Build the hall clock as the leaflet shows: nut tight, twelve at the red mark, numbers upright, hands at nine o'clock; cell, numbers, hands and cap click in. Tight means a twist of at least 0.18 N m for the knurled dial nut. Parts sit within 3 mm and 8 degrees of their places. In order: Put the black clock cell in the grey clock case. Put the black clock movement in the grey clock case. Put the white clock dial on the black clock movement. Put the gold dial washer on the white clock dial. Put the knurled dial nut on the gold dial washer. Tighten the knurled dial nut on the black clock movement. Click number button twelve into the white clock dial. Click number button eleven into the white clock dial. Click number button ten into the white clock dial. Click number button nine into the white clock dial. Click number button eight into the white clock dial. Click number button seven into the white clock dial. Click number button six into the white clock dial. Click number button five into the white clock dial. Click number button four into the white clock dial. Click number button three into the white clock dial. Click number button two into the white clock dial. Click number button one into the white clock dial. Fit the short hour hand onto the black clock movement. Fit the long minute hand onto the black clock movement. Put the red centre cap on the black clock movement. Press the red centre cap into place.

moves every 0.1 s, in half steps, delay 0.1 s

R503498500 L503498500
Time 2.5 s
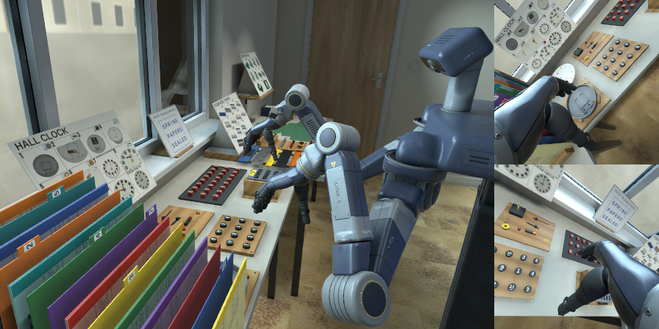C520 R512597538500600500415500552096t515488623i521606624m504606625r487607622l472604602e579608521 L524600440500600500586500448096t515512623i521394624m504394625r487393622l472396602e552609379

R503496500 L503494500
R503486500e500488500 L503486500e500488500
R504474501e500474500 L504476501e501478501
R504462501e500464500 L504464501e501466501
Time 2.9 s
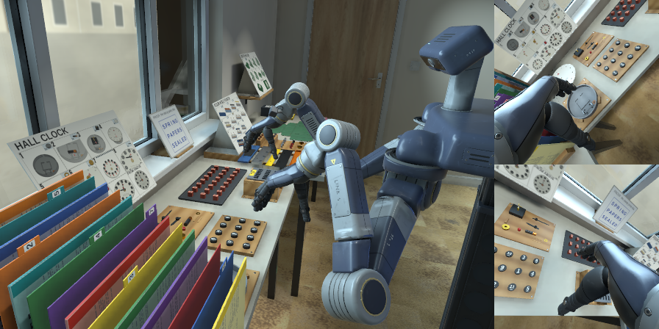C520 R512594538500600500415500552096t515488623i521606624m504606625r487607622l472604602e579606521 L523598440500600500586500448096t515512623i521394624m504394625r487393622l472396602e551608379

R504456501e499456501 L504454501e497456500
R501446501e496450501 L501446501e487452507
R501450501e497454500 L501450501e492458506
R503458500e500460500 L503458500e501460499
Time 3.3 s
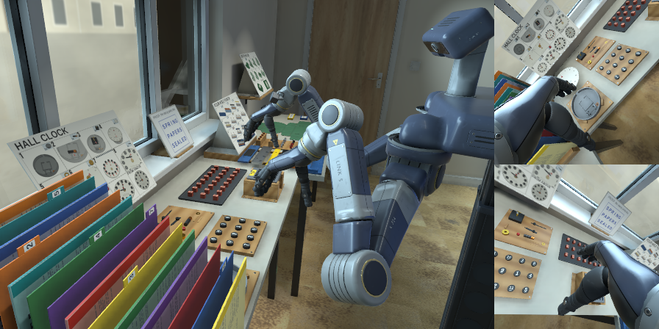C520 R512584538500600500415500552096t515488623i521606624m504606625r487607622l472604602e579597521 L523588440500600500586500448096t515512623i521394624m504394625r487393622l472396602e550598379

R504462501e500462500 L504460501e501462499
R504460501e500460500 L504458501e499462501
R503458500e500460500 L503458500e499460501
R503458500e500460500 L503458500e499462501
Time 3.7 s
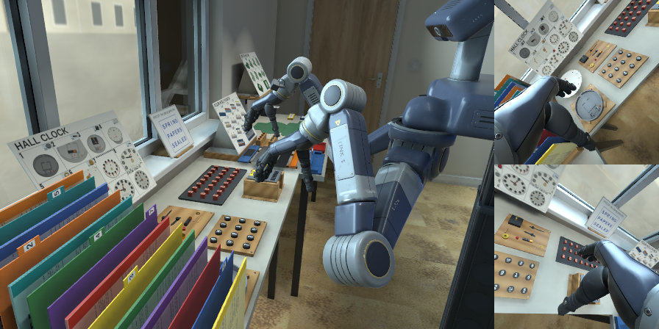C520 R512575538500600500415500552096t515488623i521606624m504606625r487607622l472604602e579588521 L524579440500600500586500448096t515512623i521394624m504394625r487393622l472396602e550589379

R503458500e500460500 L503458500e499462501
R504460501e500460500 L504460501e500462500
R504462501e500462500 L504462501e504462499
R504458501e500460500 L503458500e500462500
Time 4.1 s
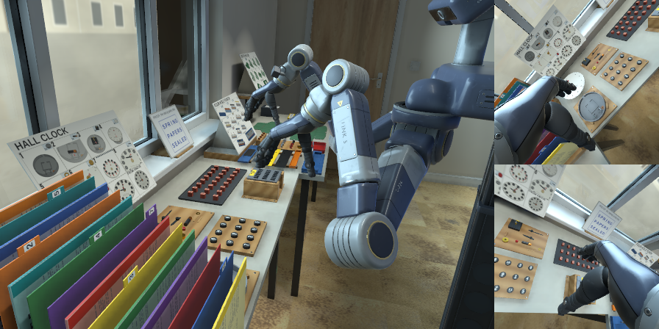C520 R512566538500600500415500552096t515488623i521606624m504606625r487607622l472604602e579578521 L524570440500600500586500448096t515512623i521394624m504394625r487393622l472396602e550580379

R503458500e500460500 L503458500e500460500
R501460501e500460500 L504458501e500460500
R503464500e501462501 L504462501e506460497
R504470501e504468501 L501470501e511470497
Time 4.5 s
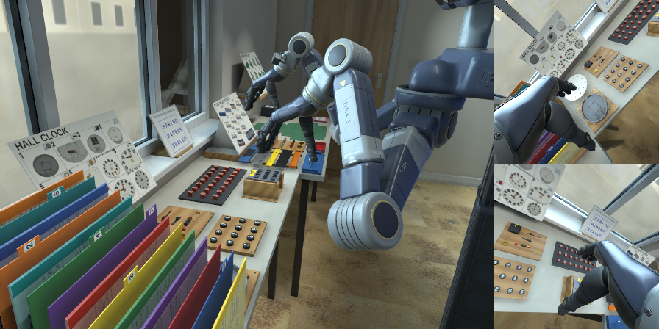C520 R512557538500600500415500552096t515488623i521606624m504606625r487607622l472604602e579569521 L524561440500600500586500448096t515512623i521394624m504394625r487393622l472396602e550571379

R504482501e503480500 L503482500e508484500
hold
hold
hold
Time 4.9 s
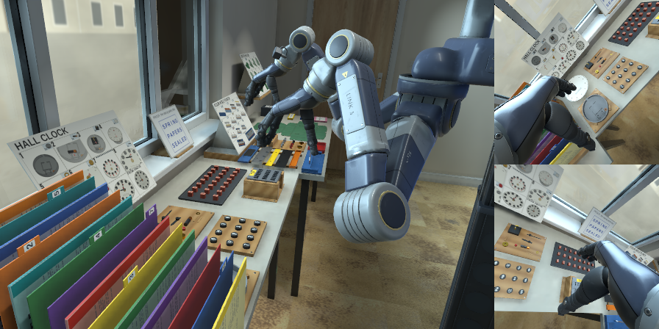C520 R512554538500600500415500552096t515488623i521606624m504606625r487607622l472604602e579565521 L524558440500600500586500448096t515512623i521394624m504394625r487393622l472396602e552567379

hold
hold
hold
Ri501500500r500495501
Rm501500500r500472499l501485506
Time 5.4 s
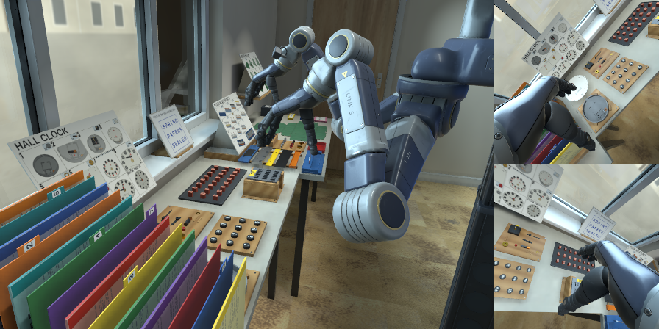C520 R512554538500600500415500552096t515488623i521606624m504606625r487607622l472604602e579565521 L524558440500600500586500448096t515512623i521394624m504394625r487393622l472396602e552567379

Ri502500500m502500500r501440477l505454502
Rr502441452l507437478
Rr505465447l506452454
Rr503492467l504481457
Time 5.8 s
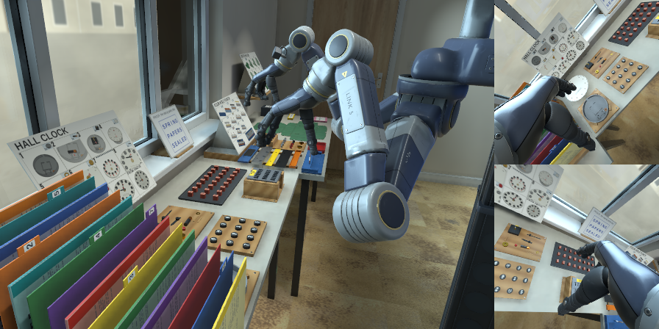C520 R512554538500600500415500552096t515488623i523605624m506606625r490542588l476547595e579565521 L524558440500600500586500448096t515512623i521394624m504394625r487393622l472396602e552567379

Rr500499492
Rr500500498l501500496
R503498503r499500498l501500498
R507504510
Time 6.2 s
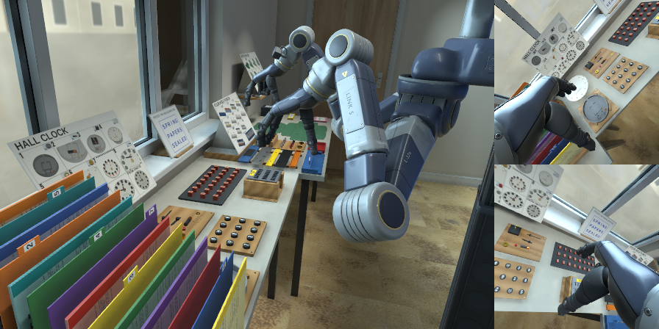C520 R512554538500600500415500552096t515488623i523606624m506606625r490539569l479538562e579565521 L524558440500600500586500448096t515512623i521394624m504394625r487393622l472396602e552567379

R513516524499500499500
R522532544494498497500
R533544560493498496500
R546554576493500496500
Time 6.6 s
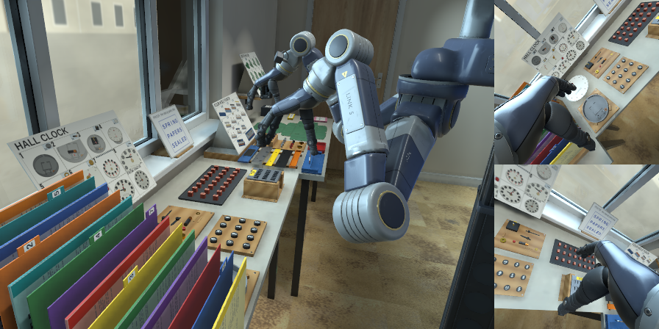C520 R515559545502600498414503551096t515488623i523606624m506606625r490540566l479539560e581568524 L524558440500600500586500448096t515512623i521394624m504394625r487393622l472396602e552567379

R561564590491500497500e539552549
R576570599491498497500e550558555
R593572602490500499500e560560550
R610572602492502500500e570562543
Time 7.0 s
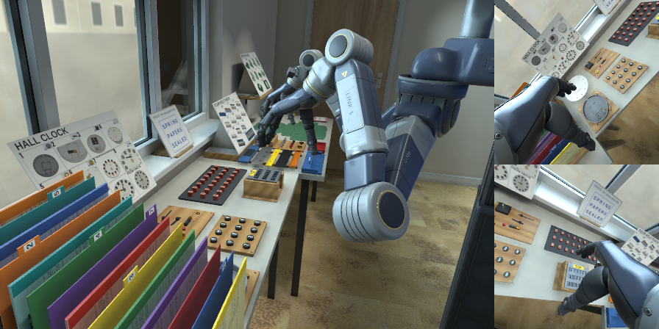C520 R529574565504600491414508550096t515488623i523606624m506606625r490540566l479539560e590580534 L524558440500600500586500448096t515512623i521394624m504394625r487393622l472396602e552567379

R626572597493502502500e580562533
R641568587496504504500e587560523
R651560574499506504500e591556510
R653552557501506504500e589548500
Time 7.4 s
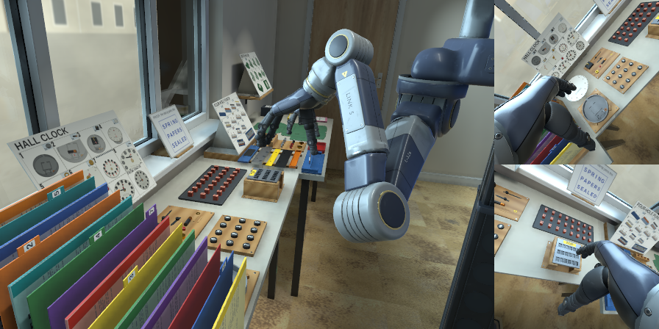C520 R558590585501599487415508552096t515488623i523606624m506606625r490540566l479539560e608594541 L524558440500600500586500448096t515512623i521394624m504394625r487393622l472396602e552567379

R653544541504508504500e586542486
R647536524507508501500e580534475
R637528508508508500500e572526469
R623520497508506500500e562520465
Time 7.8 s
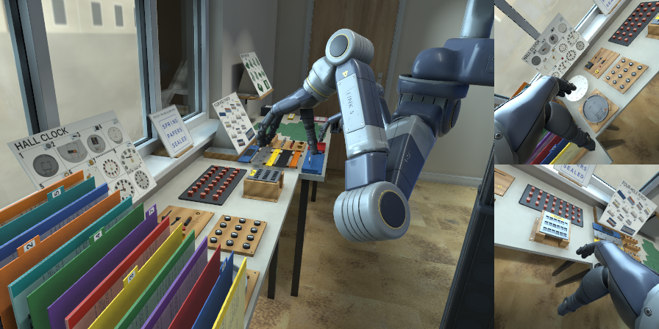C520 R592599593497600491418503558096t515488623i523606624m506606625r490540566l479539560e627604538 L524558440500600500586500448096t515512623i521394624m504394625r487393622l472396602e552567379

R606514489508506497500e549514464
R587510485507506496500e538510464
R569506484507504496500e529506470
R551502485506502497500
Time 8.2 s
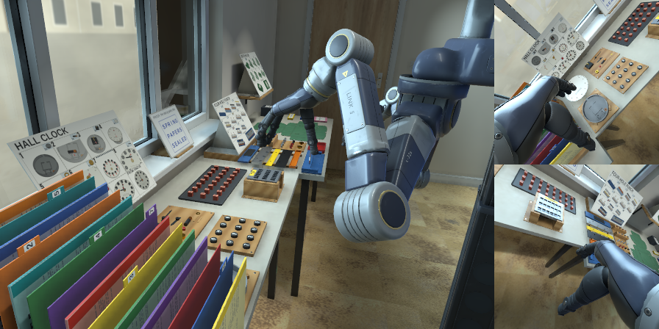C520 R614602590499600498421500561096t515488623i523606624m506606625r490540566l479539560e639608529 L524558440500600500586500448096t515512623i521394624m504394625r487393622l472396602e552567379

R532502490
R517502494
R507500498500500497500
hold
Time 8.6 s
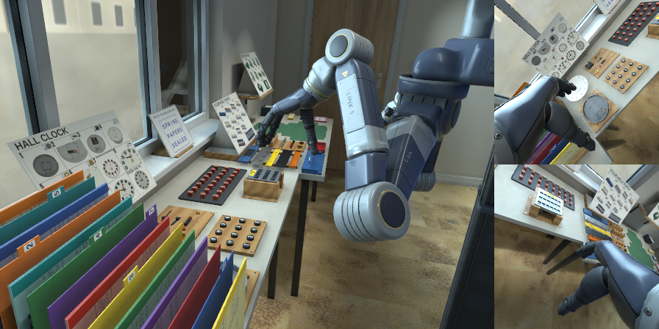C520 R619603588500600500421500562096t515488623i523606624m506606625r490540566l479539560e642608525 L524558440500600500586500448096t515512623i521394624m504394625r487393622l472396602e552567379

R500500500500500500500
hold
Rt500507501i500489501m500492500 L499508499501498499500
Rt500512501i500485501m500488500 L491528494504494496500e531522491
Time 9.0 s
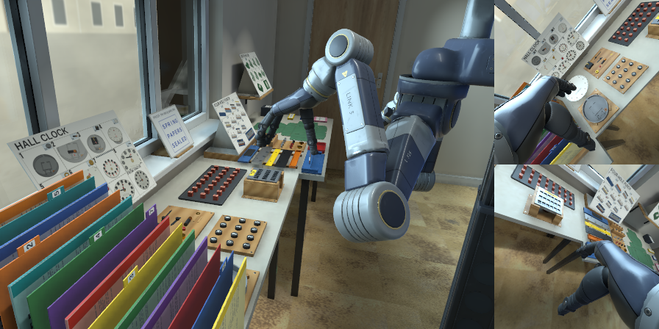C520 R619603588500600500421500562096t515488623i523605624m506606625r490540566l479539560e642608525 L524558440500600500586500448096t515512623i521394624m504394625r487393622l472396602e552567379

Rt500512501i501486500m500488500 L486550492508488494500e561530481
Rt500513500i501489500m500488500 L483568489510484493500e580534475
Rt500512500i500488500m500488500 L483582492514484494500e590546490
Rt500513500i500487500m500488500 L484592496518482496500
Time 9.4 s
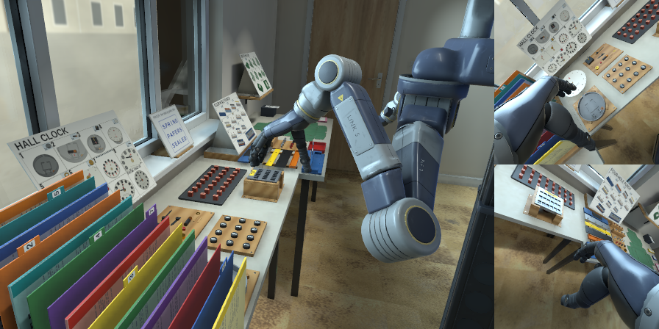C520 R619603588500600500421500562070t515504624i524587625m506590625r490540566l479539560e642608525 L520571439506600507590498457096t515512623i521394624m504394625r487393622l472396602e563573375

Rt500512500i500488500m500488500 L489596506520484500500
Rt500511500i500489500m500488500 L492594523523486505500
Rt500510500i500495500m501488500 L493578535524486510500
Rt500508500i500496500m501495500 L492550543520490514500
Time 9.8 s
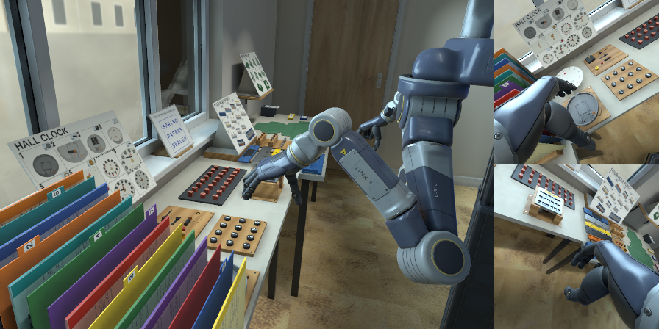C520 R619603588500600500421500562040t515518624i524572625m506575625r490540566l479539560e642608525 L517592442504597524595504468096t515512623i521394624m504394625r487393622l472396602e585592386

Rt500503500m500496500 L492532545519492515500
Rt500499500i500499500m500499500 L486518551520494520500
Rt500504499i500496499m500495499r500501499l500500499 L473492565523494531500e549510542
Rt500501500i500499500m500499500r500501500 L466468578525492541500e535496504
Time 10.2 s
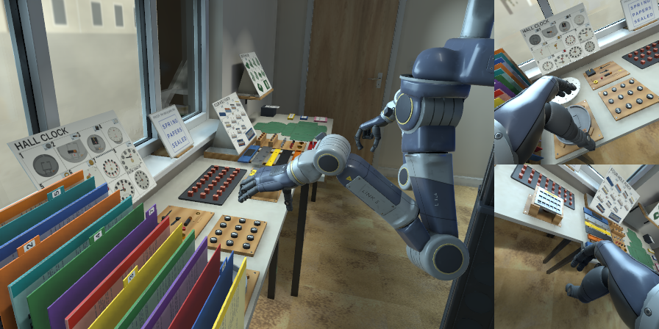C520 R619603588500600500421500562032t515522624i524569625m506570625r490540566l479539560e642608525 L513598454489591539594522475096t515512623i521394624m504394625r487393622l472396602e601604408

Rt500506499i500497499m500498499r500500499l500500499 L459430583528492552500e517504520
Rt500500501i500502500m500502500r500500501 L452388581528492563500e492516545
Rt500499500 L453350571525490572500
Ri500502501 L463324558522488578500
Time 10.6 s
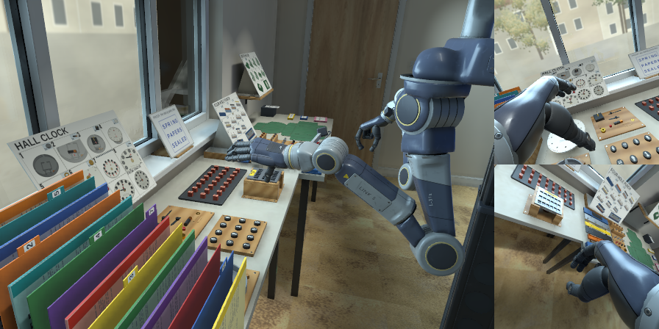C520 R619603588500600500421500562027t515526624i524568625m506568625r490540566l479539559e643608525 L501578473451569553577563489096t515512623i521394624m504394625r487393622l472396602e604605414

Rt500499500 L481310537518486579500
L499310521512486579500
L517324508508486575500
L531342500504486568500
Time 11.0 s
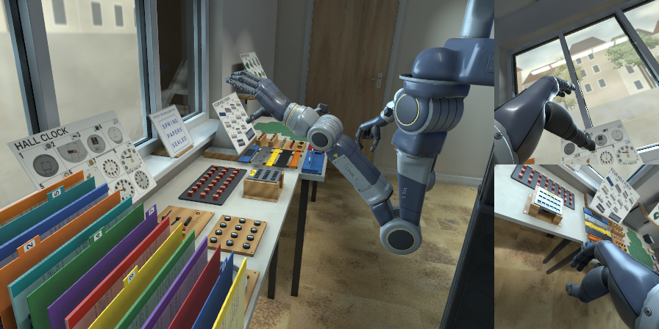C520 R619603589500600500421500562030t515524624i524569626m507570625r490540567l479539559e642608525 L496535481418523552528596504096t515512623i521394624m504394625r487393622l472396602e595608438

L538372498502488558500
L538406498502490547500
L525448500502494527500
hold
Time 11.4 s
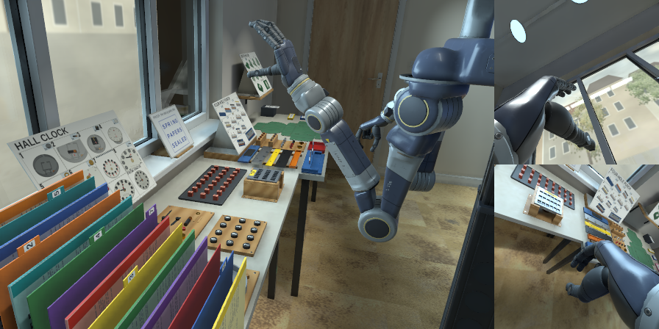C520 R619603589500600500421500562030t515524624i524569626m507570625r490540567l479539559e643608525 L503508480411488544489599505096t515512623i521394624m504394625r487393622l472396602e585606448

L504498501
hold
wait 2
R503498497
L503498497
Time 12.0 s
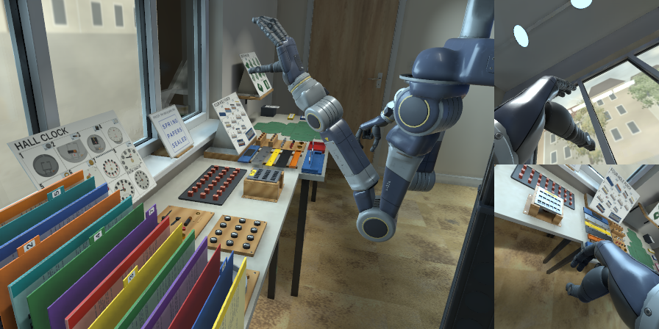C520 R619603588500600500421500562030t515524624i524569626m507570625r490540567l479539559e643608525 L504508480411486544487599506096t515512623i521394624m504394625r487393622l472396602e584606448

R503498497
hold
L503500497
hold
B501501502
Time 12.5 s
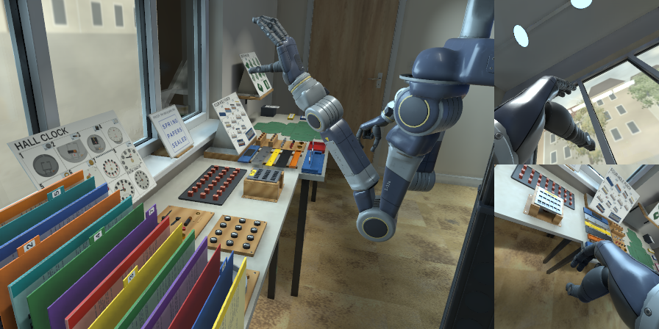C520 R620603588500600500421500562030t515524624i524569626m507570625r490540567l479539559e643608525 L504508480411486544488599506096t515512623i521394624m504394625r487393622l472396602e584606448

B505503510
B511506521
B518509533
B523512543
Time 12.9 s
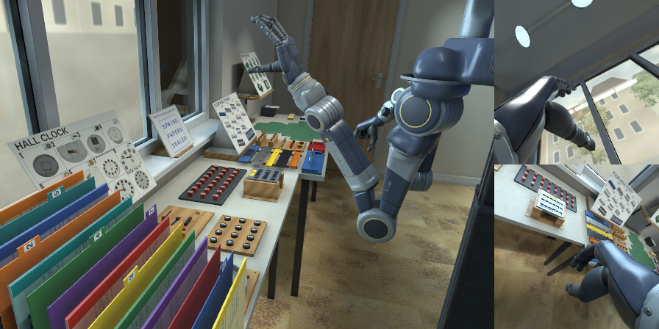C520 R614603588500600500419500559030t515524624i524569626m507570625r490540567l479539559e638608525 L502507476410486541487599505096t515512623i521394624m504394625r487393622l472396602e582606446

B528515553
B532518561
B535520567
B537521571
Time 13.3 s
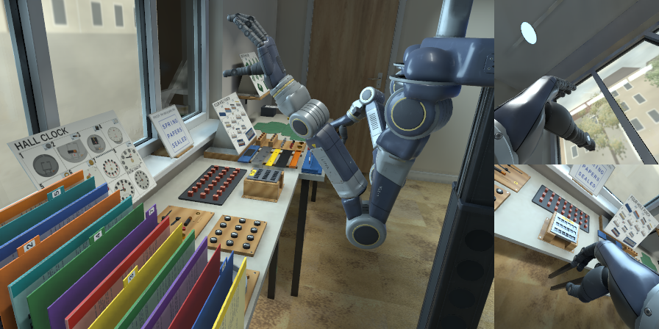C520 R580603583500600500411500546030t515524624i524569626m507570625r490540567l479539559e615608525 L487508455404486526487599503096t515512623i521394624m504394625r487393622l472396602e572606438

B538522574
B539523576
B538522575
B537521571
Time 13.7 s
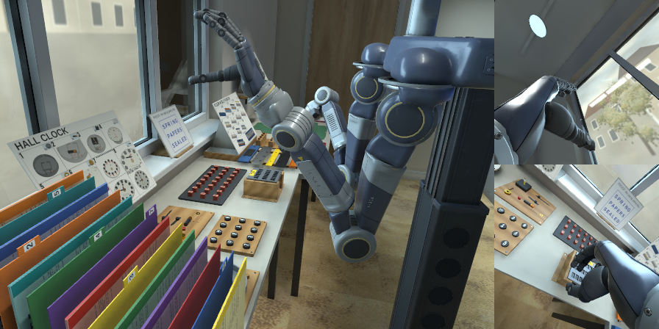C520 R535603566500600500403500524030t515524624i524569626m507570625r490540567l479539559e582608518 L474508421401486504486599500096t515512623i521394624m504394625r487393622l472396602e561606423

B535520566
B531518560
B527515552
B522512543
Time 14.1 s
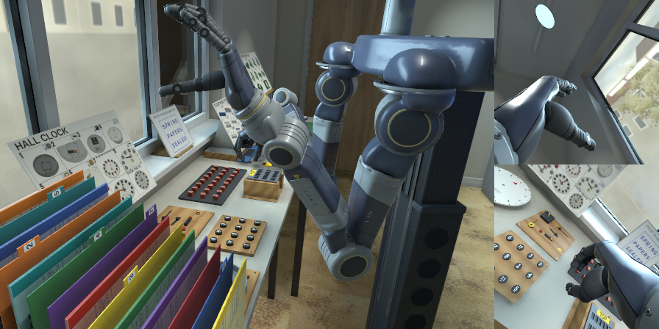C520 R499603542500600500400500503030t515524624i524569626m507570625r490540567l479539559e555608505 L469508387402486483487599497096t515512623i521394624m504394625r487393622l472396602e554606408

B517509533
B511505521
B505502509
hold
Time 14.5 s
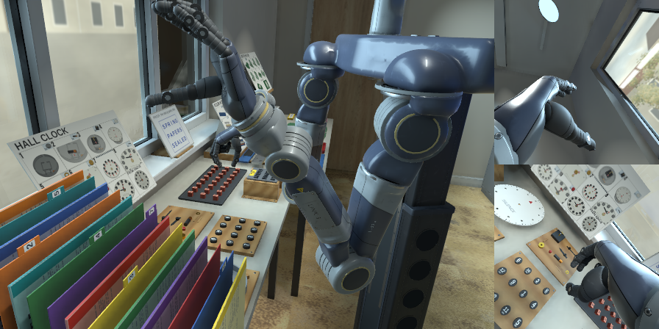C520 R483602527500600500400500493030t515524624i524569626m507570625r490540567l479539559e543608496 L470508370405486473487599496096t515512623i521394624m504394625r487393622l472396602e552606400

hold
hold
hold
hold
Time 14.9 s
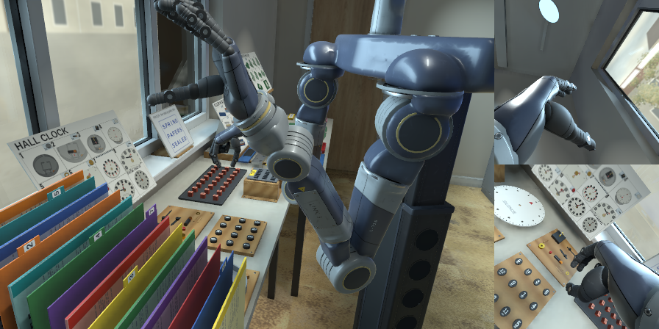C520 R483603528500600500400500493030t515524624i524569626m507570625r490540567l479539559e542608496 L470507370405486473487599496096t515512623i521394624m504394625r487393622l472396602e551606400

hold
hold
hold
R487518499500504500500t500502500i500499500r500500499
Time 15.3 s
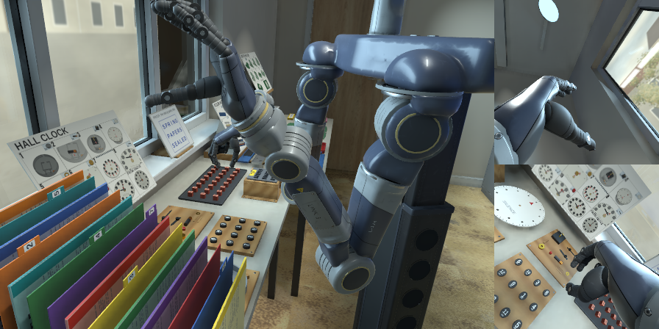C520 R482603528500600500400500493030t515524624i524569626m507570625r490540567l479539559e542608496 L470508370405486473487599496096t515512623i521394624m504394625r487393622l472396602e551606400

R467540499500508500500t500506499i500496499m500498500
R452558498500512500500t500502500i500498500
R441570495500516500500t500504500i500497500
R436576497501516501500t500498500i500501500
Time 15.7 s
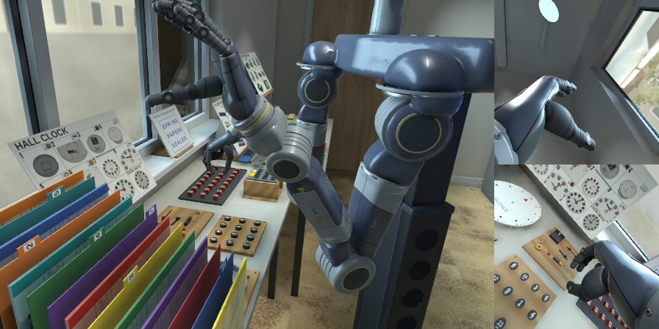C520 R476611527501600500400501498024t515528624i524566625m506568625r490540566l479539559e547608495 L470508370405486473487599496096t515512623i521394624m504394625r487393622l472396602e551606400

R435578498500516503500
R435578498500516503500t500498500
R436578497501516501500
R443582498501516501500l500500501
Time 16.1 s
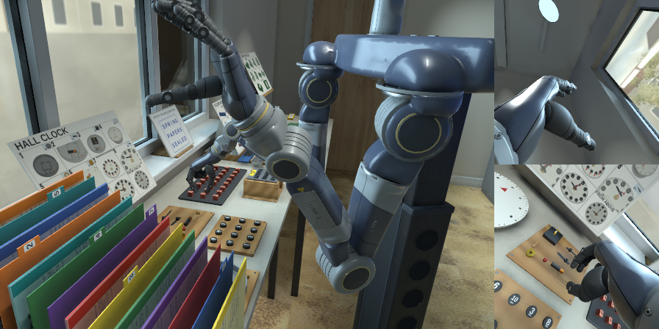C520 R461628527501600499401501510026t515526624i524567625m506568625r490540566l479539559e549608495 L470508370405486473487599496096t515512623i521394624m504394625r487393622l472396602e551606400

R455584498501512504500
R472574498501508504500
R487558499501504501500
R497532500
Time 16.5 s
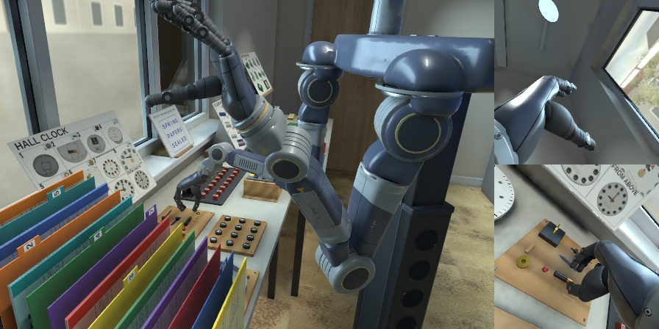C520 R451646527500600500402500519026t515526624i524567625m506568625r490540566l478539560e547608496 L470508370405486473487599496096t515512623i521394624m504394625r487393622l472396602e551606400

R500508500
hold
hold
R503504500
R503512500
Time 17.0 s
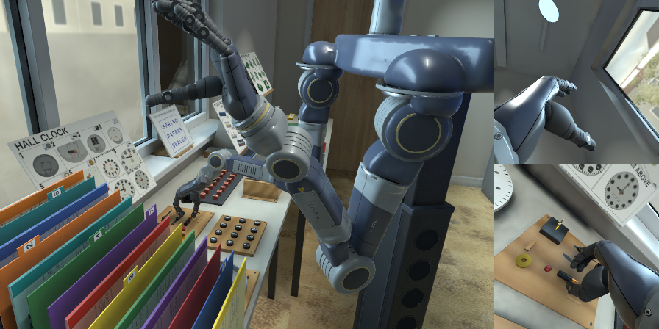C520 R450650526500600500402500520026t515526624i524567625m506568625r490540566l478539560e548608496 L470508370405486473487599496096t515512623i521394624m504394625r487393622l472396602e551606400

R503518500
R501522501
R501518501
R501512499
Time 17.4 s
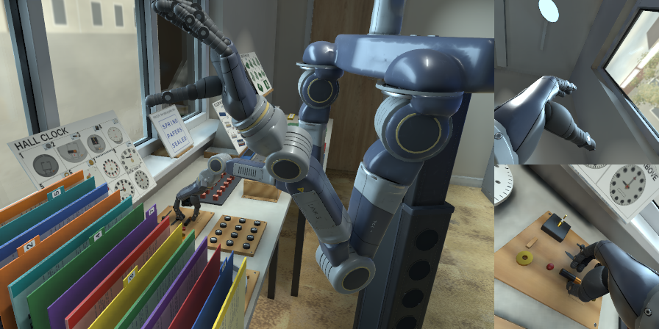C520 R450654527500600500402500520026t515526624i524567625m506568625r490540566l478539560e548608495 L470508370405486473487599496096t515512623i521394624m504394625r487393622l472396602e551606400

R501506499
hold
hold
Rt500504500i500496500m500496500
hold
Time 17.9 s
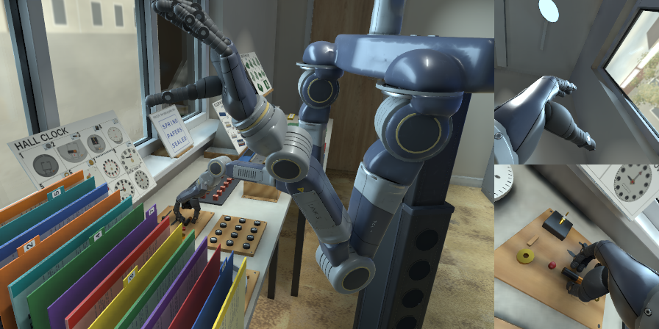C520 R450656527500600500402500520026t515526624i524567625m506568625r490540566l478539560e548608495 L470508370405486473487599496096t515512623i521394624m504394625r487393622l472396602e551606400

Rt500504500i500496500m500496500
Rt500504500i500496500m500496500
Rt500504500i500496500m500496500
R503500500t500504500i500496500m500496500
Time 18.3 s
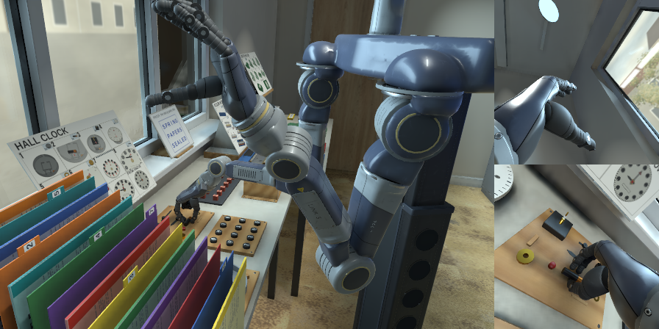C520 R450656527500600500402500520017t515531624i524563625m506563625r490540566l478539560e548608495 L470508370405486473487599496096t515512623i521394624m504394625r487393622l472396602e551606400

Rt500504500i500496500m500496500
Rt500499500m500498500
Rt500507498i499497499m500497499l501500499
Rt501515495i498494498m499494497r500500497l501500497
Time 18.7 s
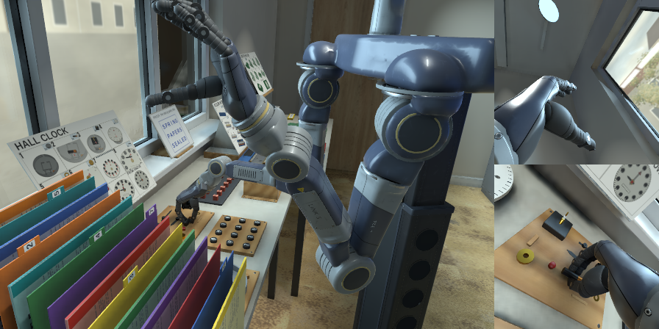C520 R450656527500600500402500520011t515533625i524559626m507559625r490540566l478539560e548608495 L470508370405486473487599496096t515512623i521394624m504394625r487393622l472396602e551606400

Rt502522492i498492497m499492496
Ri498491496r500500497
Ri499490496m500490495r500500497l501501497
hold
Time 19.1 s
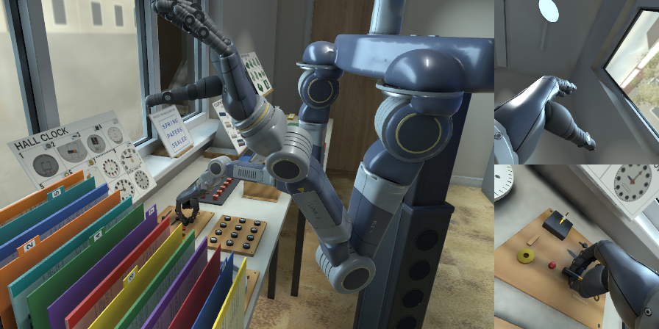C520 R450656527500600500402500520009t515535624i523559625m506559625r490540563l479539557e548608495 L470508370405486473487599496096t515512623i521394624m504394625r487393622l472396602e551606400

Rr500500497
Rm499490496r500501497l500500498
hold
R501486499r500501497l500500498
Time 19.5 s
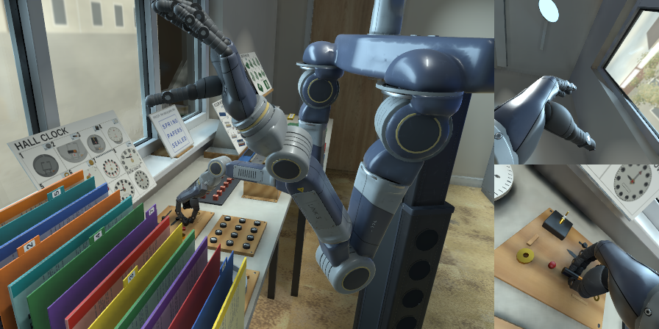C520 R450656527500600500402500520008t515535624i524559625m507559625r490540560l479540554e548608495 L470508370405486473487599496096t515512623i521394624m504394625r487393622l472396602e551606400

R503462497
R511444477
R529444447r500501499l500501499
R543458425
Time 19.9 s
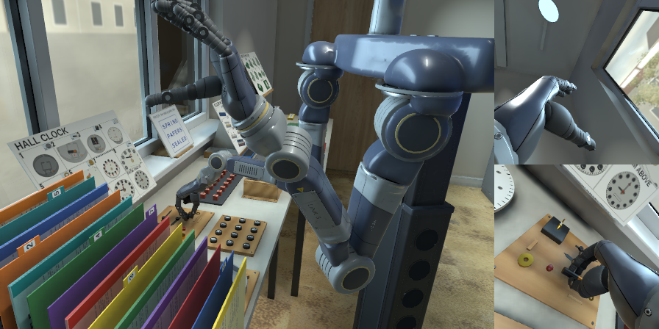C520 R451649524500600500402500520008t515535624i524559625m507559625r490541557l479540552e550608495 L470508370405486473487599496096t515512623i521394624m504394625r487393622l472396602e551606400

R547478412500502500500
R550494406m499490495r499501499l500501499
R548500405
R550500406
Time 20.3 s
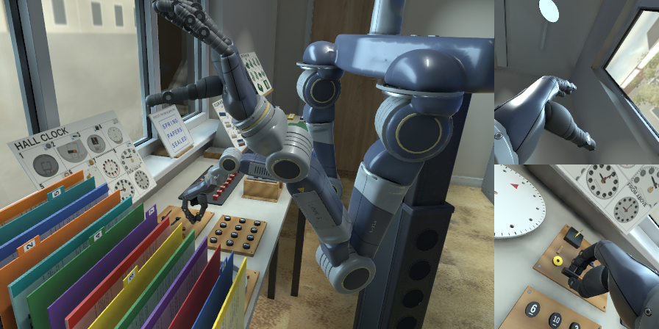C520 R461644506500600501402500521008t515535624i524559625m507559625r490542556l478541551e563607498 L470508370405486472487599496096t515512623i521394624m504394625r487393622l472396602e551606400

R550500406499502499500
R550500406
R550500406499502501500
R550500406
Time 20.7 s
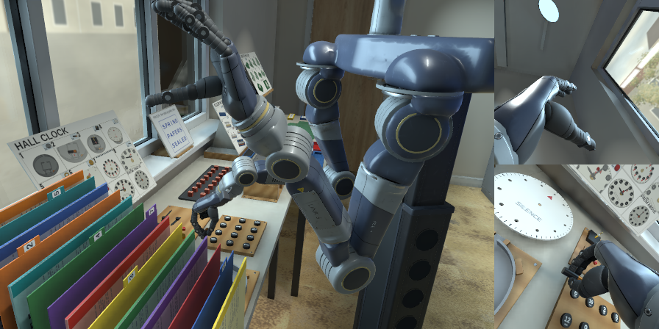C520 R472644484500600500402500522008t515535624i524559625m507559625r490542556l478542551e572604503 L470508370405486472487599496096t515512623i521394624m504394625r487393622l472396602e551606400

R550500406499502499500
R550500406
R548500407500502500500
R548502407500502500500
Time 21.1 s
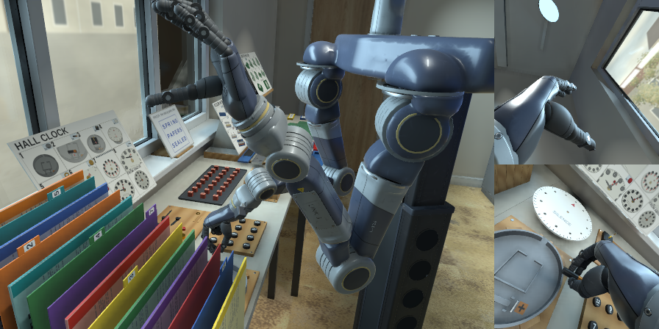C520 R483644463500600500403500523008t515535624i524559625m507559625r490542556l478542551e570605506 L470508370405486472487599496096t515512623i521394624m504394625r487393622l472396602e551606400

R550506406
R543514422499502499500
R530526446
R518526470
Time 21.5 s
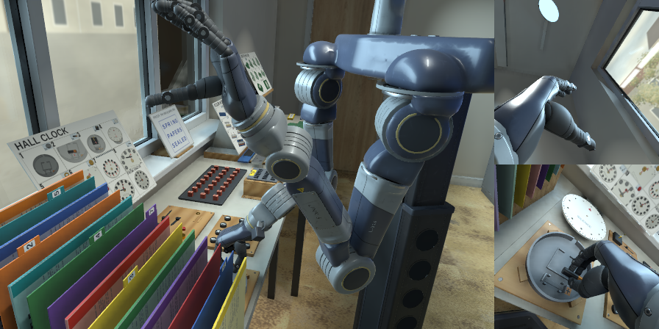C520 R492646443499600500403499525008t515535624i524559625m507559625r490542556l478542551e557607505 L470508370405486472487599496096t515512623i521394624m504394625r487393622l472396602e551606400

R508512489
hold
hold
hold
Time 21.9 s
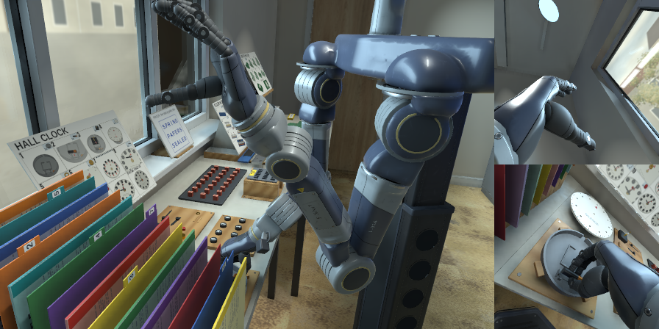C520 R495649439500600500403500525008t515535624i524559625m507559625r490542556l478542551e554608504 L470508370405486473487599496096t515512623i521394624m504394625r487393622l472396602e551606400

hold
R503502503500494500500
R503506506500490500500
R501512504500492500500
R501516501
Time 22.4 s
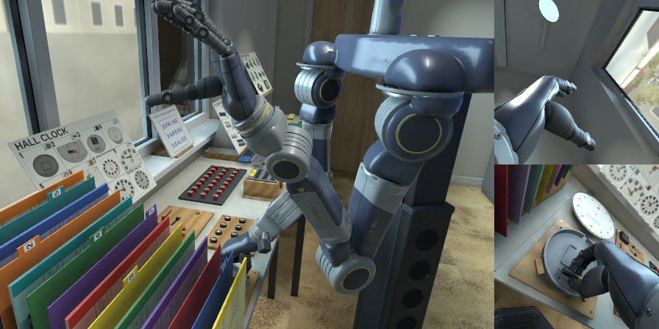C520 R495650440500600500402500521008t515535624i524559625m507559625r490542556l478542551e556608505 L470508370405486473487599496096t515512623i521394624m504394625r487393622l472396602e551606400

R503516500
R503516500
R501514501
R501514501t503520493r500501500
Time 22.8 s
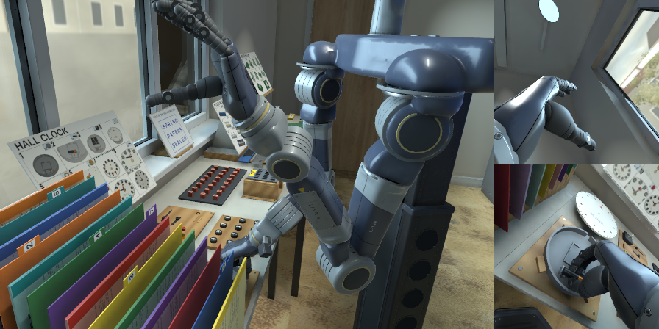C520 R495653439500600500402500519008t515535624i524558625m507558624r490542556l478542551e557607505 L470508370405486473487599496096t515512623i521394624m504394625r487393622l472396602e551606400

hold
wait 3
R501500501500500500500
hold
hold
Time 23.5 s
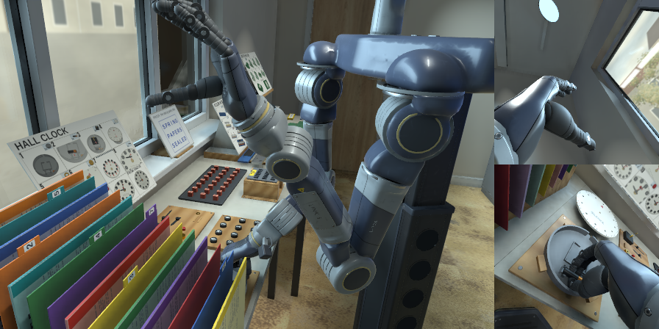C520 R495654440500600500402500520009t516534624i524558625m507558624r490543556l478542551e557607505 L470508370405486473487599496096t515512623i521394624m504394625r487393622l472396602e551606400

hold
R501498501
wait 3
R501500501t501515495i498494498m499494497
R500504500t500504499i500498499m500498499
R500508500t500499500i500501500m500501500
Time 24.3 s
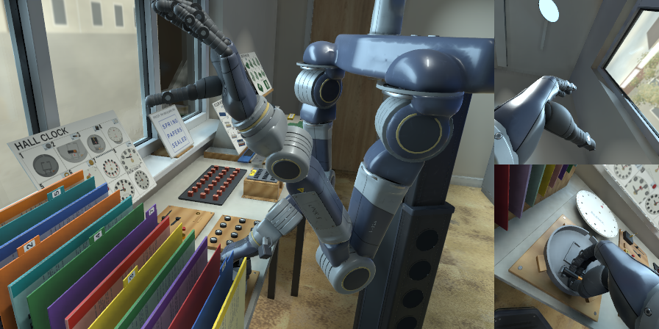C520 R495653440500600500402500519009t516534624i524558625m507558624r490543556l478542551e557607505 L470508370405486473487599496096t515512623i521394624m504394625r487393622l472396602e551606400

Rt500498500i501502500m500502500
Rt500497500i500504500m500504500
Rt500497500i500504500m500504500
hold
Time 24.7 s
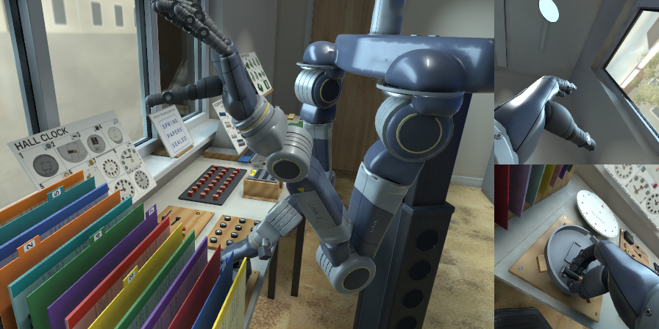C520 R495654440500600500402500520013t515532624i524560625m506560624r490543556l478542551e557607505 L470508370405486473487599496096t515512623i521394624m504394625r487393622l472396602e551606400

Rt501497500m500504501
Ri500503501
Rt501496500m501504501
R501500501i501503501
Ri501504501m501505502
Rt500495501
R503500500
Ri501504501
R501500501m500504502
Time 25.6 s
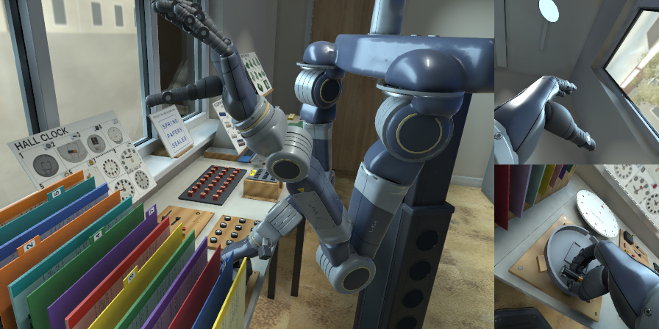C520 R495654440500600500402500520017t516531623i524563625m507562624r490543556l478542551e557607505 L470508370405486473487599496096t515512623i521394624m504394625r487393622l472396602e551606400

Rt500494502
Rm500505502
hold
R501496501t500494501
R501474501
R496452507t500489500i500508500m500509501r500499502l500499501
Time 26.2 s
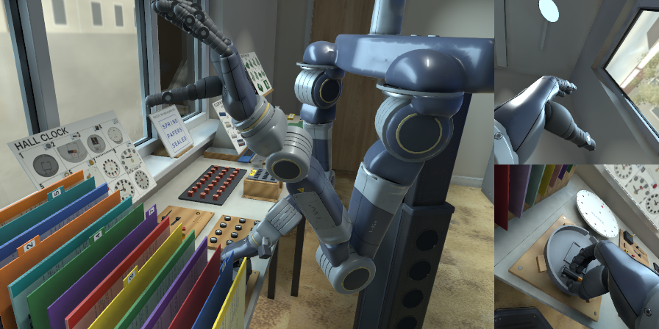C520 R495653440500600500402500520022t516528625i525565625m507565625r490543556l478542551e557607505 L470508370405486473487599496096t515512623i521394624m504394625r487393622l472396602e551606400

R476442524t499487500i499512500m499512500r500498503l500499504
R455444546501500501500t499483499i499519500m499518499r500498507l500499503
R441464560t499484499i499518500m500517499r500500505l501499505
R433486569500500503500r500499503
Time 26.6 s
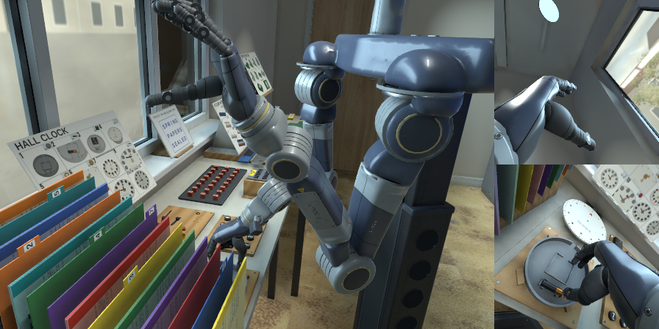C520 R488641447499600500402499519054t515512625i524581626m506581626r490541561l478541554e558607505 L470508370405486473487599496096t515512623i521394624m504394625r487393622l472396602e551606400

R430496572t500495500m500505500r500500502l500500503
R430498572501502504500i500501500r500500502l500500502
R430498572r500500502
R430500572500500503500r500500502
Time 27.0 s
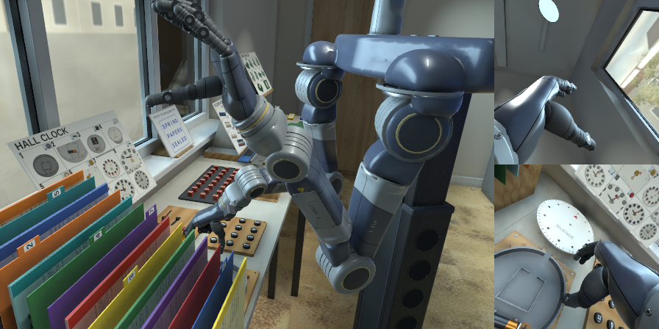C520 R472640463498600501402498520069t515505624i524589625m506589625r490541564l478540558e561607503 L470508370405486473487599496096t515512623i521394624m504394625r487393622l472396602e551606400

R430498572500500503500l501500501
R430498572501500504500r500499501
R430500572
R430498572500500503500l500499501
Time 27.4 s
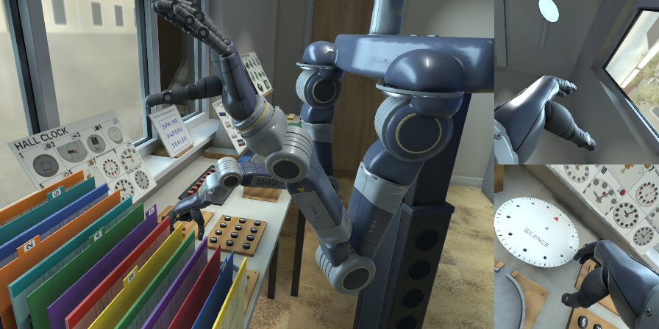C520 R456640479496600501402496520069t515505624i524589625m506589625r490540566l479540559e557608500 L470508370405486473487599496096t515512623i521394624m504394625r487393622l472396602e551606400

R430498572500502503500
R430498572501502504500
R432498570
R434500570500500503500
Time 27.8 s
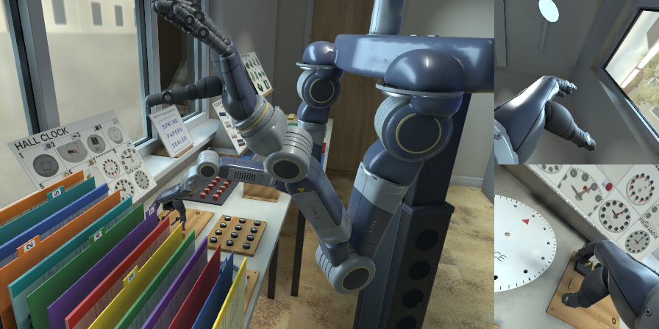C520 R439640495495600501402495520069t515505624i524589625m506589625r490540566l478539560e545608497 L470508370405486473487599496096t515512623i521394624m504394625r487393622l472396602e551606400

R436510569501500504500
R443524562501500504500
R460536542
R479538521
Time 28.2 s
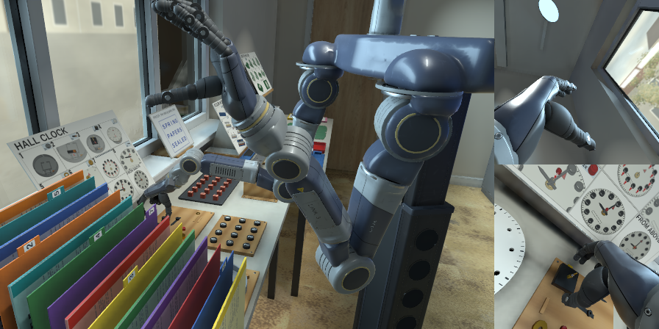C520 R426644509493600502402493520069t515505624i524589625m506588625r490540566l478539560e533607498 L470508370405486473487599496096t515512623i521394624m504394625r487393622l472396602e551606400

R492522509
R499506501
hold
hold
R507506498
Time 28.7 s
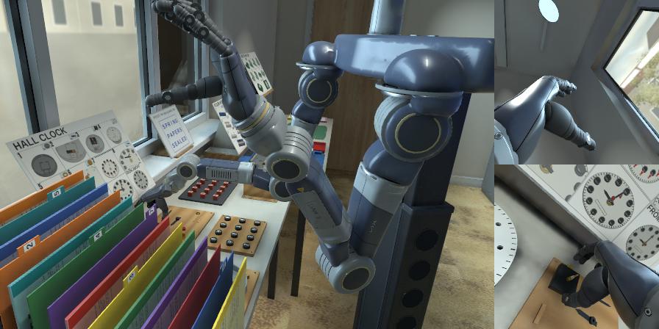C520 R423649511493600502402493520069t515505624i524589625m506589625r490540566l478539560e530606499 L470508370405486473487599496096t515512623i521394624m504394625r487393622l472396602e551606400

R507512498
R504518499499500501500
R501522499
R501520501
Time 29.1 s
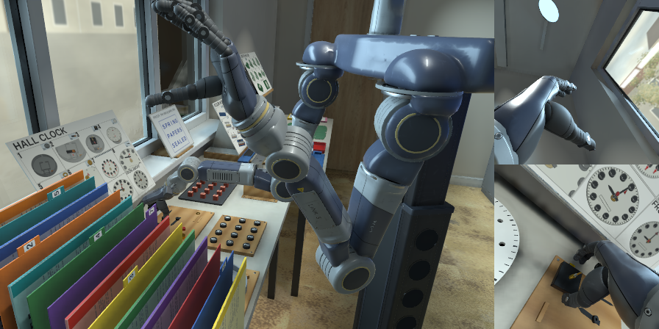C520 R424651511492600502402492520069t515505624i524589625m506589625r490540566l478539560e531607499 L470508370405486473487599496096t515512623i521394624m504394625r487393622l472396602e551606400

R500514500
hold
hold
hold
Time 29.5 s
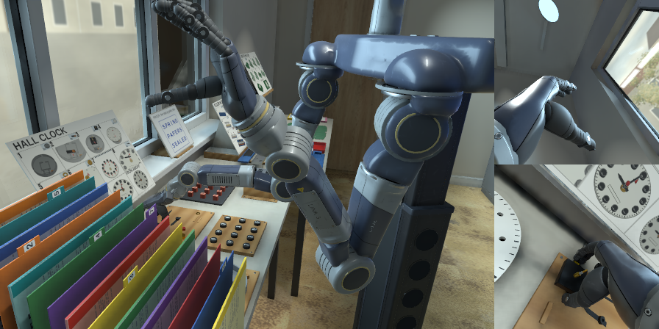C520 R424655511492600501402492520069t515505624i524589625m506589625r490540566l478539560e531607499 L470508370405486473487599496096t515512623i521394624m504394625r487393622l472396602e551606400

Rt500509500i500492500m500492500
Rt500512500i500488500m500488500
Rt500507500i500493500m500492500
Rt501509499i500497499m500496499r500500499l501500499
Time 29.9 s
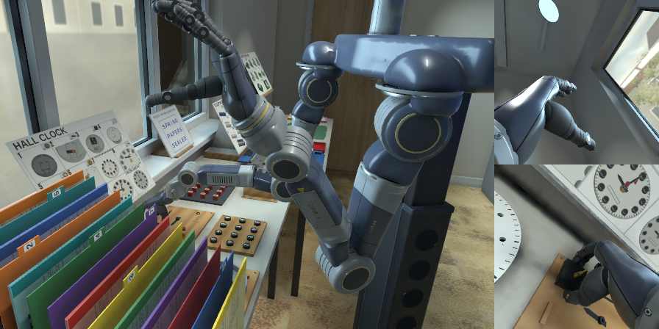C520 R424655511492600501402492520054t515512624i524581626m506581625r490540566l478539560e531607499 L470508370405486473487599496096t515512623i521394624m504394625r487393622l472396602e551606400

Rt501522497i499492499m500492498r500500497l501500497
Rt503534492i499485498m499485496
Rt502534492i498483498m499484496r500500497l501500497
Rt503534491i498481497m499481495r500500497l501500497
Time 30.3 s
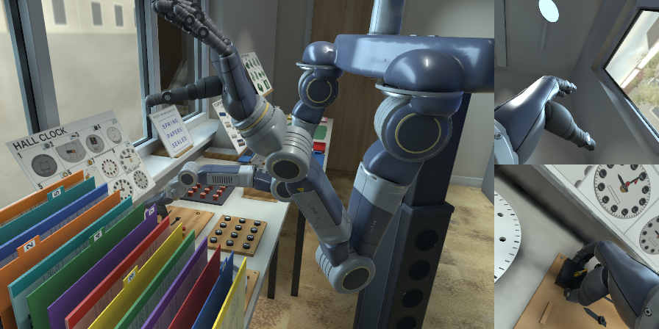C520 R424655511492600501402492520050t515515624i524581625m506581625r490540563l479539557e531607499 L470508370405486473487599496096t515512623i521394624m504394625r487393622l472396602e551606400

Rt502531492i499482497m500482495
Rt502529493i499484497m500484496r500500497l500500498
Rt501525495i499486498m500487497r500501497l500500498
R504486499t501521496i499489499m500489498l500501498
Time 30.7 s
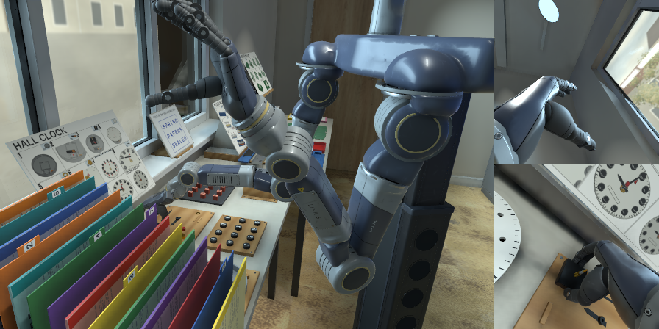C520 R424655511492600501402492520050t515515624i524580625m506580625r490540560l479539554e531607499 L470508370405486473487599496096t515512623i521394624m504394625r487393622l472396602e551606400

R508464497t501519497i500490499m500490498r500501498l500501498
R520450483t501518497i500491499m500491498r500501498
R535444461500502500500t501517497l500501499
R549456441r500501499
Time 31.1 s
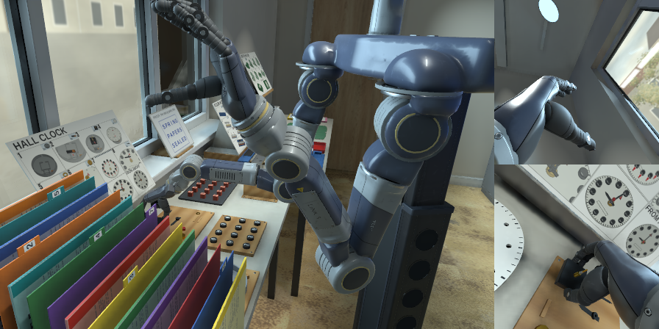C520 R427647508492600501402492520051t515514624i524580625m506580625r490541557l479540552e533607498 L470508370405486473487599496096t515512623i521394624m504394625r487393622l472396602e551606400

R560478430t501520497i499490499m500490498r499501499l500501499
R566492424t501522497i499489499m500489498l500501499
R566498424500502500500t501523496i499488499r499501499
R566500424m499488498r500502499
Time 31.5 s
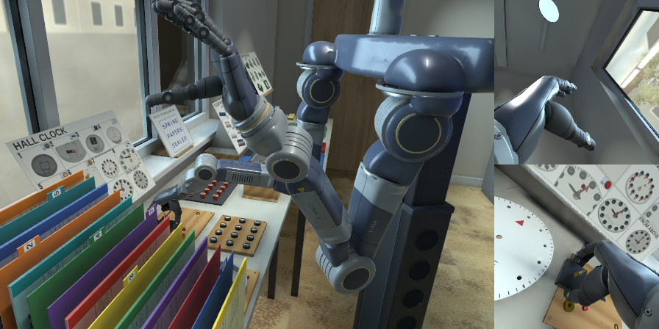C520 R440642492492600502403491521051t515514624i524580625m507580625r490542556l478541551e545608497 L470508370405486472487599496096t515512623i521394624m504394625r487393622l472396602e551606400

R566500424
R567500423t502523496r500501500
R567500423500502497500
R566500424
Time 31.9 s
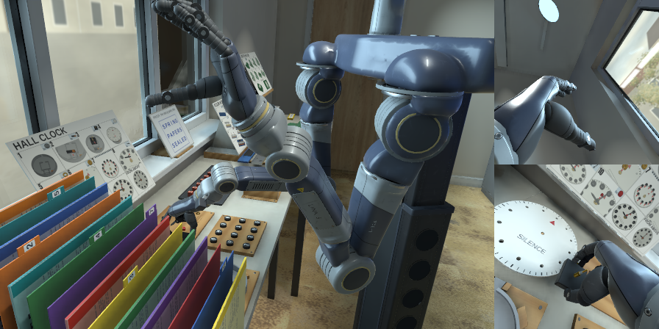C520 R454642475492600502403491522051t515514624i524579626m506580625r490543556l478542551e555608499 L470508370405486473487599496096t515512623i521394624m504394625r487393622l472396602e551606400

R567500426500502500500t502522496i499490498m500490497
R567500426
R566500424t502521497
R564504426t502522496
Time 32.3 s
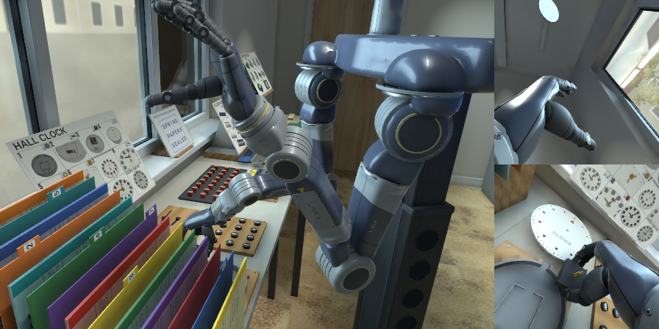C520 R469642458491600502403491524051t515514624i524580625m506580625r490543556l478542551e558608502 L470508370405486473487599496096t515512623i521394624m504394625r487393622l472396602e551606400

R564512426t502523496i499489499m500489498
R553524440499502499500
R533536463t501524496
R517532483
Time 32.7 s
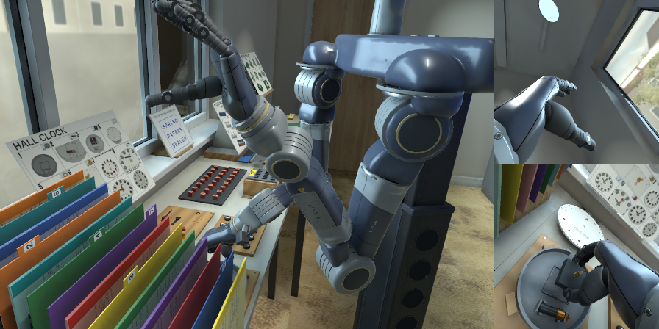C520 R481646443492600502403491525051t515514624i524580625m507580625r490543556l478542551e553608503 L470508370405486472487599496096t515512623i521394624m504394625r487393622l472396602e551606400

R507516496t501523496
hold
hold
hold
hold
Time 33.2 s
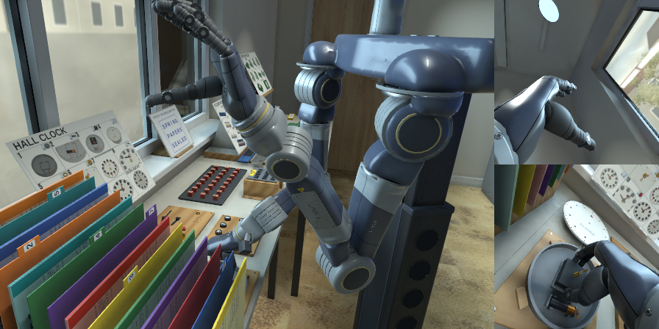C520 R482650442492600502403492525051t515514624i524580625m507580625r490543556l478542551e552608503 L470508370405486473487599496096t515512623i521394624m504394625r487393622l472396602e551606400

R501500504500498500500
R503504506500496500500
R501506504
R501506501t502522496
R501508501
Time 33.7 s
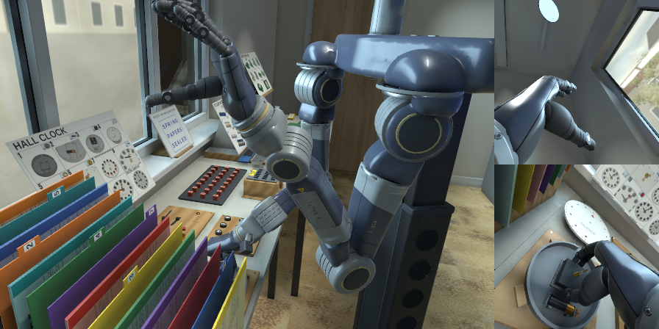C520 R482651443492600502403492523051t515514624i524580625m507580625r490543556l478542551e554608503 L470508370405486473487599496096t515512623i521394624m504394625r487393622l472396602e551606400

R501510501
R501506501
R501504501
hold
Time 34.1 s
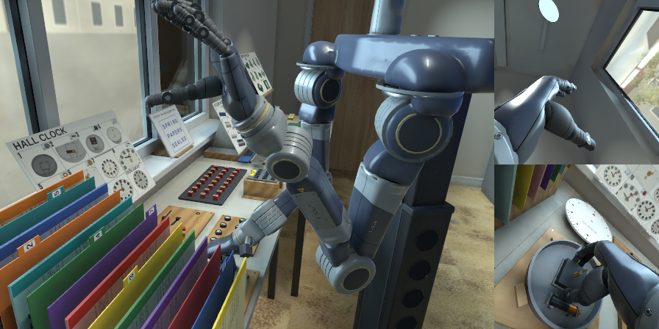C520 R482653443492600502403492523051t515514624i524580625m507580625r490543556l478542551e554608503 L470508370405486473487599496096t515512623i521394624m504394625r487393622l472396602e551606400

hold
hold
R501490499
R501480499
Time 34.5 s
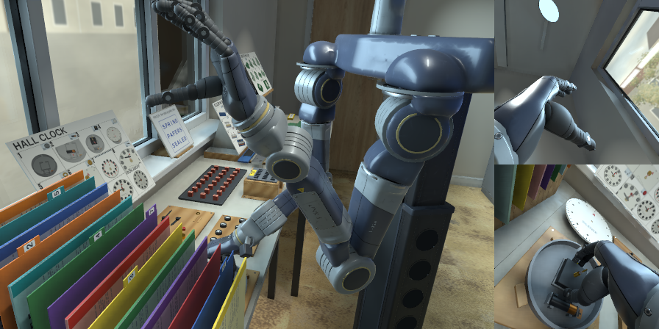C520 R482653443492600502403492523051t515514624i524580625m507580625r490543556l478542551e554608503 L470508370405486473487599496096t515512623i521394624m504394625r487393622l472396602e551606400

R500484500
R501494501
hold
hold
R503500500501502501500
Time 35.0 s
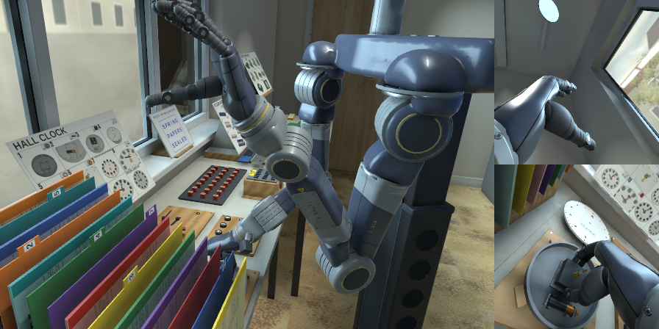C520 R482650443492600502403492523051t515514624i524580625m507580625r490543556l478542551e554608503 L470508370405486473487599496096t515512623i521394624m504394625r487393622l472396602e551606400

R503502500
R501504501
R501506501
R501508501
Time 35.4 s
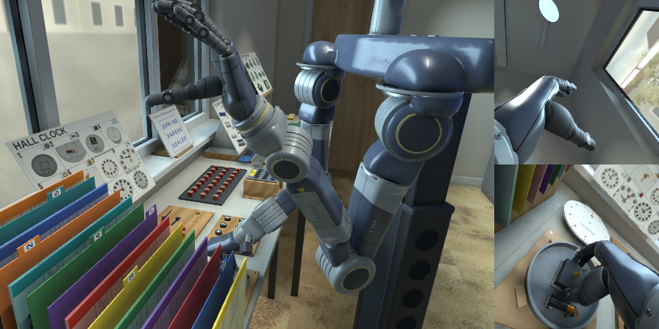C520 R482651443492600502403491524051t515514624i524580625m507580625r490543556l478542551e553608503 L470508370405486473487599496096t515512623i521394624m504394625r487393622l472396602e551606400

R500508500
R501506501
R501504501
hold
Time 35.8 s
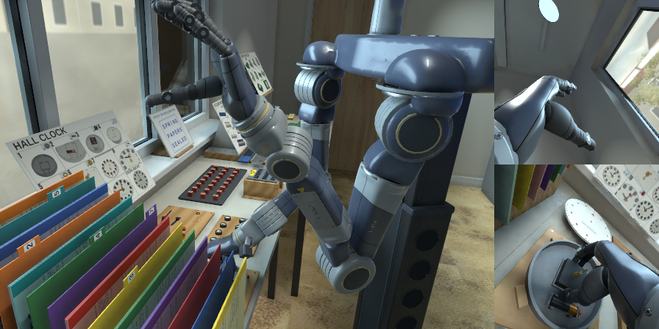C520 R482653443492600502403491524051t515514624i524580625m507580625r490543556l478542551e553608503 L470508370405486473487599496096t515512623i521394624m504394625r487393622l472396602e551606400

hold
hold
Rt501511499i499494500m499494499
R501500501t500501500i500500501m500499500
Rt500498500i500501500m500502500
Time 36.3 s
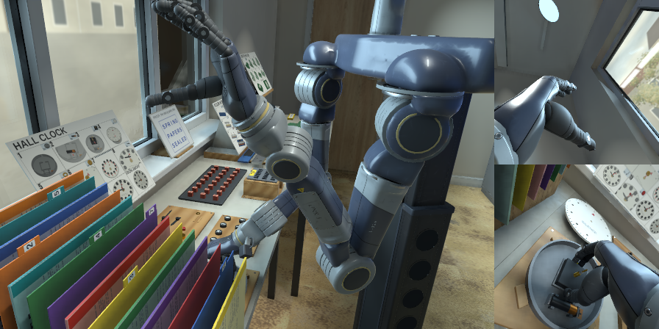C520 R482653443492600502403492524051t515514624i524580626m506580625r490543556l478542551e553608503 L470508370405486473487599496096t515512623i521394624m504394625r487393622l472396602e551606400

Rt500497500i500503500m500503500
Rt500497500i500504499m500504500
Rt500495500i500504500m500504500r500499502l500499501
Rr500500504l501498505
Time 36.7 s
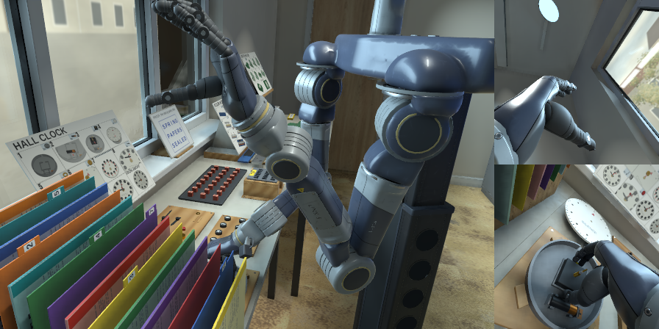C520 R482653443492600502403492524058t515510624i524584625m507584626r490543556l478542551e553608503 L470508370405486473487599496096t515512623i521394624m504394625r487393622l472396602e551606400

Ri500501500m500501500r500499504l500499504
Rt500499500r500497504l501498504
R503498500r500497504l500499504
Rr500500503l501499504
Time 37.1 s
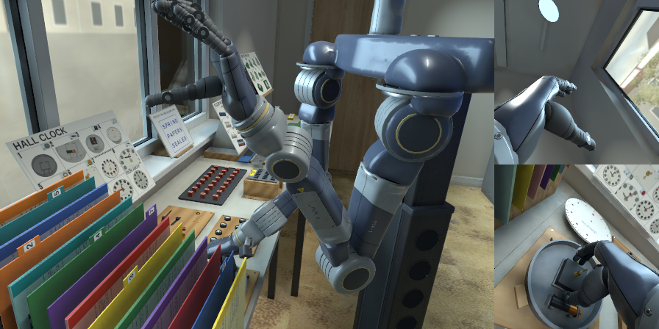C520 R482653443492600502403491524062t515508624i524585625m507586625r490541561l478539556e553608503 L470508370405486473487599496096t515512623i521394624m504394625r487393622l472396602e551606400

Rr500501503l500501503
Rr500500502l501500502
R501496501r500500502
hold
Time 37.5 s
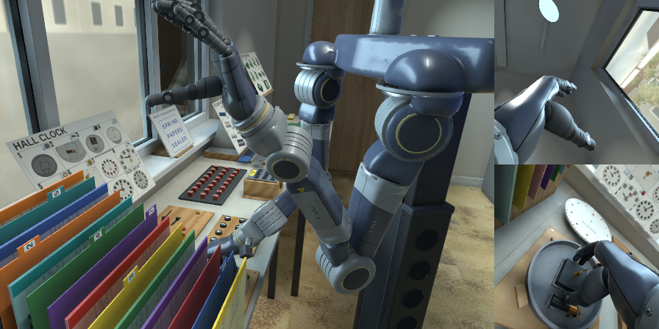C520 R482653443492600502403491524062t515508624i524585625m507586625r490541565l479539559e553608503 L470508370405486473487599496096t515512623i521394624m504394625r487393622l472396602e551606400

Rr500500501
Rt499500500
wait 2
R501476499
R500450503499504499500t500504500i500496500m500496500
R489434517493520493500t501512500i500488500m500488500
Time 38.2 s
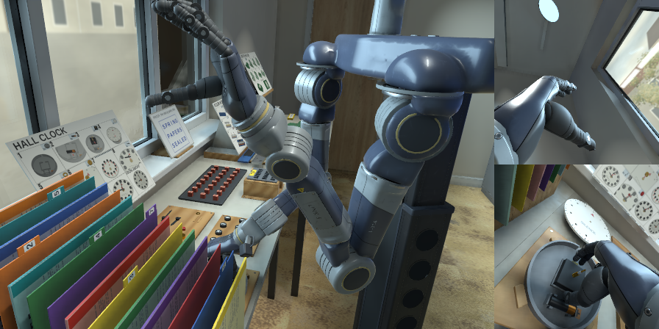C520 R482650443492600502403491524062t514508624i524585625m507586625r490541566l479539560e553608503 L470508370405486473487599496096t515512623i521394624m504394625r487393622l472396602e551606400

R476432533489538486500i500488500m500488500
R467452546483554480500t500511500i500488500m500488500
R460474556480564478500t500510500i500489500m500489500
R458486560478568476500t500509500i500495500m500494500
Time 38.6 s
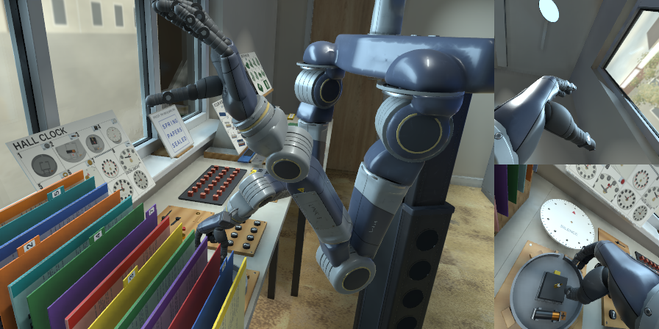C520 R478638449501600494413503549038t515519625i524573625m507573626r490541566l479539560e546608499 L470508370405486473487599496096t515512623i521394624m504394625r487393622l472396602e551606400

R460492561477568478500t500503500i500495500m500495500
R461496563473566482500t500504500
R463498561470566485500t500504499i499496499m500496499l500500499
R465502561467566488500t500503500i500499500m500499500l500501500
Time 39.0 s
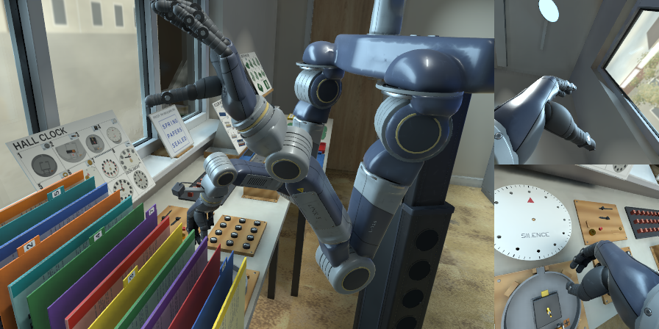C520 R469635461508596472451528582024t515527625i524565626m507565626r490541566l479539560e538608495 L470508370405486473487599496096t515512623i521394624m504394625r487393622l472396602e551606400

R467506560465564493500
R467510560463564498500
R470514557463564500500
R470518554462562505500l500499500
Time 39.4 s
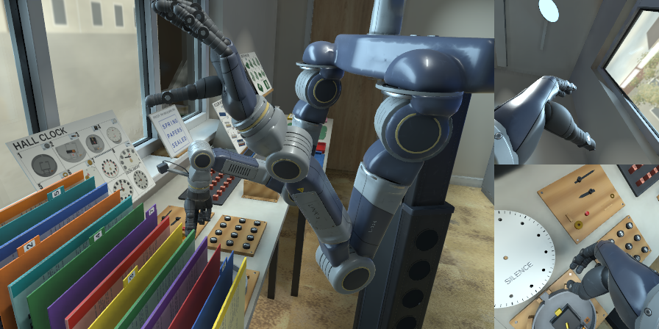C520 R460636474493584446497554584020t515529625i524564626m507564626r490541566l479540560e536607495 L470508370405486473487599496096t515512623i521394624m504394625r487393622l472396602e551606400

R471522550460560506500
R467540537459556508500
R462556519461548509500
R470556499472530509500
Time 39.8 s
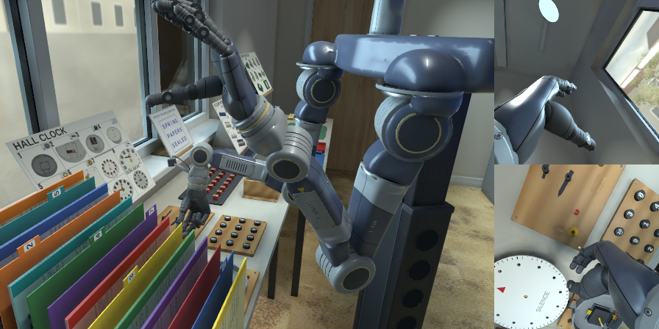C520 R451642483461563433528577557020t515529625i524564626m507564626r490540566l478539560e539608496 L470508370405486473487599496096t515512623i521394624m504394625r487393622l472396602e551606400

R481546485486512509500
R493526485
hold
hold
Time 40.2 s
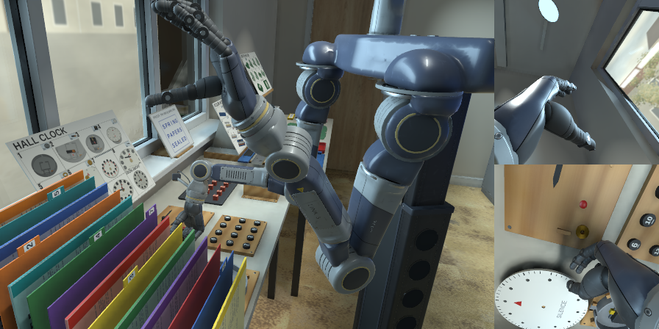C520 R446651482449551431531586541020t515529625i524565626m507564626r490540566l478539560e541608496 L470508370405486473487599496096t515512623i521394624m504394625r487393622l472396602e551606400

hold
R497502492499498501500
R490504485494498503500
R488504480494500503500
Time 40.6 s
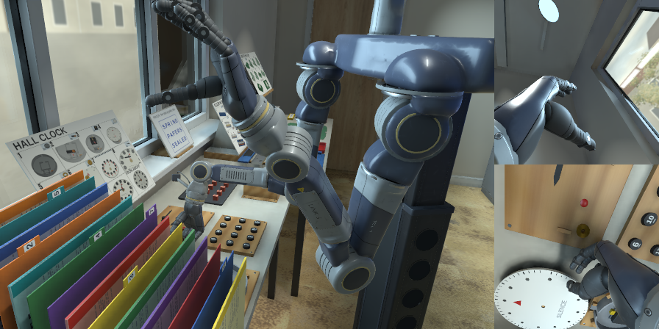C520 R446652481449551431530586541020t515529625i524565626m507564626r490540566l478539560e541608496 L470508370405486473487599496096t515512623i521394624m504394625r487393622l472396602e551606400

R488506480496500504500
R488504480496498504500
R490504482496498504500
R494502489
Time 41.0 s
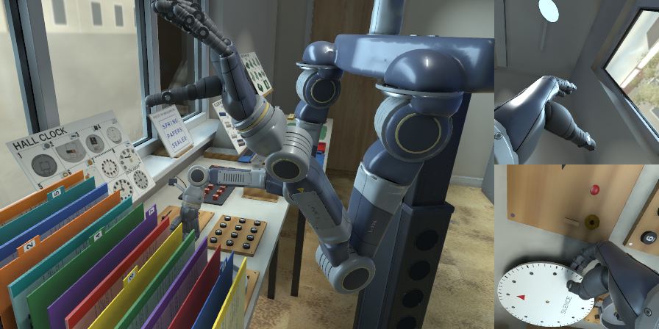C520 R442653477448547428528588538020t515529625i524565626m507564626r490540566l478539560e540608496 L470508370405486473487599496096t515512623i521394624m504394625r487393622l472396602e551606400

hold
hold
Rt500505500i500495500m500495500
Rt500506500i500494500m500494500
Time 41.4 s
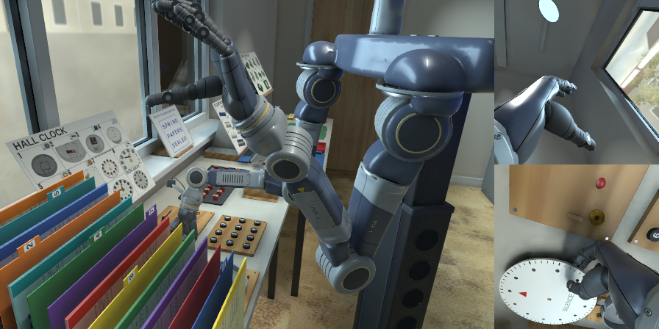C520 R441653475448546428527589537020t515529625i524564626m507564626r490540566l478539560e539608495 L470508370405486473487599496096t515512623i521394624m504394625r487393622l472396602e551606400

Rt500506500i500494500m500494500
Rt500506500i500494500m500494500
Rt500500499i500494500m500494500
Ri500494500m500494500
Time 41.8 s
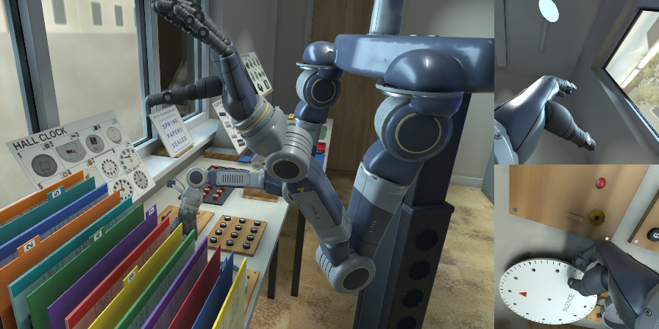C520 R441653475448545428527589537006t515535625i524557626m507556626r490540566l478539560e539608495 L470508370405486473487599496096t515512623i521394624m504394625r487393622l472396602e551606400

Rt500506499i499497499m500498499
Rt501516496i498495498m499496497r500500498l500501498
Rt502525492i498493496m499494495r500500497l501500497
Rt503525490i498490495m499490494l501501497
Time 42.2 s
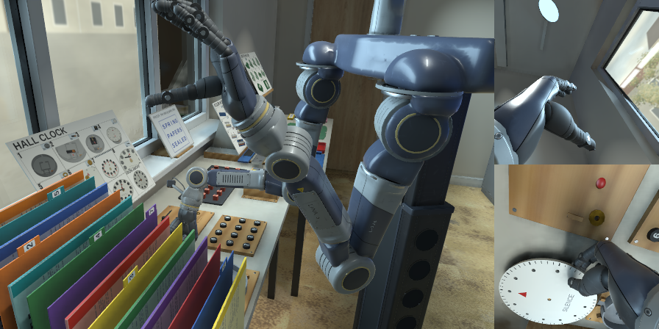C520 R441653475448545428527589537004t515536625i524555626m506554626r490540565l478539559e539608495 L470508370405486473487599496096t515512623i521394624m504394625r487393622l472396602e551606400

Ri498489496r500500497l501501497
Rt502522491i497489496r500500497
Rm499489495l500500498
Rr500500497l500500498
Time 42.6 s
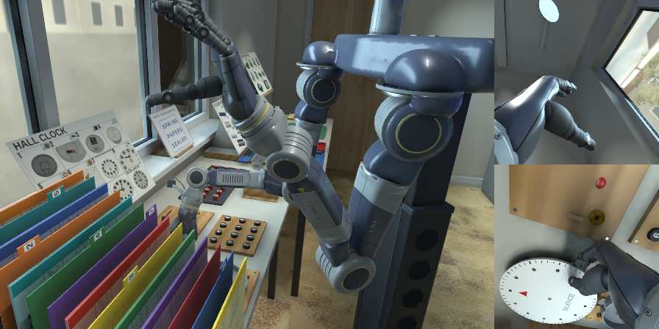C520 R441653475448545428526589537002t515537624i524555626m507554625r490540561l479540555e539608495 L470508370405486473487599496096t515512623i521394624m504394625r487393622l472396602e551606400

hold
R503500500500500500500m498489494r500501497l500501498
R503496500494500503500
R501492501490500507500
R500488503489500509500r500501498l500501498
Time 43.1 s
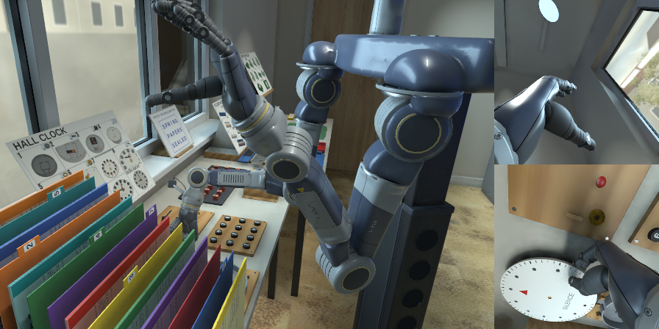C520 R442653475447542426525591534002t515538624i523554625m507554626r490541558l478541553e540608496 L470508370405486473487599496096t515512623i521394624m504394625r487393622l472396602e551606400

R501486501487500510500
R501486501485500513500
R501484501482500513500r499501499
R503482503480500514500
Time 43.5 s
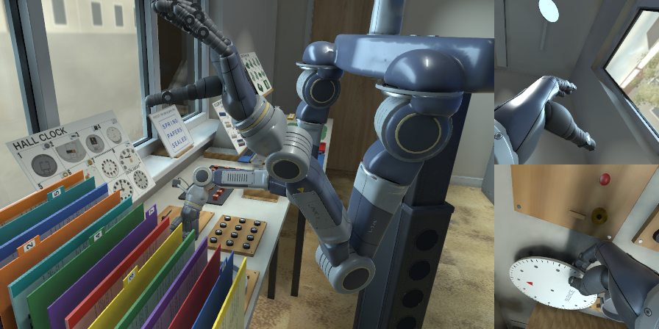C520 R441650475444529422517596524001t515537624i523553625m507553625r490542556l478542551e543608496 L470508370405486473487599496096t515512623i521394624m504394625r487393622l472396602e551606400

R504482501480500514500
R501482501480500514500
R503480500480500514500t503523491i499492497m499492497
R507478498478500514500
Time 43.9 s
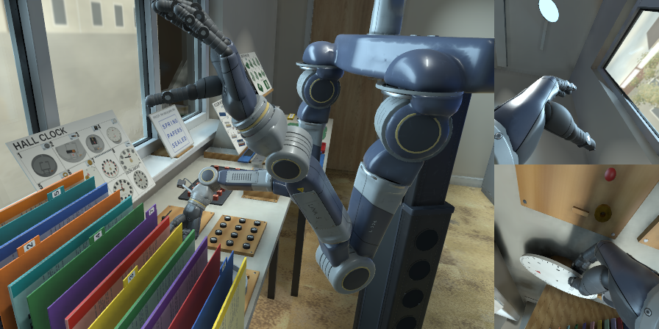C520 R441645475442511419506599509000t515537625i523553625m507552624r490543556l478542551e546608496 L470508370405486473487599496096t515512623i521394624m504394625r487393622l472396602e551606400

R510476498475500517500
R528476494475500520500
R554478488478500517500
R575486484483500512500
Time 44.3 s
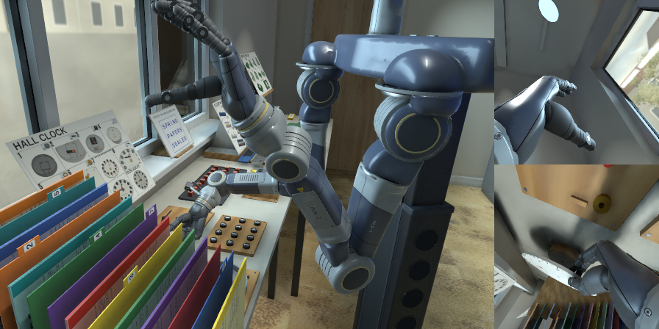C520 R446640474442489419494599491001t515536625i524552625m506552624r490543556l478542551e551608496 L470508370405486473487599496096t515512623i521394624m504394625r487393622l472396602e551606400

R587494479
R593500476e590478496
R594502478
R594504478
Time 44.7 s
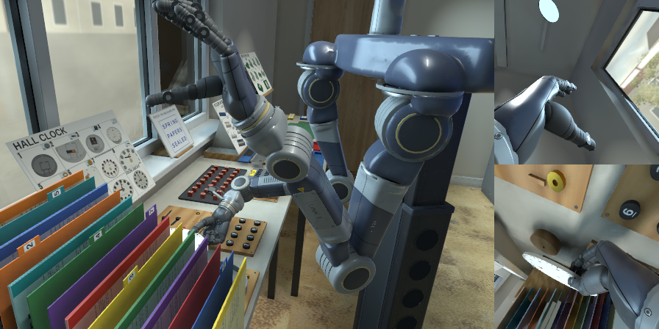C520 R465639470442484420491599487001t515536625i524552625m506552624r490543556l478542551e570605496 L470508370405486473487599496096t515512623i521394624m504394625r487393622l472396602e551606400

R592504478
R592502478
R590502479
R579502482
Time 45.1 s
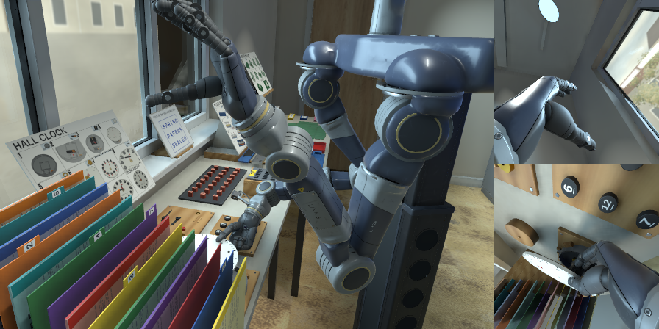C520 R486640465442484420491599487001t515536625i524552625m506552624r490543556l478542551e589596494 L470508370405486473487599496096t515512623i521394624m504394625r487393622l472396602e551606400

R562502485
R534500491
hold
Rt501524490i498494497m499494497
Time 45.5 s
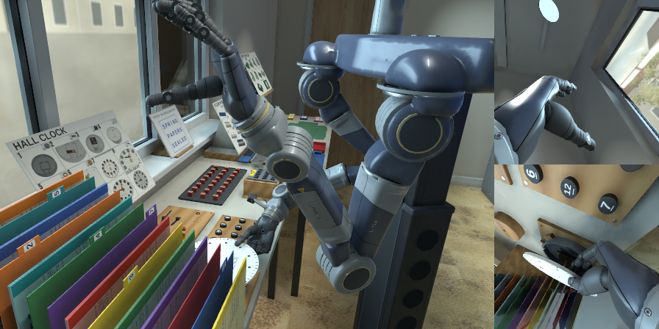C520 R496640462442484420490599487001t515536625i524552625m506552624r490543556l478542551e599588492 L470508370405486473487599496096t515512623i521394624m504394625r487393622l472396602e551606400

R501500501
R501500501499500501500
R501508501
R500514500501500501500
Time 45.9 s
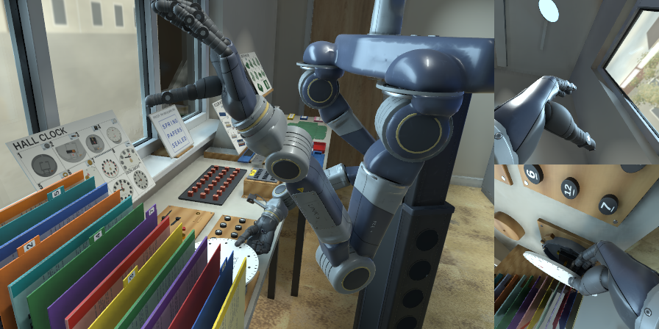C520 R496641462442483420490599486001t515537625i523553624m506552624r490543556l478542551e599588492 L470508370405486473487599496096t515512623i521394624m504394625r487393622l472396602e551606400

R500518500
R500518500503500500500
R500516500504500499500
R503514500506500497500
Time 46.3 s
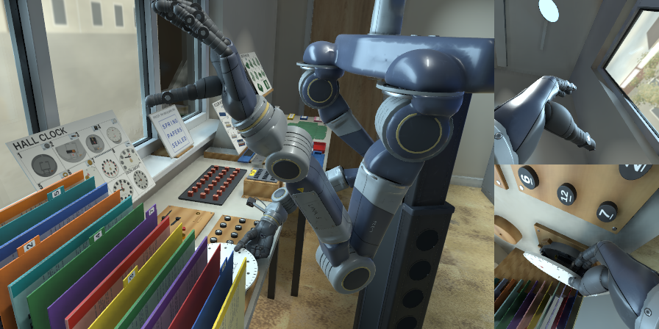C520 R496645462442486420491599489001t515537625i523553624m506552624r490543556l478542551e597590492 L470508370405486473487599496096t515512623i521394624m504394625r487393622l472396602e551606400

R504510499508500494500
R503506500511500491500
R503502500517498488500
R501500501524498484500
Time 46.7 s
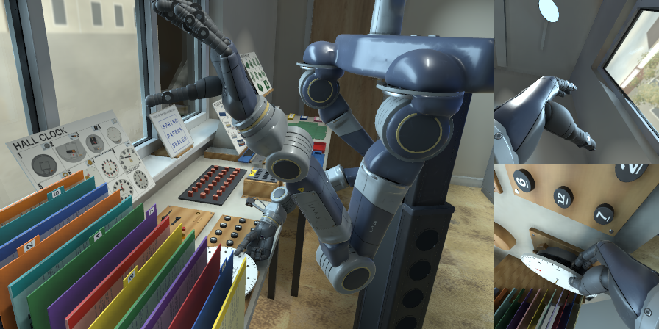C520 R496647462442495419496600497001t515537625i523553624m506553624r490543556l478542551e598589493 L470508370405486473487599496096t515512623i521394624m504394625r487393622l472396602e551606400

R501498501527500481500
R501498501527502481500
R503500500528500480500
R500502500527500481500
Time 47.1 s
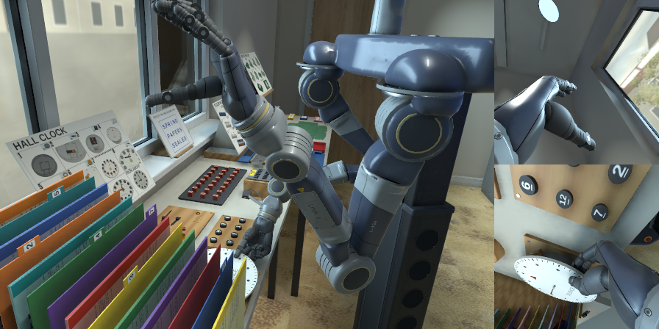C520 R496648462443520420511598517001t515538624i523554625m506554625r490543556l478542551e598589493 L470508370405486473487599496096t515512623i521394624m504394625r487393622l472396602e551606400

R499502501521500484500i498491497m500491496
R500502503517500488500
R501502501510500493500
Ri498489496m499489495
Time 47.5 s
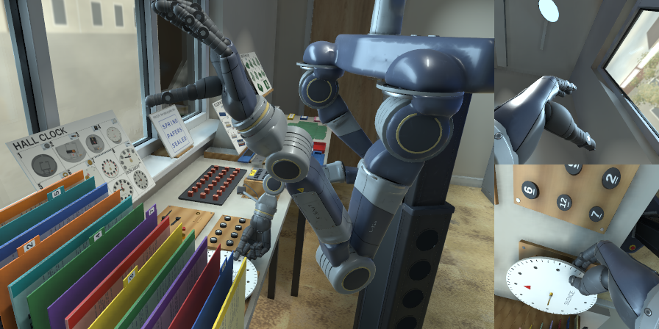C520 R496650462447538425521592532001t515539624i523555626m507555626r490543556l478542551e595591492 L470508370405486473487599496096t515512623i521394624m504394625r487393622l472396602e551606400

hold
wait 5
R501500501503502500500
R501502501506502497500
R501504499511502491500
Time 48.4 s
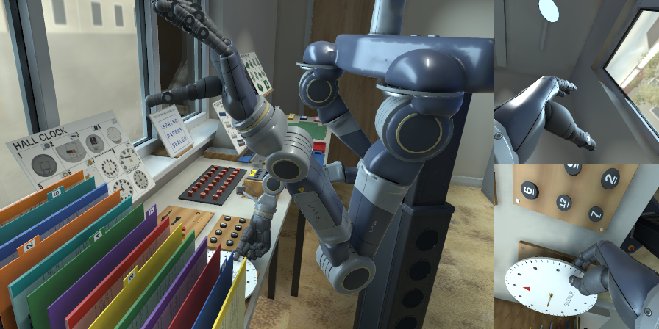C520 R496650462446539425522592532001t515539624i524555626m507555626r490543556l478542551e595592491 L470508370405486473487599496096t515512623i521394624m504394625r487393622l472396602e551606400

R501504499514502489500t502520492
R501508499514500489500
R501508499514500489500
R500504500510502493500
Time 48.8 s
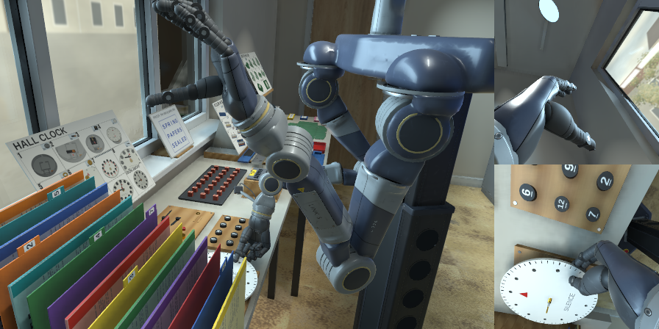C520 R496651462449549430529587540002t515539624i524556626m507555626r490543556l478542551e592594491 L470508370405486473487599496096t515512623i521394624m504394625r487393622l472396602e551606400

R500502500506500497500
R503502500
Ri497486495m498489494
hold
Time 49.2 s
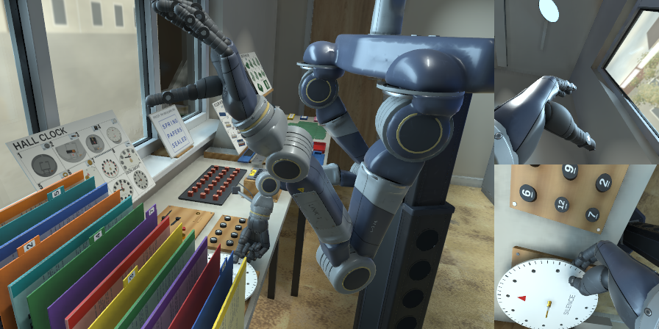C520 R496652462450553432531585543002t515538624i524557626m507555626r490543556l478542551e590595491 L470508370405486473487599496096t515512623i521394624m504394625r487393622l472396602e551606400

hold
R501498501500500500500
hold
hold
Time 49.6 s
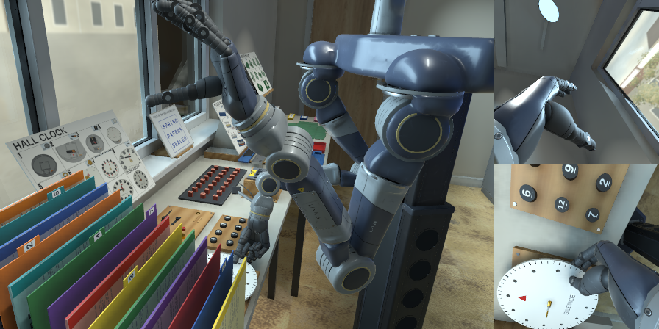C520 R496652462450553431531585542002t514539624i524557626m505555626r490543556l478542551e591595491 L470508370405486473487599496096t515512623i521394624m504394625r487393622l472396602e551606400

hold
R501498501500500500500
hold
hold
hold
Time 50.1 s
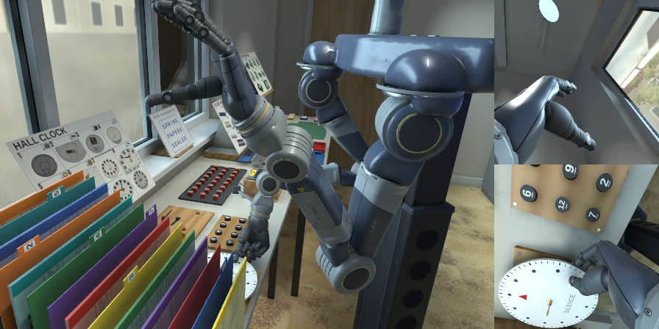C520 R496651462450551431531586541002t514539624i524556626m505555626r490543556l478542551e591594491 L470508370405486473487599496096t515512623i521394624m504394625r487393622l472396602e551606400

hold
R503502500504500499500t501510497i499493498m500494497
R503506500506500497500t501500500i500499500m500499500
R503504500506500497500t500499500i500501500m500502500
Rt500498500i499502500m500503500
Rt500498499i499503499m500504499
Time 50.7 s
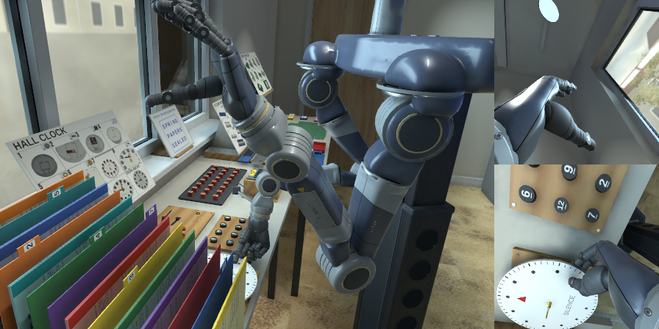C520 R496652462450554432532584543006t514536625i525558627m505556627r490543556l478542551e591595491 L470508370405486473487599496096t515512623i521394624m504394625r487393622l472396602e551606400

Rt500496499i500505499m500506499r500499502l500499501
Rt500496499i500503499m501505499r500498506l501497503
Rt501496500m501505500r500499504l500499504
R501502501t501500501i500499500m501505501r500499503l501499503
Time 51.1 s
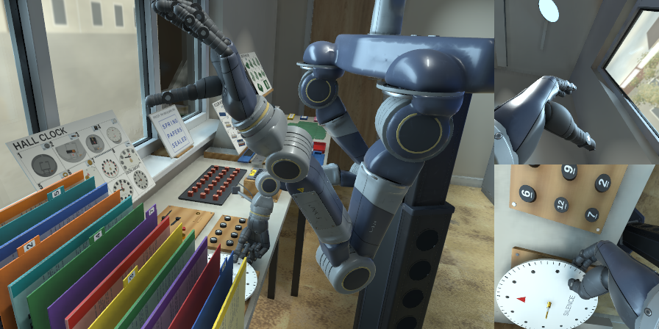C520 R496652462450554432532584544013t514532624i524562626m505558624r490541558l478540552e590595491 L470508370405486473487599496096t515512623i521394624m504394625r487393622l472396602e551606400

Rm502506502r500499505l500501504
Rm502507502l501499505
Rr500500504
R507500510503500500500m501508503
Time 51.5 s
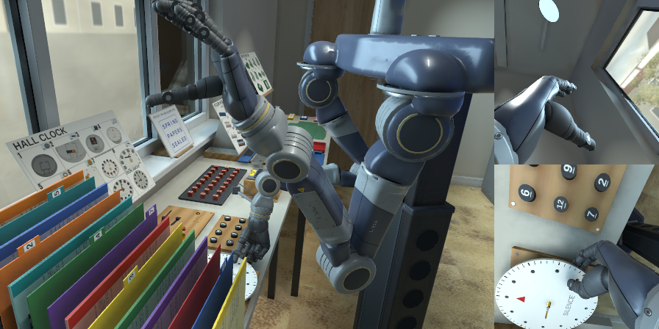C520 R496652462451555432532584544013t515532624i524561626m506558624r490540564l478540557e590595491 L470508370405486473487599496096t515512623i521394624m504394625r487393622l472396602e551606400

R517496525504500499500m501508503
R526484536506496497500m500504501r500500501
R529464539508488494500m499498499
R506448542510476493500m499496499
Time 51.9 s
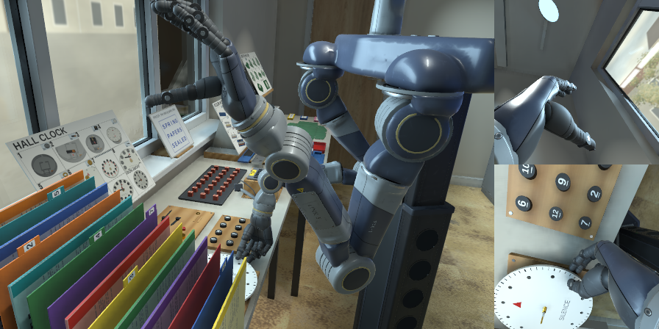C520 R499651467452557434533582547016t515532625i524561626m507566627r490540566l479539559e593593491 L470508370405486473487599496096t515512623i521394624m504394625r487393622l472396602e551606400

R469442546513466493500
R436450549514464494500
R417470551514468494500 L499500501
R417486545511476494500
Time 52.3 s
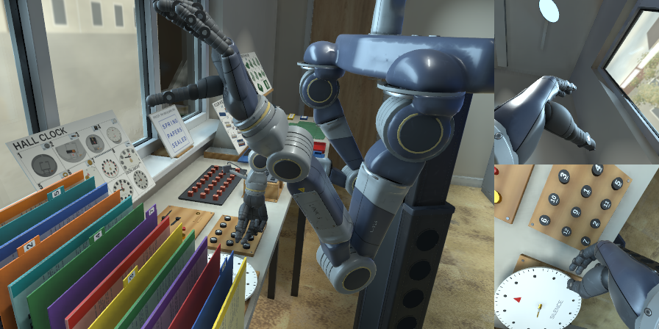C520 R495640477471566431525575561014t515532625i524561626m506562626r490540566l479539559e580601494 L470508370405486473487599496096t515512623i521394624m504394625r487393622l472396602e551606400

R434492536510482496500
R459496525507488498500
R485498510503496500500
hold
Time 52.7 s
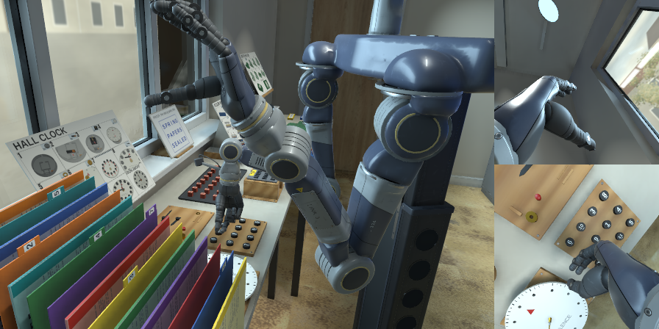C520 R481638485483572432518570569014t515532625i524561626m506562626r490540566l479539559e559608496 L470508370405486473487599496096t515512623i521394624m504394625r487393622l472396602e551606400

hold
hold
hold
hold
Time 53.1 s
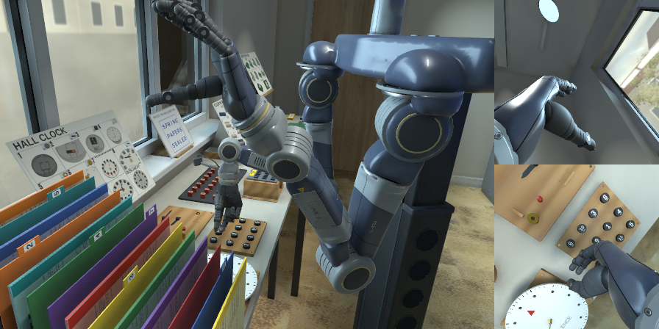C520 R480638485483572432518570570014t515532625i524561626m506562626r490540566l479539559e558608496 L470508370405486473487599496096t515512623i521394624m504394625r487393622l472396602e551606400

Rt500495501i500507502m500496497
Rt499482502i498521503m499486485
Rt500467501i496534501m499482468
Rt500465499i493535497m500488459
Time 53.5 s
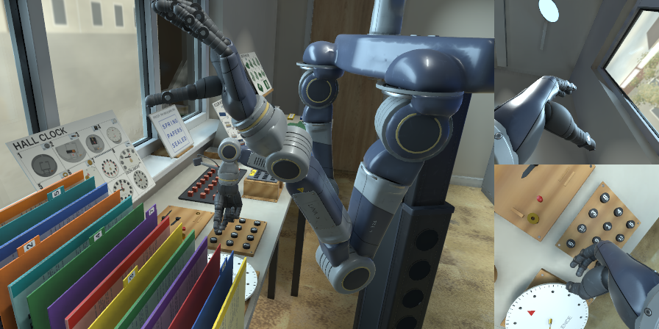C520 R480638485483572432518570570026t515522626i523575628m506552616r490540566l479539559e558608496 L470508370405486473487599496096t515512623i521394624m504394625r487393622l472396602e551606400

Rt500472496i493524495m500496469
Rm501499484
Rm500499494
Rm501500495
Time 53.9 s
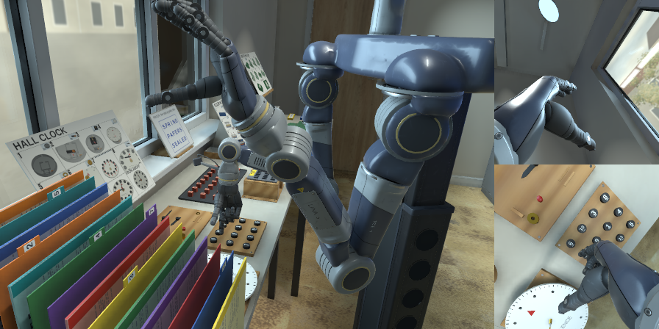C520 R480638485483572432518570570069t515490623i516605624m506543579r490540566l479539559e558608496 L470508370405486473487599496096t515512623i521394624m504394625r487393622l472396602e551606400

R500498503501498501500t500507501i499496501
R492500520507488501500t500515501i499489501
R485500538514478505500t501516498i500489501
R479502550518472507500t500513493i500487496
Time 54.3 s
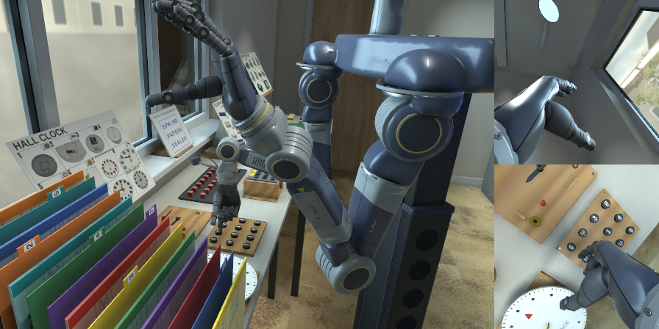C520 R479638488487574434513567573056t515499624i515597625m507544574r490540566l479539559e557608496 L470508370405486473487599496096t515512623i521394624m504394625r487393622l472396602e551606400

R475502554520470508500t501513485i500487489
R477502555521468510500t501510485i501486483
R478500554523468508500t501511489i501489486
R478502554523468508500t501510495i501490493
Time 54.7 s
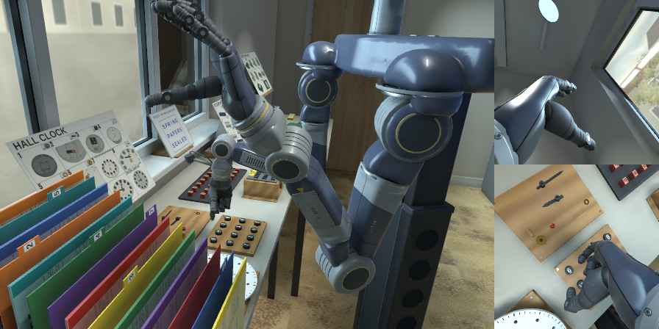C520 R474639501497583445490555583031t516515609i516579611m507544574r490540566l479539559e553608497 L470508370405486473487599496096t515512623i521394624m504394625r487393622l472396602e551606400

R477502555521468510500i501490498
R478502554521470510500t501503500i501495500
R478502554523470508500i500496500
R478502554523468508500i500498500
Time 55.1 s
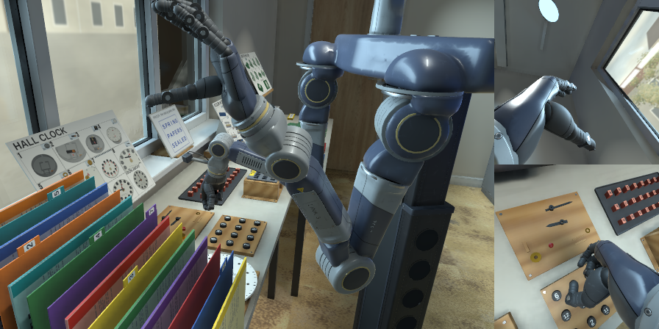C520 R469640513503591459466539585018t517523607i517569608m507544574r490540566l479539559e550608497 L470508370405486473487599496096t515512623i521394624m504394625r487393622l472396602e551606400

R479502553521468510500t500501500
R479502553521468510500t499500499
R479502553523468508500t500504499i501495499m500500498r500500498l500500499
R479504553523468508500t500501500i500499500m499500500r500501500l501500500
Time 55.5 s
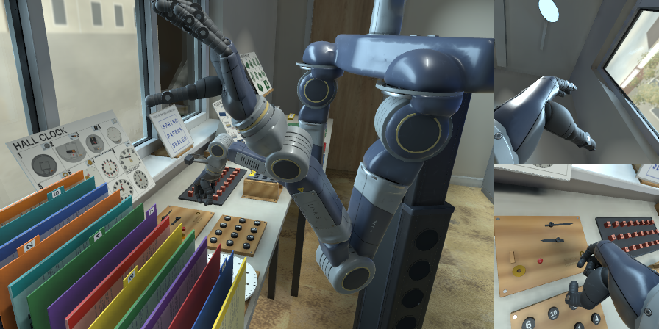C520 R464641526506597476443523579017t517524606i517567608m507544574r490540566l479539559e549608497 L470508370405486473487599496096t515512623i521394624m504394625r487393622l472396602e551606400

R479508553520468508500t500504499i500497499m500500499r500500499l500500499
R481516551520470508500t500501500i499503500m500500501r500500501l500500501
R484524548520472508500
R488536538516478507500
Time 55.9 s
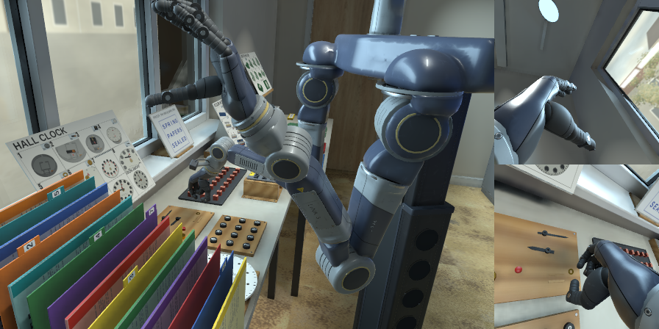C520 R459644539504600493425508565013t517527606i517566607m506544574r490540566l479539559e548608497 L470508370405486473487599496096t515512623i521394624m504394625r487393622l472396602e551606400

R492546528511484506500
R495550517507490504500
R500546508503494503500
R503526503501498501500
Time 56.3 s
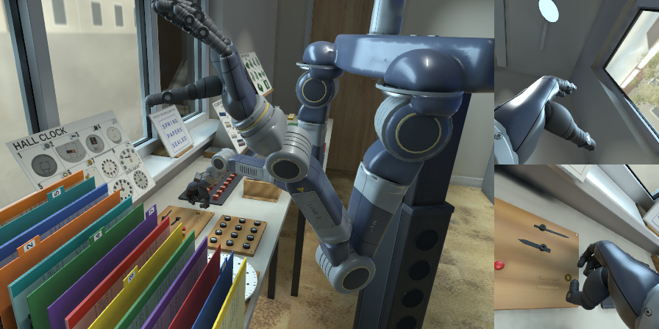C520 R457654545502600501418501557014t517527606i517568607m506544574r490540566l478539560e548608497 L470508370405486473487599496096t515512623i521394624m504394625r487393622l472396602e551606400

hold
hold
R501500499
hold
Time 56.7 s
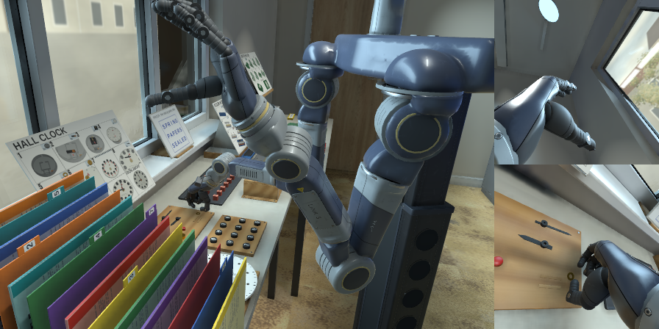C520 R457656545501600501417500556014t517527606i517568607m506544574r490540566l478539560e548608496 L470508370405486473487599496096t515512623i521394624m504394625r487393622l472396602e551606400

R500504497499500501500
R501508496499500504500
R503512497
R501516499
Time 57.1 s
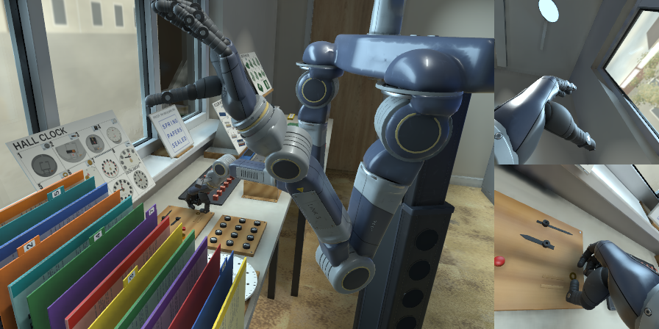C520 R457658544500600501417499556014t517527606i517568607m506544574r490540566l478539560e549608496 L470508370405486473487599496096t515512623i521394624m504394625r487393622l472396602e551606400

R500514500
R500510500
hold
R503500500i500500501
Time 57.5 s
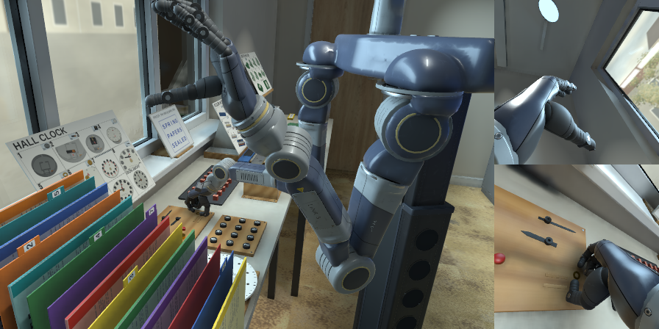C520 R456661545499600501417499556014t517527606i517568607m506544574r490540566l478539560e549608496 L470508370405486473487599496096t515512623i521394624m504394625r487393622l472396602e551606400

Rt500504501i500497501
Ri500496501
Rt501504500i501495500
Ri501495500
Rt500502500i500495500
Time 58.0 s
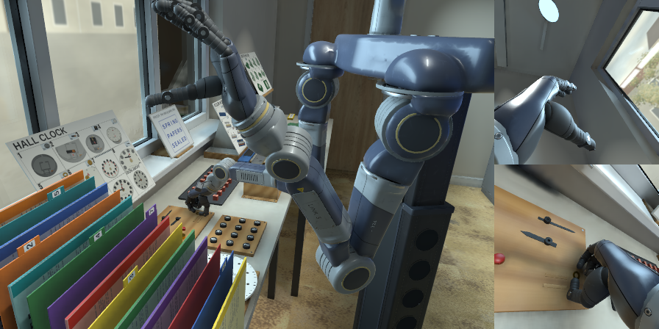C520 R456661545499600501417499556009t517530607i518564608m506544574r490540566l478539560e549608496 L470508370405486473487599496096t515512623i521394624m504394625r487393622l472396602e551606400

Ri500495500
Rt500502500i500495500
Rt500503500i501495500
Rt500502500i500498500
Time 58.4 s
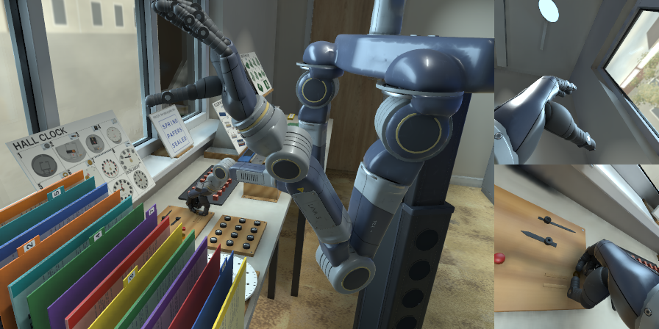C520 R456661545499600501417499556004t517532607i518559608m506544574r490540566l478539560e549608496 L470508370405486473487599496096t515512623i521394624m504394625r487393622l472396602e551606400

Rt500501499i500498499r500500499l500500499
Rt501504497i501496497m500500497r500500497l501500497
hold
Rt501505498i501495498m500500497r500500497l501501497
Rm500500497r500500497l501501497
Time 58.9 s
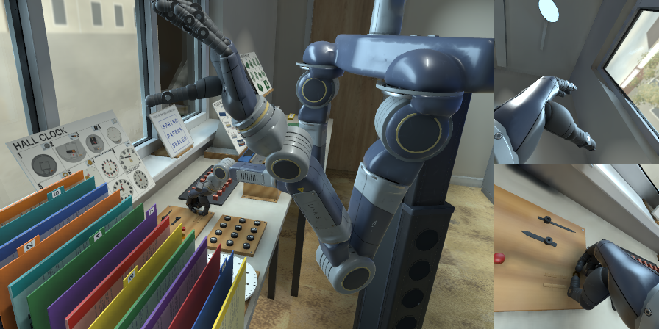C520 R457661545499600501417499556003t518533606i519558608m506544571r490540564l479539557e549608496 L470508370405486473487599496096t515512623i521394624m504394625r487393622l472396602e551606400

Rt500504498m500500497
Rm500500497r500500497l500500498
Rm500500497r500500497l500500498
R501498499
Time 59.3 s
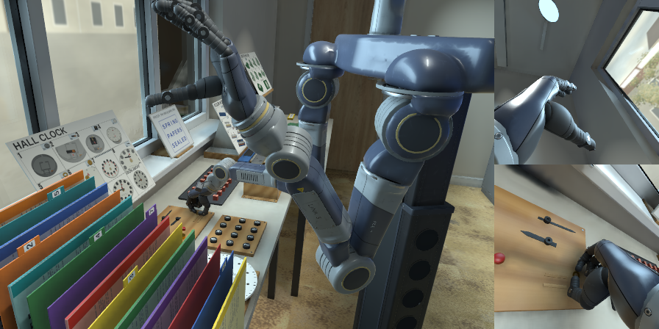C520 R457661545499600501417499556003t518533607i519558608m507544568r490540560l479540554e549608496 L470508370405486473487599496096t515512623i521394624m504394625r487393622l472396602e551606400

R503476497m500500497r500501497l500501498
R503448494
R505426480
R512418459m500501498r500501499l500501499
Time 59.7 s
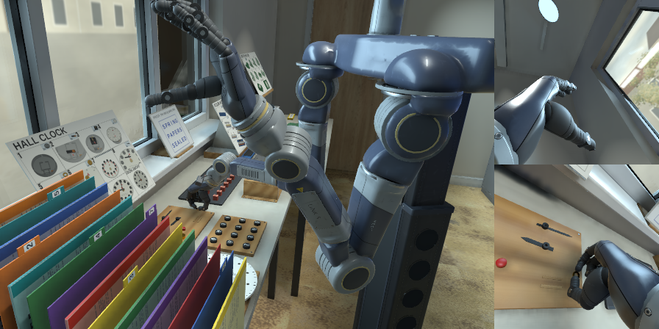C520 R457653543499600501417499556003t518533607i519558608m507544565r490541557l478541552e549608496 L470508370405486473487599496096t515512623i521394624m504394625r487393622l472396602e551606400

R520436433
R526462413
R526482402i501494497r499501499
R526494399
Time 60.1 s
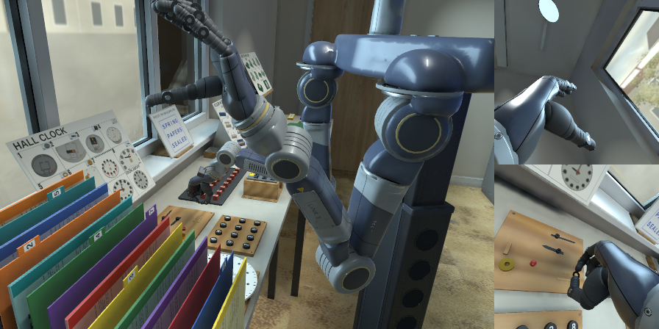C520 R461641527499600501417499556004t518533607i519558608m507545563r490541557l478542551e556608495 L470508370405486472487599496096t515512623i521394624m504394625r487393622l472396602e551606400

R527500398
R527500398
R528500399
R528500399
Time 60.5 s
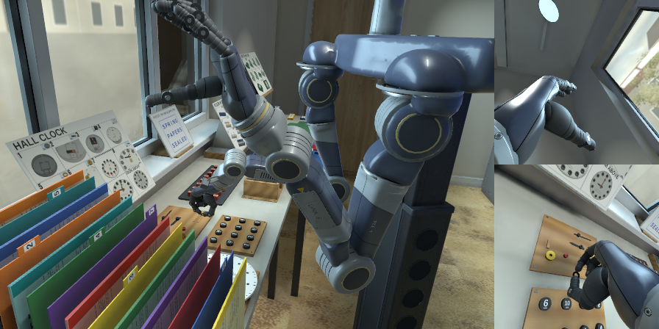C520 R467641504499600501417499556004t518533607i519558608m507545563r490542556l478542551e565606496 L470508370405486472487599496096t515512623i521394624m504394625r487393622l472396602e551606400

R527502398
R527502398
R528500399
R528498399
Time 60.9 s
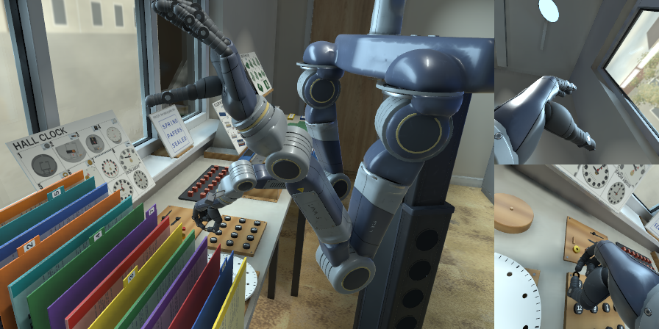C520 R472641481499600501417499556004t518533607i519558608m507545563r490542556l478542551e566606500 L470508370405486473487599496096t515512623i521394624m504394625r487393622l472396602e551606400

R527500398
R526500399
R527502401
R527504403
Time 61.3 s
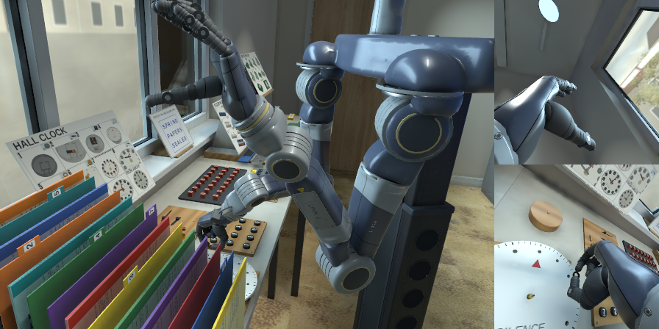C520 R478642459499600501417498556004t518533607i519558608m507545563r490542556l478542551e554608501 L470508370405486472487599496096t515512623i521394624m504394625r487393622l472396602e551606400

R522510421
R515514445
R510510473
hold
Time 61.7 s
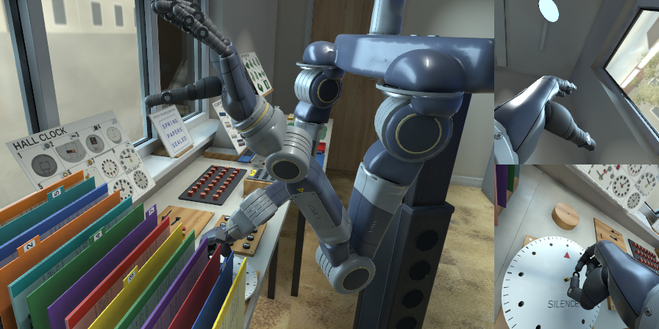C520 R482644443499600501417499556004t518533607i519558608m507545563r490542556l478542551e539608497 L470508369405486472487599496096t515512623i521394624m504394625r487393622l472396602e551606400

hold
hold
R500502503
R500508503
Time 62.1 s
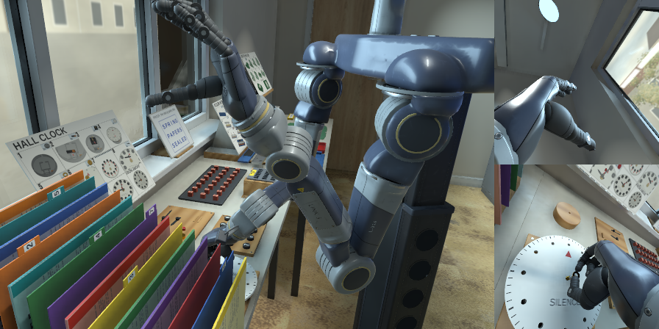C520 R482644443499600501417499556004t518533607i519558608m507545563r490542556l478542551e538608497 L470508370405486473487599496096t515512623i521394624m504394625r487393622l472396602e551606400

R501514501
R501516501
R501518501
R501522501
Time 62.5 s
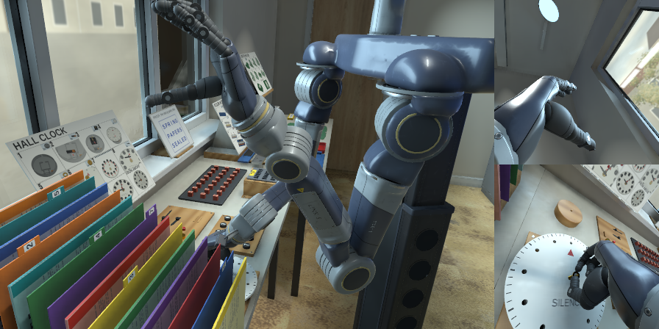C520 R482647443499600501417499556004t518533607i519558608m507545563r490542556l478542551e539608497 L470508370405486473487599496096t515512623i521394624m504394625r487393622l472396602e551606400

R503522500
R503518500
R501512501
R501508501t499503498i501496498r500501500
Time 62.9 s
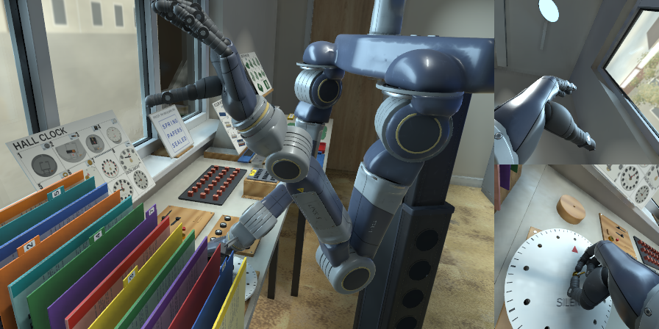C520 R482652443500600501417499556004t518533607i519558608m507545563r490542556l478542551e540608498 L470508370405486473487599496096t515512623i521394624m504394625r487393622l472396602e551606400

Rt499501499i500498499
Rt500499500i500501500r500499500
R500500500t501497501i500502500r500499500
Rt501496501i500504500
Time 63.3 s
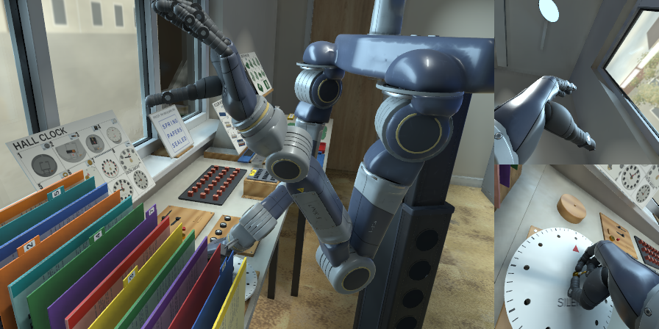C520 R482653443499600501417499556004t518532607i519558608m507545563r490542556l478542551e540608498 L470508370405486473487599496096t515512623i521394624m504394625r487393622l472396602e551606400

Rt500495500i499505500
Rt500493501i499507500m500499505r500499504l501498502
Rt499493501m500498507l501497503
Rt499495500m500499508r500499507l500498505
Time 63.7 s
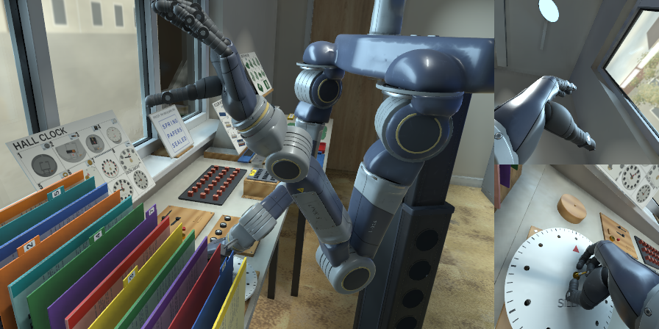C520 R482653443499600501417499556013t518527607i518565608m507544565r490541558l479541552e540608498 L470508370405486473487599496096t515512623i521394624m504394625r487393622l472396602e551606400

Rm500500506l500499504
Rt499499499m500501504r500500504
Ri500499499r500500503l501500504
Rt500504499i500497499r500500501l501500502
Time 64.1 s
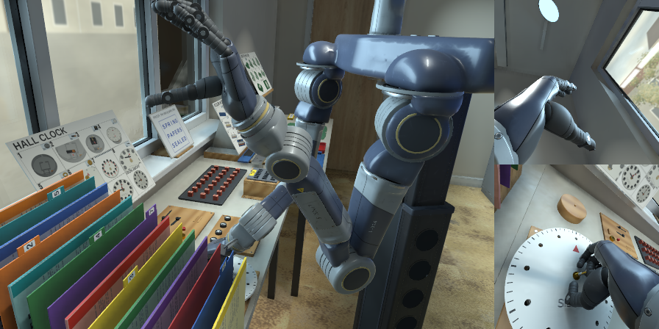C520 R482653443500600501417499556017t517523606i518567608m507544573r490540564l478539557e540608498 L470508370405486473487599496096t515512623i521394624m504394625r487393622l472396602e551606400

Rt500506499i500495499m500500497r500500497l501501498
Ri500496499r500500497l501500497
R501494501t500501501i499502501m500500501r500500502l500500501
R501472501i499504501m500500502r500500502l500500502
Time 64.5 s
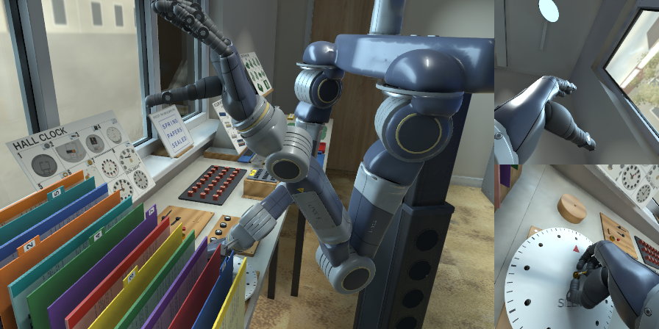C520 R482653443500600501417499556010t517528605i518562607m507544571r490540563l479539556e540608498 L470508370405486473487599496096t515512623i521394624m504394625r487393622l472396602e551606400

R499450507t500495501i499507501r500500502l500500503
R482448536t500493501i499507500m500500502r500500501
R464460568t500494500
R454478587499500499500
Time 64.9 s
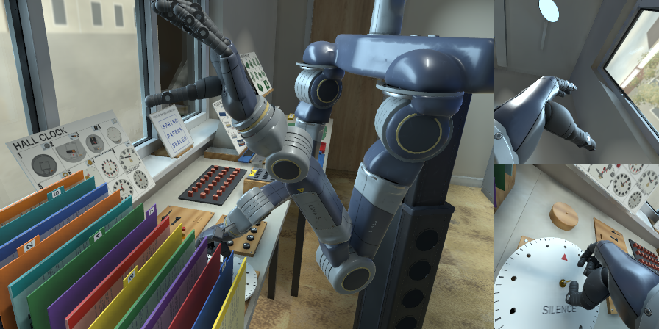C520 R479643448500600500417499556019t517523607i517570608m507544574r490540566l479539559e541608498 L470508369405486473487599496096t515512623i521394624m504394625r487393622l472396602e551606400

R450494594
R449500595
R449500595
R449500595
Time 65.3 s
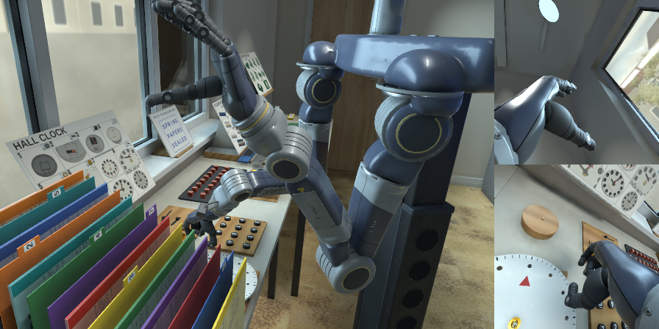C520 R468642469501600500417501556022t517521607i517572608m507544575r490540566l479539560e551608500 L470508370405486473487599496096t515512623i521394624m504394625r487393622l472396602e551606400

R450500594
R450500594
R449508593
R454532584
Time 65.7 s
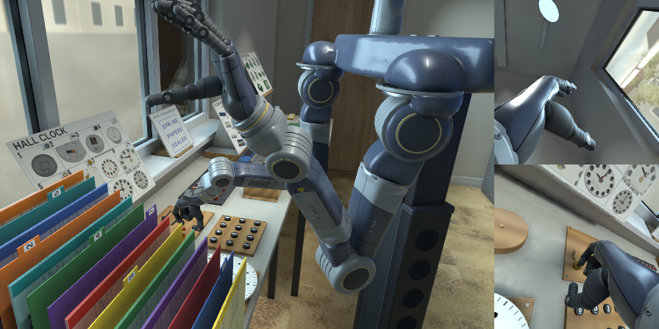C520 R456642490501600500417501556022t517521607i517572608m507544575r490540566l479539560e552608499 L470508370405486473487599496096t515512623i521394624m504394625r487393622l472396602e551606400

R463552570
R479562541
R493556516
R500534503
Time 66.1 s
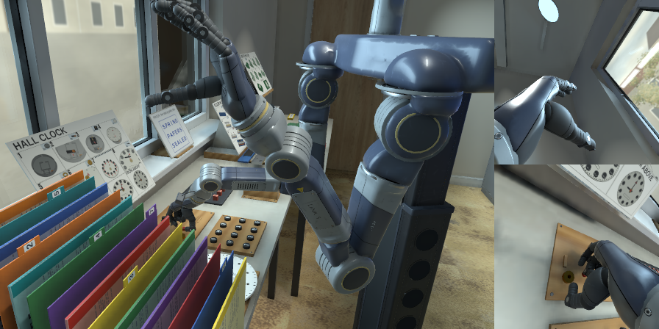C520 R449654503501600500417501556022t517521607i517572608m507544575r490540566l479539560e549608498 L470508370405486473487599496096t515512623i521394624m504394625r487393622l472396602e551606400

hold
hold
hold
hold
hold
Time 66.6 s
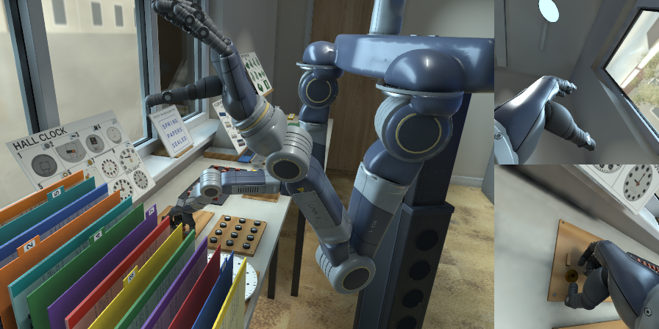C520 R449657503500600500417500556022t517521607i517572608m507544575r490540566l479539560e550608498 L470508370405486473487599496096t515512623i521394624m504394625r487393622l472396602e551606400

R501498499
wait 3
R503502500
R504508501
R504514501
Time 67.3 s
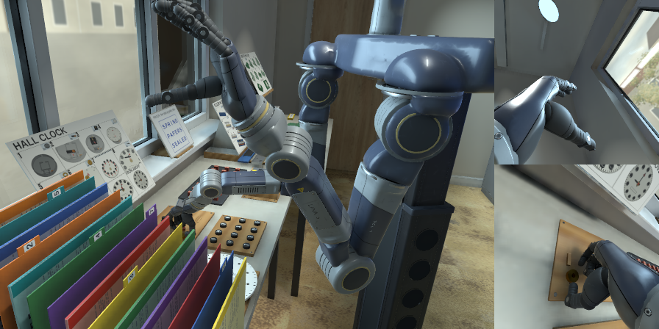C520 R449657503500600500417500556022t517521607i517572608m507544575r490540566l479539560e550608498 L470508370405486473487599496096t515512623i521394624m504394625r487393622l472396602e551606400

R503516500
R503514500
R500510500
hold
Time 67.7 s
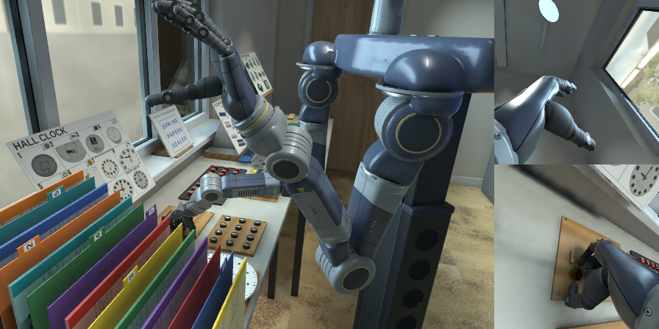C520 R449661503500600500417500556022t517521607i517572608m507544575r490540566l479539560e550608498 L470508370405486473487599496096t515512623i521394624m504394625r487393622l472396602e551606400

hold
R503500500t500505500i500496501
hold
Ri500495500
Rt500503500i500495500
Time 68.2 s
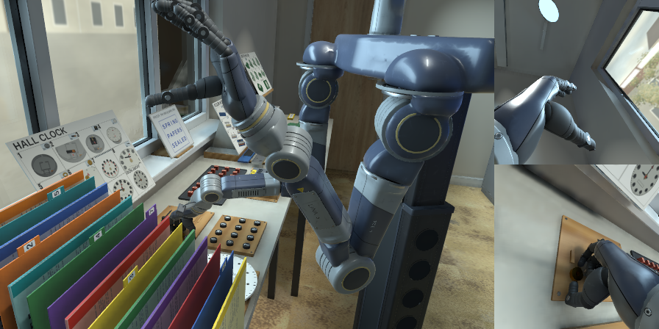C520 R449661503500600500417500556017t517524607i517569608m507544575r490540566l479539560e550608498 L470508370405486473487599496096t515512623i521394624m504394625r487393622l472396602e551606400

hold
Ri500497500
Rt500502499
Rt501503499i500500501
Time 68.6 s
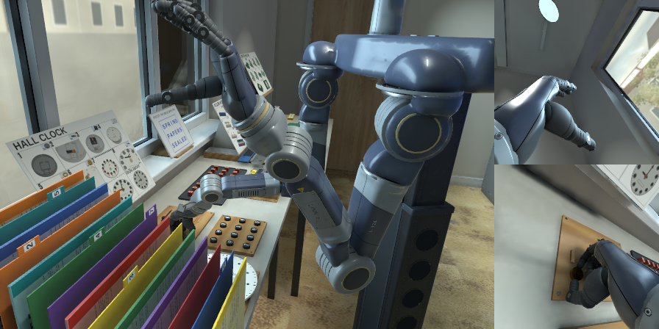C520 R449661503500600500417500556012t517527607i517565608m507544575r490540566l479539560e550608498 L470508370405486473487599496096t515512623i521394624m504394625r487393622l472396602e551606400

Rt500502499i500497499m500500499
Rt501507497i502491496m500500497r500501498l500500498
Rt501511495i503487493r500500497
Rt501510496i502490495m500500497l501500497
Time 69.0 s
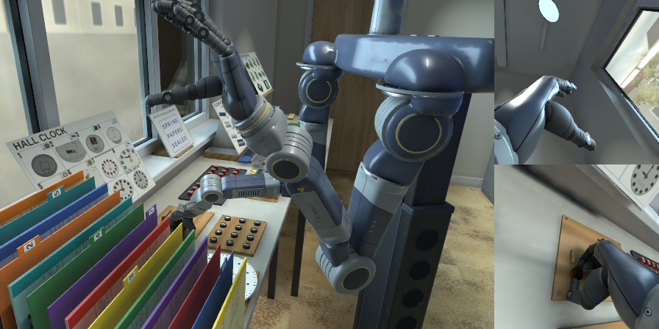C520 R449661503500600500417500556010t517528606i518564607m507544574r490540566l479539559e550608498 L470508370405486473487599496096t515512623i521394624m504394625r487393622l472396602e551606400

Ri501490496m500500497r500500497l501501497
Rt501508497i501491497m500500497r500500497
Rt500507497i501492497m500500497l500500498
R501496501500498500500t500505498i501493498m500500497r500500497l500500498
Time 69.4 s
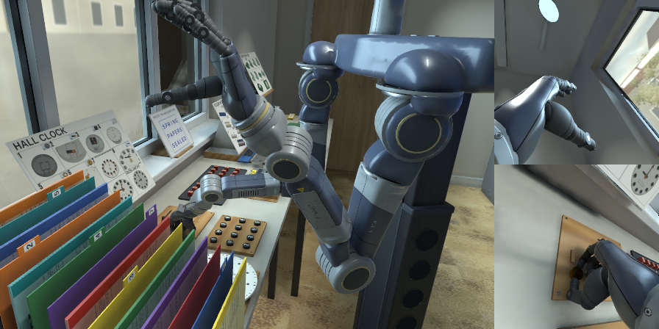C520 R449661503500600500417500556010t518529606i518564607m507544570r490540562l479540556e550608498 L470508370405486473487599496096t515512623i521394624m504394625r487393622l472396602e551606400

R501476499t500504498i501494498m500500497l500500498
R503450497500494500500t500503498i501495498m500500497r500501497l500501498
R510428484500472500500t500502498m500500497l500501498
R518420473500452500500t500501499i500496498m500501499r500501499l500501499
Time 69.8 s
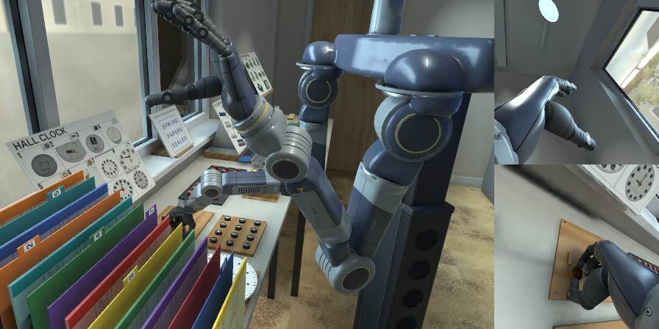C520 R449656503500600500416500554010t517529607i518564608m507544566r490540559l479540553e550608498 L470508370405486473487599496096t515512623i521394624m504394625r487393622l472396602e551606400

R524438464500436500500i500497499m500500501r500501500
R524462459500426500500m500500502r500501502l500500502
R525478457500424500500t500501499m500500502
R525490457500424500500m500500502
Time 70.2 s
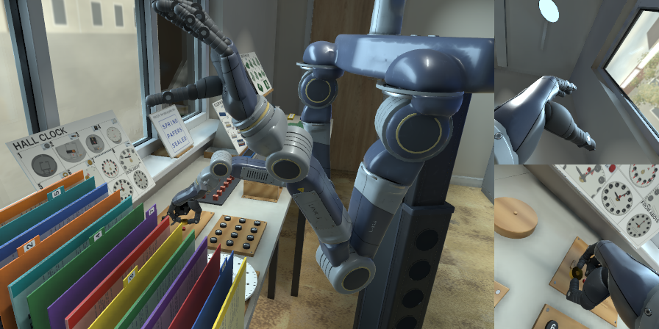C520 R454642495500600500401500511010t518529607i518564608m507544566r490542558l478541553e556608497 L470508370405486473487599496096t515512623i521394624m504394625r487393622l472396602e551606400

R525496457499422501500m500500502r500499501l501499501
R526498456499422499500r500499501
R526500456499424499500l501500501
R526500456500424500500m500500501l500500501
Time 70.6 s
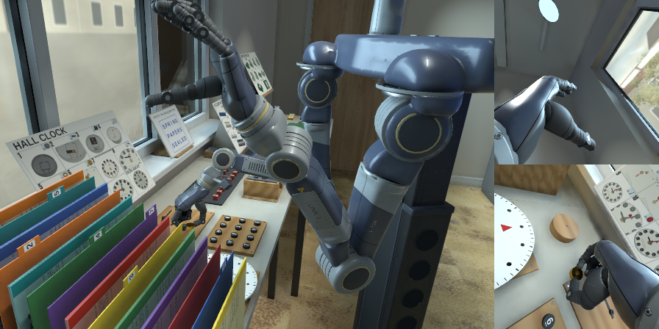C520 R459641485500600500412500453010t518529607i518564608m507544568r490541560l479540555e555608496 L470508370405486473487599496096t515512623i521394624m504394625r487393622l472396602e551606400

R525500457500422500500
R525500457499422499500
R528500457499422499500
R528500457500422500500e449498520
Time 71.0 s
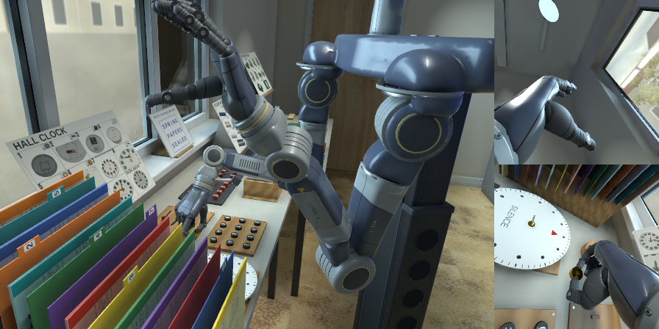C520 R464641475500600500453500412010t518529607i518564608m507544569r490541561l479540555e547608498 L470508370405486473487599496096t515512623i521394624m504394625r487393622l472396602e551606400

R526500456500424500500
R526500459500424500500
R526498456499424499500
R526498456499424499500
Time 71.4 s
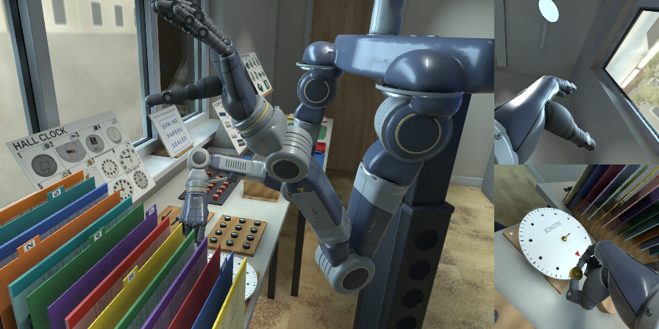C520 R470641465499600500511500401010t518529607i518564608m507544569r490541561l479540555e536607502 L470508370405486473487599496096t515512623i521394624m504394625r487393622l472396602e551606400

R526498456500424500500
R526498456500424500500
R526500456500424500500
R525500457500424500500
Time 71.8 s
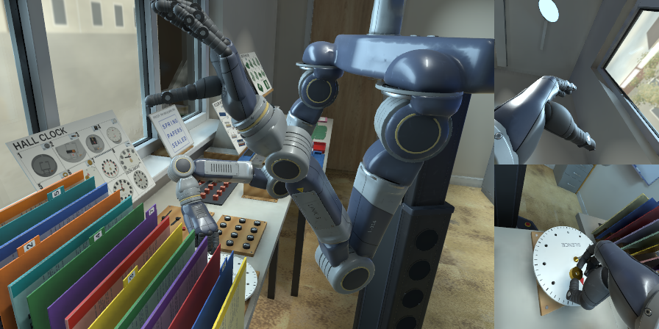C520 R475641455500600500565500424010t518529607i518564608m507544569r490541561l479540555e523604502 L470508370405486473487599496096t515512623i521394624m504394625r487393622l472396602e551606400

R526502459500426500500
R526504459500428500500
R522508466500440500500
R515510476500456500500
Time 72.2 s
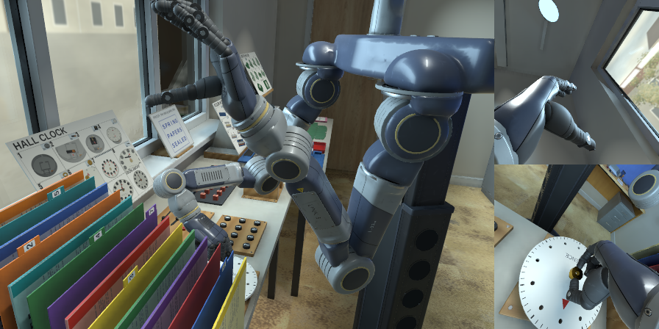C520 R481642446500600500596500473010t518529607i518564608m507544569r490541561l479540555e511599497 L470508370405486472487599496096t515512623i521394624m504394625r487393622l472396602e551606400

R510506487499478499500
hold
hold
hold
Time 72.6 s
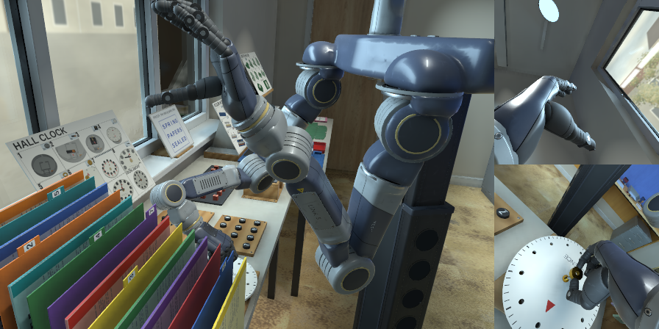C520 R483643442501600500600499493010t518529607i518564608m507544569r490541561l479540555e508597493 L470508370405486473487599496096t515512623i521394624m504394625r487393622l472396602e551606400

hold
hold
R500502500
R499506499
R499512499
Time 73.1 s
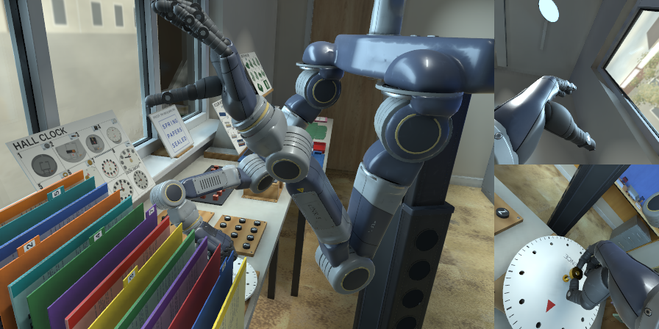C520 R483644442501600500600499493010t518529607i518564608m507544569r490541561l479540555e508597493 L470508370405486473487599496096t515512623i521394624m504394625r487393622l472396602e551606400

R501516501
R503520500
R503522500
R501520501
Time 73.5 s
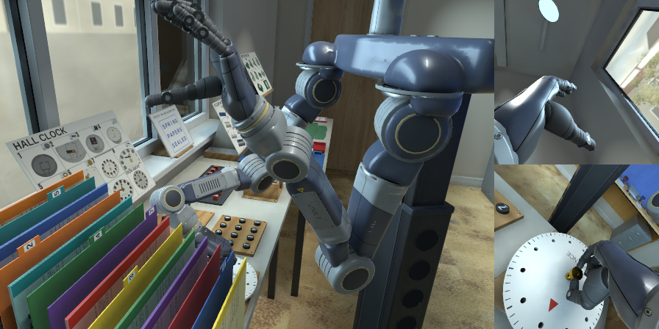C520 R482647442501600500600499493010t518529607i518564608m507544569r490541561l479540555e508597493 L470508370405486473487599496096t515512623i521394624m504394625r487393622l472396602e551606400

R501516501
R501512501
R503508500500498503500
R503504500
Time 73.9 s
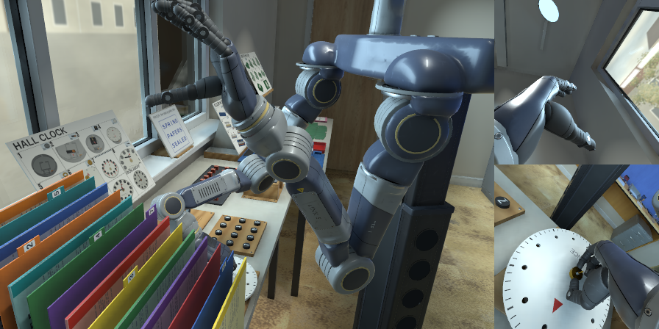C520 R482651442501600500600499493010t518529607i518564608m507544569r490541561l479540555e508597493 L470508370405486473487599496096t515512623i521394624m504394625r487393622l472396602e551606400

R501500501500500500500
R501500501t499501499i501496498
Rm500500499
R501500501500508500500t499502499i501495498l500500499
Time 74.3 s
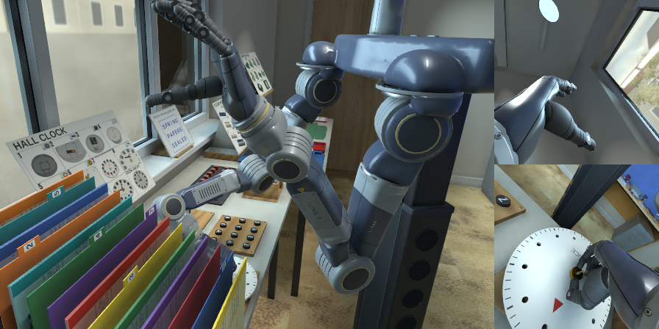C520 R482652442500600500600500493010t518529606i518564608m507544569r490541561l479540555e508597493 L470508370405486473487599496096t515512623i521394624m504394625r487393622l472396602e551606400

R500500500500546500500t499505498i501493497m500500498r499501499l500501498
R500500500500584503500t500507498i501491496m500500497r500501498
R500500503499602501500r500501497l501501498
R500500503500606500500m500500497l500501498
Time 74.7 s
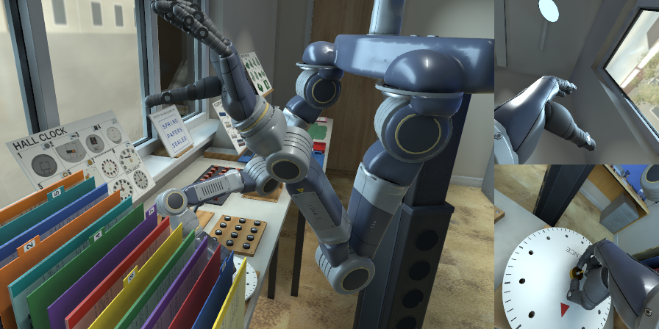C520 R482652442499600500592501460010t517529607i518564608m507544567r490542560l478541554e515601496 L470508370405486473487599496096t515512623i521394624m504394625r487393622l472396602e551606400

R500500503500606500500t501506497m500501498r500501498
R500500503500606500500
R501500504500606500500
R501500504499606501500t501505498i501492497m500500499r499501499l500500499
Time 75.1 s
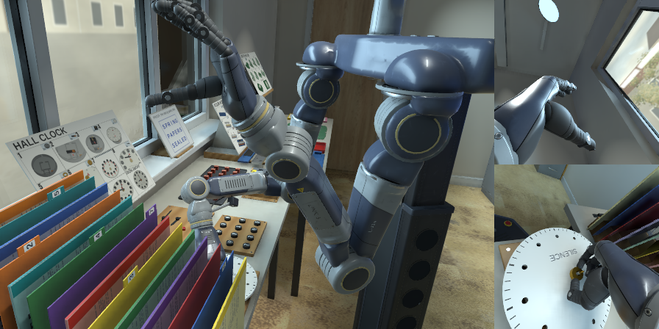C520 R482652442500600500534500406010t516529607i518564608m507545564r490543557l478542552e537608499 L470508370405486473487599496096t515512623i521394624m504394625r487393622l472396602e551606400

R501500504499606501500
R501500504500604500500
R504502504501602501500e586484495
R506502506501600501500e580480475
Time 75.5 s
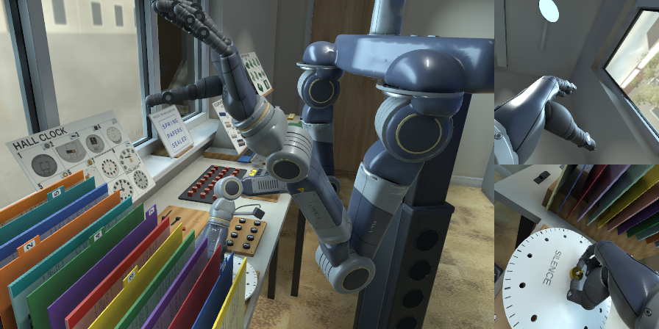C520 R482652443501600500455500411010t517529607i518564608m507545563r490543556l478542551e560607499 L470508370405486473487599496096t515512623i521394624m504394625r487393622l472396602e551606400

R506502503500596500500t500504498i501493496e569478452
R504502501500592500500e550480446
R506502500501588501500i501493497
R506502500501586501500
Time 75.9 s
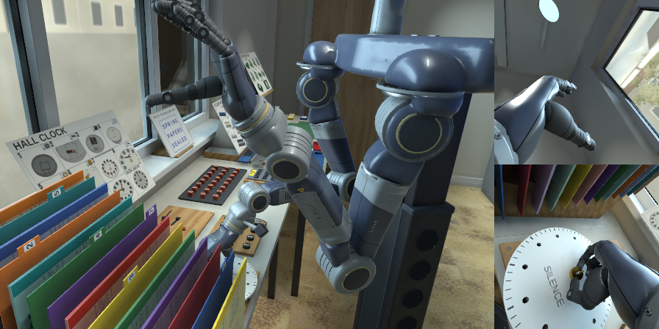C520 R482652443501600500406501465010t517529607i518564607m507545563r489543556l478542551e575603491 L470508369405486472487599496096t515512623i521394624m504394625r487393622l472396602e551606400

R506500500500588500500t501505498i502491496e497492446
R506502500500592500500e478496442
R506502500501590501500
R504500499501558501500
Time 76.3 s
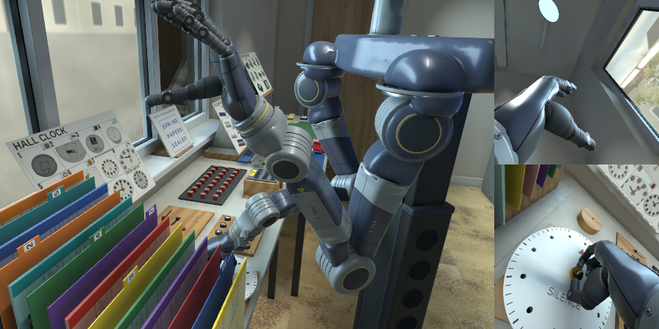C520 R483652444500600499405501532010t517529607i518564607m507545563r489543556l478542551e575601479 L470508370405486473487599496096t515512623i521394624m504394625r487393622l472396602e551606400

R501500499501522501500
hold
hold
hold
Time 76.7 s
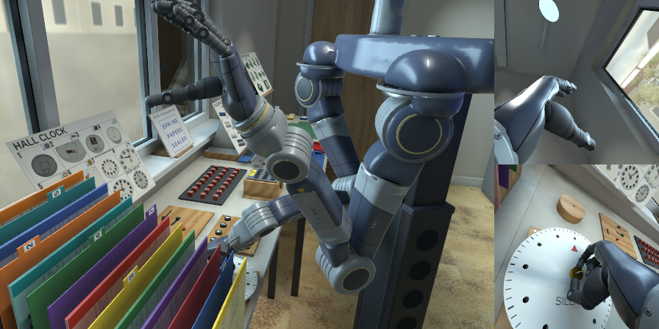C520 R483652443499600500417499556010t517529607i518564608m507545563r489543556l478542551e573599470 L470508369405486473487599496096t515512623i521394624m504394625r487393622l472396602e551606400

hold
hold
R503500503
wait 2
Rt501504498i501493497
Rt500502499i500497499
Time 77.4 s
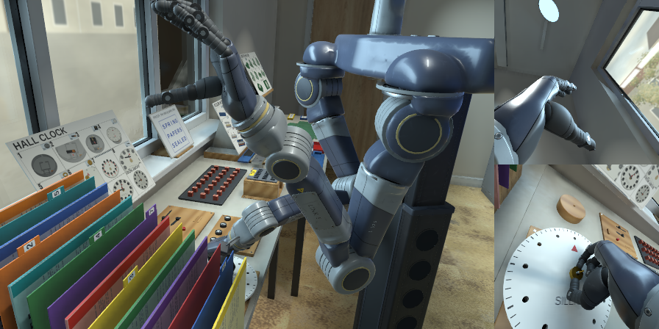C520 R483652443499600500417499556010t517529607i518564608m507545563r489543556l478542551e573599470 L470508369405486473487599496096t515512623i521394624m504394625r487393622l472396602e551606400

Rt500499500i500501500
Rt500498500i500502500
Rt500496501i500503500
Rt499495500i499504500
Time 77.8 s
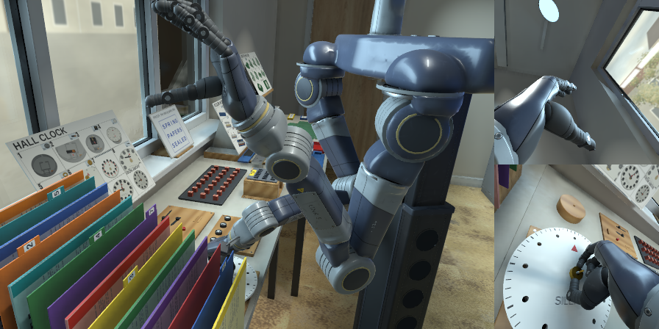C520 R483652443499600500417499556012t517528607i518565608m507545563r489543556l478542551e573599470 L470508369405486473487599496096t515512623i521394624m504394625r487393622l472396602e551606400

R501500501
Ri499503500m500499505r500500503l500500502
Rm500499506r500498506l501498505
Rt500501500m500500506r500499504l501499503
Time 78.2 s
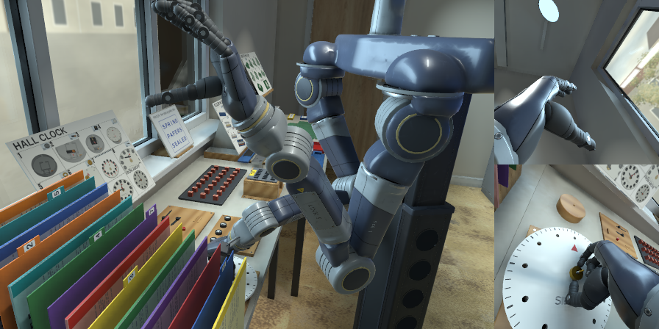C520 R483652443499600500417499556019t516523607i517569608m507544564r489543557l478542551e573599470 L470508370405486473487599496096t515512623i521394624m504394625r487393622l472396602e551606400

R501500501500496500500m500500506r500498505l501498505
R501502501501462499500m500500505r500498503l501499504
R500500503500420497500r500498503e511522583
R499498504499406499500m500500502r500500502e515514582
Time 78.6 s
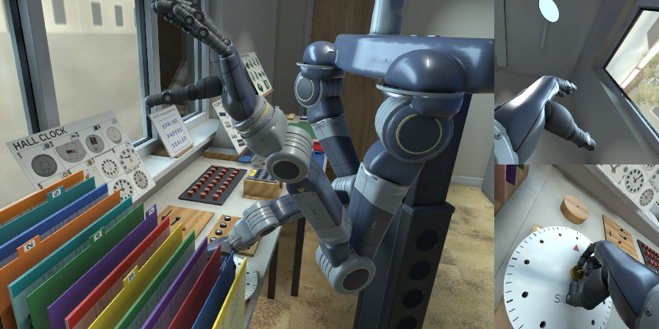C520 R483653443500600501411500545018t517524607i517570608m507544572r490541563l479539557e574600475 L470508369405486473487599496096t515512623i521394624m504394625r487393622l472396602e551606400

R497496503499406501500r500500502l500500501
R499498501499408501500
R497498500500412500500
R497498500500412500500
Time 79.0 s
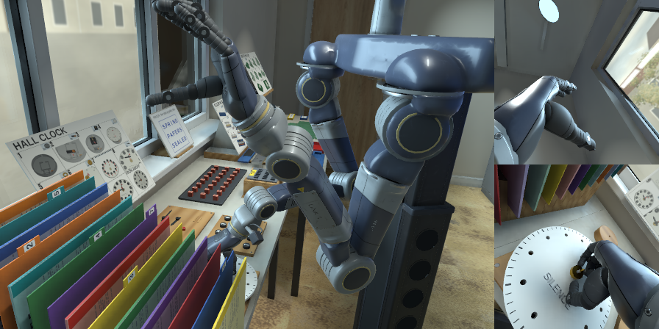C520 R483652444500600500403500475018t517524607i517570608m507544574r490540566l479539559e575603491 L470508370405486473487599496096t515512623i521394624m504394625r487393622l472396602e551606400

R500500500500410500500
R501500499500408500500
R503500497500404500500
R503500497500398497500
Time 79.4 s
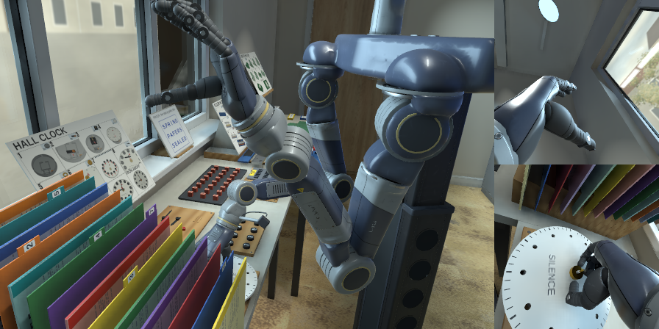C520 R482652443499600501441500419018t517524607i517570608m507544574r490540566l478539559e565606497 L470508370405486473487599496096t515512623i521394624m504394625r487393622l472396602e551606400

R503500497500394497500
R504500499500392497500
R506502500501394499500e376488519
R507502501501394499500
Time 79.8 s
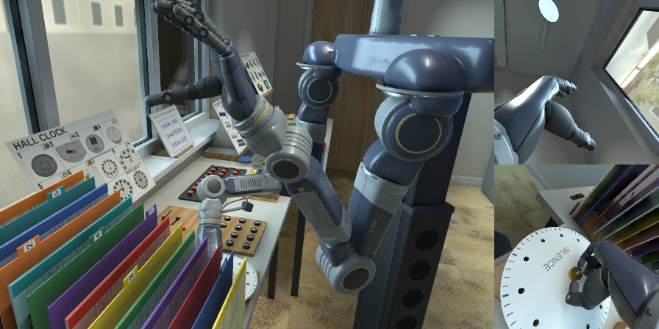C520 R481652442499600500517500401018t517524607i517570608m507544574r490540566l478539559e542608500 L470508370405486473487599496096t515512623i521394624m504394625r487393622l472396602e551606400

R506502506503394497500
R507502504503394497500t501502500i500497500
R506502503501396499500t501505500i500495500
R504500501501398499500
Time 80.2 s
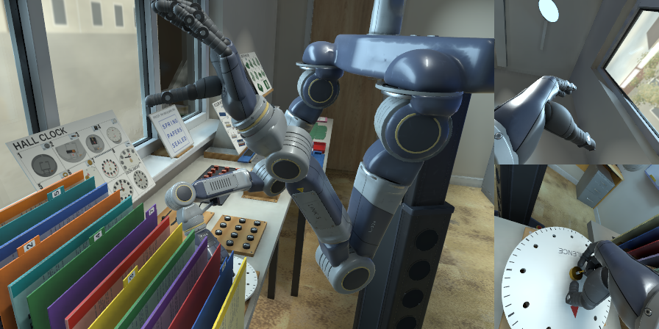C520 R482652442499600500584501445017t517524607i517570608m507544574r490540566l478539559e517602500 L470508370405486473487599496096t515512623i521394624m504394625r487393622l472396602e551606400

R503498503501432499500i500495500
R503498503500478500500t499499499i500498499
R503500503499532501500t500506497i502491496m500500498r500500498l501500499
R500500503500580500500t501514493i503486492m500500497r500500497l501500497
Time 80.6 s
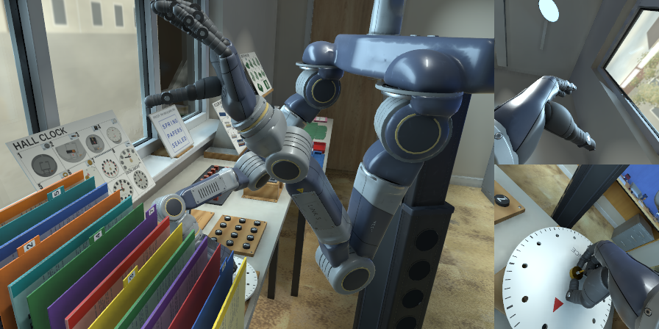C520 R483652442500600500600500493012t517528607i517565608m507544574r490540566l478539559e506596495 L470508369405486472487599496096t515512623i521394624m504394625r487393622l472396602e551606400

R499498504500602500500t502516493i503485492m500500497
R499498504500606500500t503516493m500500497r500500497
R501498504500606500500t503514495i502487495m500500497r500500497l501500498
R501500504500606500500t503512495i502488495m500500497l501501498
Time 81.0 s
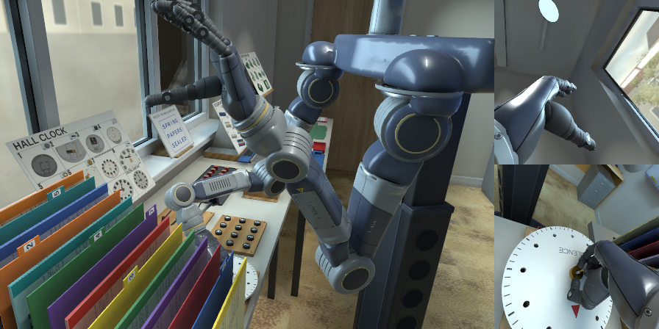C520 R482652442500600500572500430009t516530605i518563606m507544571r490540563l479539557e522604501 L470508370405486473487599496096t515512623i521394624m504394625r487393622l472396602e551606400

R501500504500608500500t503510496i502489496m500500497r500500497l500501498
R504500504501608501500t503509496i502490496m500500497l500500498
R504500504501606501500t502507497i501492497m500500497r500501497l500500498
R504500504499606501500t502506497m500500497l500501498
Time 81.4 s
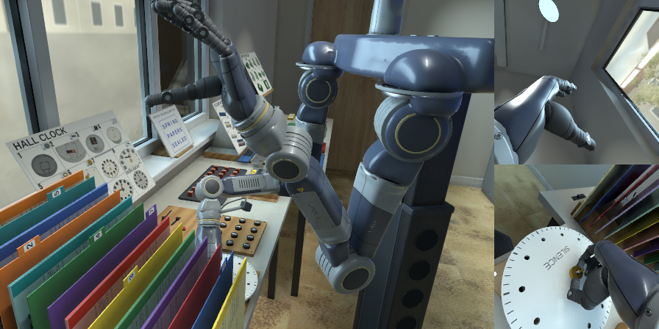C520 R481652443500600500498500400009t517530606i518564608m507544567r490540559l479540554e548608500 L470508370405486473487599496096t515512623i521394624m504394625r487393622l472396602e551606400

R507500504499602501500t502505498i501493497r500501498l500501498
R507500504501596501500t501504498i501494497m500501498r500501498e582480476
R507500501501592501500r500501499l500501499e565480468
R506500500501590501500
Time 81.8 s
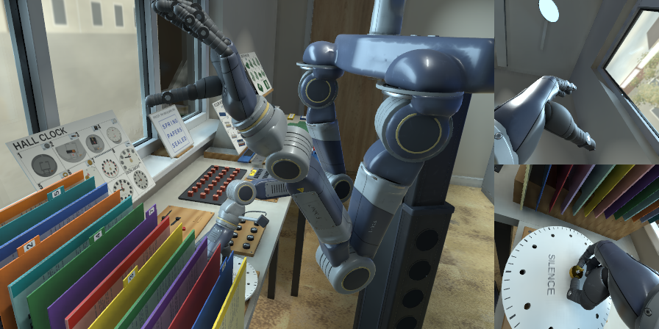C520 R482652444500600500429500430009t517530606i518564608m507544564r490541557l478541552e569605496 L470508370405486473487599496096t515512623i521394624m504394625r487393622l472396602e551606400

R507500498501588501500r500502499e533484460
R507500498499590501500t501505498i501492497
R506500497499592501500
R506500497501594501500e482496441
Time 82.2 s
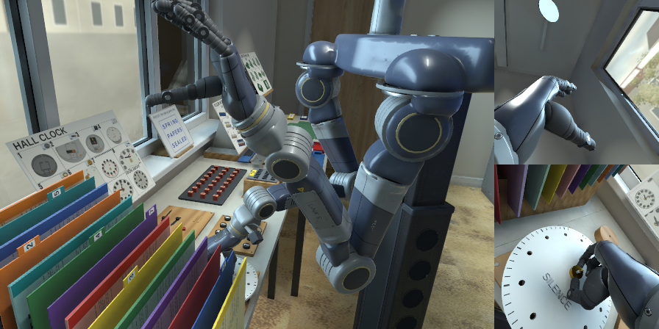C520 R483652444501600500400501491010t517530606i518564607m507545563r490543556l478542551e576602486 L470508370405486472487599496096t515512623i521394624m504394625r487393622l472396602e551606400

R504500499501598501500t502506498e471494430
R503498500501570501500
R500498500501530501500
R500498500t501504498i501494498
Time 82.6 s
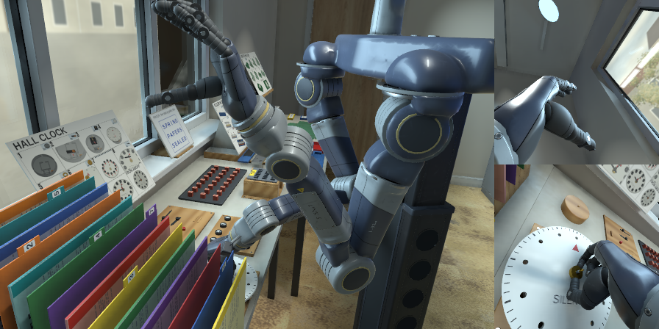C520 R483652444500600500416500554010t518530606i518564607m507545563r490543556l478542551e573600472 L470508369405486472487599496096t515512623i521394624m504394625r487393622l472396602e551606400

Rt501502499i501496499
Rt501501499m500500501r500499501l501500501
Ri500497499m500500502r500499502
Rl501499502
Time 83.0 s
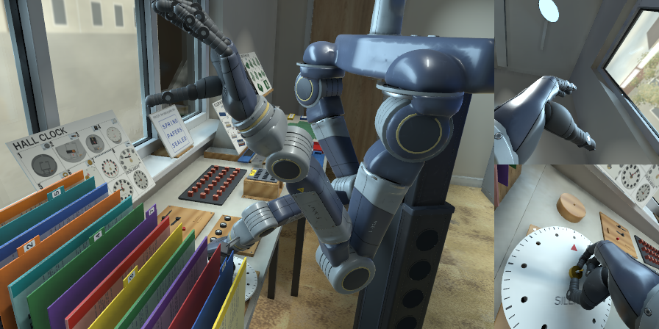C520 R483652443500600500417500556010t518529606i518564608m507545563r490543556l478542551e573599471 L470508370405486473487599496096t515512623i521394624m504394625r487393622l472396602e551606400

R500498500m500499502
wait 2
Rr500500501
Rt500501499i500498499
Rt500499500i500501500r500500499
Rt500498500i500502500r500500499
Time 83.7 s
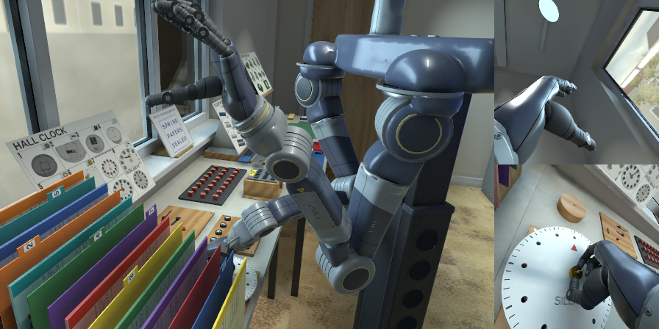C520 R483652443500600500417500556011t518528607i517566608m507544566r490542558l479541553e572599471 L470508370405486473487599496096t515512623i521394624m504394625r487393622l472396602e551606400

Rt500497500i500503500
Rt500496500i500504500
hold
Rt499498500m500500503r500499502l500499502
Rm500500506r500499504l500500503
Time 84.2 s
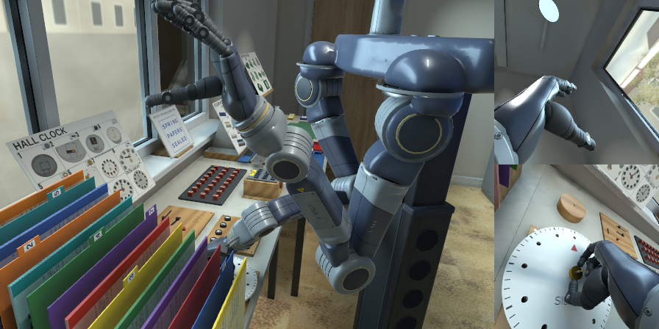C520 R483652443500600500417500556017t518524607i517570608m507544566r490542558l479541553e572599471 L470508370405486473487599496096t515512623i521394624m504394625r487393622l472396602e551606400

Rm500500506l500499503
R501500501500498500500m500500505l500500503
R501500501500470500500r499500502
R500500503500432500500l500500502e514518575
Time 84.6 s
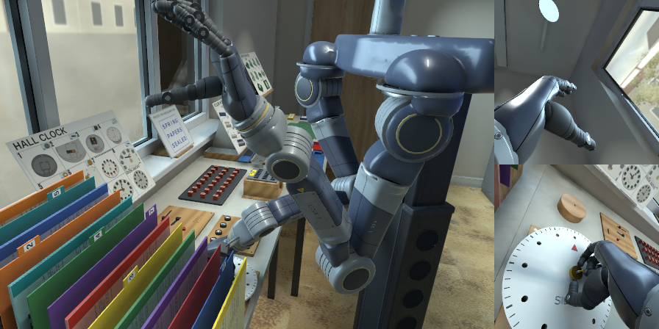C520 R483652443500600500415500553018t517524607i517570608m507544573r490541562l479540557e572599471 L470508369405486473487599496096t515512623i521394624m504394625r487393622l472396602e551606400

R500500503500410500500m499500501r500500502l500500502e517514580
R500498503500406500500r500500502
R497498503500408500500r500500502
R496498501500412500500l501499501
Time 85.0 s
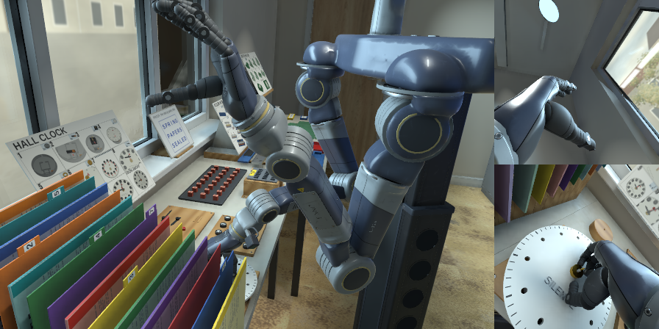C520 R483652443500600500401500488018t517524607i517570608m506544574r490541564l478540559e575603488 L470508370405486473487599496096t515512623i521394624m504394625r487393622l472396602e551606400

R497498500500412500500r500499501
R500500500500410500500r500499501
R501498499499410499500
R503500497499406499500
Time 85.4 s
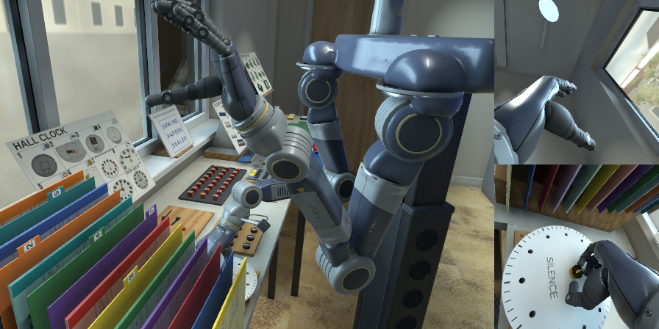C520 R482652443499600501430500428018t517524607i517570608m506544574r490540566l479539560e569605496 L470508370405486473487599496096t515512623i521394624m504394625r487393622l472396602e551606400

R503500497500398500500
R503500497501394499500
R504502499500394497500
R506502500500394497500e376490519
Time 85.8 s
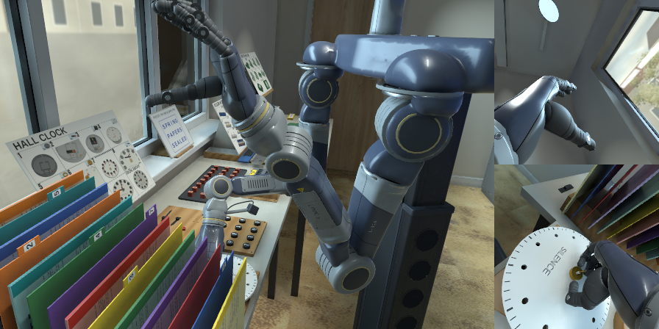C520 R481652442498600500501500400018t517524607i517570608m506544574r490540566l479539560e551608499 L470508370405486473487599496096t515512623i521394624m504394625r487393622l472396602e551606400

R507502501503394497500
R506502506504394499500
R506502503503394497500
R506500503501394499500t500505500i500495500
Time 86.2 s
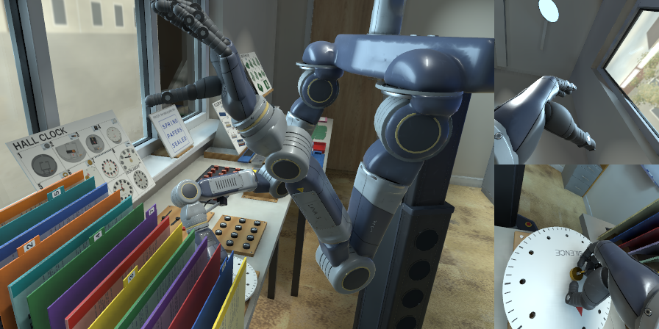C520 R482652442499600500574501432018t517524607i517570608m506544574r490540566l479539560e524604502 L470508370405486473487599496096t515512623i521394624m504394625r487393622l472396602e551606400

R506500503501396499500
R503500503501420499500i500495500
R501498501500462500500t500501500i500496500
R503498503500516500500t500502498i501495497m500500499r500500499l500500499
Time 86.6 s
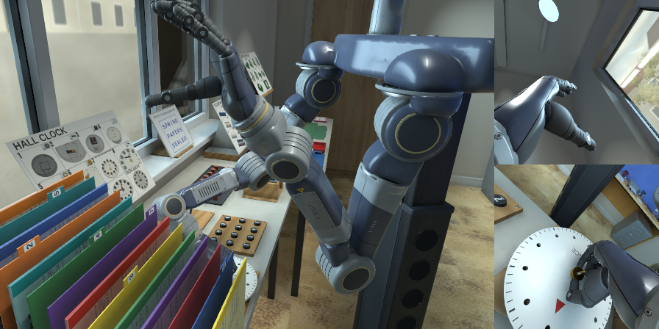C520 R482652442500600500600500492012t517528607i517566608m506543574r490540566l479539560e506596495 L470508369405486472487599496096t515512623i521394624m504394625r487393622l472396602e551606400

R501500504500568500500t501509495i502489493m501500497r500500497l500500498
R500500503500598500500t501516493i503485491l501500497
R500500503500606500500t502514495i503487494m500500497r500500497
R500500503500606500500t502514494i503486494m500500497r500500497l501501497
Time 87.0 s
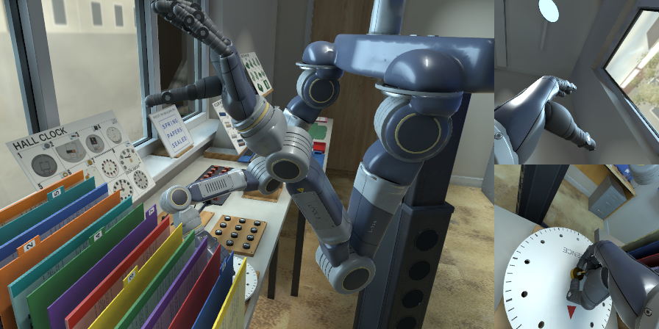C520 R482652442500600500582500442010t517529606i518564607m507543571r490540563l479539558e515601500 L470508370405486473487599496096t515512623i521394624m504394625r487393622l472396602e551606400

R499500504500604500500t502513495i502487494m500500497
R499500504500604500500t502511495i500488495m500500497r500500497l500500498
R501500504500606503500t502510496i501489495m500500497r500501497l500500498
R501502504500606503500t502508496i502490496m500500497l500500498
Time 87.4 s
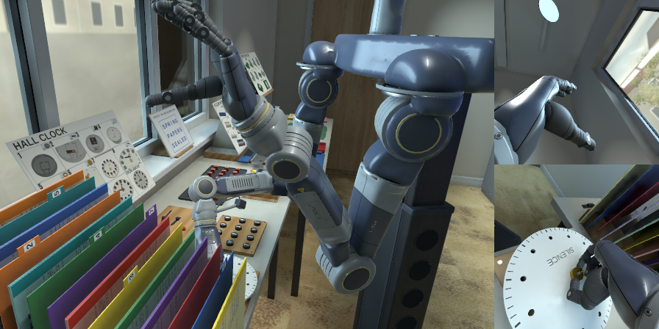C520 R482652442500600500514500401010t517529606i518564608m506544567r490540560l479539555e539608501 L470508370405486473487599496096t515512623i521394624m504394625r487393622l472396602e551606400

R501502504500606500500i501491496m500500497r500501497l500501498
R504502504500602500500t501506497i501492497l500501498
R504502504501596501500i501493497m500501498r500501498e582482479
R504502504503592500500t499505498l500501499
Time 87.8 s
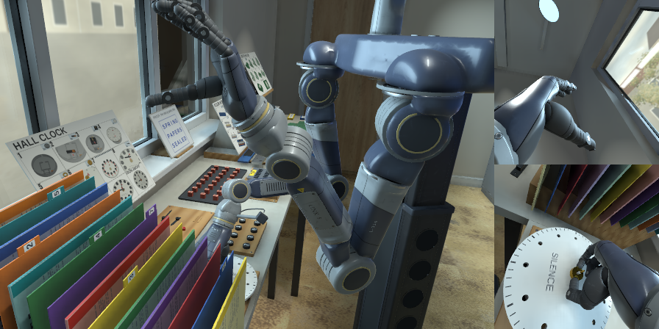C520 R482652443500600500439500421009t518529606i518564608m506544564r490541557l478540552e563607497 L470508370405486473487599496096t515512623i521394624m504394625r487393622l472396602e551606400

R504502501501588501500m500501499r499502499l500501499e549484470
R504502501501586501500
R504502501500588500500e522486452
R507502501500590500500
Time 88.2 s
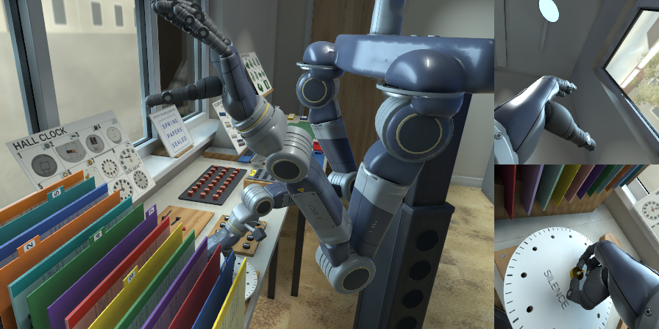C520 R482652443500600500403500477010t517529606i518564608m506545563r490543556l478541551e575603491 L470508370405486472487599496096t515512623i521394624m504394625r487393622l472396602e551606400

R506502500500592500500e492492439
R506502500503594500500e476492430
R506502500501580501500
R503500500501544501500
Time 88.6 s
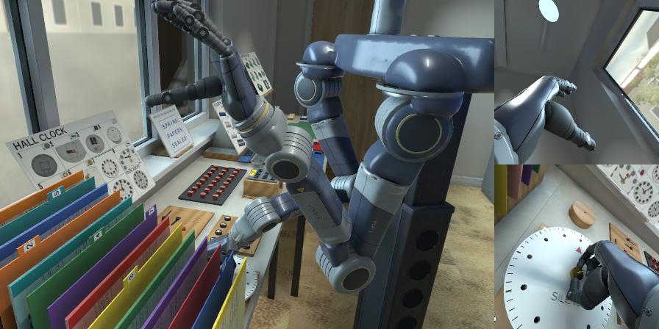C520 R483652443500600500411500546010t517529606i518564608m506545563r490543556l478541551e574601477 L470508370405486472487599496096t515512623i521394624m504394625r487393622l472396602e551606400

hold
hold
hold
hold
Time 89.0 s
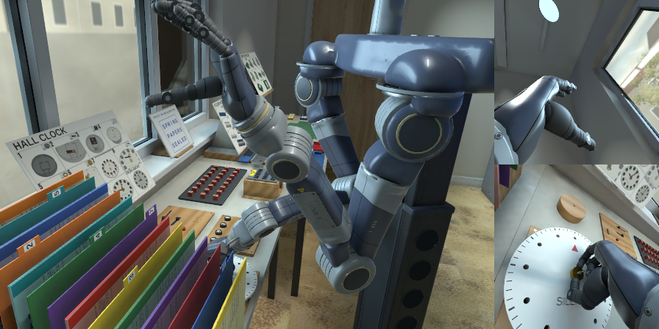C520 R483652443499600500417499556010t517529606i518564608m506545563r490543556l478541551e573599470 L470508370405486473487599496096t515512623i521394624m504394625r487393622l472396602e551606400

Rt501504499i501494498
Rt500502499i500497499
Rt500499500i500501500
Rt500498500i500502500
Rt500496501i500503500
Rt499495502i499504500
Rt499496500i499504500m500499504r500499504l500500502
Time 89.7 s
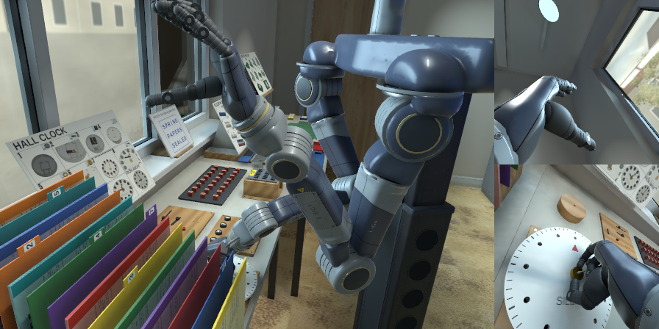C520 R483652443500600501417499556013t517527607i518566608m506545563r490543556l478541551e573599470 L470508370405486473487599496096t515512623i521394624m504394625r487393622l472396602e551606400

Rt500498499m500498507l500499503
Rm500499509r500498507l501497504
Ri500500499l501498505
R501500501500498500500m500501504r500501503l500500503
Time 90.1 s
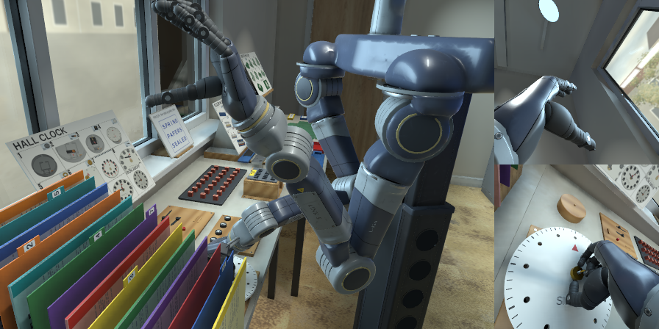C520 R483652443500600501417499556018t516524606i517570608m506543569r490541560l478540554e573599470 L470508370405486473487599496096t515512623i521394624m504394625r487393622l472396602e551606400

R503502503499466499500r500500502l500500503
R500500503499424499500m500500502r500500502e515522582
R497498503500406500500r500499503l501500502e517514580
R499498501500406500500r500500501
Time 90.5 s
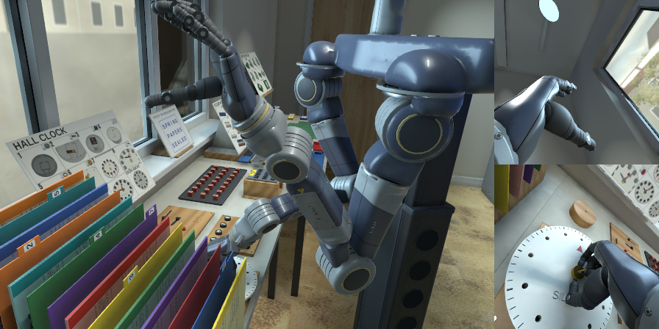C520 R483653443501600500405500530018t517524606i517570607m506544574r490541564l478539558e574601479 L470508369405486473487599496096t515512623i521394624m504394625r487393622l472396602e551606400

R499498501500410500500r500499501
R499498501500412500500
R499498501500412500500
R499500499500410500500
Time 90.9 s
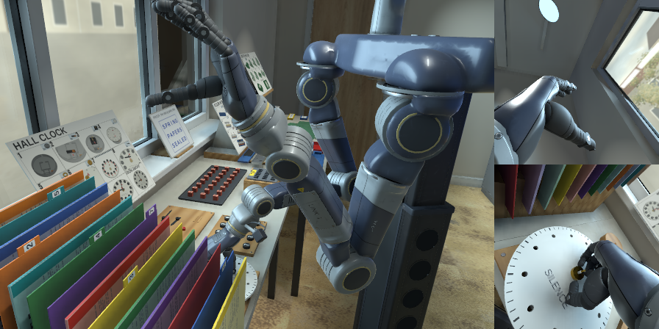C520 R482653443500600501408500461018t517524606i517570607m506543574r490540566l479539559e574604493 L470508370405486473487599496096t515512623i521394624m504394625r487393622l472396602e551606400

R500498497499408499500
R501500499499404499500
R501500499499398499500
R504500499501394499500
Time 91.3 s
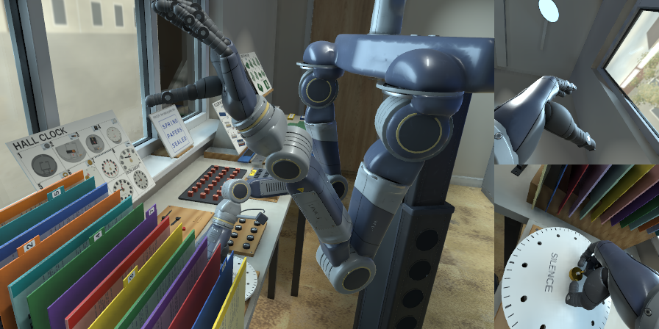C520 R481652443499600500456500410018t517524606i517570607m506543574r490540566l479539559e561607498 L470508370405486473487599496096t515512623i521394624m504394625r487393622l472396602e551606400

R506502500501394499500
R506502500500394497500e376490519
R506502500501394496500
R506502506503394497500
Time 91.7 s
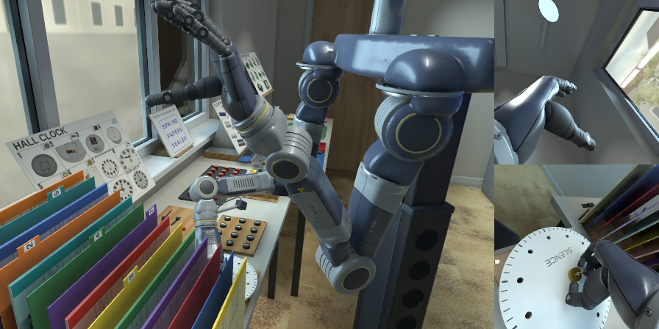C520 R481652441498600499535500406018t517524606i517570607m506543574r490540566l479539559e536607501 L470508370405486473487599496096t515512623i521394624m504394625r487393622l472396602e551606400

R507502504501394499500t500502500i500499500
R506500503503394500500t501505500i501496500
R506500503503396500500
R503500503501428499500i500496500
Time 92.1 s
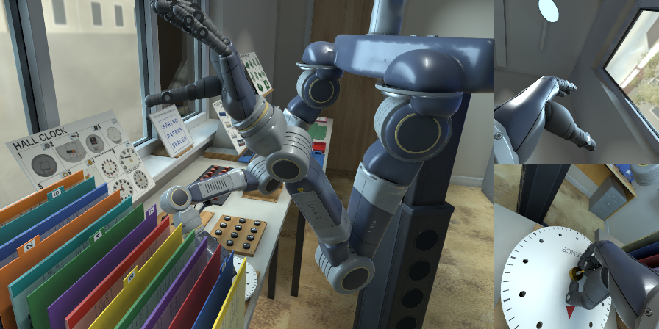C520 R482652442499600500592501462016t517525606i517569607m506543574r490540566l479539559e512599499 L470508370405486473487599496096t515512623i521394624m504394625r487393622l472396602e551606400

Rt500498500
R503500503500528500500t500503498i501495498m500500499r500501499l500500499
R500500503500576500500t500509496i502491496m500500497r500500497l500500497
R500500503500600500500t500508497i501493497l501500497
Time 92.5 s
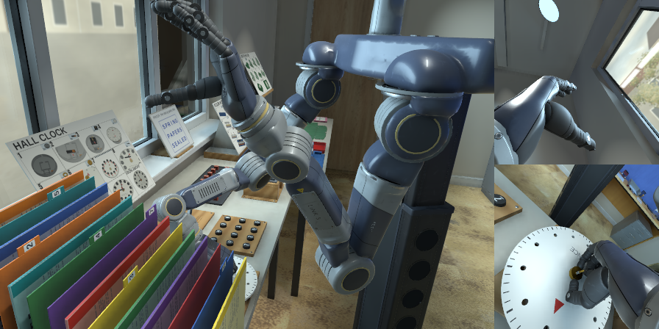C520 R482652442500600500599500483013t517527606i518565607m506543574r490540566l479539559e508597496 L470508369405486473487599496096t515512623i521394624m504394625r487393622l472396602e551606400

R501498504500606500500t501508497i501493497m500500497r500500497
R501498504499606501500t502509497i501492497m500500497r500500497l501501498
R501500504499606501500t503510496i502491496m500500497l500500498
R503500503500606500500t503513495i502487495m500500497r500500497l500500498
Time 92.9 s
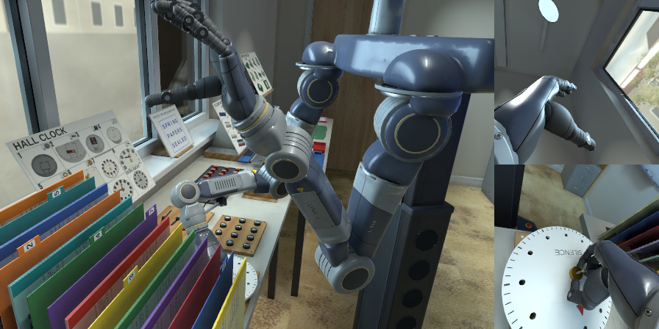C520 R482652442500600500558500418010t516529606i518564607m506543570r490540562l479540556e527606502 L470508370405486473487599496096t515512623i521394624m504394625r487393622l472396602e551606400

R503500503500606500500m500500497r500500497l500500498
R503500503500608500500i502488495m500500497l500501498
R504502504501608501500t503511495i502489495m500500497r500501497l500501498
R506502503501602501500i502490496m500500497l500501498
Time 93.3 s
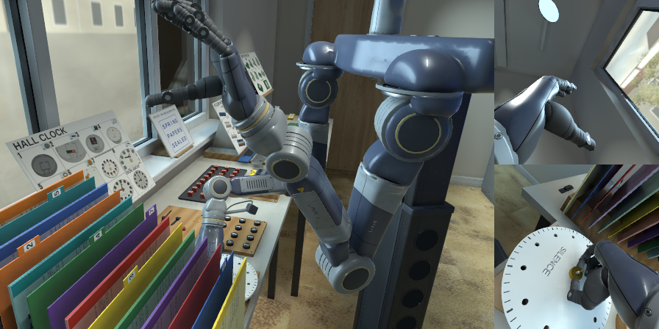C520 R481652443500600500480500402010t516529607i518564608m506544567r490540559l478540553e553608499 L470508370405486473487599496096t515512623i521394624m504394625r487393622l472396602e551606400

R506502503500596500500t503509496i502491496m500501498e582482476
R506502503500592500500m500501498r500501499l500501499
R507502501501590501500t502508496i501492496m500501499e550482465
R507502498501588501500i501492497r500502499
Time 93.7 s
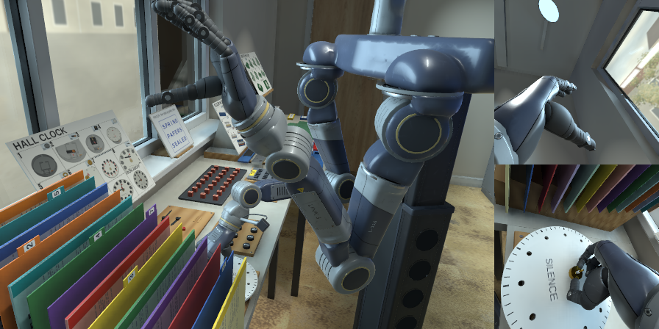C520 R482652444501600500419501442010t517529607i518564607m506544563r490541557l478541551e571605494 L470508370405486473487599496096t515512623i521394624m504394625r487393622l472396602e551606400

R507502498500590500500t502508497e523484447
R506502497500592500500i501491497
R506502497501596501500e485494441
R504502499501598501500e472492431
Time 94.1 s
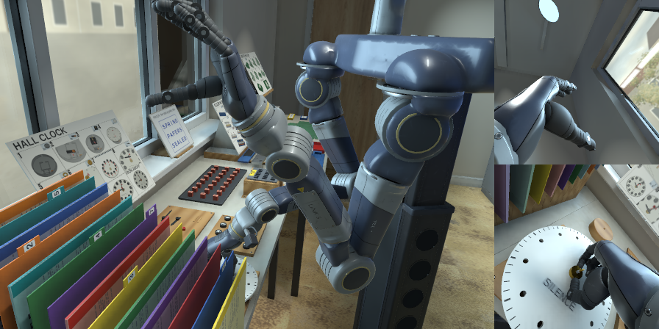C520 R483653444501600500400501507010t517529606i518564607m506545563r490543556l478542551e576601483 L470508370405486472487599496096t515512623i521394624m504394625r487393622l472396602e551606400

R501500499500574503500
R500498500501534501500
hold
Rt501507497i501493497
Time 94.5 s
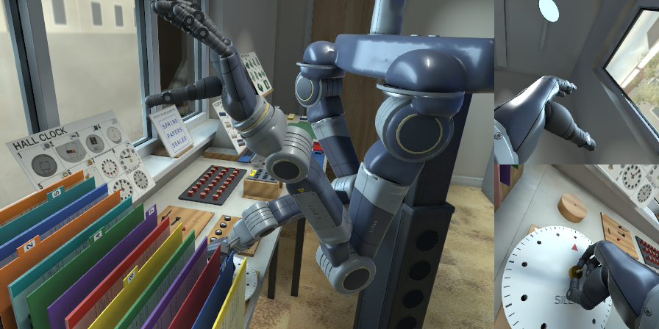C520 R483653443500600500417500556010t518529606i518564608m506545563r490543556l478542551e573599471 L470508369405486472487599496096t515512623i521394624m504394625r487393622l472396602e551606400

Rt501506497i501494497
Rt500503499i500497499
Rt499500500i500499500
Rt500498500i500501500
Rt500496501i500503500
Rt500496500i500504500
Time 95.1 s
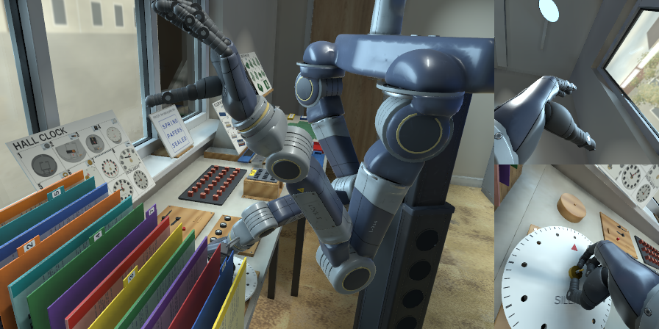C520 R483652443500600500417500556011t517529607i517565608m506545563r490543556l478542551e573599471 L470508369405486473487599496096t515512623i521394624m504394625r487393622l472396602e551606400

Rt499495501i499505500m500499503r500499502l500499502
Rt499498499m500499507r500499504l501498503
Rm500498507r500497505l501498506
Rm500500506r500499506l500499503
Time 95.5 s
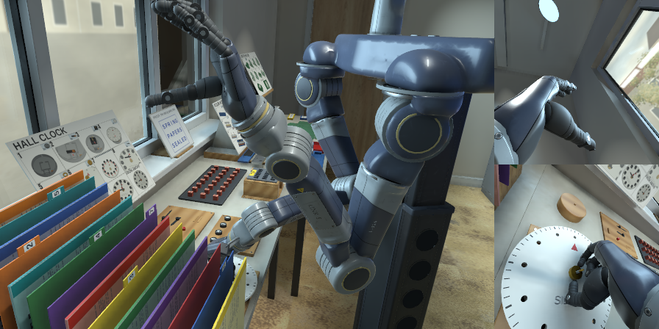C520 R483653443500600500417500556018t517523607i517570608m506544566r490542558l478541553e573599471 L470508370405486473487599496096t515512623i521394624m504394625r487393622l472396602e551606400

Rm500500505
R501500501500474500500r500501503l500500502
R501502501500434500500r500500502e511520572
R500500503500412500500r500500502e515516582
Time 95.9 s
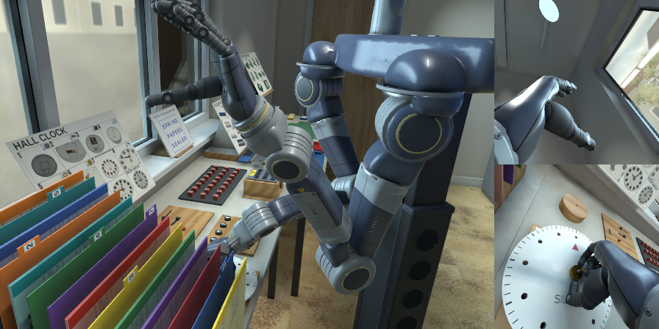C520 R483653443500600500413500549018t517524606i517570608m506543573r490541564l478540556e573600474 L470508369405486473487599496096t515512623i521394624m504394625r487393622l472396602e551606400

R499498501499408499500l500500502
R497500500500408500500
R497500500500410500500
R499500501500412500500l501499501
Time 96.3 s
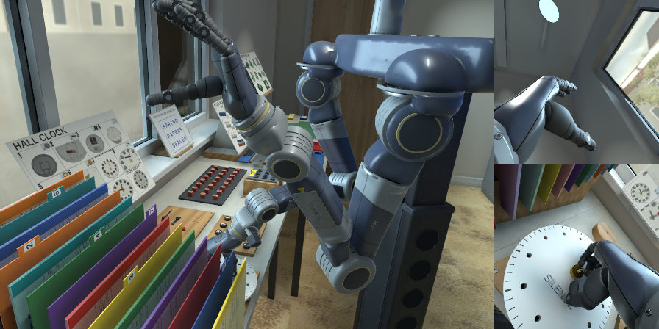C520 R483653443500600501402500482018t517524606i517570608m506543574r490541566l478540559e575603490 L470508370405486473487599496096t515512623i521394624m504394625r487393622l472396602e551606400

R500500500500412500500
R501498499500410500500
R500498497499404499500
R500500497499398499500
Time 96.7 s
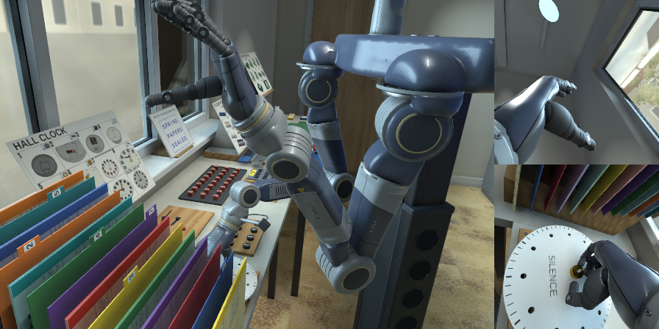C520 R482653443499600501435500424018t517524606i517570608m506543574r490541566l479539560e567606497 L470508370405486473487599496096t515512623i521394624m504394625r487393622l472396602e551606400

R503500497499396499500
R504500499500394497500
R506500500501394499500e376492519
R506502500501394499500
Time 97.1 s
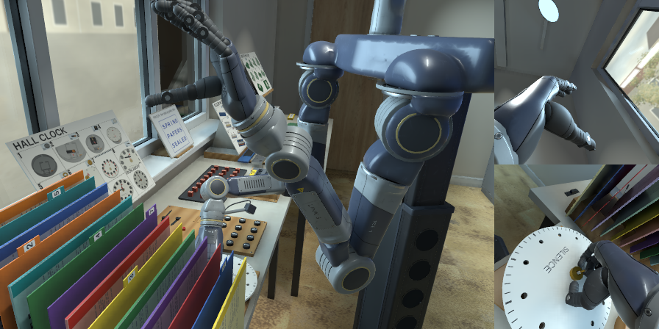C520 R481652442499600500509500400018t517524606i517570608m506543574r490541566l479539560e545608500 L470508370405486473487599496096t515512623i521394624m504394625r487393622l472396602e551606400

R504502504501394499500
R506500503501394499500
R504500501501394499500t501505500i501495500
R504500501503396500500
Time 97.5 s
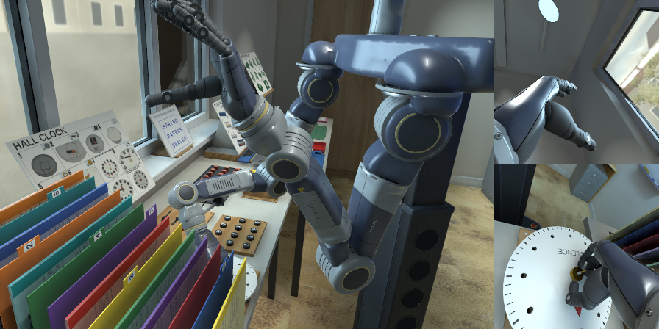C520 R482652442499600499579500439018t517524606i517570608m506543574r490541566l479539560e519602501 L470508370405486473487599496096t515512623i521394624m504394625r487393622l472396602e551606400

R504500501503416500500i501495500
R504498501501458499500i500496500
R503498503499510499500t500498499i500499499
R500500503499564501500t500505497i501493496m500500499r500500498l500501498
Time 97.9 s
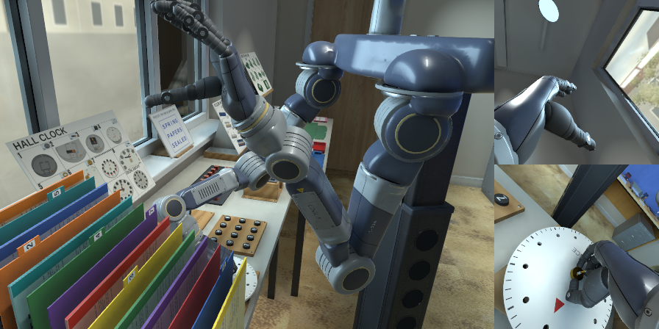C520 R482652442500600500600500493011t518528607i518565608m506543574r490541566l479539560e506595495 L470508369405486472487599496096t515512623i521394624m504394625r487393622l472396602e551606400

R500500503500596500500t501513494i503487493m500500497r500500497l500500497
R500500503500604500500t501516494i503485492l501500497
R500500503500606500500t501514495i502486493m500500497r500500497l501500497
R500500503500606500500t501514494i502485493m500500497r500500497
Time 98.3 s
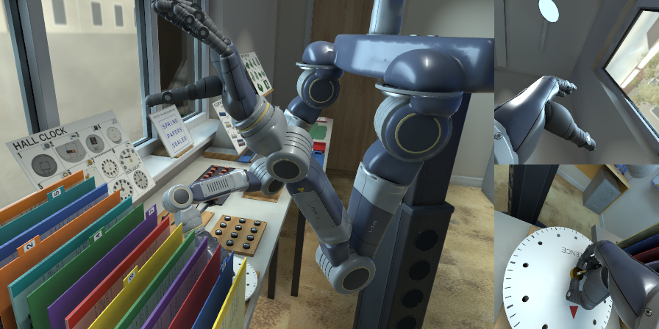C520 R482653442500600500577500436010t518529606i519564607m506543571r490541563l479539557e520603501 L470508370405486473487599496096t515512623i521394624m504394625r487393622l472396602e551606400

R500500503500606500500t501513495i503486494m500500497l500500498
R501502504501606501500t501511495i503487494m500500497r500500497l500500498
R501502504501606501500t500510496i502488495m500500497l500500498
R503502506501604501500t500509496i501489495m500500497r499501497l500501498
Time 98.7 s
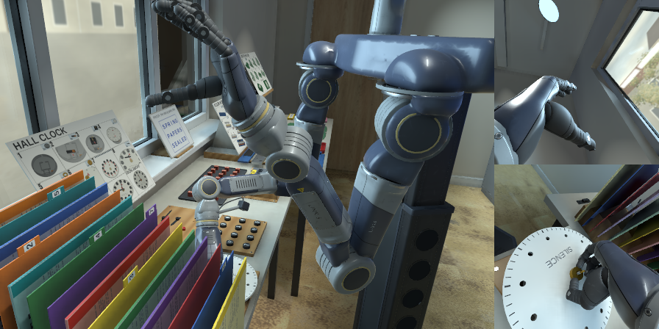C520 R482652442500600500506500400010t518529606i519564608m507543568r491540560l479539555e545608500 L470508370405486473487599496096t515512623i521394624m504394625r487393622l472396602e551606400

R503502506501602501500t500508497i500490496m500500497l500501498
R504504504501598501500t500507497i501491496e586482481
R504504504501592501500t500506497m500501498r500501498l500501499
R506504503501590501500i501492496l500501499e553482468
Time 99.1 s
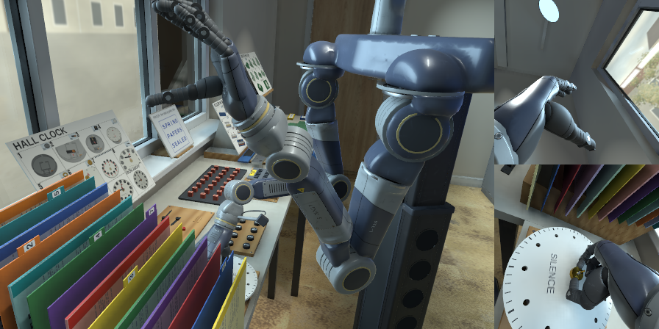C520 R482652443500600500433500425010t518529606i518564608m507543564r490541557l479540552e567606496 L470508370405486472487599496096t515512623i521394624m504394625r487393622l472396602e551606400

R506504503501588501500t500505498i501492497m500501499r500501499
R507504501500588500500t499505498r500502499l500501499
R507504501500590500500
R506504500501592499500
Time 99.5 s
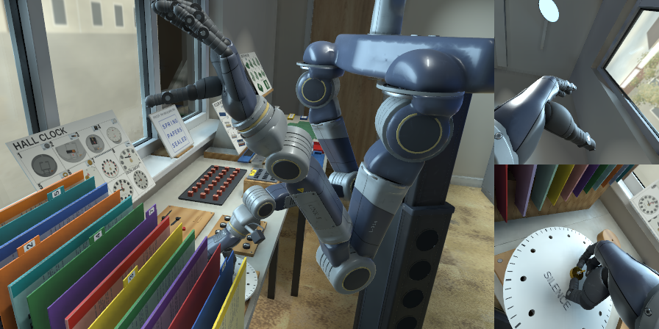C520 R482653443500600499401500485010t518529606i518564608m507545563r490542556l478541551e576602488 L470508370405486472487599496096t515512623i521394624m504394625r487393622l472396602e551606400

R506504500503596500500e481490422
R506502500501584501500
R503502500501546501500
hold
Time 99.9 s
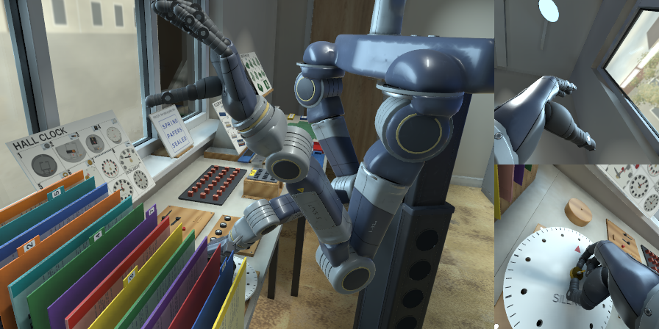C520 R483653443499600499414500551010t518529606i518564608m507545563r490543556l478542551e573599472 L470508370405486473487599496096t515512623i521394624m504394625r487393622l472396602e551606400

hold
hold
Rt500503499i500495498
R504502501t500501500i500499500
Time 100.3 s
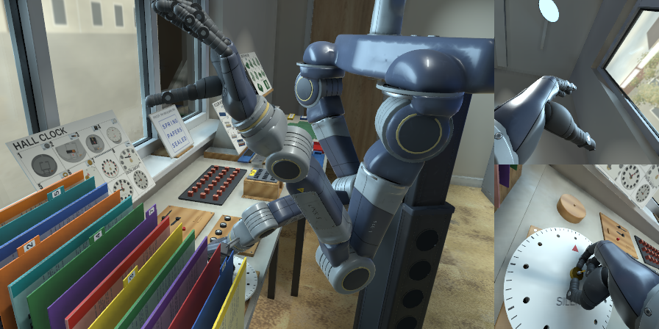C520 R483653443499600500417499556010t518529606i518564608m507545563r490543556l478542551e573599470 L470508370405486473487599496096t515512623i521394624m504394625r487393622l472396602e551606400

Rt500499500i500501500
Rt499497500i500503500
Rt499495501i500504500
Rt500495500i500504500
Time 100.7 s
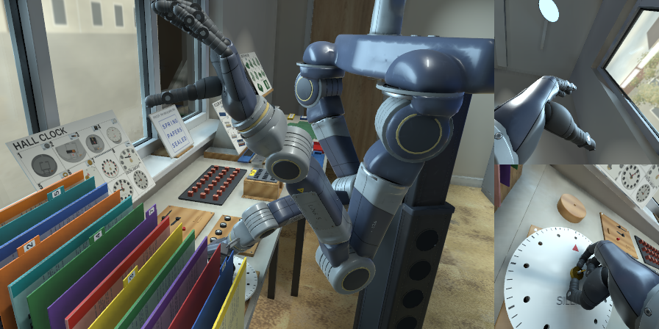C520 R483653443499600500417499556012t518528606i518566608m507545563r490543556l478542551e573599470 L470508369405486473487599496096t515512623i521394624m504394625r487393622l472396602e551606400

Rt500497500i500504500
hold
hold
hold
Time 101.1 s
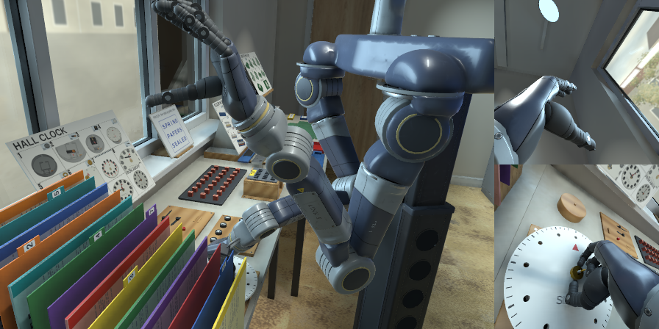C520 R483653443499600500417499556019t517523607i518570608m507545563r490543556l478542551e573599470 L470508370405486473487599496096t515512623i521394624m504394625r487393622l472396602e551606400

R501500501500484500500
R501500501499444499500
R500500503499414499500i499501501e514518583
R497500503500406500500i499500501
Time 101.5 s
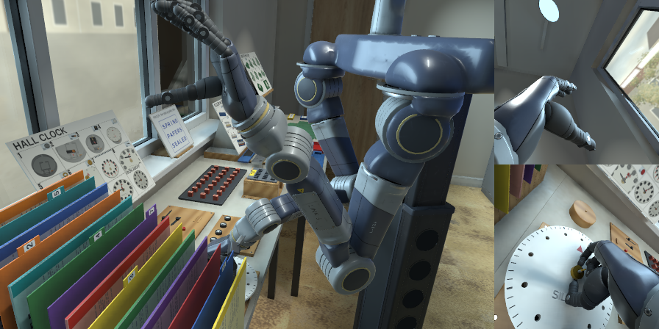C520 R483653443500600500405500530019t517523607i518571607m507545563r490543556l478542551e574601478 L470508369405486473487599496096t515512623i521394624m504394625r487393622l472396602e551606400

R499500501500406500500
R499500499500408500500
R497500500500412500500
R499500499500412500500
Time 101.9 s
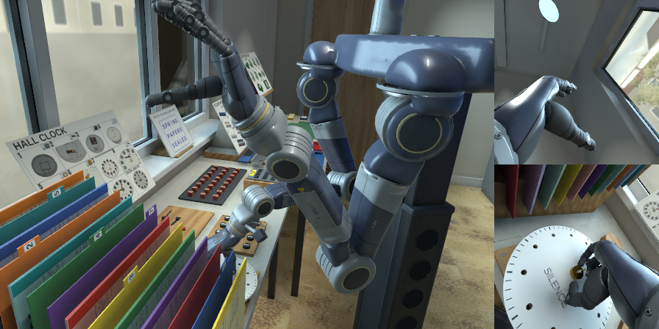C520 R482653443500600500408500461019t517523607i517570608m507545563r490543556l478542551e574603492 L470508370405486473487599496096t515512623i521394624m504394625r487393622l472396602e551606400

R501500499500410500500
R501500499500406500500i501501501
R500500497500400500500
R501500496501396499500i501500501
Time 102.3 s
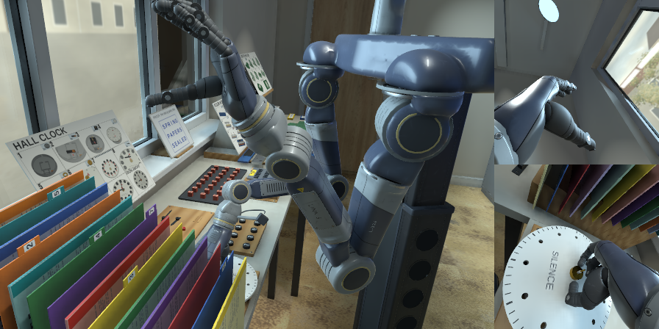C520 R482653443499600500456500410019t517523607i517570608m507545563r490543556l478542551e563607498 L470508370405486473487599496096t515512623i521394624m504394625r487393622l472396602e551606400

R503502497500394497500
R506502500500394497500e379494518
R507502501501394499500
R504502504501394499500i499500500
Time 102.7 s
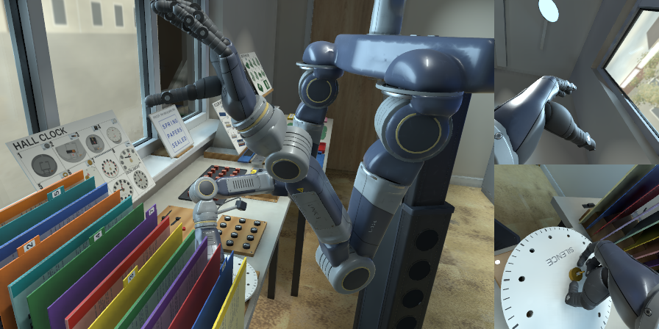C520 R482653442499600500535500406019t517523607i518570609m507545563r490543556l478542551e539608501 L470508370405486473487599496096t515512623i521394624m504394625r487393622l472396602e551606400

R506502500501394499500
R504500501501394499500t501506500i500494500m500499511r500497511l501497509
R504500501501396499500t500511500i500494500
R504500501500410500500t500510500
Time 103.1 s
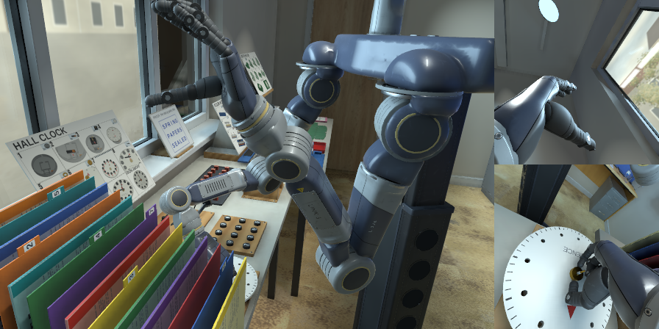C520 R482653442500600500592500462014t517526607i517567608m507543568r490541561l479540555e514600500 L470508370405486472487599496096t515512623i521394624m504394625r487393622l472396602e551606400

R503500500500450500500t500503500i500499499
R504500501500496500500t500503497i502491496m500500499r500500499l500500499
R503500503500542500500t501510493i503484491m500500497r500500497l501500497
R500500503500574500500t501516491i504482490
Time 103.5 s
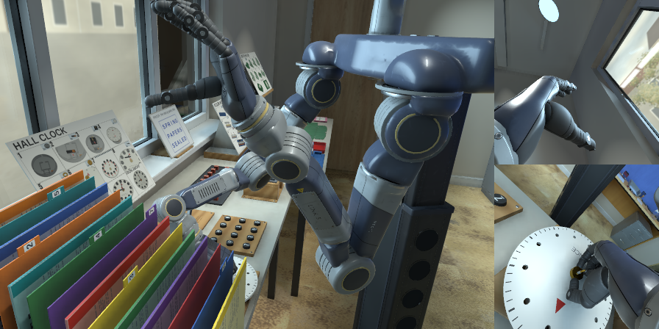C520 R483653442500600500599500485010t517529607i518564608m507543573r490540566l479539559e506596495 L470508370405486473487599496096t515512623i521394624m504394625r487393622l472396602e551606400

R499500501499586501500i503484491m500500497r500500497l501501497
R499498501500588503500t502519491i503482490m500500497r500500497
R500498503501588501500m500500497l500500498
R500498503500586500500t503518491m500500497r500500497l500500498
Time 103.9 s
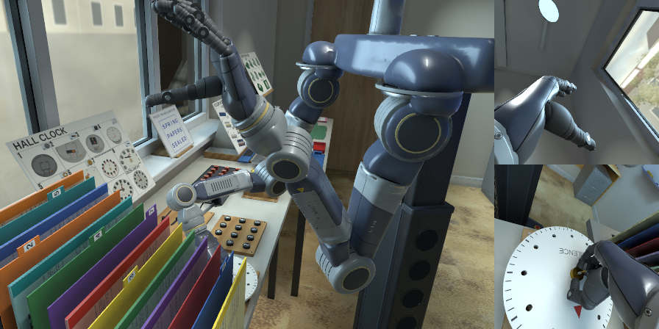C520 R482653442500600500569500428009t517529606i518563607m507544569r490540562l479540555e521603501 L470508370405486473487599496096t515512623i521394624m504394625r487393622l472396602e551606400

R500500503500586500500i504482490m500500497l500500498
R500500503501586501500
R500498503501586501500t502517492i503482491m500500497r500501497l500501498
R503498503500582503500t502516493i503484492
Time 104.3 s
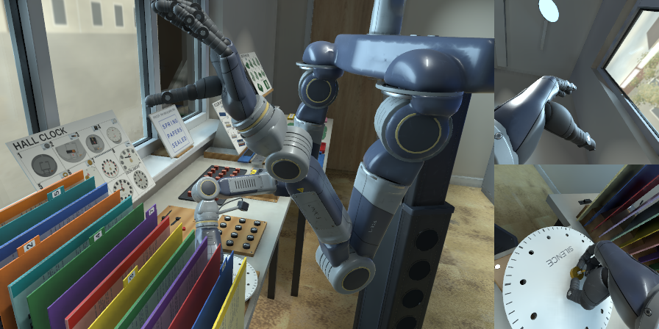C520 R482653442501600500510500400008t517530606i518562607m507544566r490540559l479540553e541608501 L470508370405486473487599496096t515512623i521394624m504394625r487393622l472396602e551606400

R503498503500570503500m500501498
R503498503500558500500t504515493r499501499l500501499
R501498501501554501500t505514493i501485492m500501499
R501498501501554501500i501485492r500501499l500501499
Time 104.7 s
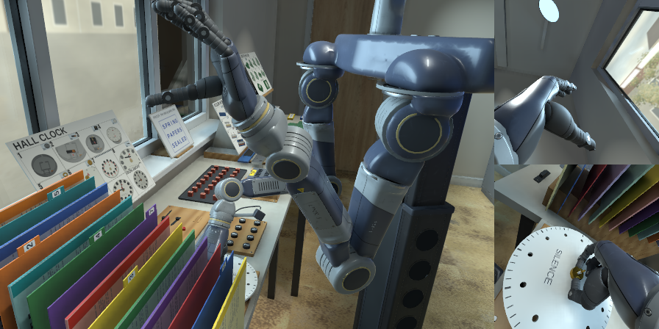C520 R482653443500600500459500409008t516530607i519563608m507544563r490542557l478541551e559608498 L470508370405486473487599496096t515512623i521394624m504394625r487393622l472396602e551606400

R504500501500552500500t504513493i500486492r500501499e545490488
R504500501500552500500
R503500503501554501500t504512494i503487494
R503500503501554501500
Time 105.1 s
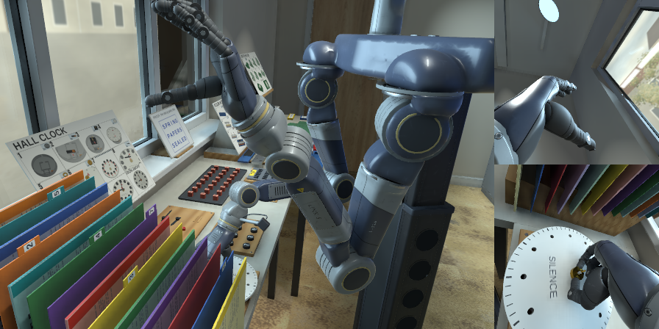C520 R482653443500600500426500433009t516530606i518563608m507545563r490542556l478542551e568605496 L470508369405486472487599496096t515512623i521394624m504394625r487393622l472396602e551606400

R503500503500554500500
R504500501500556500500i501486493
R504500501500556500500
R504500501500556500500e508496474
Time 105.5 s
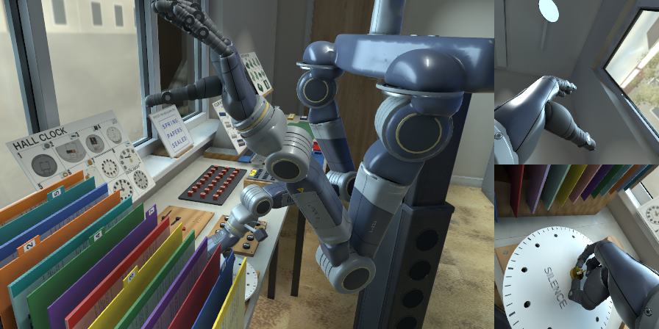C520 R482653443500600500405500469008t515530606i519563608m507545563r490543556l478542551e573604493 L470508370405486473487599496096t515512623i521394624m504394625r487393622l472396602e551606400

R504500504500556500500
R504500504500548500500
R504498504500528500500
Rt508512493
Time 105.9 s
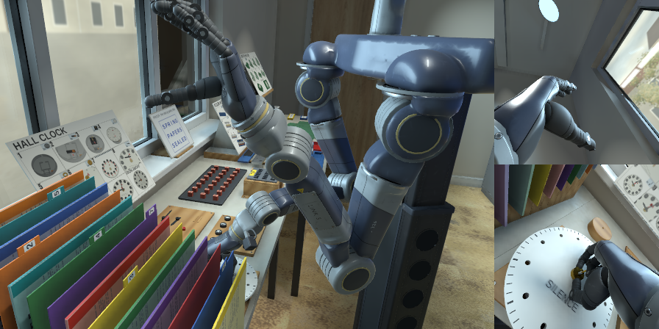C520 R482653443500600500400500504008t514530606i518563608m507545563r490543556l478542551e574603488 L470508369405486472487599496096t515512623i521394624m504394625r487393622l472396602e551606400

hold
hold
R501498501500500500500
hold
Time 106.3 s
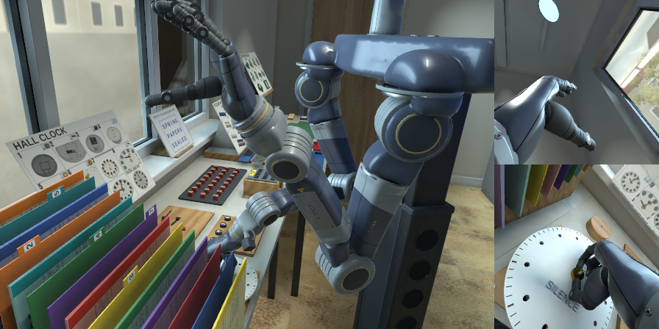C520 R482653443500600500400500505009t514530606i518563608m507545563r490543556l478542551e574603488 L470508369405486473487599496096t515512623i521394624m504394625r487393622l472396602e551606400

R503498503
hold
R501500501500500500500
Rt509513494i502487494
hold
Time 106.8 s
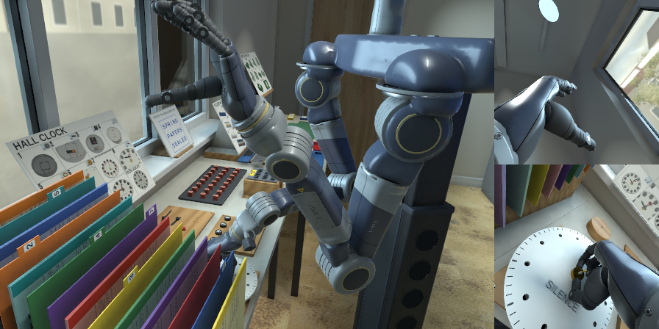C520 R482653443499600500400499504009t514530606i518563608m507545563r490543556l478542551e574603488 L470508370405486473487599496096t515512623i521394624m504394625r487393622l472396602e551606400

hold
Rt507511496i502489495
Rt503505498i501495498
Rt499500500i499500500
Rt499498500i499502500
R501500501t500497500i499502500
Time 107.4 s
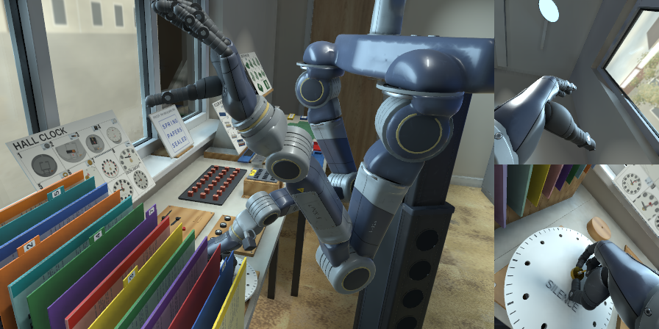C520 R482653443499600499400499504010t514530607i518564608m507545563r490543556l478542551e574603488 L470508370405486473487599496096t515512623i521394624m504394625r487393622l472396602e551606400

Rt501495500i500503500
Rt501493501i499507500m500499504r500500503l500499503
Rt502495500i499507500m500498507r500499504
Rt502498499i498507499m500498508r500498507l501498506
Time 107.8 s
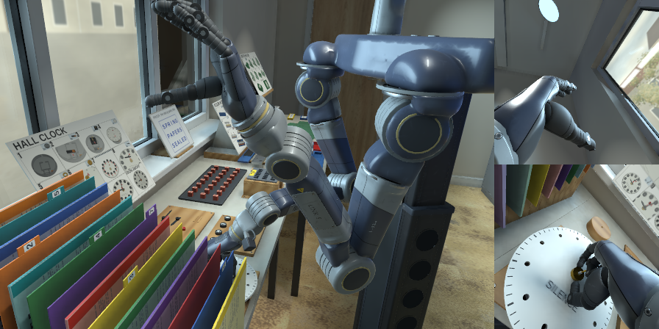C520 R482653443499600500400500505018t514523607i517569608m507544565r490542558l478541552e573603488 L470508370405486473487599496096t515512623i521394624m504394625r487393622l472396602e551606400

Rt503500499m500500506l500499504
Rt501501500m500501504r500500504l500500503
Ri500498500m500501503r500500502l500500502
Rr500500502
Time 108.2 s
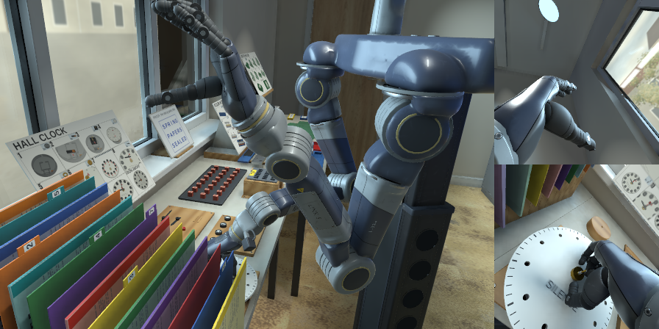C520 R482653443500600500400500505021t517523606i516574607m507543573r490541564l478540557e573603488 L470508370405486473487599496096t515512623i521394624m504394625r487393622l472396602e551606400

Rt500502499i500499500l501499502
Rt501506498i501496499m500500498r500500499l501500500
R501498501t501508497i501494498m500500497r500500497l501500497
R503482506500502500500t500498501i500499501m500500501r500500501l500500501
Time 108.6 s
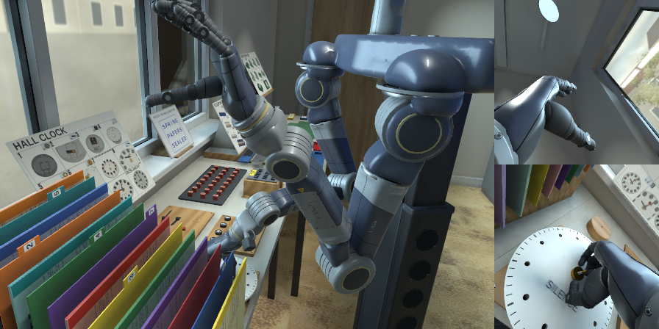C520 R482653443500600500400500505016t517526605i517571607m507544573r490541565l479539558e573603488 L470508370405486473487599496096t515512623i521394624m504394625r487393622l472396602e551606400

R503460514t499494501i499502501
R508452538500492500500t499493502r500500502l500500502
R511456566500482500500t500497500r500500501l500500501
R514472586501476499500
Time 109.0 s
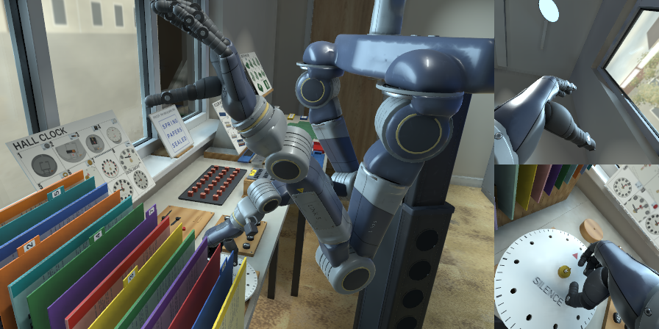C520 R483645449500600500400500501020t516522606i517571607m507544574r490541566l479539559e577602488 L470508369405486473487599496096t515512623i521394624m504394625r487393622l472396602e551606400

R515490596501474499500
R515498599500474500500
R514500600500474500500
R513502599503474500500
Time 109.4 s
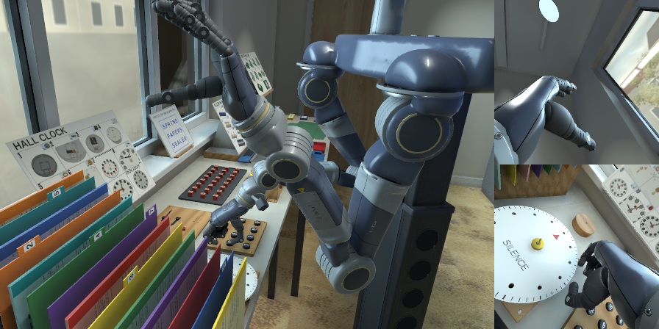C520 R487642470500600499402500481020t517522606i517571607m507544574r490540566l478539560e587597490 L470508370405486473487599496096t515512623i521394624m504394625r487393622l472396602e551606400

R514506597503472500500
R512522588500474500500e497502506
R511544575500480500500
R508554549500488500500
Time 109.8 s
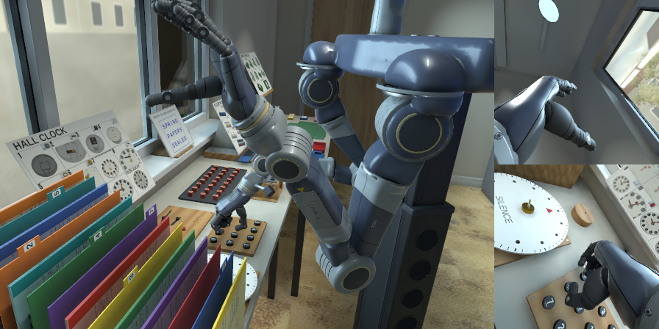C520 R489646490500600500407500463020t517522606i517571607m507544574r490540566l478539560e589596493 L470508370405486473487599496096t515512623i521394624m504394625r487393622l472396602e551606400

R505552524500494500500
R503532508
hold
R503500500
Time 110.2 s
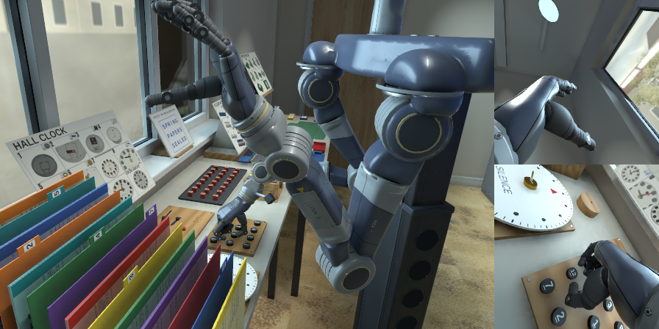C520 R490655495500600500409500459020t517522606i517571607m507544574r490540566l478539560e587597494 L470508370405486473487599496096t515512623i521394624m504394625r487393622l472396602e551606400

R503500500
hold
hold
R499500499500498500500
R497502497
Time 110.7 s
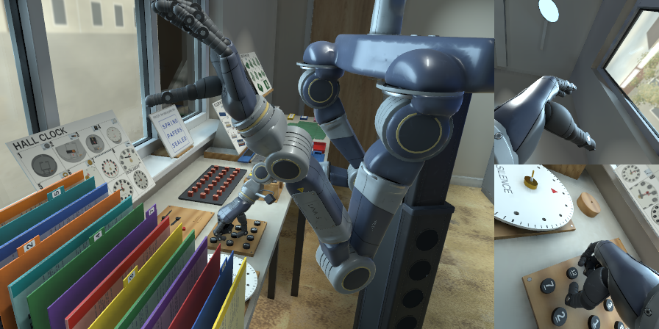C520 R490655495500600500409500458020t517522606i517571607m507544574r490540566l478539560e588597494 L470508370405486473487599496096t515512623i521394624m504394625r487393622l472396602e551606400

R497504497501496501500
R496508499
R499512499
R501516499
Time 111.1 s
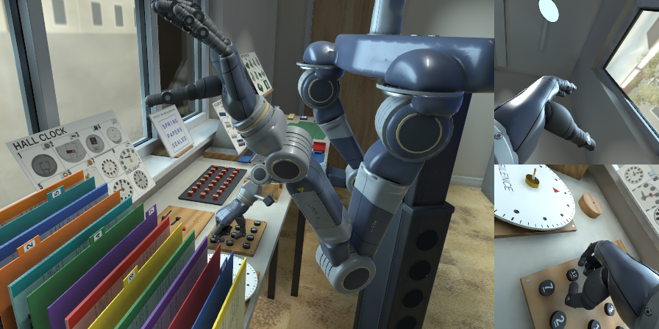C520 R489657494500600501410500456020t517522606i517571607m507544574r490540566l478539560e586598495 L470508370405486473487599496096t515512623i521394624m504394625r487393622l472396602e551606400

R503516500
R501512501
R501506501
hold
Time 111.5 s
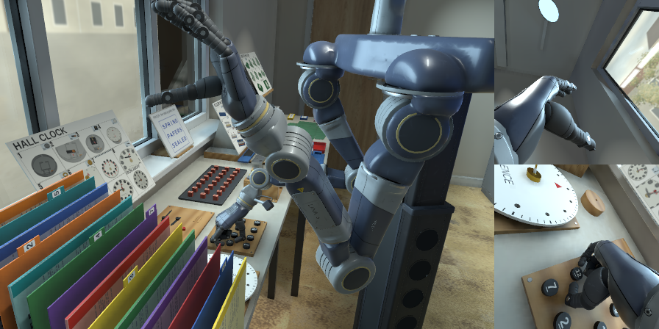C520 R489660494500600501410500456020t517522606i517571607m507544574r490540566l478539560e586598495 L470508370405486473487599496096t515512623i521394624m504394625r487393622l472396602e551606400

Rt500504500i500497501
Rt501510500i501496501
Rt500504500i500496501
Rt500502500i500496500
Rt499495500i500496500
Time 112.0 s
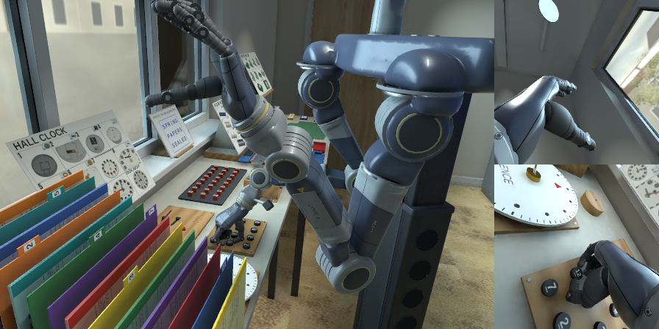C520 R489660494500600501410500456012t517528606i517567607m507544574r490540566l478539560e586598495 L470508370405486473487599496096t515512623i521394624m504394625r487393622l472396602e551606400

Rt500497500i500500501
Rt501506498i501494498m500500498r500500499l501500499
Rt501515495i502488494m500500497r500500497l501500497
Rt502519492i503483491m500500497
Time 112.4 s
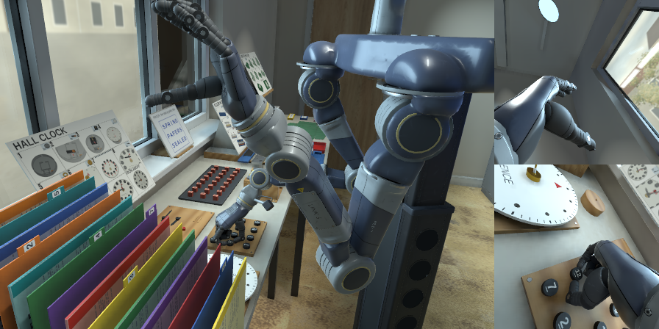C520 R489660494500600501410500456013t517526606i518564607m507544574r490540566l479539560e586598495 L470508370405486473487599496096t515512623i521394624m504394625r487393622l472396602e551606400

Rt502516494i503485493m500500497r500500497
Rm500500497r500500497l501500498
Rt502514494i503486493m500500497l501500498
Rt501512494i502487493m500500497r500500497l500500498
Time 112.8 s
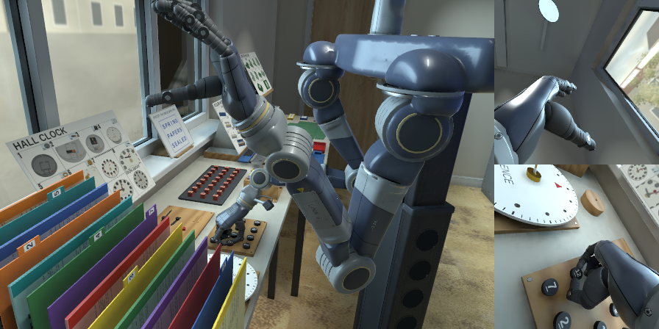C520 R489660494500600501410500456009t518530606i518564607m507544570r490540562l479539556e586598495 L470508370405486473487599496096t515512623i521394624m504394625r487393622l472396602e551606400

R501498499t500509495i501489494m500500497r500500497l500500498
R501480499t500508496i501490495m500500497l500500498
R499458496t500507497i501491496m500500497r500501497l500501498
R490444479i501492496m500500497l500501498
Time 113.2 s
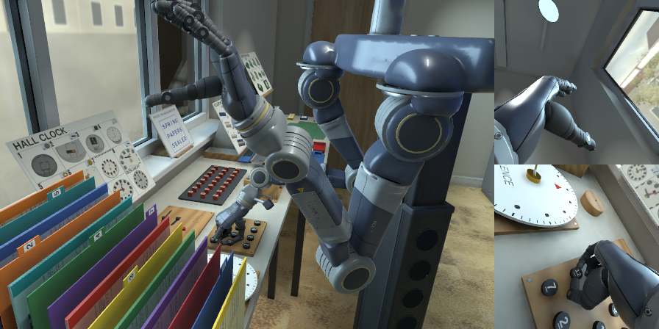C520 R489658494500600501410500456009t517530606i518564607m507544566r490540559l479539554e586598495 L470508370405486473487599496096t515512623i521394624m504394625r487393622l472396602e551606400

R477442458t500506497m500501498
R464458437i501493497m500501498r499501499l500501499
R454480424t500505497
R451494419r499501499l500501499
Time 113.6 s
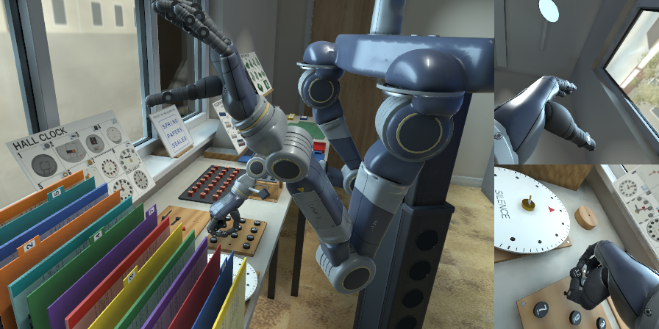C520 R483647485500600501410500456009t517530606i518564607m507545563r490541557l479540552e582600496 L470508370405486472487599496096t515512623i521394624m504394625r487393622l472396602e551606400

R454498419r500501499
R454498419t500504498
R454498419
R455502420r500501500
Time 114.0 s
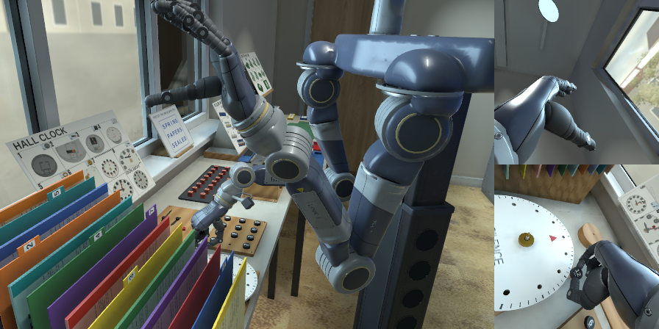C520 R472647467500600501410500456009t517530606i518564608m507545562r490542556l478541551e569605499 L470508370405486473487599496096t515512623i521394624m504394625r487393622l472396602e551606400

R457506424
R465514441
R478520462
R493514482
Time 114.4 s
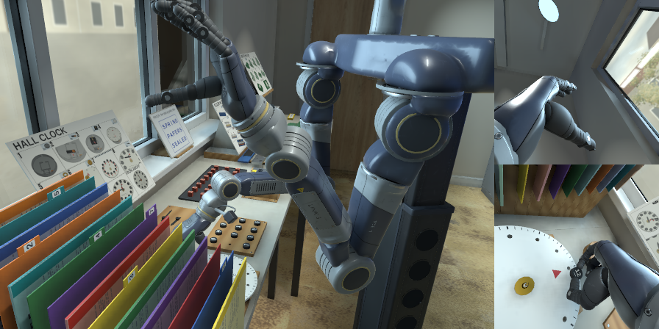C520 R462648451500600501410501457009t517530606i518564608m507545562r490543556l478541551e553608499 L470508370405486472487599496096t515512623i521394624m504394625r487393622l472396602e551606400

hold
hold
Ri501494497
hold
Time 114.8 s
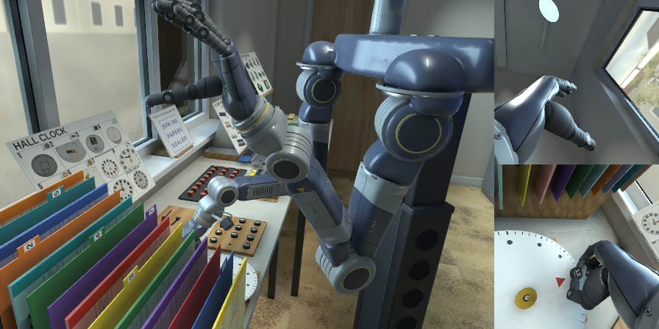C520 R461650449500600501410500456009t517530606i518564608m507545562r490543556l478541551e551608499 L470508370405486473487599496096t515512623i521394624m504394625r487393622l472396602e551606400

R500502503i501493497
R500504503500498500500
R501504501
R500506500
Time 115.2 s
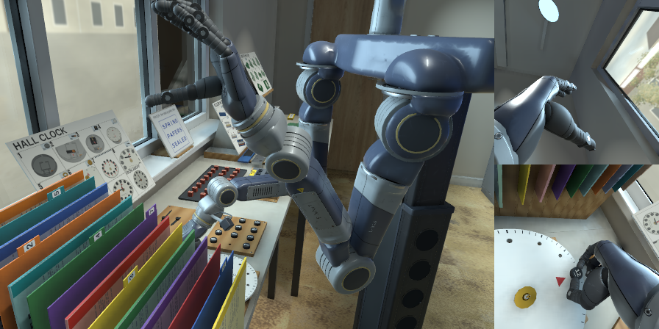C520 R461651449500600501410500456009t517530606i518564608m507545562r490543556l478541551e551608499 L470508370405486473487599496096t515512623i521394624m504394625r487393622l472396602e551606400

R500508500
R501506501
R501504501
R501504501
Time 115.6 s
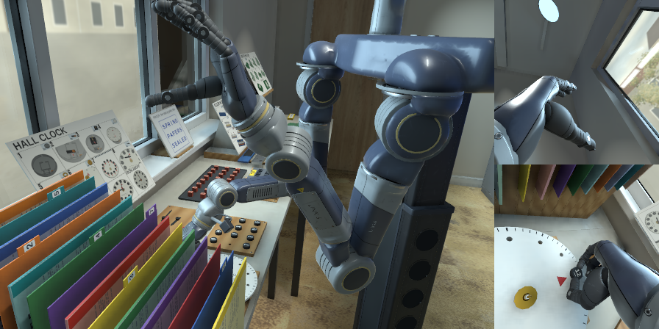C520 R461653449500600501410500456009t517530606i518564608m507545562r490543556l478541551e551608499 L470508370405486473487599496096t515512623i521394624m504394625r487393622l472396602e551606400

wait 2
Rt500503499i501495498
R501500501t500501499i500498499
R501498501t500499500i500501500
R503494503t500497500i500502500
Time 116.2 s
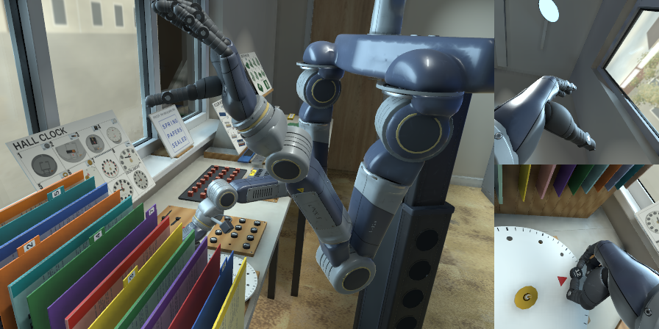C520 R461653449500600501410500456010t518530606i518564607m507545562r490543556l478541551e551608499 L470508370405486473487599496096t515512623i521394624m504394625r487393622l472396602e551606400

R509482511t500496501i500503500
R519470524t500499500i500500499
R535474548t499496500i499504500m500500501r500500501l500500501
R550484569t499496500i499505500m500499506r500497503l500499504
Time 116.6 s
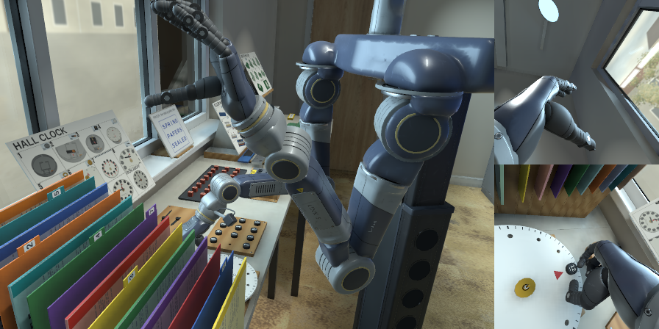C520 R463649453500600501410500456014t518526607i517566607m507545562r490543556l478541551e554608499 L470508370405486473487599496096t515512623i521394624m504394625r487393622l472396602e551606400

R558494578t499496500r500497504l501497504
R556498580499500499500i500502500m500500506r500500505l501498505
R556500580m500500506r500500504l500500503
R556502580500500500500m500500505l500500503
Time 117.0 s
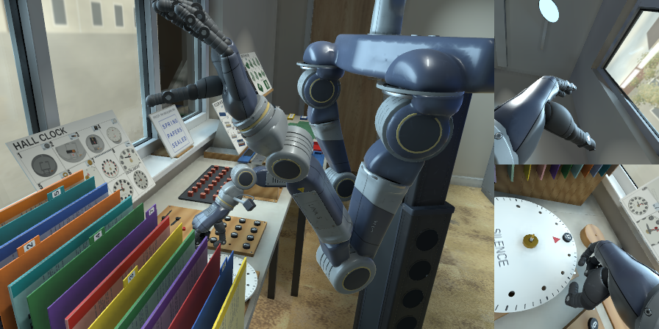C520 R476647470500600500410500456021t517522607i517572608m507544569r490541561l479539556e572604498 L470508370405486473487599496096t515512623i521394624m504394625r487393622l472396602e551606400

R558502581r500500502
R558500581m500500502r500500502l501500502
R556500580r500500502
R556500580r500500502
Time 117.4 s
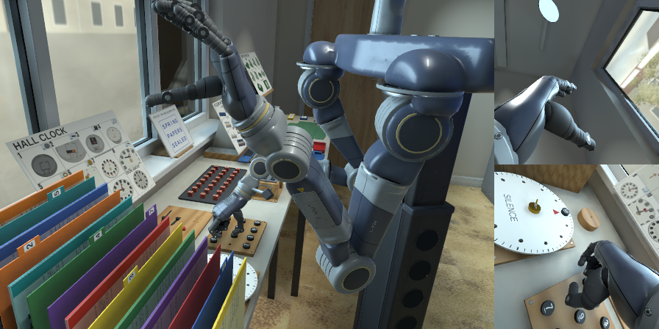C520 R489647488499600500410499456021t517522607i517572608m507544574r490541564l479539558e586598496 L470508370405486473487599496096t515512623i521394624m504394625r487393622l472396602e551606400

R558500581l500500501
R558504581r500499501e525482486
R556514577499500499500
R550524572
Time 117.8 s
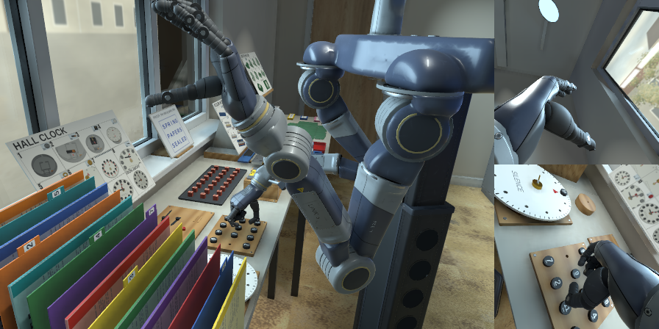C520 R501648506500600500410499456021t517522607i517572608m507544574r490540566l479539560e594592493 L470508370405486473487599496096t515512623i521394624m504394625r487393622l472396602e551606400

R535534550
R520540525
R509526508
hold
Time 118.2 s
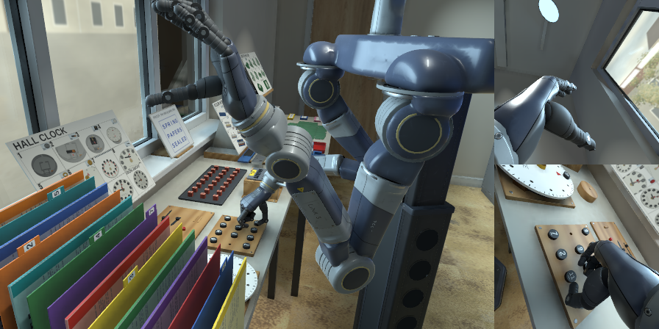C520 R508656515500600499410500456021t517522607i517572608m507544574r490540566l479539560e595592493 L470508370405486473487599496096t515512623i521394624m504394625r487393622l472396602e551606400

hold
hold
R503504500503502500500
R506508500
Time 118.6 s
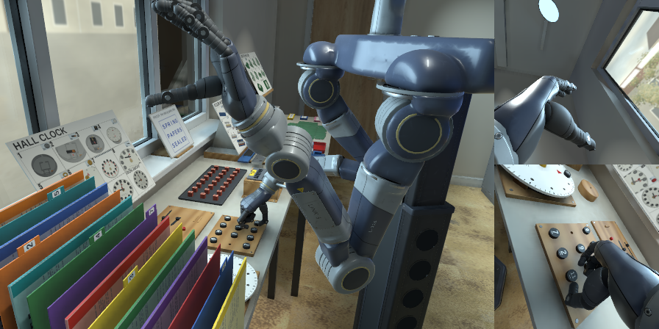C520 R508656515500600499410500456021t517522607i517572608m507544574r490540566l479539560e595592493 L470508370405486473487599496096t515512623i521394624m504394625r487393622l472396602e551606400

R504512499
R501516499
R500514500
R500510500
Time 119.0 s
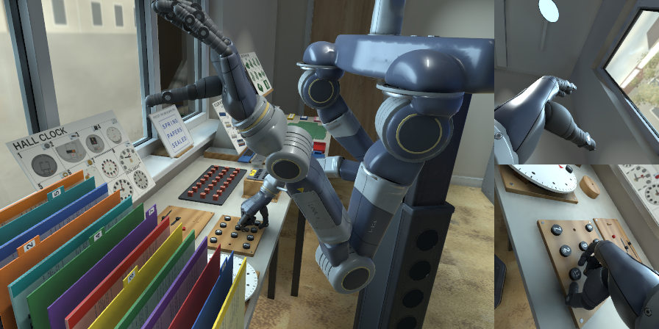C520 R508659515500600500410500457021t517522607i517572608m507544574r490540566l479539560e595592493 L470508370405486473487599496096t515512623i521394624m504394625r487393622l472396602e551606400

hold
hold
Rt501504500i500496501
Rt501505500
Ri501495501
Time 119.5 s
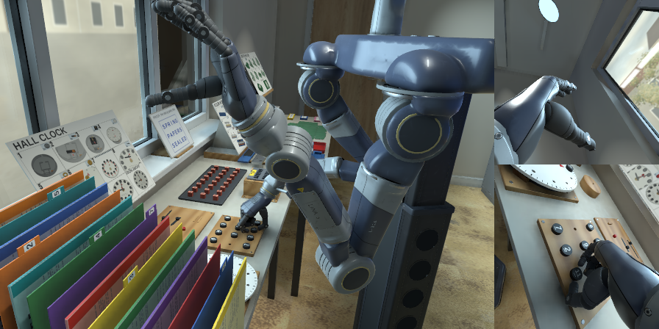C520 R508660515500600500410500457018t517524607i517570607m507544574r490540566l479539560e595592493 L470508370405486473487599496096t515512623i521394624m504394625r487393622l472396602e551606400

Rt500503500i500495500
R504502501i501495500
Rt500502500
Rt500498500i500500501
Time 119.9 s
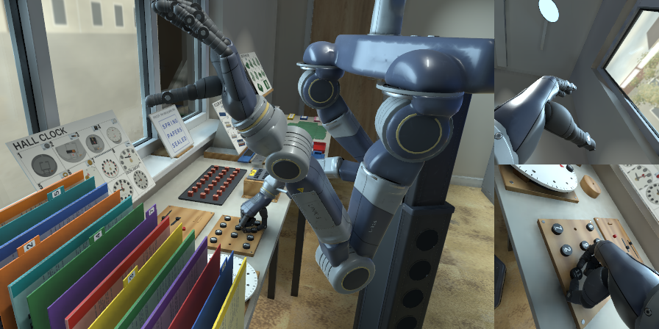C520 R508660515500600500410500457011t517528607i518564607m507544574r490540566l479539560e595592493 L470508370405486473487599496096t515512623i521394624m504394625r487393622l472396602e551606400

Rt501505498i501494498m500500499r500501499l500500499
Rt501512495i502488494m500500497r500500497l500500497
Rt501515493i502486492l501500497
Rt501512494i502488493m500500497r500500497
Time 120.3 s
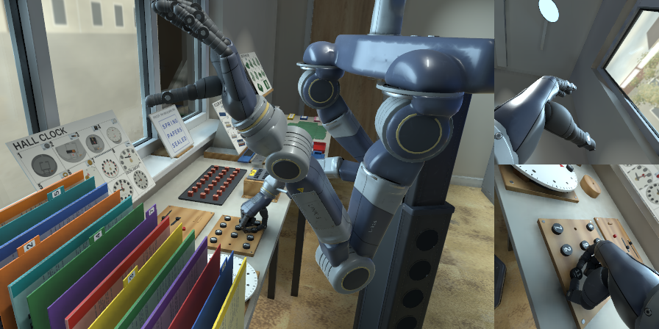C520 R508660515500600500410500457010t517529606i518563607m507544572r490540564l478539558e595592493 L470508370405486473487599496096t515512623i521394624m504394625r487393622l472396602e551606400

Rt501513495i502487494m500500497r500500497l501501498
Rt501511496i502488495m500500497l501500498
Rt501510496m500500497r500500497l500500498
Rt501509496i502490496m500500497r500500497l500500498
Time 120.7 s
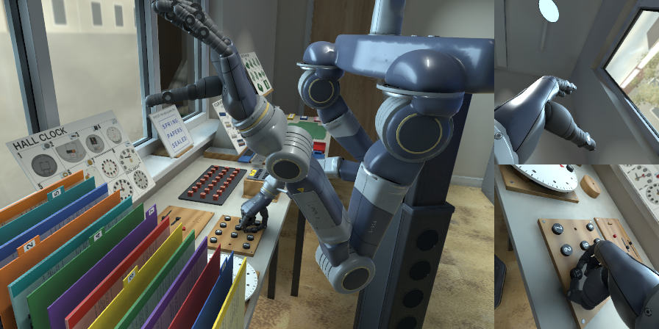C520 R508660515500600500410500457009t517529607i518563608m507544569r490540561l479540555e595592493 L470508370405486473487599496096t515512623i521394624m504394625r487393622l472396602e551606400

R501498501t501507496i502491496m500500497l500500498
R501476501t500506497i501492497m500500497r500501498l500501498
R499448496m500500497l500501498
R491426480t500505498i501493497m500501498r499501498
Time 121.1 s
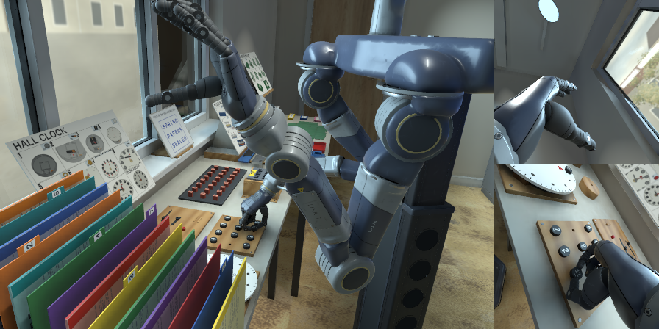C520 R508656515500600500410500457009t518529606i518563608m507544565r490540558l479540553e595591493 L470508370405486473487599496096t515512623i521394624m504394625r487393622l472396602e551606400

R478418462t500504498m500501498r499501499l500501499
R464440437l500501499
R451470419r500502499
R447488412t500503498i501494497
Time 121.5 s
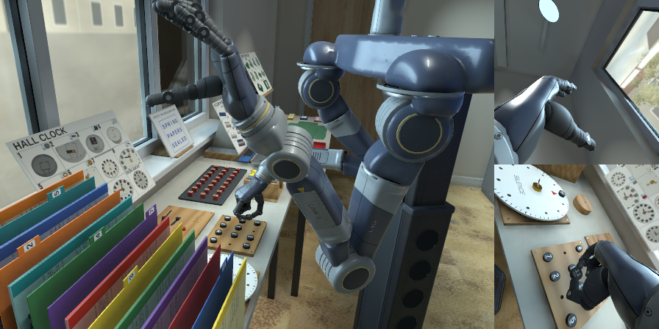C520 R502642504500600501410501457010t518529607i518563608m507545563r490541557l478542551e596591493 L470508370405486472487599496096t515512623i521394624m504394625r487393622l472396602e551606400

R445496410
R447500409
R447500409
R447498409
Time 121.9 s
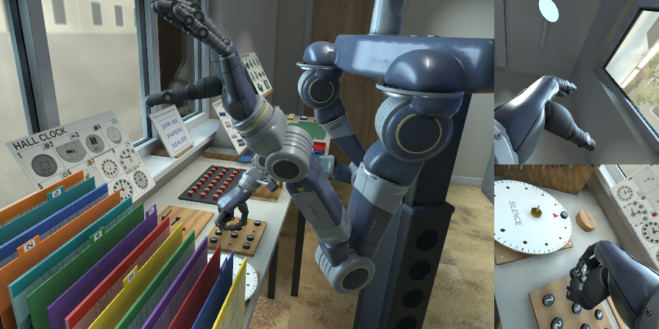C520 R489641484501600501410501457010t518529607i518563608m507545563r490543556l478542551e589596496 L470508370405486473487599496096t515512623i521394624m504394625r487393622l472396602e551606400

R448498407
R448500407
R447500409
R447498409
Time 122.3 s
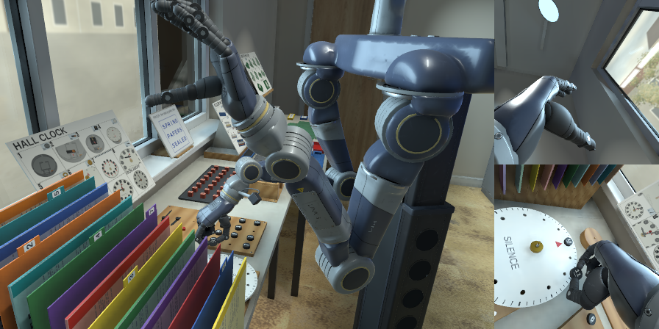C520 R476642463501600501410501456010t518529607i518563608m507545563r490543556l478542551e574604499 L470508370405486472487599496096t515512623i521394624m504394625r487393622l472396602e551606400

R448500410
R448510413
R451522419
R468536444
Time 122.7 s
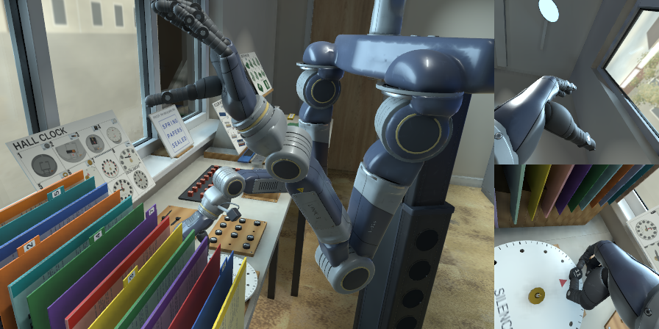C520 R464643443501600501410501456010t518529607i518563608m507545563r490543556l478542551e551608500 L470508370405486472487599496096t515512623i521394624m504394625r487393622l472396602e551606400

R486544472
R497530489
hold
hold
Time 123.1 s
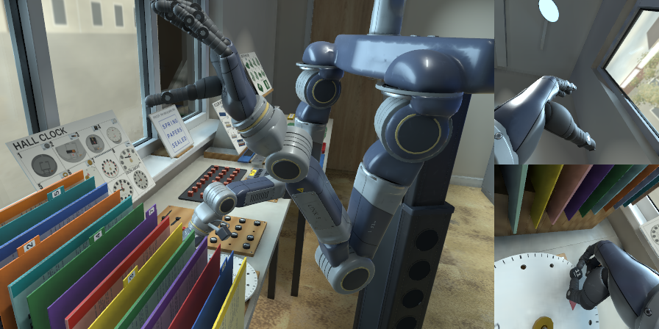C520 R460650437500600501410501457010t518529607i518563608m507545563r490543556l478542551e543608499 L470508370405486473487599496096t515512623i521394624m504394625r487393622l472396602e551606400

hold
R503502503499498501500
hold
R503504503500498500500
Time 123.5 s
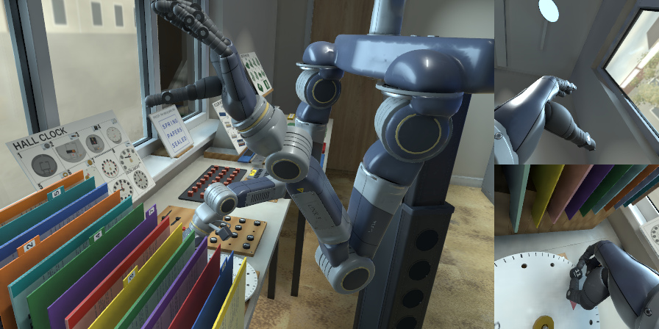C520 R461651437500600500410500456010t518529607i518563608m507545563r490543556l478542551e544608499 L470508370405486473487599496096t515512623i521394624m504394625r487393622l472396602e551606400

R501506501
R501508501
R503508500
R501506501
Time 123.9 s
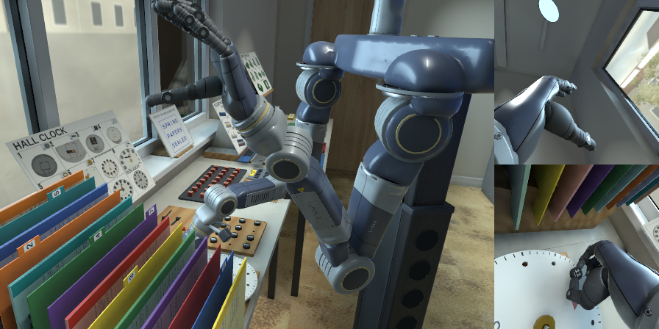C520 R461652437500600500411500455010t518529607i518563608m507545563r490543556l478542551e544608499 L470508370405486473487599496096t515512623i521394624m504394625r487393622l472396602e551606400

R501504501
hold
Rt498504498i501493497
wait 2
Rt500502499i501496498
R501500501t501500500i500499500
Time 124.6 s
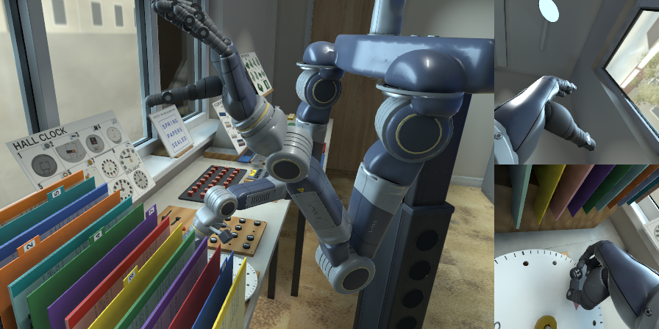C520 R461653437500600500411500455010t518529606i518563608m507545563r490543556l478542551e544608499 L470508370405486473487599496096t515512623i521394624m504394625r487393622l472396602e551606400

R501498501t500498500i500501500
R501494504t500499500
R506482514t500498500i500502500
R509470531t500497500i500503500
R516474561t499494501i499507500m500499505r500498503l500499501
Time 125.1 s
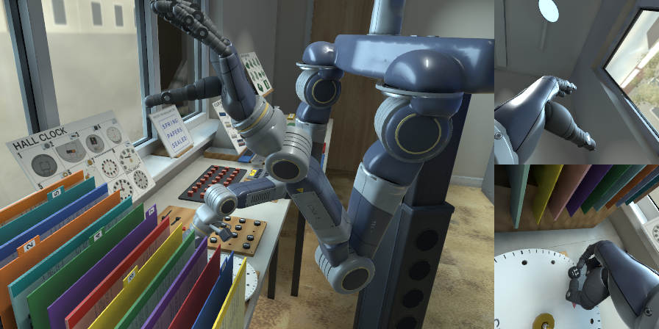C520 R461651439500600500411500455012t518528607i518565608m507545563r490543556l478542551e545608499 L470508370405486473487599496096t515512623i521394624m504394625r487393622l472396602e551606400

R524484587t499495500m500498507r500498506l501498505
R525494600i499504500m500499509r500500505l500498504
R525498600r500500503l501498504
R524500599500502500500m499500504r500500502l500499504
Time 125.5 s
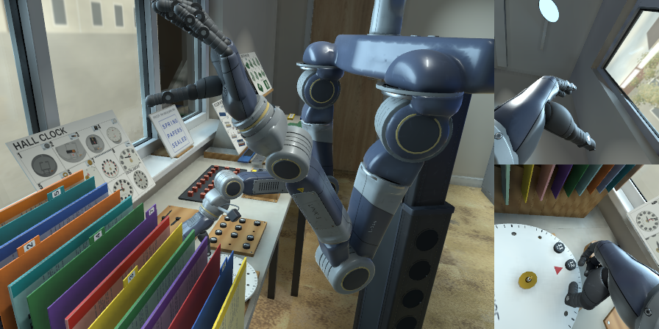C520 R465647456500600500411500455020t517522607i517572608m507543569r490541561l479540555e559608499 L470508370405486473487599496096t515512623i521394624m504394625r487393622l472396602e551606400

R524500599m499500502r500500502
R525500600m500500502r500500502
R525500600r500500502l501500502
R525500600
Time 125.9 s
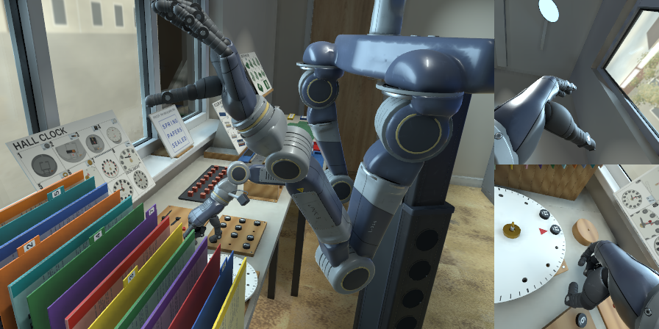C520 R471647478500600500410499456021t517522607i517572608m506543573r490541563l478539558e570605495 L470508370405486473487599496096t515512623i521394624m504394625r487393622l472396602e551606400

R525502600r500500502
R522512597r500499501
R521522590r500499501
R516534563500502500500
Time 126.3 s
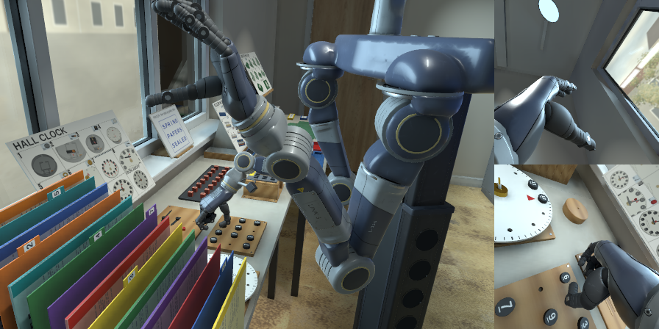C520 R476649500499600500410499456021t517522607i517572608m507543574r490541565l479539560e571605491 L470508370405486473487599496096t515512623i521394624m504394625r487393622l472396602e551606400

R510540532e490502490
R506526514
hold
hold
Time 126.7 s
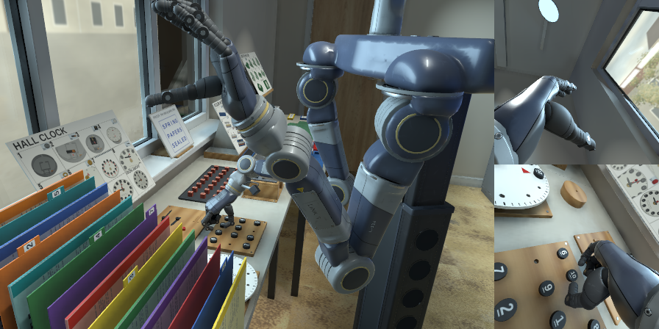C520 R479656510499600499410499457021t517522607i517572608m507543574r490540566l479539560e569605489 L470508370405486473487599496096t515512623i521394624m504394625r487393622l472396602e551606400

hold
R501504499501498499500
R499510499
R499514499
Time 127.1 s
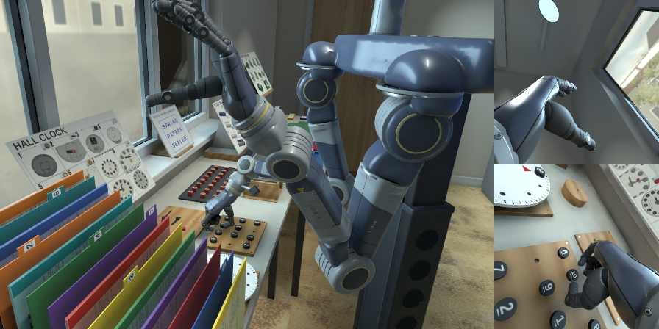C520 R479657510500600500410500456021t517522607i517572608m507543574r490540566l479539560e569605490 L470508370405486473487599496096t515512623i521394624m504394625r487393622l472396602e551606400

R501514499
R503512500
R503510500
hold
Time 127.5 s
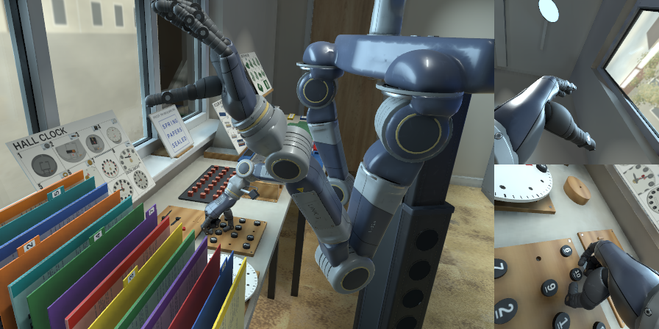C520 R478660510500600500410500456021t517522607i517572608m507543574r490540566l479539560e569605490 L470508370405486473487599496096t515512623i521394624m504394625r487393622l472396602e551606400

R501502501
Rt500504500i501496500
Rt500505500i501495501
hold
Rt500503500i500495501
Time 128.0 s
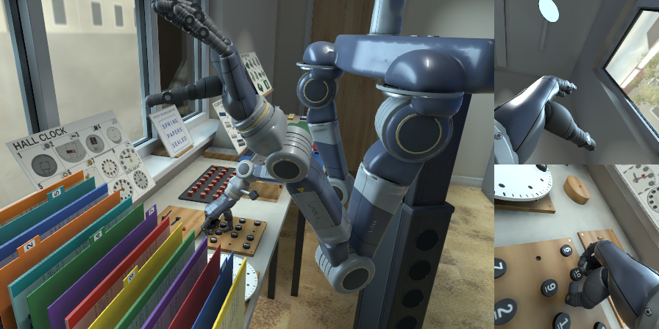C520 R478660510500600500410500456017t517524607i517569607m507543574r490540566l479539560e568605490 L470508370405486473487599496096t515512623i521394624m504394625r487393622l472396602e551606400

Ri500495500
Rt500502500
Rt500503500
Rt500502499i500497499
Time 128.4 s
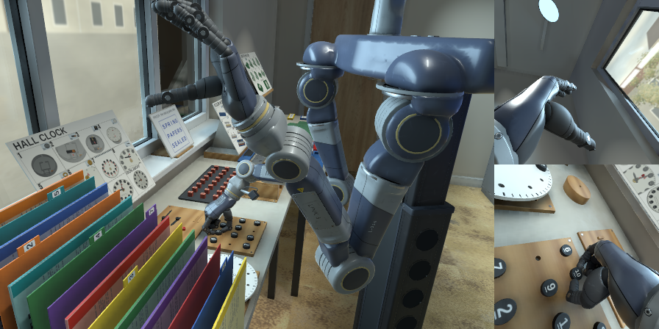C520 R478660510500600500410500456011t517528607i518564608m507543574r490540566l479539560e568605490 L470508370405486473487599496096t515512623i521394624m504394625r487393622l472396602e551606400

Rt501508496i502490496m500500497r500500497l500500498
Rt502514493i503485492
Rt501512495i502488494m500500497r500500497l501500497
Ri502487494m500500497r500500497l501501497
Rt501511495i502488495m500500497r500500497
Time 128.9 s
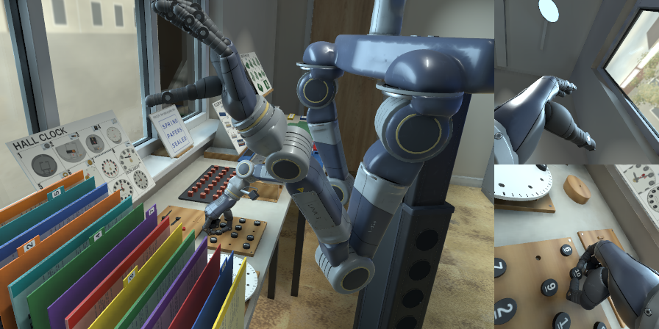C520 R478660510500600500410500456009t518529606i518563607m507543571r490540563l479539558e568605490 L470508370405486473487599496096t515512623i521394624m504394625r487393622l472396602e551606400

Rt501509496i502489496m500500497r500500497l500500497
Rt501508496i502490496m500500497r500500497l500500498
R501498499t500506497i501492497m500500497l500500498
R501478499m500500497r500501497l500501498
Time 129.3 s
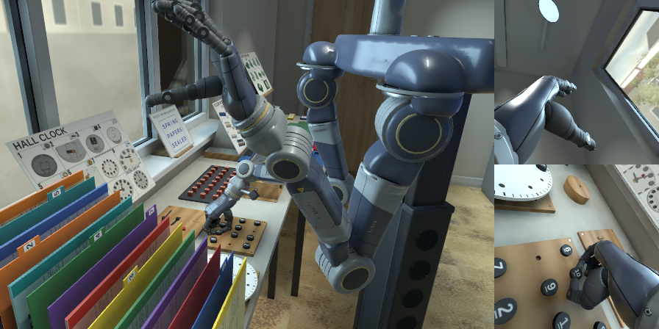C520 R478660510500600500410500456009t518529607i518563608m507543568r490540560l479539554e568605490 L470508370405486473487599496096t515512623i521394624m504394625r487393622l472396602e551606400

R501452496t500505498i501493497m500500497
R500430483t500504498m500501498
R497422466i501494497m500501498r499501499l500501499
R492438439t500503498m500501499
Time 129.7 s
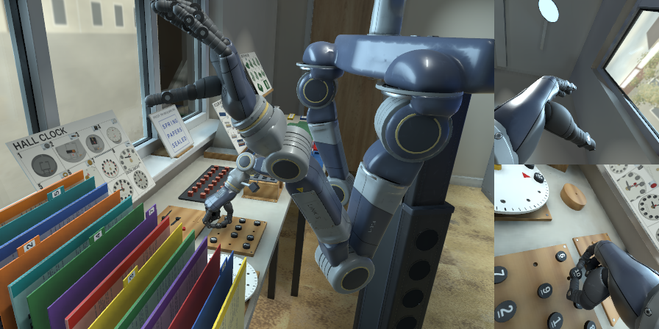C520 R478651508500600500410500456009t518529607i518563608m507544564r491541557l479540552e569605490 L470508370405486473487599496096t515512623i521394624m504394625r487393622l472396602e551606400

R490462415i501494498r499502499l500501499
R489482405
R487496401i501495498r500501500
R487500401t500502498m500500501
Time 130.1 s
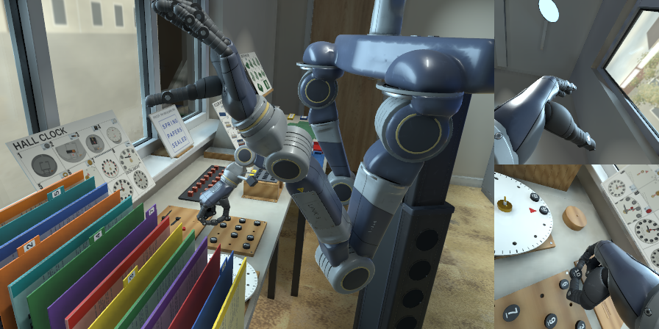C520 R476641491500600500410500456009t518529607i518563608m507545563r490543556l478541551e572604493 L470508370405486472487599496096t515512623i521394624m504394625r487393622l472396602e551606400

R487500401r500500501l500500501
R487500401
R489498403m500500501
R489498403
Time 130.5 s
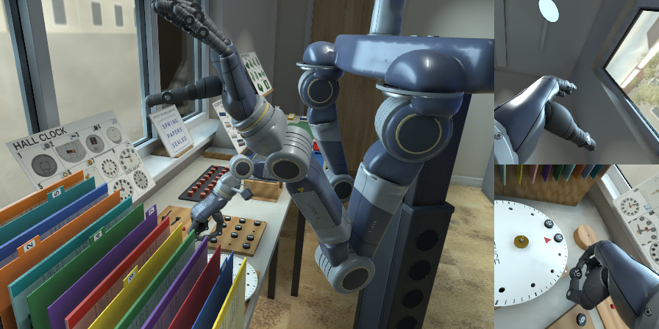C520 R472641469500600500410501456009t518529607i518563608m507545564r490543557l478541552e569606497 L470508370405486473487599496096t515512623i521394624m504394625r487393622l472396602e551606400

R489500403
R489500403
R489502403
R489514405
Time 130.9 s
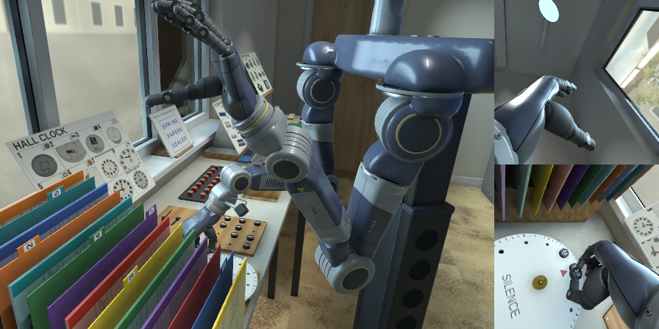C520 R469642447500600501410500456009t518529606i518563608m507545565r490543557l478541552e556608500 L470508370405486472487599496096t515512623i521394624m504394625r487393622l472396602e551606400

R490526412
R495536442
R498540473
R500526492
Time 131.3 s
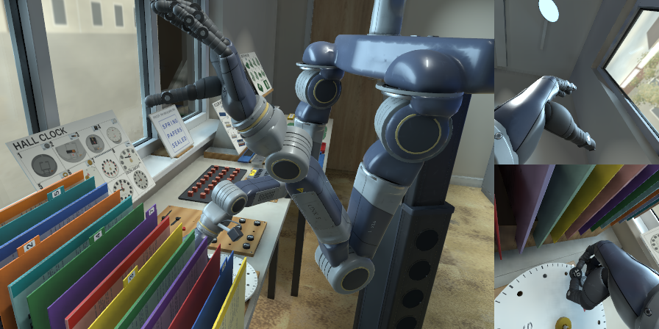C520 R467647429500600501410501456009t518529606i518563608m507545565r490543557l478541552e541608499 L470508369405486472487599496096t515512623i521394624m504394625r487393622l472396602e551606400

hold
hold
hold
R503502503
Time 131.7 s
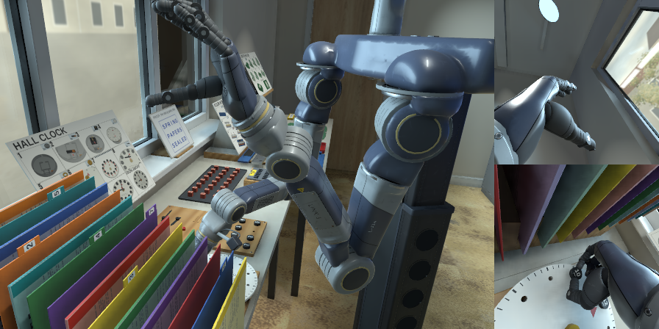C520 R467651427500600500410500456009t518529606i518563608m507545565r490543557l478541552e541608498 L470508370405486473487599496096t515512623i521394624m504394625r487393622l472396602e551606400

R501502504500498500500
R501504504
R501506501
R503508500
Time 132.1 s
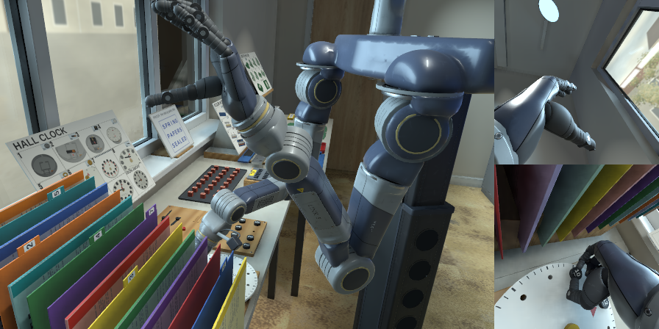C520 R467651428500600500411500455009t518529606i518563608m507545565r490543557l478541552e541608499 L470508370405486473487599496096t515512623i521394624m504394625r487393622l472396602e551606400

R503506500
R501506501
R501504501
Rt499502499i501494497m500500499l501500500
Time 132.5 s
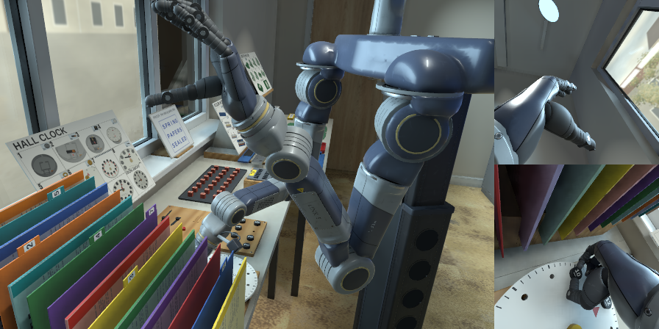C520 R467653428500600500411500455009t518529606i518563608m507545565r490543557l478541552e541608499 L470508370405486473487599496096t515512623i521394624m504394625r487393622l472396602e551606400

Rt499503499i501493497r500500499
Rl501500499
Rm500500499
Ri501495498
Rt500501499i500498499
R501500501t500499500i500501500m500500501l500500501
R501498501t500497500i500502500
R501494501t500496500i500503500
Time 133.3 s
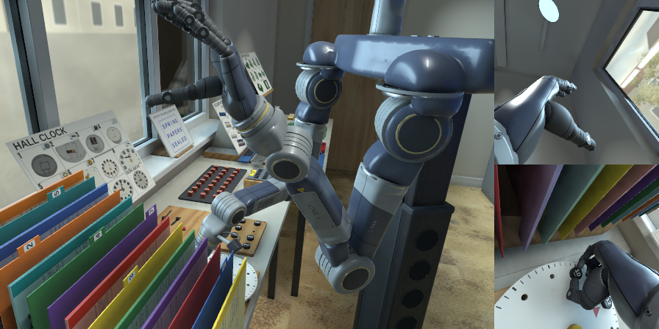C520 R467653428500600500411500455010t518529607i518564607m507545563r490543556l478541551e541608499 L470508370405486473487599496096t515512623i521394624m504394625r487393622l472396602e551606400

R504474507i500503500
R507452518t499497500i499504500r500500501
R516452549t499496500i499505500m500499505r500498503l501498503
R526462579t499497500m500499507r500498506l500499503
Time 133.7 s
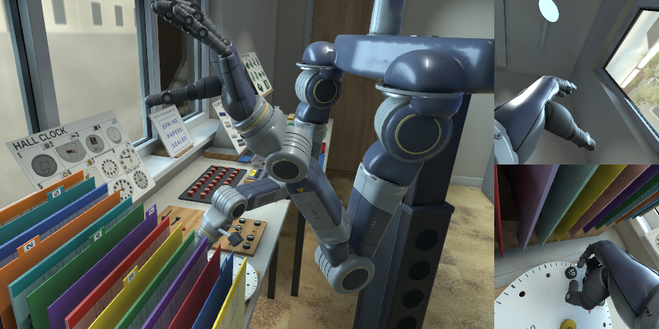C520 R467647429500600500411500455016t518525607i517568608m507545564r490543557l478541552e543608499 L470508370405486473487599496096t515512623i521394624m504394625r487393622l472396602e551606400

R532478596m500499507r500499504l501498504
R532494601m500500505r500500502l501498503
R532500601r500500502l501499503
R532500601m500500502
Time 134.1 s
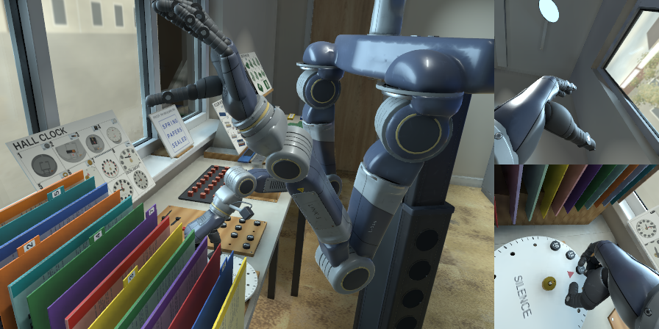C520 R474642449500600500411500455020t517522607i517571608m507543572r490541562l479539556e562607500 L470508370405486473487599496096t515512623i521394624m504394625r487393622l472396602e551606400

R532500601r500500502e573474479
R534500603503502500500r500500502l500500502e561474475
R532500601r500500502
R532500601500500500500r500500502
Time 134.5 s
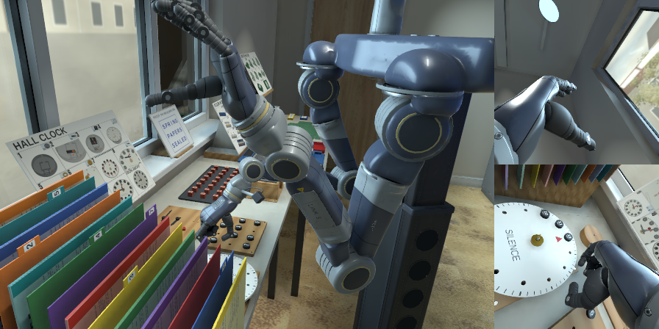C520 R481642472500600500410500456020t517522607i517571608m507543574r490541564l479539558e579602496 L470508370405486473487599496096t515512623i521394624m504394625r487393622l472396602e551606400

R532500601
R534506600
R531526592
R526546579
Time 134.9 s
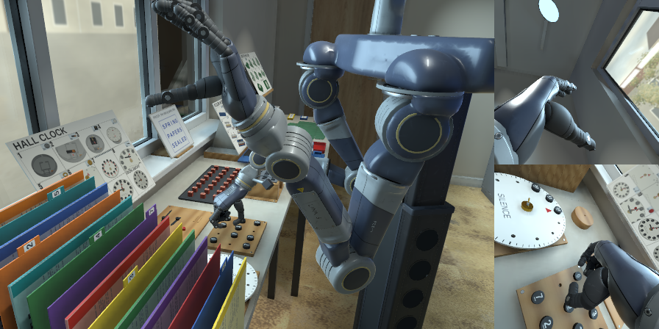C520 R488643494500600500410500456020t517522607i517571608m507543574r490541566l479539560e585598492 L470508370405486473487599496096t515512623i521394624m504394625r487393622l472396602e551606400

R518556551
R507554521
R503532506
hold
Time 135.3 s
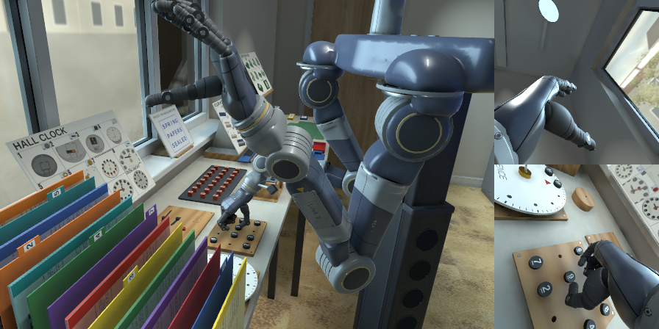C520 R492654506500600500410500456020t517522607i517571608m507543574r490541566l479539560e584599491 L470508370405486473487599496096t515512623i521394624m504394625r487393622l472396602e551606400

R503500500
R503500500500502500500
hold
hold
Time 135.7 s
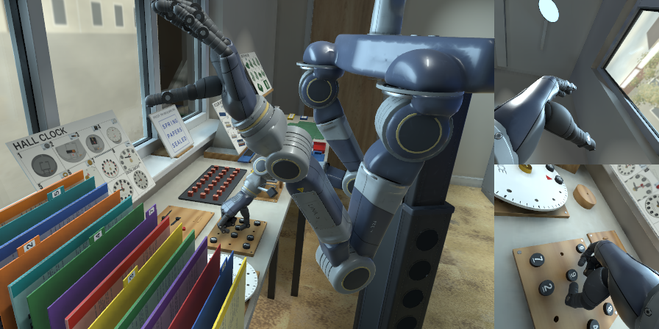C520 R492655506500600500410500457020t517522607i517571608m507543574r490541566l479539560e584599491 L470508370405486473487599496096t515512623i521394624m504394625r487393622l472396602e551606400

R500502500
R500508500500498500500
R500514500
R500516500
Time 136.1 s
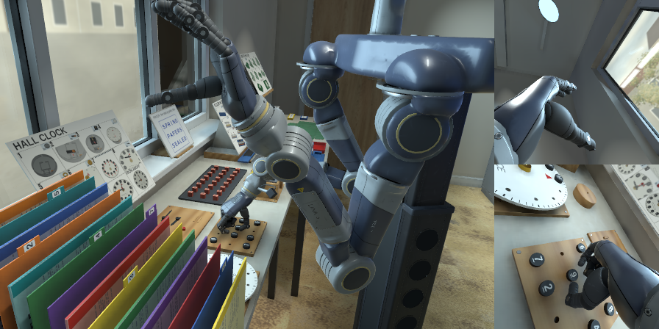C520 R492656506500600500410500456020t517522607i517571608m507543574r490541566l479539560e584599491 L470508370405486473487599496096t515512623i521394624m504394625r487393622l472396602e551606400

R503516500
R503512500
hold
hold
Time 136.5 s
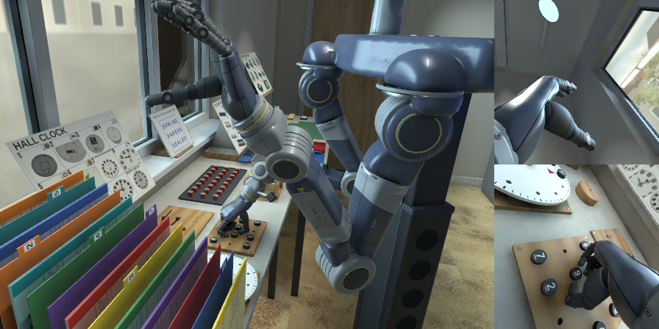C520 R492660506500600500410500456020t517522607i517571607m507543574r490541566l479539560e584599491 L470508370405486473487599496096t515512623i521394624m504394625r487393622l472396602e551606400

Rt500504500i500496501
Rt501505500
Ri501495501
Ri501495500
Rt500502500i501495500
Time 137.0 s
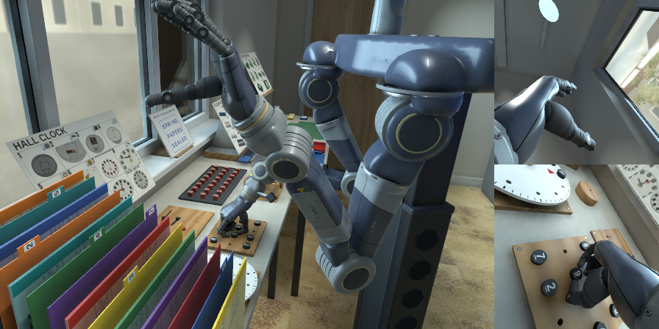C520 R492660506500600500410500456014t517526607i517567608m507543574r490541566l479539560e584599491 L470508370405486473487599496096t515512623i521394624m504394625r487393622l472396602e551606400

Rt500502500
Ri499500500
Rt500505497i501494497m500500499r500500499l500501499
Rt501511495i502488494m500500497r500500497l501500497
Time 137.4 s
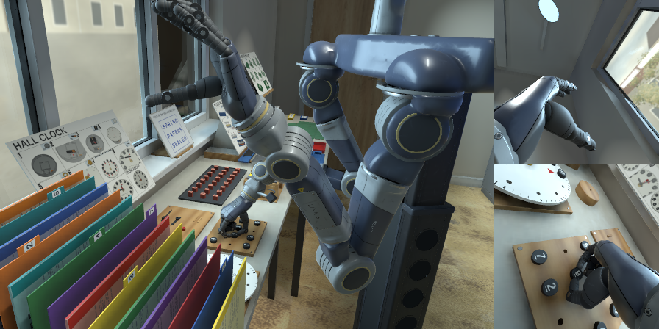C520 R492660506500600500410500456011t517528607i518564608m507543574r490541566l479539560e584599491 L470508370405486473487599496096t515512623i521394624m504394625r487393622l472396602e551606400

Rt501513494i503486493
Rt501511495i502488494m500500497r500500497l501501497
Rt501512495i502487494m500500497r500500497l501501497
Rt501510496i502488495m500500497
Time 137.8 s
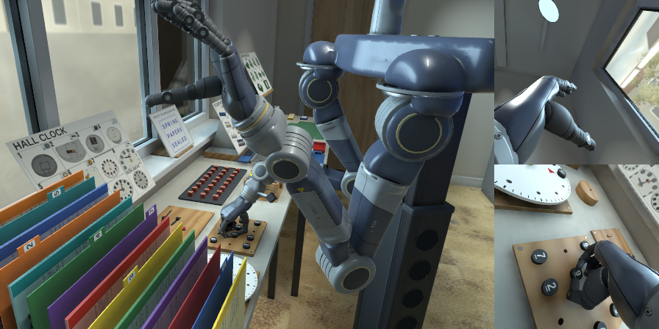C520 R492660506500600500410500456009t517529606i518563607m507543571r490541563l479539557e584599491 L470508370405486473487599496096t515512623i521394624m504394625r487393622l472396602e551606400

Rt501509496i502489496m500500497r500500497l500500498
Rt501508496i502490496m500500497l500500498
R501496501t500506497i501492496m500500497r500501497l500500498
R501476499m500500497l500501498
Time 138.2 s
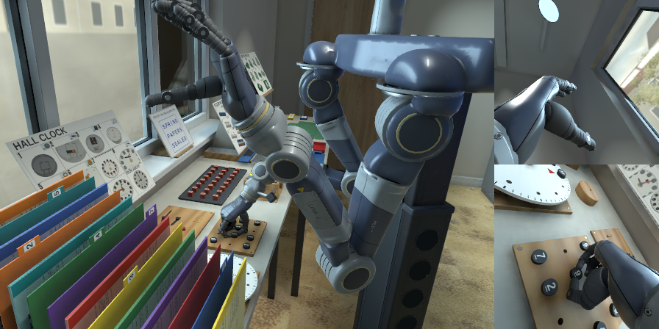C520 R492660506500600500410500456009t518529607i518563608m507543567r490541559l479540554e584599491 L470508370405486473487599496096t515512623i521394624m504394625r487393622l472396602e551606400

R500452497t500505498i501493497r500501498
R500430483t500504498m500501498
R495420462i501494497r499501498l500501499
R491438435t500503498m500501499
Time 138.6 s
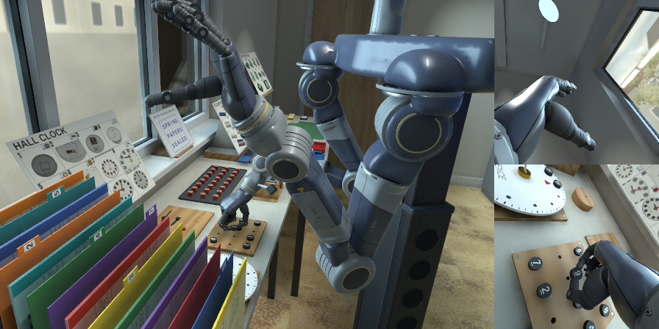C520 R491650505500600500410500456009t518529607i518563608m507544564r490542557l479541552e585598491 L470508370405486473487599496096t515512623i521394624m504394625r487393622l472396602e551606400

R486466414
R483486403r500501500e503500508
R483496400
R483498400
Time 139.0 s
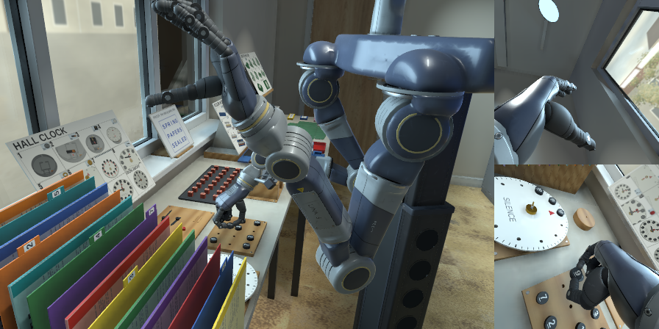C520 R488641487500600500410501456010t518529607i518563608m507545563r490542556l478541551e586598493 L470508370405486472487599496096t515512623i521394624m504394625r487393622l472396602e551606400

R485498398
R486498400
R485500401t499503498
R483500400
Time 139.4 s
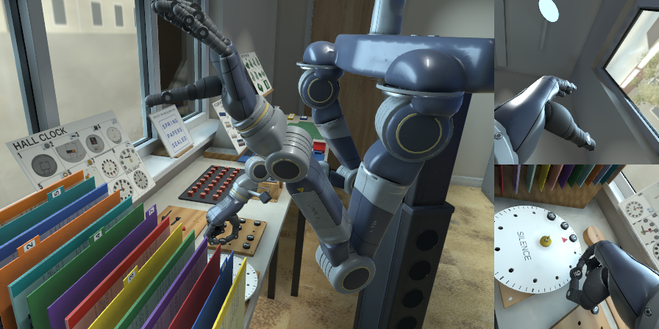C520 R484641464500600500410501456010t518529607i518563608m507545563r490543556l478542551e580601497 L470508370405486472487599496096t515512623i521394624m504394625r487393622l472396602e551606400

R485500398
R486500400
R485500401
R485512404
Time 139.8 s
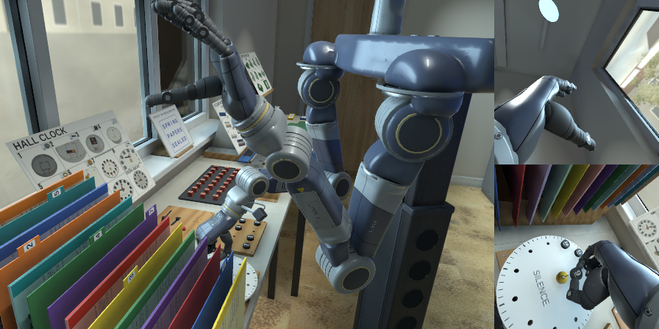C520 R480641441500600501410501456010t518529607i518563608m507545563r490543556l478542551e563607500 L470508370405486472487599496096t515512623i521394624m504394625r487393622l472396602e551606400

R486524411
R492536439
R497542469
R501528490
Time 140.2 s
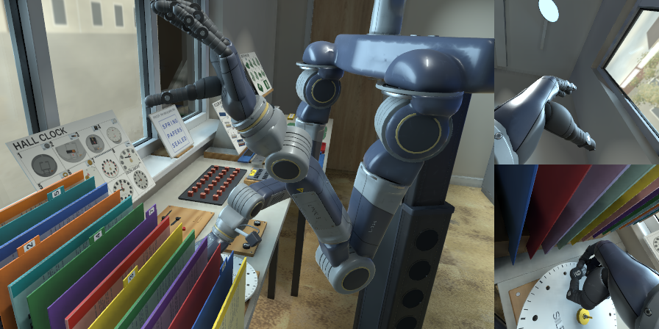C520 R477647423500600501410501456010t518529607i518563608m507545563r490543556l478542551e542608500 L470508370405486472487599496096t515512623i521394624m504394625r487393622l472396602e551606400

R503508500
hold
hold
R501502501500502500500
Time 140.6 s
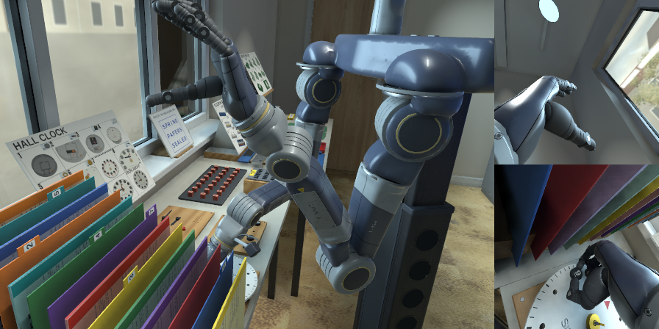C520 R476650422500600500410500456010t518529607i518563608m507545563r490543556l478542551e541608500 L470508370405486473487599496096t515512623i521394624m504394625r487393622l472396602e551606400

R501504501
R501504501
R501506501
R501508501
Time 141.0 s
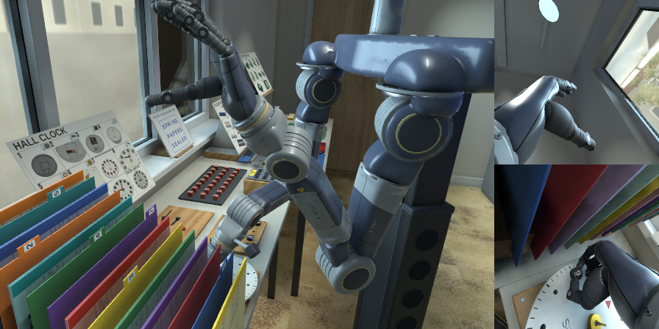C520 R476651422500600500410500457010t518529607i518563608m507545563r490543556l478542551e541608500 L470508370405486473487599496096t515512623i521394624m504394625r487393622l472396602e551606400

R501508501
R501506501
R501504501
hold
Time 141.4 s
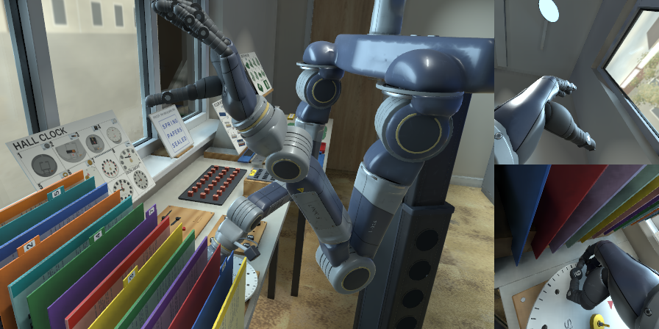C520 R476653422500600500410500457010t518529607i518563608m507545563r490543556l478542551e542608500 L470508370405486473487599496096t515512623i521394624m504394625r487393622l472396602e551606400

Ri501493497
Rt500504498
hold
Rt500503499i501495498
Rt500501499i500498499
R501500501t500499500i500501500
R501498501t500497500i500502500
R501494501t500496500i500503500
R502474507i500503500
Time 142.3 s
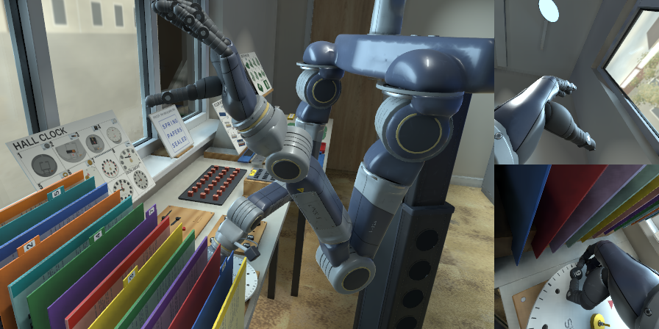C520 R476653422500600500410500457012t518528607i518564608m507545563r490543556l478542551e542608500 L470508370405486473487599496096t515512623i521394624m504394625r487393622l472396602e551606400

R503456517t499496500i499504500m500500501
R505454547500498500500i499505500m500499505r500500503l501498503
R507460576500496500500m500500506r500499504l501498505
R508476595500496500500m500500506r500496505l500499504
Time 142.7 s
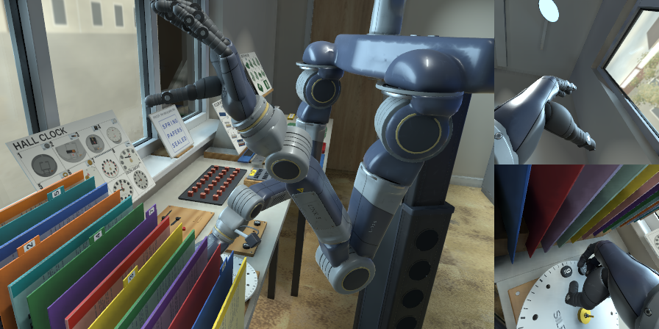C520 R477645427500600500410500456018t517523607i517569608m507544564r490543557l478541551e547608501 L470508370405486473487599496096t515512623i521394624m504394625r487393622l472396602e551606400

R508492600500496500500m500500506r500498505l500499502
R508500603500496500500m500499505r500500504l500500502
R507500602501494501500r500501503
R507500602501494501500r500500502
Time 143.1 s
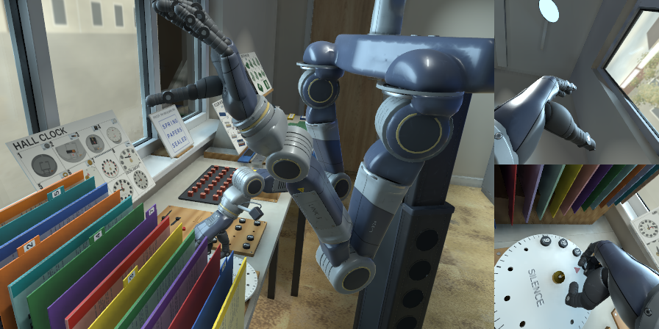C520 R479642449500600499411500454020t517523607i517571608m507544572r490540563l478539556e568606498 L470508370405486473487599496096t515512623i521394624m504394625r487393622l472396602e551606400

R508500603r500500502l500500502e539486474
R508500603501496499500e525490474
R508500600501494499500r500500501
R508500600500494500500l501500501
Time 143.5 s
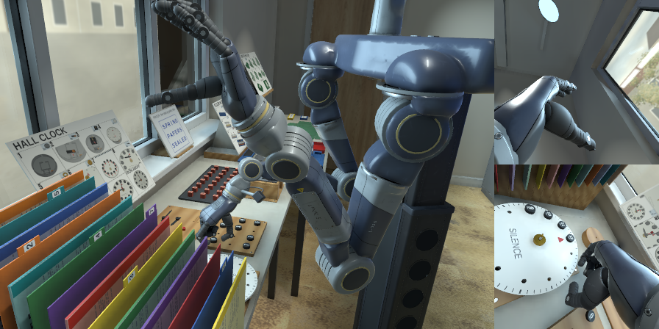C520 R480642472500600500413500451020t517522607i517571608m507543574r490541566l478539558e577602493 L470508370405486473487599496096t515512623i521394624m504394625r487393622l472396602e551606400

R508502600500494500500
R507500602503494500500
R507500602503494500500
R507500602500496500500
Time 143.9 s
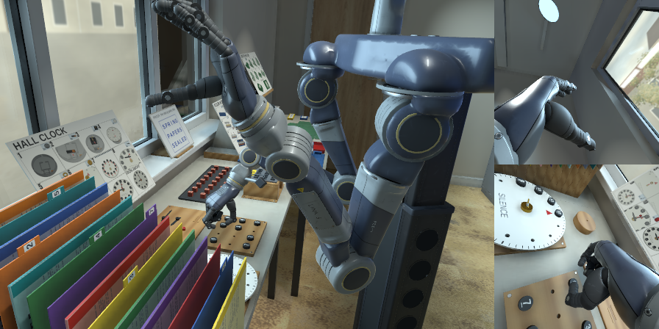C520 R482642494500600500415500447020t517522607i517571608m507543574r490541566l479539559e575603490 L470508370405486473487599496096t515512623i521394624m504394625r487393622l472396602e551606400

R508500603500496500500
R510500602501494499500
R508506597
R507528590500496500500
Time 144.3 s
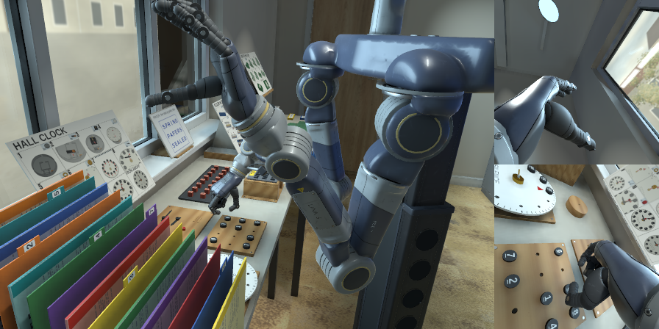C520 R483643517499600500417499444020t517522607i517571608m507543574r490541566l479539559e563607490 L470508370405486473487599496096t515512623i521394624m504394625r487393622l472396602e551606400

R507548576500496500500
R505554547501498499500
R503550520
R503530506
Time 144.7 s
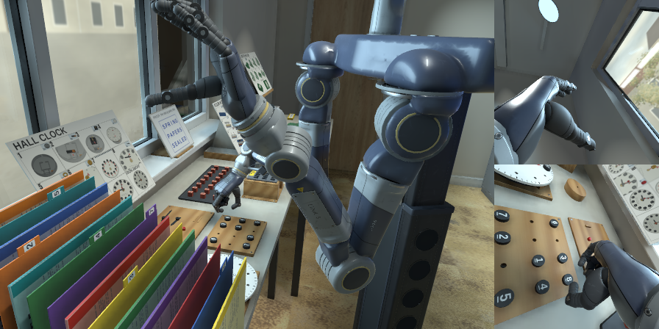C520 R484652533500600499419499442020t517522607i517571608m507543574r490541566l479539559e551608493 L470508370405486473487599496096t515512623i521394624m504394625r487393622l472396602e551606400

hold
hold
hold
R500504497
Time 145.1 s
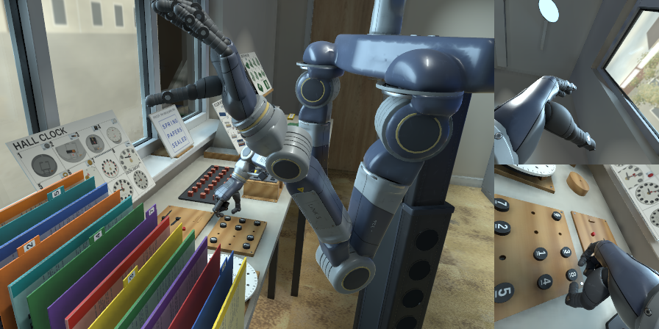C520 R485656534500600500419500442020t517522607i517571608m507543574r490541566l479539559e550608493 L470508370405486473487599496096t515512623i521394624m504394625r487393622l472396602e551606400

R500510497
R501514499500498500500
R501516499
R503514500
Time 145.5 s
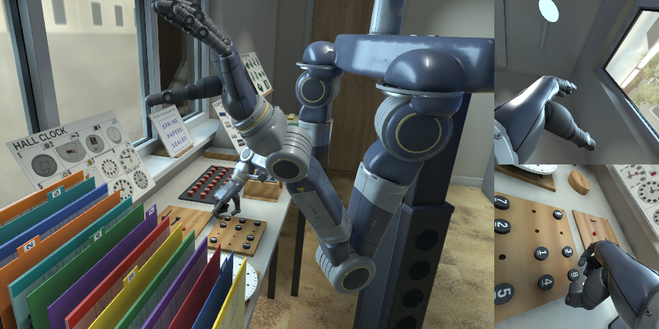C520 R484658534500600500419500441020t517522607i517571608m507543574r490541566l479539559e551608493 L470508370405486473487599496096t515512623i521394624m504394625r487393622l472396602e551606400

R503510500
hold
hold
Rt501504500i501496501
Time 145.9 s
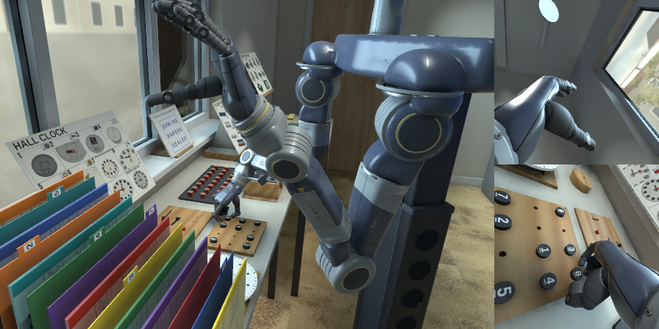C520 R484660534500600500419500441020t517522607i517571607m507543574r490541566l479539559e551608493 L470508370405486473487599496096t515512623i521394624m504394625r487393622l472396602e551606400

Rt501505500
Ri501495501
Rt500503500i500495500
Ri500495500
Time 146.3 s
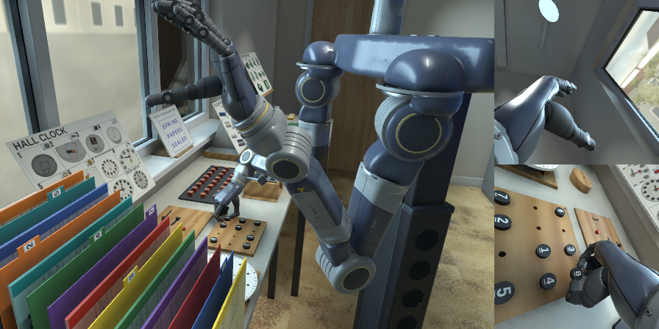C520 R484660534500600500419500441013t517527607i518567608m507543574r490541566l479539559e551608493 L470508370405486473487599496096t515512623i521394624m504394625r487393622l472396602e551606400

Rt500501500
Rt500500499i500498499
Rt501508496i502492496m500500498r500500498l500500499
Rt502514493i503486492m500500497r500500497l500500497
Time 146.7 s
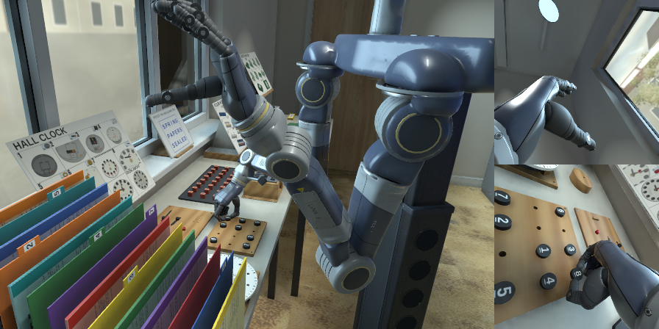C520 R484660534500600500419500441011t517528606i518564607m507543574r490541566l479539559e551608493 L470508370405486473487599496096t515512623i521394624m504394625r487393622l472396602e551606400

R500500500t501514494i502487493m500500497
Ri502486494m500500497r500500497
Rt500513495i502487495m500500497r500500497l501501498
Rt500511495i502488495m500500497l501501498
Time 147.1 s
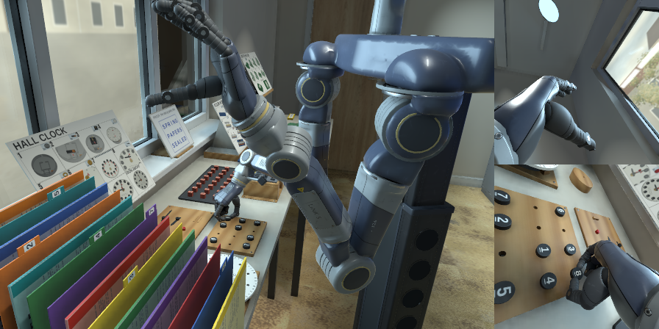C520 R484660534500600500419500441009t518529606i518563607m507543570r490540562l479539556e550608493 L470508370405486473487599496096t515512623i521394624m504394625r487393622l472396602e551606400

R501496499t500509496i502489496m500500497r500500497l501501498
R501476499t500508496i502491496m500500497l500500498
R501450496t500507497m500500497r500501497l500500498
R503428480t500506497i501493496m500500497l500500498
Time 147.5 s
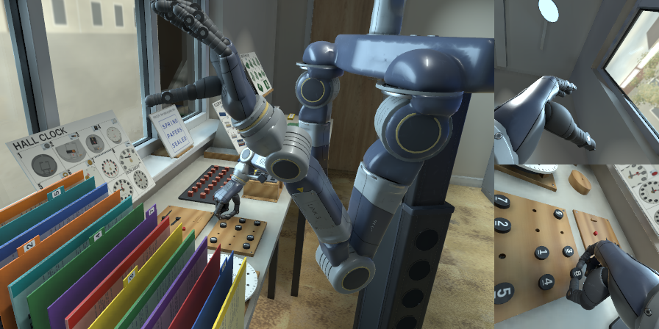C520 R484656534500600500419500441009t518529607i518563608m507543566r490540559l479540553e551608493 L470508370405486473487599496096t515512623i521394624m504394625r487393622l472396602e551606400

R504420459t500505498i501493497m500501498r500501498l500501498
R505438429t500504498i501494497r500501498
R506466408m500501499
R506486397m500501499r499501499
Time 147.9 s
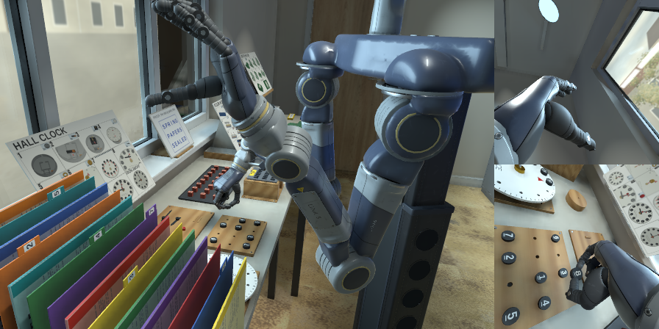C520 R485642522500600501419500441009t518529607i518563608m507544563r490542557l478541551e557608491 L470508370405486472487599496096t515512623i521394624m504394625r487393622l472396602e551606400

R504496395t500503498r499501499
R506500397e565480491
R507500395i501495498
R506500394
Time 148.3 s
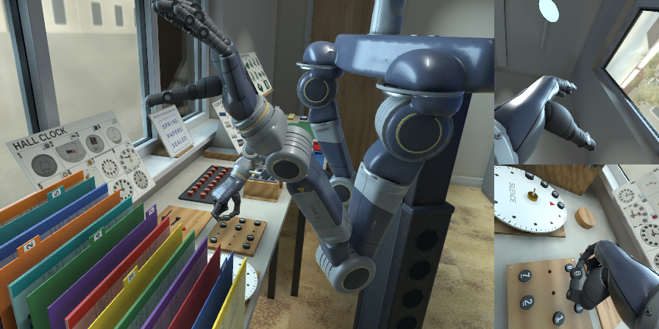C520 R486641499500600500419501441010t518529607i518563608m507545563r490543556l478541551e573604489 L470508370405486472487599496096t515512623i521394624m504394625r487393622l472396602e551606400

R506500397
R506498397
R506498397
R506500397
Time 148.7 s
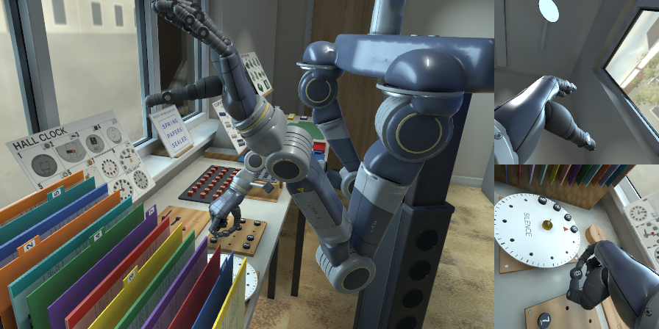C520 R486641475500600500419501441010t518529607i518563608m507545563r490543556l478541551e581600492 L470508370405486472487599496096t515512623i521394624m504394625r487393622l472396602e551606400

R506500397
R504498395e479512510
R504500395
R506500397
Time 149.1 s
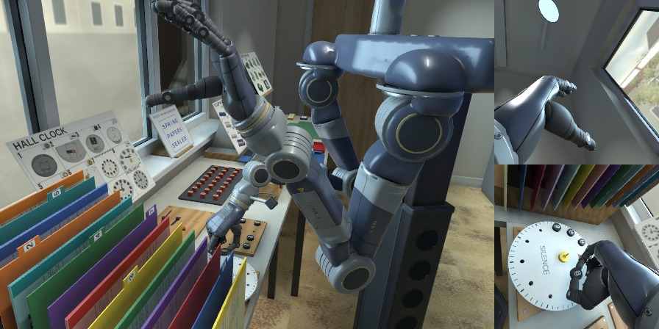C520 R487641451500600501419500441010t518529607i518563608m507545563r490543556l478541551e579602495 L470508370405486473487599496096t515512623i521394624m504394625r487393622l472396602e551606400

R507500395
R507510398
R506524408
R505538438
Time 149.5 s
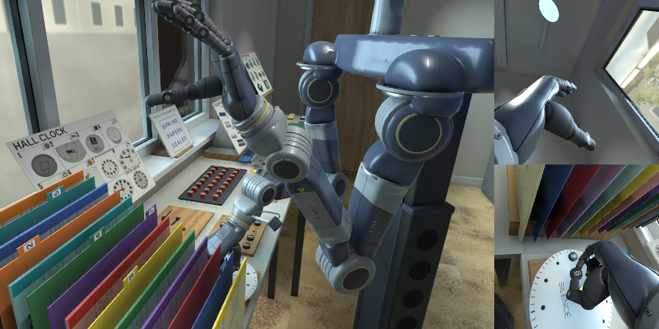C520 R488643428500600501419500441010t518529607i518563608m507545563r490543556l478541551e563607499 L470508370405486472487599496096t515512623i521394624m504394625r487393622l472396602e551606400

R504544467
R504528487
R503508497
hold
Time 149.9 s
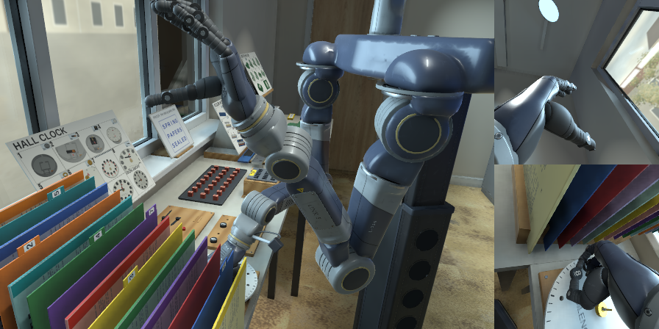C520 R488650421500600500419500441010t518529607i518563608m507545563r490543556l478541551e553608501 L470508370405486473487599496096t515512623i521394624m504394625r487393622l472396602e551606400

hold
R500502503500506500500
R499502504500512500500
R500504503
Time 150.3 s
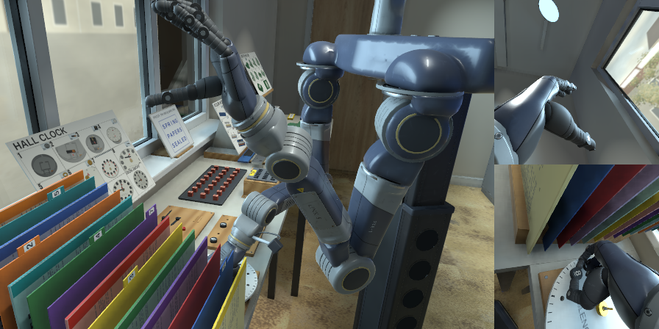C520 R488651422500600500417500444010t518529607i518563608m507545563r490543556l478541551e553608501 L470508370405486473487599496096t515512623i521394624m504394625r487393622l472396602e551606400

R501508501
R501508501
R501508501
R501506501
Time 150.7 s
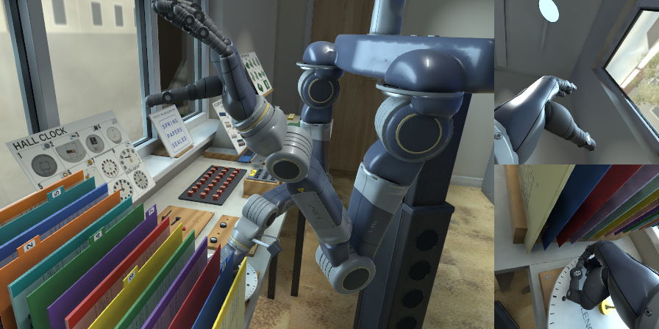C520 R488652422500600500416500445010t518529607i518563608m507545563r490543556l478541551e553608501 L470508370405486473487599496096t515512623i521394624m504394625r487393622l472396602e551606400

R501504501
hold
Ri500494497
hold
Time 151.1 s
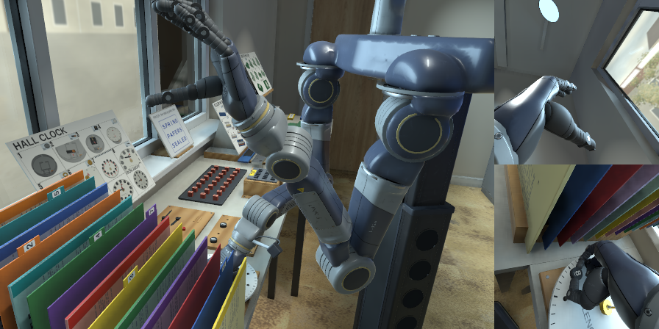C520 R488653422500600500416500445010t518529607i518563608m507545563r490543556l478541551e554608501 L470508370405486473487599496096t515512623i521394624m504394625r487393622l472396602e551606400

hold
Rt500502499i501497499
R500500503t501500500i501500500
R500498503t500498500i500501500
R500494503t500496501i500503500
R502474507500502500500t499496501i499503500
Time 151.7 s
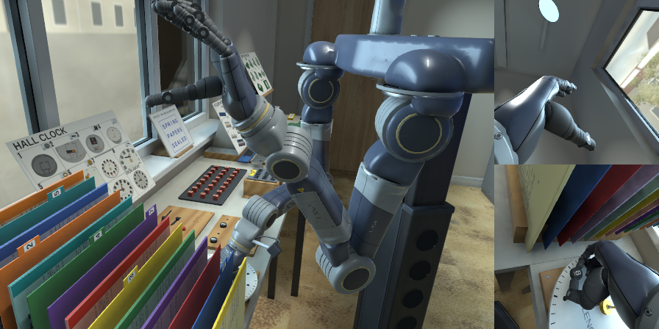C520 R488653422500600500416500445011t518529607i518564608m507545563r490543556l478541551e554608501 L470508370405486473487599496096t515512623i521394624m504394625r487393622l472396602e551606400

R506452517500506500500t499500500i500501500
R513452549500514500500t499496499i499505500m500499504r500500503l500500502
R518462582500522500500m500498507r500499504l500499503
R524480599500526500500m500499508r500498507l501498506
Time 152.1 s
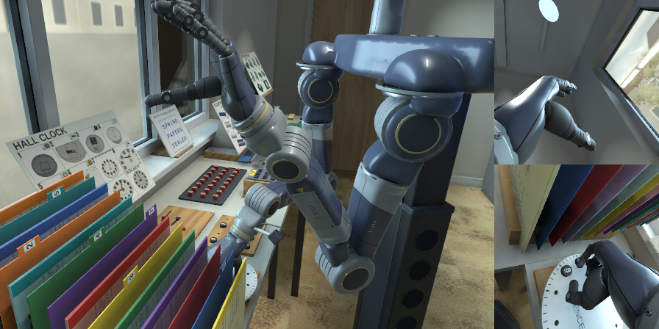C520 R489645427500600500413500450015t517526607i518567608m507545563r490543556l478541551e560607500 L470508370405486473487599496096t515512623i521394624m504394625r487393622l472396602e551606400

R524494604500528500500m500500506l501498505
R523500606501528501500m499500505r500501503l500500503
R521502607501528501500r500500502l500500502e589448486
R523502606500528500500r500500502l500500502
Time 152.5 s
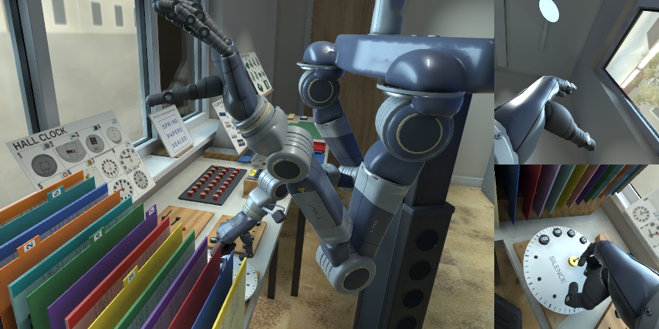C520 R494642450500600499405500469020t517522606i517571608m507544572r490541563l479539557e586598497 L470508370405486473487599496096t515512623i521394624m504394625r487393622l472396602e551606400

R524500604501528499500m500500501
R524500604503528500500
R524506604501528501500r500499501
R521526596500526500500
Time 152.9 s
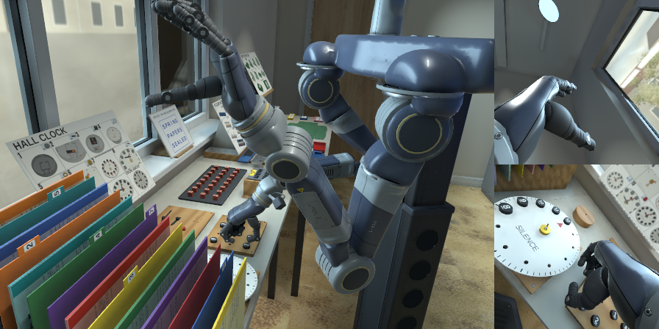C520 R499642473500600500400500491020t517522606i517571608m506543574r490541565l478539559e600587495 L470508370405486473487599496096t515512623i521394624m504394625r487393622l472396602e551606400

R518546582500522500500
R512556551501514499500
R506554523503506500500
R502534507501502501500
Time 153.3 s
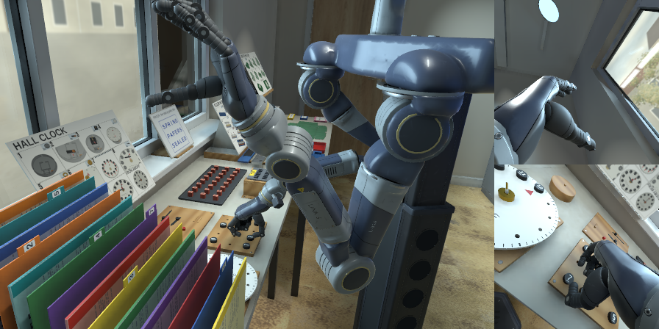C520 R502651490500600499400500507020t517522606i517571608m506543574r490540566l478539559e604583495 L470508370405486473487599496096t515512623i521394624m504394625r487393622l472396602e551606400

hold
hold
hold
R503504500
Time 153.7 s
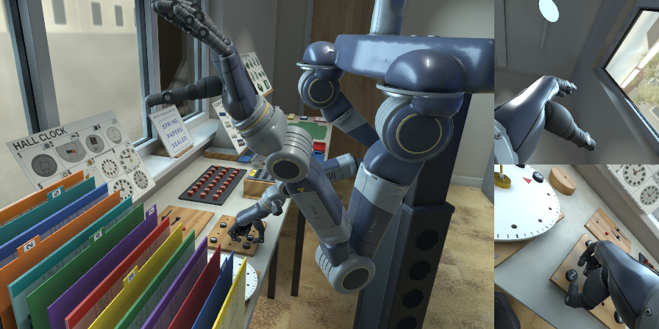C520 R502656491500600500400500507020t517522606i517571608m506543574r490540566l478539559e604584495 L470508370405486473487599496096t515512623i521394624m504394625r487393622l472396602e551606400

R501508499
R500514500
R500516500
R501514501
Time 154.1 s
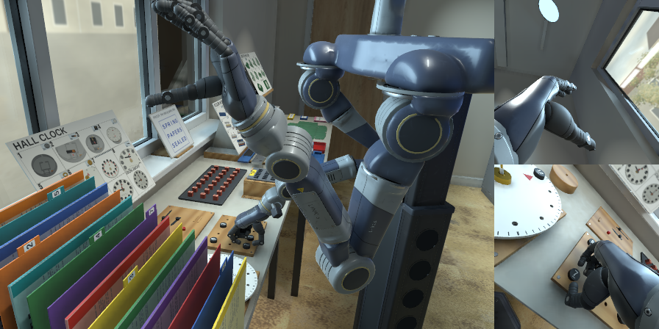C520 R502658491500600500400500507020t517522606i517571608m506543574r490540566l478539559e603584494 L470508370405486473487599496096t515512623i521394624m504394625r487393622l472396602e551606400

R503510500
hold
hold
Rt500504500i500496500
Rt500505500i500495500
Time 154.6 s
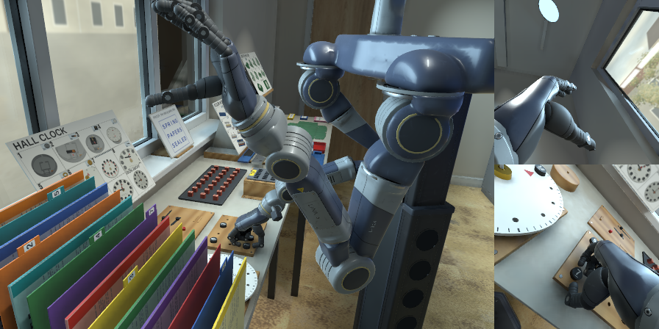C520 R502660491500600500400500507020t517522606i517571607m506543574r490540566l478539559e603585494 L470508370405486473487599496096t515512623i521394624m504394625r487393622l472396602e551606400

hold
Rt500503500i500495500
Ri500495500
Rt500502500
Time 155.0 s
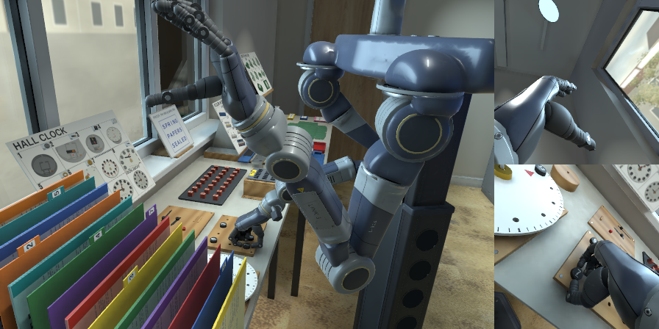C520 R503660491500600500400500507013t517527606i517566607m506543574r490540566l478539559e603585494 L470508370405486473487599496096t515512623i521394624m504394625r487393622l472396602e551606400

Rt500503500i500500501
R501502501t500501499i500497499
Rt501508497i502491496m500500498r500501498l501500498
Rt502513494i503486493m500500497r500500497
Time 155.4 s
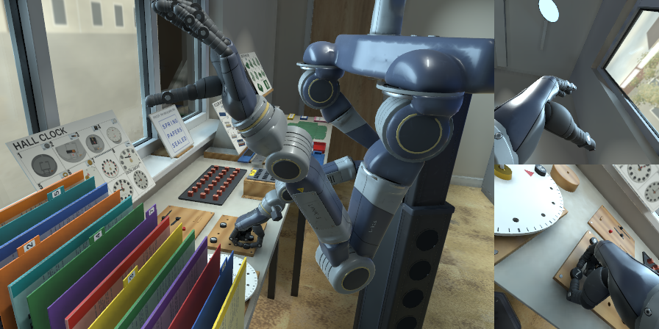C520 R502660491500600500400500507010t517528607i518564608m506543574r490540566l478539559e603585494 L470508370405486473487599496096t515512623i521394624m504394625r487393622l472396602e551606400

Rm500500497l501501497
Ri502487494m500500497r500500497
Rt501511496i501488495m500500497r500500497l501500498
Rt501509496i501489495m500500497l500500498
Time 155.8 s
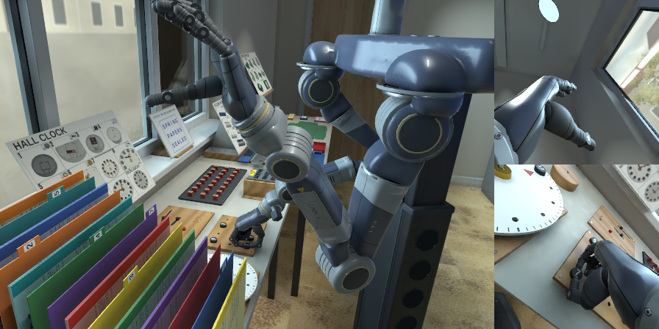C520 R502660491500600500400500507009t518529606i519563608m506543571r490540563l479540556e603585494 L470508370405486473487599496096t515512623i521394624m504394625r487393622l472396602e551606400

Rt500508497i501490496m500500497r500500497l500500498
Rt500507497i501492496m500500497l500500498
Rt500506497i501492497m500500497r500501497l500501498e499502510
Rt500505497i501493497m500500497l500501498e497502523
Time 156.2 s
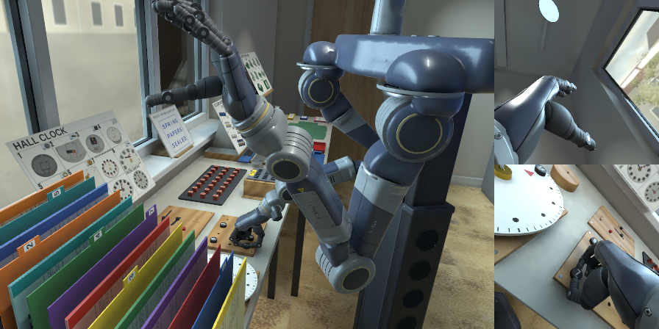C520 R502660491500600500400500507009t518529607i518563608m506543567r490540559l479540554e603585494 L470508370405486473487599496096t515512623i521394624m504394625r487393622l472396602e551606400

R501500501t500505498m500501498r500501498l500501498e498502528
R501484501t500504498m500501498r500501498e502498521
R501460499l500501499e506492511
R500434486i501494497m500501499r500501499
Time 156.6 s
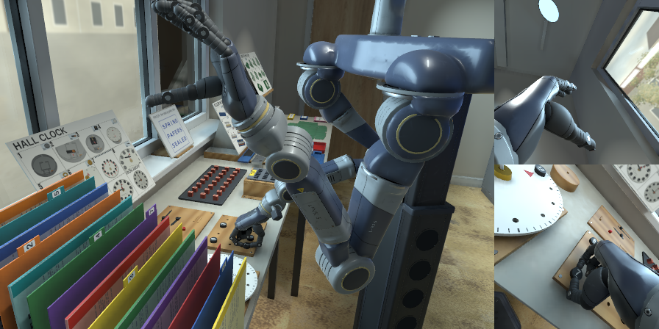C520 R503659491500600500400500507009t518529607i518563608m506544564r490541557l478541552e603585499 L470508370405486473487599496096t515512623i521394624m504394625r487393622l472396602e551606400

R498418467r500502499
R498432442
R498460417501500499500
R495482402
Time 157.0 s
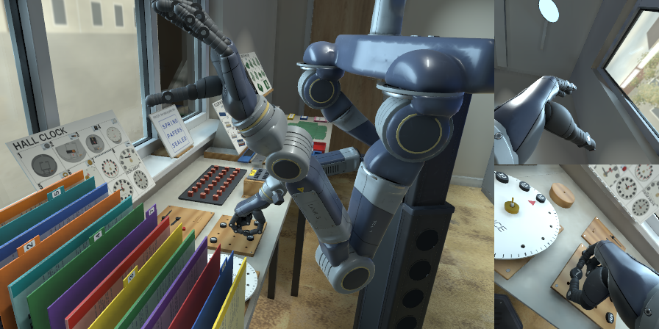C520 R502644484500600500400500507010t518529607i518563608m506545563r490543556l478542551e605583496 L470508370405486473487599496096t515512623i521394624m504394625r487393622l472396602e551606400

R493492398e473526479
R493498398e459538499
R493500398e450544499
R493500398e443546492
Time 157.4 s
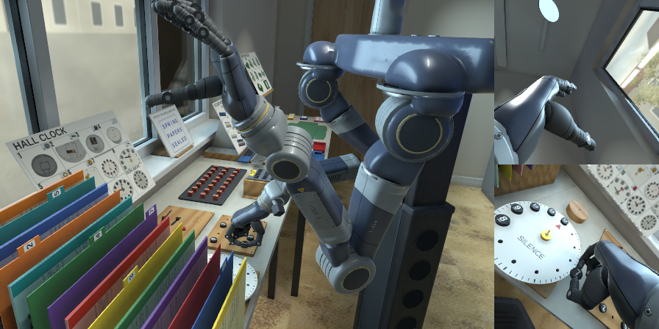C520 R500641461500600501400500508010t518529607i518563608m506545563r490543556l478542551e599588491 L470508369405486472487599496096t515512623i521394624m504394625r487393622l472396602e551606400

R494500397497500500500e433548491
R496508398
R497520402
R499534429e450522479
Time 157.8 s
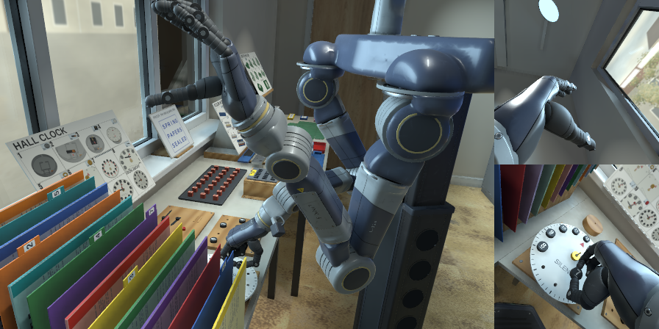C520 R498642438500600501400500508010t518529607i518563608m506545563r490543556l478542551e584598488 L470508370405486472487599496096t515512623i521394624m504394625r487393622l472396602e551606400

R501544462
R503534483
R503512494
hold
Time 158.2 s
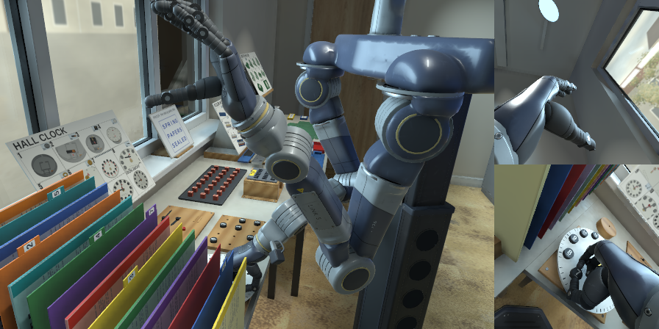C520 R498650428500600501400500508010t518529607i518563608m506545563r490543556l478542551e577601485 L470508369405486473487599496096t515512623i521394624m504394625r487393622l472396602e551606400

hold
R501502501
R501504501
R501506501
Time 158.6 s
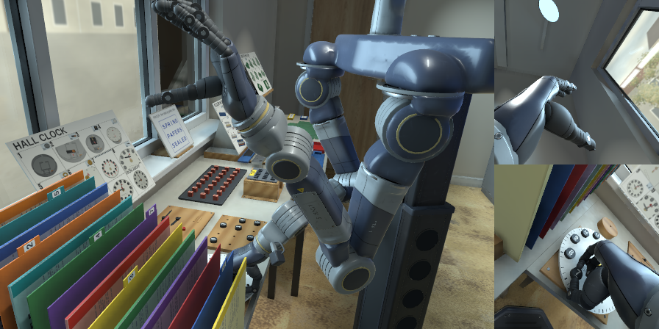C520 R498651427500600500400500508010t518529607i518563608m506545563r490543556l478542551e577601485 L470508370405486473487599496096t515512623i521394624m504394625r487393622l472396602e551606400

R501506501
R501508501
R501508501
R501506501
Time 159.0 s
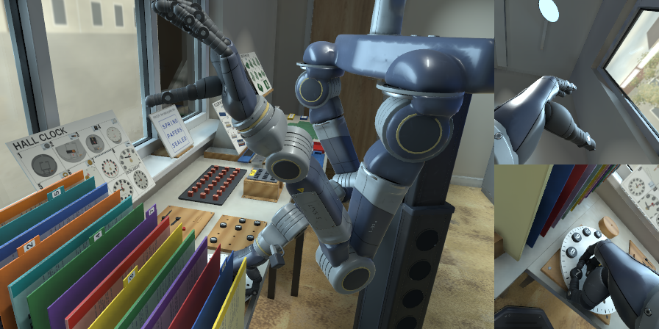C520 R498652427500600500400500508010t518529607i518563608m506545563r490543556l478542551e577602485 L470508370405486473487599496096t515512623i521394624m504394625r487393622l472396602e551606400

R501504501
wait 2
Rt499503498i501495498
R501500501t500501499i500498499
Rt500499500i500501500
R501494501t500497500i500502500
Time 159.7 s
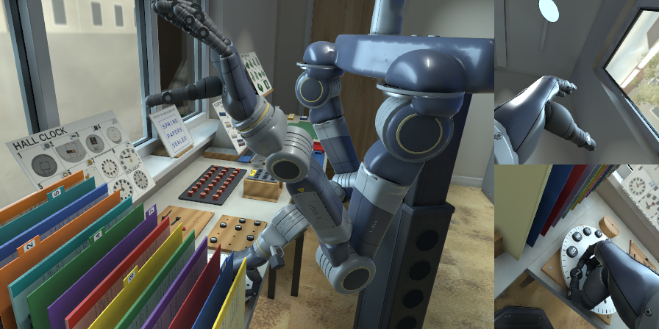C520 R498653428500600500400500508010t518529606i518564608m506545563r490543556l478542551e577602485 L470508370405486473487599496096t515512623i521394624m504394625r487393622l472396602e551606400

R500476506t500496500i500504500
R497458514500498500500t500499500i500501500
R489454540500492500500t499496500i499505500m500499503r500498502l500499502
R480460567500484500500t499496500i499505500m500499506r500499504
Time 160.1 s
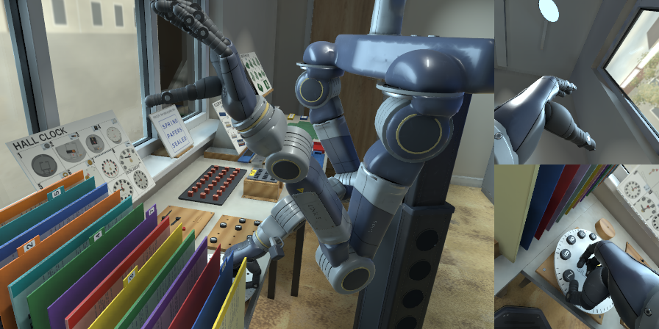C520 R497647430500600500400500506015t518526607i518567608m506545563r490543556l478542551e578601486 L470508369405486473487599496096t515512623i521394624m504394625r487393622l472396602e551606400

R473476585500480500500r500498507l501498506
R470490591500480500500m500500506l500499503
R470498594500480500500m500500506r500499503l501497504
R469500595501480501500r500500502l501499503
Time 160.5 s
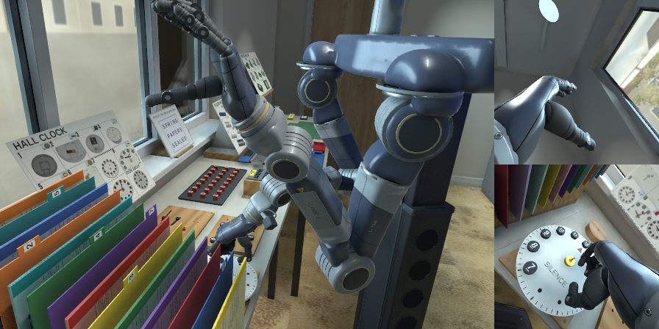C520 R491642449501600499400501491021t517522606i517571608m506544570r490541562l478540556e582600493 L470508370405486473487599496096t515512623i521394624m504394625r487393622l472396602e551606400

R471500595501480501500r500500502
R471500595501480501500m500500501
R469500595500480500500r500500502l500500501
R470498594501480499500l500500501
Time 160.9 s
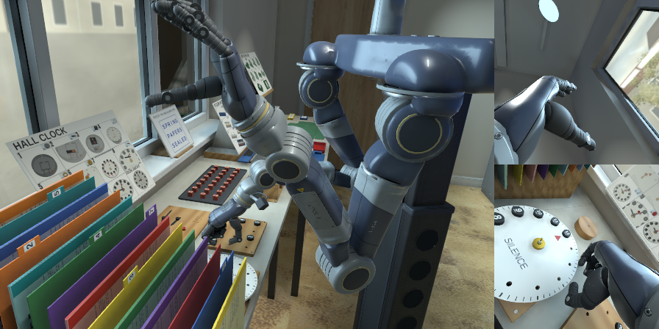C520 R484643470500600500403500476021t517522606i517572608m506544574r490541564l479539559e585599495 L470508370405486473487599496096t515512623i521394624m504394625r487393622l472396602e551606400

R471500592501480501500r500499501
R473508591500480500500
R474530581500482500500
R478548565500486500500
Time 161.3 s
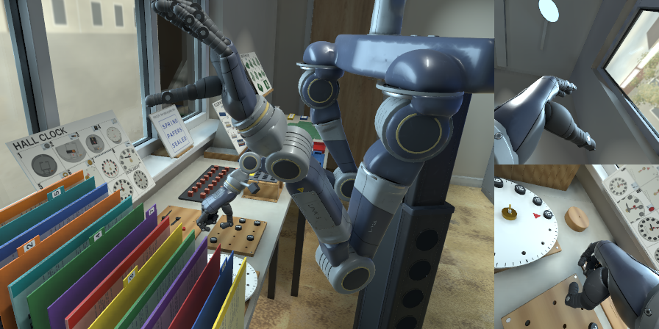C520 R477644490500600500408500461021t517522606i517572608m506544574r490540566l479539559e577602495 L470508370405486473487599496096t515512623i521394624m504394625r487393622l472396602e551606400

R489554543501492501500
R496548518501496501500
R501528504
hold
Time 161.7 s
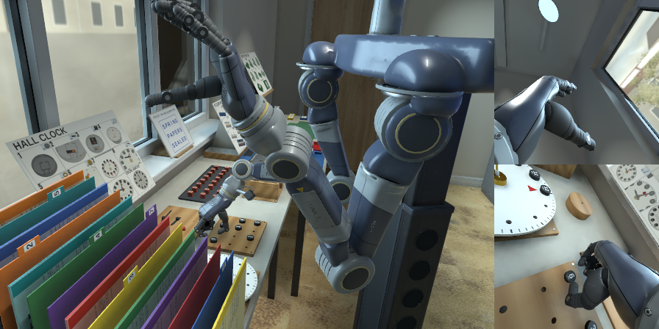C520 R475655498500600500410500456021t517522606i517572608m506544574r490540566l479539559e572605494 L470508370405486473487599496096t515512623i521394624m504394625r487393622l472396602e551606400

hold
hold
R503504500
R503510500500502500500
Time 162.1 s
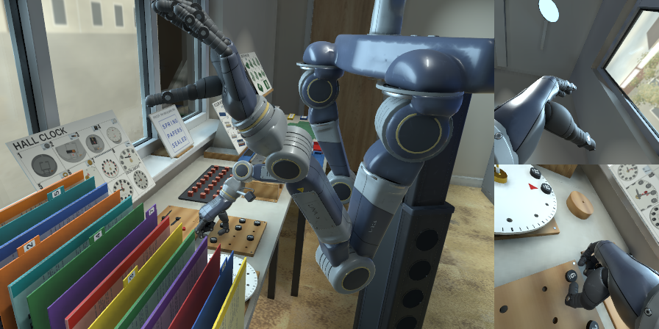C520 R475656498500600500410500456021t517522606i517572608m506544574r490540566l479539559e572604494 L470508370405486473487599496096t515512623i521394624m504394625r487393622l472396602e551606400

R503514500
R503516500
R503516500
R501510501
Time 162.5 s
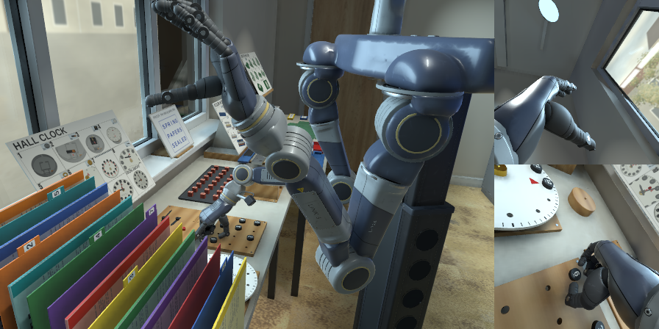C520 R475659497500600500410500457021t517522606i517572608m506544574r490540566l479539559e572604494 L470508370405486473487599496096t515512623i521394624m504394625r487393622l472396602e551606400

R501504501
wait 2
Rt500504500i500496501
Rt501505500
Ri501495500
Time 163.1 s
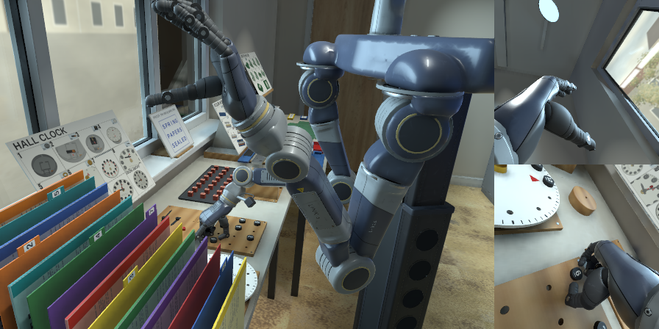C520 R475660498500600500410500457020t517522606i517571607m506544574r490540566l479539559e572604494 L470508370405486473487599496096t515512623i521394624m504394625r487393622l472396602e551606400

R503502500t500503500i500495500
Ri501495500
Rt500502500
Rt500502500
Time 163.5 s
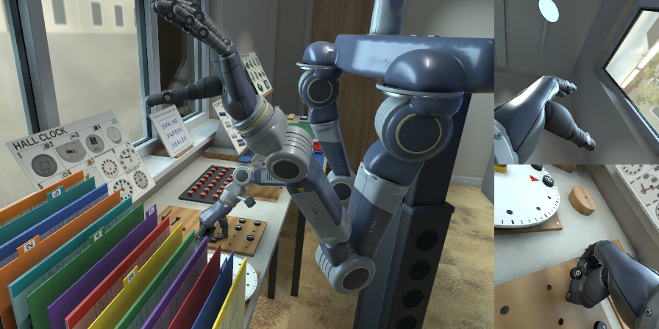C520 R475660498500600500410500457012t517527606i518565607m506544574r490540566l479539559e572604494 L470508370405486473487599496096t515512623i521394624m504394625r487393622l472396602e551606400

Rt500502499i500497499
Rt501508496i502491496m500500498r500501498l500501498
Rt502514493i503485492m500500497r500500497l501500497
Rt501512495i502487494m500500497
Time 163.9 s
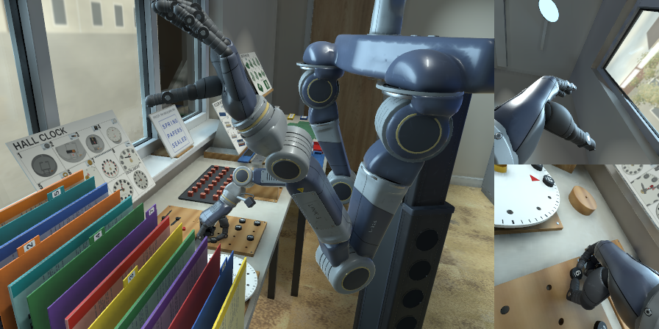C520 R475660498500600500410500457009t517529606i518563607m506544573r490540565l479539558e572604494 L470508370405486473487599496096t515512623i521394624m504394625r487393622l472396602e551606400

Rt501513495m500500497r500500497l501500497
Rt501511496i501488495m500500497r500500497
Ri502489495m500500497l500500498
Rt501509496i502490496m500500497r499500497l500500498
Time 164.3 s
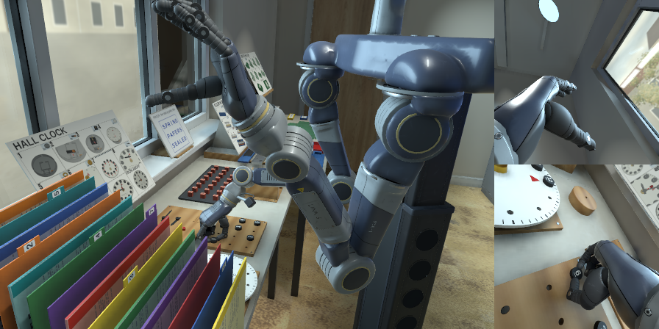C520 R475660498500600500410500457009t517529606i518563607m506544569r491540561l479539555e572604494 L470508370405486473487599496096t515512623i521394624m504394625r487393622l472396602e551606400

R500496500t501507497i502491497m500500497l500500498
R500476500i501492497m500500497r500501497l500501498
R503448497t500506497m500500497r500501498l500501498
R511426480t500505498i501493497e508496494
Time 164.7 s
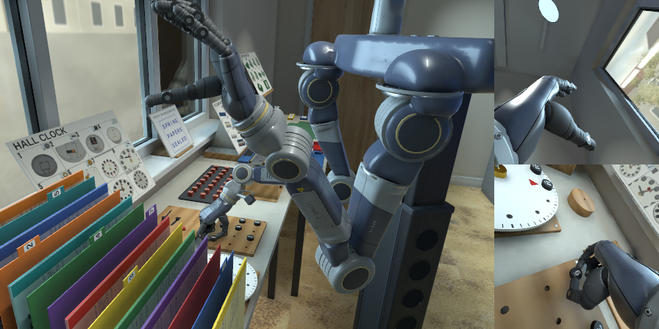C520 R475656497500600500410500457009t518529607i518563608m506544565r490540558l479540553e572604494 L470508370405486473487599496096t515512623i521394624m504394625r487393622l472396602e551606400

R519420460t500504498i501494497m500501498r500501499l500501499
R532440436
R541468415t500503498r500501499l500501499
R546488408i501495498r499501499
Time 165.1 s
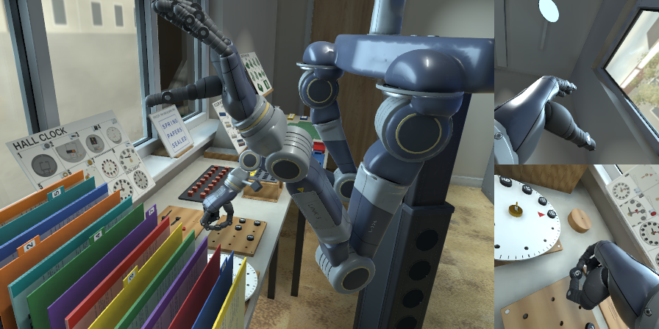C520 R480642486500600500410500457009t518529607i518563608m506545563r490541557l478541551e577602494 L470508370405486472487599496096t515512623i521394624m504394625r487393622l472396602e551606400

R545496405
R547498403r499501500
R547500403r500501500
R547500403e518488498
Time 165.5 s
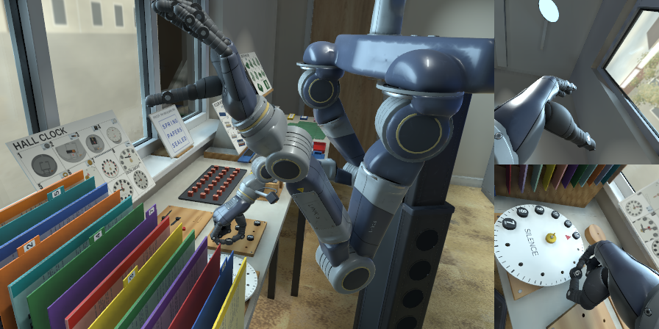C520 R490641465500600500410500457010t518529607i518563608m506545563r490542556l478542551e587598497 L470508370405486472487599496096t515512623i521394624m504394625r487393622l472396602e551606400

R547502406
R546512408
R541524415
R529538442
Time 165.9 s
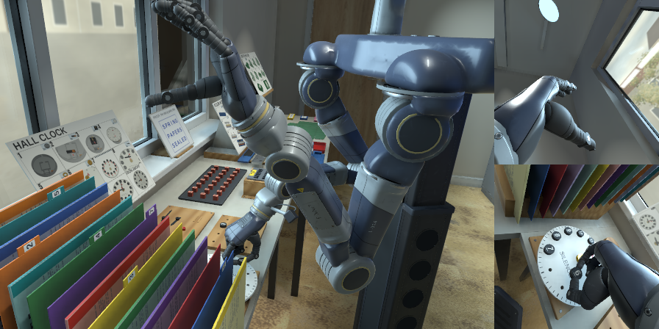C520 R500643443500600500410500457010t518529607i518563608m506545563r490543556l478542551e589596497 L470508370405486472487599496096t515512623i521394624m504394625r487393622l472396602e551606400

R518544470
R508528489
R504508499
hold
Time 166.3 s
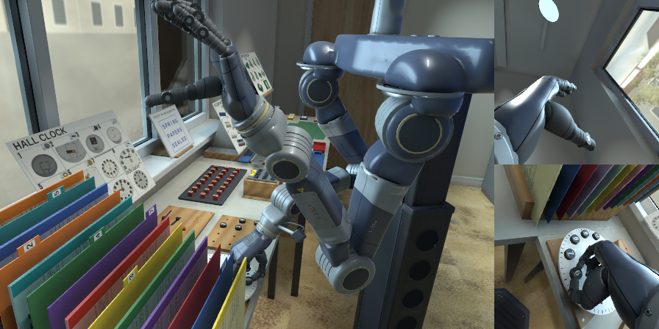C520 R503650437500600500410500457010t518529607i518563608m506545563r490543556l478542551e589596495 L470508370405486473487599496096t515512623i521394624m504394625r487393622l472396602e551606400

R501500501
R501500501
R501500504
R503502506500502500500
R503506503
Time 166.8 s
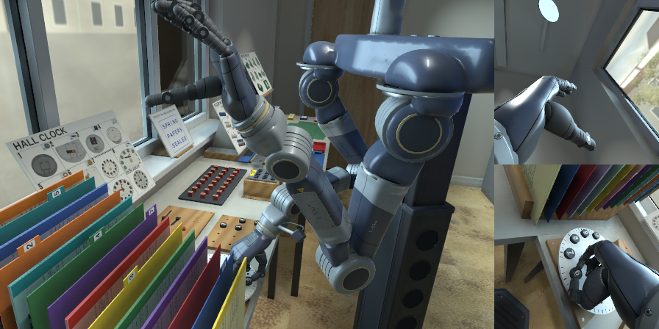C520 R503650437500600500410500457010t518529607i518563608m506545563r490543556l478542551e589596495 L470508370405486473487599496096t515512623i521394624m504394625r487393622l472396602e551606400

R501508501500502500500
R501508501
R501508501
R501506501
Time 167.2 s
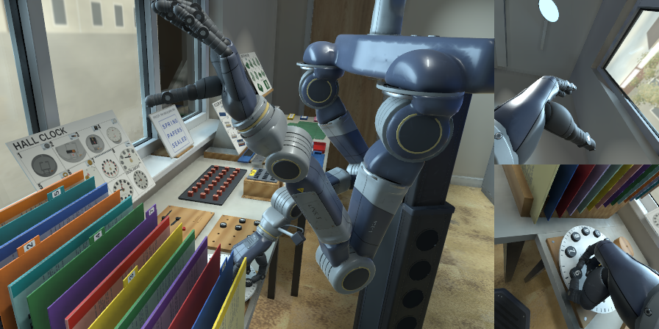C520 R503652438500600500409500458010t518529607i518563608m506545563r490543556l478542551e590596495 L470508370405486473487599496096t515512623i521394624m504394625r487393622l472396602e551606400

R501504501
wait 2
Rt499502499
R501500501t499501500i500498500
Rt500499500i500501500
R501496504
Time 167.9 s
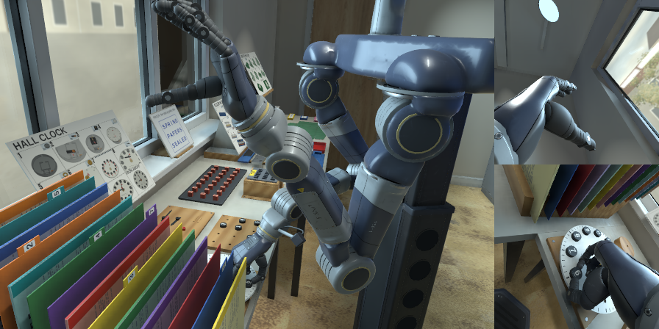C520 R503653438500600500409500458010t518529607i518563608m506545563r490543556l478542551e590596495 L470508370405486473487599496096t515512623i521394624m504394625r487393622l472396602e551606400

R503482517t500498500i500502500
R505468535t500497501i500503500
R506472565t499493501i499507500m500499502r500499502l500499501
R510486593t499495500m500499506l500499504
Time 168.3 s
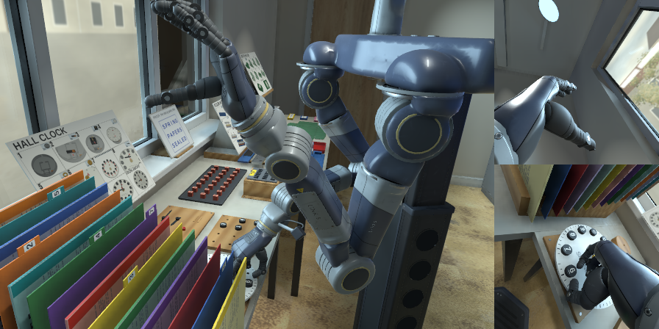C520 R503649441500600500409500458013t518527607i518566608m506545563r490543556l478542551e592594497 L470508369405486473487599496096t515512623i521394624m504394625r487393622l472396602e551606400

R510496605t499497499r500498506l500499503
R510500607500498500500m500500506r500499504l501499505
R510500607m500500506
R510500607r500500502l500500503
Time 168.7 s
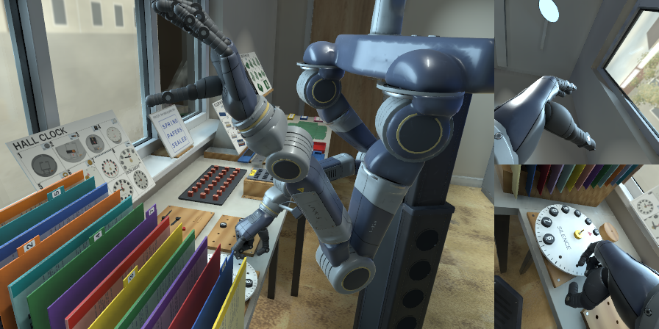C520 R506648463500600500410500457021t517522607i517572608m506544569r490541561l478540555e599587506 L470508370405486473487599496096t515512623i521394624m504394625r487393622l472396602e551606400

R510500607m500500503r500500502l500500502
R510500607r500500502
R510500607r500500502l500500501
R510502607500500500500r500500502l500500501
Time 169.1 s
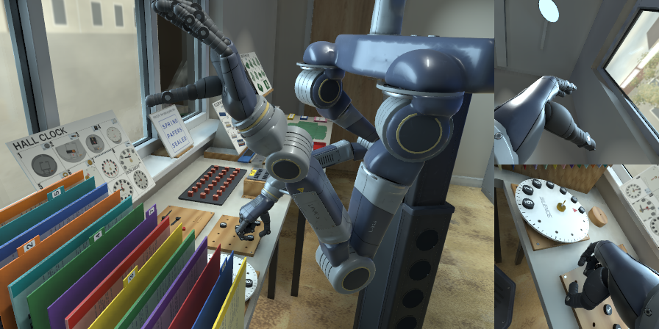C520 R508647487500600499410500457021t517522607i517572608m506544574r490541563l478540558e603578522 L470508370405486473487599496096t515512623i521394624m504394625r487393622l472396602e551606400

R508500606e492440576
R508502606e498448551
R510510605e500464528
R510520596r500499501l501499501e504492501
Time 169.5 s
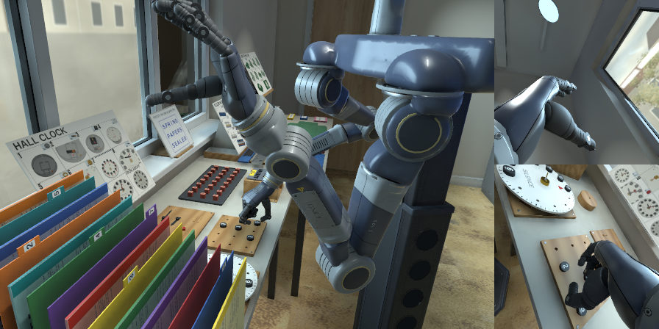C520 R510648511500600499410500457021t517522607i517572608m506544574r490541565l478540559e601566539 L470508370405486473487599496096t515512623i521394624m504394625r487393622l472396602e551606400

R507532568e505526472
R505540535501498501500e502546458
R503528514e500532472
Re500510492
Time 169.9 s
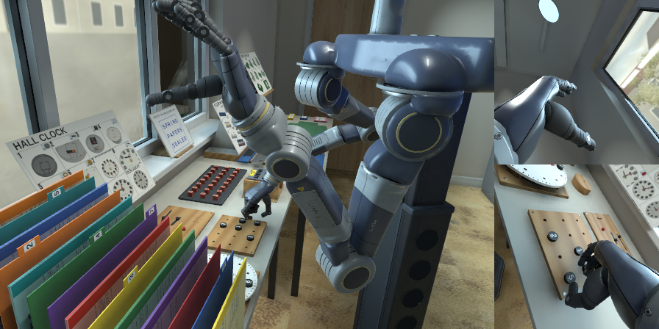C520 R511655527500600500410500456021t517522607i517572608m506544574r490540566l479539560e602569535 L470508370405486473487599496096t515512623i521394624m504394625r487393622l472396602e551606400

hold
hold
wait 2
R503498497
hold
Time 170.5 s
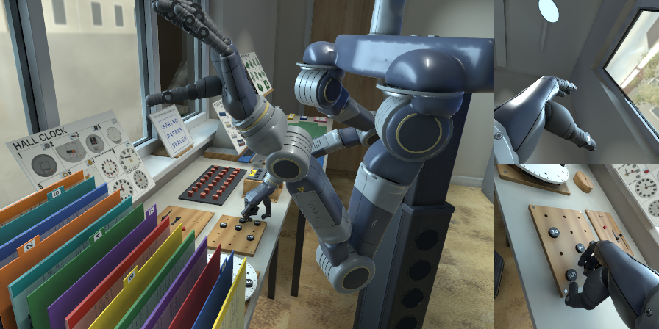C520 R511656528500600500410500456021t517522607i517572608m506544574r490540566l479539560e602570534 L470508370405486473487599496096t515512623i521394624m504394625r487393622l472396602e551606400

R503500497
hold
hold
R500504500e500508492
R500508500499502499500e500516483
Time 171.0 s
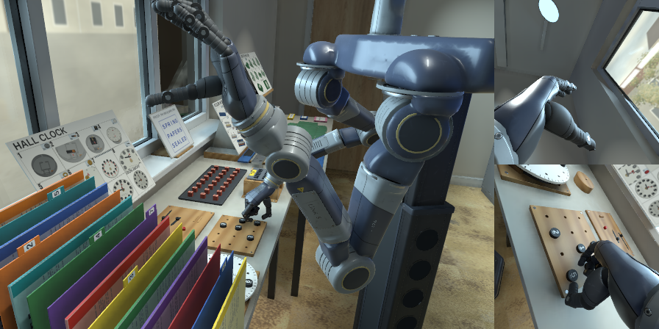C520 R511656527500600500410500456021t517522607i517572608m506544574r490540566l479539560e602570534 L470508370405486473487599496096t515512623i521394624m504394625r487393622l472396602e551606400

R501512499e498520482
R501516499e498518482
R503514500e497514489
R500510500
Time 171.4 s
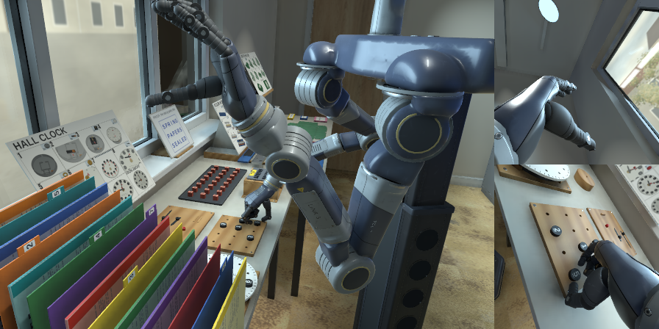C520 R511659527500600499410500457021t517522607i517572608m506544574r490540566l479539560e602574530 L470508370405486473487599496096t515512623i521394624m504394625r487393622l472396602e551606400

hold
hold
R503502500t500504500i500496501
Rt500505500
Ri500495501
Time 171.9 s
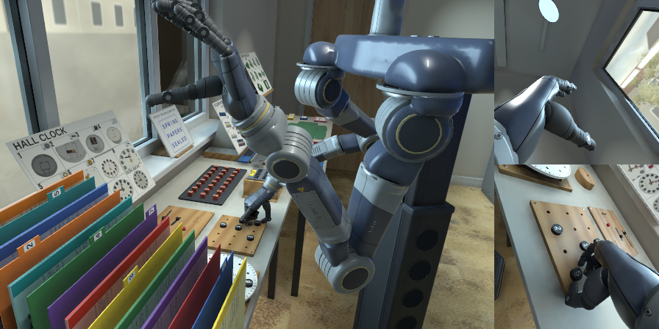C520 R511660527500600499410500457020t517523607i517571607m506544574r490540566l479539560e601575529 L470508370405486473487599496096t515512623i521394624m504394625r487393622l472396602e551606400

Ri501495500
Rt501502500i501495500
hold
Rt501503500
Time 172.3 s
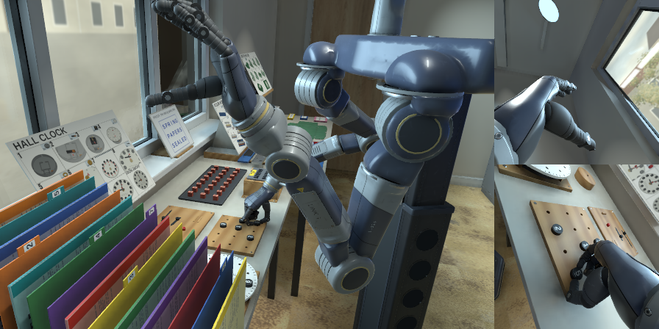C520 R511660527500600499410500457012t517527607i518565608m506544574r490540566l479539560e601575529 L470508370405486473487599496096t515512623i521394624m504394625r487393622l472396602e551606400

Rt500502499i500497499r500500499l500500499
Rt500509496i501491496m500500497r500500497l500500498
Rt501514493i503485492l501500497
Rt501512495i502487494m500500497r500500497
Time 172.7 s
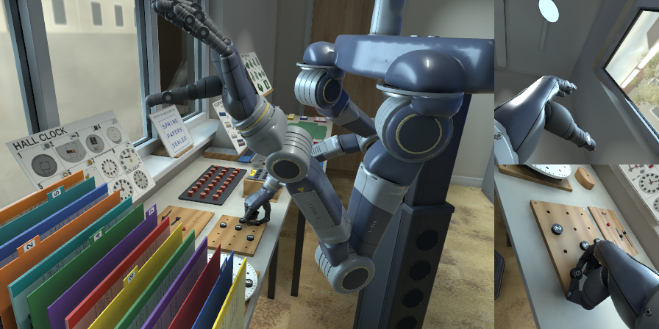C520 R511660527500600499410500457010t517529606i518563607m506544573r490540565l479539559e601575530 L470508370405486473487599496096t515512623i521394624m504394625r487393622l472396602e551606400

Rt501512495m500500497r500500497l501501497
Rt501511496i501488495m500500497r500500497
Rt501510496m500500497r500500497l500500498
Rt501508496i502490496m500500497r500500497l500500498
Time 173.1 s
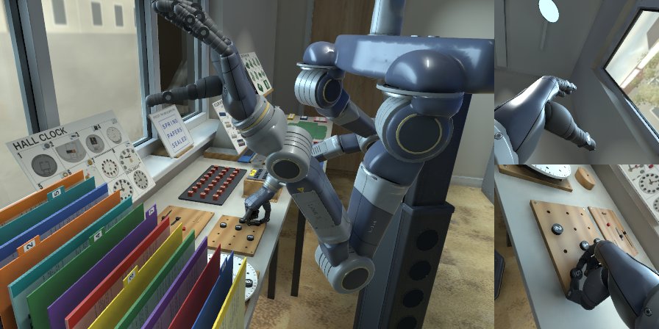C520 R511660527500600499410500457009t517529606i518563607m506544569r490540561l479540555e601575529 L470508370405486473487599496096t515512623i521394624m504394625r487393622l472396602e551606400

R500498500t501507497i502491497m500500497l500500498
R501478499t500506497i501492497m500500497r500501497l500501498
R500454494m500500497l500501498e515492484
R500442472t500505498i501493497m500501498e519498466
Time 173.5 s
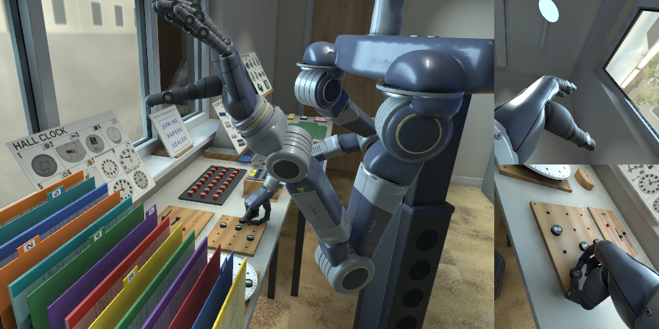C520 R511658527500600499410500457009t518529607i518563608m506544565r490540558l479540553e602574530 L470508370405486473487599496096t515512623i521394624m504394625r487393622l472396602e551606400

R496442443t500504498i501494497r500501499l500501499e518496467
R493460418t500503498m500501499
R492484405i501495497r499502499l500501499
R490494401i501495498l500501500
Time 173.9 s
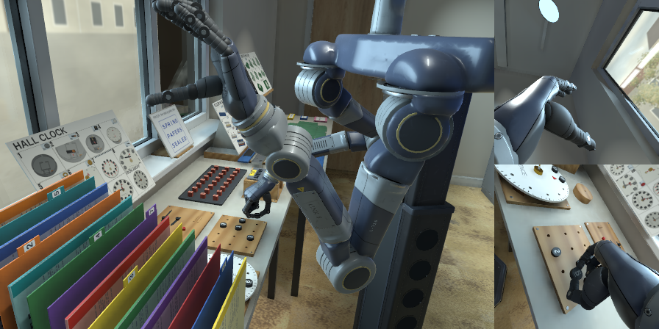C520 R510647516500600500410500457010t518529607i518563608m506545563r490541557l478541551e606574522 L470508370405486472487599496096t515512623i521394624m504394625r487393622l472396602e551606400

R492498400t500502498m500500501
R493500401t500503498
R492498403
R492498403e488526458
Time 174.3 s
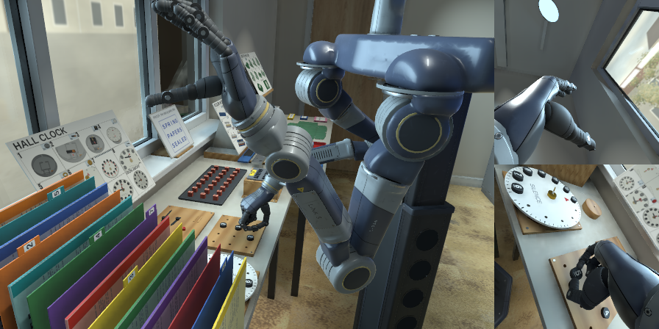C520 R508647493500600500410500457010t518529607i518563608m506545563r490542556l478542551e605579512 L470508370405486472487599496096t515512623i521394624m504394625r487393622l472396602e551606400

R492500403e487524459
R492500403
R493500401
R493500401
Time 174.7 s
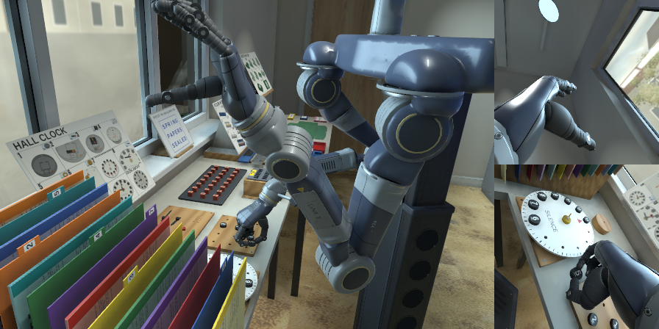C520 R505646471500600500410500457010t518529607i518563608m506545564r490542556l478542551e603585501 L470508370405486473487599496096t515512623i521394624m504394625r487393622l472396602e551606400

R492504405
R493514427
R497520452
R501514476
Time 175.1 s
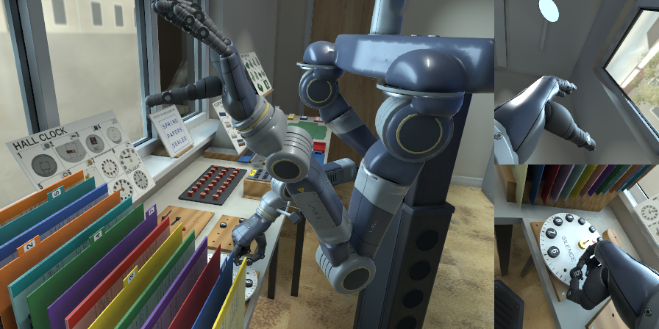C520 R503648452501600500410501457010t518529607i518563608m506545564r490542556l478542551e598589492 L470508369405486472487599496096t515512623i521394624m504394625r487393622l472396602e551606400

hold
hold
hold
R501500501
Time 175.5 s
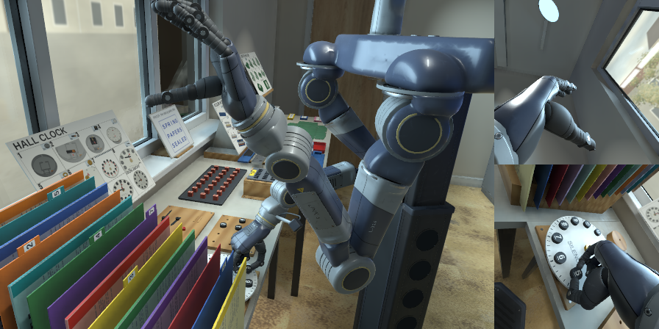C520 R503650448500600500410500457010t518529607i518563608m506545564r490542556l478542551e597590491 L470508370405486473487599496096t515512623i521394624m504394625r487393622l472396602e551606400

Rt499502499i501494497m500500499
R500500503
R501500504
hold
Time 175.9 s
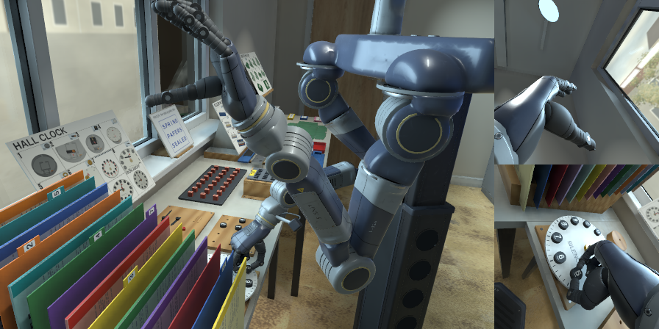C520 R503650449500600500410500457010t517529607i518563608m506545563r490542556l478542551e597590491 L470508370405486473487599496096t515512623i521394624m504394625r487393622l472396602e551606400

R501500501
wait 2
R504502501
R504504501
R504506501
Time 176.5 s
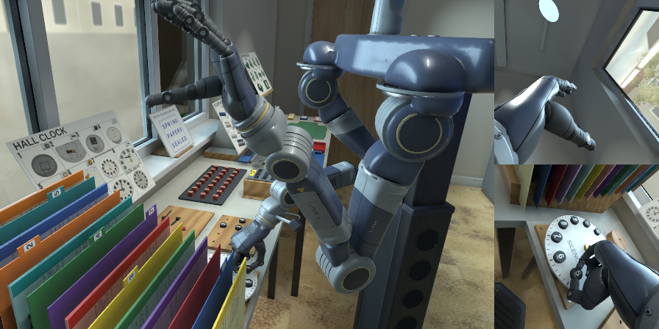C520 R503650449500600500410500457010t517529607i518563608m506545563r490542556l478542551e597590491 L470508370405486473487599496096t515512623i521394624m504394625r487393622l472396602e551606400

R501508501
R501508501
R501508501
R501506501
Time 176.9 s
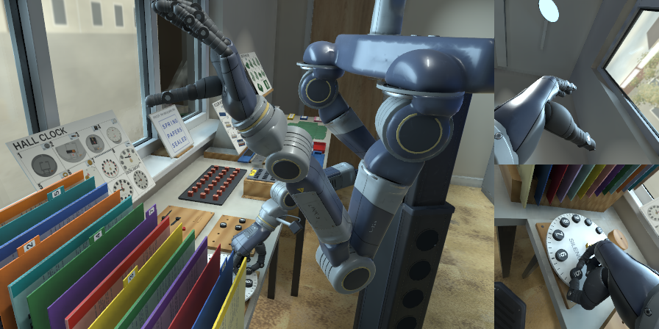C520 R503652449500600500410500457010t517529607i518563608m506545563r490542556l478542551e597590491 L470508370405486473487599496096t515512623i521394624m504394625r487393622l472396602e551606400

R501504501
Rt499503498i501494497l500500499
Ri501493497
hold
Rt499504498
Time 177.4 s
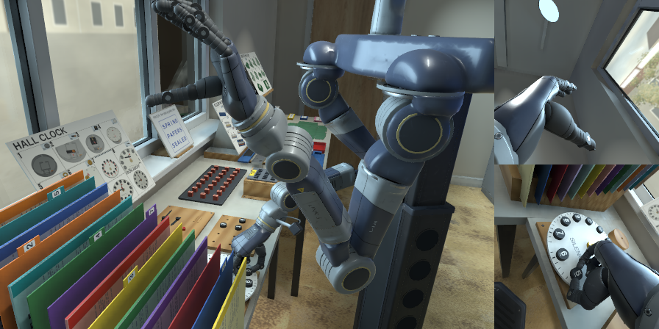C520 R503653449500600499410500457010t517529607i518563608m506545563r490543556l478542551e597590491 L470508370405486473487599496096t515512623i521394624m504394625r487393622l472396602e551606400

Rt500503499i501495498
Rt500501499i500498499
R503500500t500499500i500501500
Rt500497500i500502500
R500496503t500496500i500503500
R502482513
R500468528t499497500i499504500m500500501l500500501
R496474558t499497500i499505500m500499505r500498503
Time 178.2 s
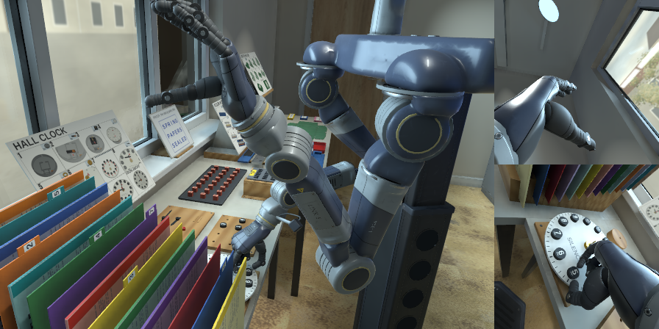C520 R503650451500600499410500457015t517525607i518566608m506545563r490543556l478542551e597590492 L470508370405486473487599496096t515512623i521394624m504394625r487393622l472396602e551606400

R495486585m500498507r500498506l500499504
R493492596m500498508r500499504l501498506
R493496599m500500506r500500503l501499504
R496500599m500501504r500500502e503494528
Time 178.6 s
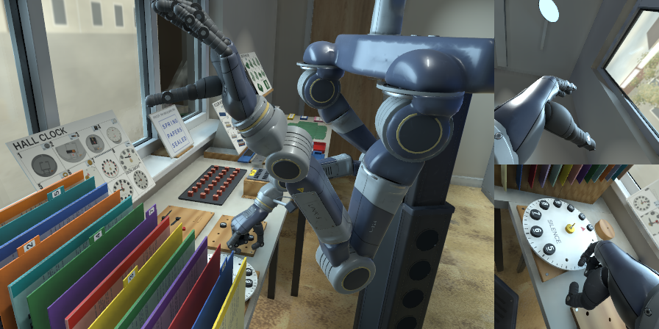C520 R502647470500600499410500457019t516523607i517571608m506543571r490541561l478540555e599588499 L470508370405486473487599496096t515512623i521394624m504394625r487393622l472396602e551606400

R494500598l501499503
R494500598r500500502
R494500598503500500500m500500501r500500502
R493500599r500500502
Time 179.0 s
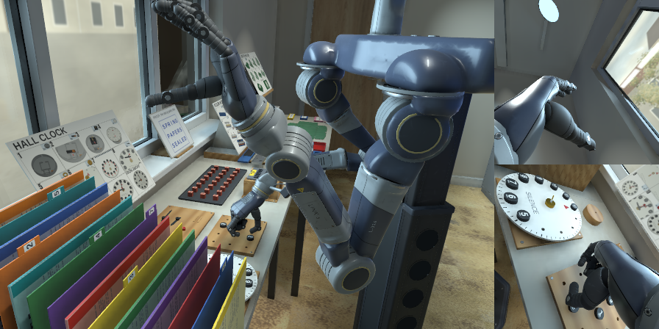C520 R500647491500600499410500457020t516522607i517571608m506544574r490541563l479539559e599587506 L470508370405486473487599496096t515512623i521394624m504394625r487393622l472396602e551606400

R493498599t501500500r500500502l500500501
R496500599500500500500
R494502598
R494510595
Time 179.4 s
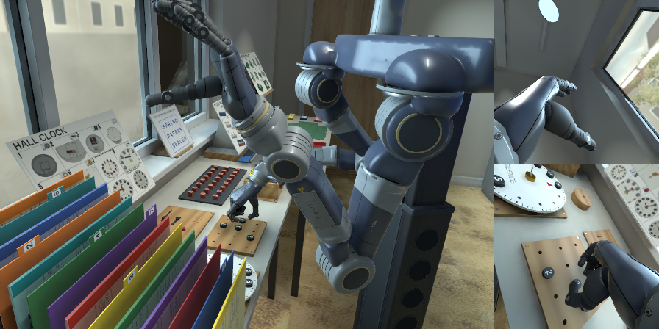C520 R499647514500600500410500456020t517522607i517571608m506544574r490541565l478539560e596589511 L470508370405486473487599496096t515512623i521394624m504394625r487393622l472396602e551606400

R495522588
R497534561
R500538531
R502524513
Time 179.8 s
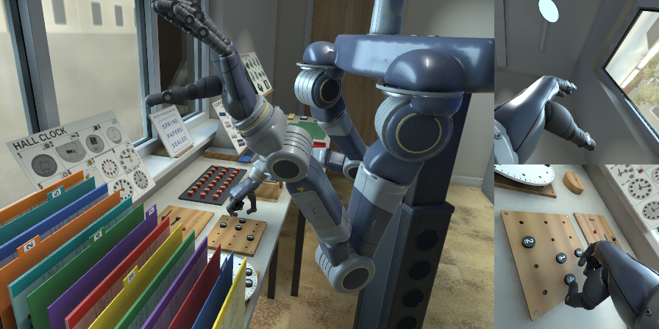C520 R498653530500600499410500456020t517522607i517571608m506544574r490541566l478539560e590593514 L470508370405486473487599496096t515512623i521394624m504394625r487393622l472396602e551606400

hold
R501500499501500501500
hold
hold
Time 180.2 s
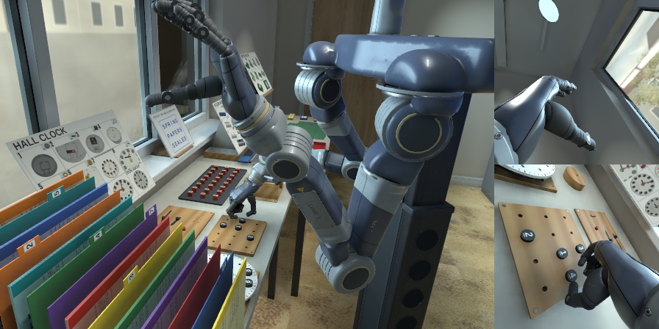C520 R498655531500600500410500456020t517522607i517571608m506544574r490541566l478539560e589594514 L470508370405486473487599496096t515512623i521394624m504394625r487393622l472396602e551606400

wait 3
R501496499
hold
hold
R503500500
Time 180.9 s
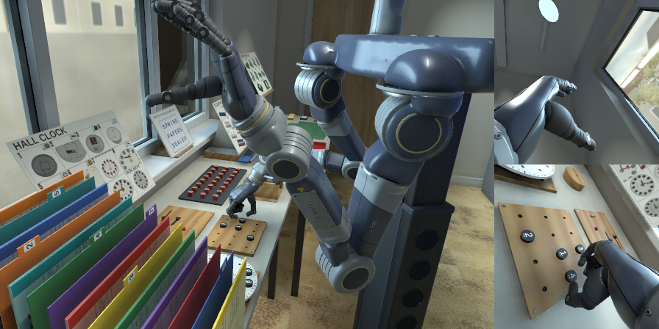C520 R498655531500600500410500456020t517522607i517571608m506544574r490541566l478539560e589594514 L470508370405486473487599496096t515512623i521394624m504394625r487393622l472396602e551606400

hold
R503502500
R503506500
R503512500
R501518499
R501518499
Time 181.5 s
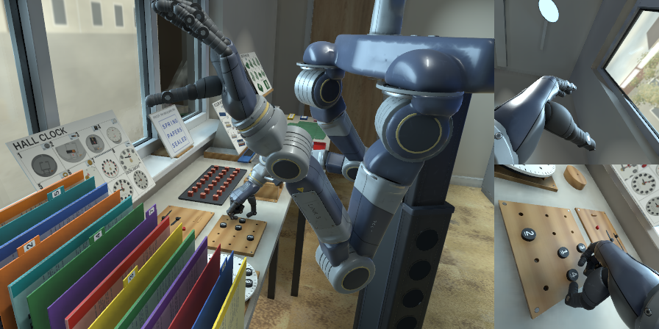C520 R498657531500600500410500456020t517522607i517571608m506544574r490541566l478539560e589594513 L470508370405486473487599496096t515512623i521394624m504394625r487393622l472396602e551606400

R501514499
R503510500
hold
R503502500
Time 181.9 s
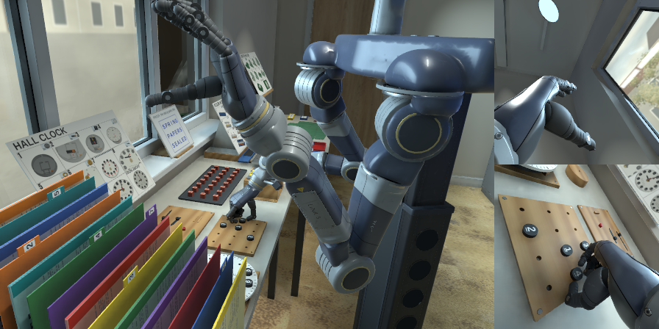C520 R498660530500600500410500456020t517522606i517571607m506544574r490541566l478539560e588595513 L470508370405486473487599496096t515512623i521394624m504394625r487393622l472396602e551606400

Rt500504500i500496501
Rt500505500
Ri500496501
Ri500495500
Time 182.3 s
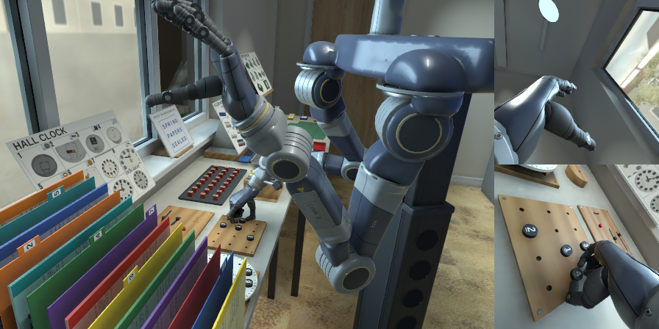C520 R498660530499600500410500456015t517526606i517568607m506544574r490541566l478539560e588595513 L470508370405486473487599496096t515512623i521394624m504394625r487393622l472396602e551606400

Rt500502500
Ri500496500
Rt500502500
Rt500501499i500497499
Rt501508496i502491496m500500497r500500498l501500498
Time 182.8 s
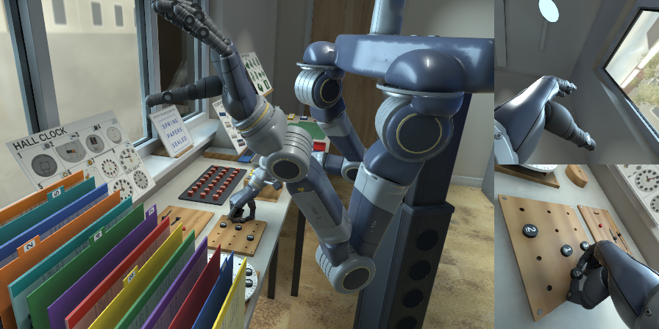C520 R498660530500600500410500456011t517528606i518564607m506544574r490541566l478539560e588595513 L470508370405486473487599496096t515512623i521394624m504394625r487393622l472396602e551606400

Rt502515494i503486493r500500497
Rt502514495m500500497l501500497
Ri502486494m500500497r500500497
Rt501513495i501487495m500500497r500500497l501500497
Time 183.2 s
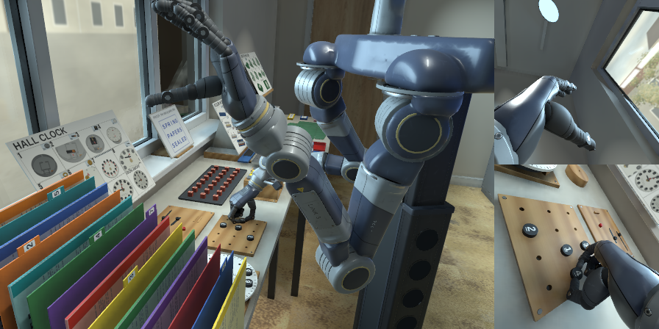C520 R498660530500600500410500456009t517529606i519563607m506544571r490540563l479539557e588595513 L470508370405486473487599496096t515512623i521394624m504394625r487393622l472396602e551606400

Rt501511495i501488495m500500497
Rt501510495i502489495m500500497r500500497l500500498
R501498501t501508496i502491496m500500497l500500498
R503476500t501507497i502492497m500500497r500501497l500500498
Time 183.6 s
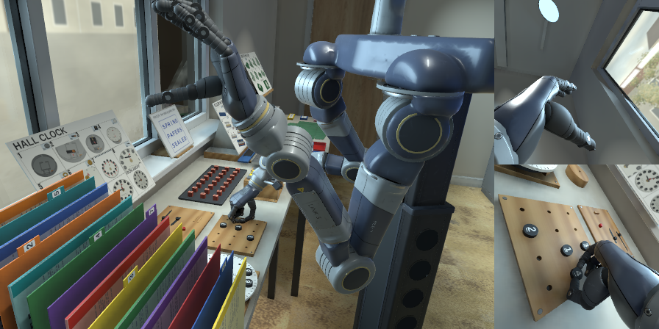C520 R498660530500600500410500456009t517529606i518563608m506544567r490540560l479539554e588595513 L470508370405486473487599496096t515512623i521394624m504394625r487393622l472396602e551606400

R503452494m500500497l500501498
R501442467t500506497i501493496r500501498
R501442436t500505498i500493497m500501498r500501499l500501499
R502462412r500501499l500501499
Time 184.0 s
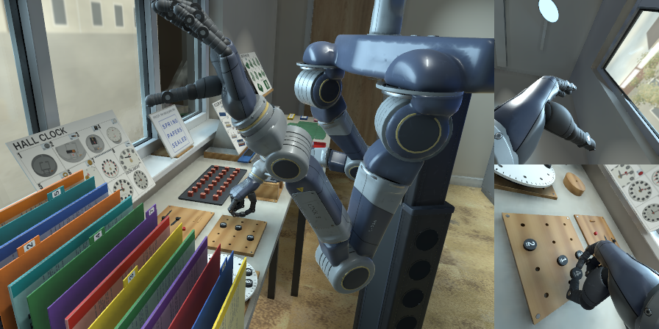C520 R498650526500600500410500456009t518530606i518563608m506544564r490541557l478540552e591593513 L470508370405486473487599496096t515512623i521394624m504394625r487393622l472396602e551606400

R503486400i501494497
R502496395t500504498r499501499l500501499
R502498395
R502498395r500501499
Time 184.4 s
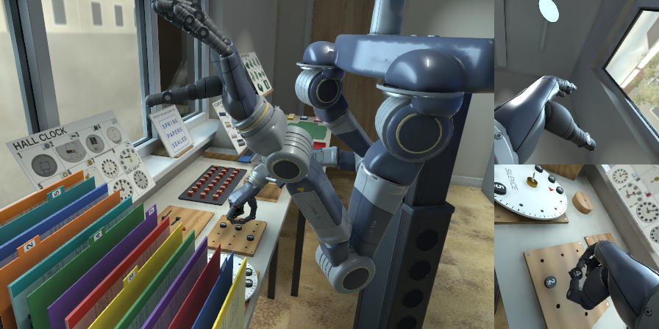C520 R498647503500600501410500456010t518529607i518563608m506545563r490542556l478541551e596590510 L470508370405486472487599496096t515512623i521394624m504394625r487393622l472396602e551606400

R502498395
R500500397
R502500395
R503502397
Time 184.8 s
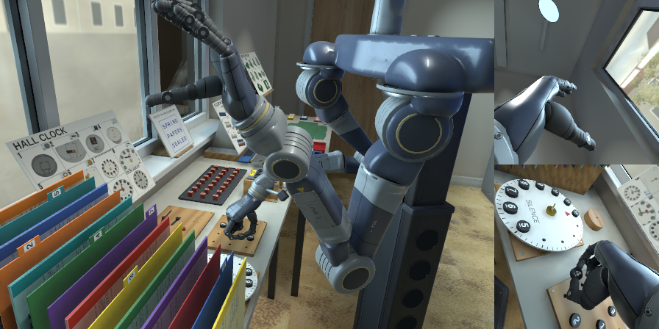C520 R497647480500600501410500457010t518529607i518563608m506545563r490543555l478542551e596590506 L470508370405486472487599496096t515512623i521394624m504394625r487393622l472396602e551606400

R502506401
R502514421
R504520448
R503514475
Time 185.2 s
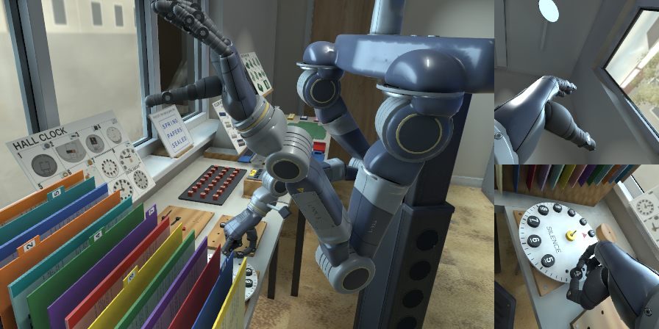C520 R497649460500600501410500456010t518529607i518563608m506545563r490543555l478542551e593593501 L470508370405486472487599496096t515512623i521394624m504394625r487393622l472396602e551606400

hold
hold
hold
R503500500
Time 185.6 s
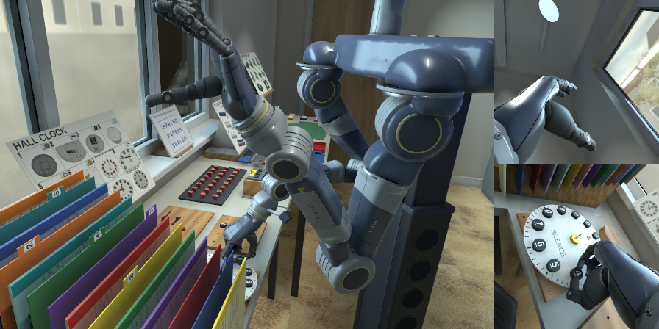C520 R497650459500600500410500456010t518529607i518563608m506545563r490543555l478542551e592594501 L470508370405486473487599496096t515512623i521394624m504394625r487393622l472396602e551606400

hold
R501502501500498500500
R501502504500494500500
R503504503
R501506501
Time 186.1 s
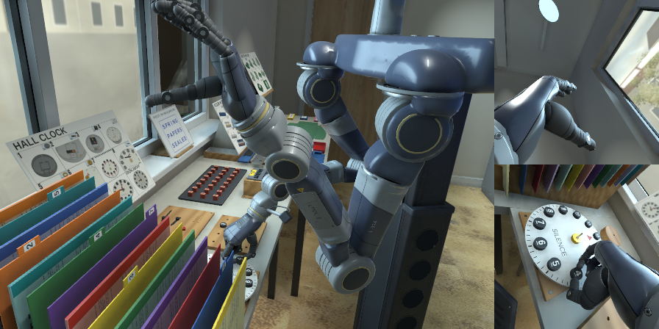C520 R497651459500600500411500454010t518529607i518563608m506545563r490543555l478542551e591594501 L470508370405486473487599496096t515512623i521394624m504394625r487393622l472396602e551606400

R501508501
R501510501
R503508500
R503504500
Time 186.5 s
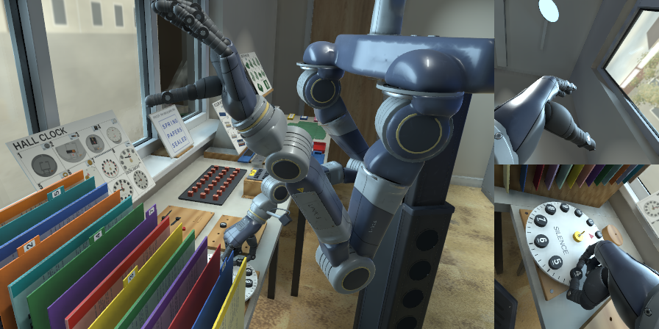C520 R497653459500600500411500454010t518529607i518563608m506545563r490543555l478542551e591594502 L470508370405486473487599496096t515512623i521394624m504394625r487393622l472396602e551606400

R503504500
Rt500505498i501493497
hold
Ri501492497
hold
Rt500503499i501496499
Rt501500500i500499500
R501500501t500498500i500502500
Rt500497500i500503500
R500490508t500499500i500501500
R496474521t500498500i500502500
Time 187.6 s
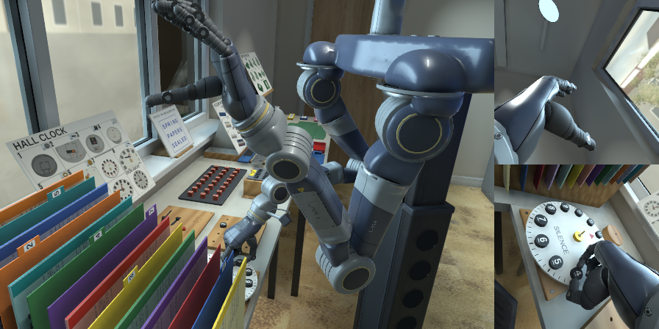C520 R497653459500600500411500454012t518528606i518565607m506545563r490543555l478542551e591595502 L470508370405486473487599496096t515512623i521394624m504394625r487393622l472396602e551606400

R489470545t499495500i499505500m500499504r500499502l500499501
R483480578m500499506r500498506l501498505
R477490598i499504500m500500507r500499505l500499504
R476496602499502499500m500500506r500499507l501498504
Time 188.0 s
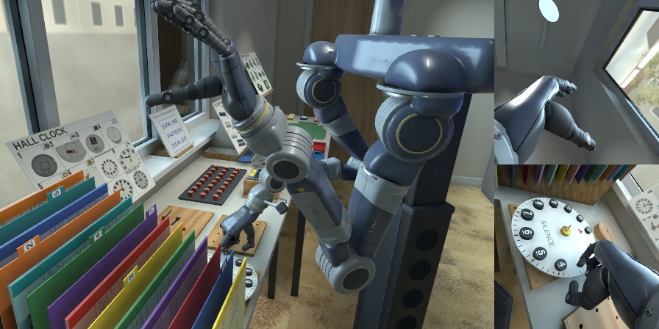C520 R495648469500600500411500454019t517523606i517570607m506544566r490542558l478541552e592594504 L470508370405486473487599496096t515512623i521394624m504394625r487393622l472396602e551606400

R473498602m500500505l501498503
R473500602r500499504l501499503
R474500601501502501500m500500502
R476500602
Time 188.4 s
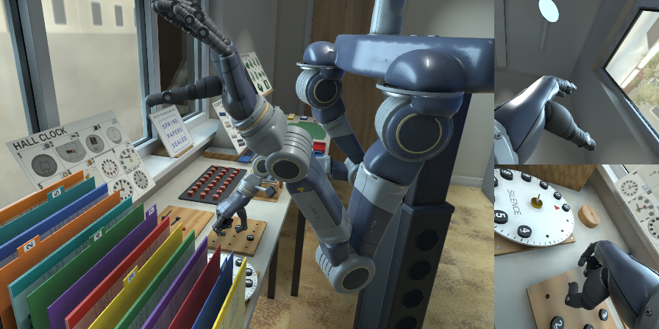C520 R489648492500600499411500455020t517522607i517571607m506544573r490540564l479538557e588597504 L470508370405486473487599496096t515512623i521394624m504394625r487393622l472396602e551606400

R476506602500502500500m500500501r500500501l500500501
R476514599l500500501
R481526579l500500501
R489540548
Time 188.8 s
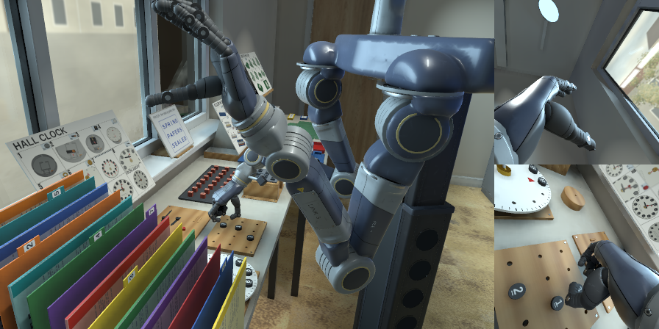C520 R483649515500600499410499456020t517522607i517571607m506544574r490540566l479539559e576603500 L470508370405486473487599496096t515512623i521394624m504394625r487393622l472396602e551606400

R496536524
R500516508503502500500
hold
hold
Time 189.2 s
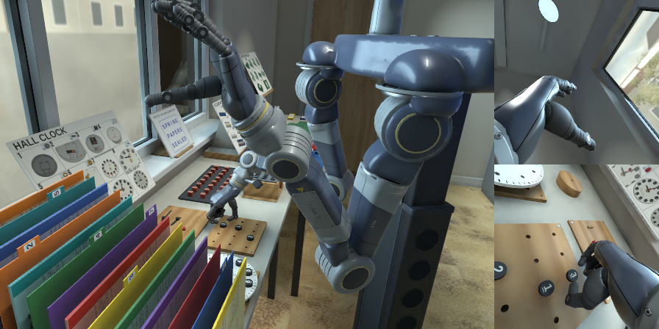C520 R481656522500600499410500456020t517522607i517571607m506544574r490540566l479539559e569605498 L470508370405486473487599496096t515512623i521394624m504394625r487393622l472396602e551606400

hold
R500504500
R501508501
R503512500
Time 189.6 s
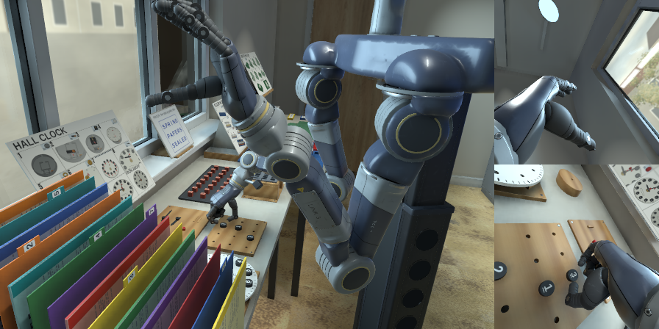C520 R481656522500600500410500456020t517522607i517571607m506544574r490540566l479539559e570605498 L470508370405486473487599496096t515512623i521394624m504394625r487393622l472396602e551606400

R501514499
R501512499
R501510499
hold
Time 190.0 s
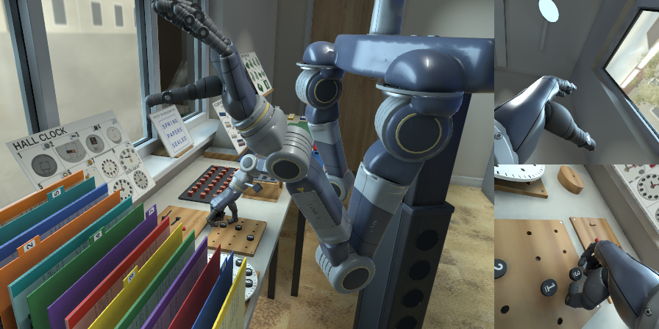C520 R481659522500600500410500457020t517522607i517571607m506544574r490540566l479539559e570605498 L470508370405486473487599496096t515512623i521394624m504394625r487393622l472396602e551606400

hold
Rt500504500i500497501
Rt501505500i501496501
Ri501496501
Rt500503500i500495500
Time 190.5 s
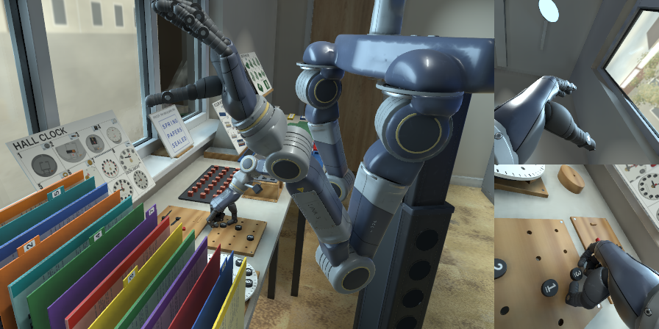C520 R481660522500600500410500457016t517525607i517569607m506544574r490540566l479539559e570605498 L470508370405486473487599496096t515512623i521394624m504394625r487393622l472396602e551606400

Ri500495500
Rt500502500
Rt500502500
Rt500504498i501495498m500500499r500500499l500500499
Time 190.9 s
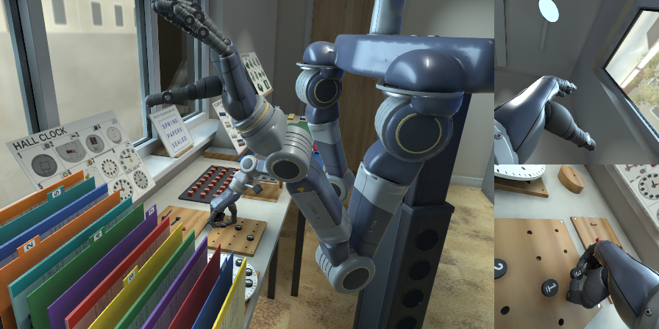C520 R481660522500600500410500456011t517528607i518564607m506544574r490540566l479539559e570605498 L470508370405486473487599496096t515512623i521394624m504394625r487393622l472396602e551606400

Rt501511495i502488494m500500497r500500497l501501498
Rt502514493i503486492l501500497
Rt501512495i502488494m500500497r500500497l501501497
Rt501513495i502487494m500500497r500500497
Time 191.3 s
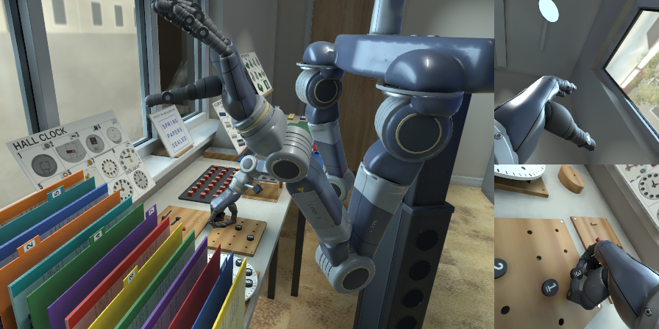C520 R481660522500600500410500456009t517529606i518563607m506544571r490540563l479539557e570605498 L470508370405486473487599496096t515512623i521394624m504394625r487393622l472396602e551606400

Rt501511495i502488495m500500497r500500497l500500498
Rt501510495i502489495m500500497r500500497l500500498
Rt501509496i502490496m500500497r500500497l500500498
R501496501t501508496i502491496m500500497l500501498
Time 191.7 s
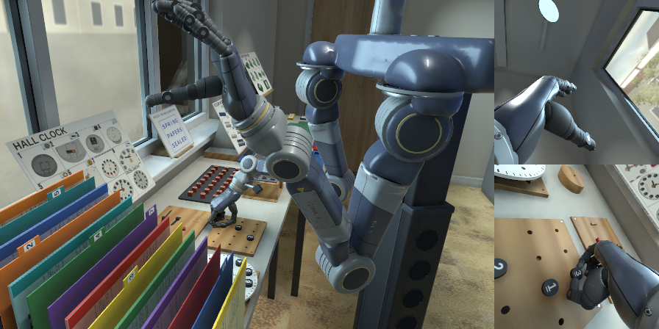C520 R482660522500600500410500456009t518529606i518563607m506544568r491540560l479540554e570605498 L470508370405486473487599496096t515512623i521394624m504394625r487393622l472396602e551606400

R501476501t500507497m500500497r500501498l500501498
R501454493t500506497i501492496m500500497r499501498
R505442469i501492497m500501498l500501499
R508442441t500505498m500501498r499501499l500501499
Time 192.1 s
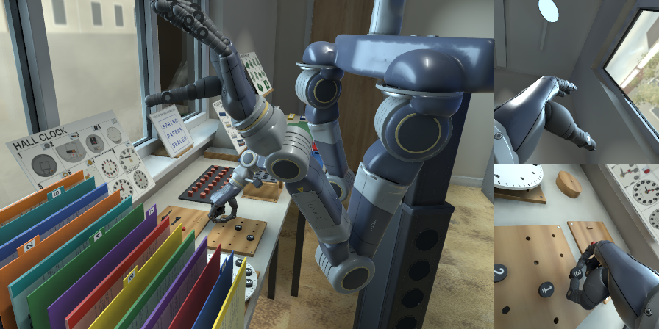C520 R482653520500600500410500457009t518530606i518563608m506544564r490541557l479541552e570605499 L470508370405486473487599496096t515512623i521394624m504394625r487393622l472396602e551606400

R510462418i501493497
R512484405r500501499
R511494399t500504498r500501499
R511498399
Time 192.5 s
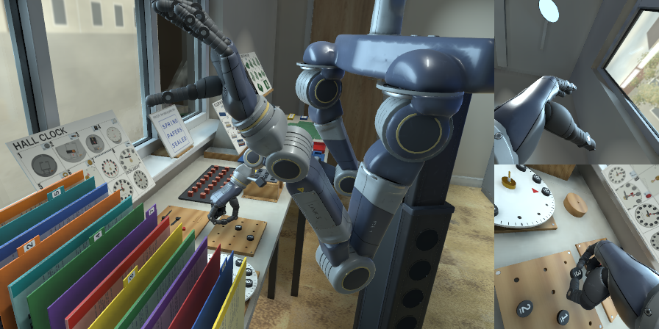C520 R484646502500600500410501457010t518529607i518563608m506545563r490542556l478542551e580601502 L470508370405486472487599496096t515512623i521394624m504394625r487393622l472396602e551606400

R513500401i501494497r500501499
R514500399
R514502399
R512506405
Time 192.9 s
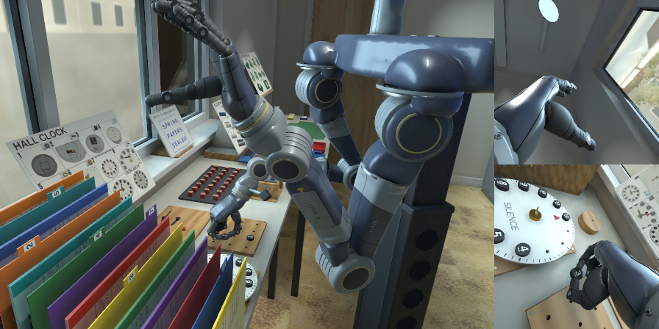C520 R486647479500600500410501456010t518529607i518563608m506545562r490543556l478542551e584599506 L470508370405486472487599496096t515512623i521394624m504394625r487393622l472396602e551606400

R509514425
R506520450
R504514476
hold
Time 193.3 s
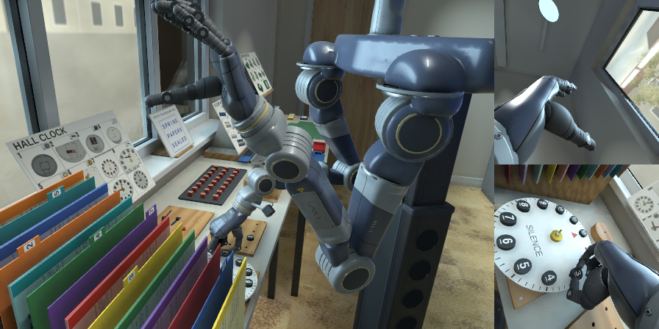C520 R487650464500600500410500456010t518529607i518563608m506545562r490543556l478542551e582600507 L470508370405486473487599496096t515512623i521394624m504394625r487393622l472396602e551606400

hold
hold
hold
hold
R501502501500496500500
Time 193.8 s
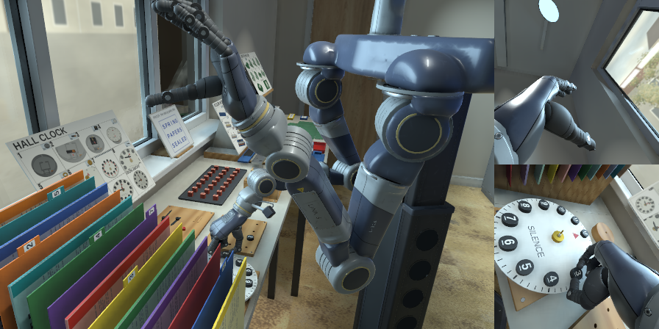C520 R487650464500600500410500456010t518529607i518563608m506545562r490543556l478542551e582600507 L470508370405486473487599496096t515512623i521394624m504394625r487393622l472396602e551606400

R503504503500494500500
R503506503
R503508500500498500500
R503508500
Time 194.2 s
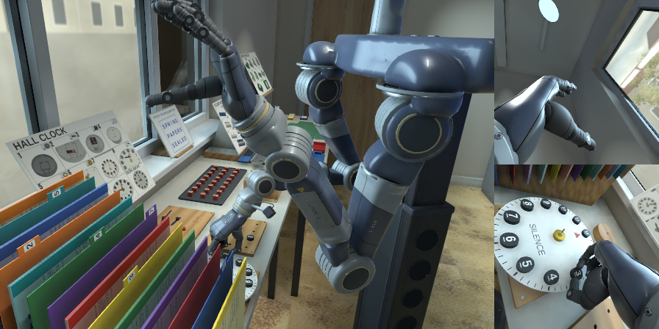C520 R487651464500600500411500454010t518529607i518563608m506545562r490543556l478542551e582600507 L470508370405486473487599496096t515512623i521394624m504394625r487393622l472396602e551606400

R501508501
R501506501
R500504500
hold
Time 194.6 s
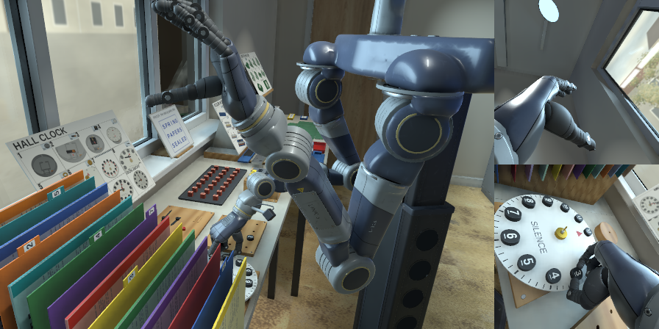C520 R488653464500600500411500454010t518529607i518563608m506545562r490543556l478542551e582600507 L470508370405486473487599496096t515512623i521394624m504394625r487393622l472396602e551606400

Ri501493497
hold
Rt500505498
Rt500504498i501495498
Rt500501499i500498499
R503500500t500499500i500501500
R503498500t500497500i500502500
R503494503t500499500i500501500
R507480515t500498500i500501500
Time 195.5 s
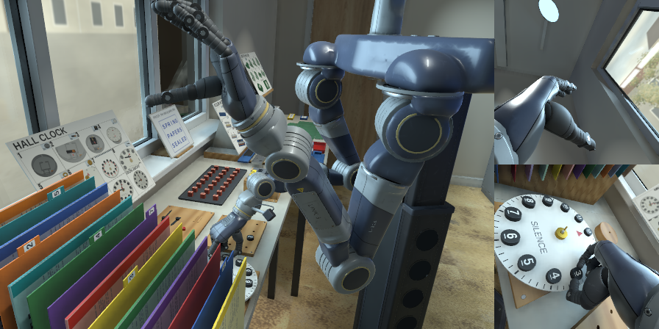C520 R487653464500600500411500454012t518528607i518565608m506545562r490543556l478542551e581600507 L470508370405486473487599496096t515512623i521394624m504394625r487393622l472396602e551606400

R516468532500496500500t499494501i499506500m500500502r500499501l500499501
R530474560500492500500t499495500i499507499m500499506r500497503
R541488584499490501500i499505500m500498507r500498506l500498505
R544496596500490500500m500499507l501499504
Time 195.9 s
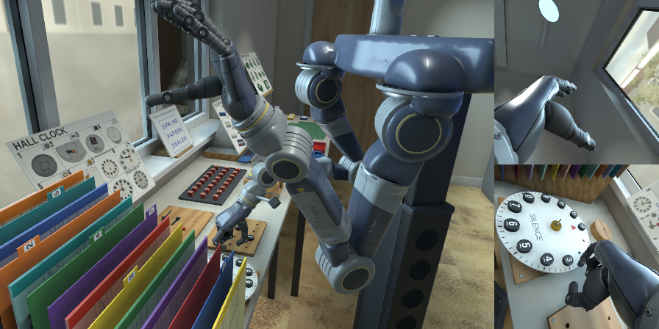C520 R492648474500600500413500450020t517523607i517571607m506544566r490541558l478541552e587597509 L470508370405486473487599496096t515512623i521394624m504394625r487393622l472396602e551606400

R544500598501490501500m500500506r500500503l501498504e544460523
R544510596500490500500r500500502l501499503
R539520589500490500500r500500502
R528532563m500500501r500500502
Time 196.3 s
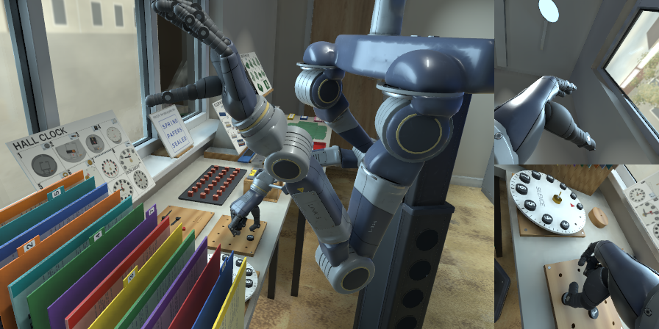C520 R502649496500600500417500444020t517522607i517572608m506543573r490540562l479539557e597587515 L470508370405486473487599496096t515512623i521394624m504394625r487393622l472396602e551606400

R516542535500496500500r500500502l500500502
R509528514r500500502
R503508503r500500502
hold
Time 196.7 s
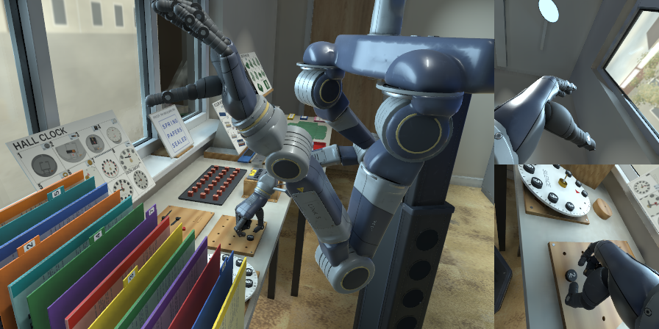C520 R505656503500600500419500441020t517522607i517572608m506543574r490540565l479538559e598585519 L470508370405486473487599496096t515512623i521394624m504394625r487393622l472396602e551606400

hold
R503504497
R503510497
R503514500
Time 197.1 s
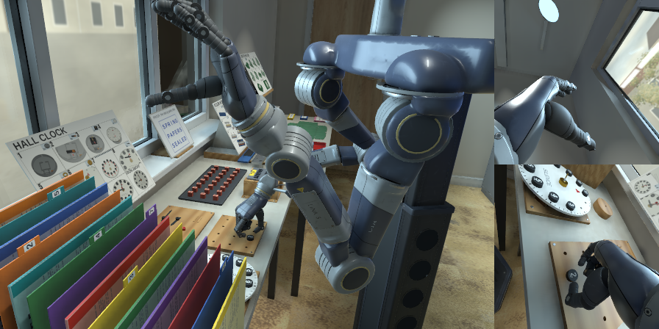C520 R505656503500600500419500441020t517522607i517572608m506543574r490540566l479539559e598585519 L470508370405486473487599496096t515512623i521394624m504394625r487393622l472396602e551606400

R503516500
R501514499501500501500
R501510499
R503506500
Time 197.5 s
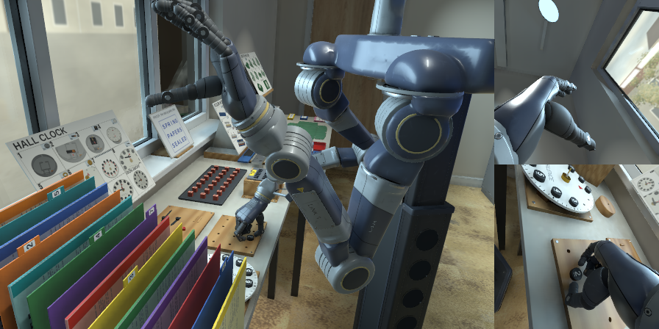C520 R505660503500600500419500441020t517522607i517572608m506543574r490540566l479539559e598585519 L470508370405486473487599496096t515512623i521394624m504394625r487393622l472396602e551606400

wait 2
Rt500504500i500496501
Rt501505500
Ri501495500
Ri501495500
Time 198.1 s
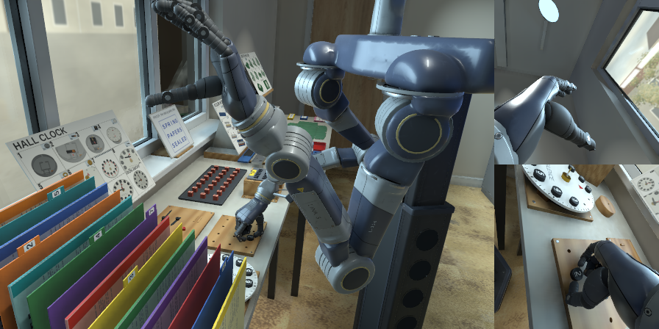C520 R505660503499600500419499441016t517525607i517569608m506543574r490540566l479539559e598585519 L470508370405486473487599496096t515512623i521394624m504394625r487393622l472396602e551606400

Ri501495500
Rt500501500i500496500
Rt500502500
Rt500501499i500498499
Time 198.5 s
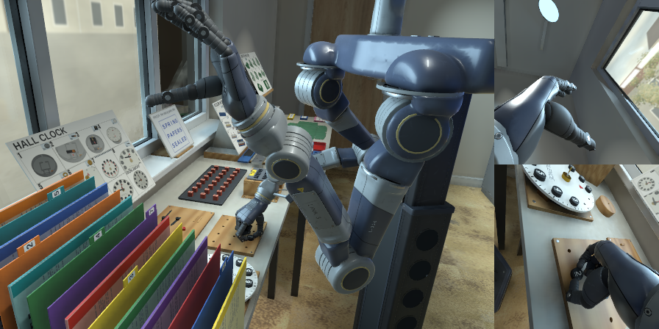C520 R505660503499600500419500441011t517527606i518564607m506543574r490540566l479539559e598585519 L470508370405486473487599496096t515512623i521394624m504394625r487393622l472396602e551606400

Rt501509496i502491496m500500498r500500498l500501498
Rt501515494i503486493m500500497r500500497l501500497
R500500500t501514495m500500497l501501497
Ri502486494m500500497r500500497l501501497
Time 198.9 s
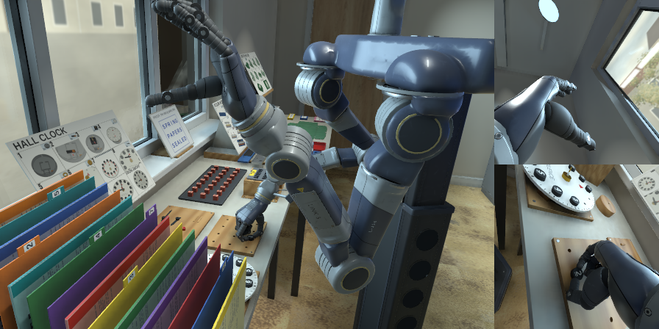C520 R505660503499600500419500441009t518529606i518563607m506543572r490540564l479539558e598585519 L470508370405486473487599496096t515512623i521394624m504394625r487393622l472396602e551606400

Rt501513495i501487495m500500497r500500497
Rt501511495i501488495m500500497l500500498
Rt501510495i502490495m500500497r500500497l500500498
R501498501t501508496i502491496m500500497l500500498
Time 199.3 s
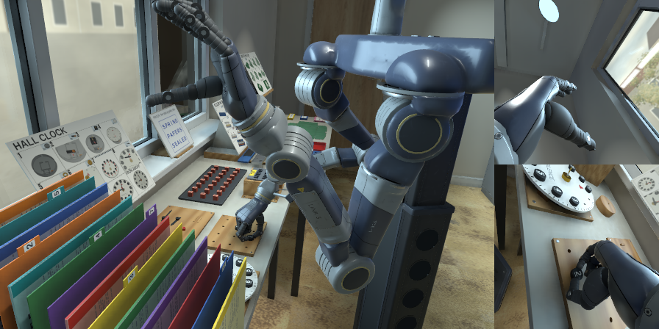C520 R505660503499600500419500441009t518529607i518563608m506543568r490540561l479540555e598585519 L470508370405486473487599496096t515512623i521394624m504394625r487393622l472396602e551606400

R500476500t500507497i501492497m500500497r500501497l500501498
R497452494t500506497i501493497m500500497l500501498
R483442472t500505497m500501498
R464442448i501494497m500501498r500501499l500501499
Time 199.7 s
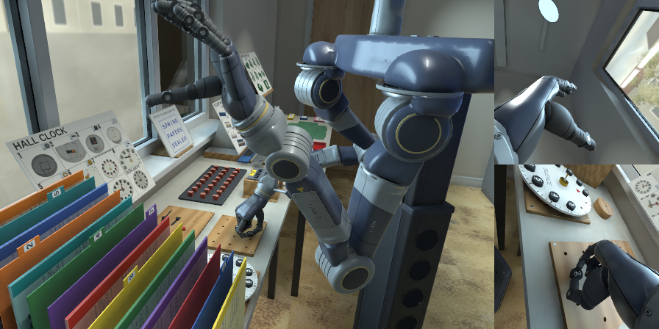C520 R505655502499600500419500441009t518529607i518563608m507544565r490541558l479541552e599584519 L470508370405486473487599496096t515512623i521394624m504394625r487393622l472396602e551606400

R451462430t500504498m500501499
R442486419
R437496416r499501499
R440498416
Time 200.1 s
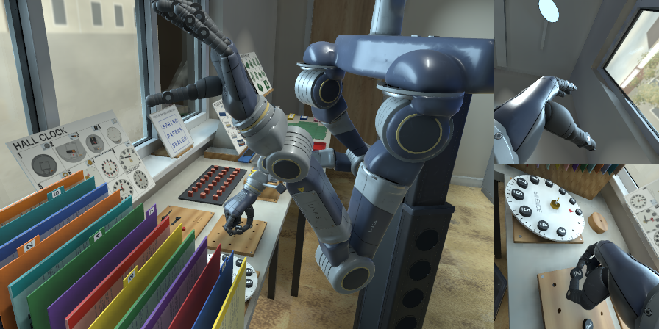C520 R494647488500600500419500441010t518529607i518563608m506545563r490542557l478542551e590593514 L470508370405486472487599496096t515512623i521394624m504394625r487393622l472396602e551606400

R441500417r499501499
R444506420500500500500
R457514435
R471520458
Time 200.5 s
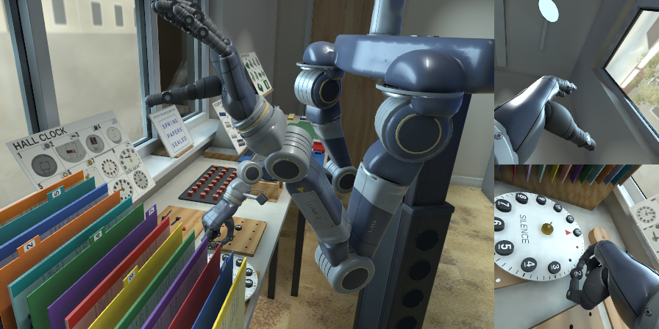C520 R480647470500600501419501441010t518529607i518563608m506545563r490542556l478542551e573603509 L470508370405486472487599496096t515512623i521394624m504394625r487393622l472396602e551606400

R487514479
hold
hold
hold
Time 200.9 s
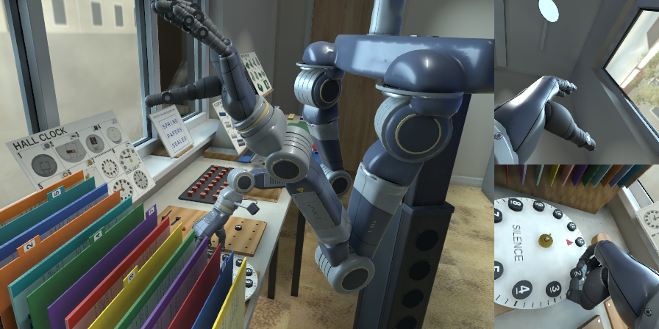C520 R476650464500600501419501442010t518529607i518563608m506545563r489543556l478542551e568605507 L470508370405486473487599496096t515512623i521394624m504394625r487393622l472396602e551606400

R503502503499498501500
R503504503500496500500
R503506503500498500500
R501506501
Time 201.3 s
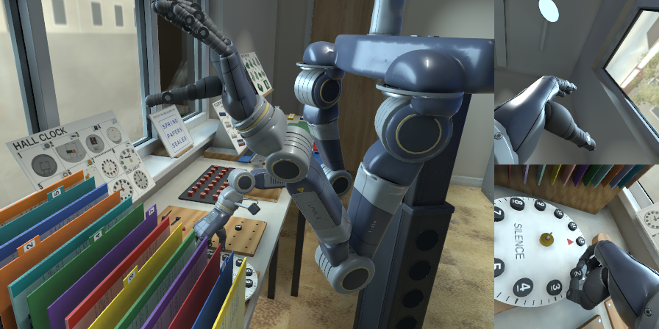C520 R476651464500600500420500440010t518529607i518563608m506545563r489543556l478542551e568605507 L470508370405486473487599496096t515512623i521394624m504394625r487393622l472396602e551606400

R501508501
R501508501
R503506500
R503504500
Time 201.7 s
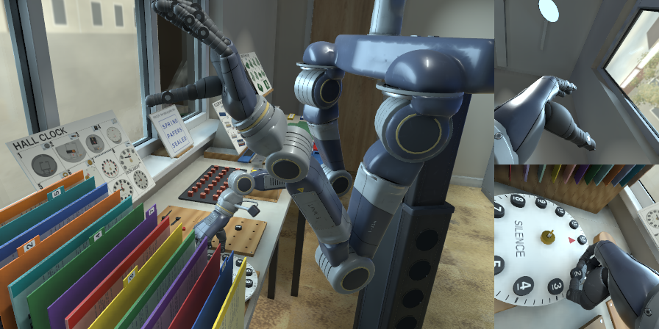C520 R476653464500600500420500440010t518529607i518563608m506545563r489543556l478542551e569605507 L470508370405486473487599496096t515512623i521394624m504394625r487393622l472396602e551606400

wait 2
Rt499503498i501495498
R501500501t500501499i501498499
R501498501t500499500i500501500
R503496503t500497500i500502500
R506482511500504500500t499496500i499503500
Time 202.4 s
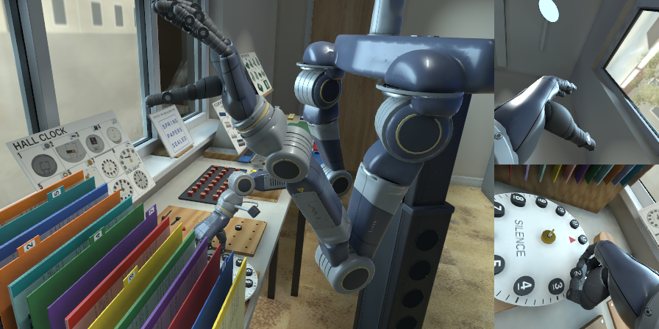C520 R476653464500600500420500440010t518529606i518564608m506545563r489543556l478542551e569605507 L470508370405486473487599496096t515512623i521394624m504394625r487393622l472396602e551606400

R510470527500510500500t500499500i499500500
R520474553500520500500t499496500i499504500m500500501r500500501l500500501
R528484577500528500500t499496500i499505500m500499505r500500503l501498503
R531494589500532500500m500498507r500499503l501498505
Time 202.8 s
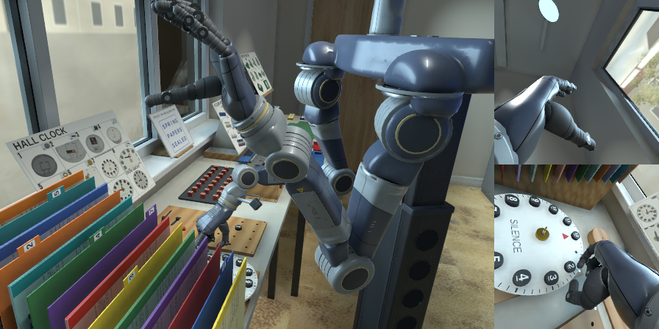C520 R479648471500600500415500447015t518526607i517567608m506545563r489542556l478542551e573603508 L470508370405486473487599496096t515512623i521394624m504394625r487393622l472396602e551606400

R532498590500534500500m500499507r500498507l500499503
R532500590500534500500m500500506l500500502
R531500589500534500500r500500504l500500502
R531500589500534500500m500500503r500500502
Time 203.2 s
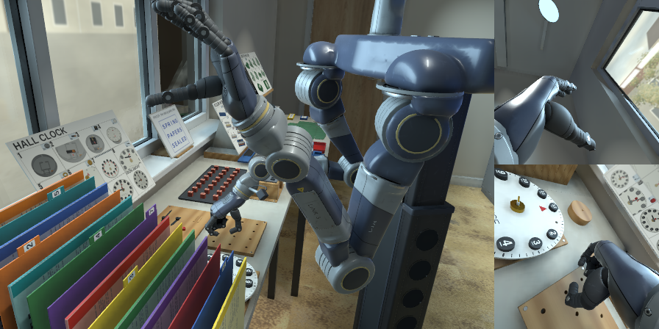C520 R486647491500600500404500471020t517522606i517572608m506543571r490540563l478540555e587597509 L470508370405486473487599496096t515512623i521394624m504394625r487393622l472396602e551606400

R531502589500534500500r500500502
R531512589500532500500l500500502
R529524582500530500500
R522534558500522500500
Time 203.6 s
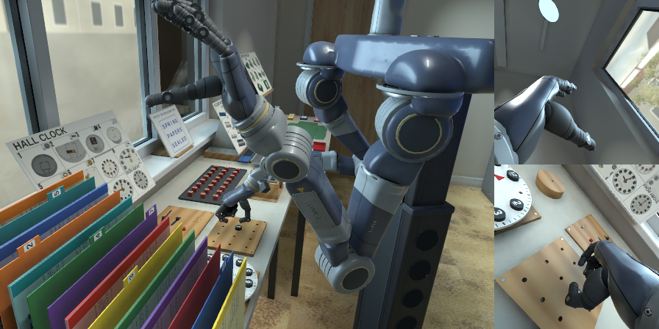C520 R492649510500600499400500496020t517522606i517572608m506543574r490540565l478540557e595591506 L470508370405486473487599496096t515512623i521394624m504394625r487393622l472396602e551606400

R513538530501512501500l501500501
R506526511
R503508503501500499500
Rl500499501
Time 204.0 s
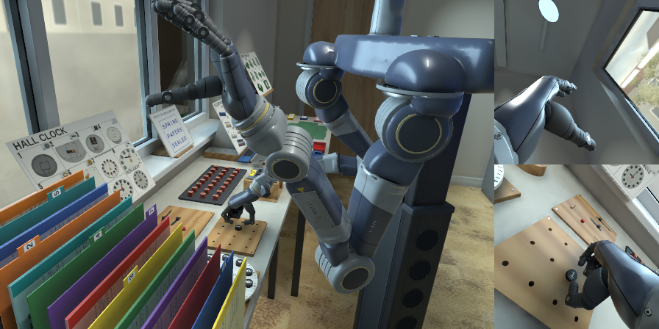C520 R495656519499600499400499507020t517522606i517572608m506543574r490540566l478540559e596590504 L470508370405486473487599496096t515512623i521394624m504394625r487393622l472396602e551606400

hold
R501500499
R500504497
R500508497
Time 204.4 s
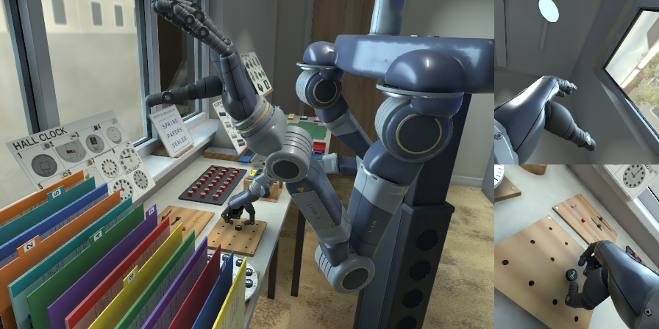C520 R495656519500600500400500507020t517522606i517572608m506543574r490540566l478539560e596591504 L470508370405486473487599496096t515512623i521394624m504394625r487393622l472396602e551606400

R500512497
R501516499
R501514501
R501510501
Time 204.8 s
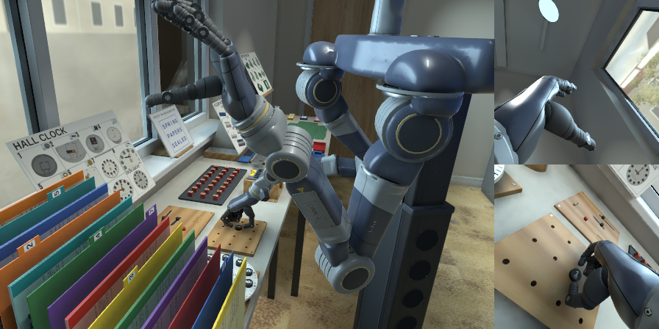C520 R495659518500600500400500507020t517522606i517572608m506543574r490540566l478539560e595591504 L470508370405486473487599496096t515512623i521394624m504394625r487393622l472396602e551606400

hold
hold
Rt501504500i501496500
Rt501505500i501495500
hold
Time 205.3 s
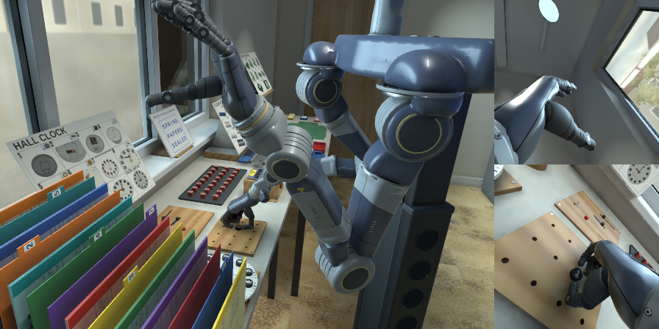C520 R495660519500600500400500507018t517524607i517570608m506543574r490540566l478539560e595591504 L470508370405486473487599496096t515512623i521394624m504394625r487393622l472396602e551606400

Ri500495500
Ri500495500
Rt500502500
R501500499t500503500
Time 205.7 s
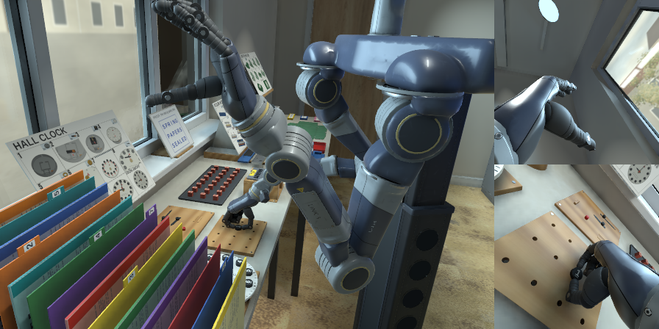C520 R495660518500600500400500507011t518527607i518564607m507543574r490540566l478539560e595591504 L470508370405486473487599496096t515512623i521394624m504394625r487393622l472396602e551606400

Rt500502499i501497499l501500499
Rt501508496i502491496m500500497r500500498l501501498
Rt501514493i503486492r500500497l501501497
Rt501512495i502488494m500500497
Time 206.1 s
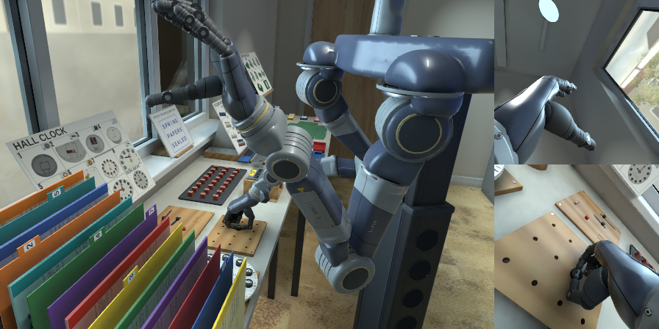C520 R495660518500600500400500507009t518529606i518563607m507543573r490540565l479539559e595591504 L470508370405486473487599496096t515512623i521394624m504394625r487393622l472396602e551606400

Rt501512495i502487494m500500497r500500497l501500497
Rt501511496i501488495m500500497r500500497
Rt501510496i502489496m500500497l500500498
Rt501508496i502490496m500500497r500500497l500500498
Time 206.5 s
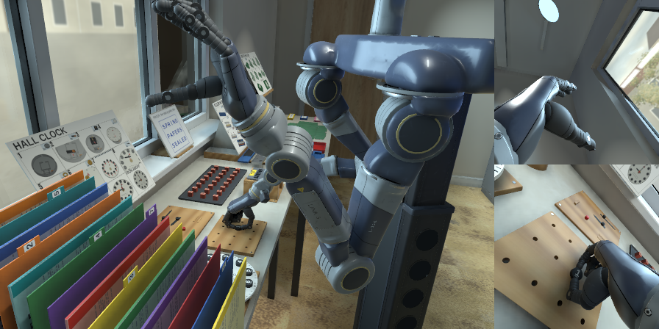C520 R495660518500600500400500507009t518529607i518563608m507543569r490540561l479540555e595591504 L470508370405486473487599496096t515512623i521394624m504394625r487393622l472396602e551606400

R501498501t500507497i501492497m500500497l500500498
R501478499t500506497i500493497m500500497r500501497l500501498
R500456494t500505498i500494497m500500497l500501498
R490444476t500504498m500501498r500501498
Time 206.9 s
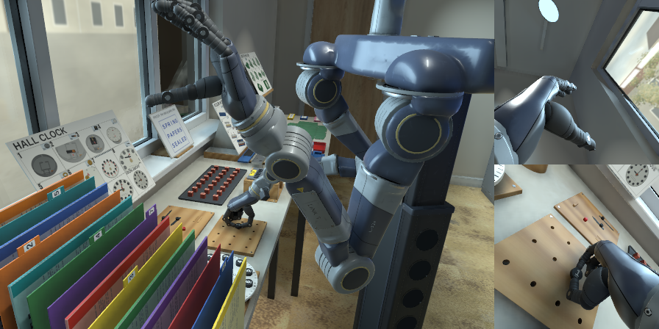C520 R495656518500600500400500507009t518529607i518563608m507543565r490541558l478540553e596591504 L470508370405486473487599496096t515512623i521394624m504394625r487393622l472396602e551606400

R478442451t500503498i501495497r500501498l500501499
R468460430m500501499
R462482416i501495498m500501500r500502500
R458494411r500501500
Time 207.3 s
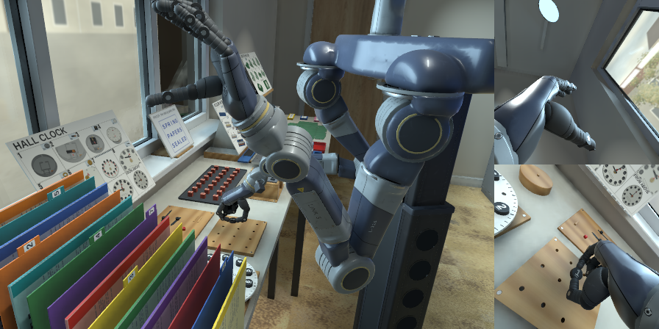C520 R489647506500600500400500507010t518529607i518563608m507544563r490542556l478541552e594593500 L470508370405486472487599496096t515512623i521394624m504394625r487393622l472396602e551606400

R458498411i501494498
R461498411i501494497
R461498411m500500499
R461500411l500500499
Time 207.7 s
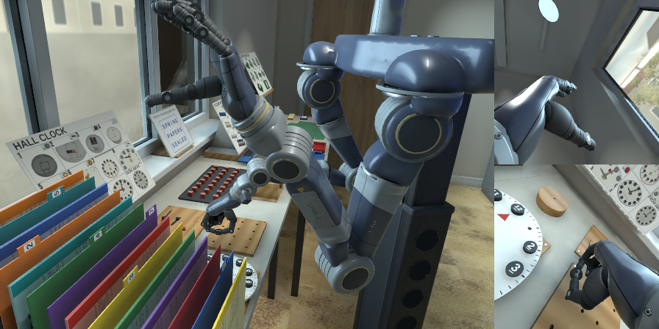C520 R479646486500600500400500507010t518529607i518563608m507545564r490543557l478541552e584599499 L470508370405486472487599496096t515512623i521394624m504394625r487393622l472396602e551606400

R461500411
R461502411
R464506417
R471514435
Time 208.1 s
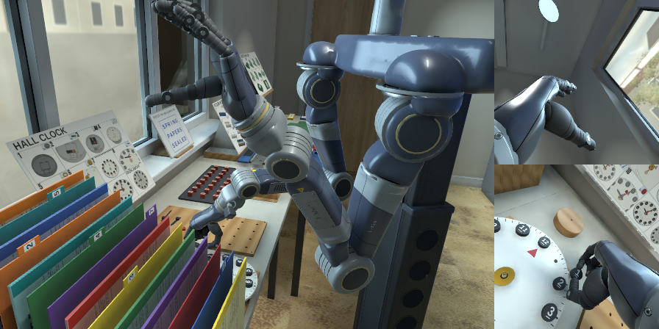C520 R470647466500600500400500507010t518529607i518563608m507545563r490543556l478541551e568606500 L470508370405486472487599496096t515512623i521394624m504394625r487393622l472396602e551606400

R483520458
R493514479
hold
hold
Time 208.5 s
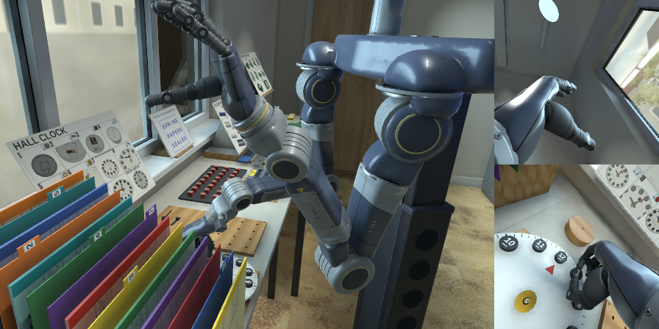C520 R466650458500600500400500507010t518529607i518563608m507545563r490543556l478541551e558608501 L470508370405486473487599496096t515512623i521394624m504394625r487393622l472396602e551606400

hold
R503500503
R506504503
R506506503
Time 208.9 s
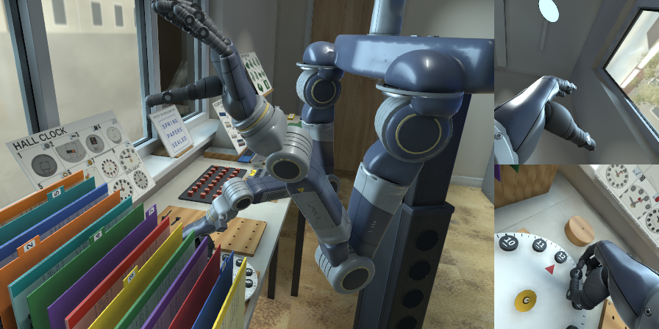C520 R467650458500600500400500507010t518529607i518563608m507545563r490543556l478541551e558608501 L470508370405486473487599496096t515512623i521394624m504394625r487393622l472396602e551606400

R503508503
R501508501
R501508501
R501506501
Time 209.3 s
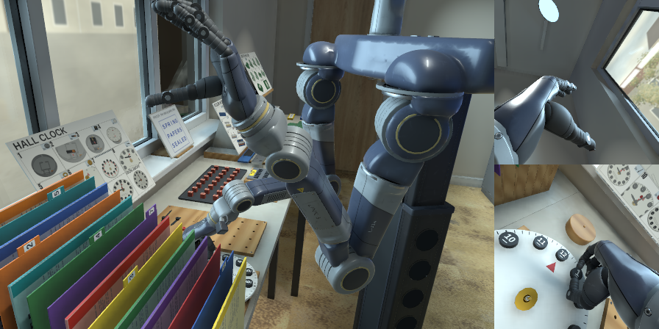C520 R467652458500600500400500507010t518529607i518563608m507545563r490543556l478541551e559608501 L470508370405486473487599496096t515512623i521394624m504394625r487393622l472396602e551606400

R501504501
hold
Rt500504498i501493497r500501499
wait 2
Rt500502499i501496499
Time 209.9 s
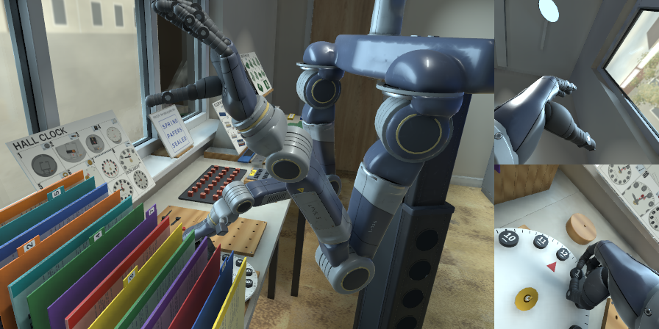C520 R467653459500600500400500507010t518529607i518563608m507545563r490543556l478541551e559608501 L470508370405486473487599496096t515512623i521394624m504394625r487393622l472396602e551606400

R503500500t499500500i500499500r500499500
R503498500t500498500i500502500
R500496503t500499500i500501500
R496480516501502501500t500498500i500501500
R491466533501506501500i500501500
R480474561499512501500i500502500m500500502r500500502l500499501
R470488588500518503500m500499506r500499504l500499503
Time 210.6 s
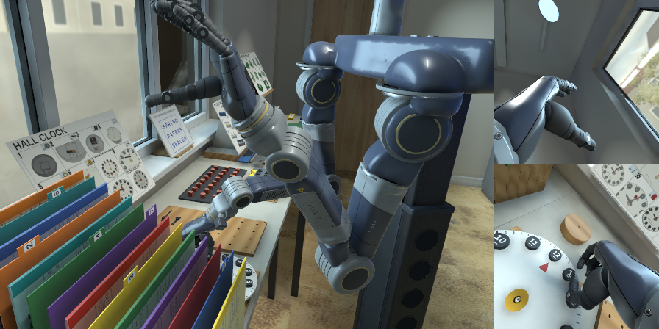C520 R466649462499600500400499509013t518527607i518565608m507545563r490542556l478541551e559608500 L470508370405486473487599496096t515512623i521394624m504394625r487393622l472396602e551606400

R465494602501522501500t500501500m500498507l501498506
R462496602501522501500m500499507r500498506
R463498601500522503500m500500506l501500502
R466500601500522503500r499500504l500500502
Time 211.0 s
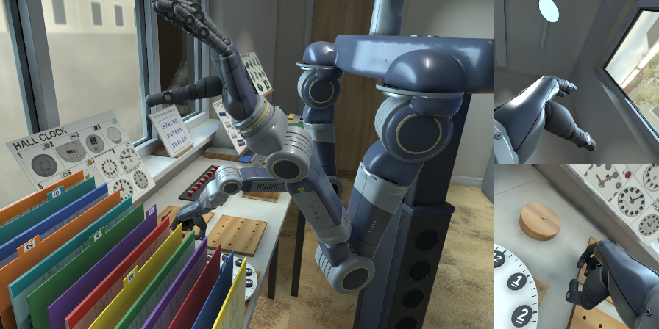C520 R458647483498600501403498525013t518527607i518567608m507543570r490541561l478539556e559608498 L470508370405486473487599496096t515512623i521394624m504394625r487393622l472396602e551606400

R465498602503520503500r500500502
R465498602503520503500r500500502l501499503
R463498601500522503500r500500502l501500502
R464500599500522503500
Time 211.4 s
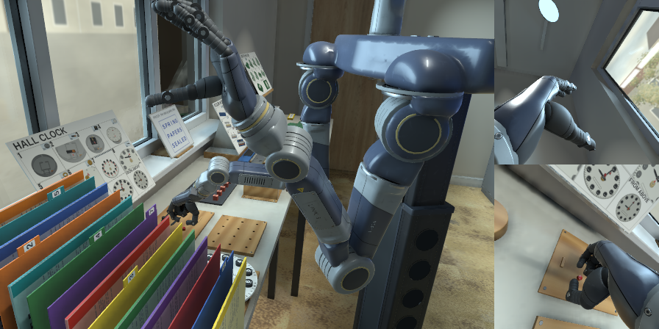C520 R450647506497600502408497540013t518528607i518567608m507544574r490540565l478539558e553608497 L470508370405486473487599496096t515512623i521394624m504394625r487393622l472396602e551606400

R466512598503522503500
R469524589503520503500
R478538563501512501500
R491546533501506501500
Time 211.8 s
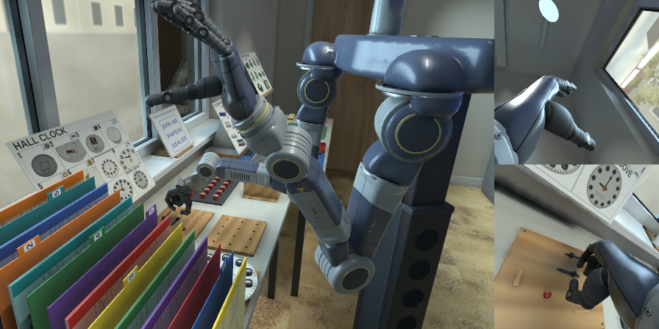C520 R442650528496600503416495554012t518528607i518567608m507544574r490541566l479539559e543608499 L470508370405486473487599496096t515512623i521394624m504394625r487393622l472396602e551606400

R499530510
hold
hold
R501498499
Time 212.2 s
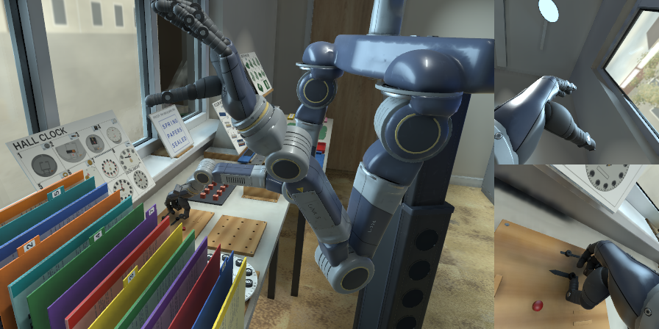C520 R440657532496600503418495556012t518528607i518567608m507544574r490541566l479539559e541608499 L470508370405486473487599496096t515512623i521394624m504394625r487393622l472396602e551606400

hold
R500504500500502500500
R501508499
R501512499
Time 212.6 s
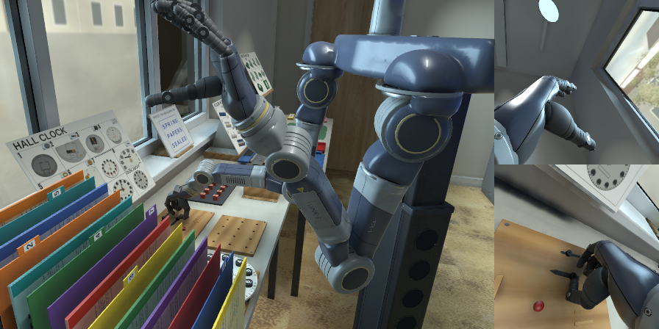C520 R440658532496600503418495557012t518528607i518567608m507544574r490541566l479539559e541608499 L470508370405486473487599496096t515512623i521394624m504394625r487393622l472396602e551606400

R501514499
R501512499
R501510499
hold
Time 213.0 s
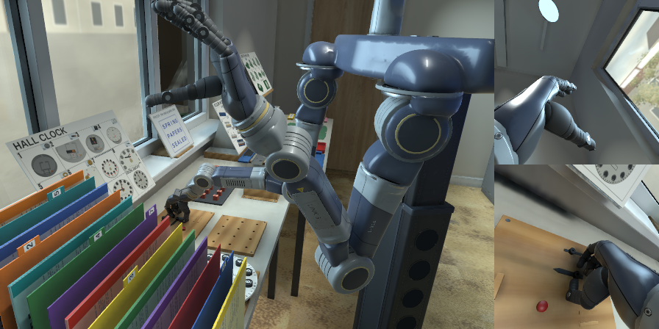C520 R440661532496600503418495557012t518528607i518567608m507544574r490541566l479539559e541608499 L470508370405486473487599496096t515512623i521394624m504394625r487393622l472396602e551606400

hold
Rt500504500i500496500
Ri500495500
R501502501t500504500i500495500
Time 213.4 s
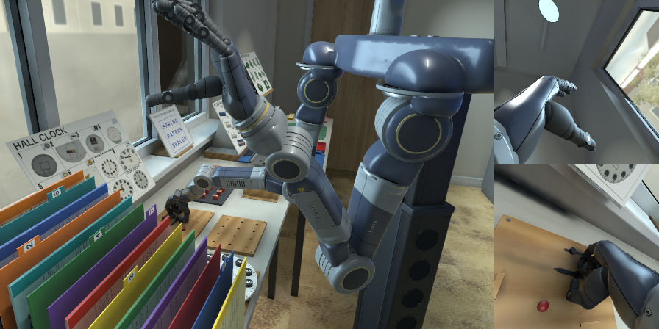C520 R440661532496600503418495557010t518529606i518565608m507544574r490541566l479539559e541608499 L470508370405486473487599496096t515512623i521394624m504394625r487393622l472396602e551606400

Ri501495500
Rt500502501i501495500
hold
Rt500503500
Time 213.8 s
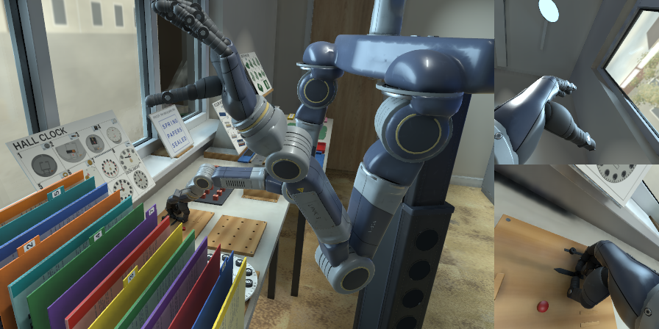C520 R440661532496600503418495557004t518532606i519559608m507544574r490541566l479539559e541608499 L470508370405486473487599496096t515512623i521394624m504394625r487393622l472396602e551606400

Rt500502499i500497498
Rt501508495i502490494m500500498r500500497l500500498
Rt502513492i503485490m500500497
Rt501511494i502489493m500500497r500500497l501500497
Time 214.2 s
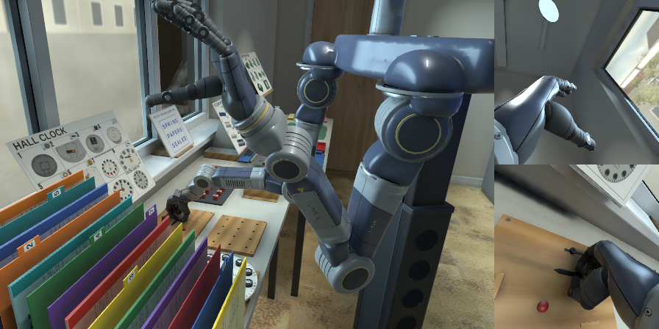C520 R440661532496600503418495557002t518534606i519558607m507544573r490541565l479539558e541608499 L470508370405486473487599496096t515512623i521394624m504394625r487393622l472396602e551606400

Rt501511495i502488494m500500497r500500497
Rm500500497r500500497l501501498
Rt501510495i501489494m500500497r500500497l500500498
Rt501509496i496491495m500500497r500500497l500500498
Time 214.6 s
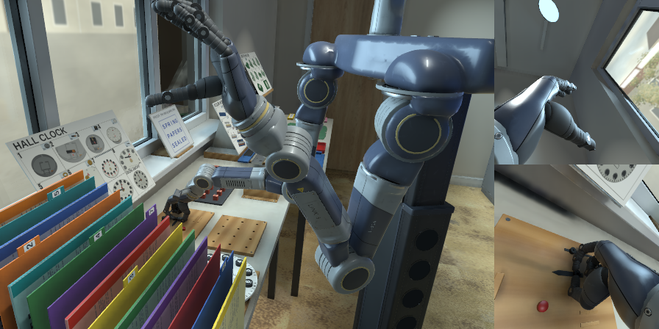C520 R440661532496600503418495557000t518537605i524553606m507544569r490541561l479540555e541608499 L470508370405486473487599496096t515512623i521394624m504394625r487393622l472396602e551606400

Rt500493503i496511504m500500506r500500505l500499504
Rt500489503i497516503
Rt500489503
Rt499489504i498508501
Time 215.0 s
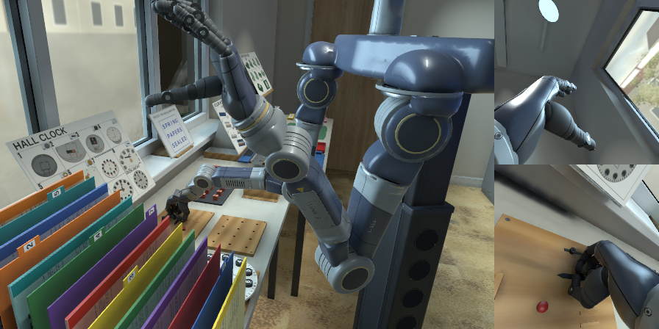C520 R440661532496600503418494557004t518534605i519562607m507543573r490540565l479539558e541608499 L470508370405486473487599496096t515512623i521394624m504394625r487393622l472396602e551606400

Rt500492502l500500501
Rt499493502
Rt500494501
hold
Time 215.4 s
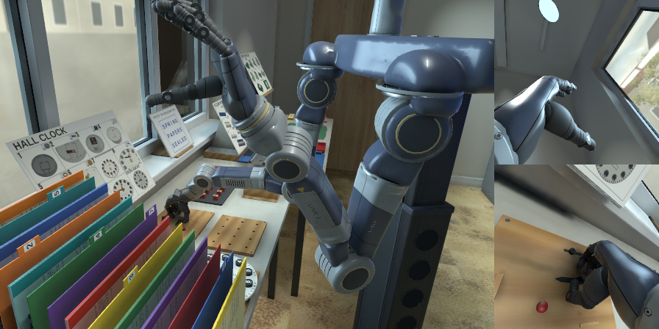C520 R440661532496600503418494557014t517526606i517566608m507544574r490541566l479539560e541608499 L470508370405486473487599496096t515512623i521394624m504394625r487393622l472396602e551606400

Rt500497501
hold
Rt500499501
Rt500500501
R503488500
R503474500t500501501
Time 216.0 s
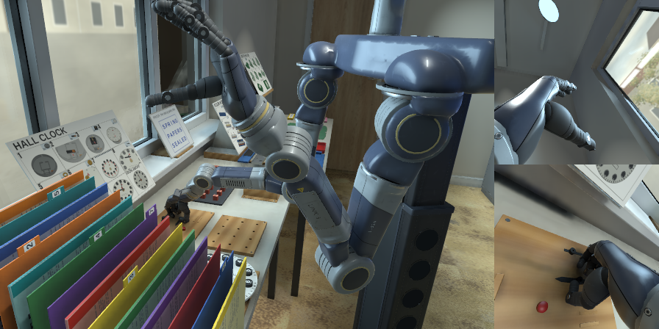C520 R440661532496600503418495557015t517525606i517566608m507544574r490541566l479539560e541608499 L470508370405486473487599496096t515512623i521394624m504394625r487393622l472396602e551606400

R503476500
Rt500502500
hold
R500498500
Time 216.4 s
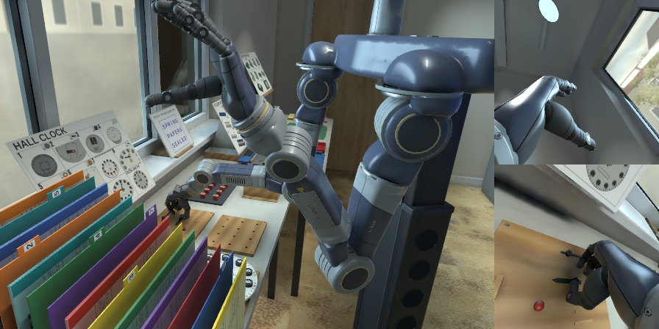C520 R440657532496600503418495557014t517526607i517566608m507544574r490541566l479539560e541608499 L470508370405486473487599496096t515512623i521394624m504394625r487393622l472396602e551606400

hold
R503498500500494500500
R506498500500484500500
R507500501499478501500
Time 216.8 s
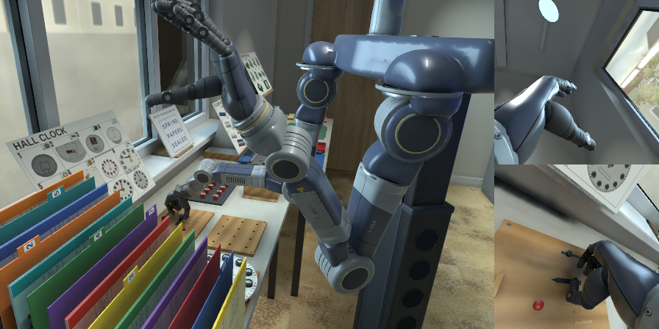C520 R440657532496600503416495554013t517527607i517566608m507544574r490541566l479539560e541608499 L470508370405486473487599496096t515512623i521394624m504394625r487393622l472396602e551606400

R509500503499472501500
R509498503500468500500
R509498503500470500500
R509498503500474500500
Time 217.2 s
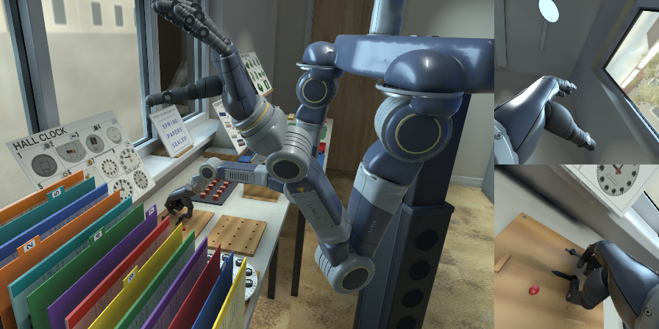C520 R442657532495600502406495534013t517527607i517566608m507544574r490541566l479539560e543608499 L470508370405486473487599496096t515512623i521394624m504394625r487393622l472396602e551606400

R507498501500480500500
R504498501500488500500
hold
hold
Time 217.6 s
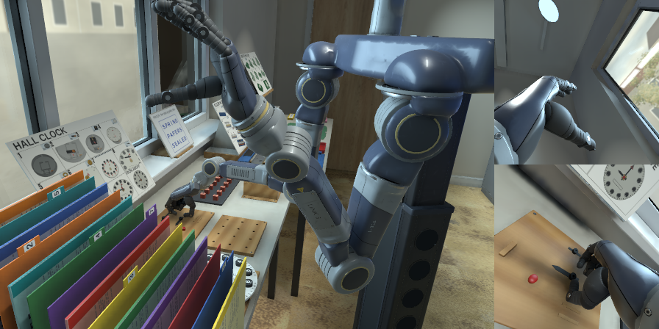C520 R442657533495600501403495522013t517527607i517566608m507544574r490541566l479539560e543608499 L470508370405486473487599496096t515512623i521394624m504394625r487393622l472396602e551606400

R501498499
hold
R501502499
R501506499
R501512499
R501516499
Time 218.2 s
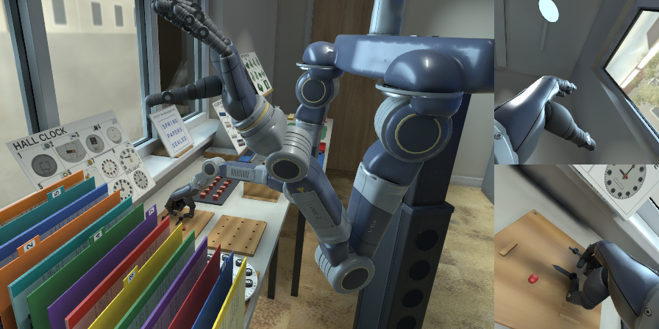C520 R442658533495600501403495522013t517527607i517566608m507544574r490541566l479539560e543608499 L470508370405486473487599496096t515512623i521394624m504394625r487393622l472396602e551606400

R503514500
R503508500
R503504500
hold
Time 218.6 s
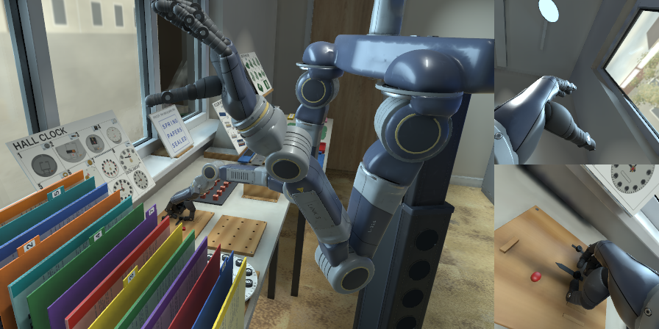C520 R442661533495600501403495522013t517527607i517566608m507544574r490541566l479539560e543608499 L470508370405486473487599496096t515512623i521394624m504394625r487393622l472396602e551606400

Rt500507500i500495500
Rt501510500
Ri501495500
Rt501500500i501495500
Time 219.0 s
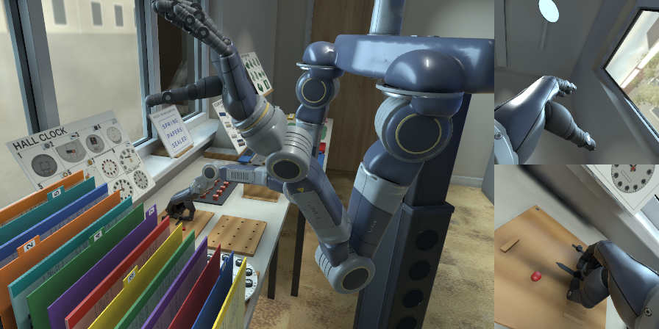C520 R443661533495600501403495522006t517532606i518563608m507544574r490541566l479539560e543608499 L470508370405486473487599496096t515512623i521394624m504394625r487393622l472396602e551606400

Rt500496500i500499499
Rt500500498i501494497m500500499r500500499l500500499
Rt501509494i502489493m500500497r500500497l501500497
Rt502517491i504482490
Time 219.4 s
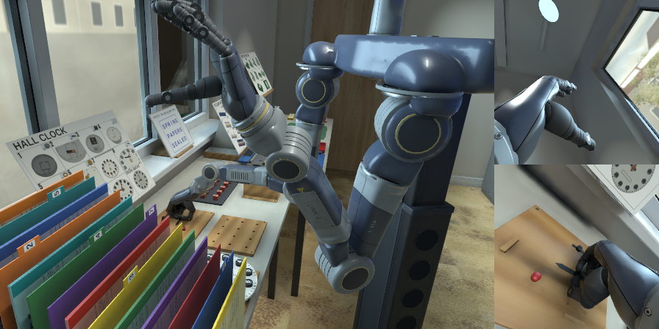C520 R442661533495600501403495522004t518533606i518560607m507544574r490541566l479539559e543608499 L470508370405486473487599496096t515512623i521394624m504394625r487393622l472396602e551606400

Rt502516492i503484491m500500497r500500497l501501497
Rt502513494i503486493m500500497r500500497l501501497
Rt501509496i502490495m500500497
Rt500505497i501494497m500500497r500500497l500500498
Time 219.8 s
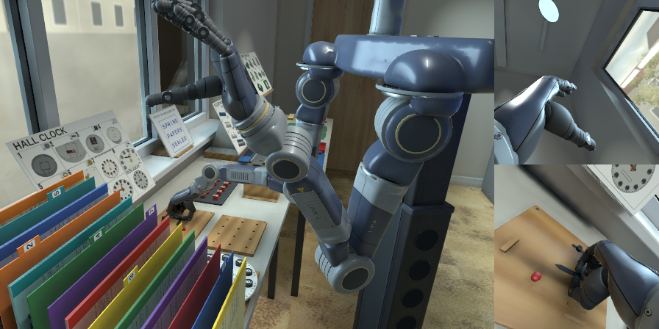C520 R442661533495600501403495522002t518534606i518558608m507544570r490540562l479540556e543608499 L470508370405486473487599496096t515512623i521394624m504394625r487393622l472396602e551606400

Rm500500497r500500497l500500498
R501490499t501504498i501495498m500500497l500500498
R501468499t501503498m500500497r500501497l500501498
R506442491t500503498i501496498m500500497
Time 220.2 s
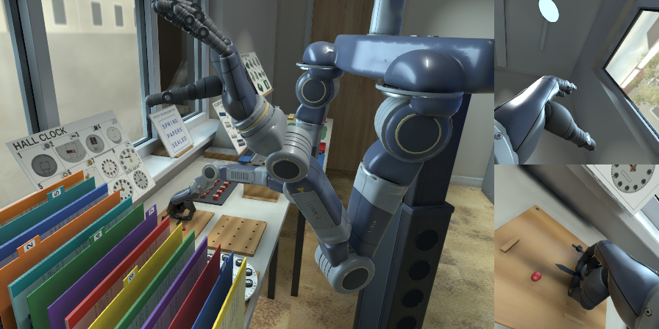C520 R443660532495600501403495522002t518534606i518558608m507544566r490540559l479540553e543608499 L470508370405486473487599496096t515512623i521394624m504394625r487393622l472396602e551606400

R512422479m500501498
R521424459i501495497m500501498r499501499l500501499
R530446435500500500500t500504498
R539468417t500505498i501494497r499501499
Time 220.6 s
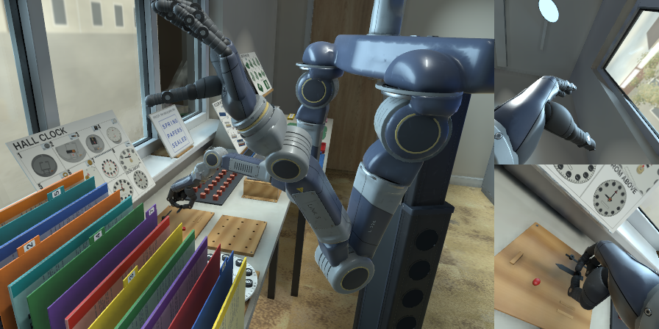C520 R445646527495600501403495522003t518534606i519558608m507545563r490541557l479541551e546609498 L470508370405486473487599496096t515512623i521394624m504394625r487393622l472396602e551606400

R541486409t500506497i501493496r500501499
R541496409
R541500409500502500500t501507496i501492495
R541500409r500501500
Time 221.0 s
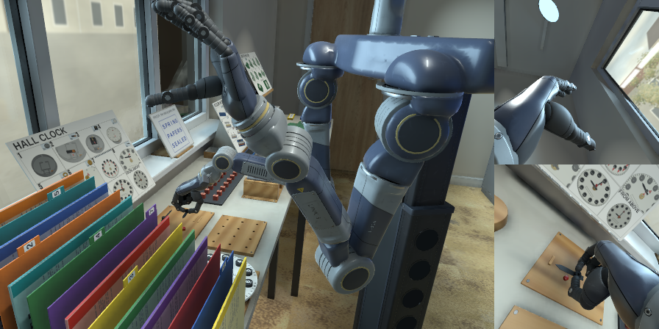C520 R453641508495600501403494523003t517534606i518558608m507545563r490542556l478541551e558608495 L470508370405486472487599496096t515512623i521394624m504394625r487393622l472396602e551606400

R541500409
R541500409
R541500409e523494505
R543500410
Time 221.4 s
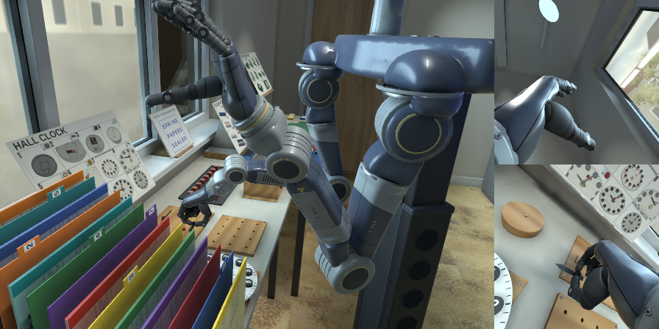C520 R462641487494600502403494523003t518534606i518558608m507545563r490543556l478541551e566606497 L470508370405486473487599496096t515512623i521394624m504394625r487393622l472396602e551606400

R543500410
R541500409
R540500410499502499500
R540500410
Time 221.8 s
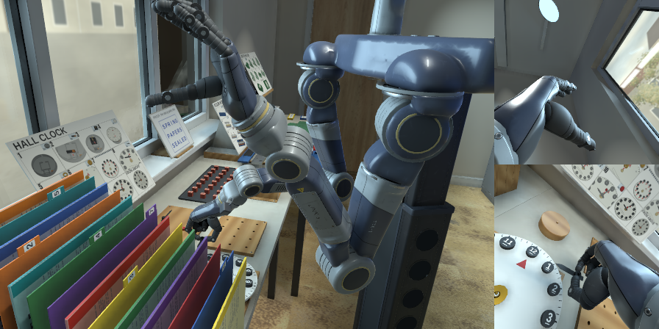C520 R471641467494600502403494523003t518534606i518558608m507545563r490543556l478541551e567606499 L470508370405486472487599496096t515512623i521394624m504394625r487393622l472396602e551606400

R541502412
R539506420500500500500
R529510439
R518510462
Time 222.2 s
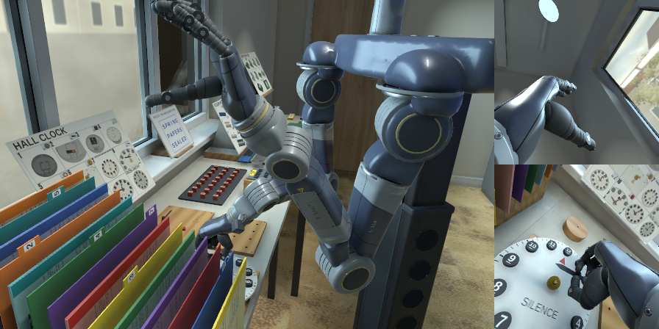C520 R480642448494600502403494525003t518534606i518558608m507545563r490543556l478541551e556608502 L470508370405486472487599496096t515512623i521394624m504394625r487393622l472396602e551606400

R508506483
Rt500506497i501493497
Rt500503498i501496498
Rt500502498i501497498m500500501
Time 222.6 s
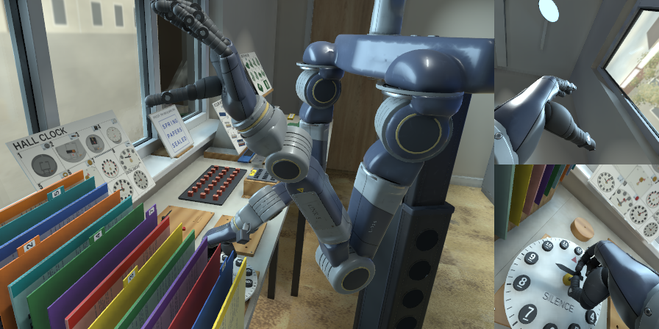C520 R482644442495600502403494525003t518534606i518558608m507545563r490543556l478541551e551608502 L470508370405486473487599496096t515512623i521394624m504394625r487393622l472396602e551606400

R501500501500504500500r500500501l500500501
R503502503500510500500t500502499r500499501
R504504504499510501500i500496498m500500501
R504508501t500503499i500495498
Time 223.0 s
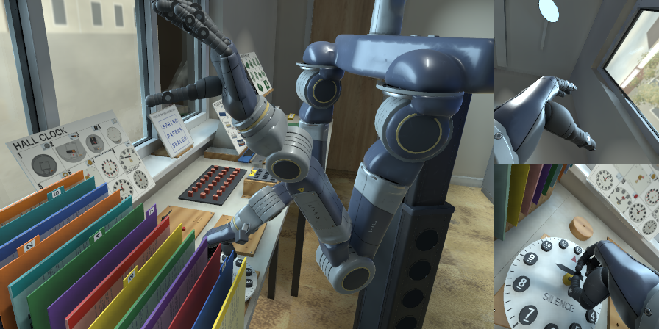C520 R482644443495600502404495528003t518534606i519558608m507545563r490543557l478541551e550608501 L470508370405486473487599496096t515512623i521394624m504394625r487393622l472396602e551606400

R503512500m500500499r500501499
R501514501t500505498i501494498l500500499
R501512501i501494497
R501512501
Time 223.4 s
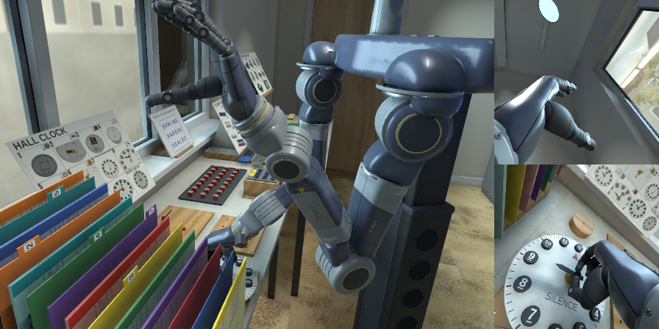C520 R482647443494600501405494530003t518534606i518558608m507545563r490543556l478541551e551608502 L470508370405486473487599496096t515512623i521394624m504394625r487393622l472396602e551606400

R501510501
R501506501
R501504501
hold
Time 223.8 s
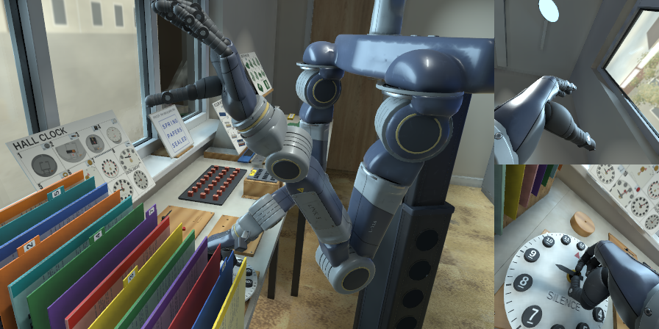C520 R482649443494600501405494530003t517534606i518558608m507545563r490543556l478541551e551608502 L470508370405486473487599496096t515512623i521394624m504394625r487393622l472396602e551606400

hold
R503500500500502500500
R503502500500504500500
R501504501500504500500t501505498
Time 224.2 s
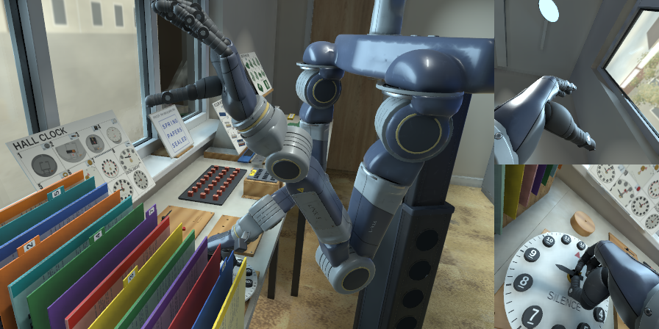C520 R482649443494600501405494531003t517534606i518558608m507545563r490543556l478541551e551608502 L470508370405486473487599496096t515512623i521394624m504394625r487393622l472396602e551606400

R501506501
hold
Rt501506497i501493496
Rt501507497i501492496
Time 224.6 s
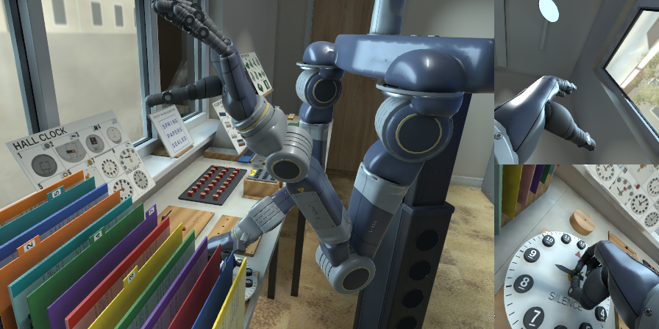C520 R482650443494600502406494532003t518534606i518558608m507545563r490543556l478541551e550608501 L470508370405486473487599496096t515512623i521394624m504394625r487393622l472396602e551606400

hold
Rt501506498i501494497
Rt500502499i500498499
R503500500t500499500i500501500
Rt500497501i500502500
R501498501t500496501i500504500
R501496501t500495501i499504500
R500492503t500498500i499504500m500500501
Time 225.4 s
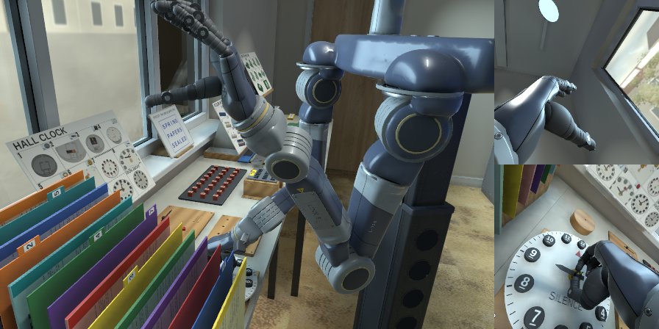C520 R482650443495600502405494532006t517531607i518560608m507545563r490543556l478541551e550608501 L470508370405486473487599496096t515512623i521394624m504394625r487393622l472396602e551606400

R497472506m500499505r500500503l500499501
R492454517t500499499i500504499m500498507r500498506l501498505
R474456547500498500500m500498508r500498504l501499504
R456468574i500502500m499500506r500498505l501499503
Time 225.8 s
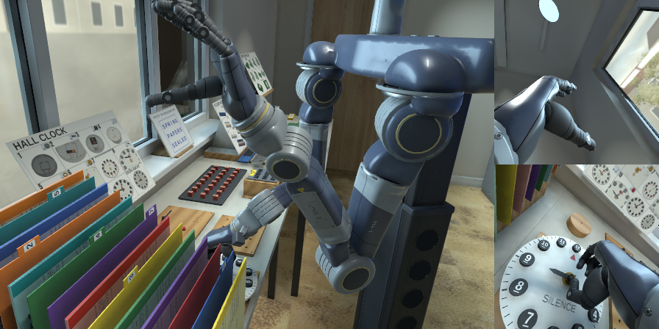C520 R481644444494600501406494532010t517529607i517565608m507544567r490543559l478540552e550608501 L470508370405486473487599496096t515512623i521394624m504394625r487393622l472396602e551606400

R447482588500498500500m499501504r500499505l501498503
R445494591500496500500
R445498591500496500500
R446498593501496501500m500500501l500500501
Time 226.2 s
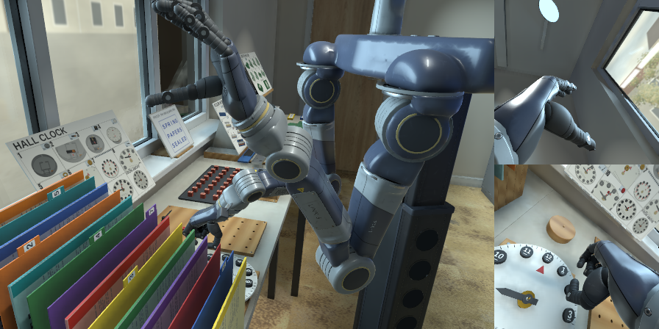C520 R470640463495600501405495530013t517528606i517567608m506544573r490540565l479538557e560607500 L470508370405486473487599496096t515512623i521394624m504394625r487393622l472396602e551606400

R446498593
R445500591500498500500l500501501
R445500591500496500500
R445498591l500501501
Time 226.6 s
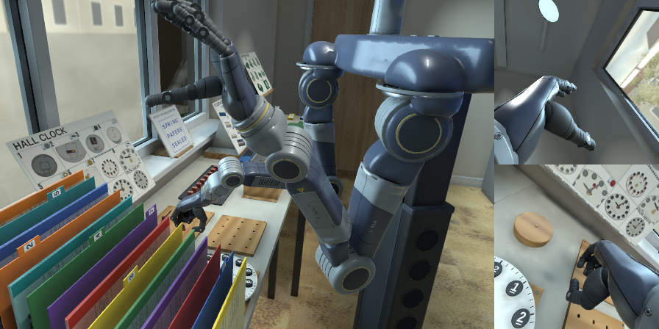C520 R457640483496600501404496528012t517528606i517567608m506543574r490541566l479538558e559608498 L470508370405486473487599496096t515512623i521394624m504394625r487393622l472396602e551606400

R446498593501498501500
R447498591501496501500
R447498591l500500501
R450500591500498500500
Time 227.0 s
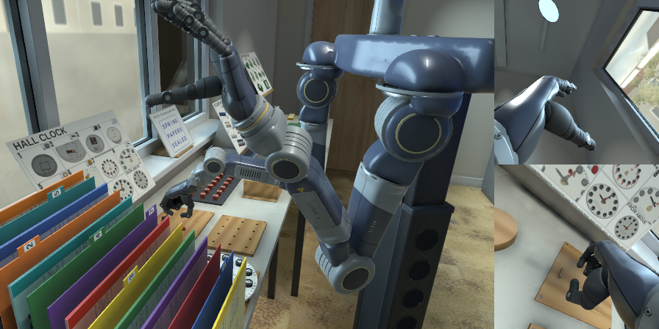C520 R445640504495600501403495525012t517528606i517567608m506543574r490541566l479539559e549608498 L470508370405486473487599496096t515512623i521394624m504394625r487393622l472396602e551606400

R454504590500496500500
R460512584
R467538571e465492527
R471564556501498501500
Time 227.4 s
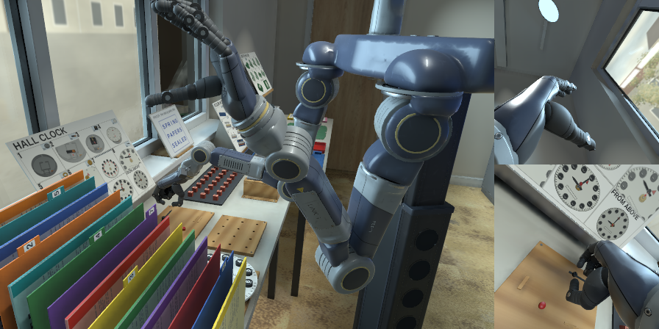C520 R434642524496600501403496523012t517528606i517567608m506543574r490541566l478539560e536607503 L470508370405486473487599496096t515512623i521394624m504394625r487393622l472396602e551606400

R476568536
R479558516
R487534504
hold
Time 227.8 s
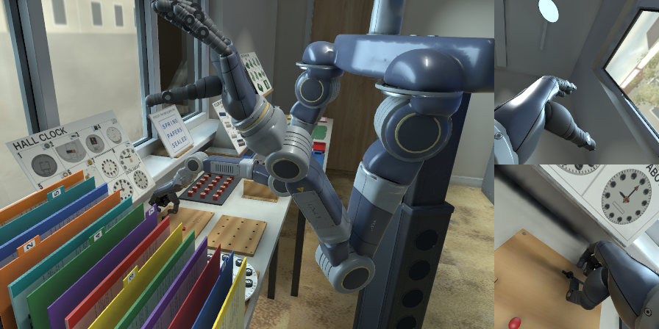C520 R428656533496600501402496522013t517528606i517567608m506543574r490541566l478539560e531606507 L470508370405486473487599496096t515512623i521394624m504394625r487393622l472396602e551606400

hold
hold
hold
hold
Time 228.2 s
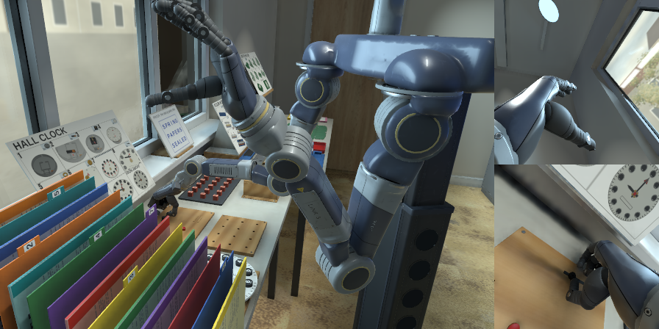C520 R427657533496600502403495522013t517528606i517567608m506543574r490541566l478539560e530606507 L470508370405486473487599496096t515512623i521394624m504394625r487393622l472396602e551606400

R500504497499500501500
R501508496
R500512497
R501514499
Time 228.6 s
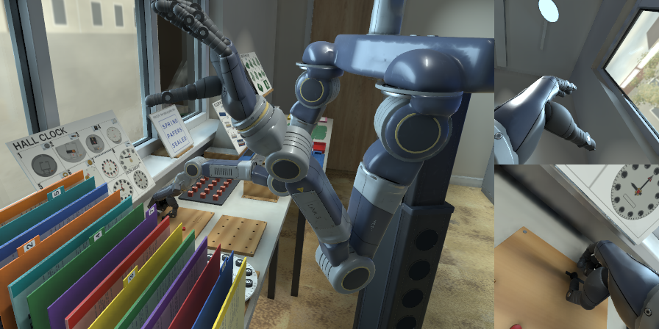C520 R427659532495600501403495522013t517528606i517567608m506543574r490541566l478539560e531606507 L470508370405486473487599496096t515512623i521394624m504394625r487393622l472396602e551606400

R501512499
R503510500
hold
hold
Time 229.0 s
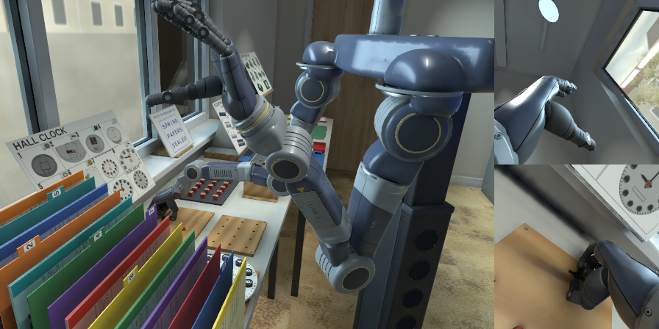C520 R427661532495600501403495522012t518528606i517567608m506543574r490541566l478539560e530606507 L470508370405486473487599496096t515512623i521394624m504394625r487393622l472396602e551606400

Rt500503501i500496500
Rt500504501i500495500
Ri500495500
Ri501495500
Ri501495500
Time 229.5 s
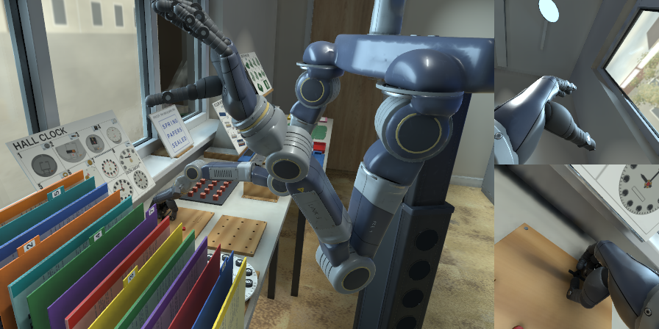C520 R427661532495600501403495522007t518531606i518563608m506543574r490541566l478539560e530606507 L470508370405486473487599496096t515512623i521394624m504394625r487393622l472396602e551606400

Rt500502500i501495500
Rt500503500
Rt500502500i500499499
Rt501505498i501494497m500500499r500500499l500500499
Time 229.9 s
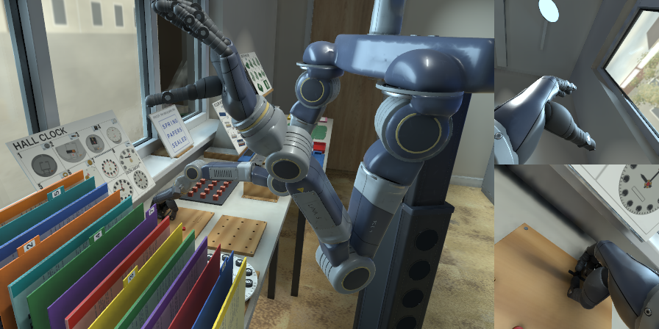C520 R427661532495600501403495522003t517533606i519558608m506543574r490541566l478539560e530606507 L470508370405486473487599496096t515512623i521394624m504394625r487393622l472396602e551606400

Rt501510494i502488493m500500497r500500497l501500497
Rt502513493i503486491
Rt501511494i502487493m500500497r500500497l501501497
Rt501512494m500500497r500500497l501501497
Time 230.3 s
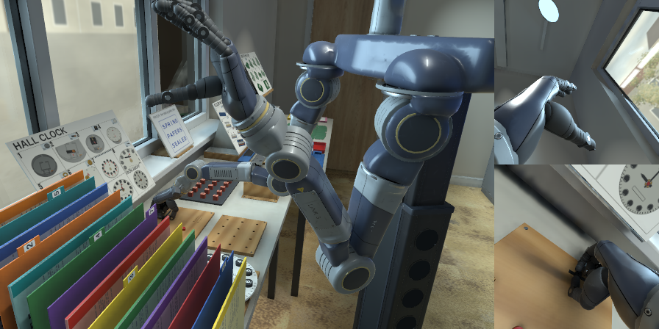C520 R427661532495600501403495522002t518534606i518558608m506544572r490541563l479539557e530606507 L470508370405486473487599496096t515512623i521394624m504394625r487393622l472396602e551606400

Rt501511495i502488494m500500497
Rt501510495i499490494m500500497r500500497l500500498
R504498499t503508496i499491495m500500497r500500497l500500498
R513476496t503507496i501491495m500500497l500500498
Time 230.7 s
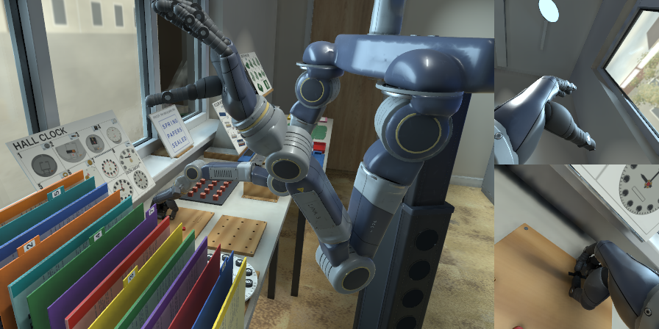C520 R427661532495600501403495522002t516534606i519558608m506544568r490541560l479540554e530606507 L470508370405486473487599496096t515512623i521394624m504394625r487393622l472396602e551606400

R521448490500498500500i501492496m500500497r500501497l500501498
R527424478500492500500t501506497m500500497
R533418463500482500500i501493496m500501498l500501499
R535436442500470500500t500505497r499501499l500501499
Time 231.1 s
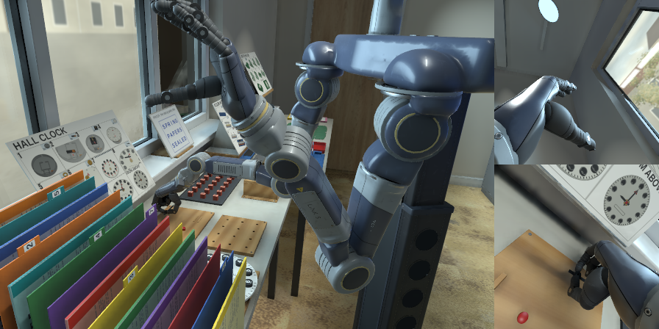C520 R431651530495600501402495519002t518534606i518558609m506544564r491541557l479541552e534607505 L470508370405486473487599496096t515512623i521394624m504394625r487393622l472396602e551606400

R537462425500462500500i501494496
R541484415500456500500r499501499
R547496412499454499500t500504498i501494497r500501499
R551500410499454499500
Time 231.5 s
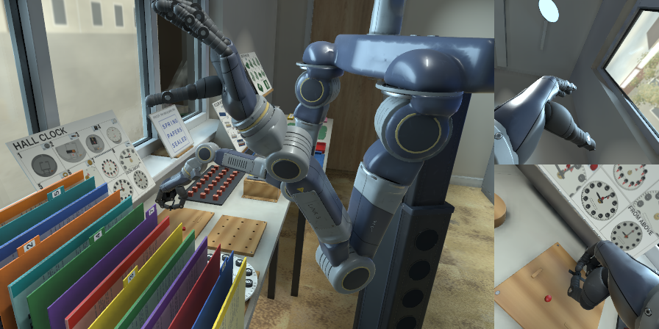C520 R439642514494600500400494492003t518534606i518558608m506545563r490542556l478542551e541608502 L470508370405486473487599496096t515512623i521394624m504394625r487393622l472396602e551606400

R554498410497456500500t500505497i501493496
R555498412499456501500
R557500410500454500500
R557500410499456499500
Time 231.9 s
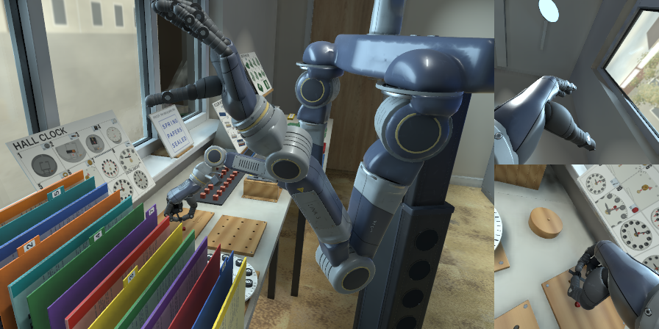C520 R450641494494600498409494458003t518534606i518558608m506545563r490543556l478542551e550608498 L470508370405486473487599496096t515512623i521394624m504394625r487393622l472396602e551606400

R557500410499456499500
R557500410500456500500
R557500410500456500500
R555498412499456499500
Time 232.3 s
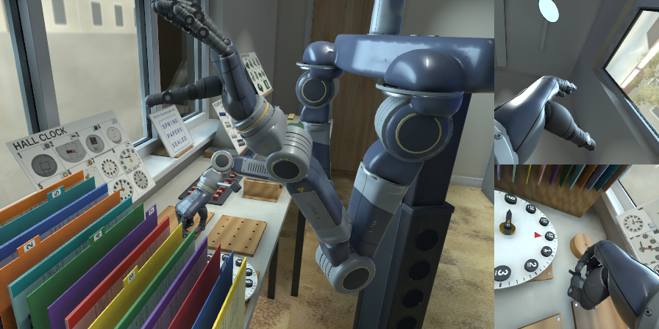C520 R463642474496600497429495430003t518534606i518558608m506545563r490543556l478542551e556608496 L470508370405486473487599496096t515512623i521394624m504394625r487393622l472396602e551606400

R555498412499454499500
R557500413500456500500
R556504414500458500500
R546508430499464499500
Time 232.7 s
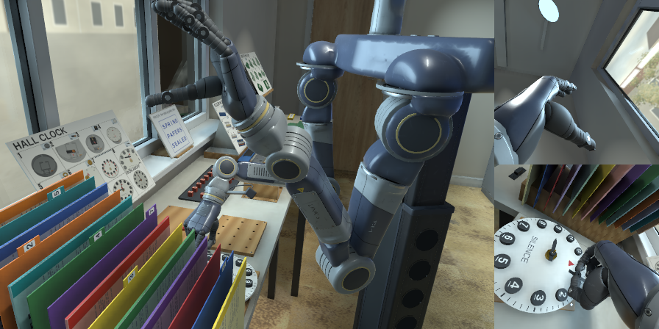C520 R475642454497600496457495410003t518534606i518558608m506545563r490543556l478542551e558608497 L470508370405486473487599496096t515512623i521394624m504394625r487393622l472396602e551606400

R532512450499476499500
R517508474500488500500
R506502494
hold
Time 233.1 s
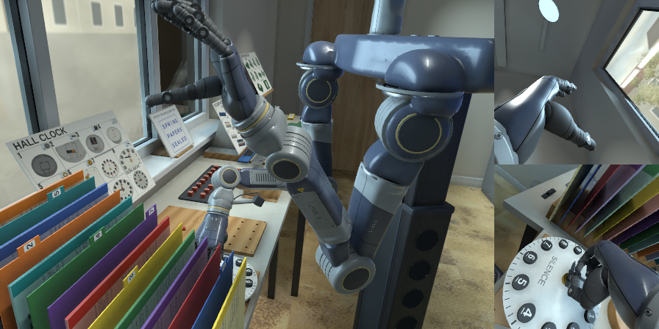C520 R482644442499600495475495403003t518534606i518558608m506545563r490543556l478542551e556608498 L470508370405486473487599496096t515512623i521394624m504394625r487393622l472396602e551606400

R501500501497500500500
hold
R501498501
hold
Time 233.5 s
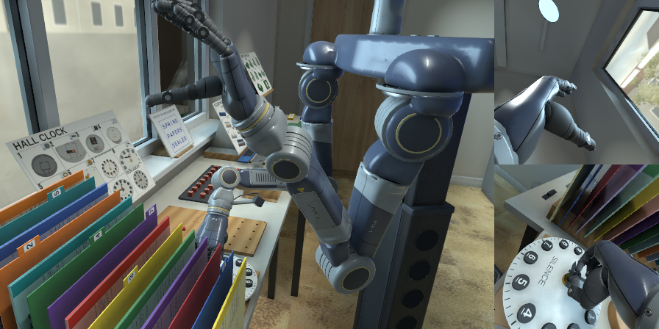C520 R482644442499600494476494403003t518534606i518558608m506545563r490543556l478542551e556608498 L470508370405486473487599496096t515512623i521394624m504394625r487393622l472396602e551606400

R500500503500498500500
R501504504500494500500
R503506503
R501508501
R501510501
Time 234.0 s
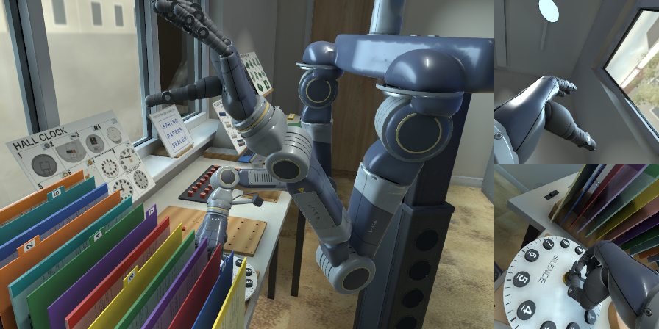C520 R482645442499600494478494403003t518534606i518558608m506545563r490543556l478542551e555608498 L470508370405486473487599496096t515512623i521394624m504394625r487393622l472396602e551606400

R501510501
R501506501
R500504500
hold
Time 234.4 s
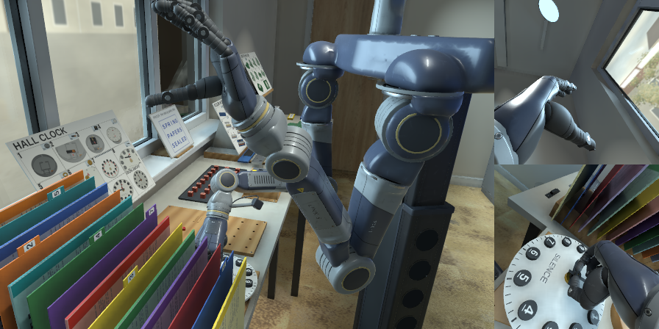C520 R482647442499600494478494403003t518534606i518558608m506545563r490543556l478542551e556608498 L470508370405486473487599496096t515512623i521394624m504394625r487393622l472396602e551606400

hold
Rt499505498
hold
hold
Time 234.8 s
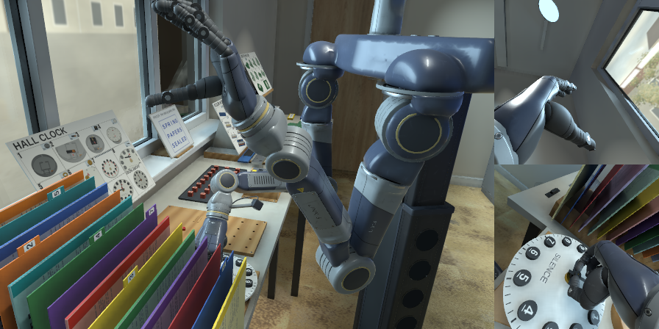C520 R482647442499600494478494403003t518534606i518558608m506545563r490543556l478542551e556608498 L470508370405486473487599496096t515512623i521394624m504394625r487393622l472396602e551606400

R501502501500502500500
R501504501
R501506501500502500500
R501506501
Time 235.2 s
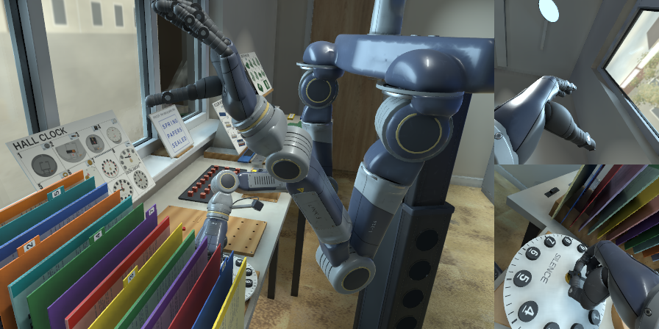C520 R482647442499600494477494403003t517534606i518558608m506545563r490543556l478542551e556608498 L470508370405486473487599496096t515512623i521394624m504394625r487393622l472396602e551606400

R501504501
hold
Rt500505497i502492496
hold
Rt500504498i501494497
Rt500501499i500498499
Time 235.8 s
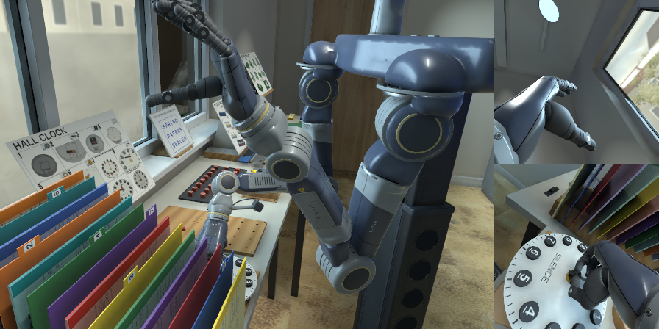C520 R482648442499600494477494403003t517534606i519558608m506545563r490543556l478542551e556608498 L470508370405486473487599496096t515512623i521394624m504394625r487393622l472396602e551606400

R503500500t499499500i499501500
Rt500497501i500502500
R501498501t500496501i499504500
Rt500495501i499505500
R501492501t500498500i499505500m500500501r500500501l500500501
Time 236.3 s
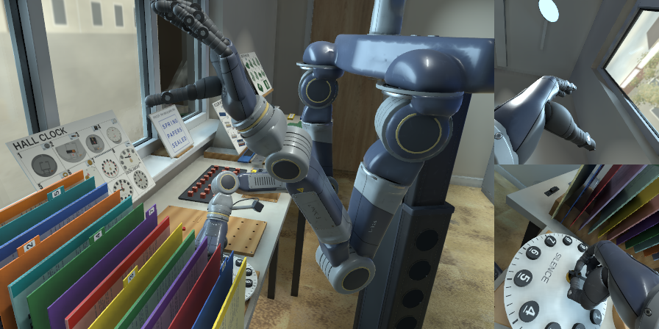C520 R482648442499600494477494403007t517530607i518561608m506545563r490543556l478542551e556608498 L470508370405486473487599496096t515512623i521394624m504394625r487393622l472396602e551606400

R497476509500504500500t500500499m500499505r500500503l500500503
R490464524501508501500t500499499i500503499m500500506r500497505l500499503
R477468553501518501500m500500506r500498506l501498505
R464480580500528500500m500500506r500499503l500499503
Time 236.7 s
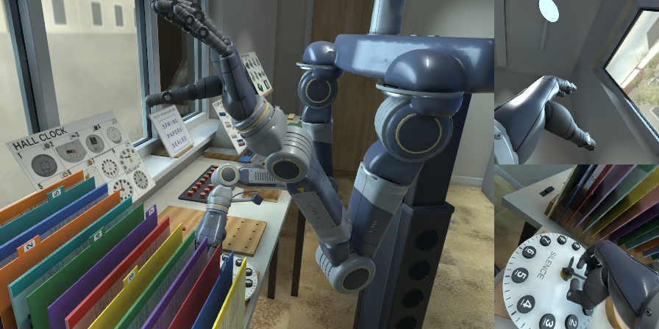C520 R480643446498600495472495404011t517528606i517565608m506544568r490541560l478541554e556608498 L470508370405486473487599496096t515512623i521394624m504394625r487393622l472396602e551606400

R457492592499532499500m500499505r500500502l500500503
R459498594500532500500r500500502l500500502
R459498594500532500500r500499503
R457498592500534500500r500500502l500500501
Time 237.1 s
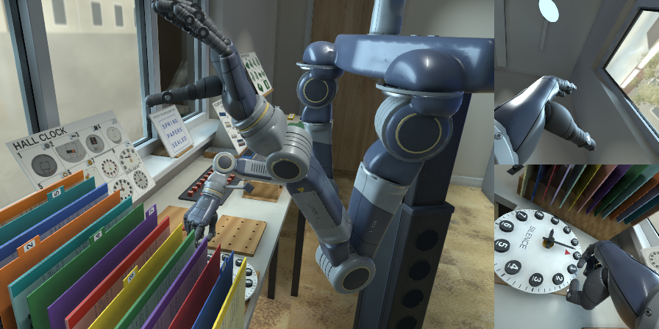C520 R471641467497600495450494414012t517527606i518566607m506543574r490540563l478540558e557608496 L470508370405486473487599496096t515512623i521394624m504394625r487393622l472396602e551606400

R456500594503534500500r500500502l500500501
R456500594503532500500
R457498592500532500500
R457498592500534500500
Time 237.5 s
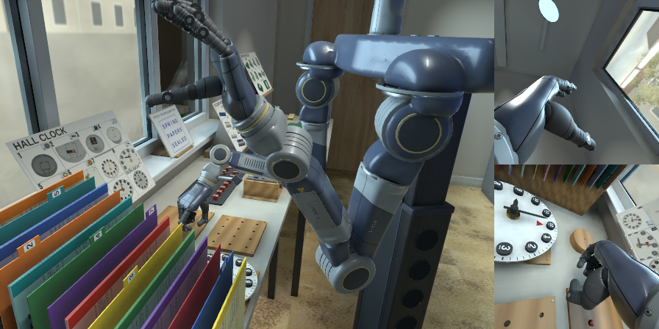C520 R461641488496600496429495429012t517527606i518566607m506543574r490540565l478540559e553608496 L470508370405486473487599496096t515512623i521394624m504394625r487393622l472396602e551606400

R457502592501534501500l501499501
R459512591501532501500
R466536578501526501500
R472558560501520501500e485498516
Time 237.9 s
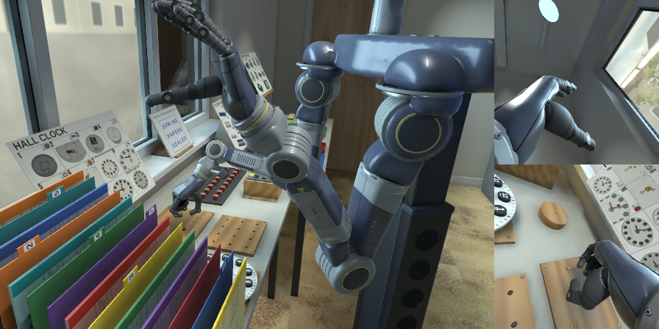C520 R451643508495600497414494449012t517527606i518566607m506543574r490540566l479539560e545608499 L470508370405486473487599496096t515512623i521394624m504394625r487393622l472396602e551606400

R485564536501514501500
R496556516
R501532501
hold
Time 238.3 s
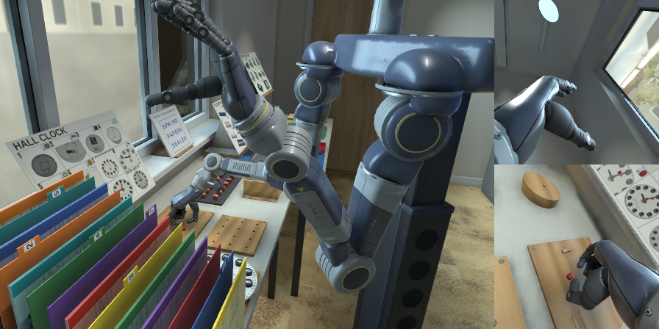C520 R448656515495600497410494457012t517527606i518566607m506543574r490540566l479539560e543608501 L470508370405486473487599496096t515512623i521394624m504394625r487393622l472396602e551606400

hold
hold
R500504497501500499500
R500508497
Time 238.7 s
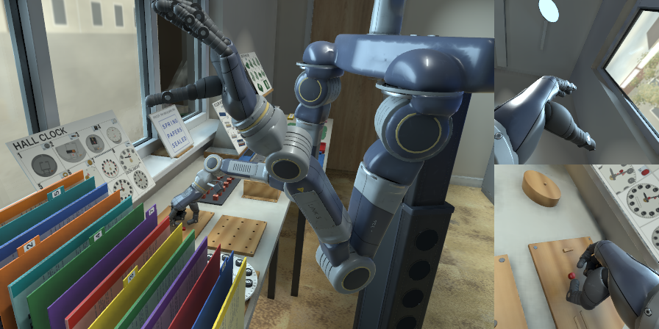C520 R448657515495600498410495456012t517527606i518566607m506543574r490540566l479539560e544608501 L470508370405486473487599496096t515512623i521394624m504394625r487393622l472396602e551606400

R501512499
R501516499
R501516499
R501510499
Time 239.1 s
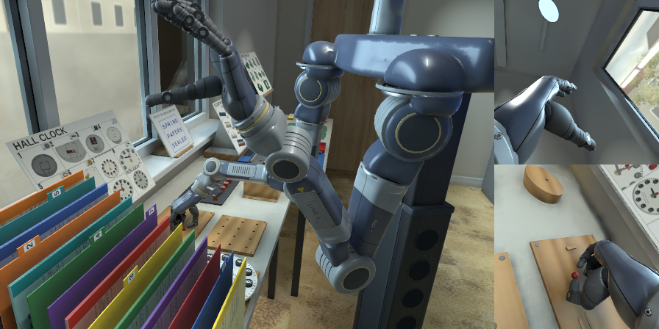C520 R448660515496600498410495456012t517527606i518566607m506543574r490540566l479539560e543608501 L470508370405486473487599496096t515512623i521394624m504394625r487393622l472396602e551606400

R503504500
hold
Rt500504500i500496500
hold
Ri500495501
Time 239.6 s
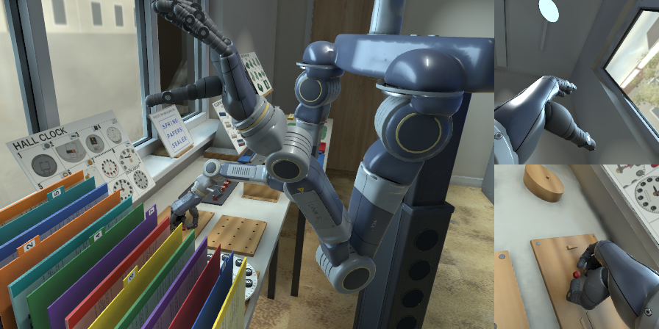C520 R448661515496600498410495456011t517528606i518566607m506543574r490540566l479539560e543608501 L470508370405486473487599496096t515512623i521394624m504394625r487393622l472396602e551606400

Rt501503500i501495500
Rt501502501i501495500
Ri500496500
Rt500502500i500497500
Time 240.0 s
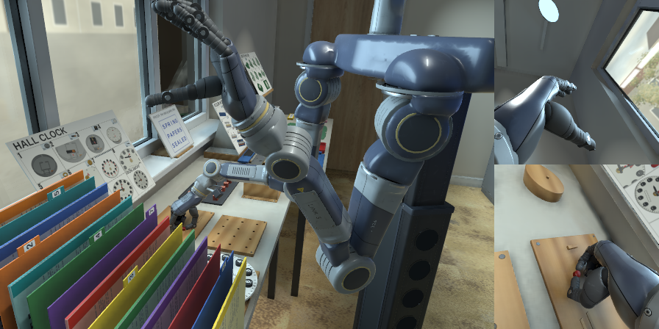C520 R448661515495600498410495456004t518533606i518560608m506543574r490540566l479539560e543608501 L470508370405486473487599496096t515512623i521394624m504394625r487393622l472396602e551606400

Rt500501499i500497498
Rt501508496i502491495m500500498r500500498l500500498
Rt502513492i503486491m500500497r500500497
R501500499t502513494i503488493m500500497l501500497
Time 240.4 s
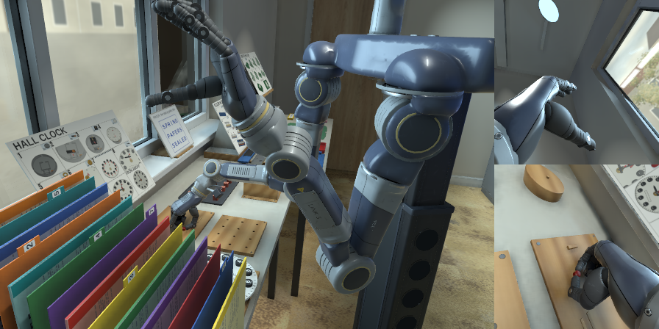C520 R448661515496600498410495456002t518534605i519558607m506543573r490540565l479539559e543608501 L470508370405486473487599496096t515512623i521394624m504394625r487393622l472396602e551606400

Ri502487493m500500497r500500497
Rt501512494i502488494m500500497r500500497l501501497
Rt501511495m500500497
Rt501510495i501490495m500500497r500500497l500500498
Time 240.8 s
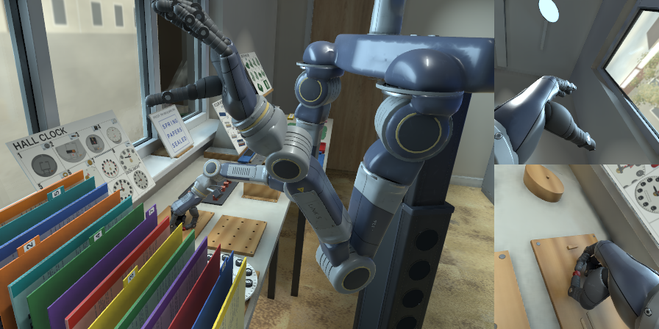C520 R448661515495600498410495456001t518534606i520557607m506543569r490540562l479539556e543608501 L470508370405486473487599496096t515512623i521394624m504394625r487393622l472396602e551606400

R501496501t502508496i502491496m500500497l500500498
R503476500i501492496m500500497r500501497l500500498
R504450496t502507497i500493496m500500497l500501498
R510428481t501506497m500501498
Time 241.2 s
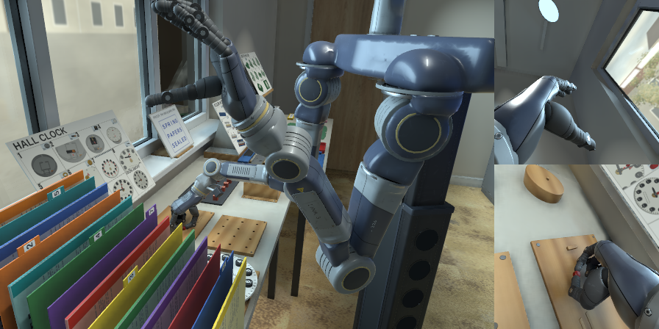C520 R448659515496600498410495456001t517534606i519557608m506543566r491540559l479540553e543608501 L470508370405486473487599496096t515512623i521394624m504394625r487393622l472396602e551606400

R518418462t501505497i501494497r499501499l500501499
R530436437i501495497m500501499l500501499
R539462420m500501499r499501499
R544484409499500499500t500504498r500501499l500501499
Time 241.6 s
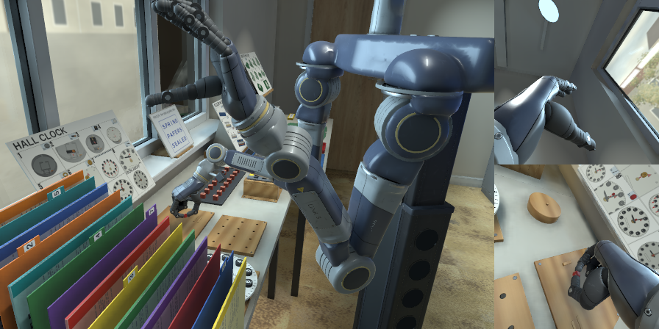C520 R452644506495600499410495456002t518534606i518557608m506544563r490541557l478541552e548608498 L470508370405486472487599496096t515512623i521394624m504394625r487393622l472396602e551606400

R546496408
R546500408r500502499
R546500408
R546500408
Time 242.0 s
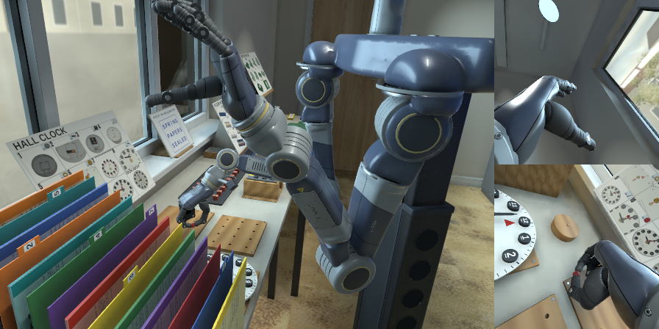C520 R461642486496600498410495457002t517534606i518557608m506545563r490542556l478542551e561607493 L470508370405486472487599496096t515512623i521394624m504394625r487393622l472396602e551606400

R547500406e544488492
R547500406
R546498408
R546500408
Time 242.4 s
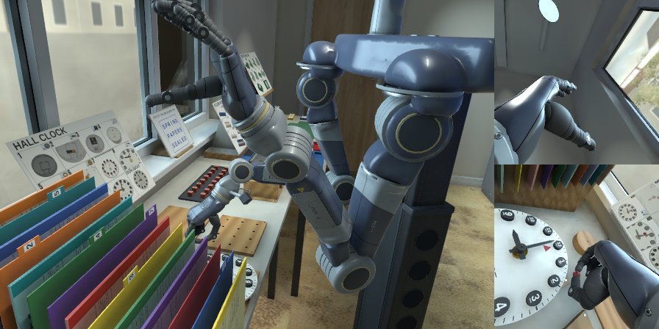C520 R471642465496600498410495457002t517534606i518557608m506545563r490543556l478542551e571605492 L470508370405486472487599496096t515512623i521394624m504394625r487393622l472396602e551606400

R544502412
R536510429
R526514450
R514508474
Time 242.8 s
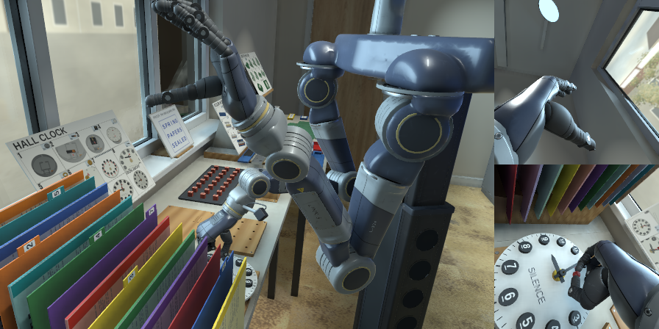C520 R480643446496600498410495457002t517534606i518557608m506545563r490543556l478542551e574604494 L470508370405486472487599496096t515512623i521394624m504394625r487393622l472396602e551606400

R506502491
hold
hold
hold
hold
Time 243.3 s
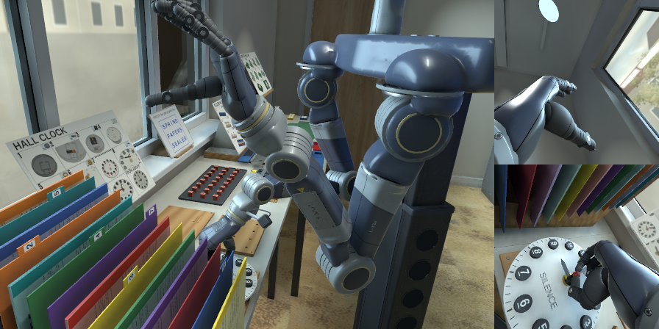C520 R482644442496600498410495457002t517534606i518557608m506545563r490543556l478542551e574604494 L470508370405486473487599496096t515512623i521394624m504394625r487393622l472396602e551606400

R500500503
hold
Rt501505497i501495498
R501498501
hold
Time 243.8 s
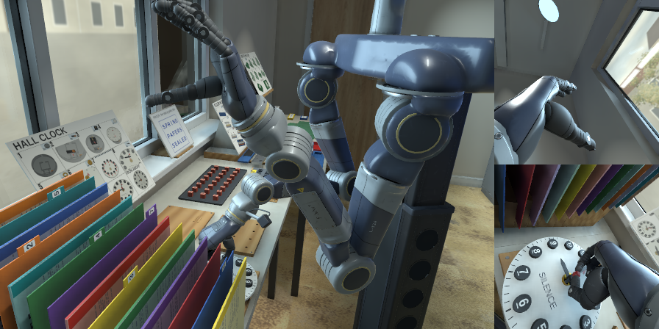C520 R482644442496600498410495457002t518534606i519557608m506545563r490543556l478542551e574604494 L470508370405486473487599496096t515512623i521394624m504394625r487393622l472396602e551606400

hold
R503502503t500503498i500497498
R503504503t500501499i500498499m500500502r500499502l501499501
R503506503m500499503r500499503l501499502
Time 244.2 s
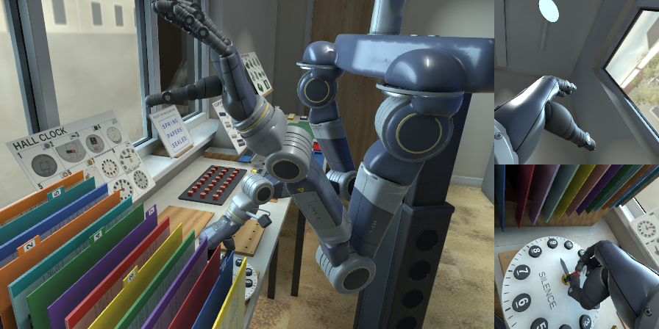C520 R482644443496600498410495456002t518534606i518558608m506545563r490543556l478542551e574604494 L470508370405486473487599496096t515512623i521394624m504394625r487393622l472396602e551606400

R501506501m500499504r500499503l501499503
R501506501
R501504501
hold
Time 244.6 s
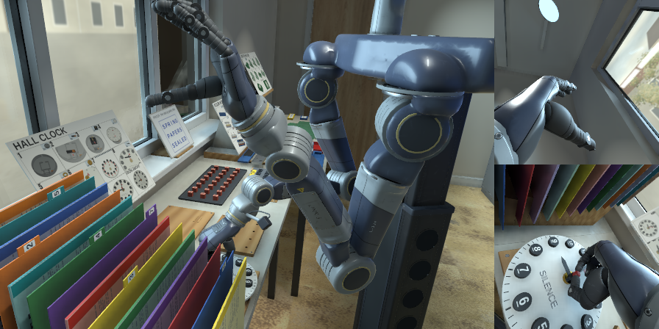C520 R482646443496600498410495456002t518534606i518558608m506544567r490542559l479541554e574603494 L470508370405486473487599496096t515512623i521394624m504394625r487393622l472396602e551606400

hold
hold
R501502501
R501504501t500502499
R501504501i501497499e504498493
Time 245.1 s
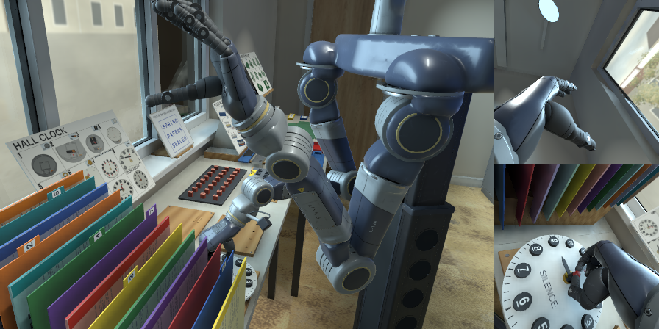C520 R482646443496600498410495456002t518534606i518558608m506544567r490542559l479541554e574603494 L470508370405486473487599496096t515512623i521394624m504394625r487393622l472396602e551606400

R501504501i501496499m500500499
Rt500503498i501495498m500501498r500500499l500500499
Rt500504498r500501498l500501498
Rt500505498i501494497m500501498
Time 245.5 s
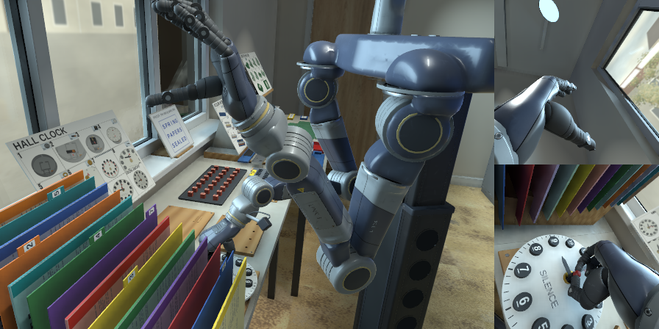C520 R482646443496600498410495457002t518534606i519558608m506544565r490542559l479541553e575603493 L470508370405486473487599496096t515512623i521394624m504394625r487393622l472396602e551606400

R503500500t500505498i501493497m500500498r500501498l500501498
Rt500506498
hold
R501500501
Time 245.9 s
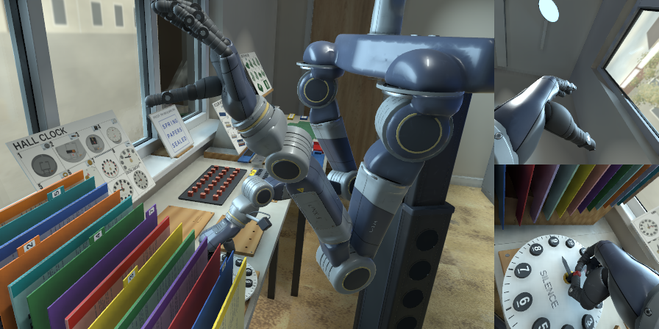C520 R482646443496600498410495457001t517535605i519557608m506545563r490543556l478542551e575603493 L470508370405486473487599496096t515512623i521394624m504394625r487393622l472396602e551606400

Rt501505498i501494497
Rt501504499i501496498
Rt500501499i500498499
Rt500499500i500501500
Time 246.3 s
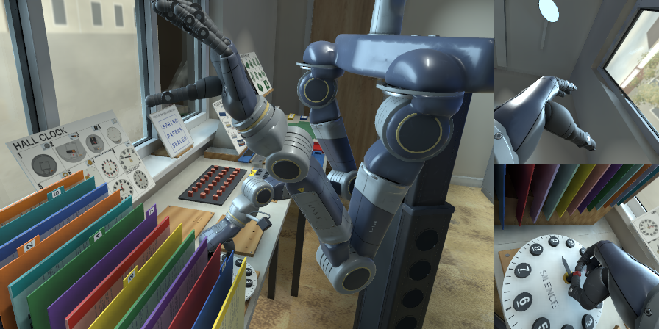C520 R482646443496600498410495457001t518534606i519557608m506545563r490543556l478542551e575603493 L470508370405486473487599496096t515512623i521394624m504394625r487393622l472396602e551606400

Rt500497501i500502500
Rt500496500i500503500
Rt500495500i500504500
Rt500496500i499506500m500499505r500498503l501498502
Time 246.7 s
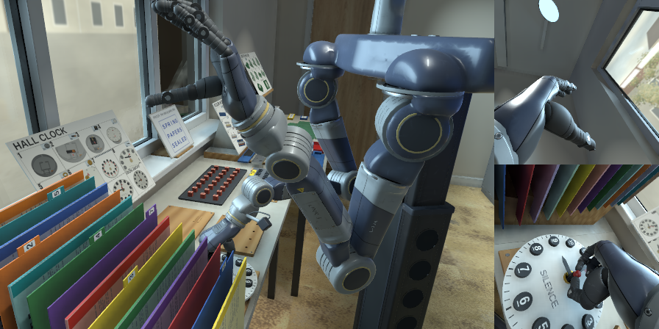C520 R482646443496600498410495456006t517531606i519560608m506545563r490543556l478542551e575603493 L470508370405486473487599496096t515512623i521394624m504394625r487393622l472396602e551606400

Rt500498500m500500506r500499503l500499503
Rm500500506r500498507l501498506
R503496500t500501500m500500506l500499504
Rm500499505r500500504
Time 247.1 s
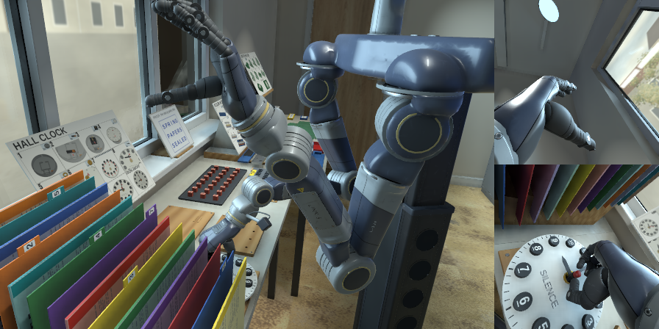C520 R482646443496600498410495457011t517528606i518565608m506544569r490541562l479540555e575603493 L470508370405486473487599496096t515512623i521394624m504394625r487393622l472396602e551606400

Rr500500502l500500502
R500498500m500500502r500500502
hold
R501498501r500499501l500500501
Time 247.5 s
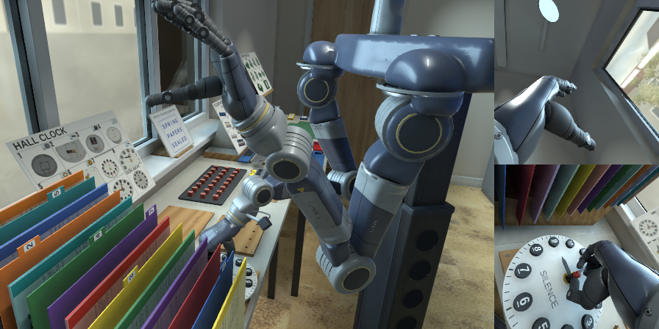C520 R482646443496600498410495456010t517529606i518565608m506543574r490541565l478540558e575603493 L470508370405486473487599496096t515512623i521394624m504394625r487393622l472396602e551606400

hold
Rl500500501
R501498501
R501492501
R501484501
R504484501
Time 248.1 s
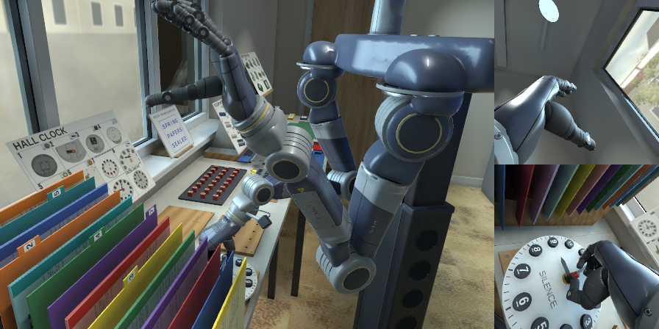C520 R482644443496600498410495457010t517529606i518565608m506543574r490540566l478540559e575603493 L470508370405486473487599496096t515512623i521394624m504394625r487393622l472396602e551606400

R506488503501500499500
R510492507501500496500
R516496513503500494500
R519500512503500494500
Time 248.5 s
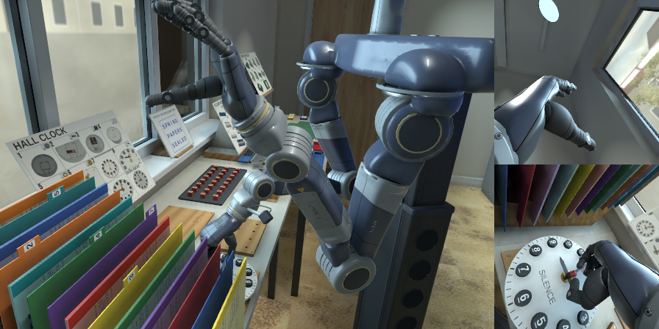C520 R483642444498600499410497456010t517529606i518565608m506543574r490540566l478540559e575603493 L470508370405486473487599496096t515512623i521394624m504394625r487393622l472396602e551606400

R516502510503500494500
hold
R504500501
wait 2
R501500501501500499500
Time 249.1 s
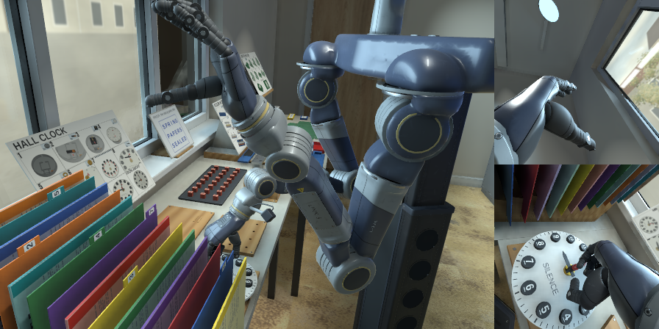C520 R486642445501600501410501456010t517529606i518565608m506543574r490540566l478540559e577602493 L470508370405486473487599496096t515512623i521394624m504394625r487393622l472396602e551606400

hold
hold
R501502501
R501506501
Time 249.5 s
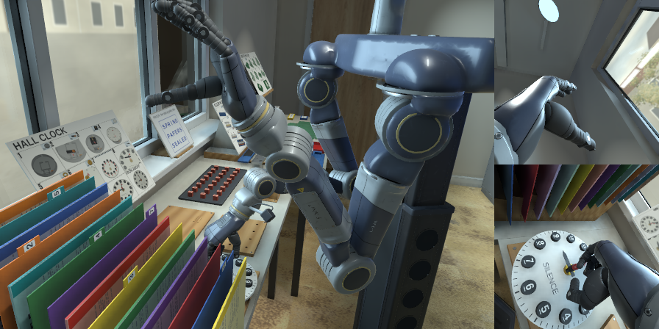C520 R486643445502600501410502456010t517529606i518565608m506543574r490540566l478540559e576603493 L470508370405486473487599496096t515512623i521394624m504394625r487393622l472396602e551606400

R501506501
R501506501
R503506500
hold
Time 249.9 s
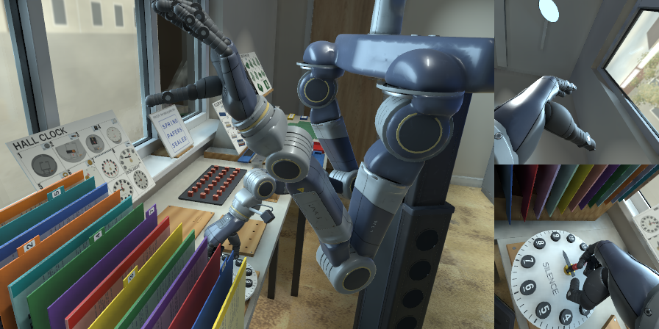C520 R486643445501600501410502456010t517529606i518565607m506543574r490540566l478540559e576603493 L470508370405486473487599496096t515512623i521394624m504394625r487393622l472396602e551606400

hold
hold
R504502501i499501502
R504500501
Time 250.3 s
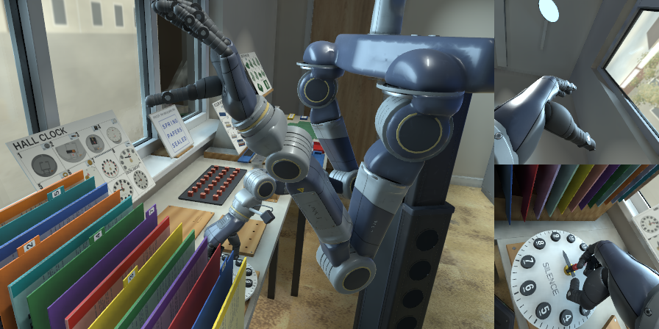C520 R486643445501600501410501456010t517529606i518565607m506543574r490540566l478540559e576603493 L470508370405486473487599496096t515512623i521394624m504394625r487393622l472396602e551606400

R501498501
R501496501
R501494501
hold
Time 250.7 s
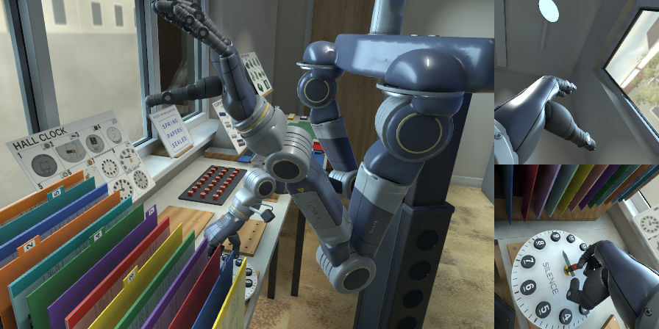C520 R486643445502600501410502456010t517529606i517565609m506544574r490540566l478540559e576603493 L470508370405486473487599496096t515512623i521394624m504394625r487393622l472396602e551606400

Ri500500499
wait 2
R501476501
R504450504t500495501i500504500
R514430514500504500500t499488502i499512500
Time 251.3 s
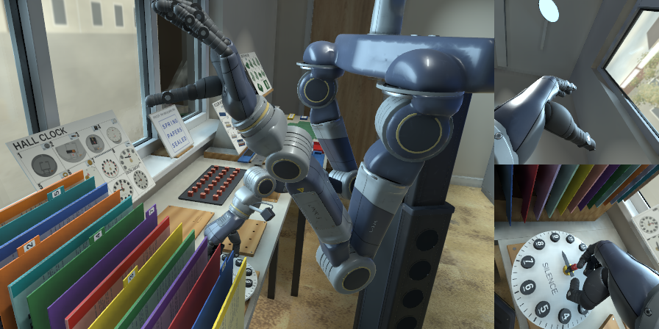C520 R486640446502600501410502456010t517529606i517566608m506544574r490540566l478540559e575603493 L470508370405486473487599496096t515512623i521394624m504394625r487393622l472396602e551606400

R527420527500506500500t497485508i497520511
R540424539499508501500t498483514i498516515
R547434546499508501500t499486514
R542448543500508500500i500504506e549476489
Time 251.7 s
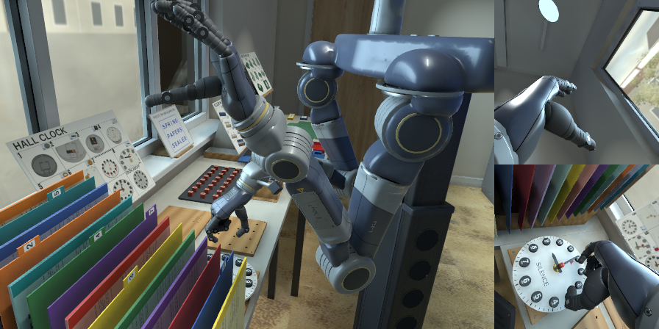C520 R491624451501600500408501460035t515514614i515585618m506544574r490540566l478540559e579601493 L470508370405486473487599496096t515512623i521394624m504394625r487393622l472396602e551606400

R532464534500506500500i500503502e538480492
R517482520
hold
hold
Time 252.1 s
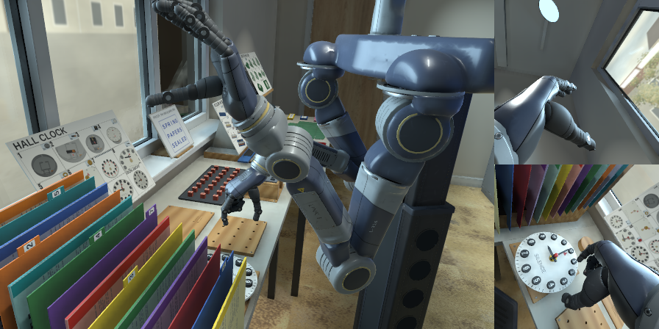C520 R498616458500600500407500464046t515505623i515589624m506544574r490540566l478540559e587597492 L470508370405486473487599496096t515512623i521394624m504394625r487393622l472396602e551606400

Rt500499500
hold
hold
R503500500
R504500499
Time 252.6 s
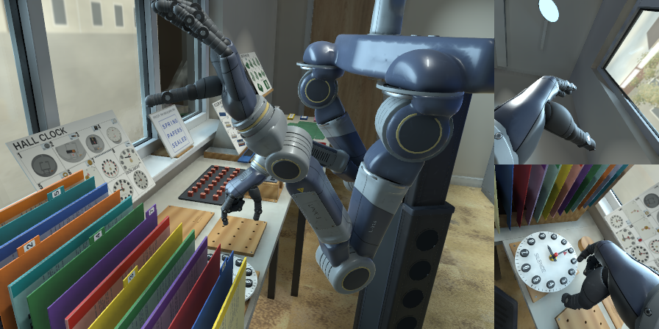C520 R498616458501600500407500464047t515505623i515589624m506544574r490540566l478540559e587597492 L470508370405486473487599496096t515512623i521394624m504394625r487393622l472396602e551606400

hold
hold
hold
hold
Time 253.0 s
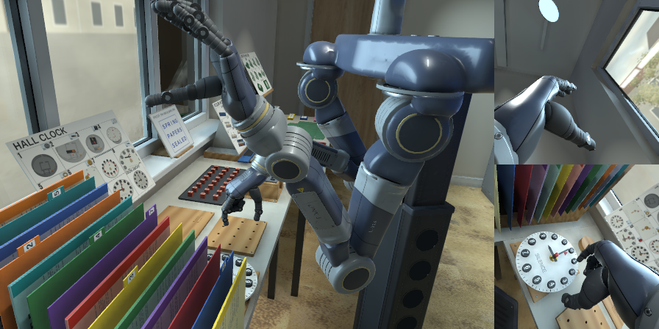C520 R498616458501600500407501464047t515504623i515589624m506544574r490540566l478540559e587597492 L470508370405486473487599496096t515512623i521394624m504394625r487393622l472396602e551606400

hold
hold
hold
hold
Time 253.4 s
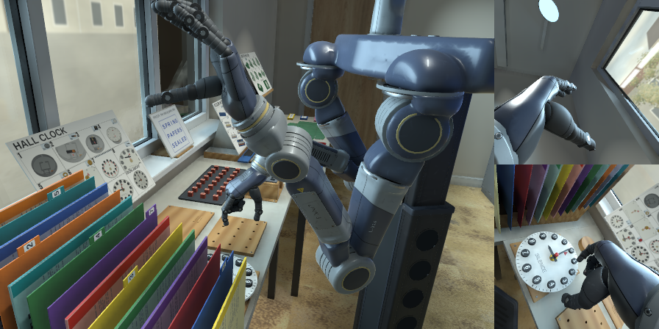C520 R498616458501600500407501464047t515504623i515589624m506544574r490540566l478540559e587597492 L470508370405486473487599496096t515512623i521394624m504394625r487393622l472396602e551606400

hold
hold
hold
hold
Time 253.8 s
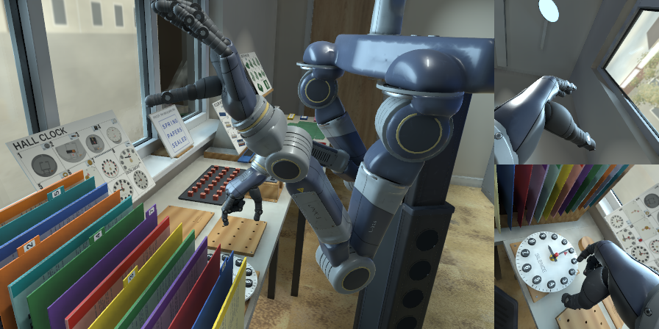C520 R498616458501600500407501464047t515504623i515589624m506544574r490540566l478540559e587597492 L470508370405486473487599496096t515512623i521394624m504394625r487393622l472396602e551606400

done
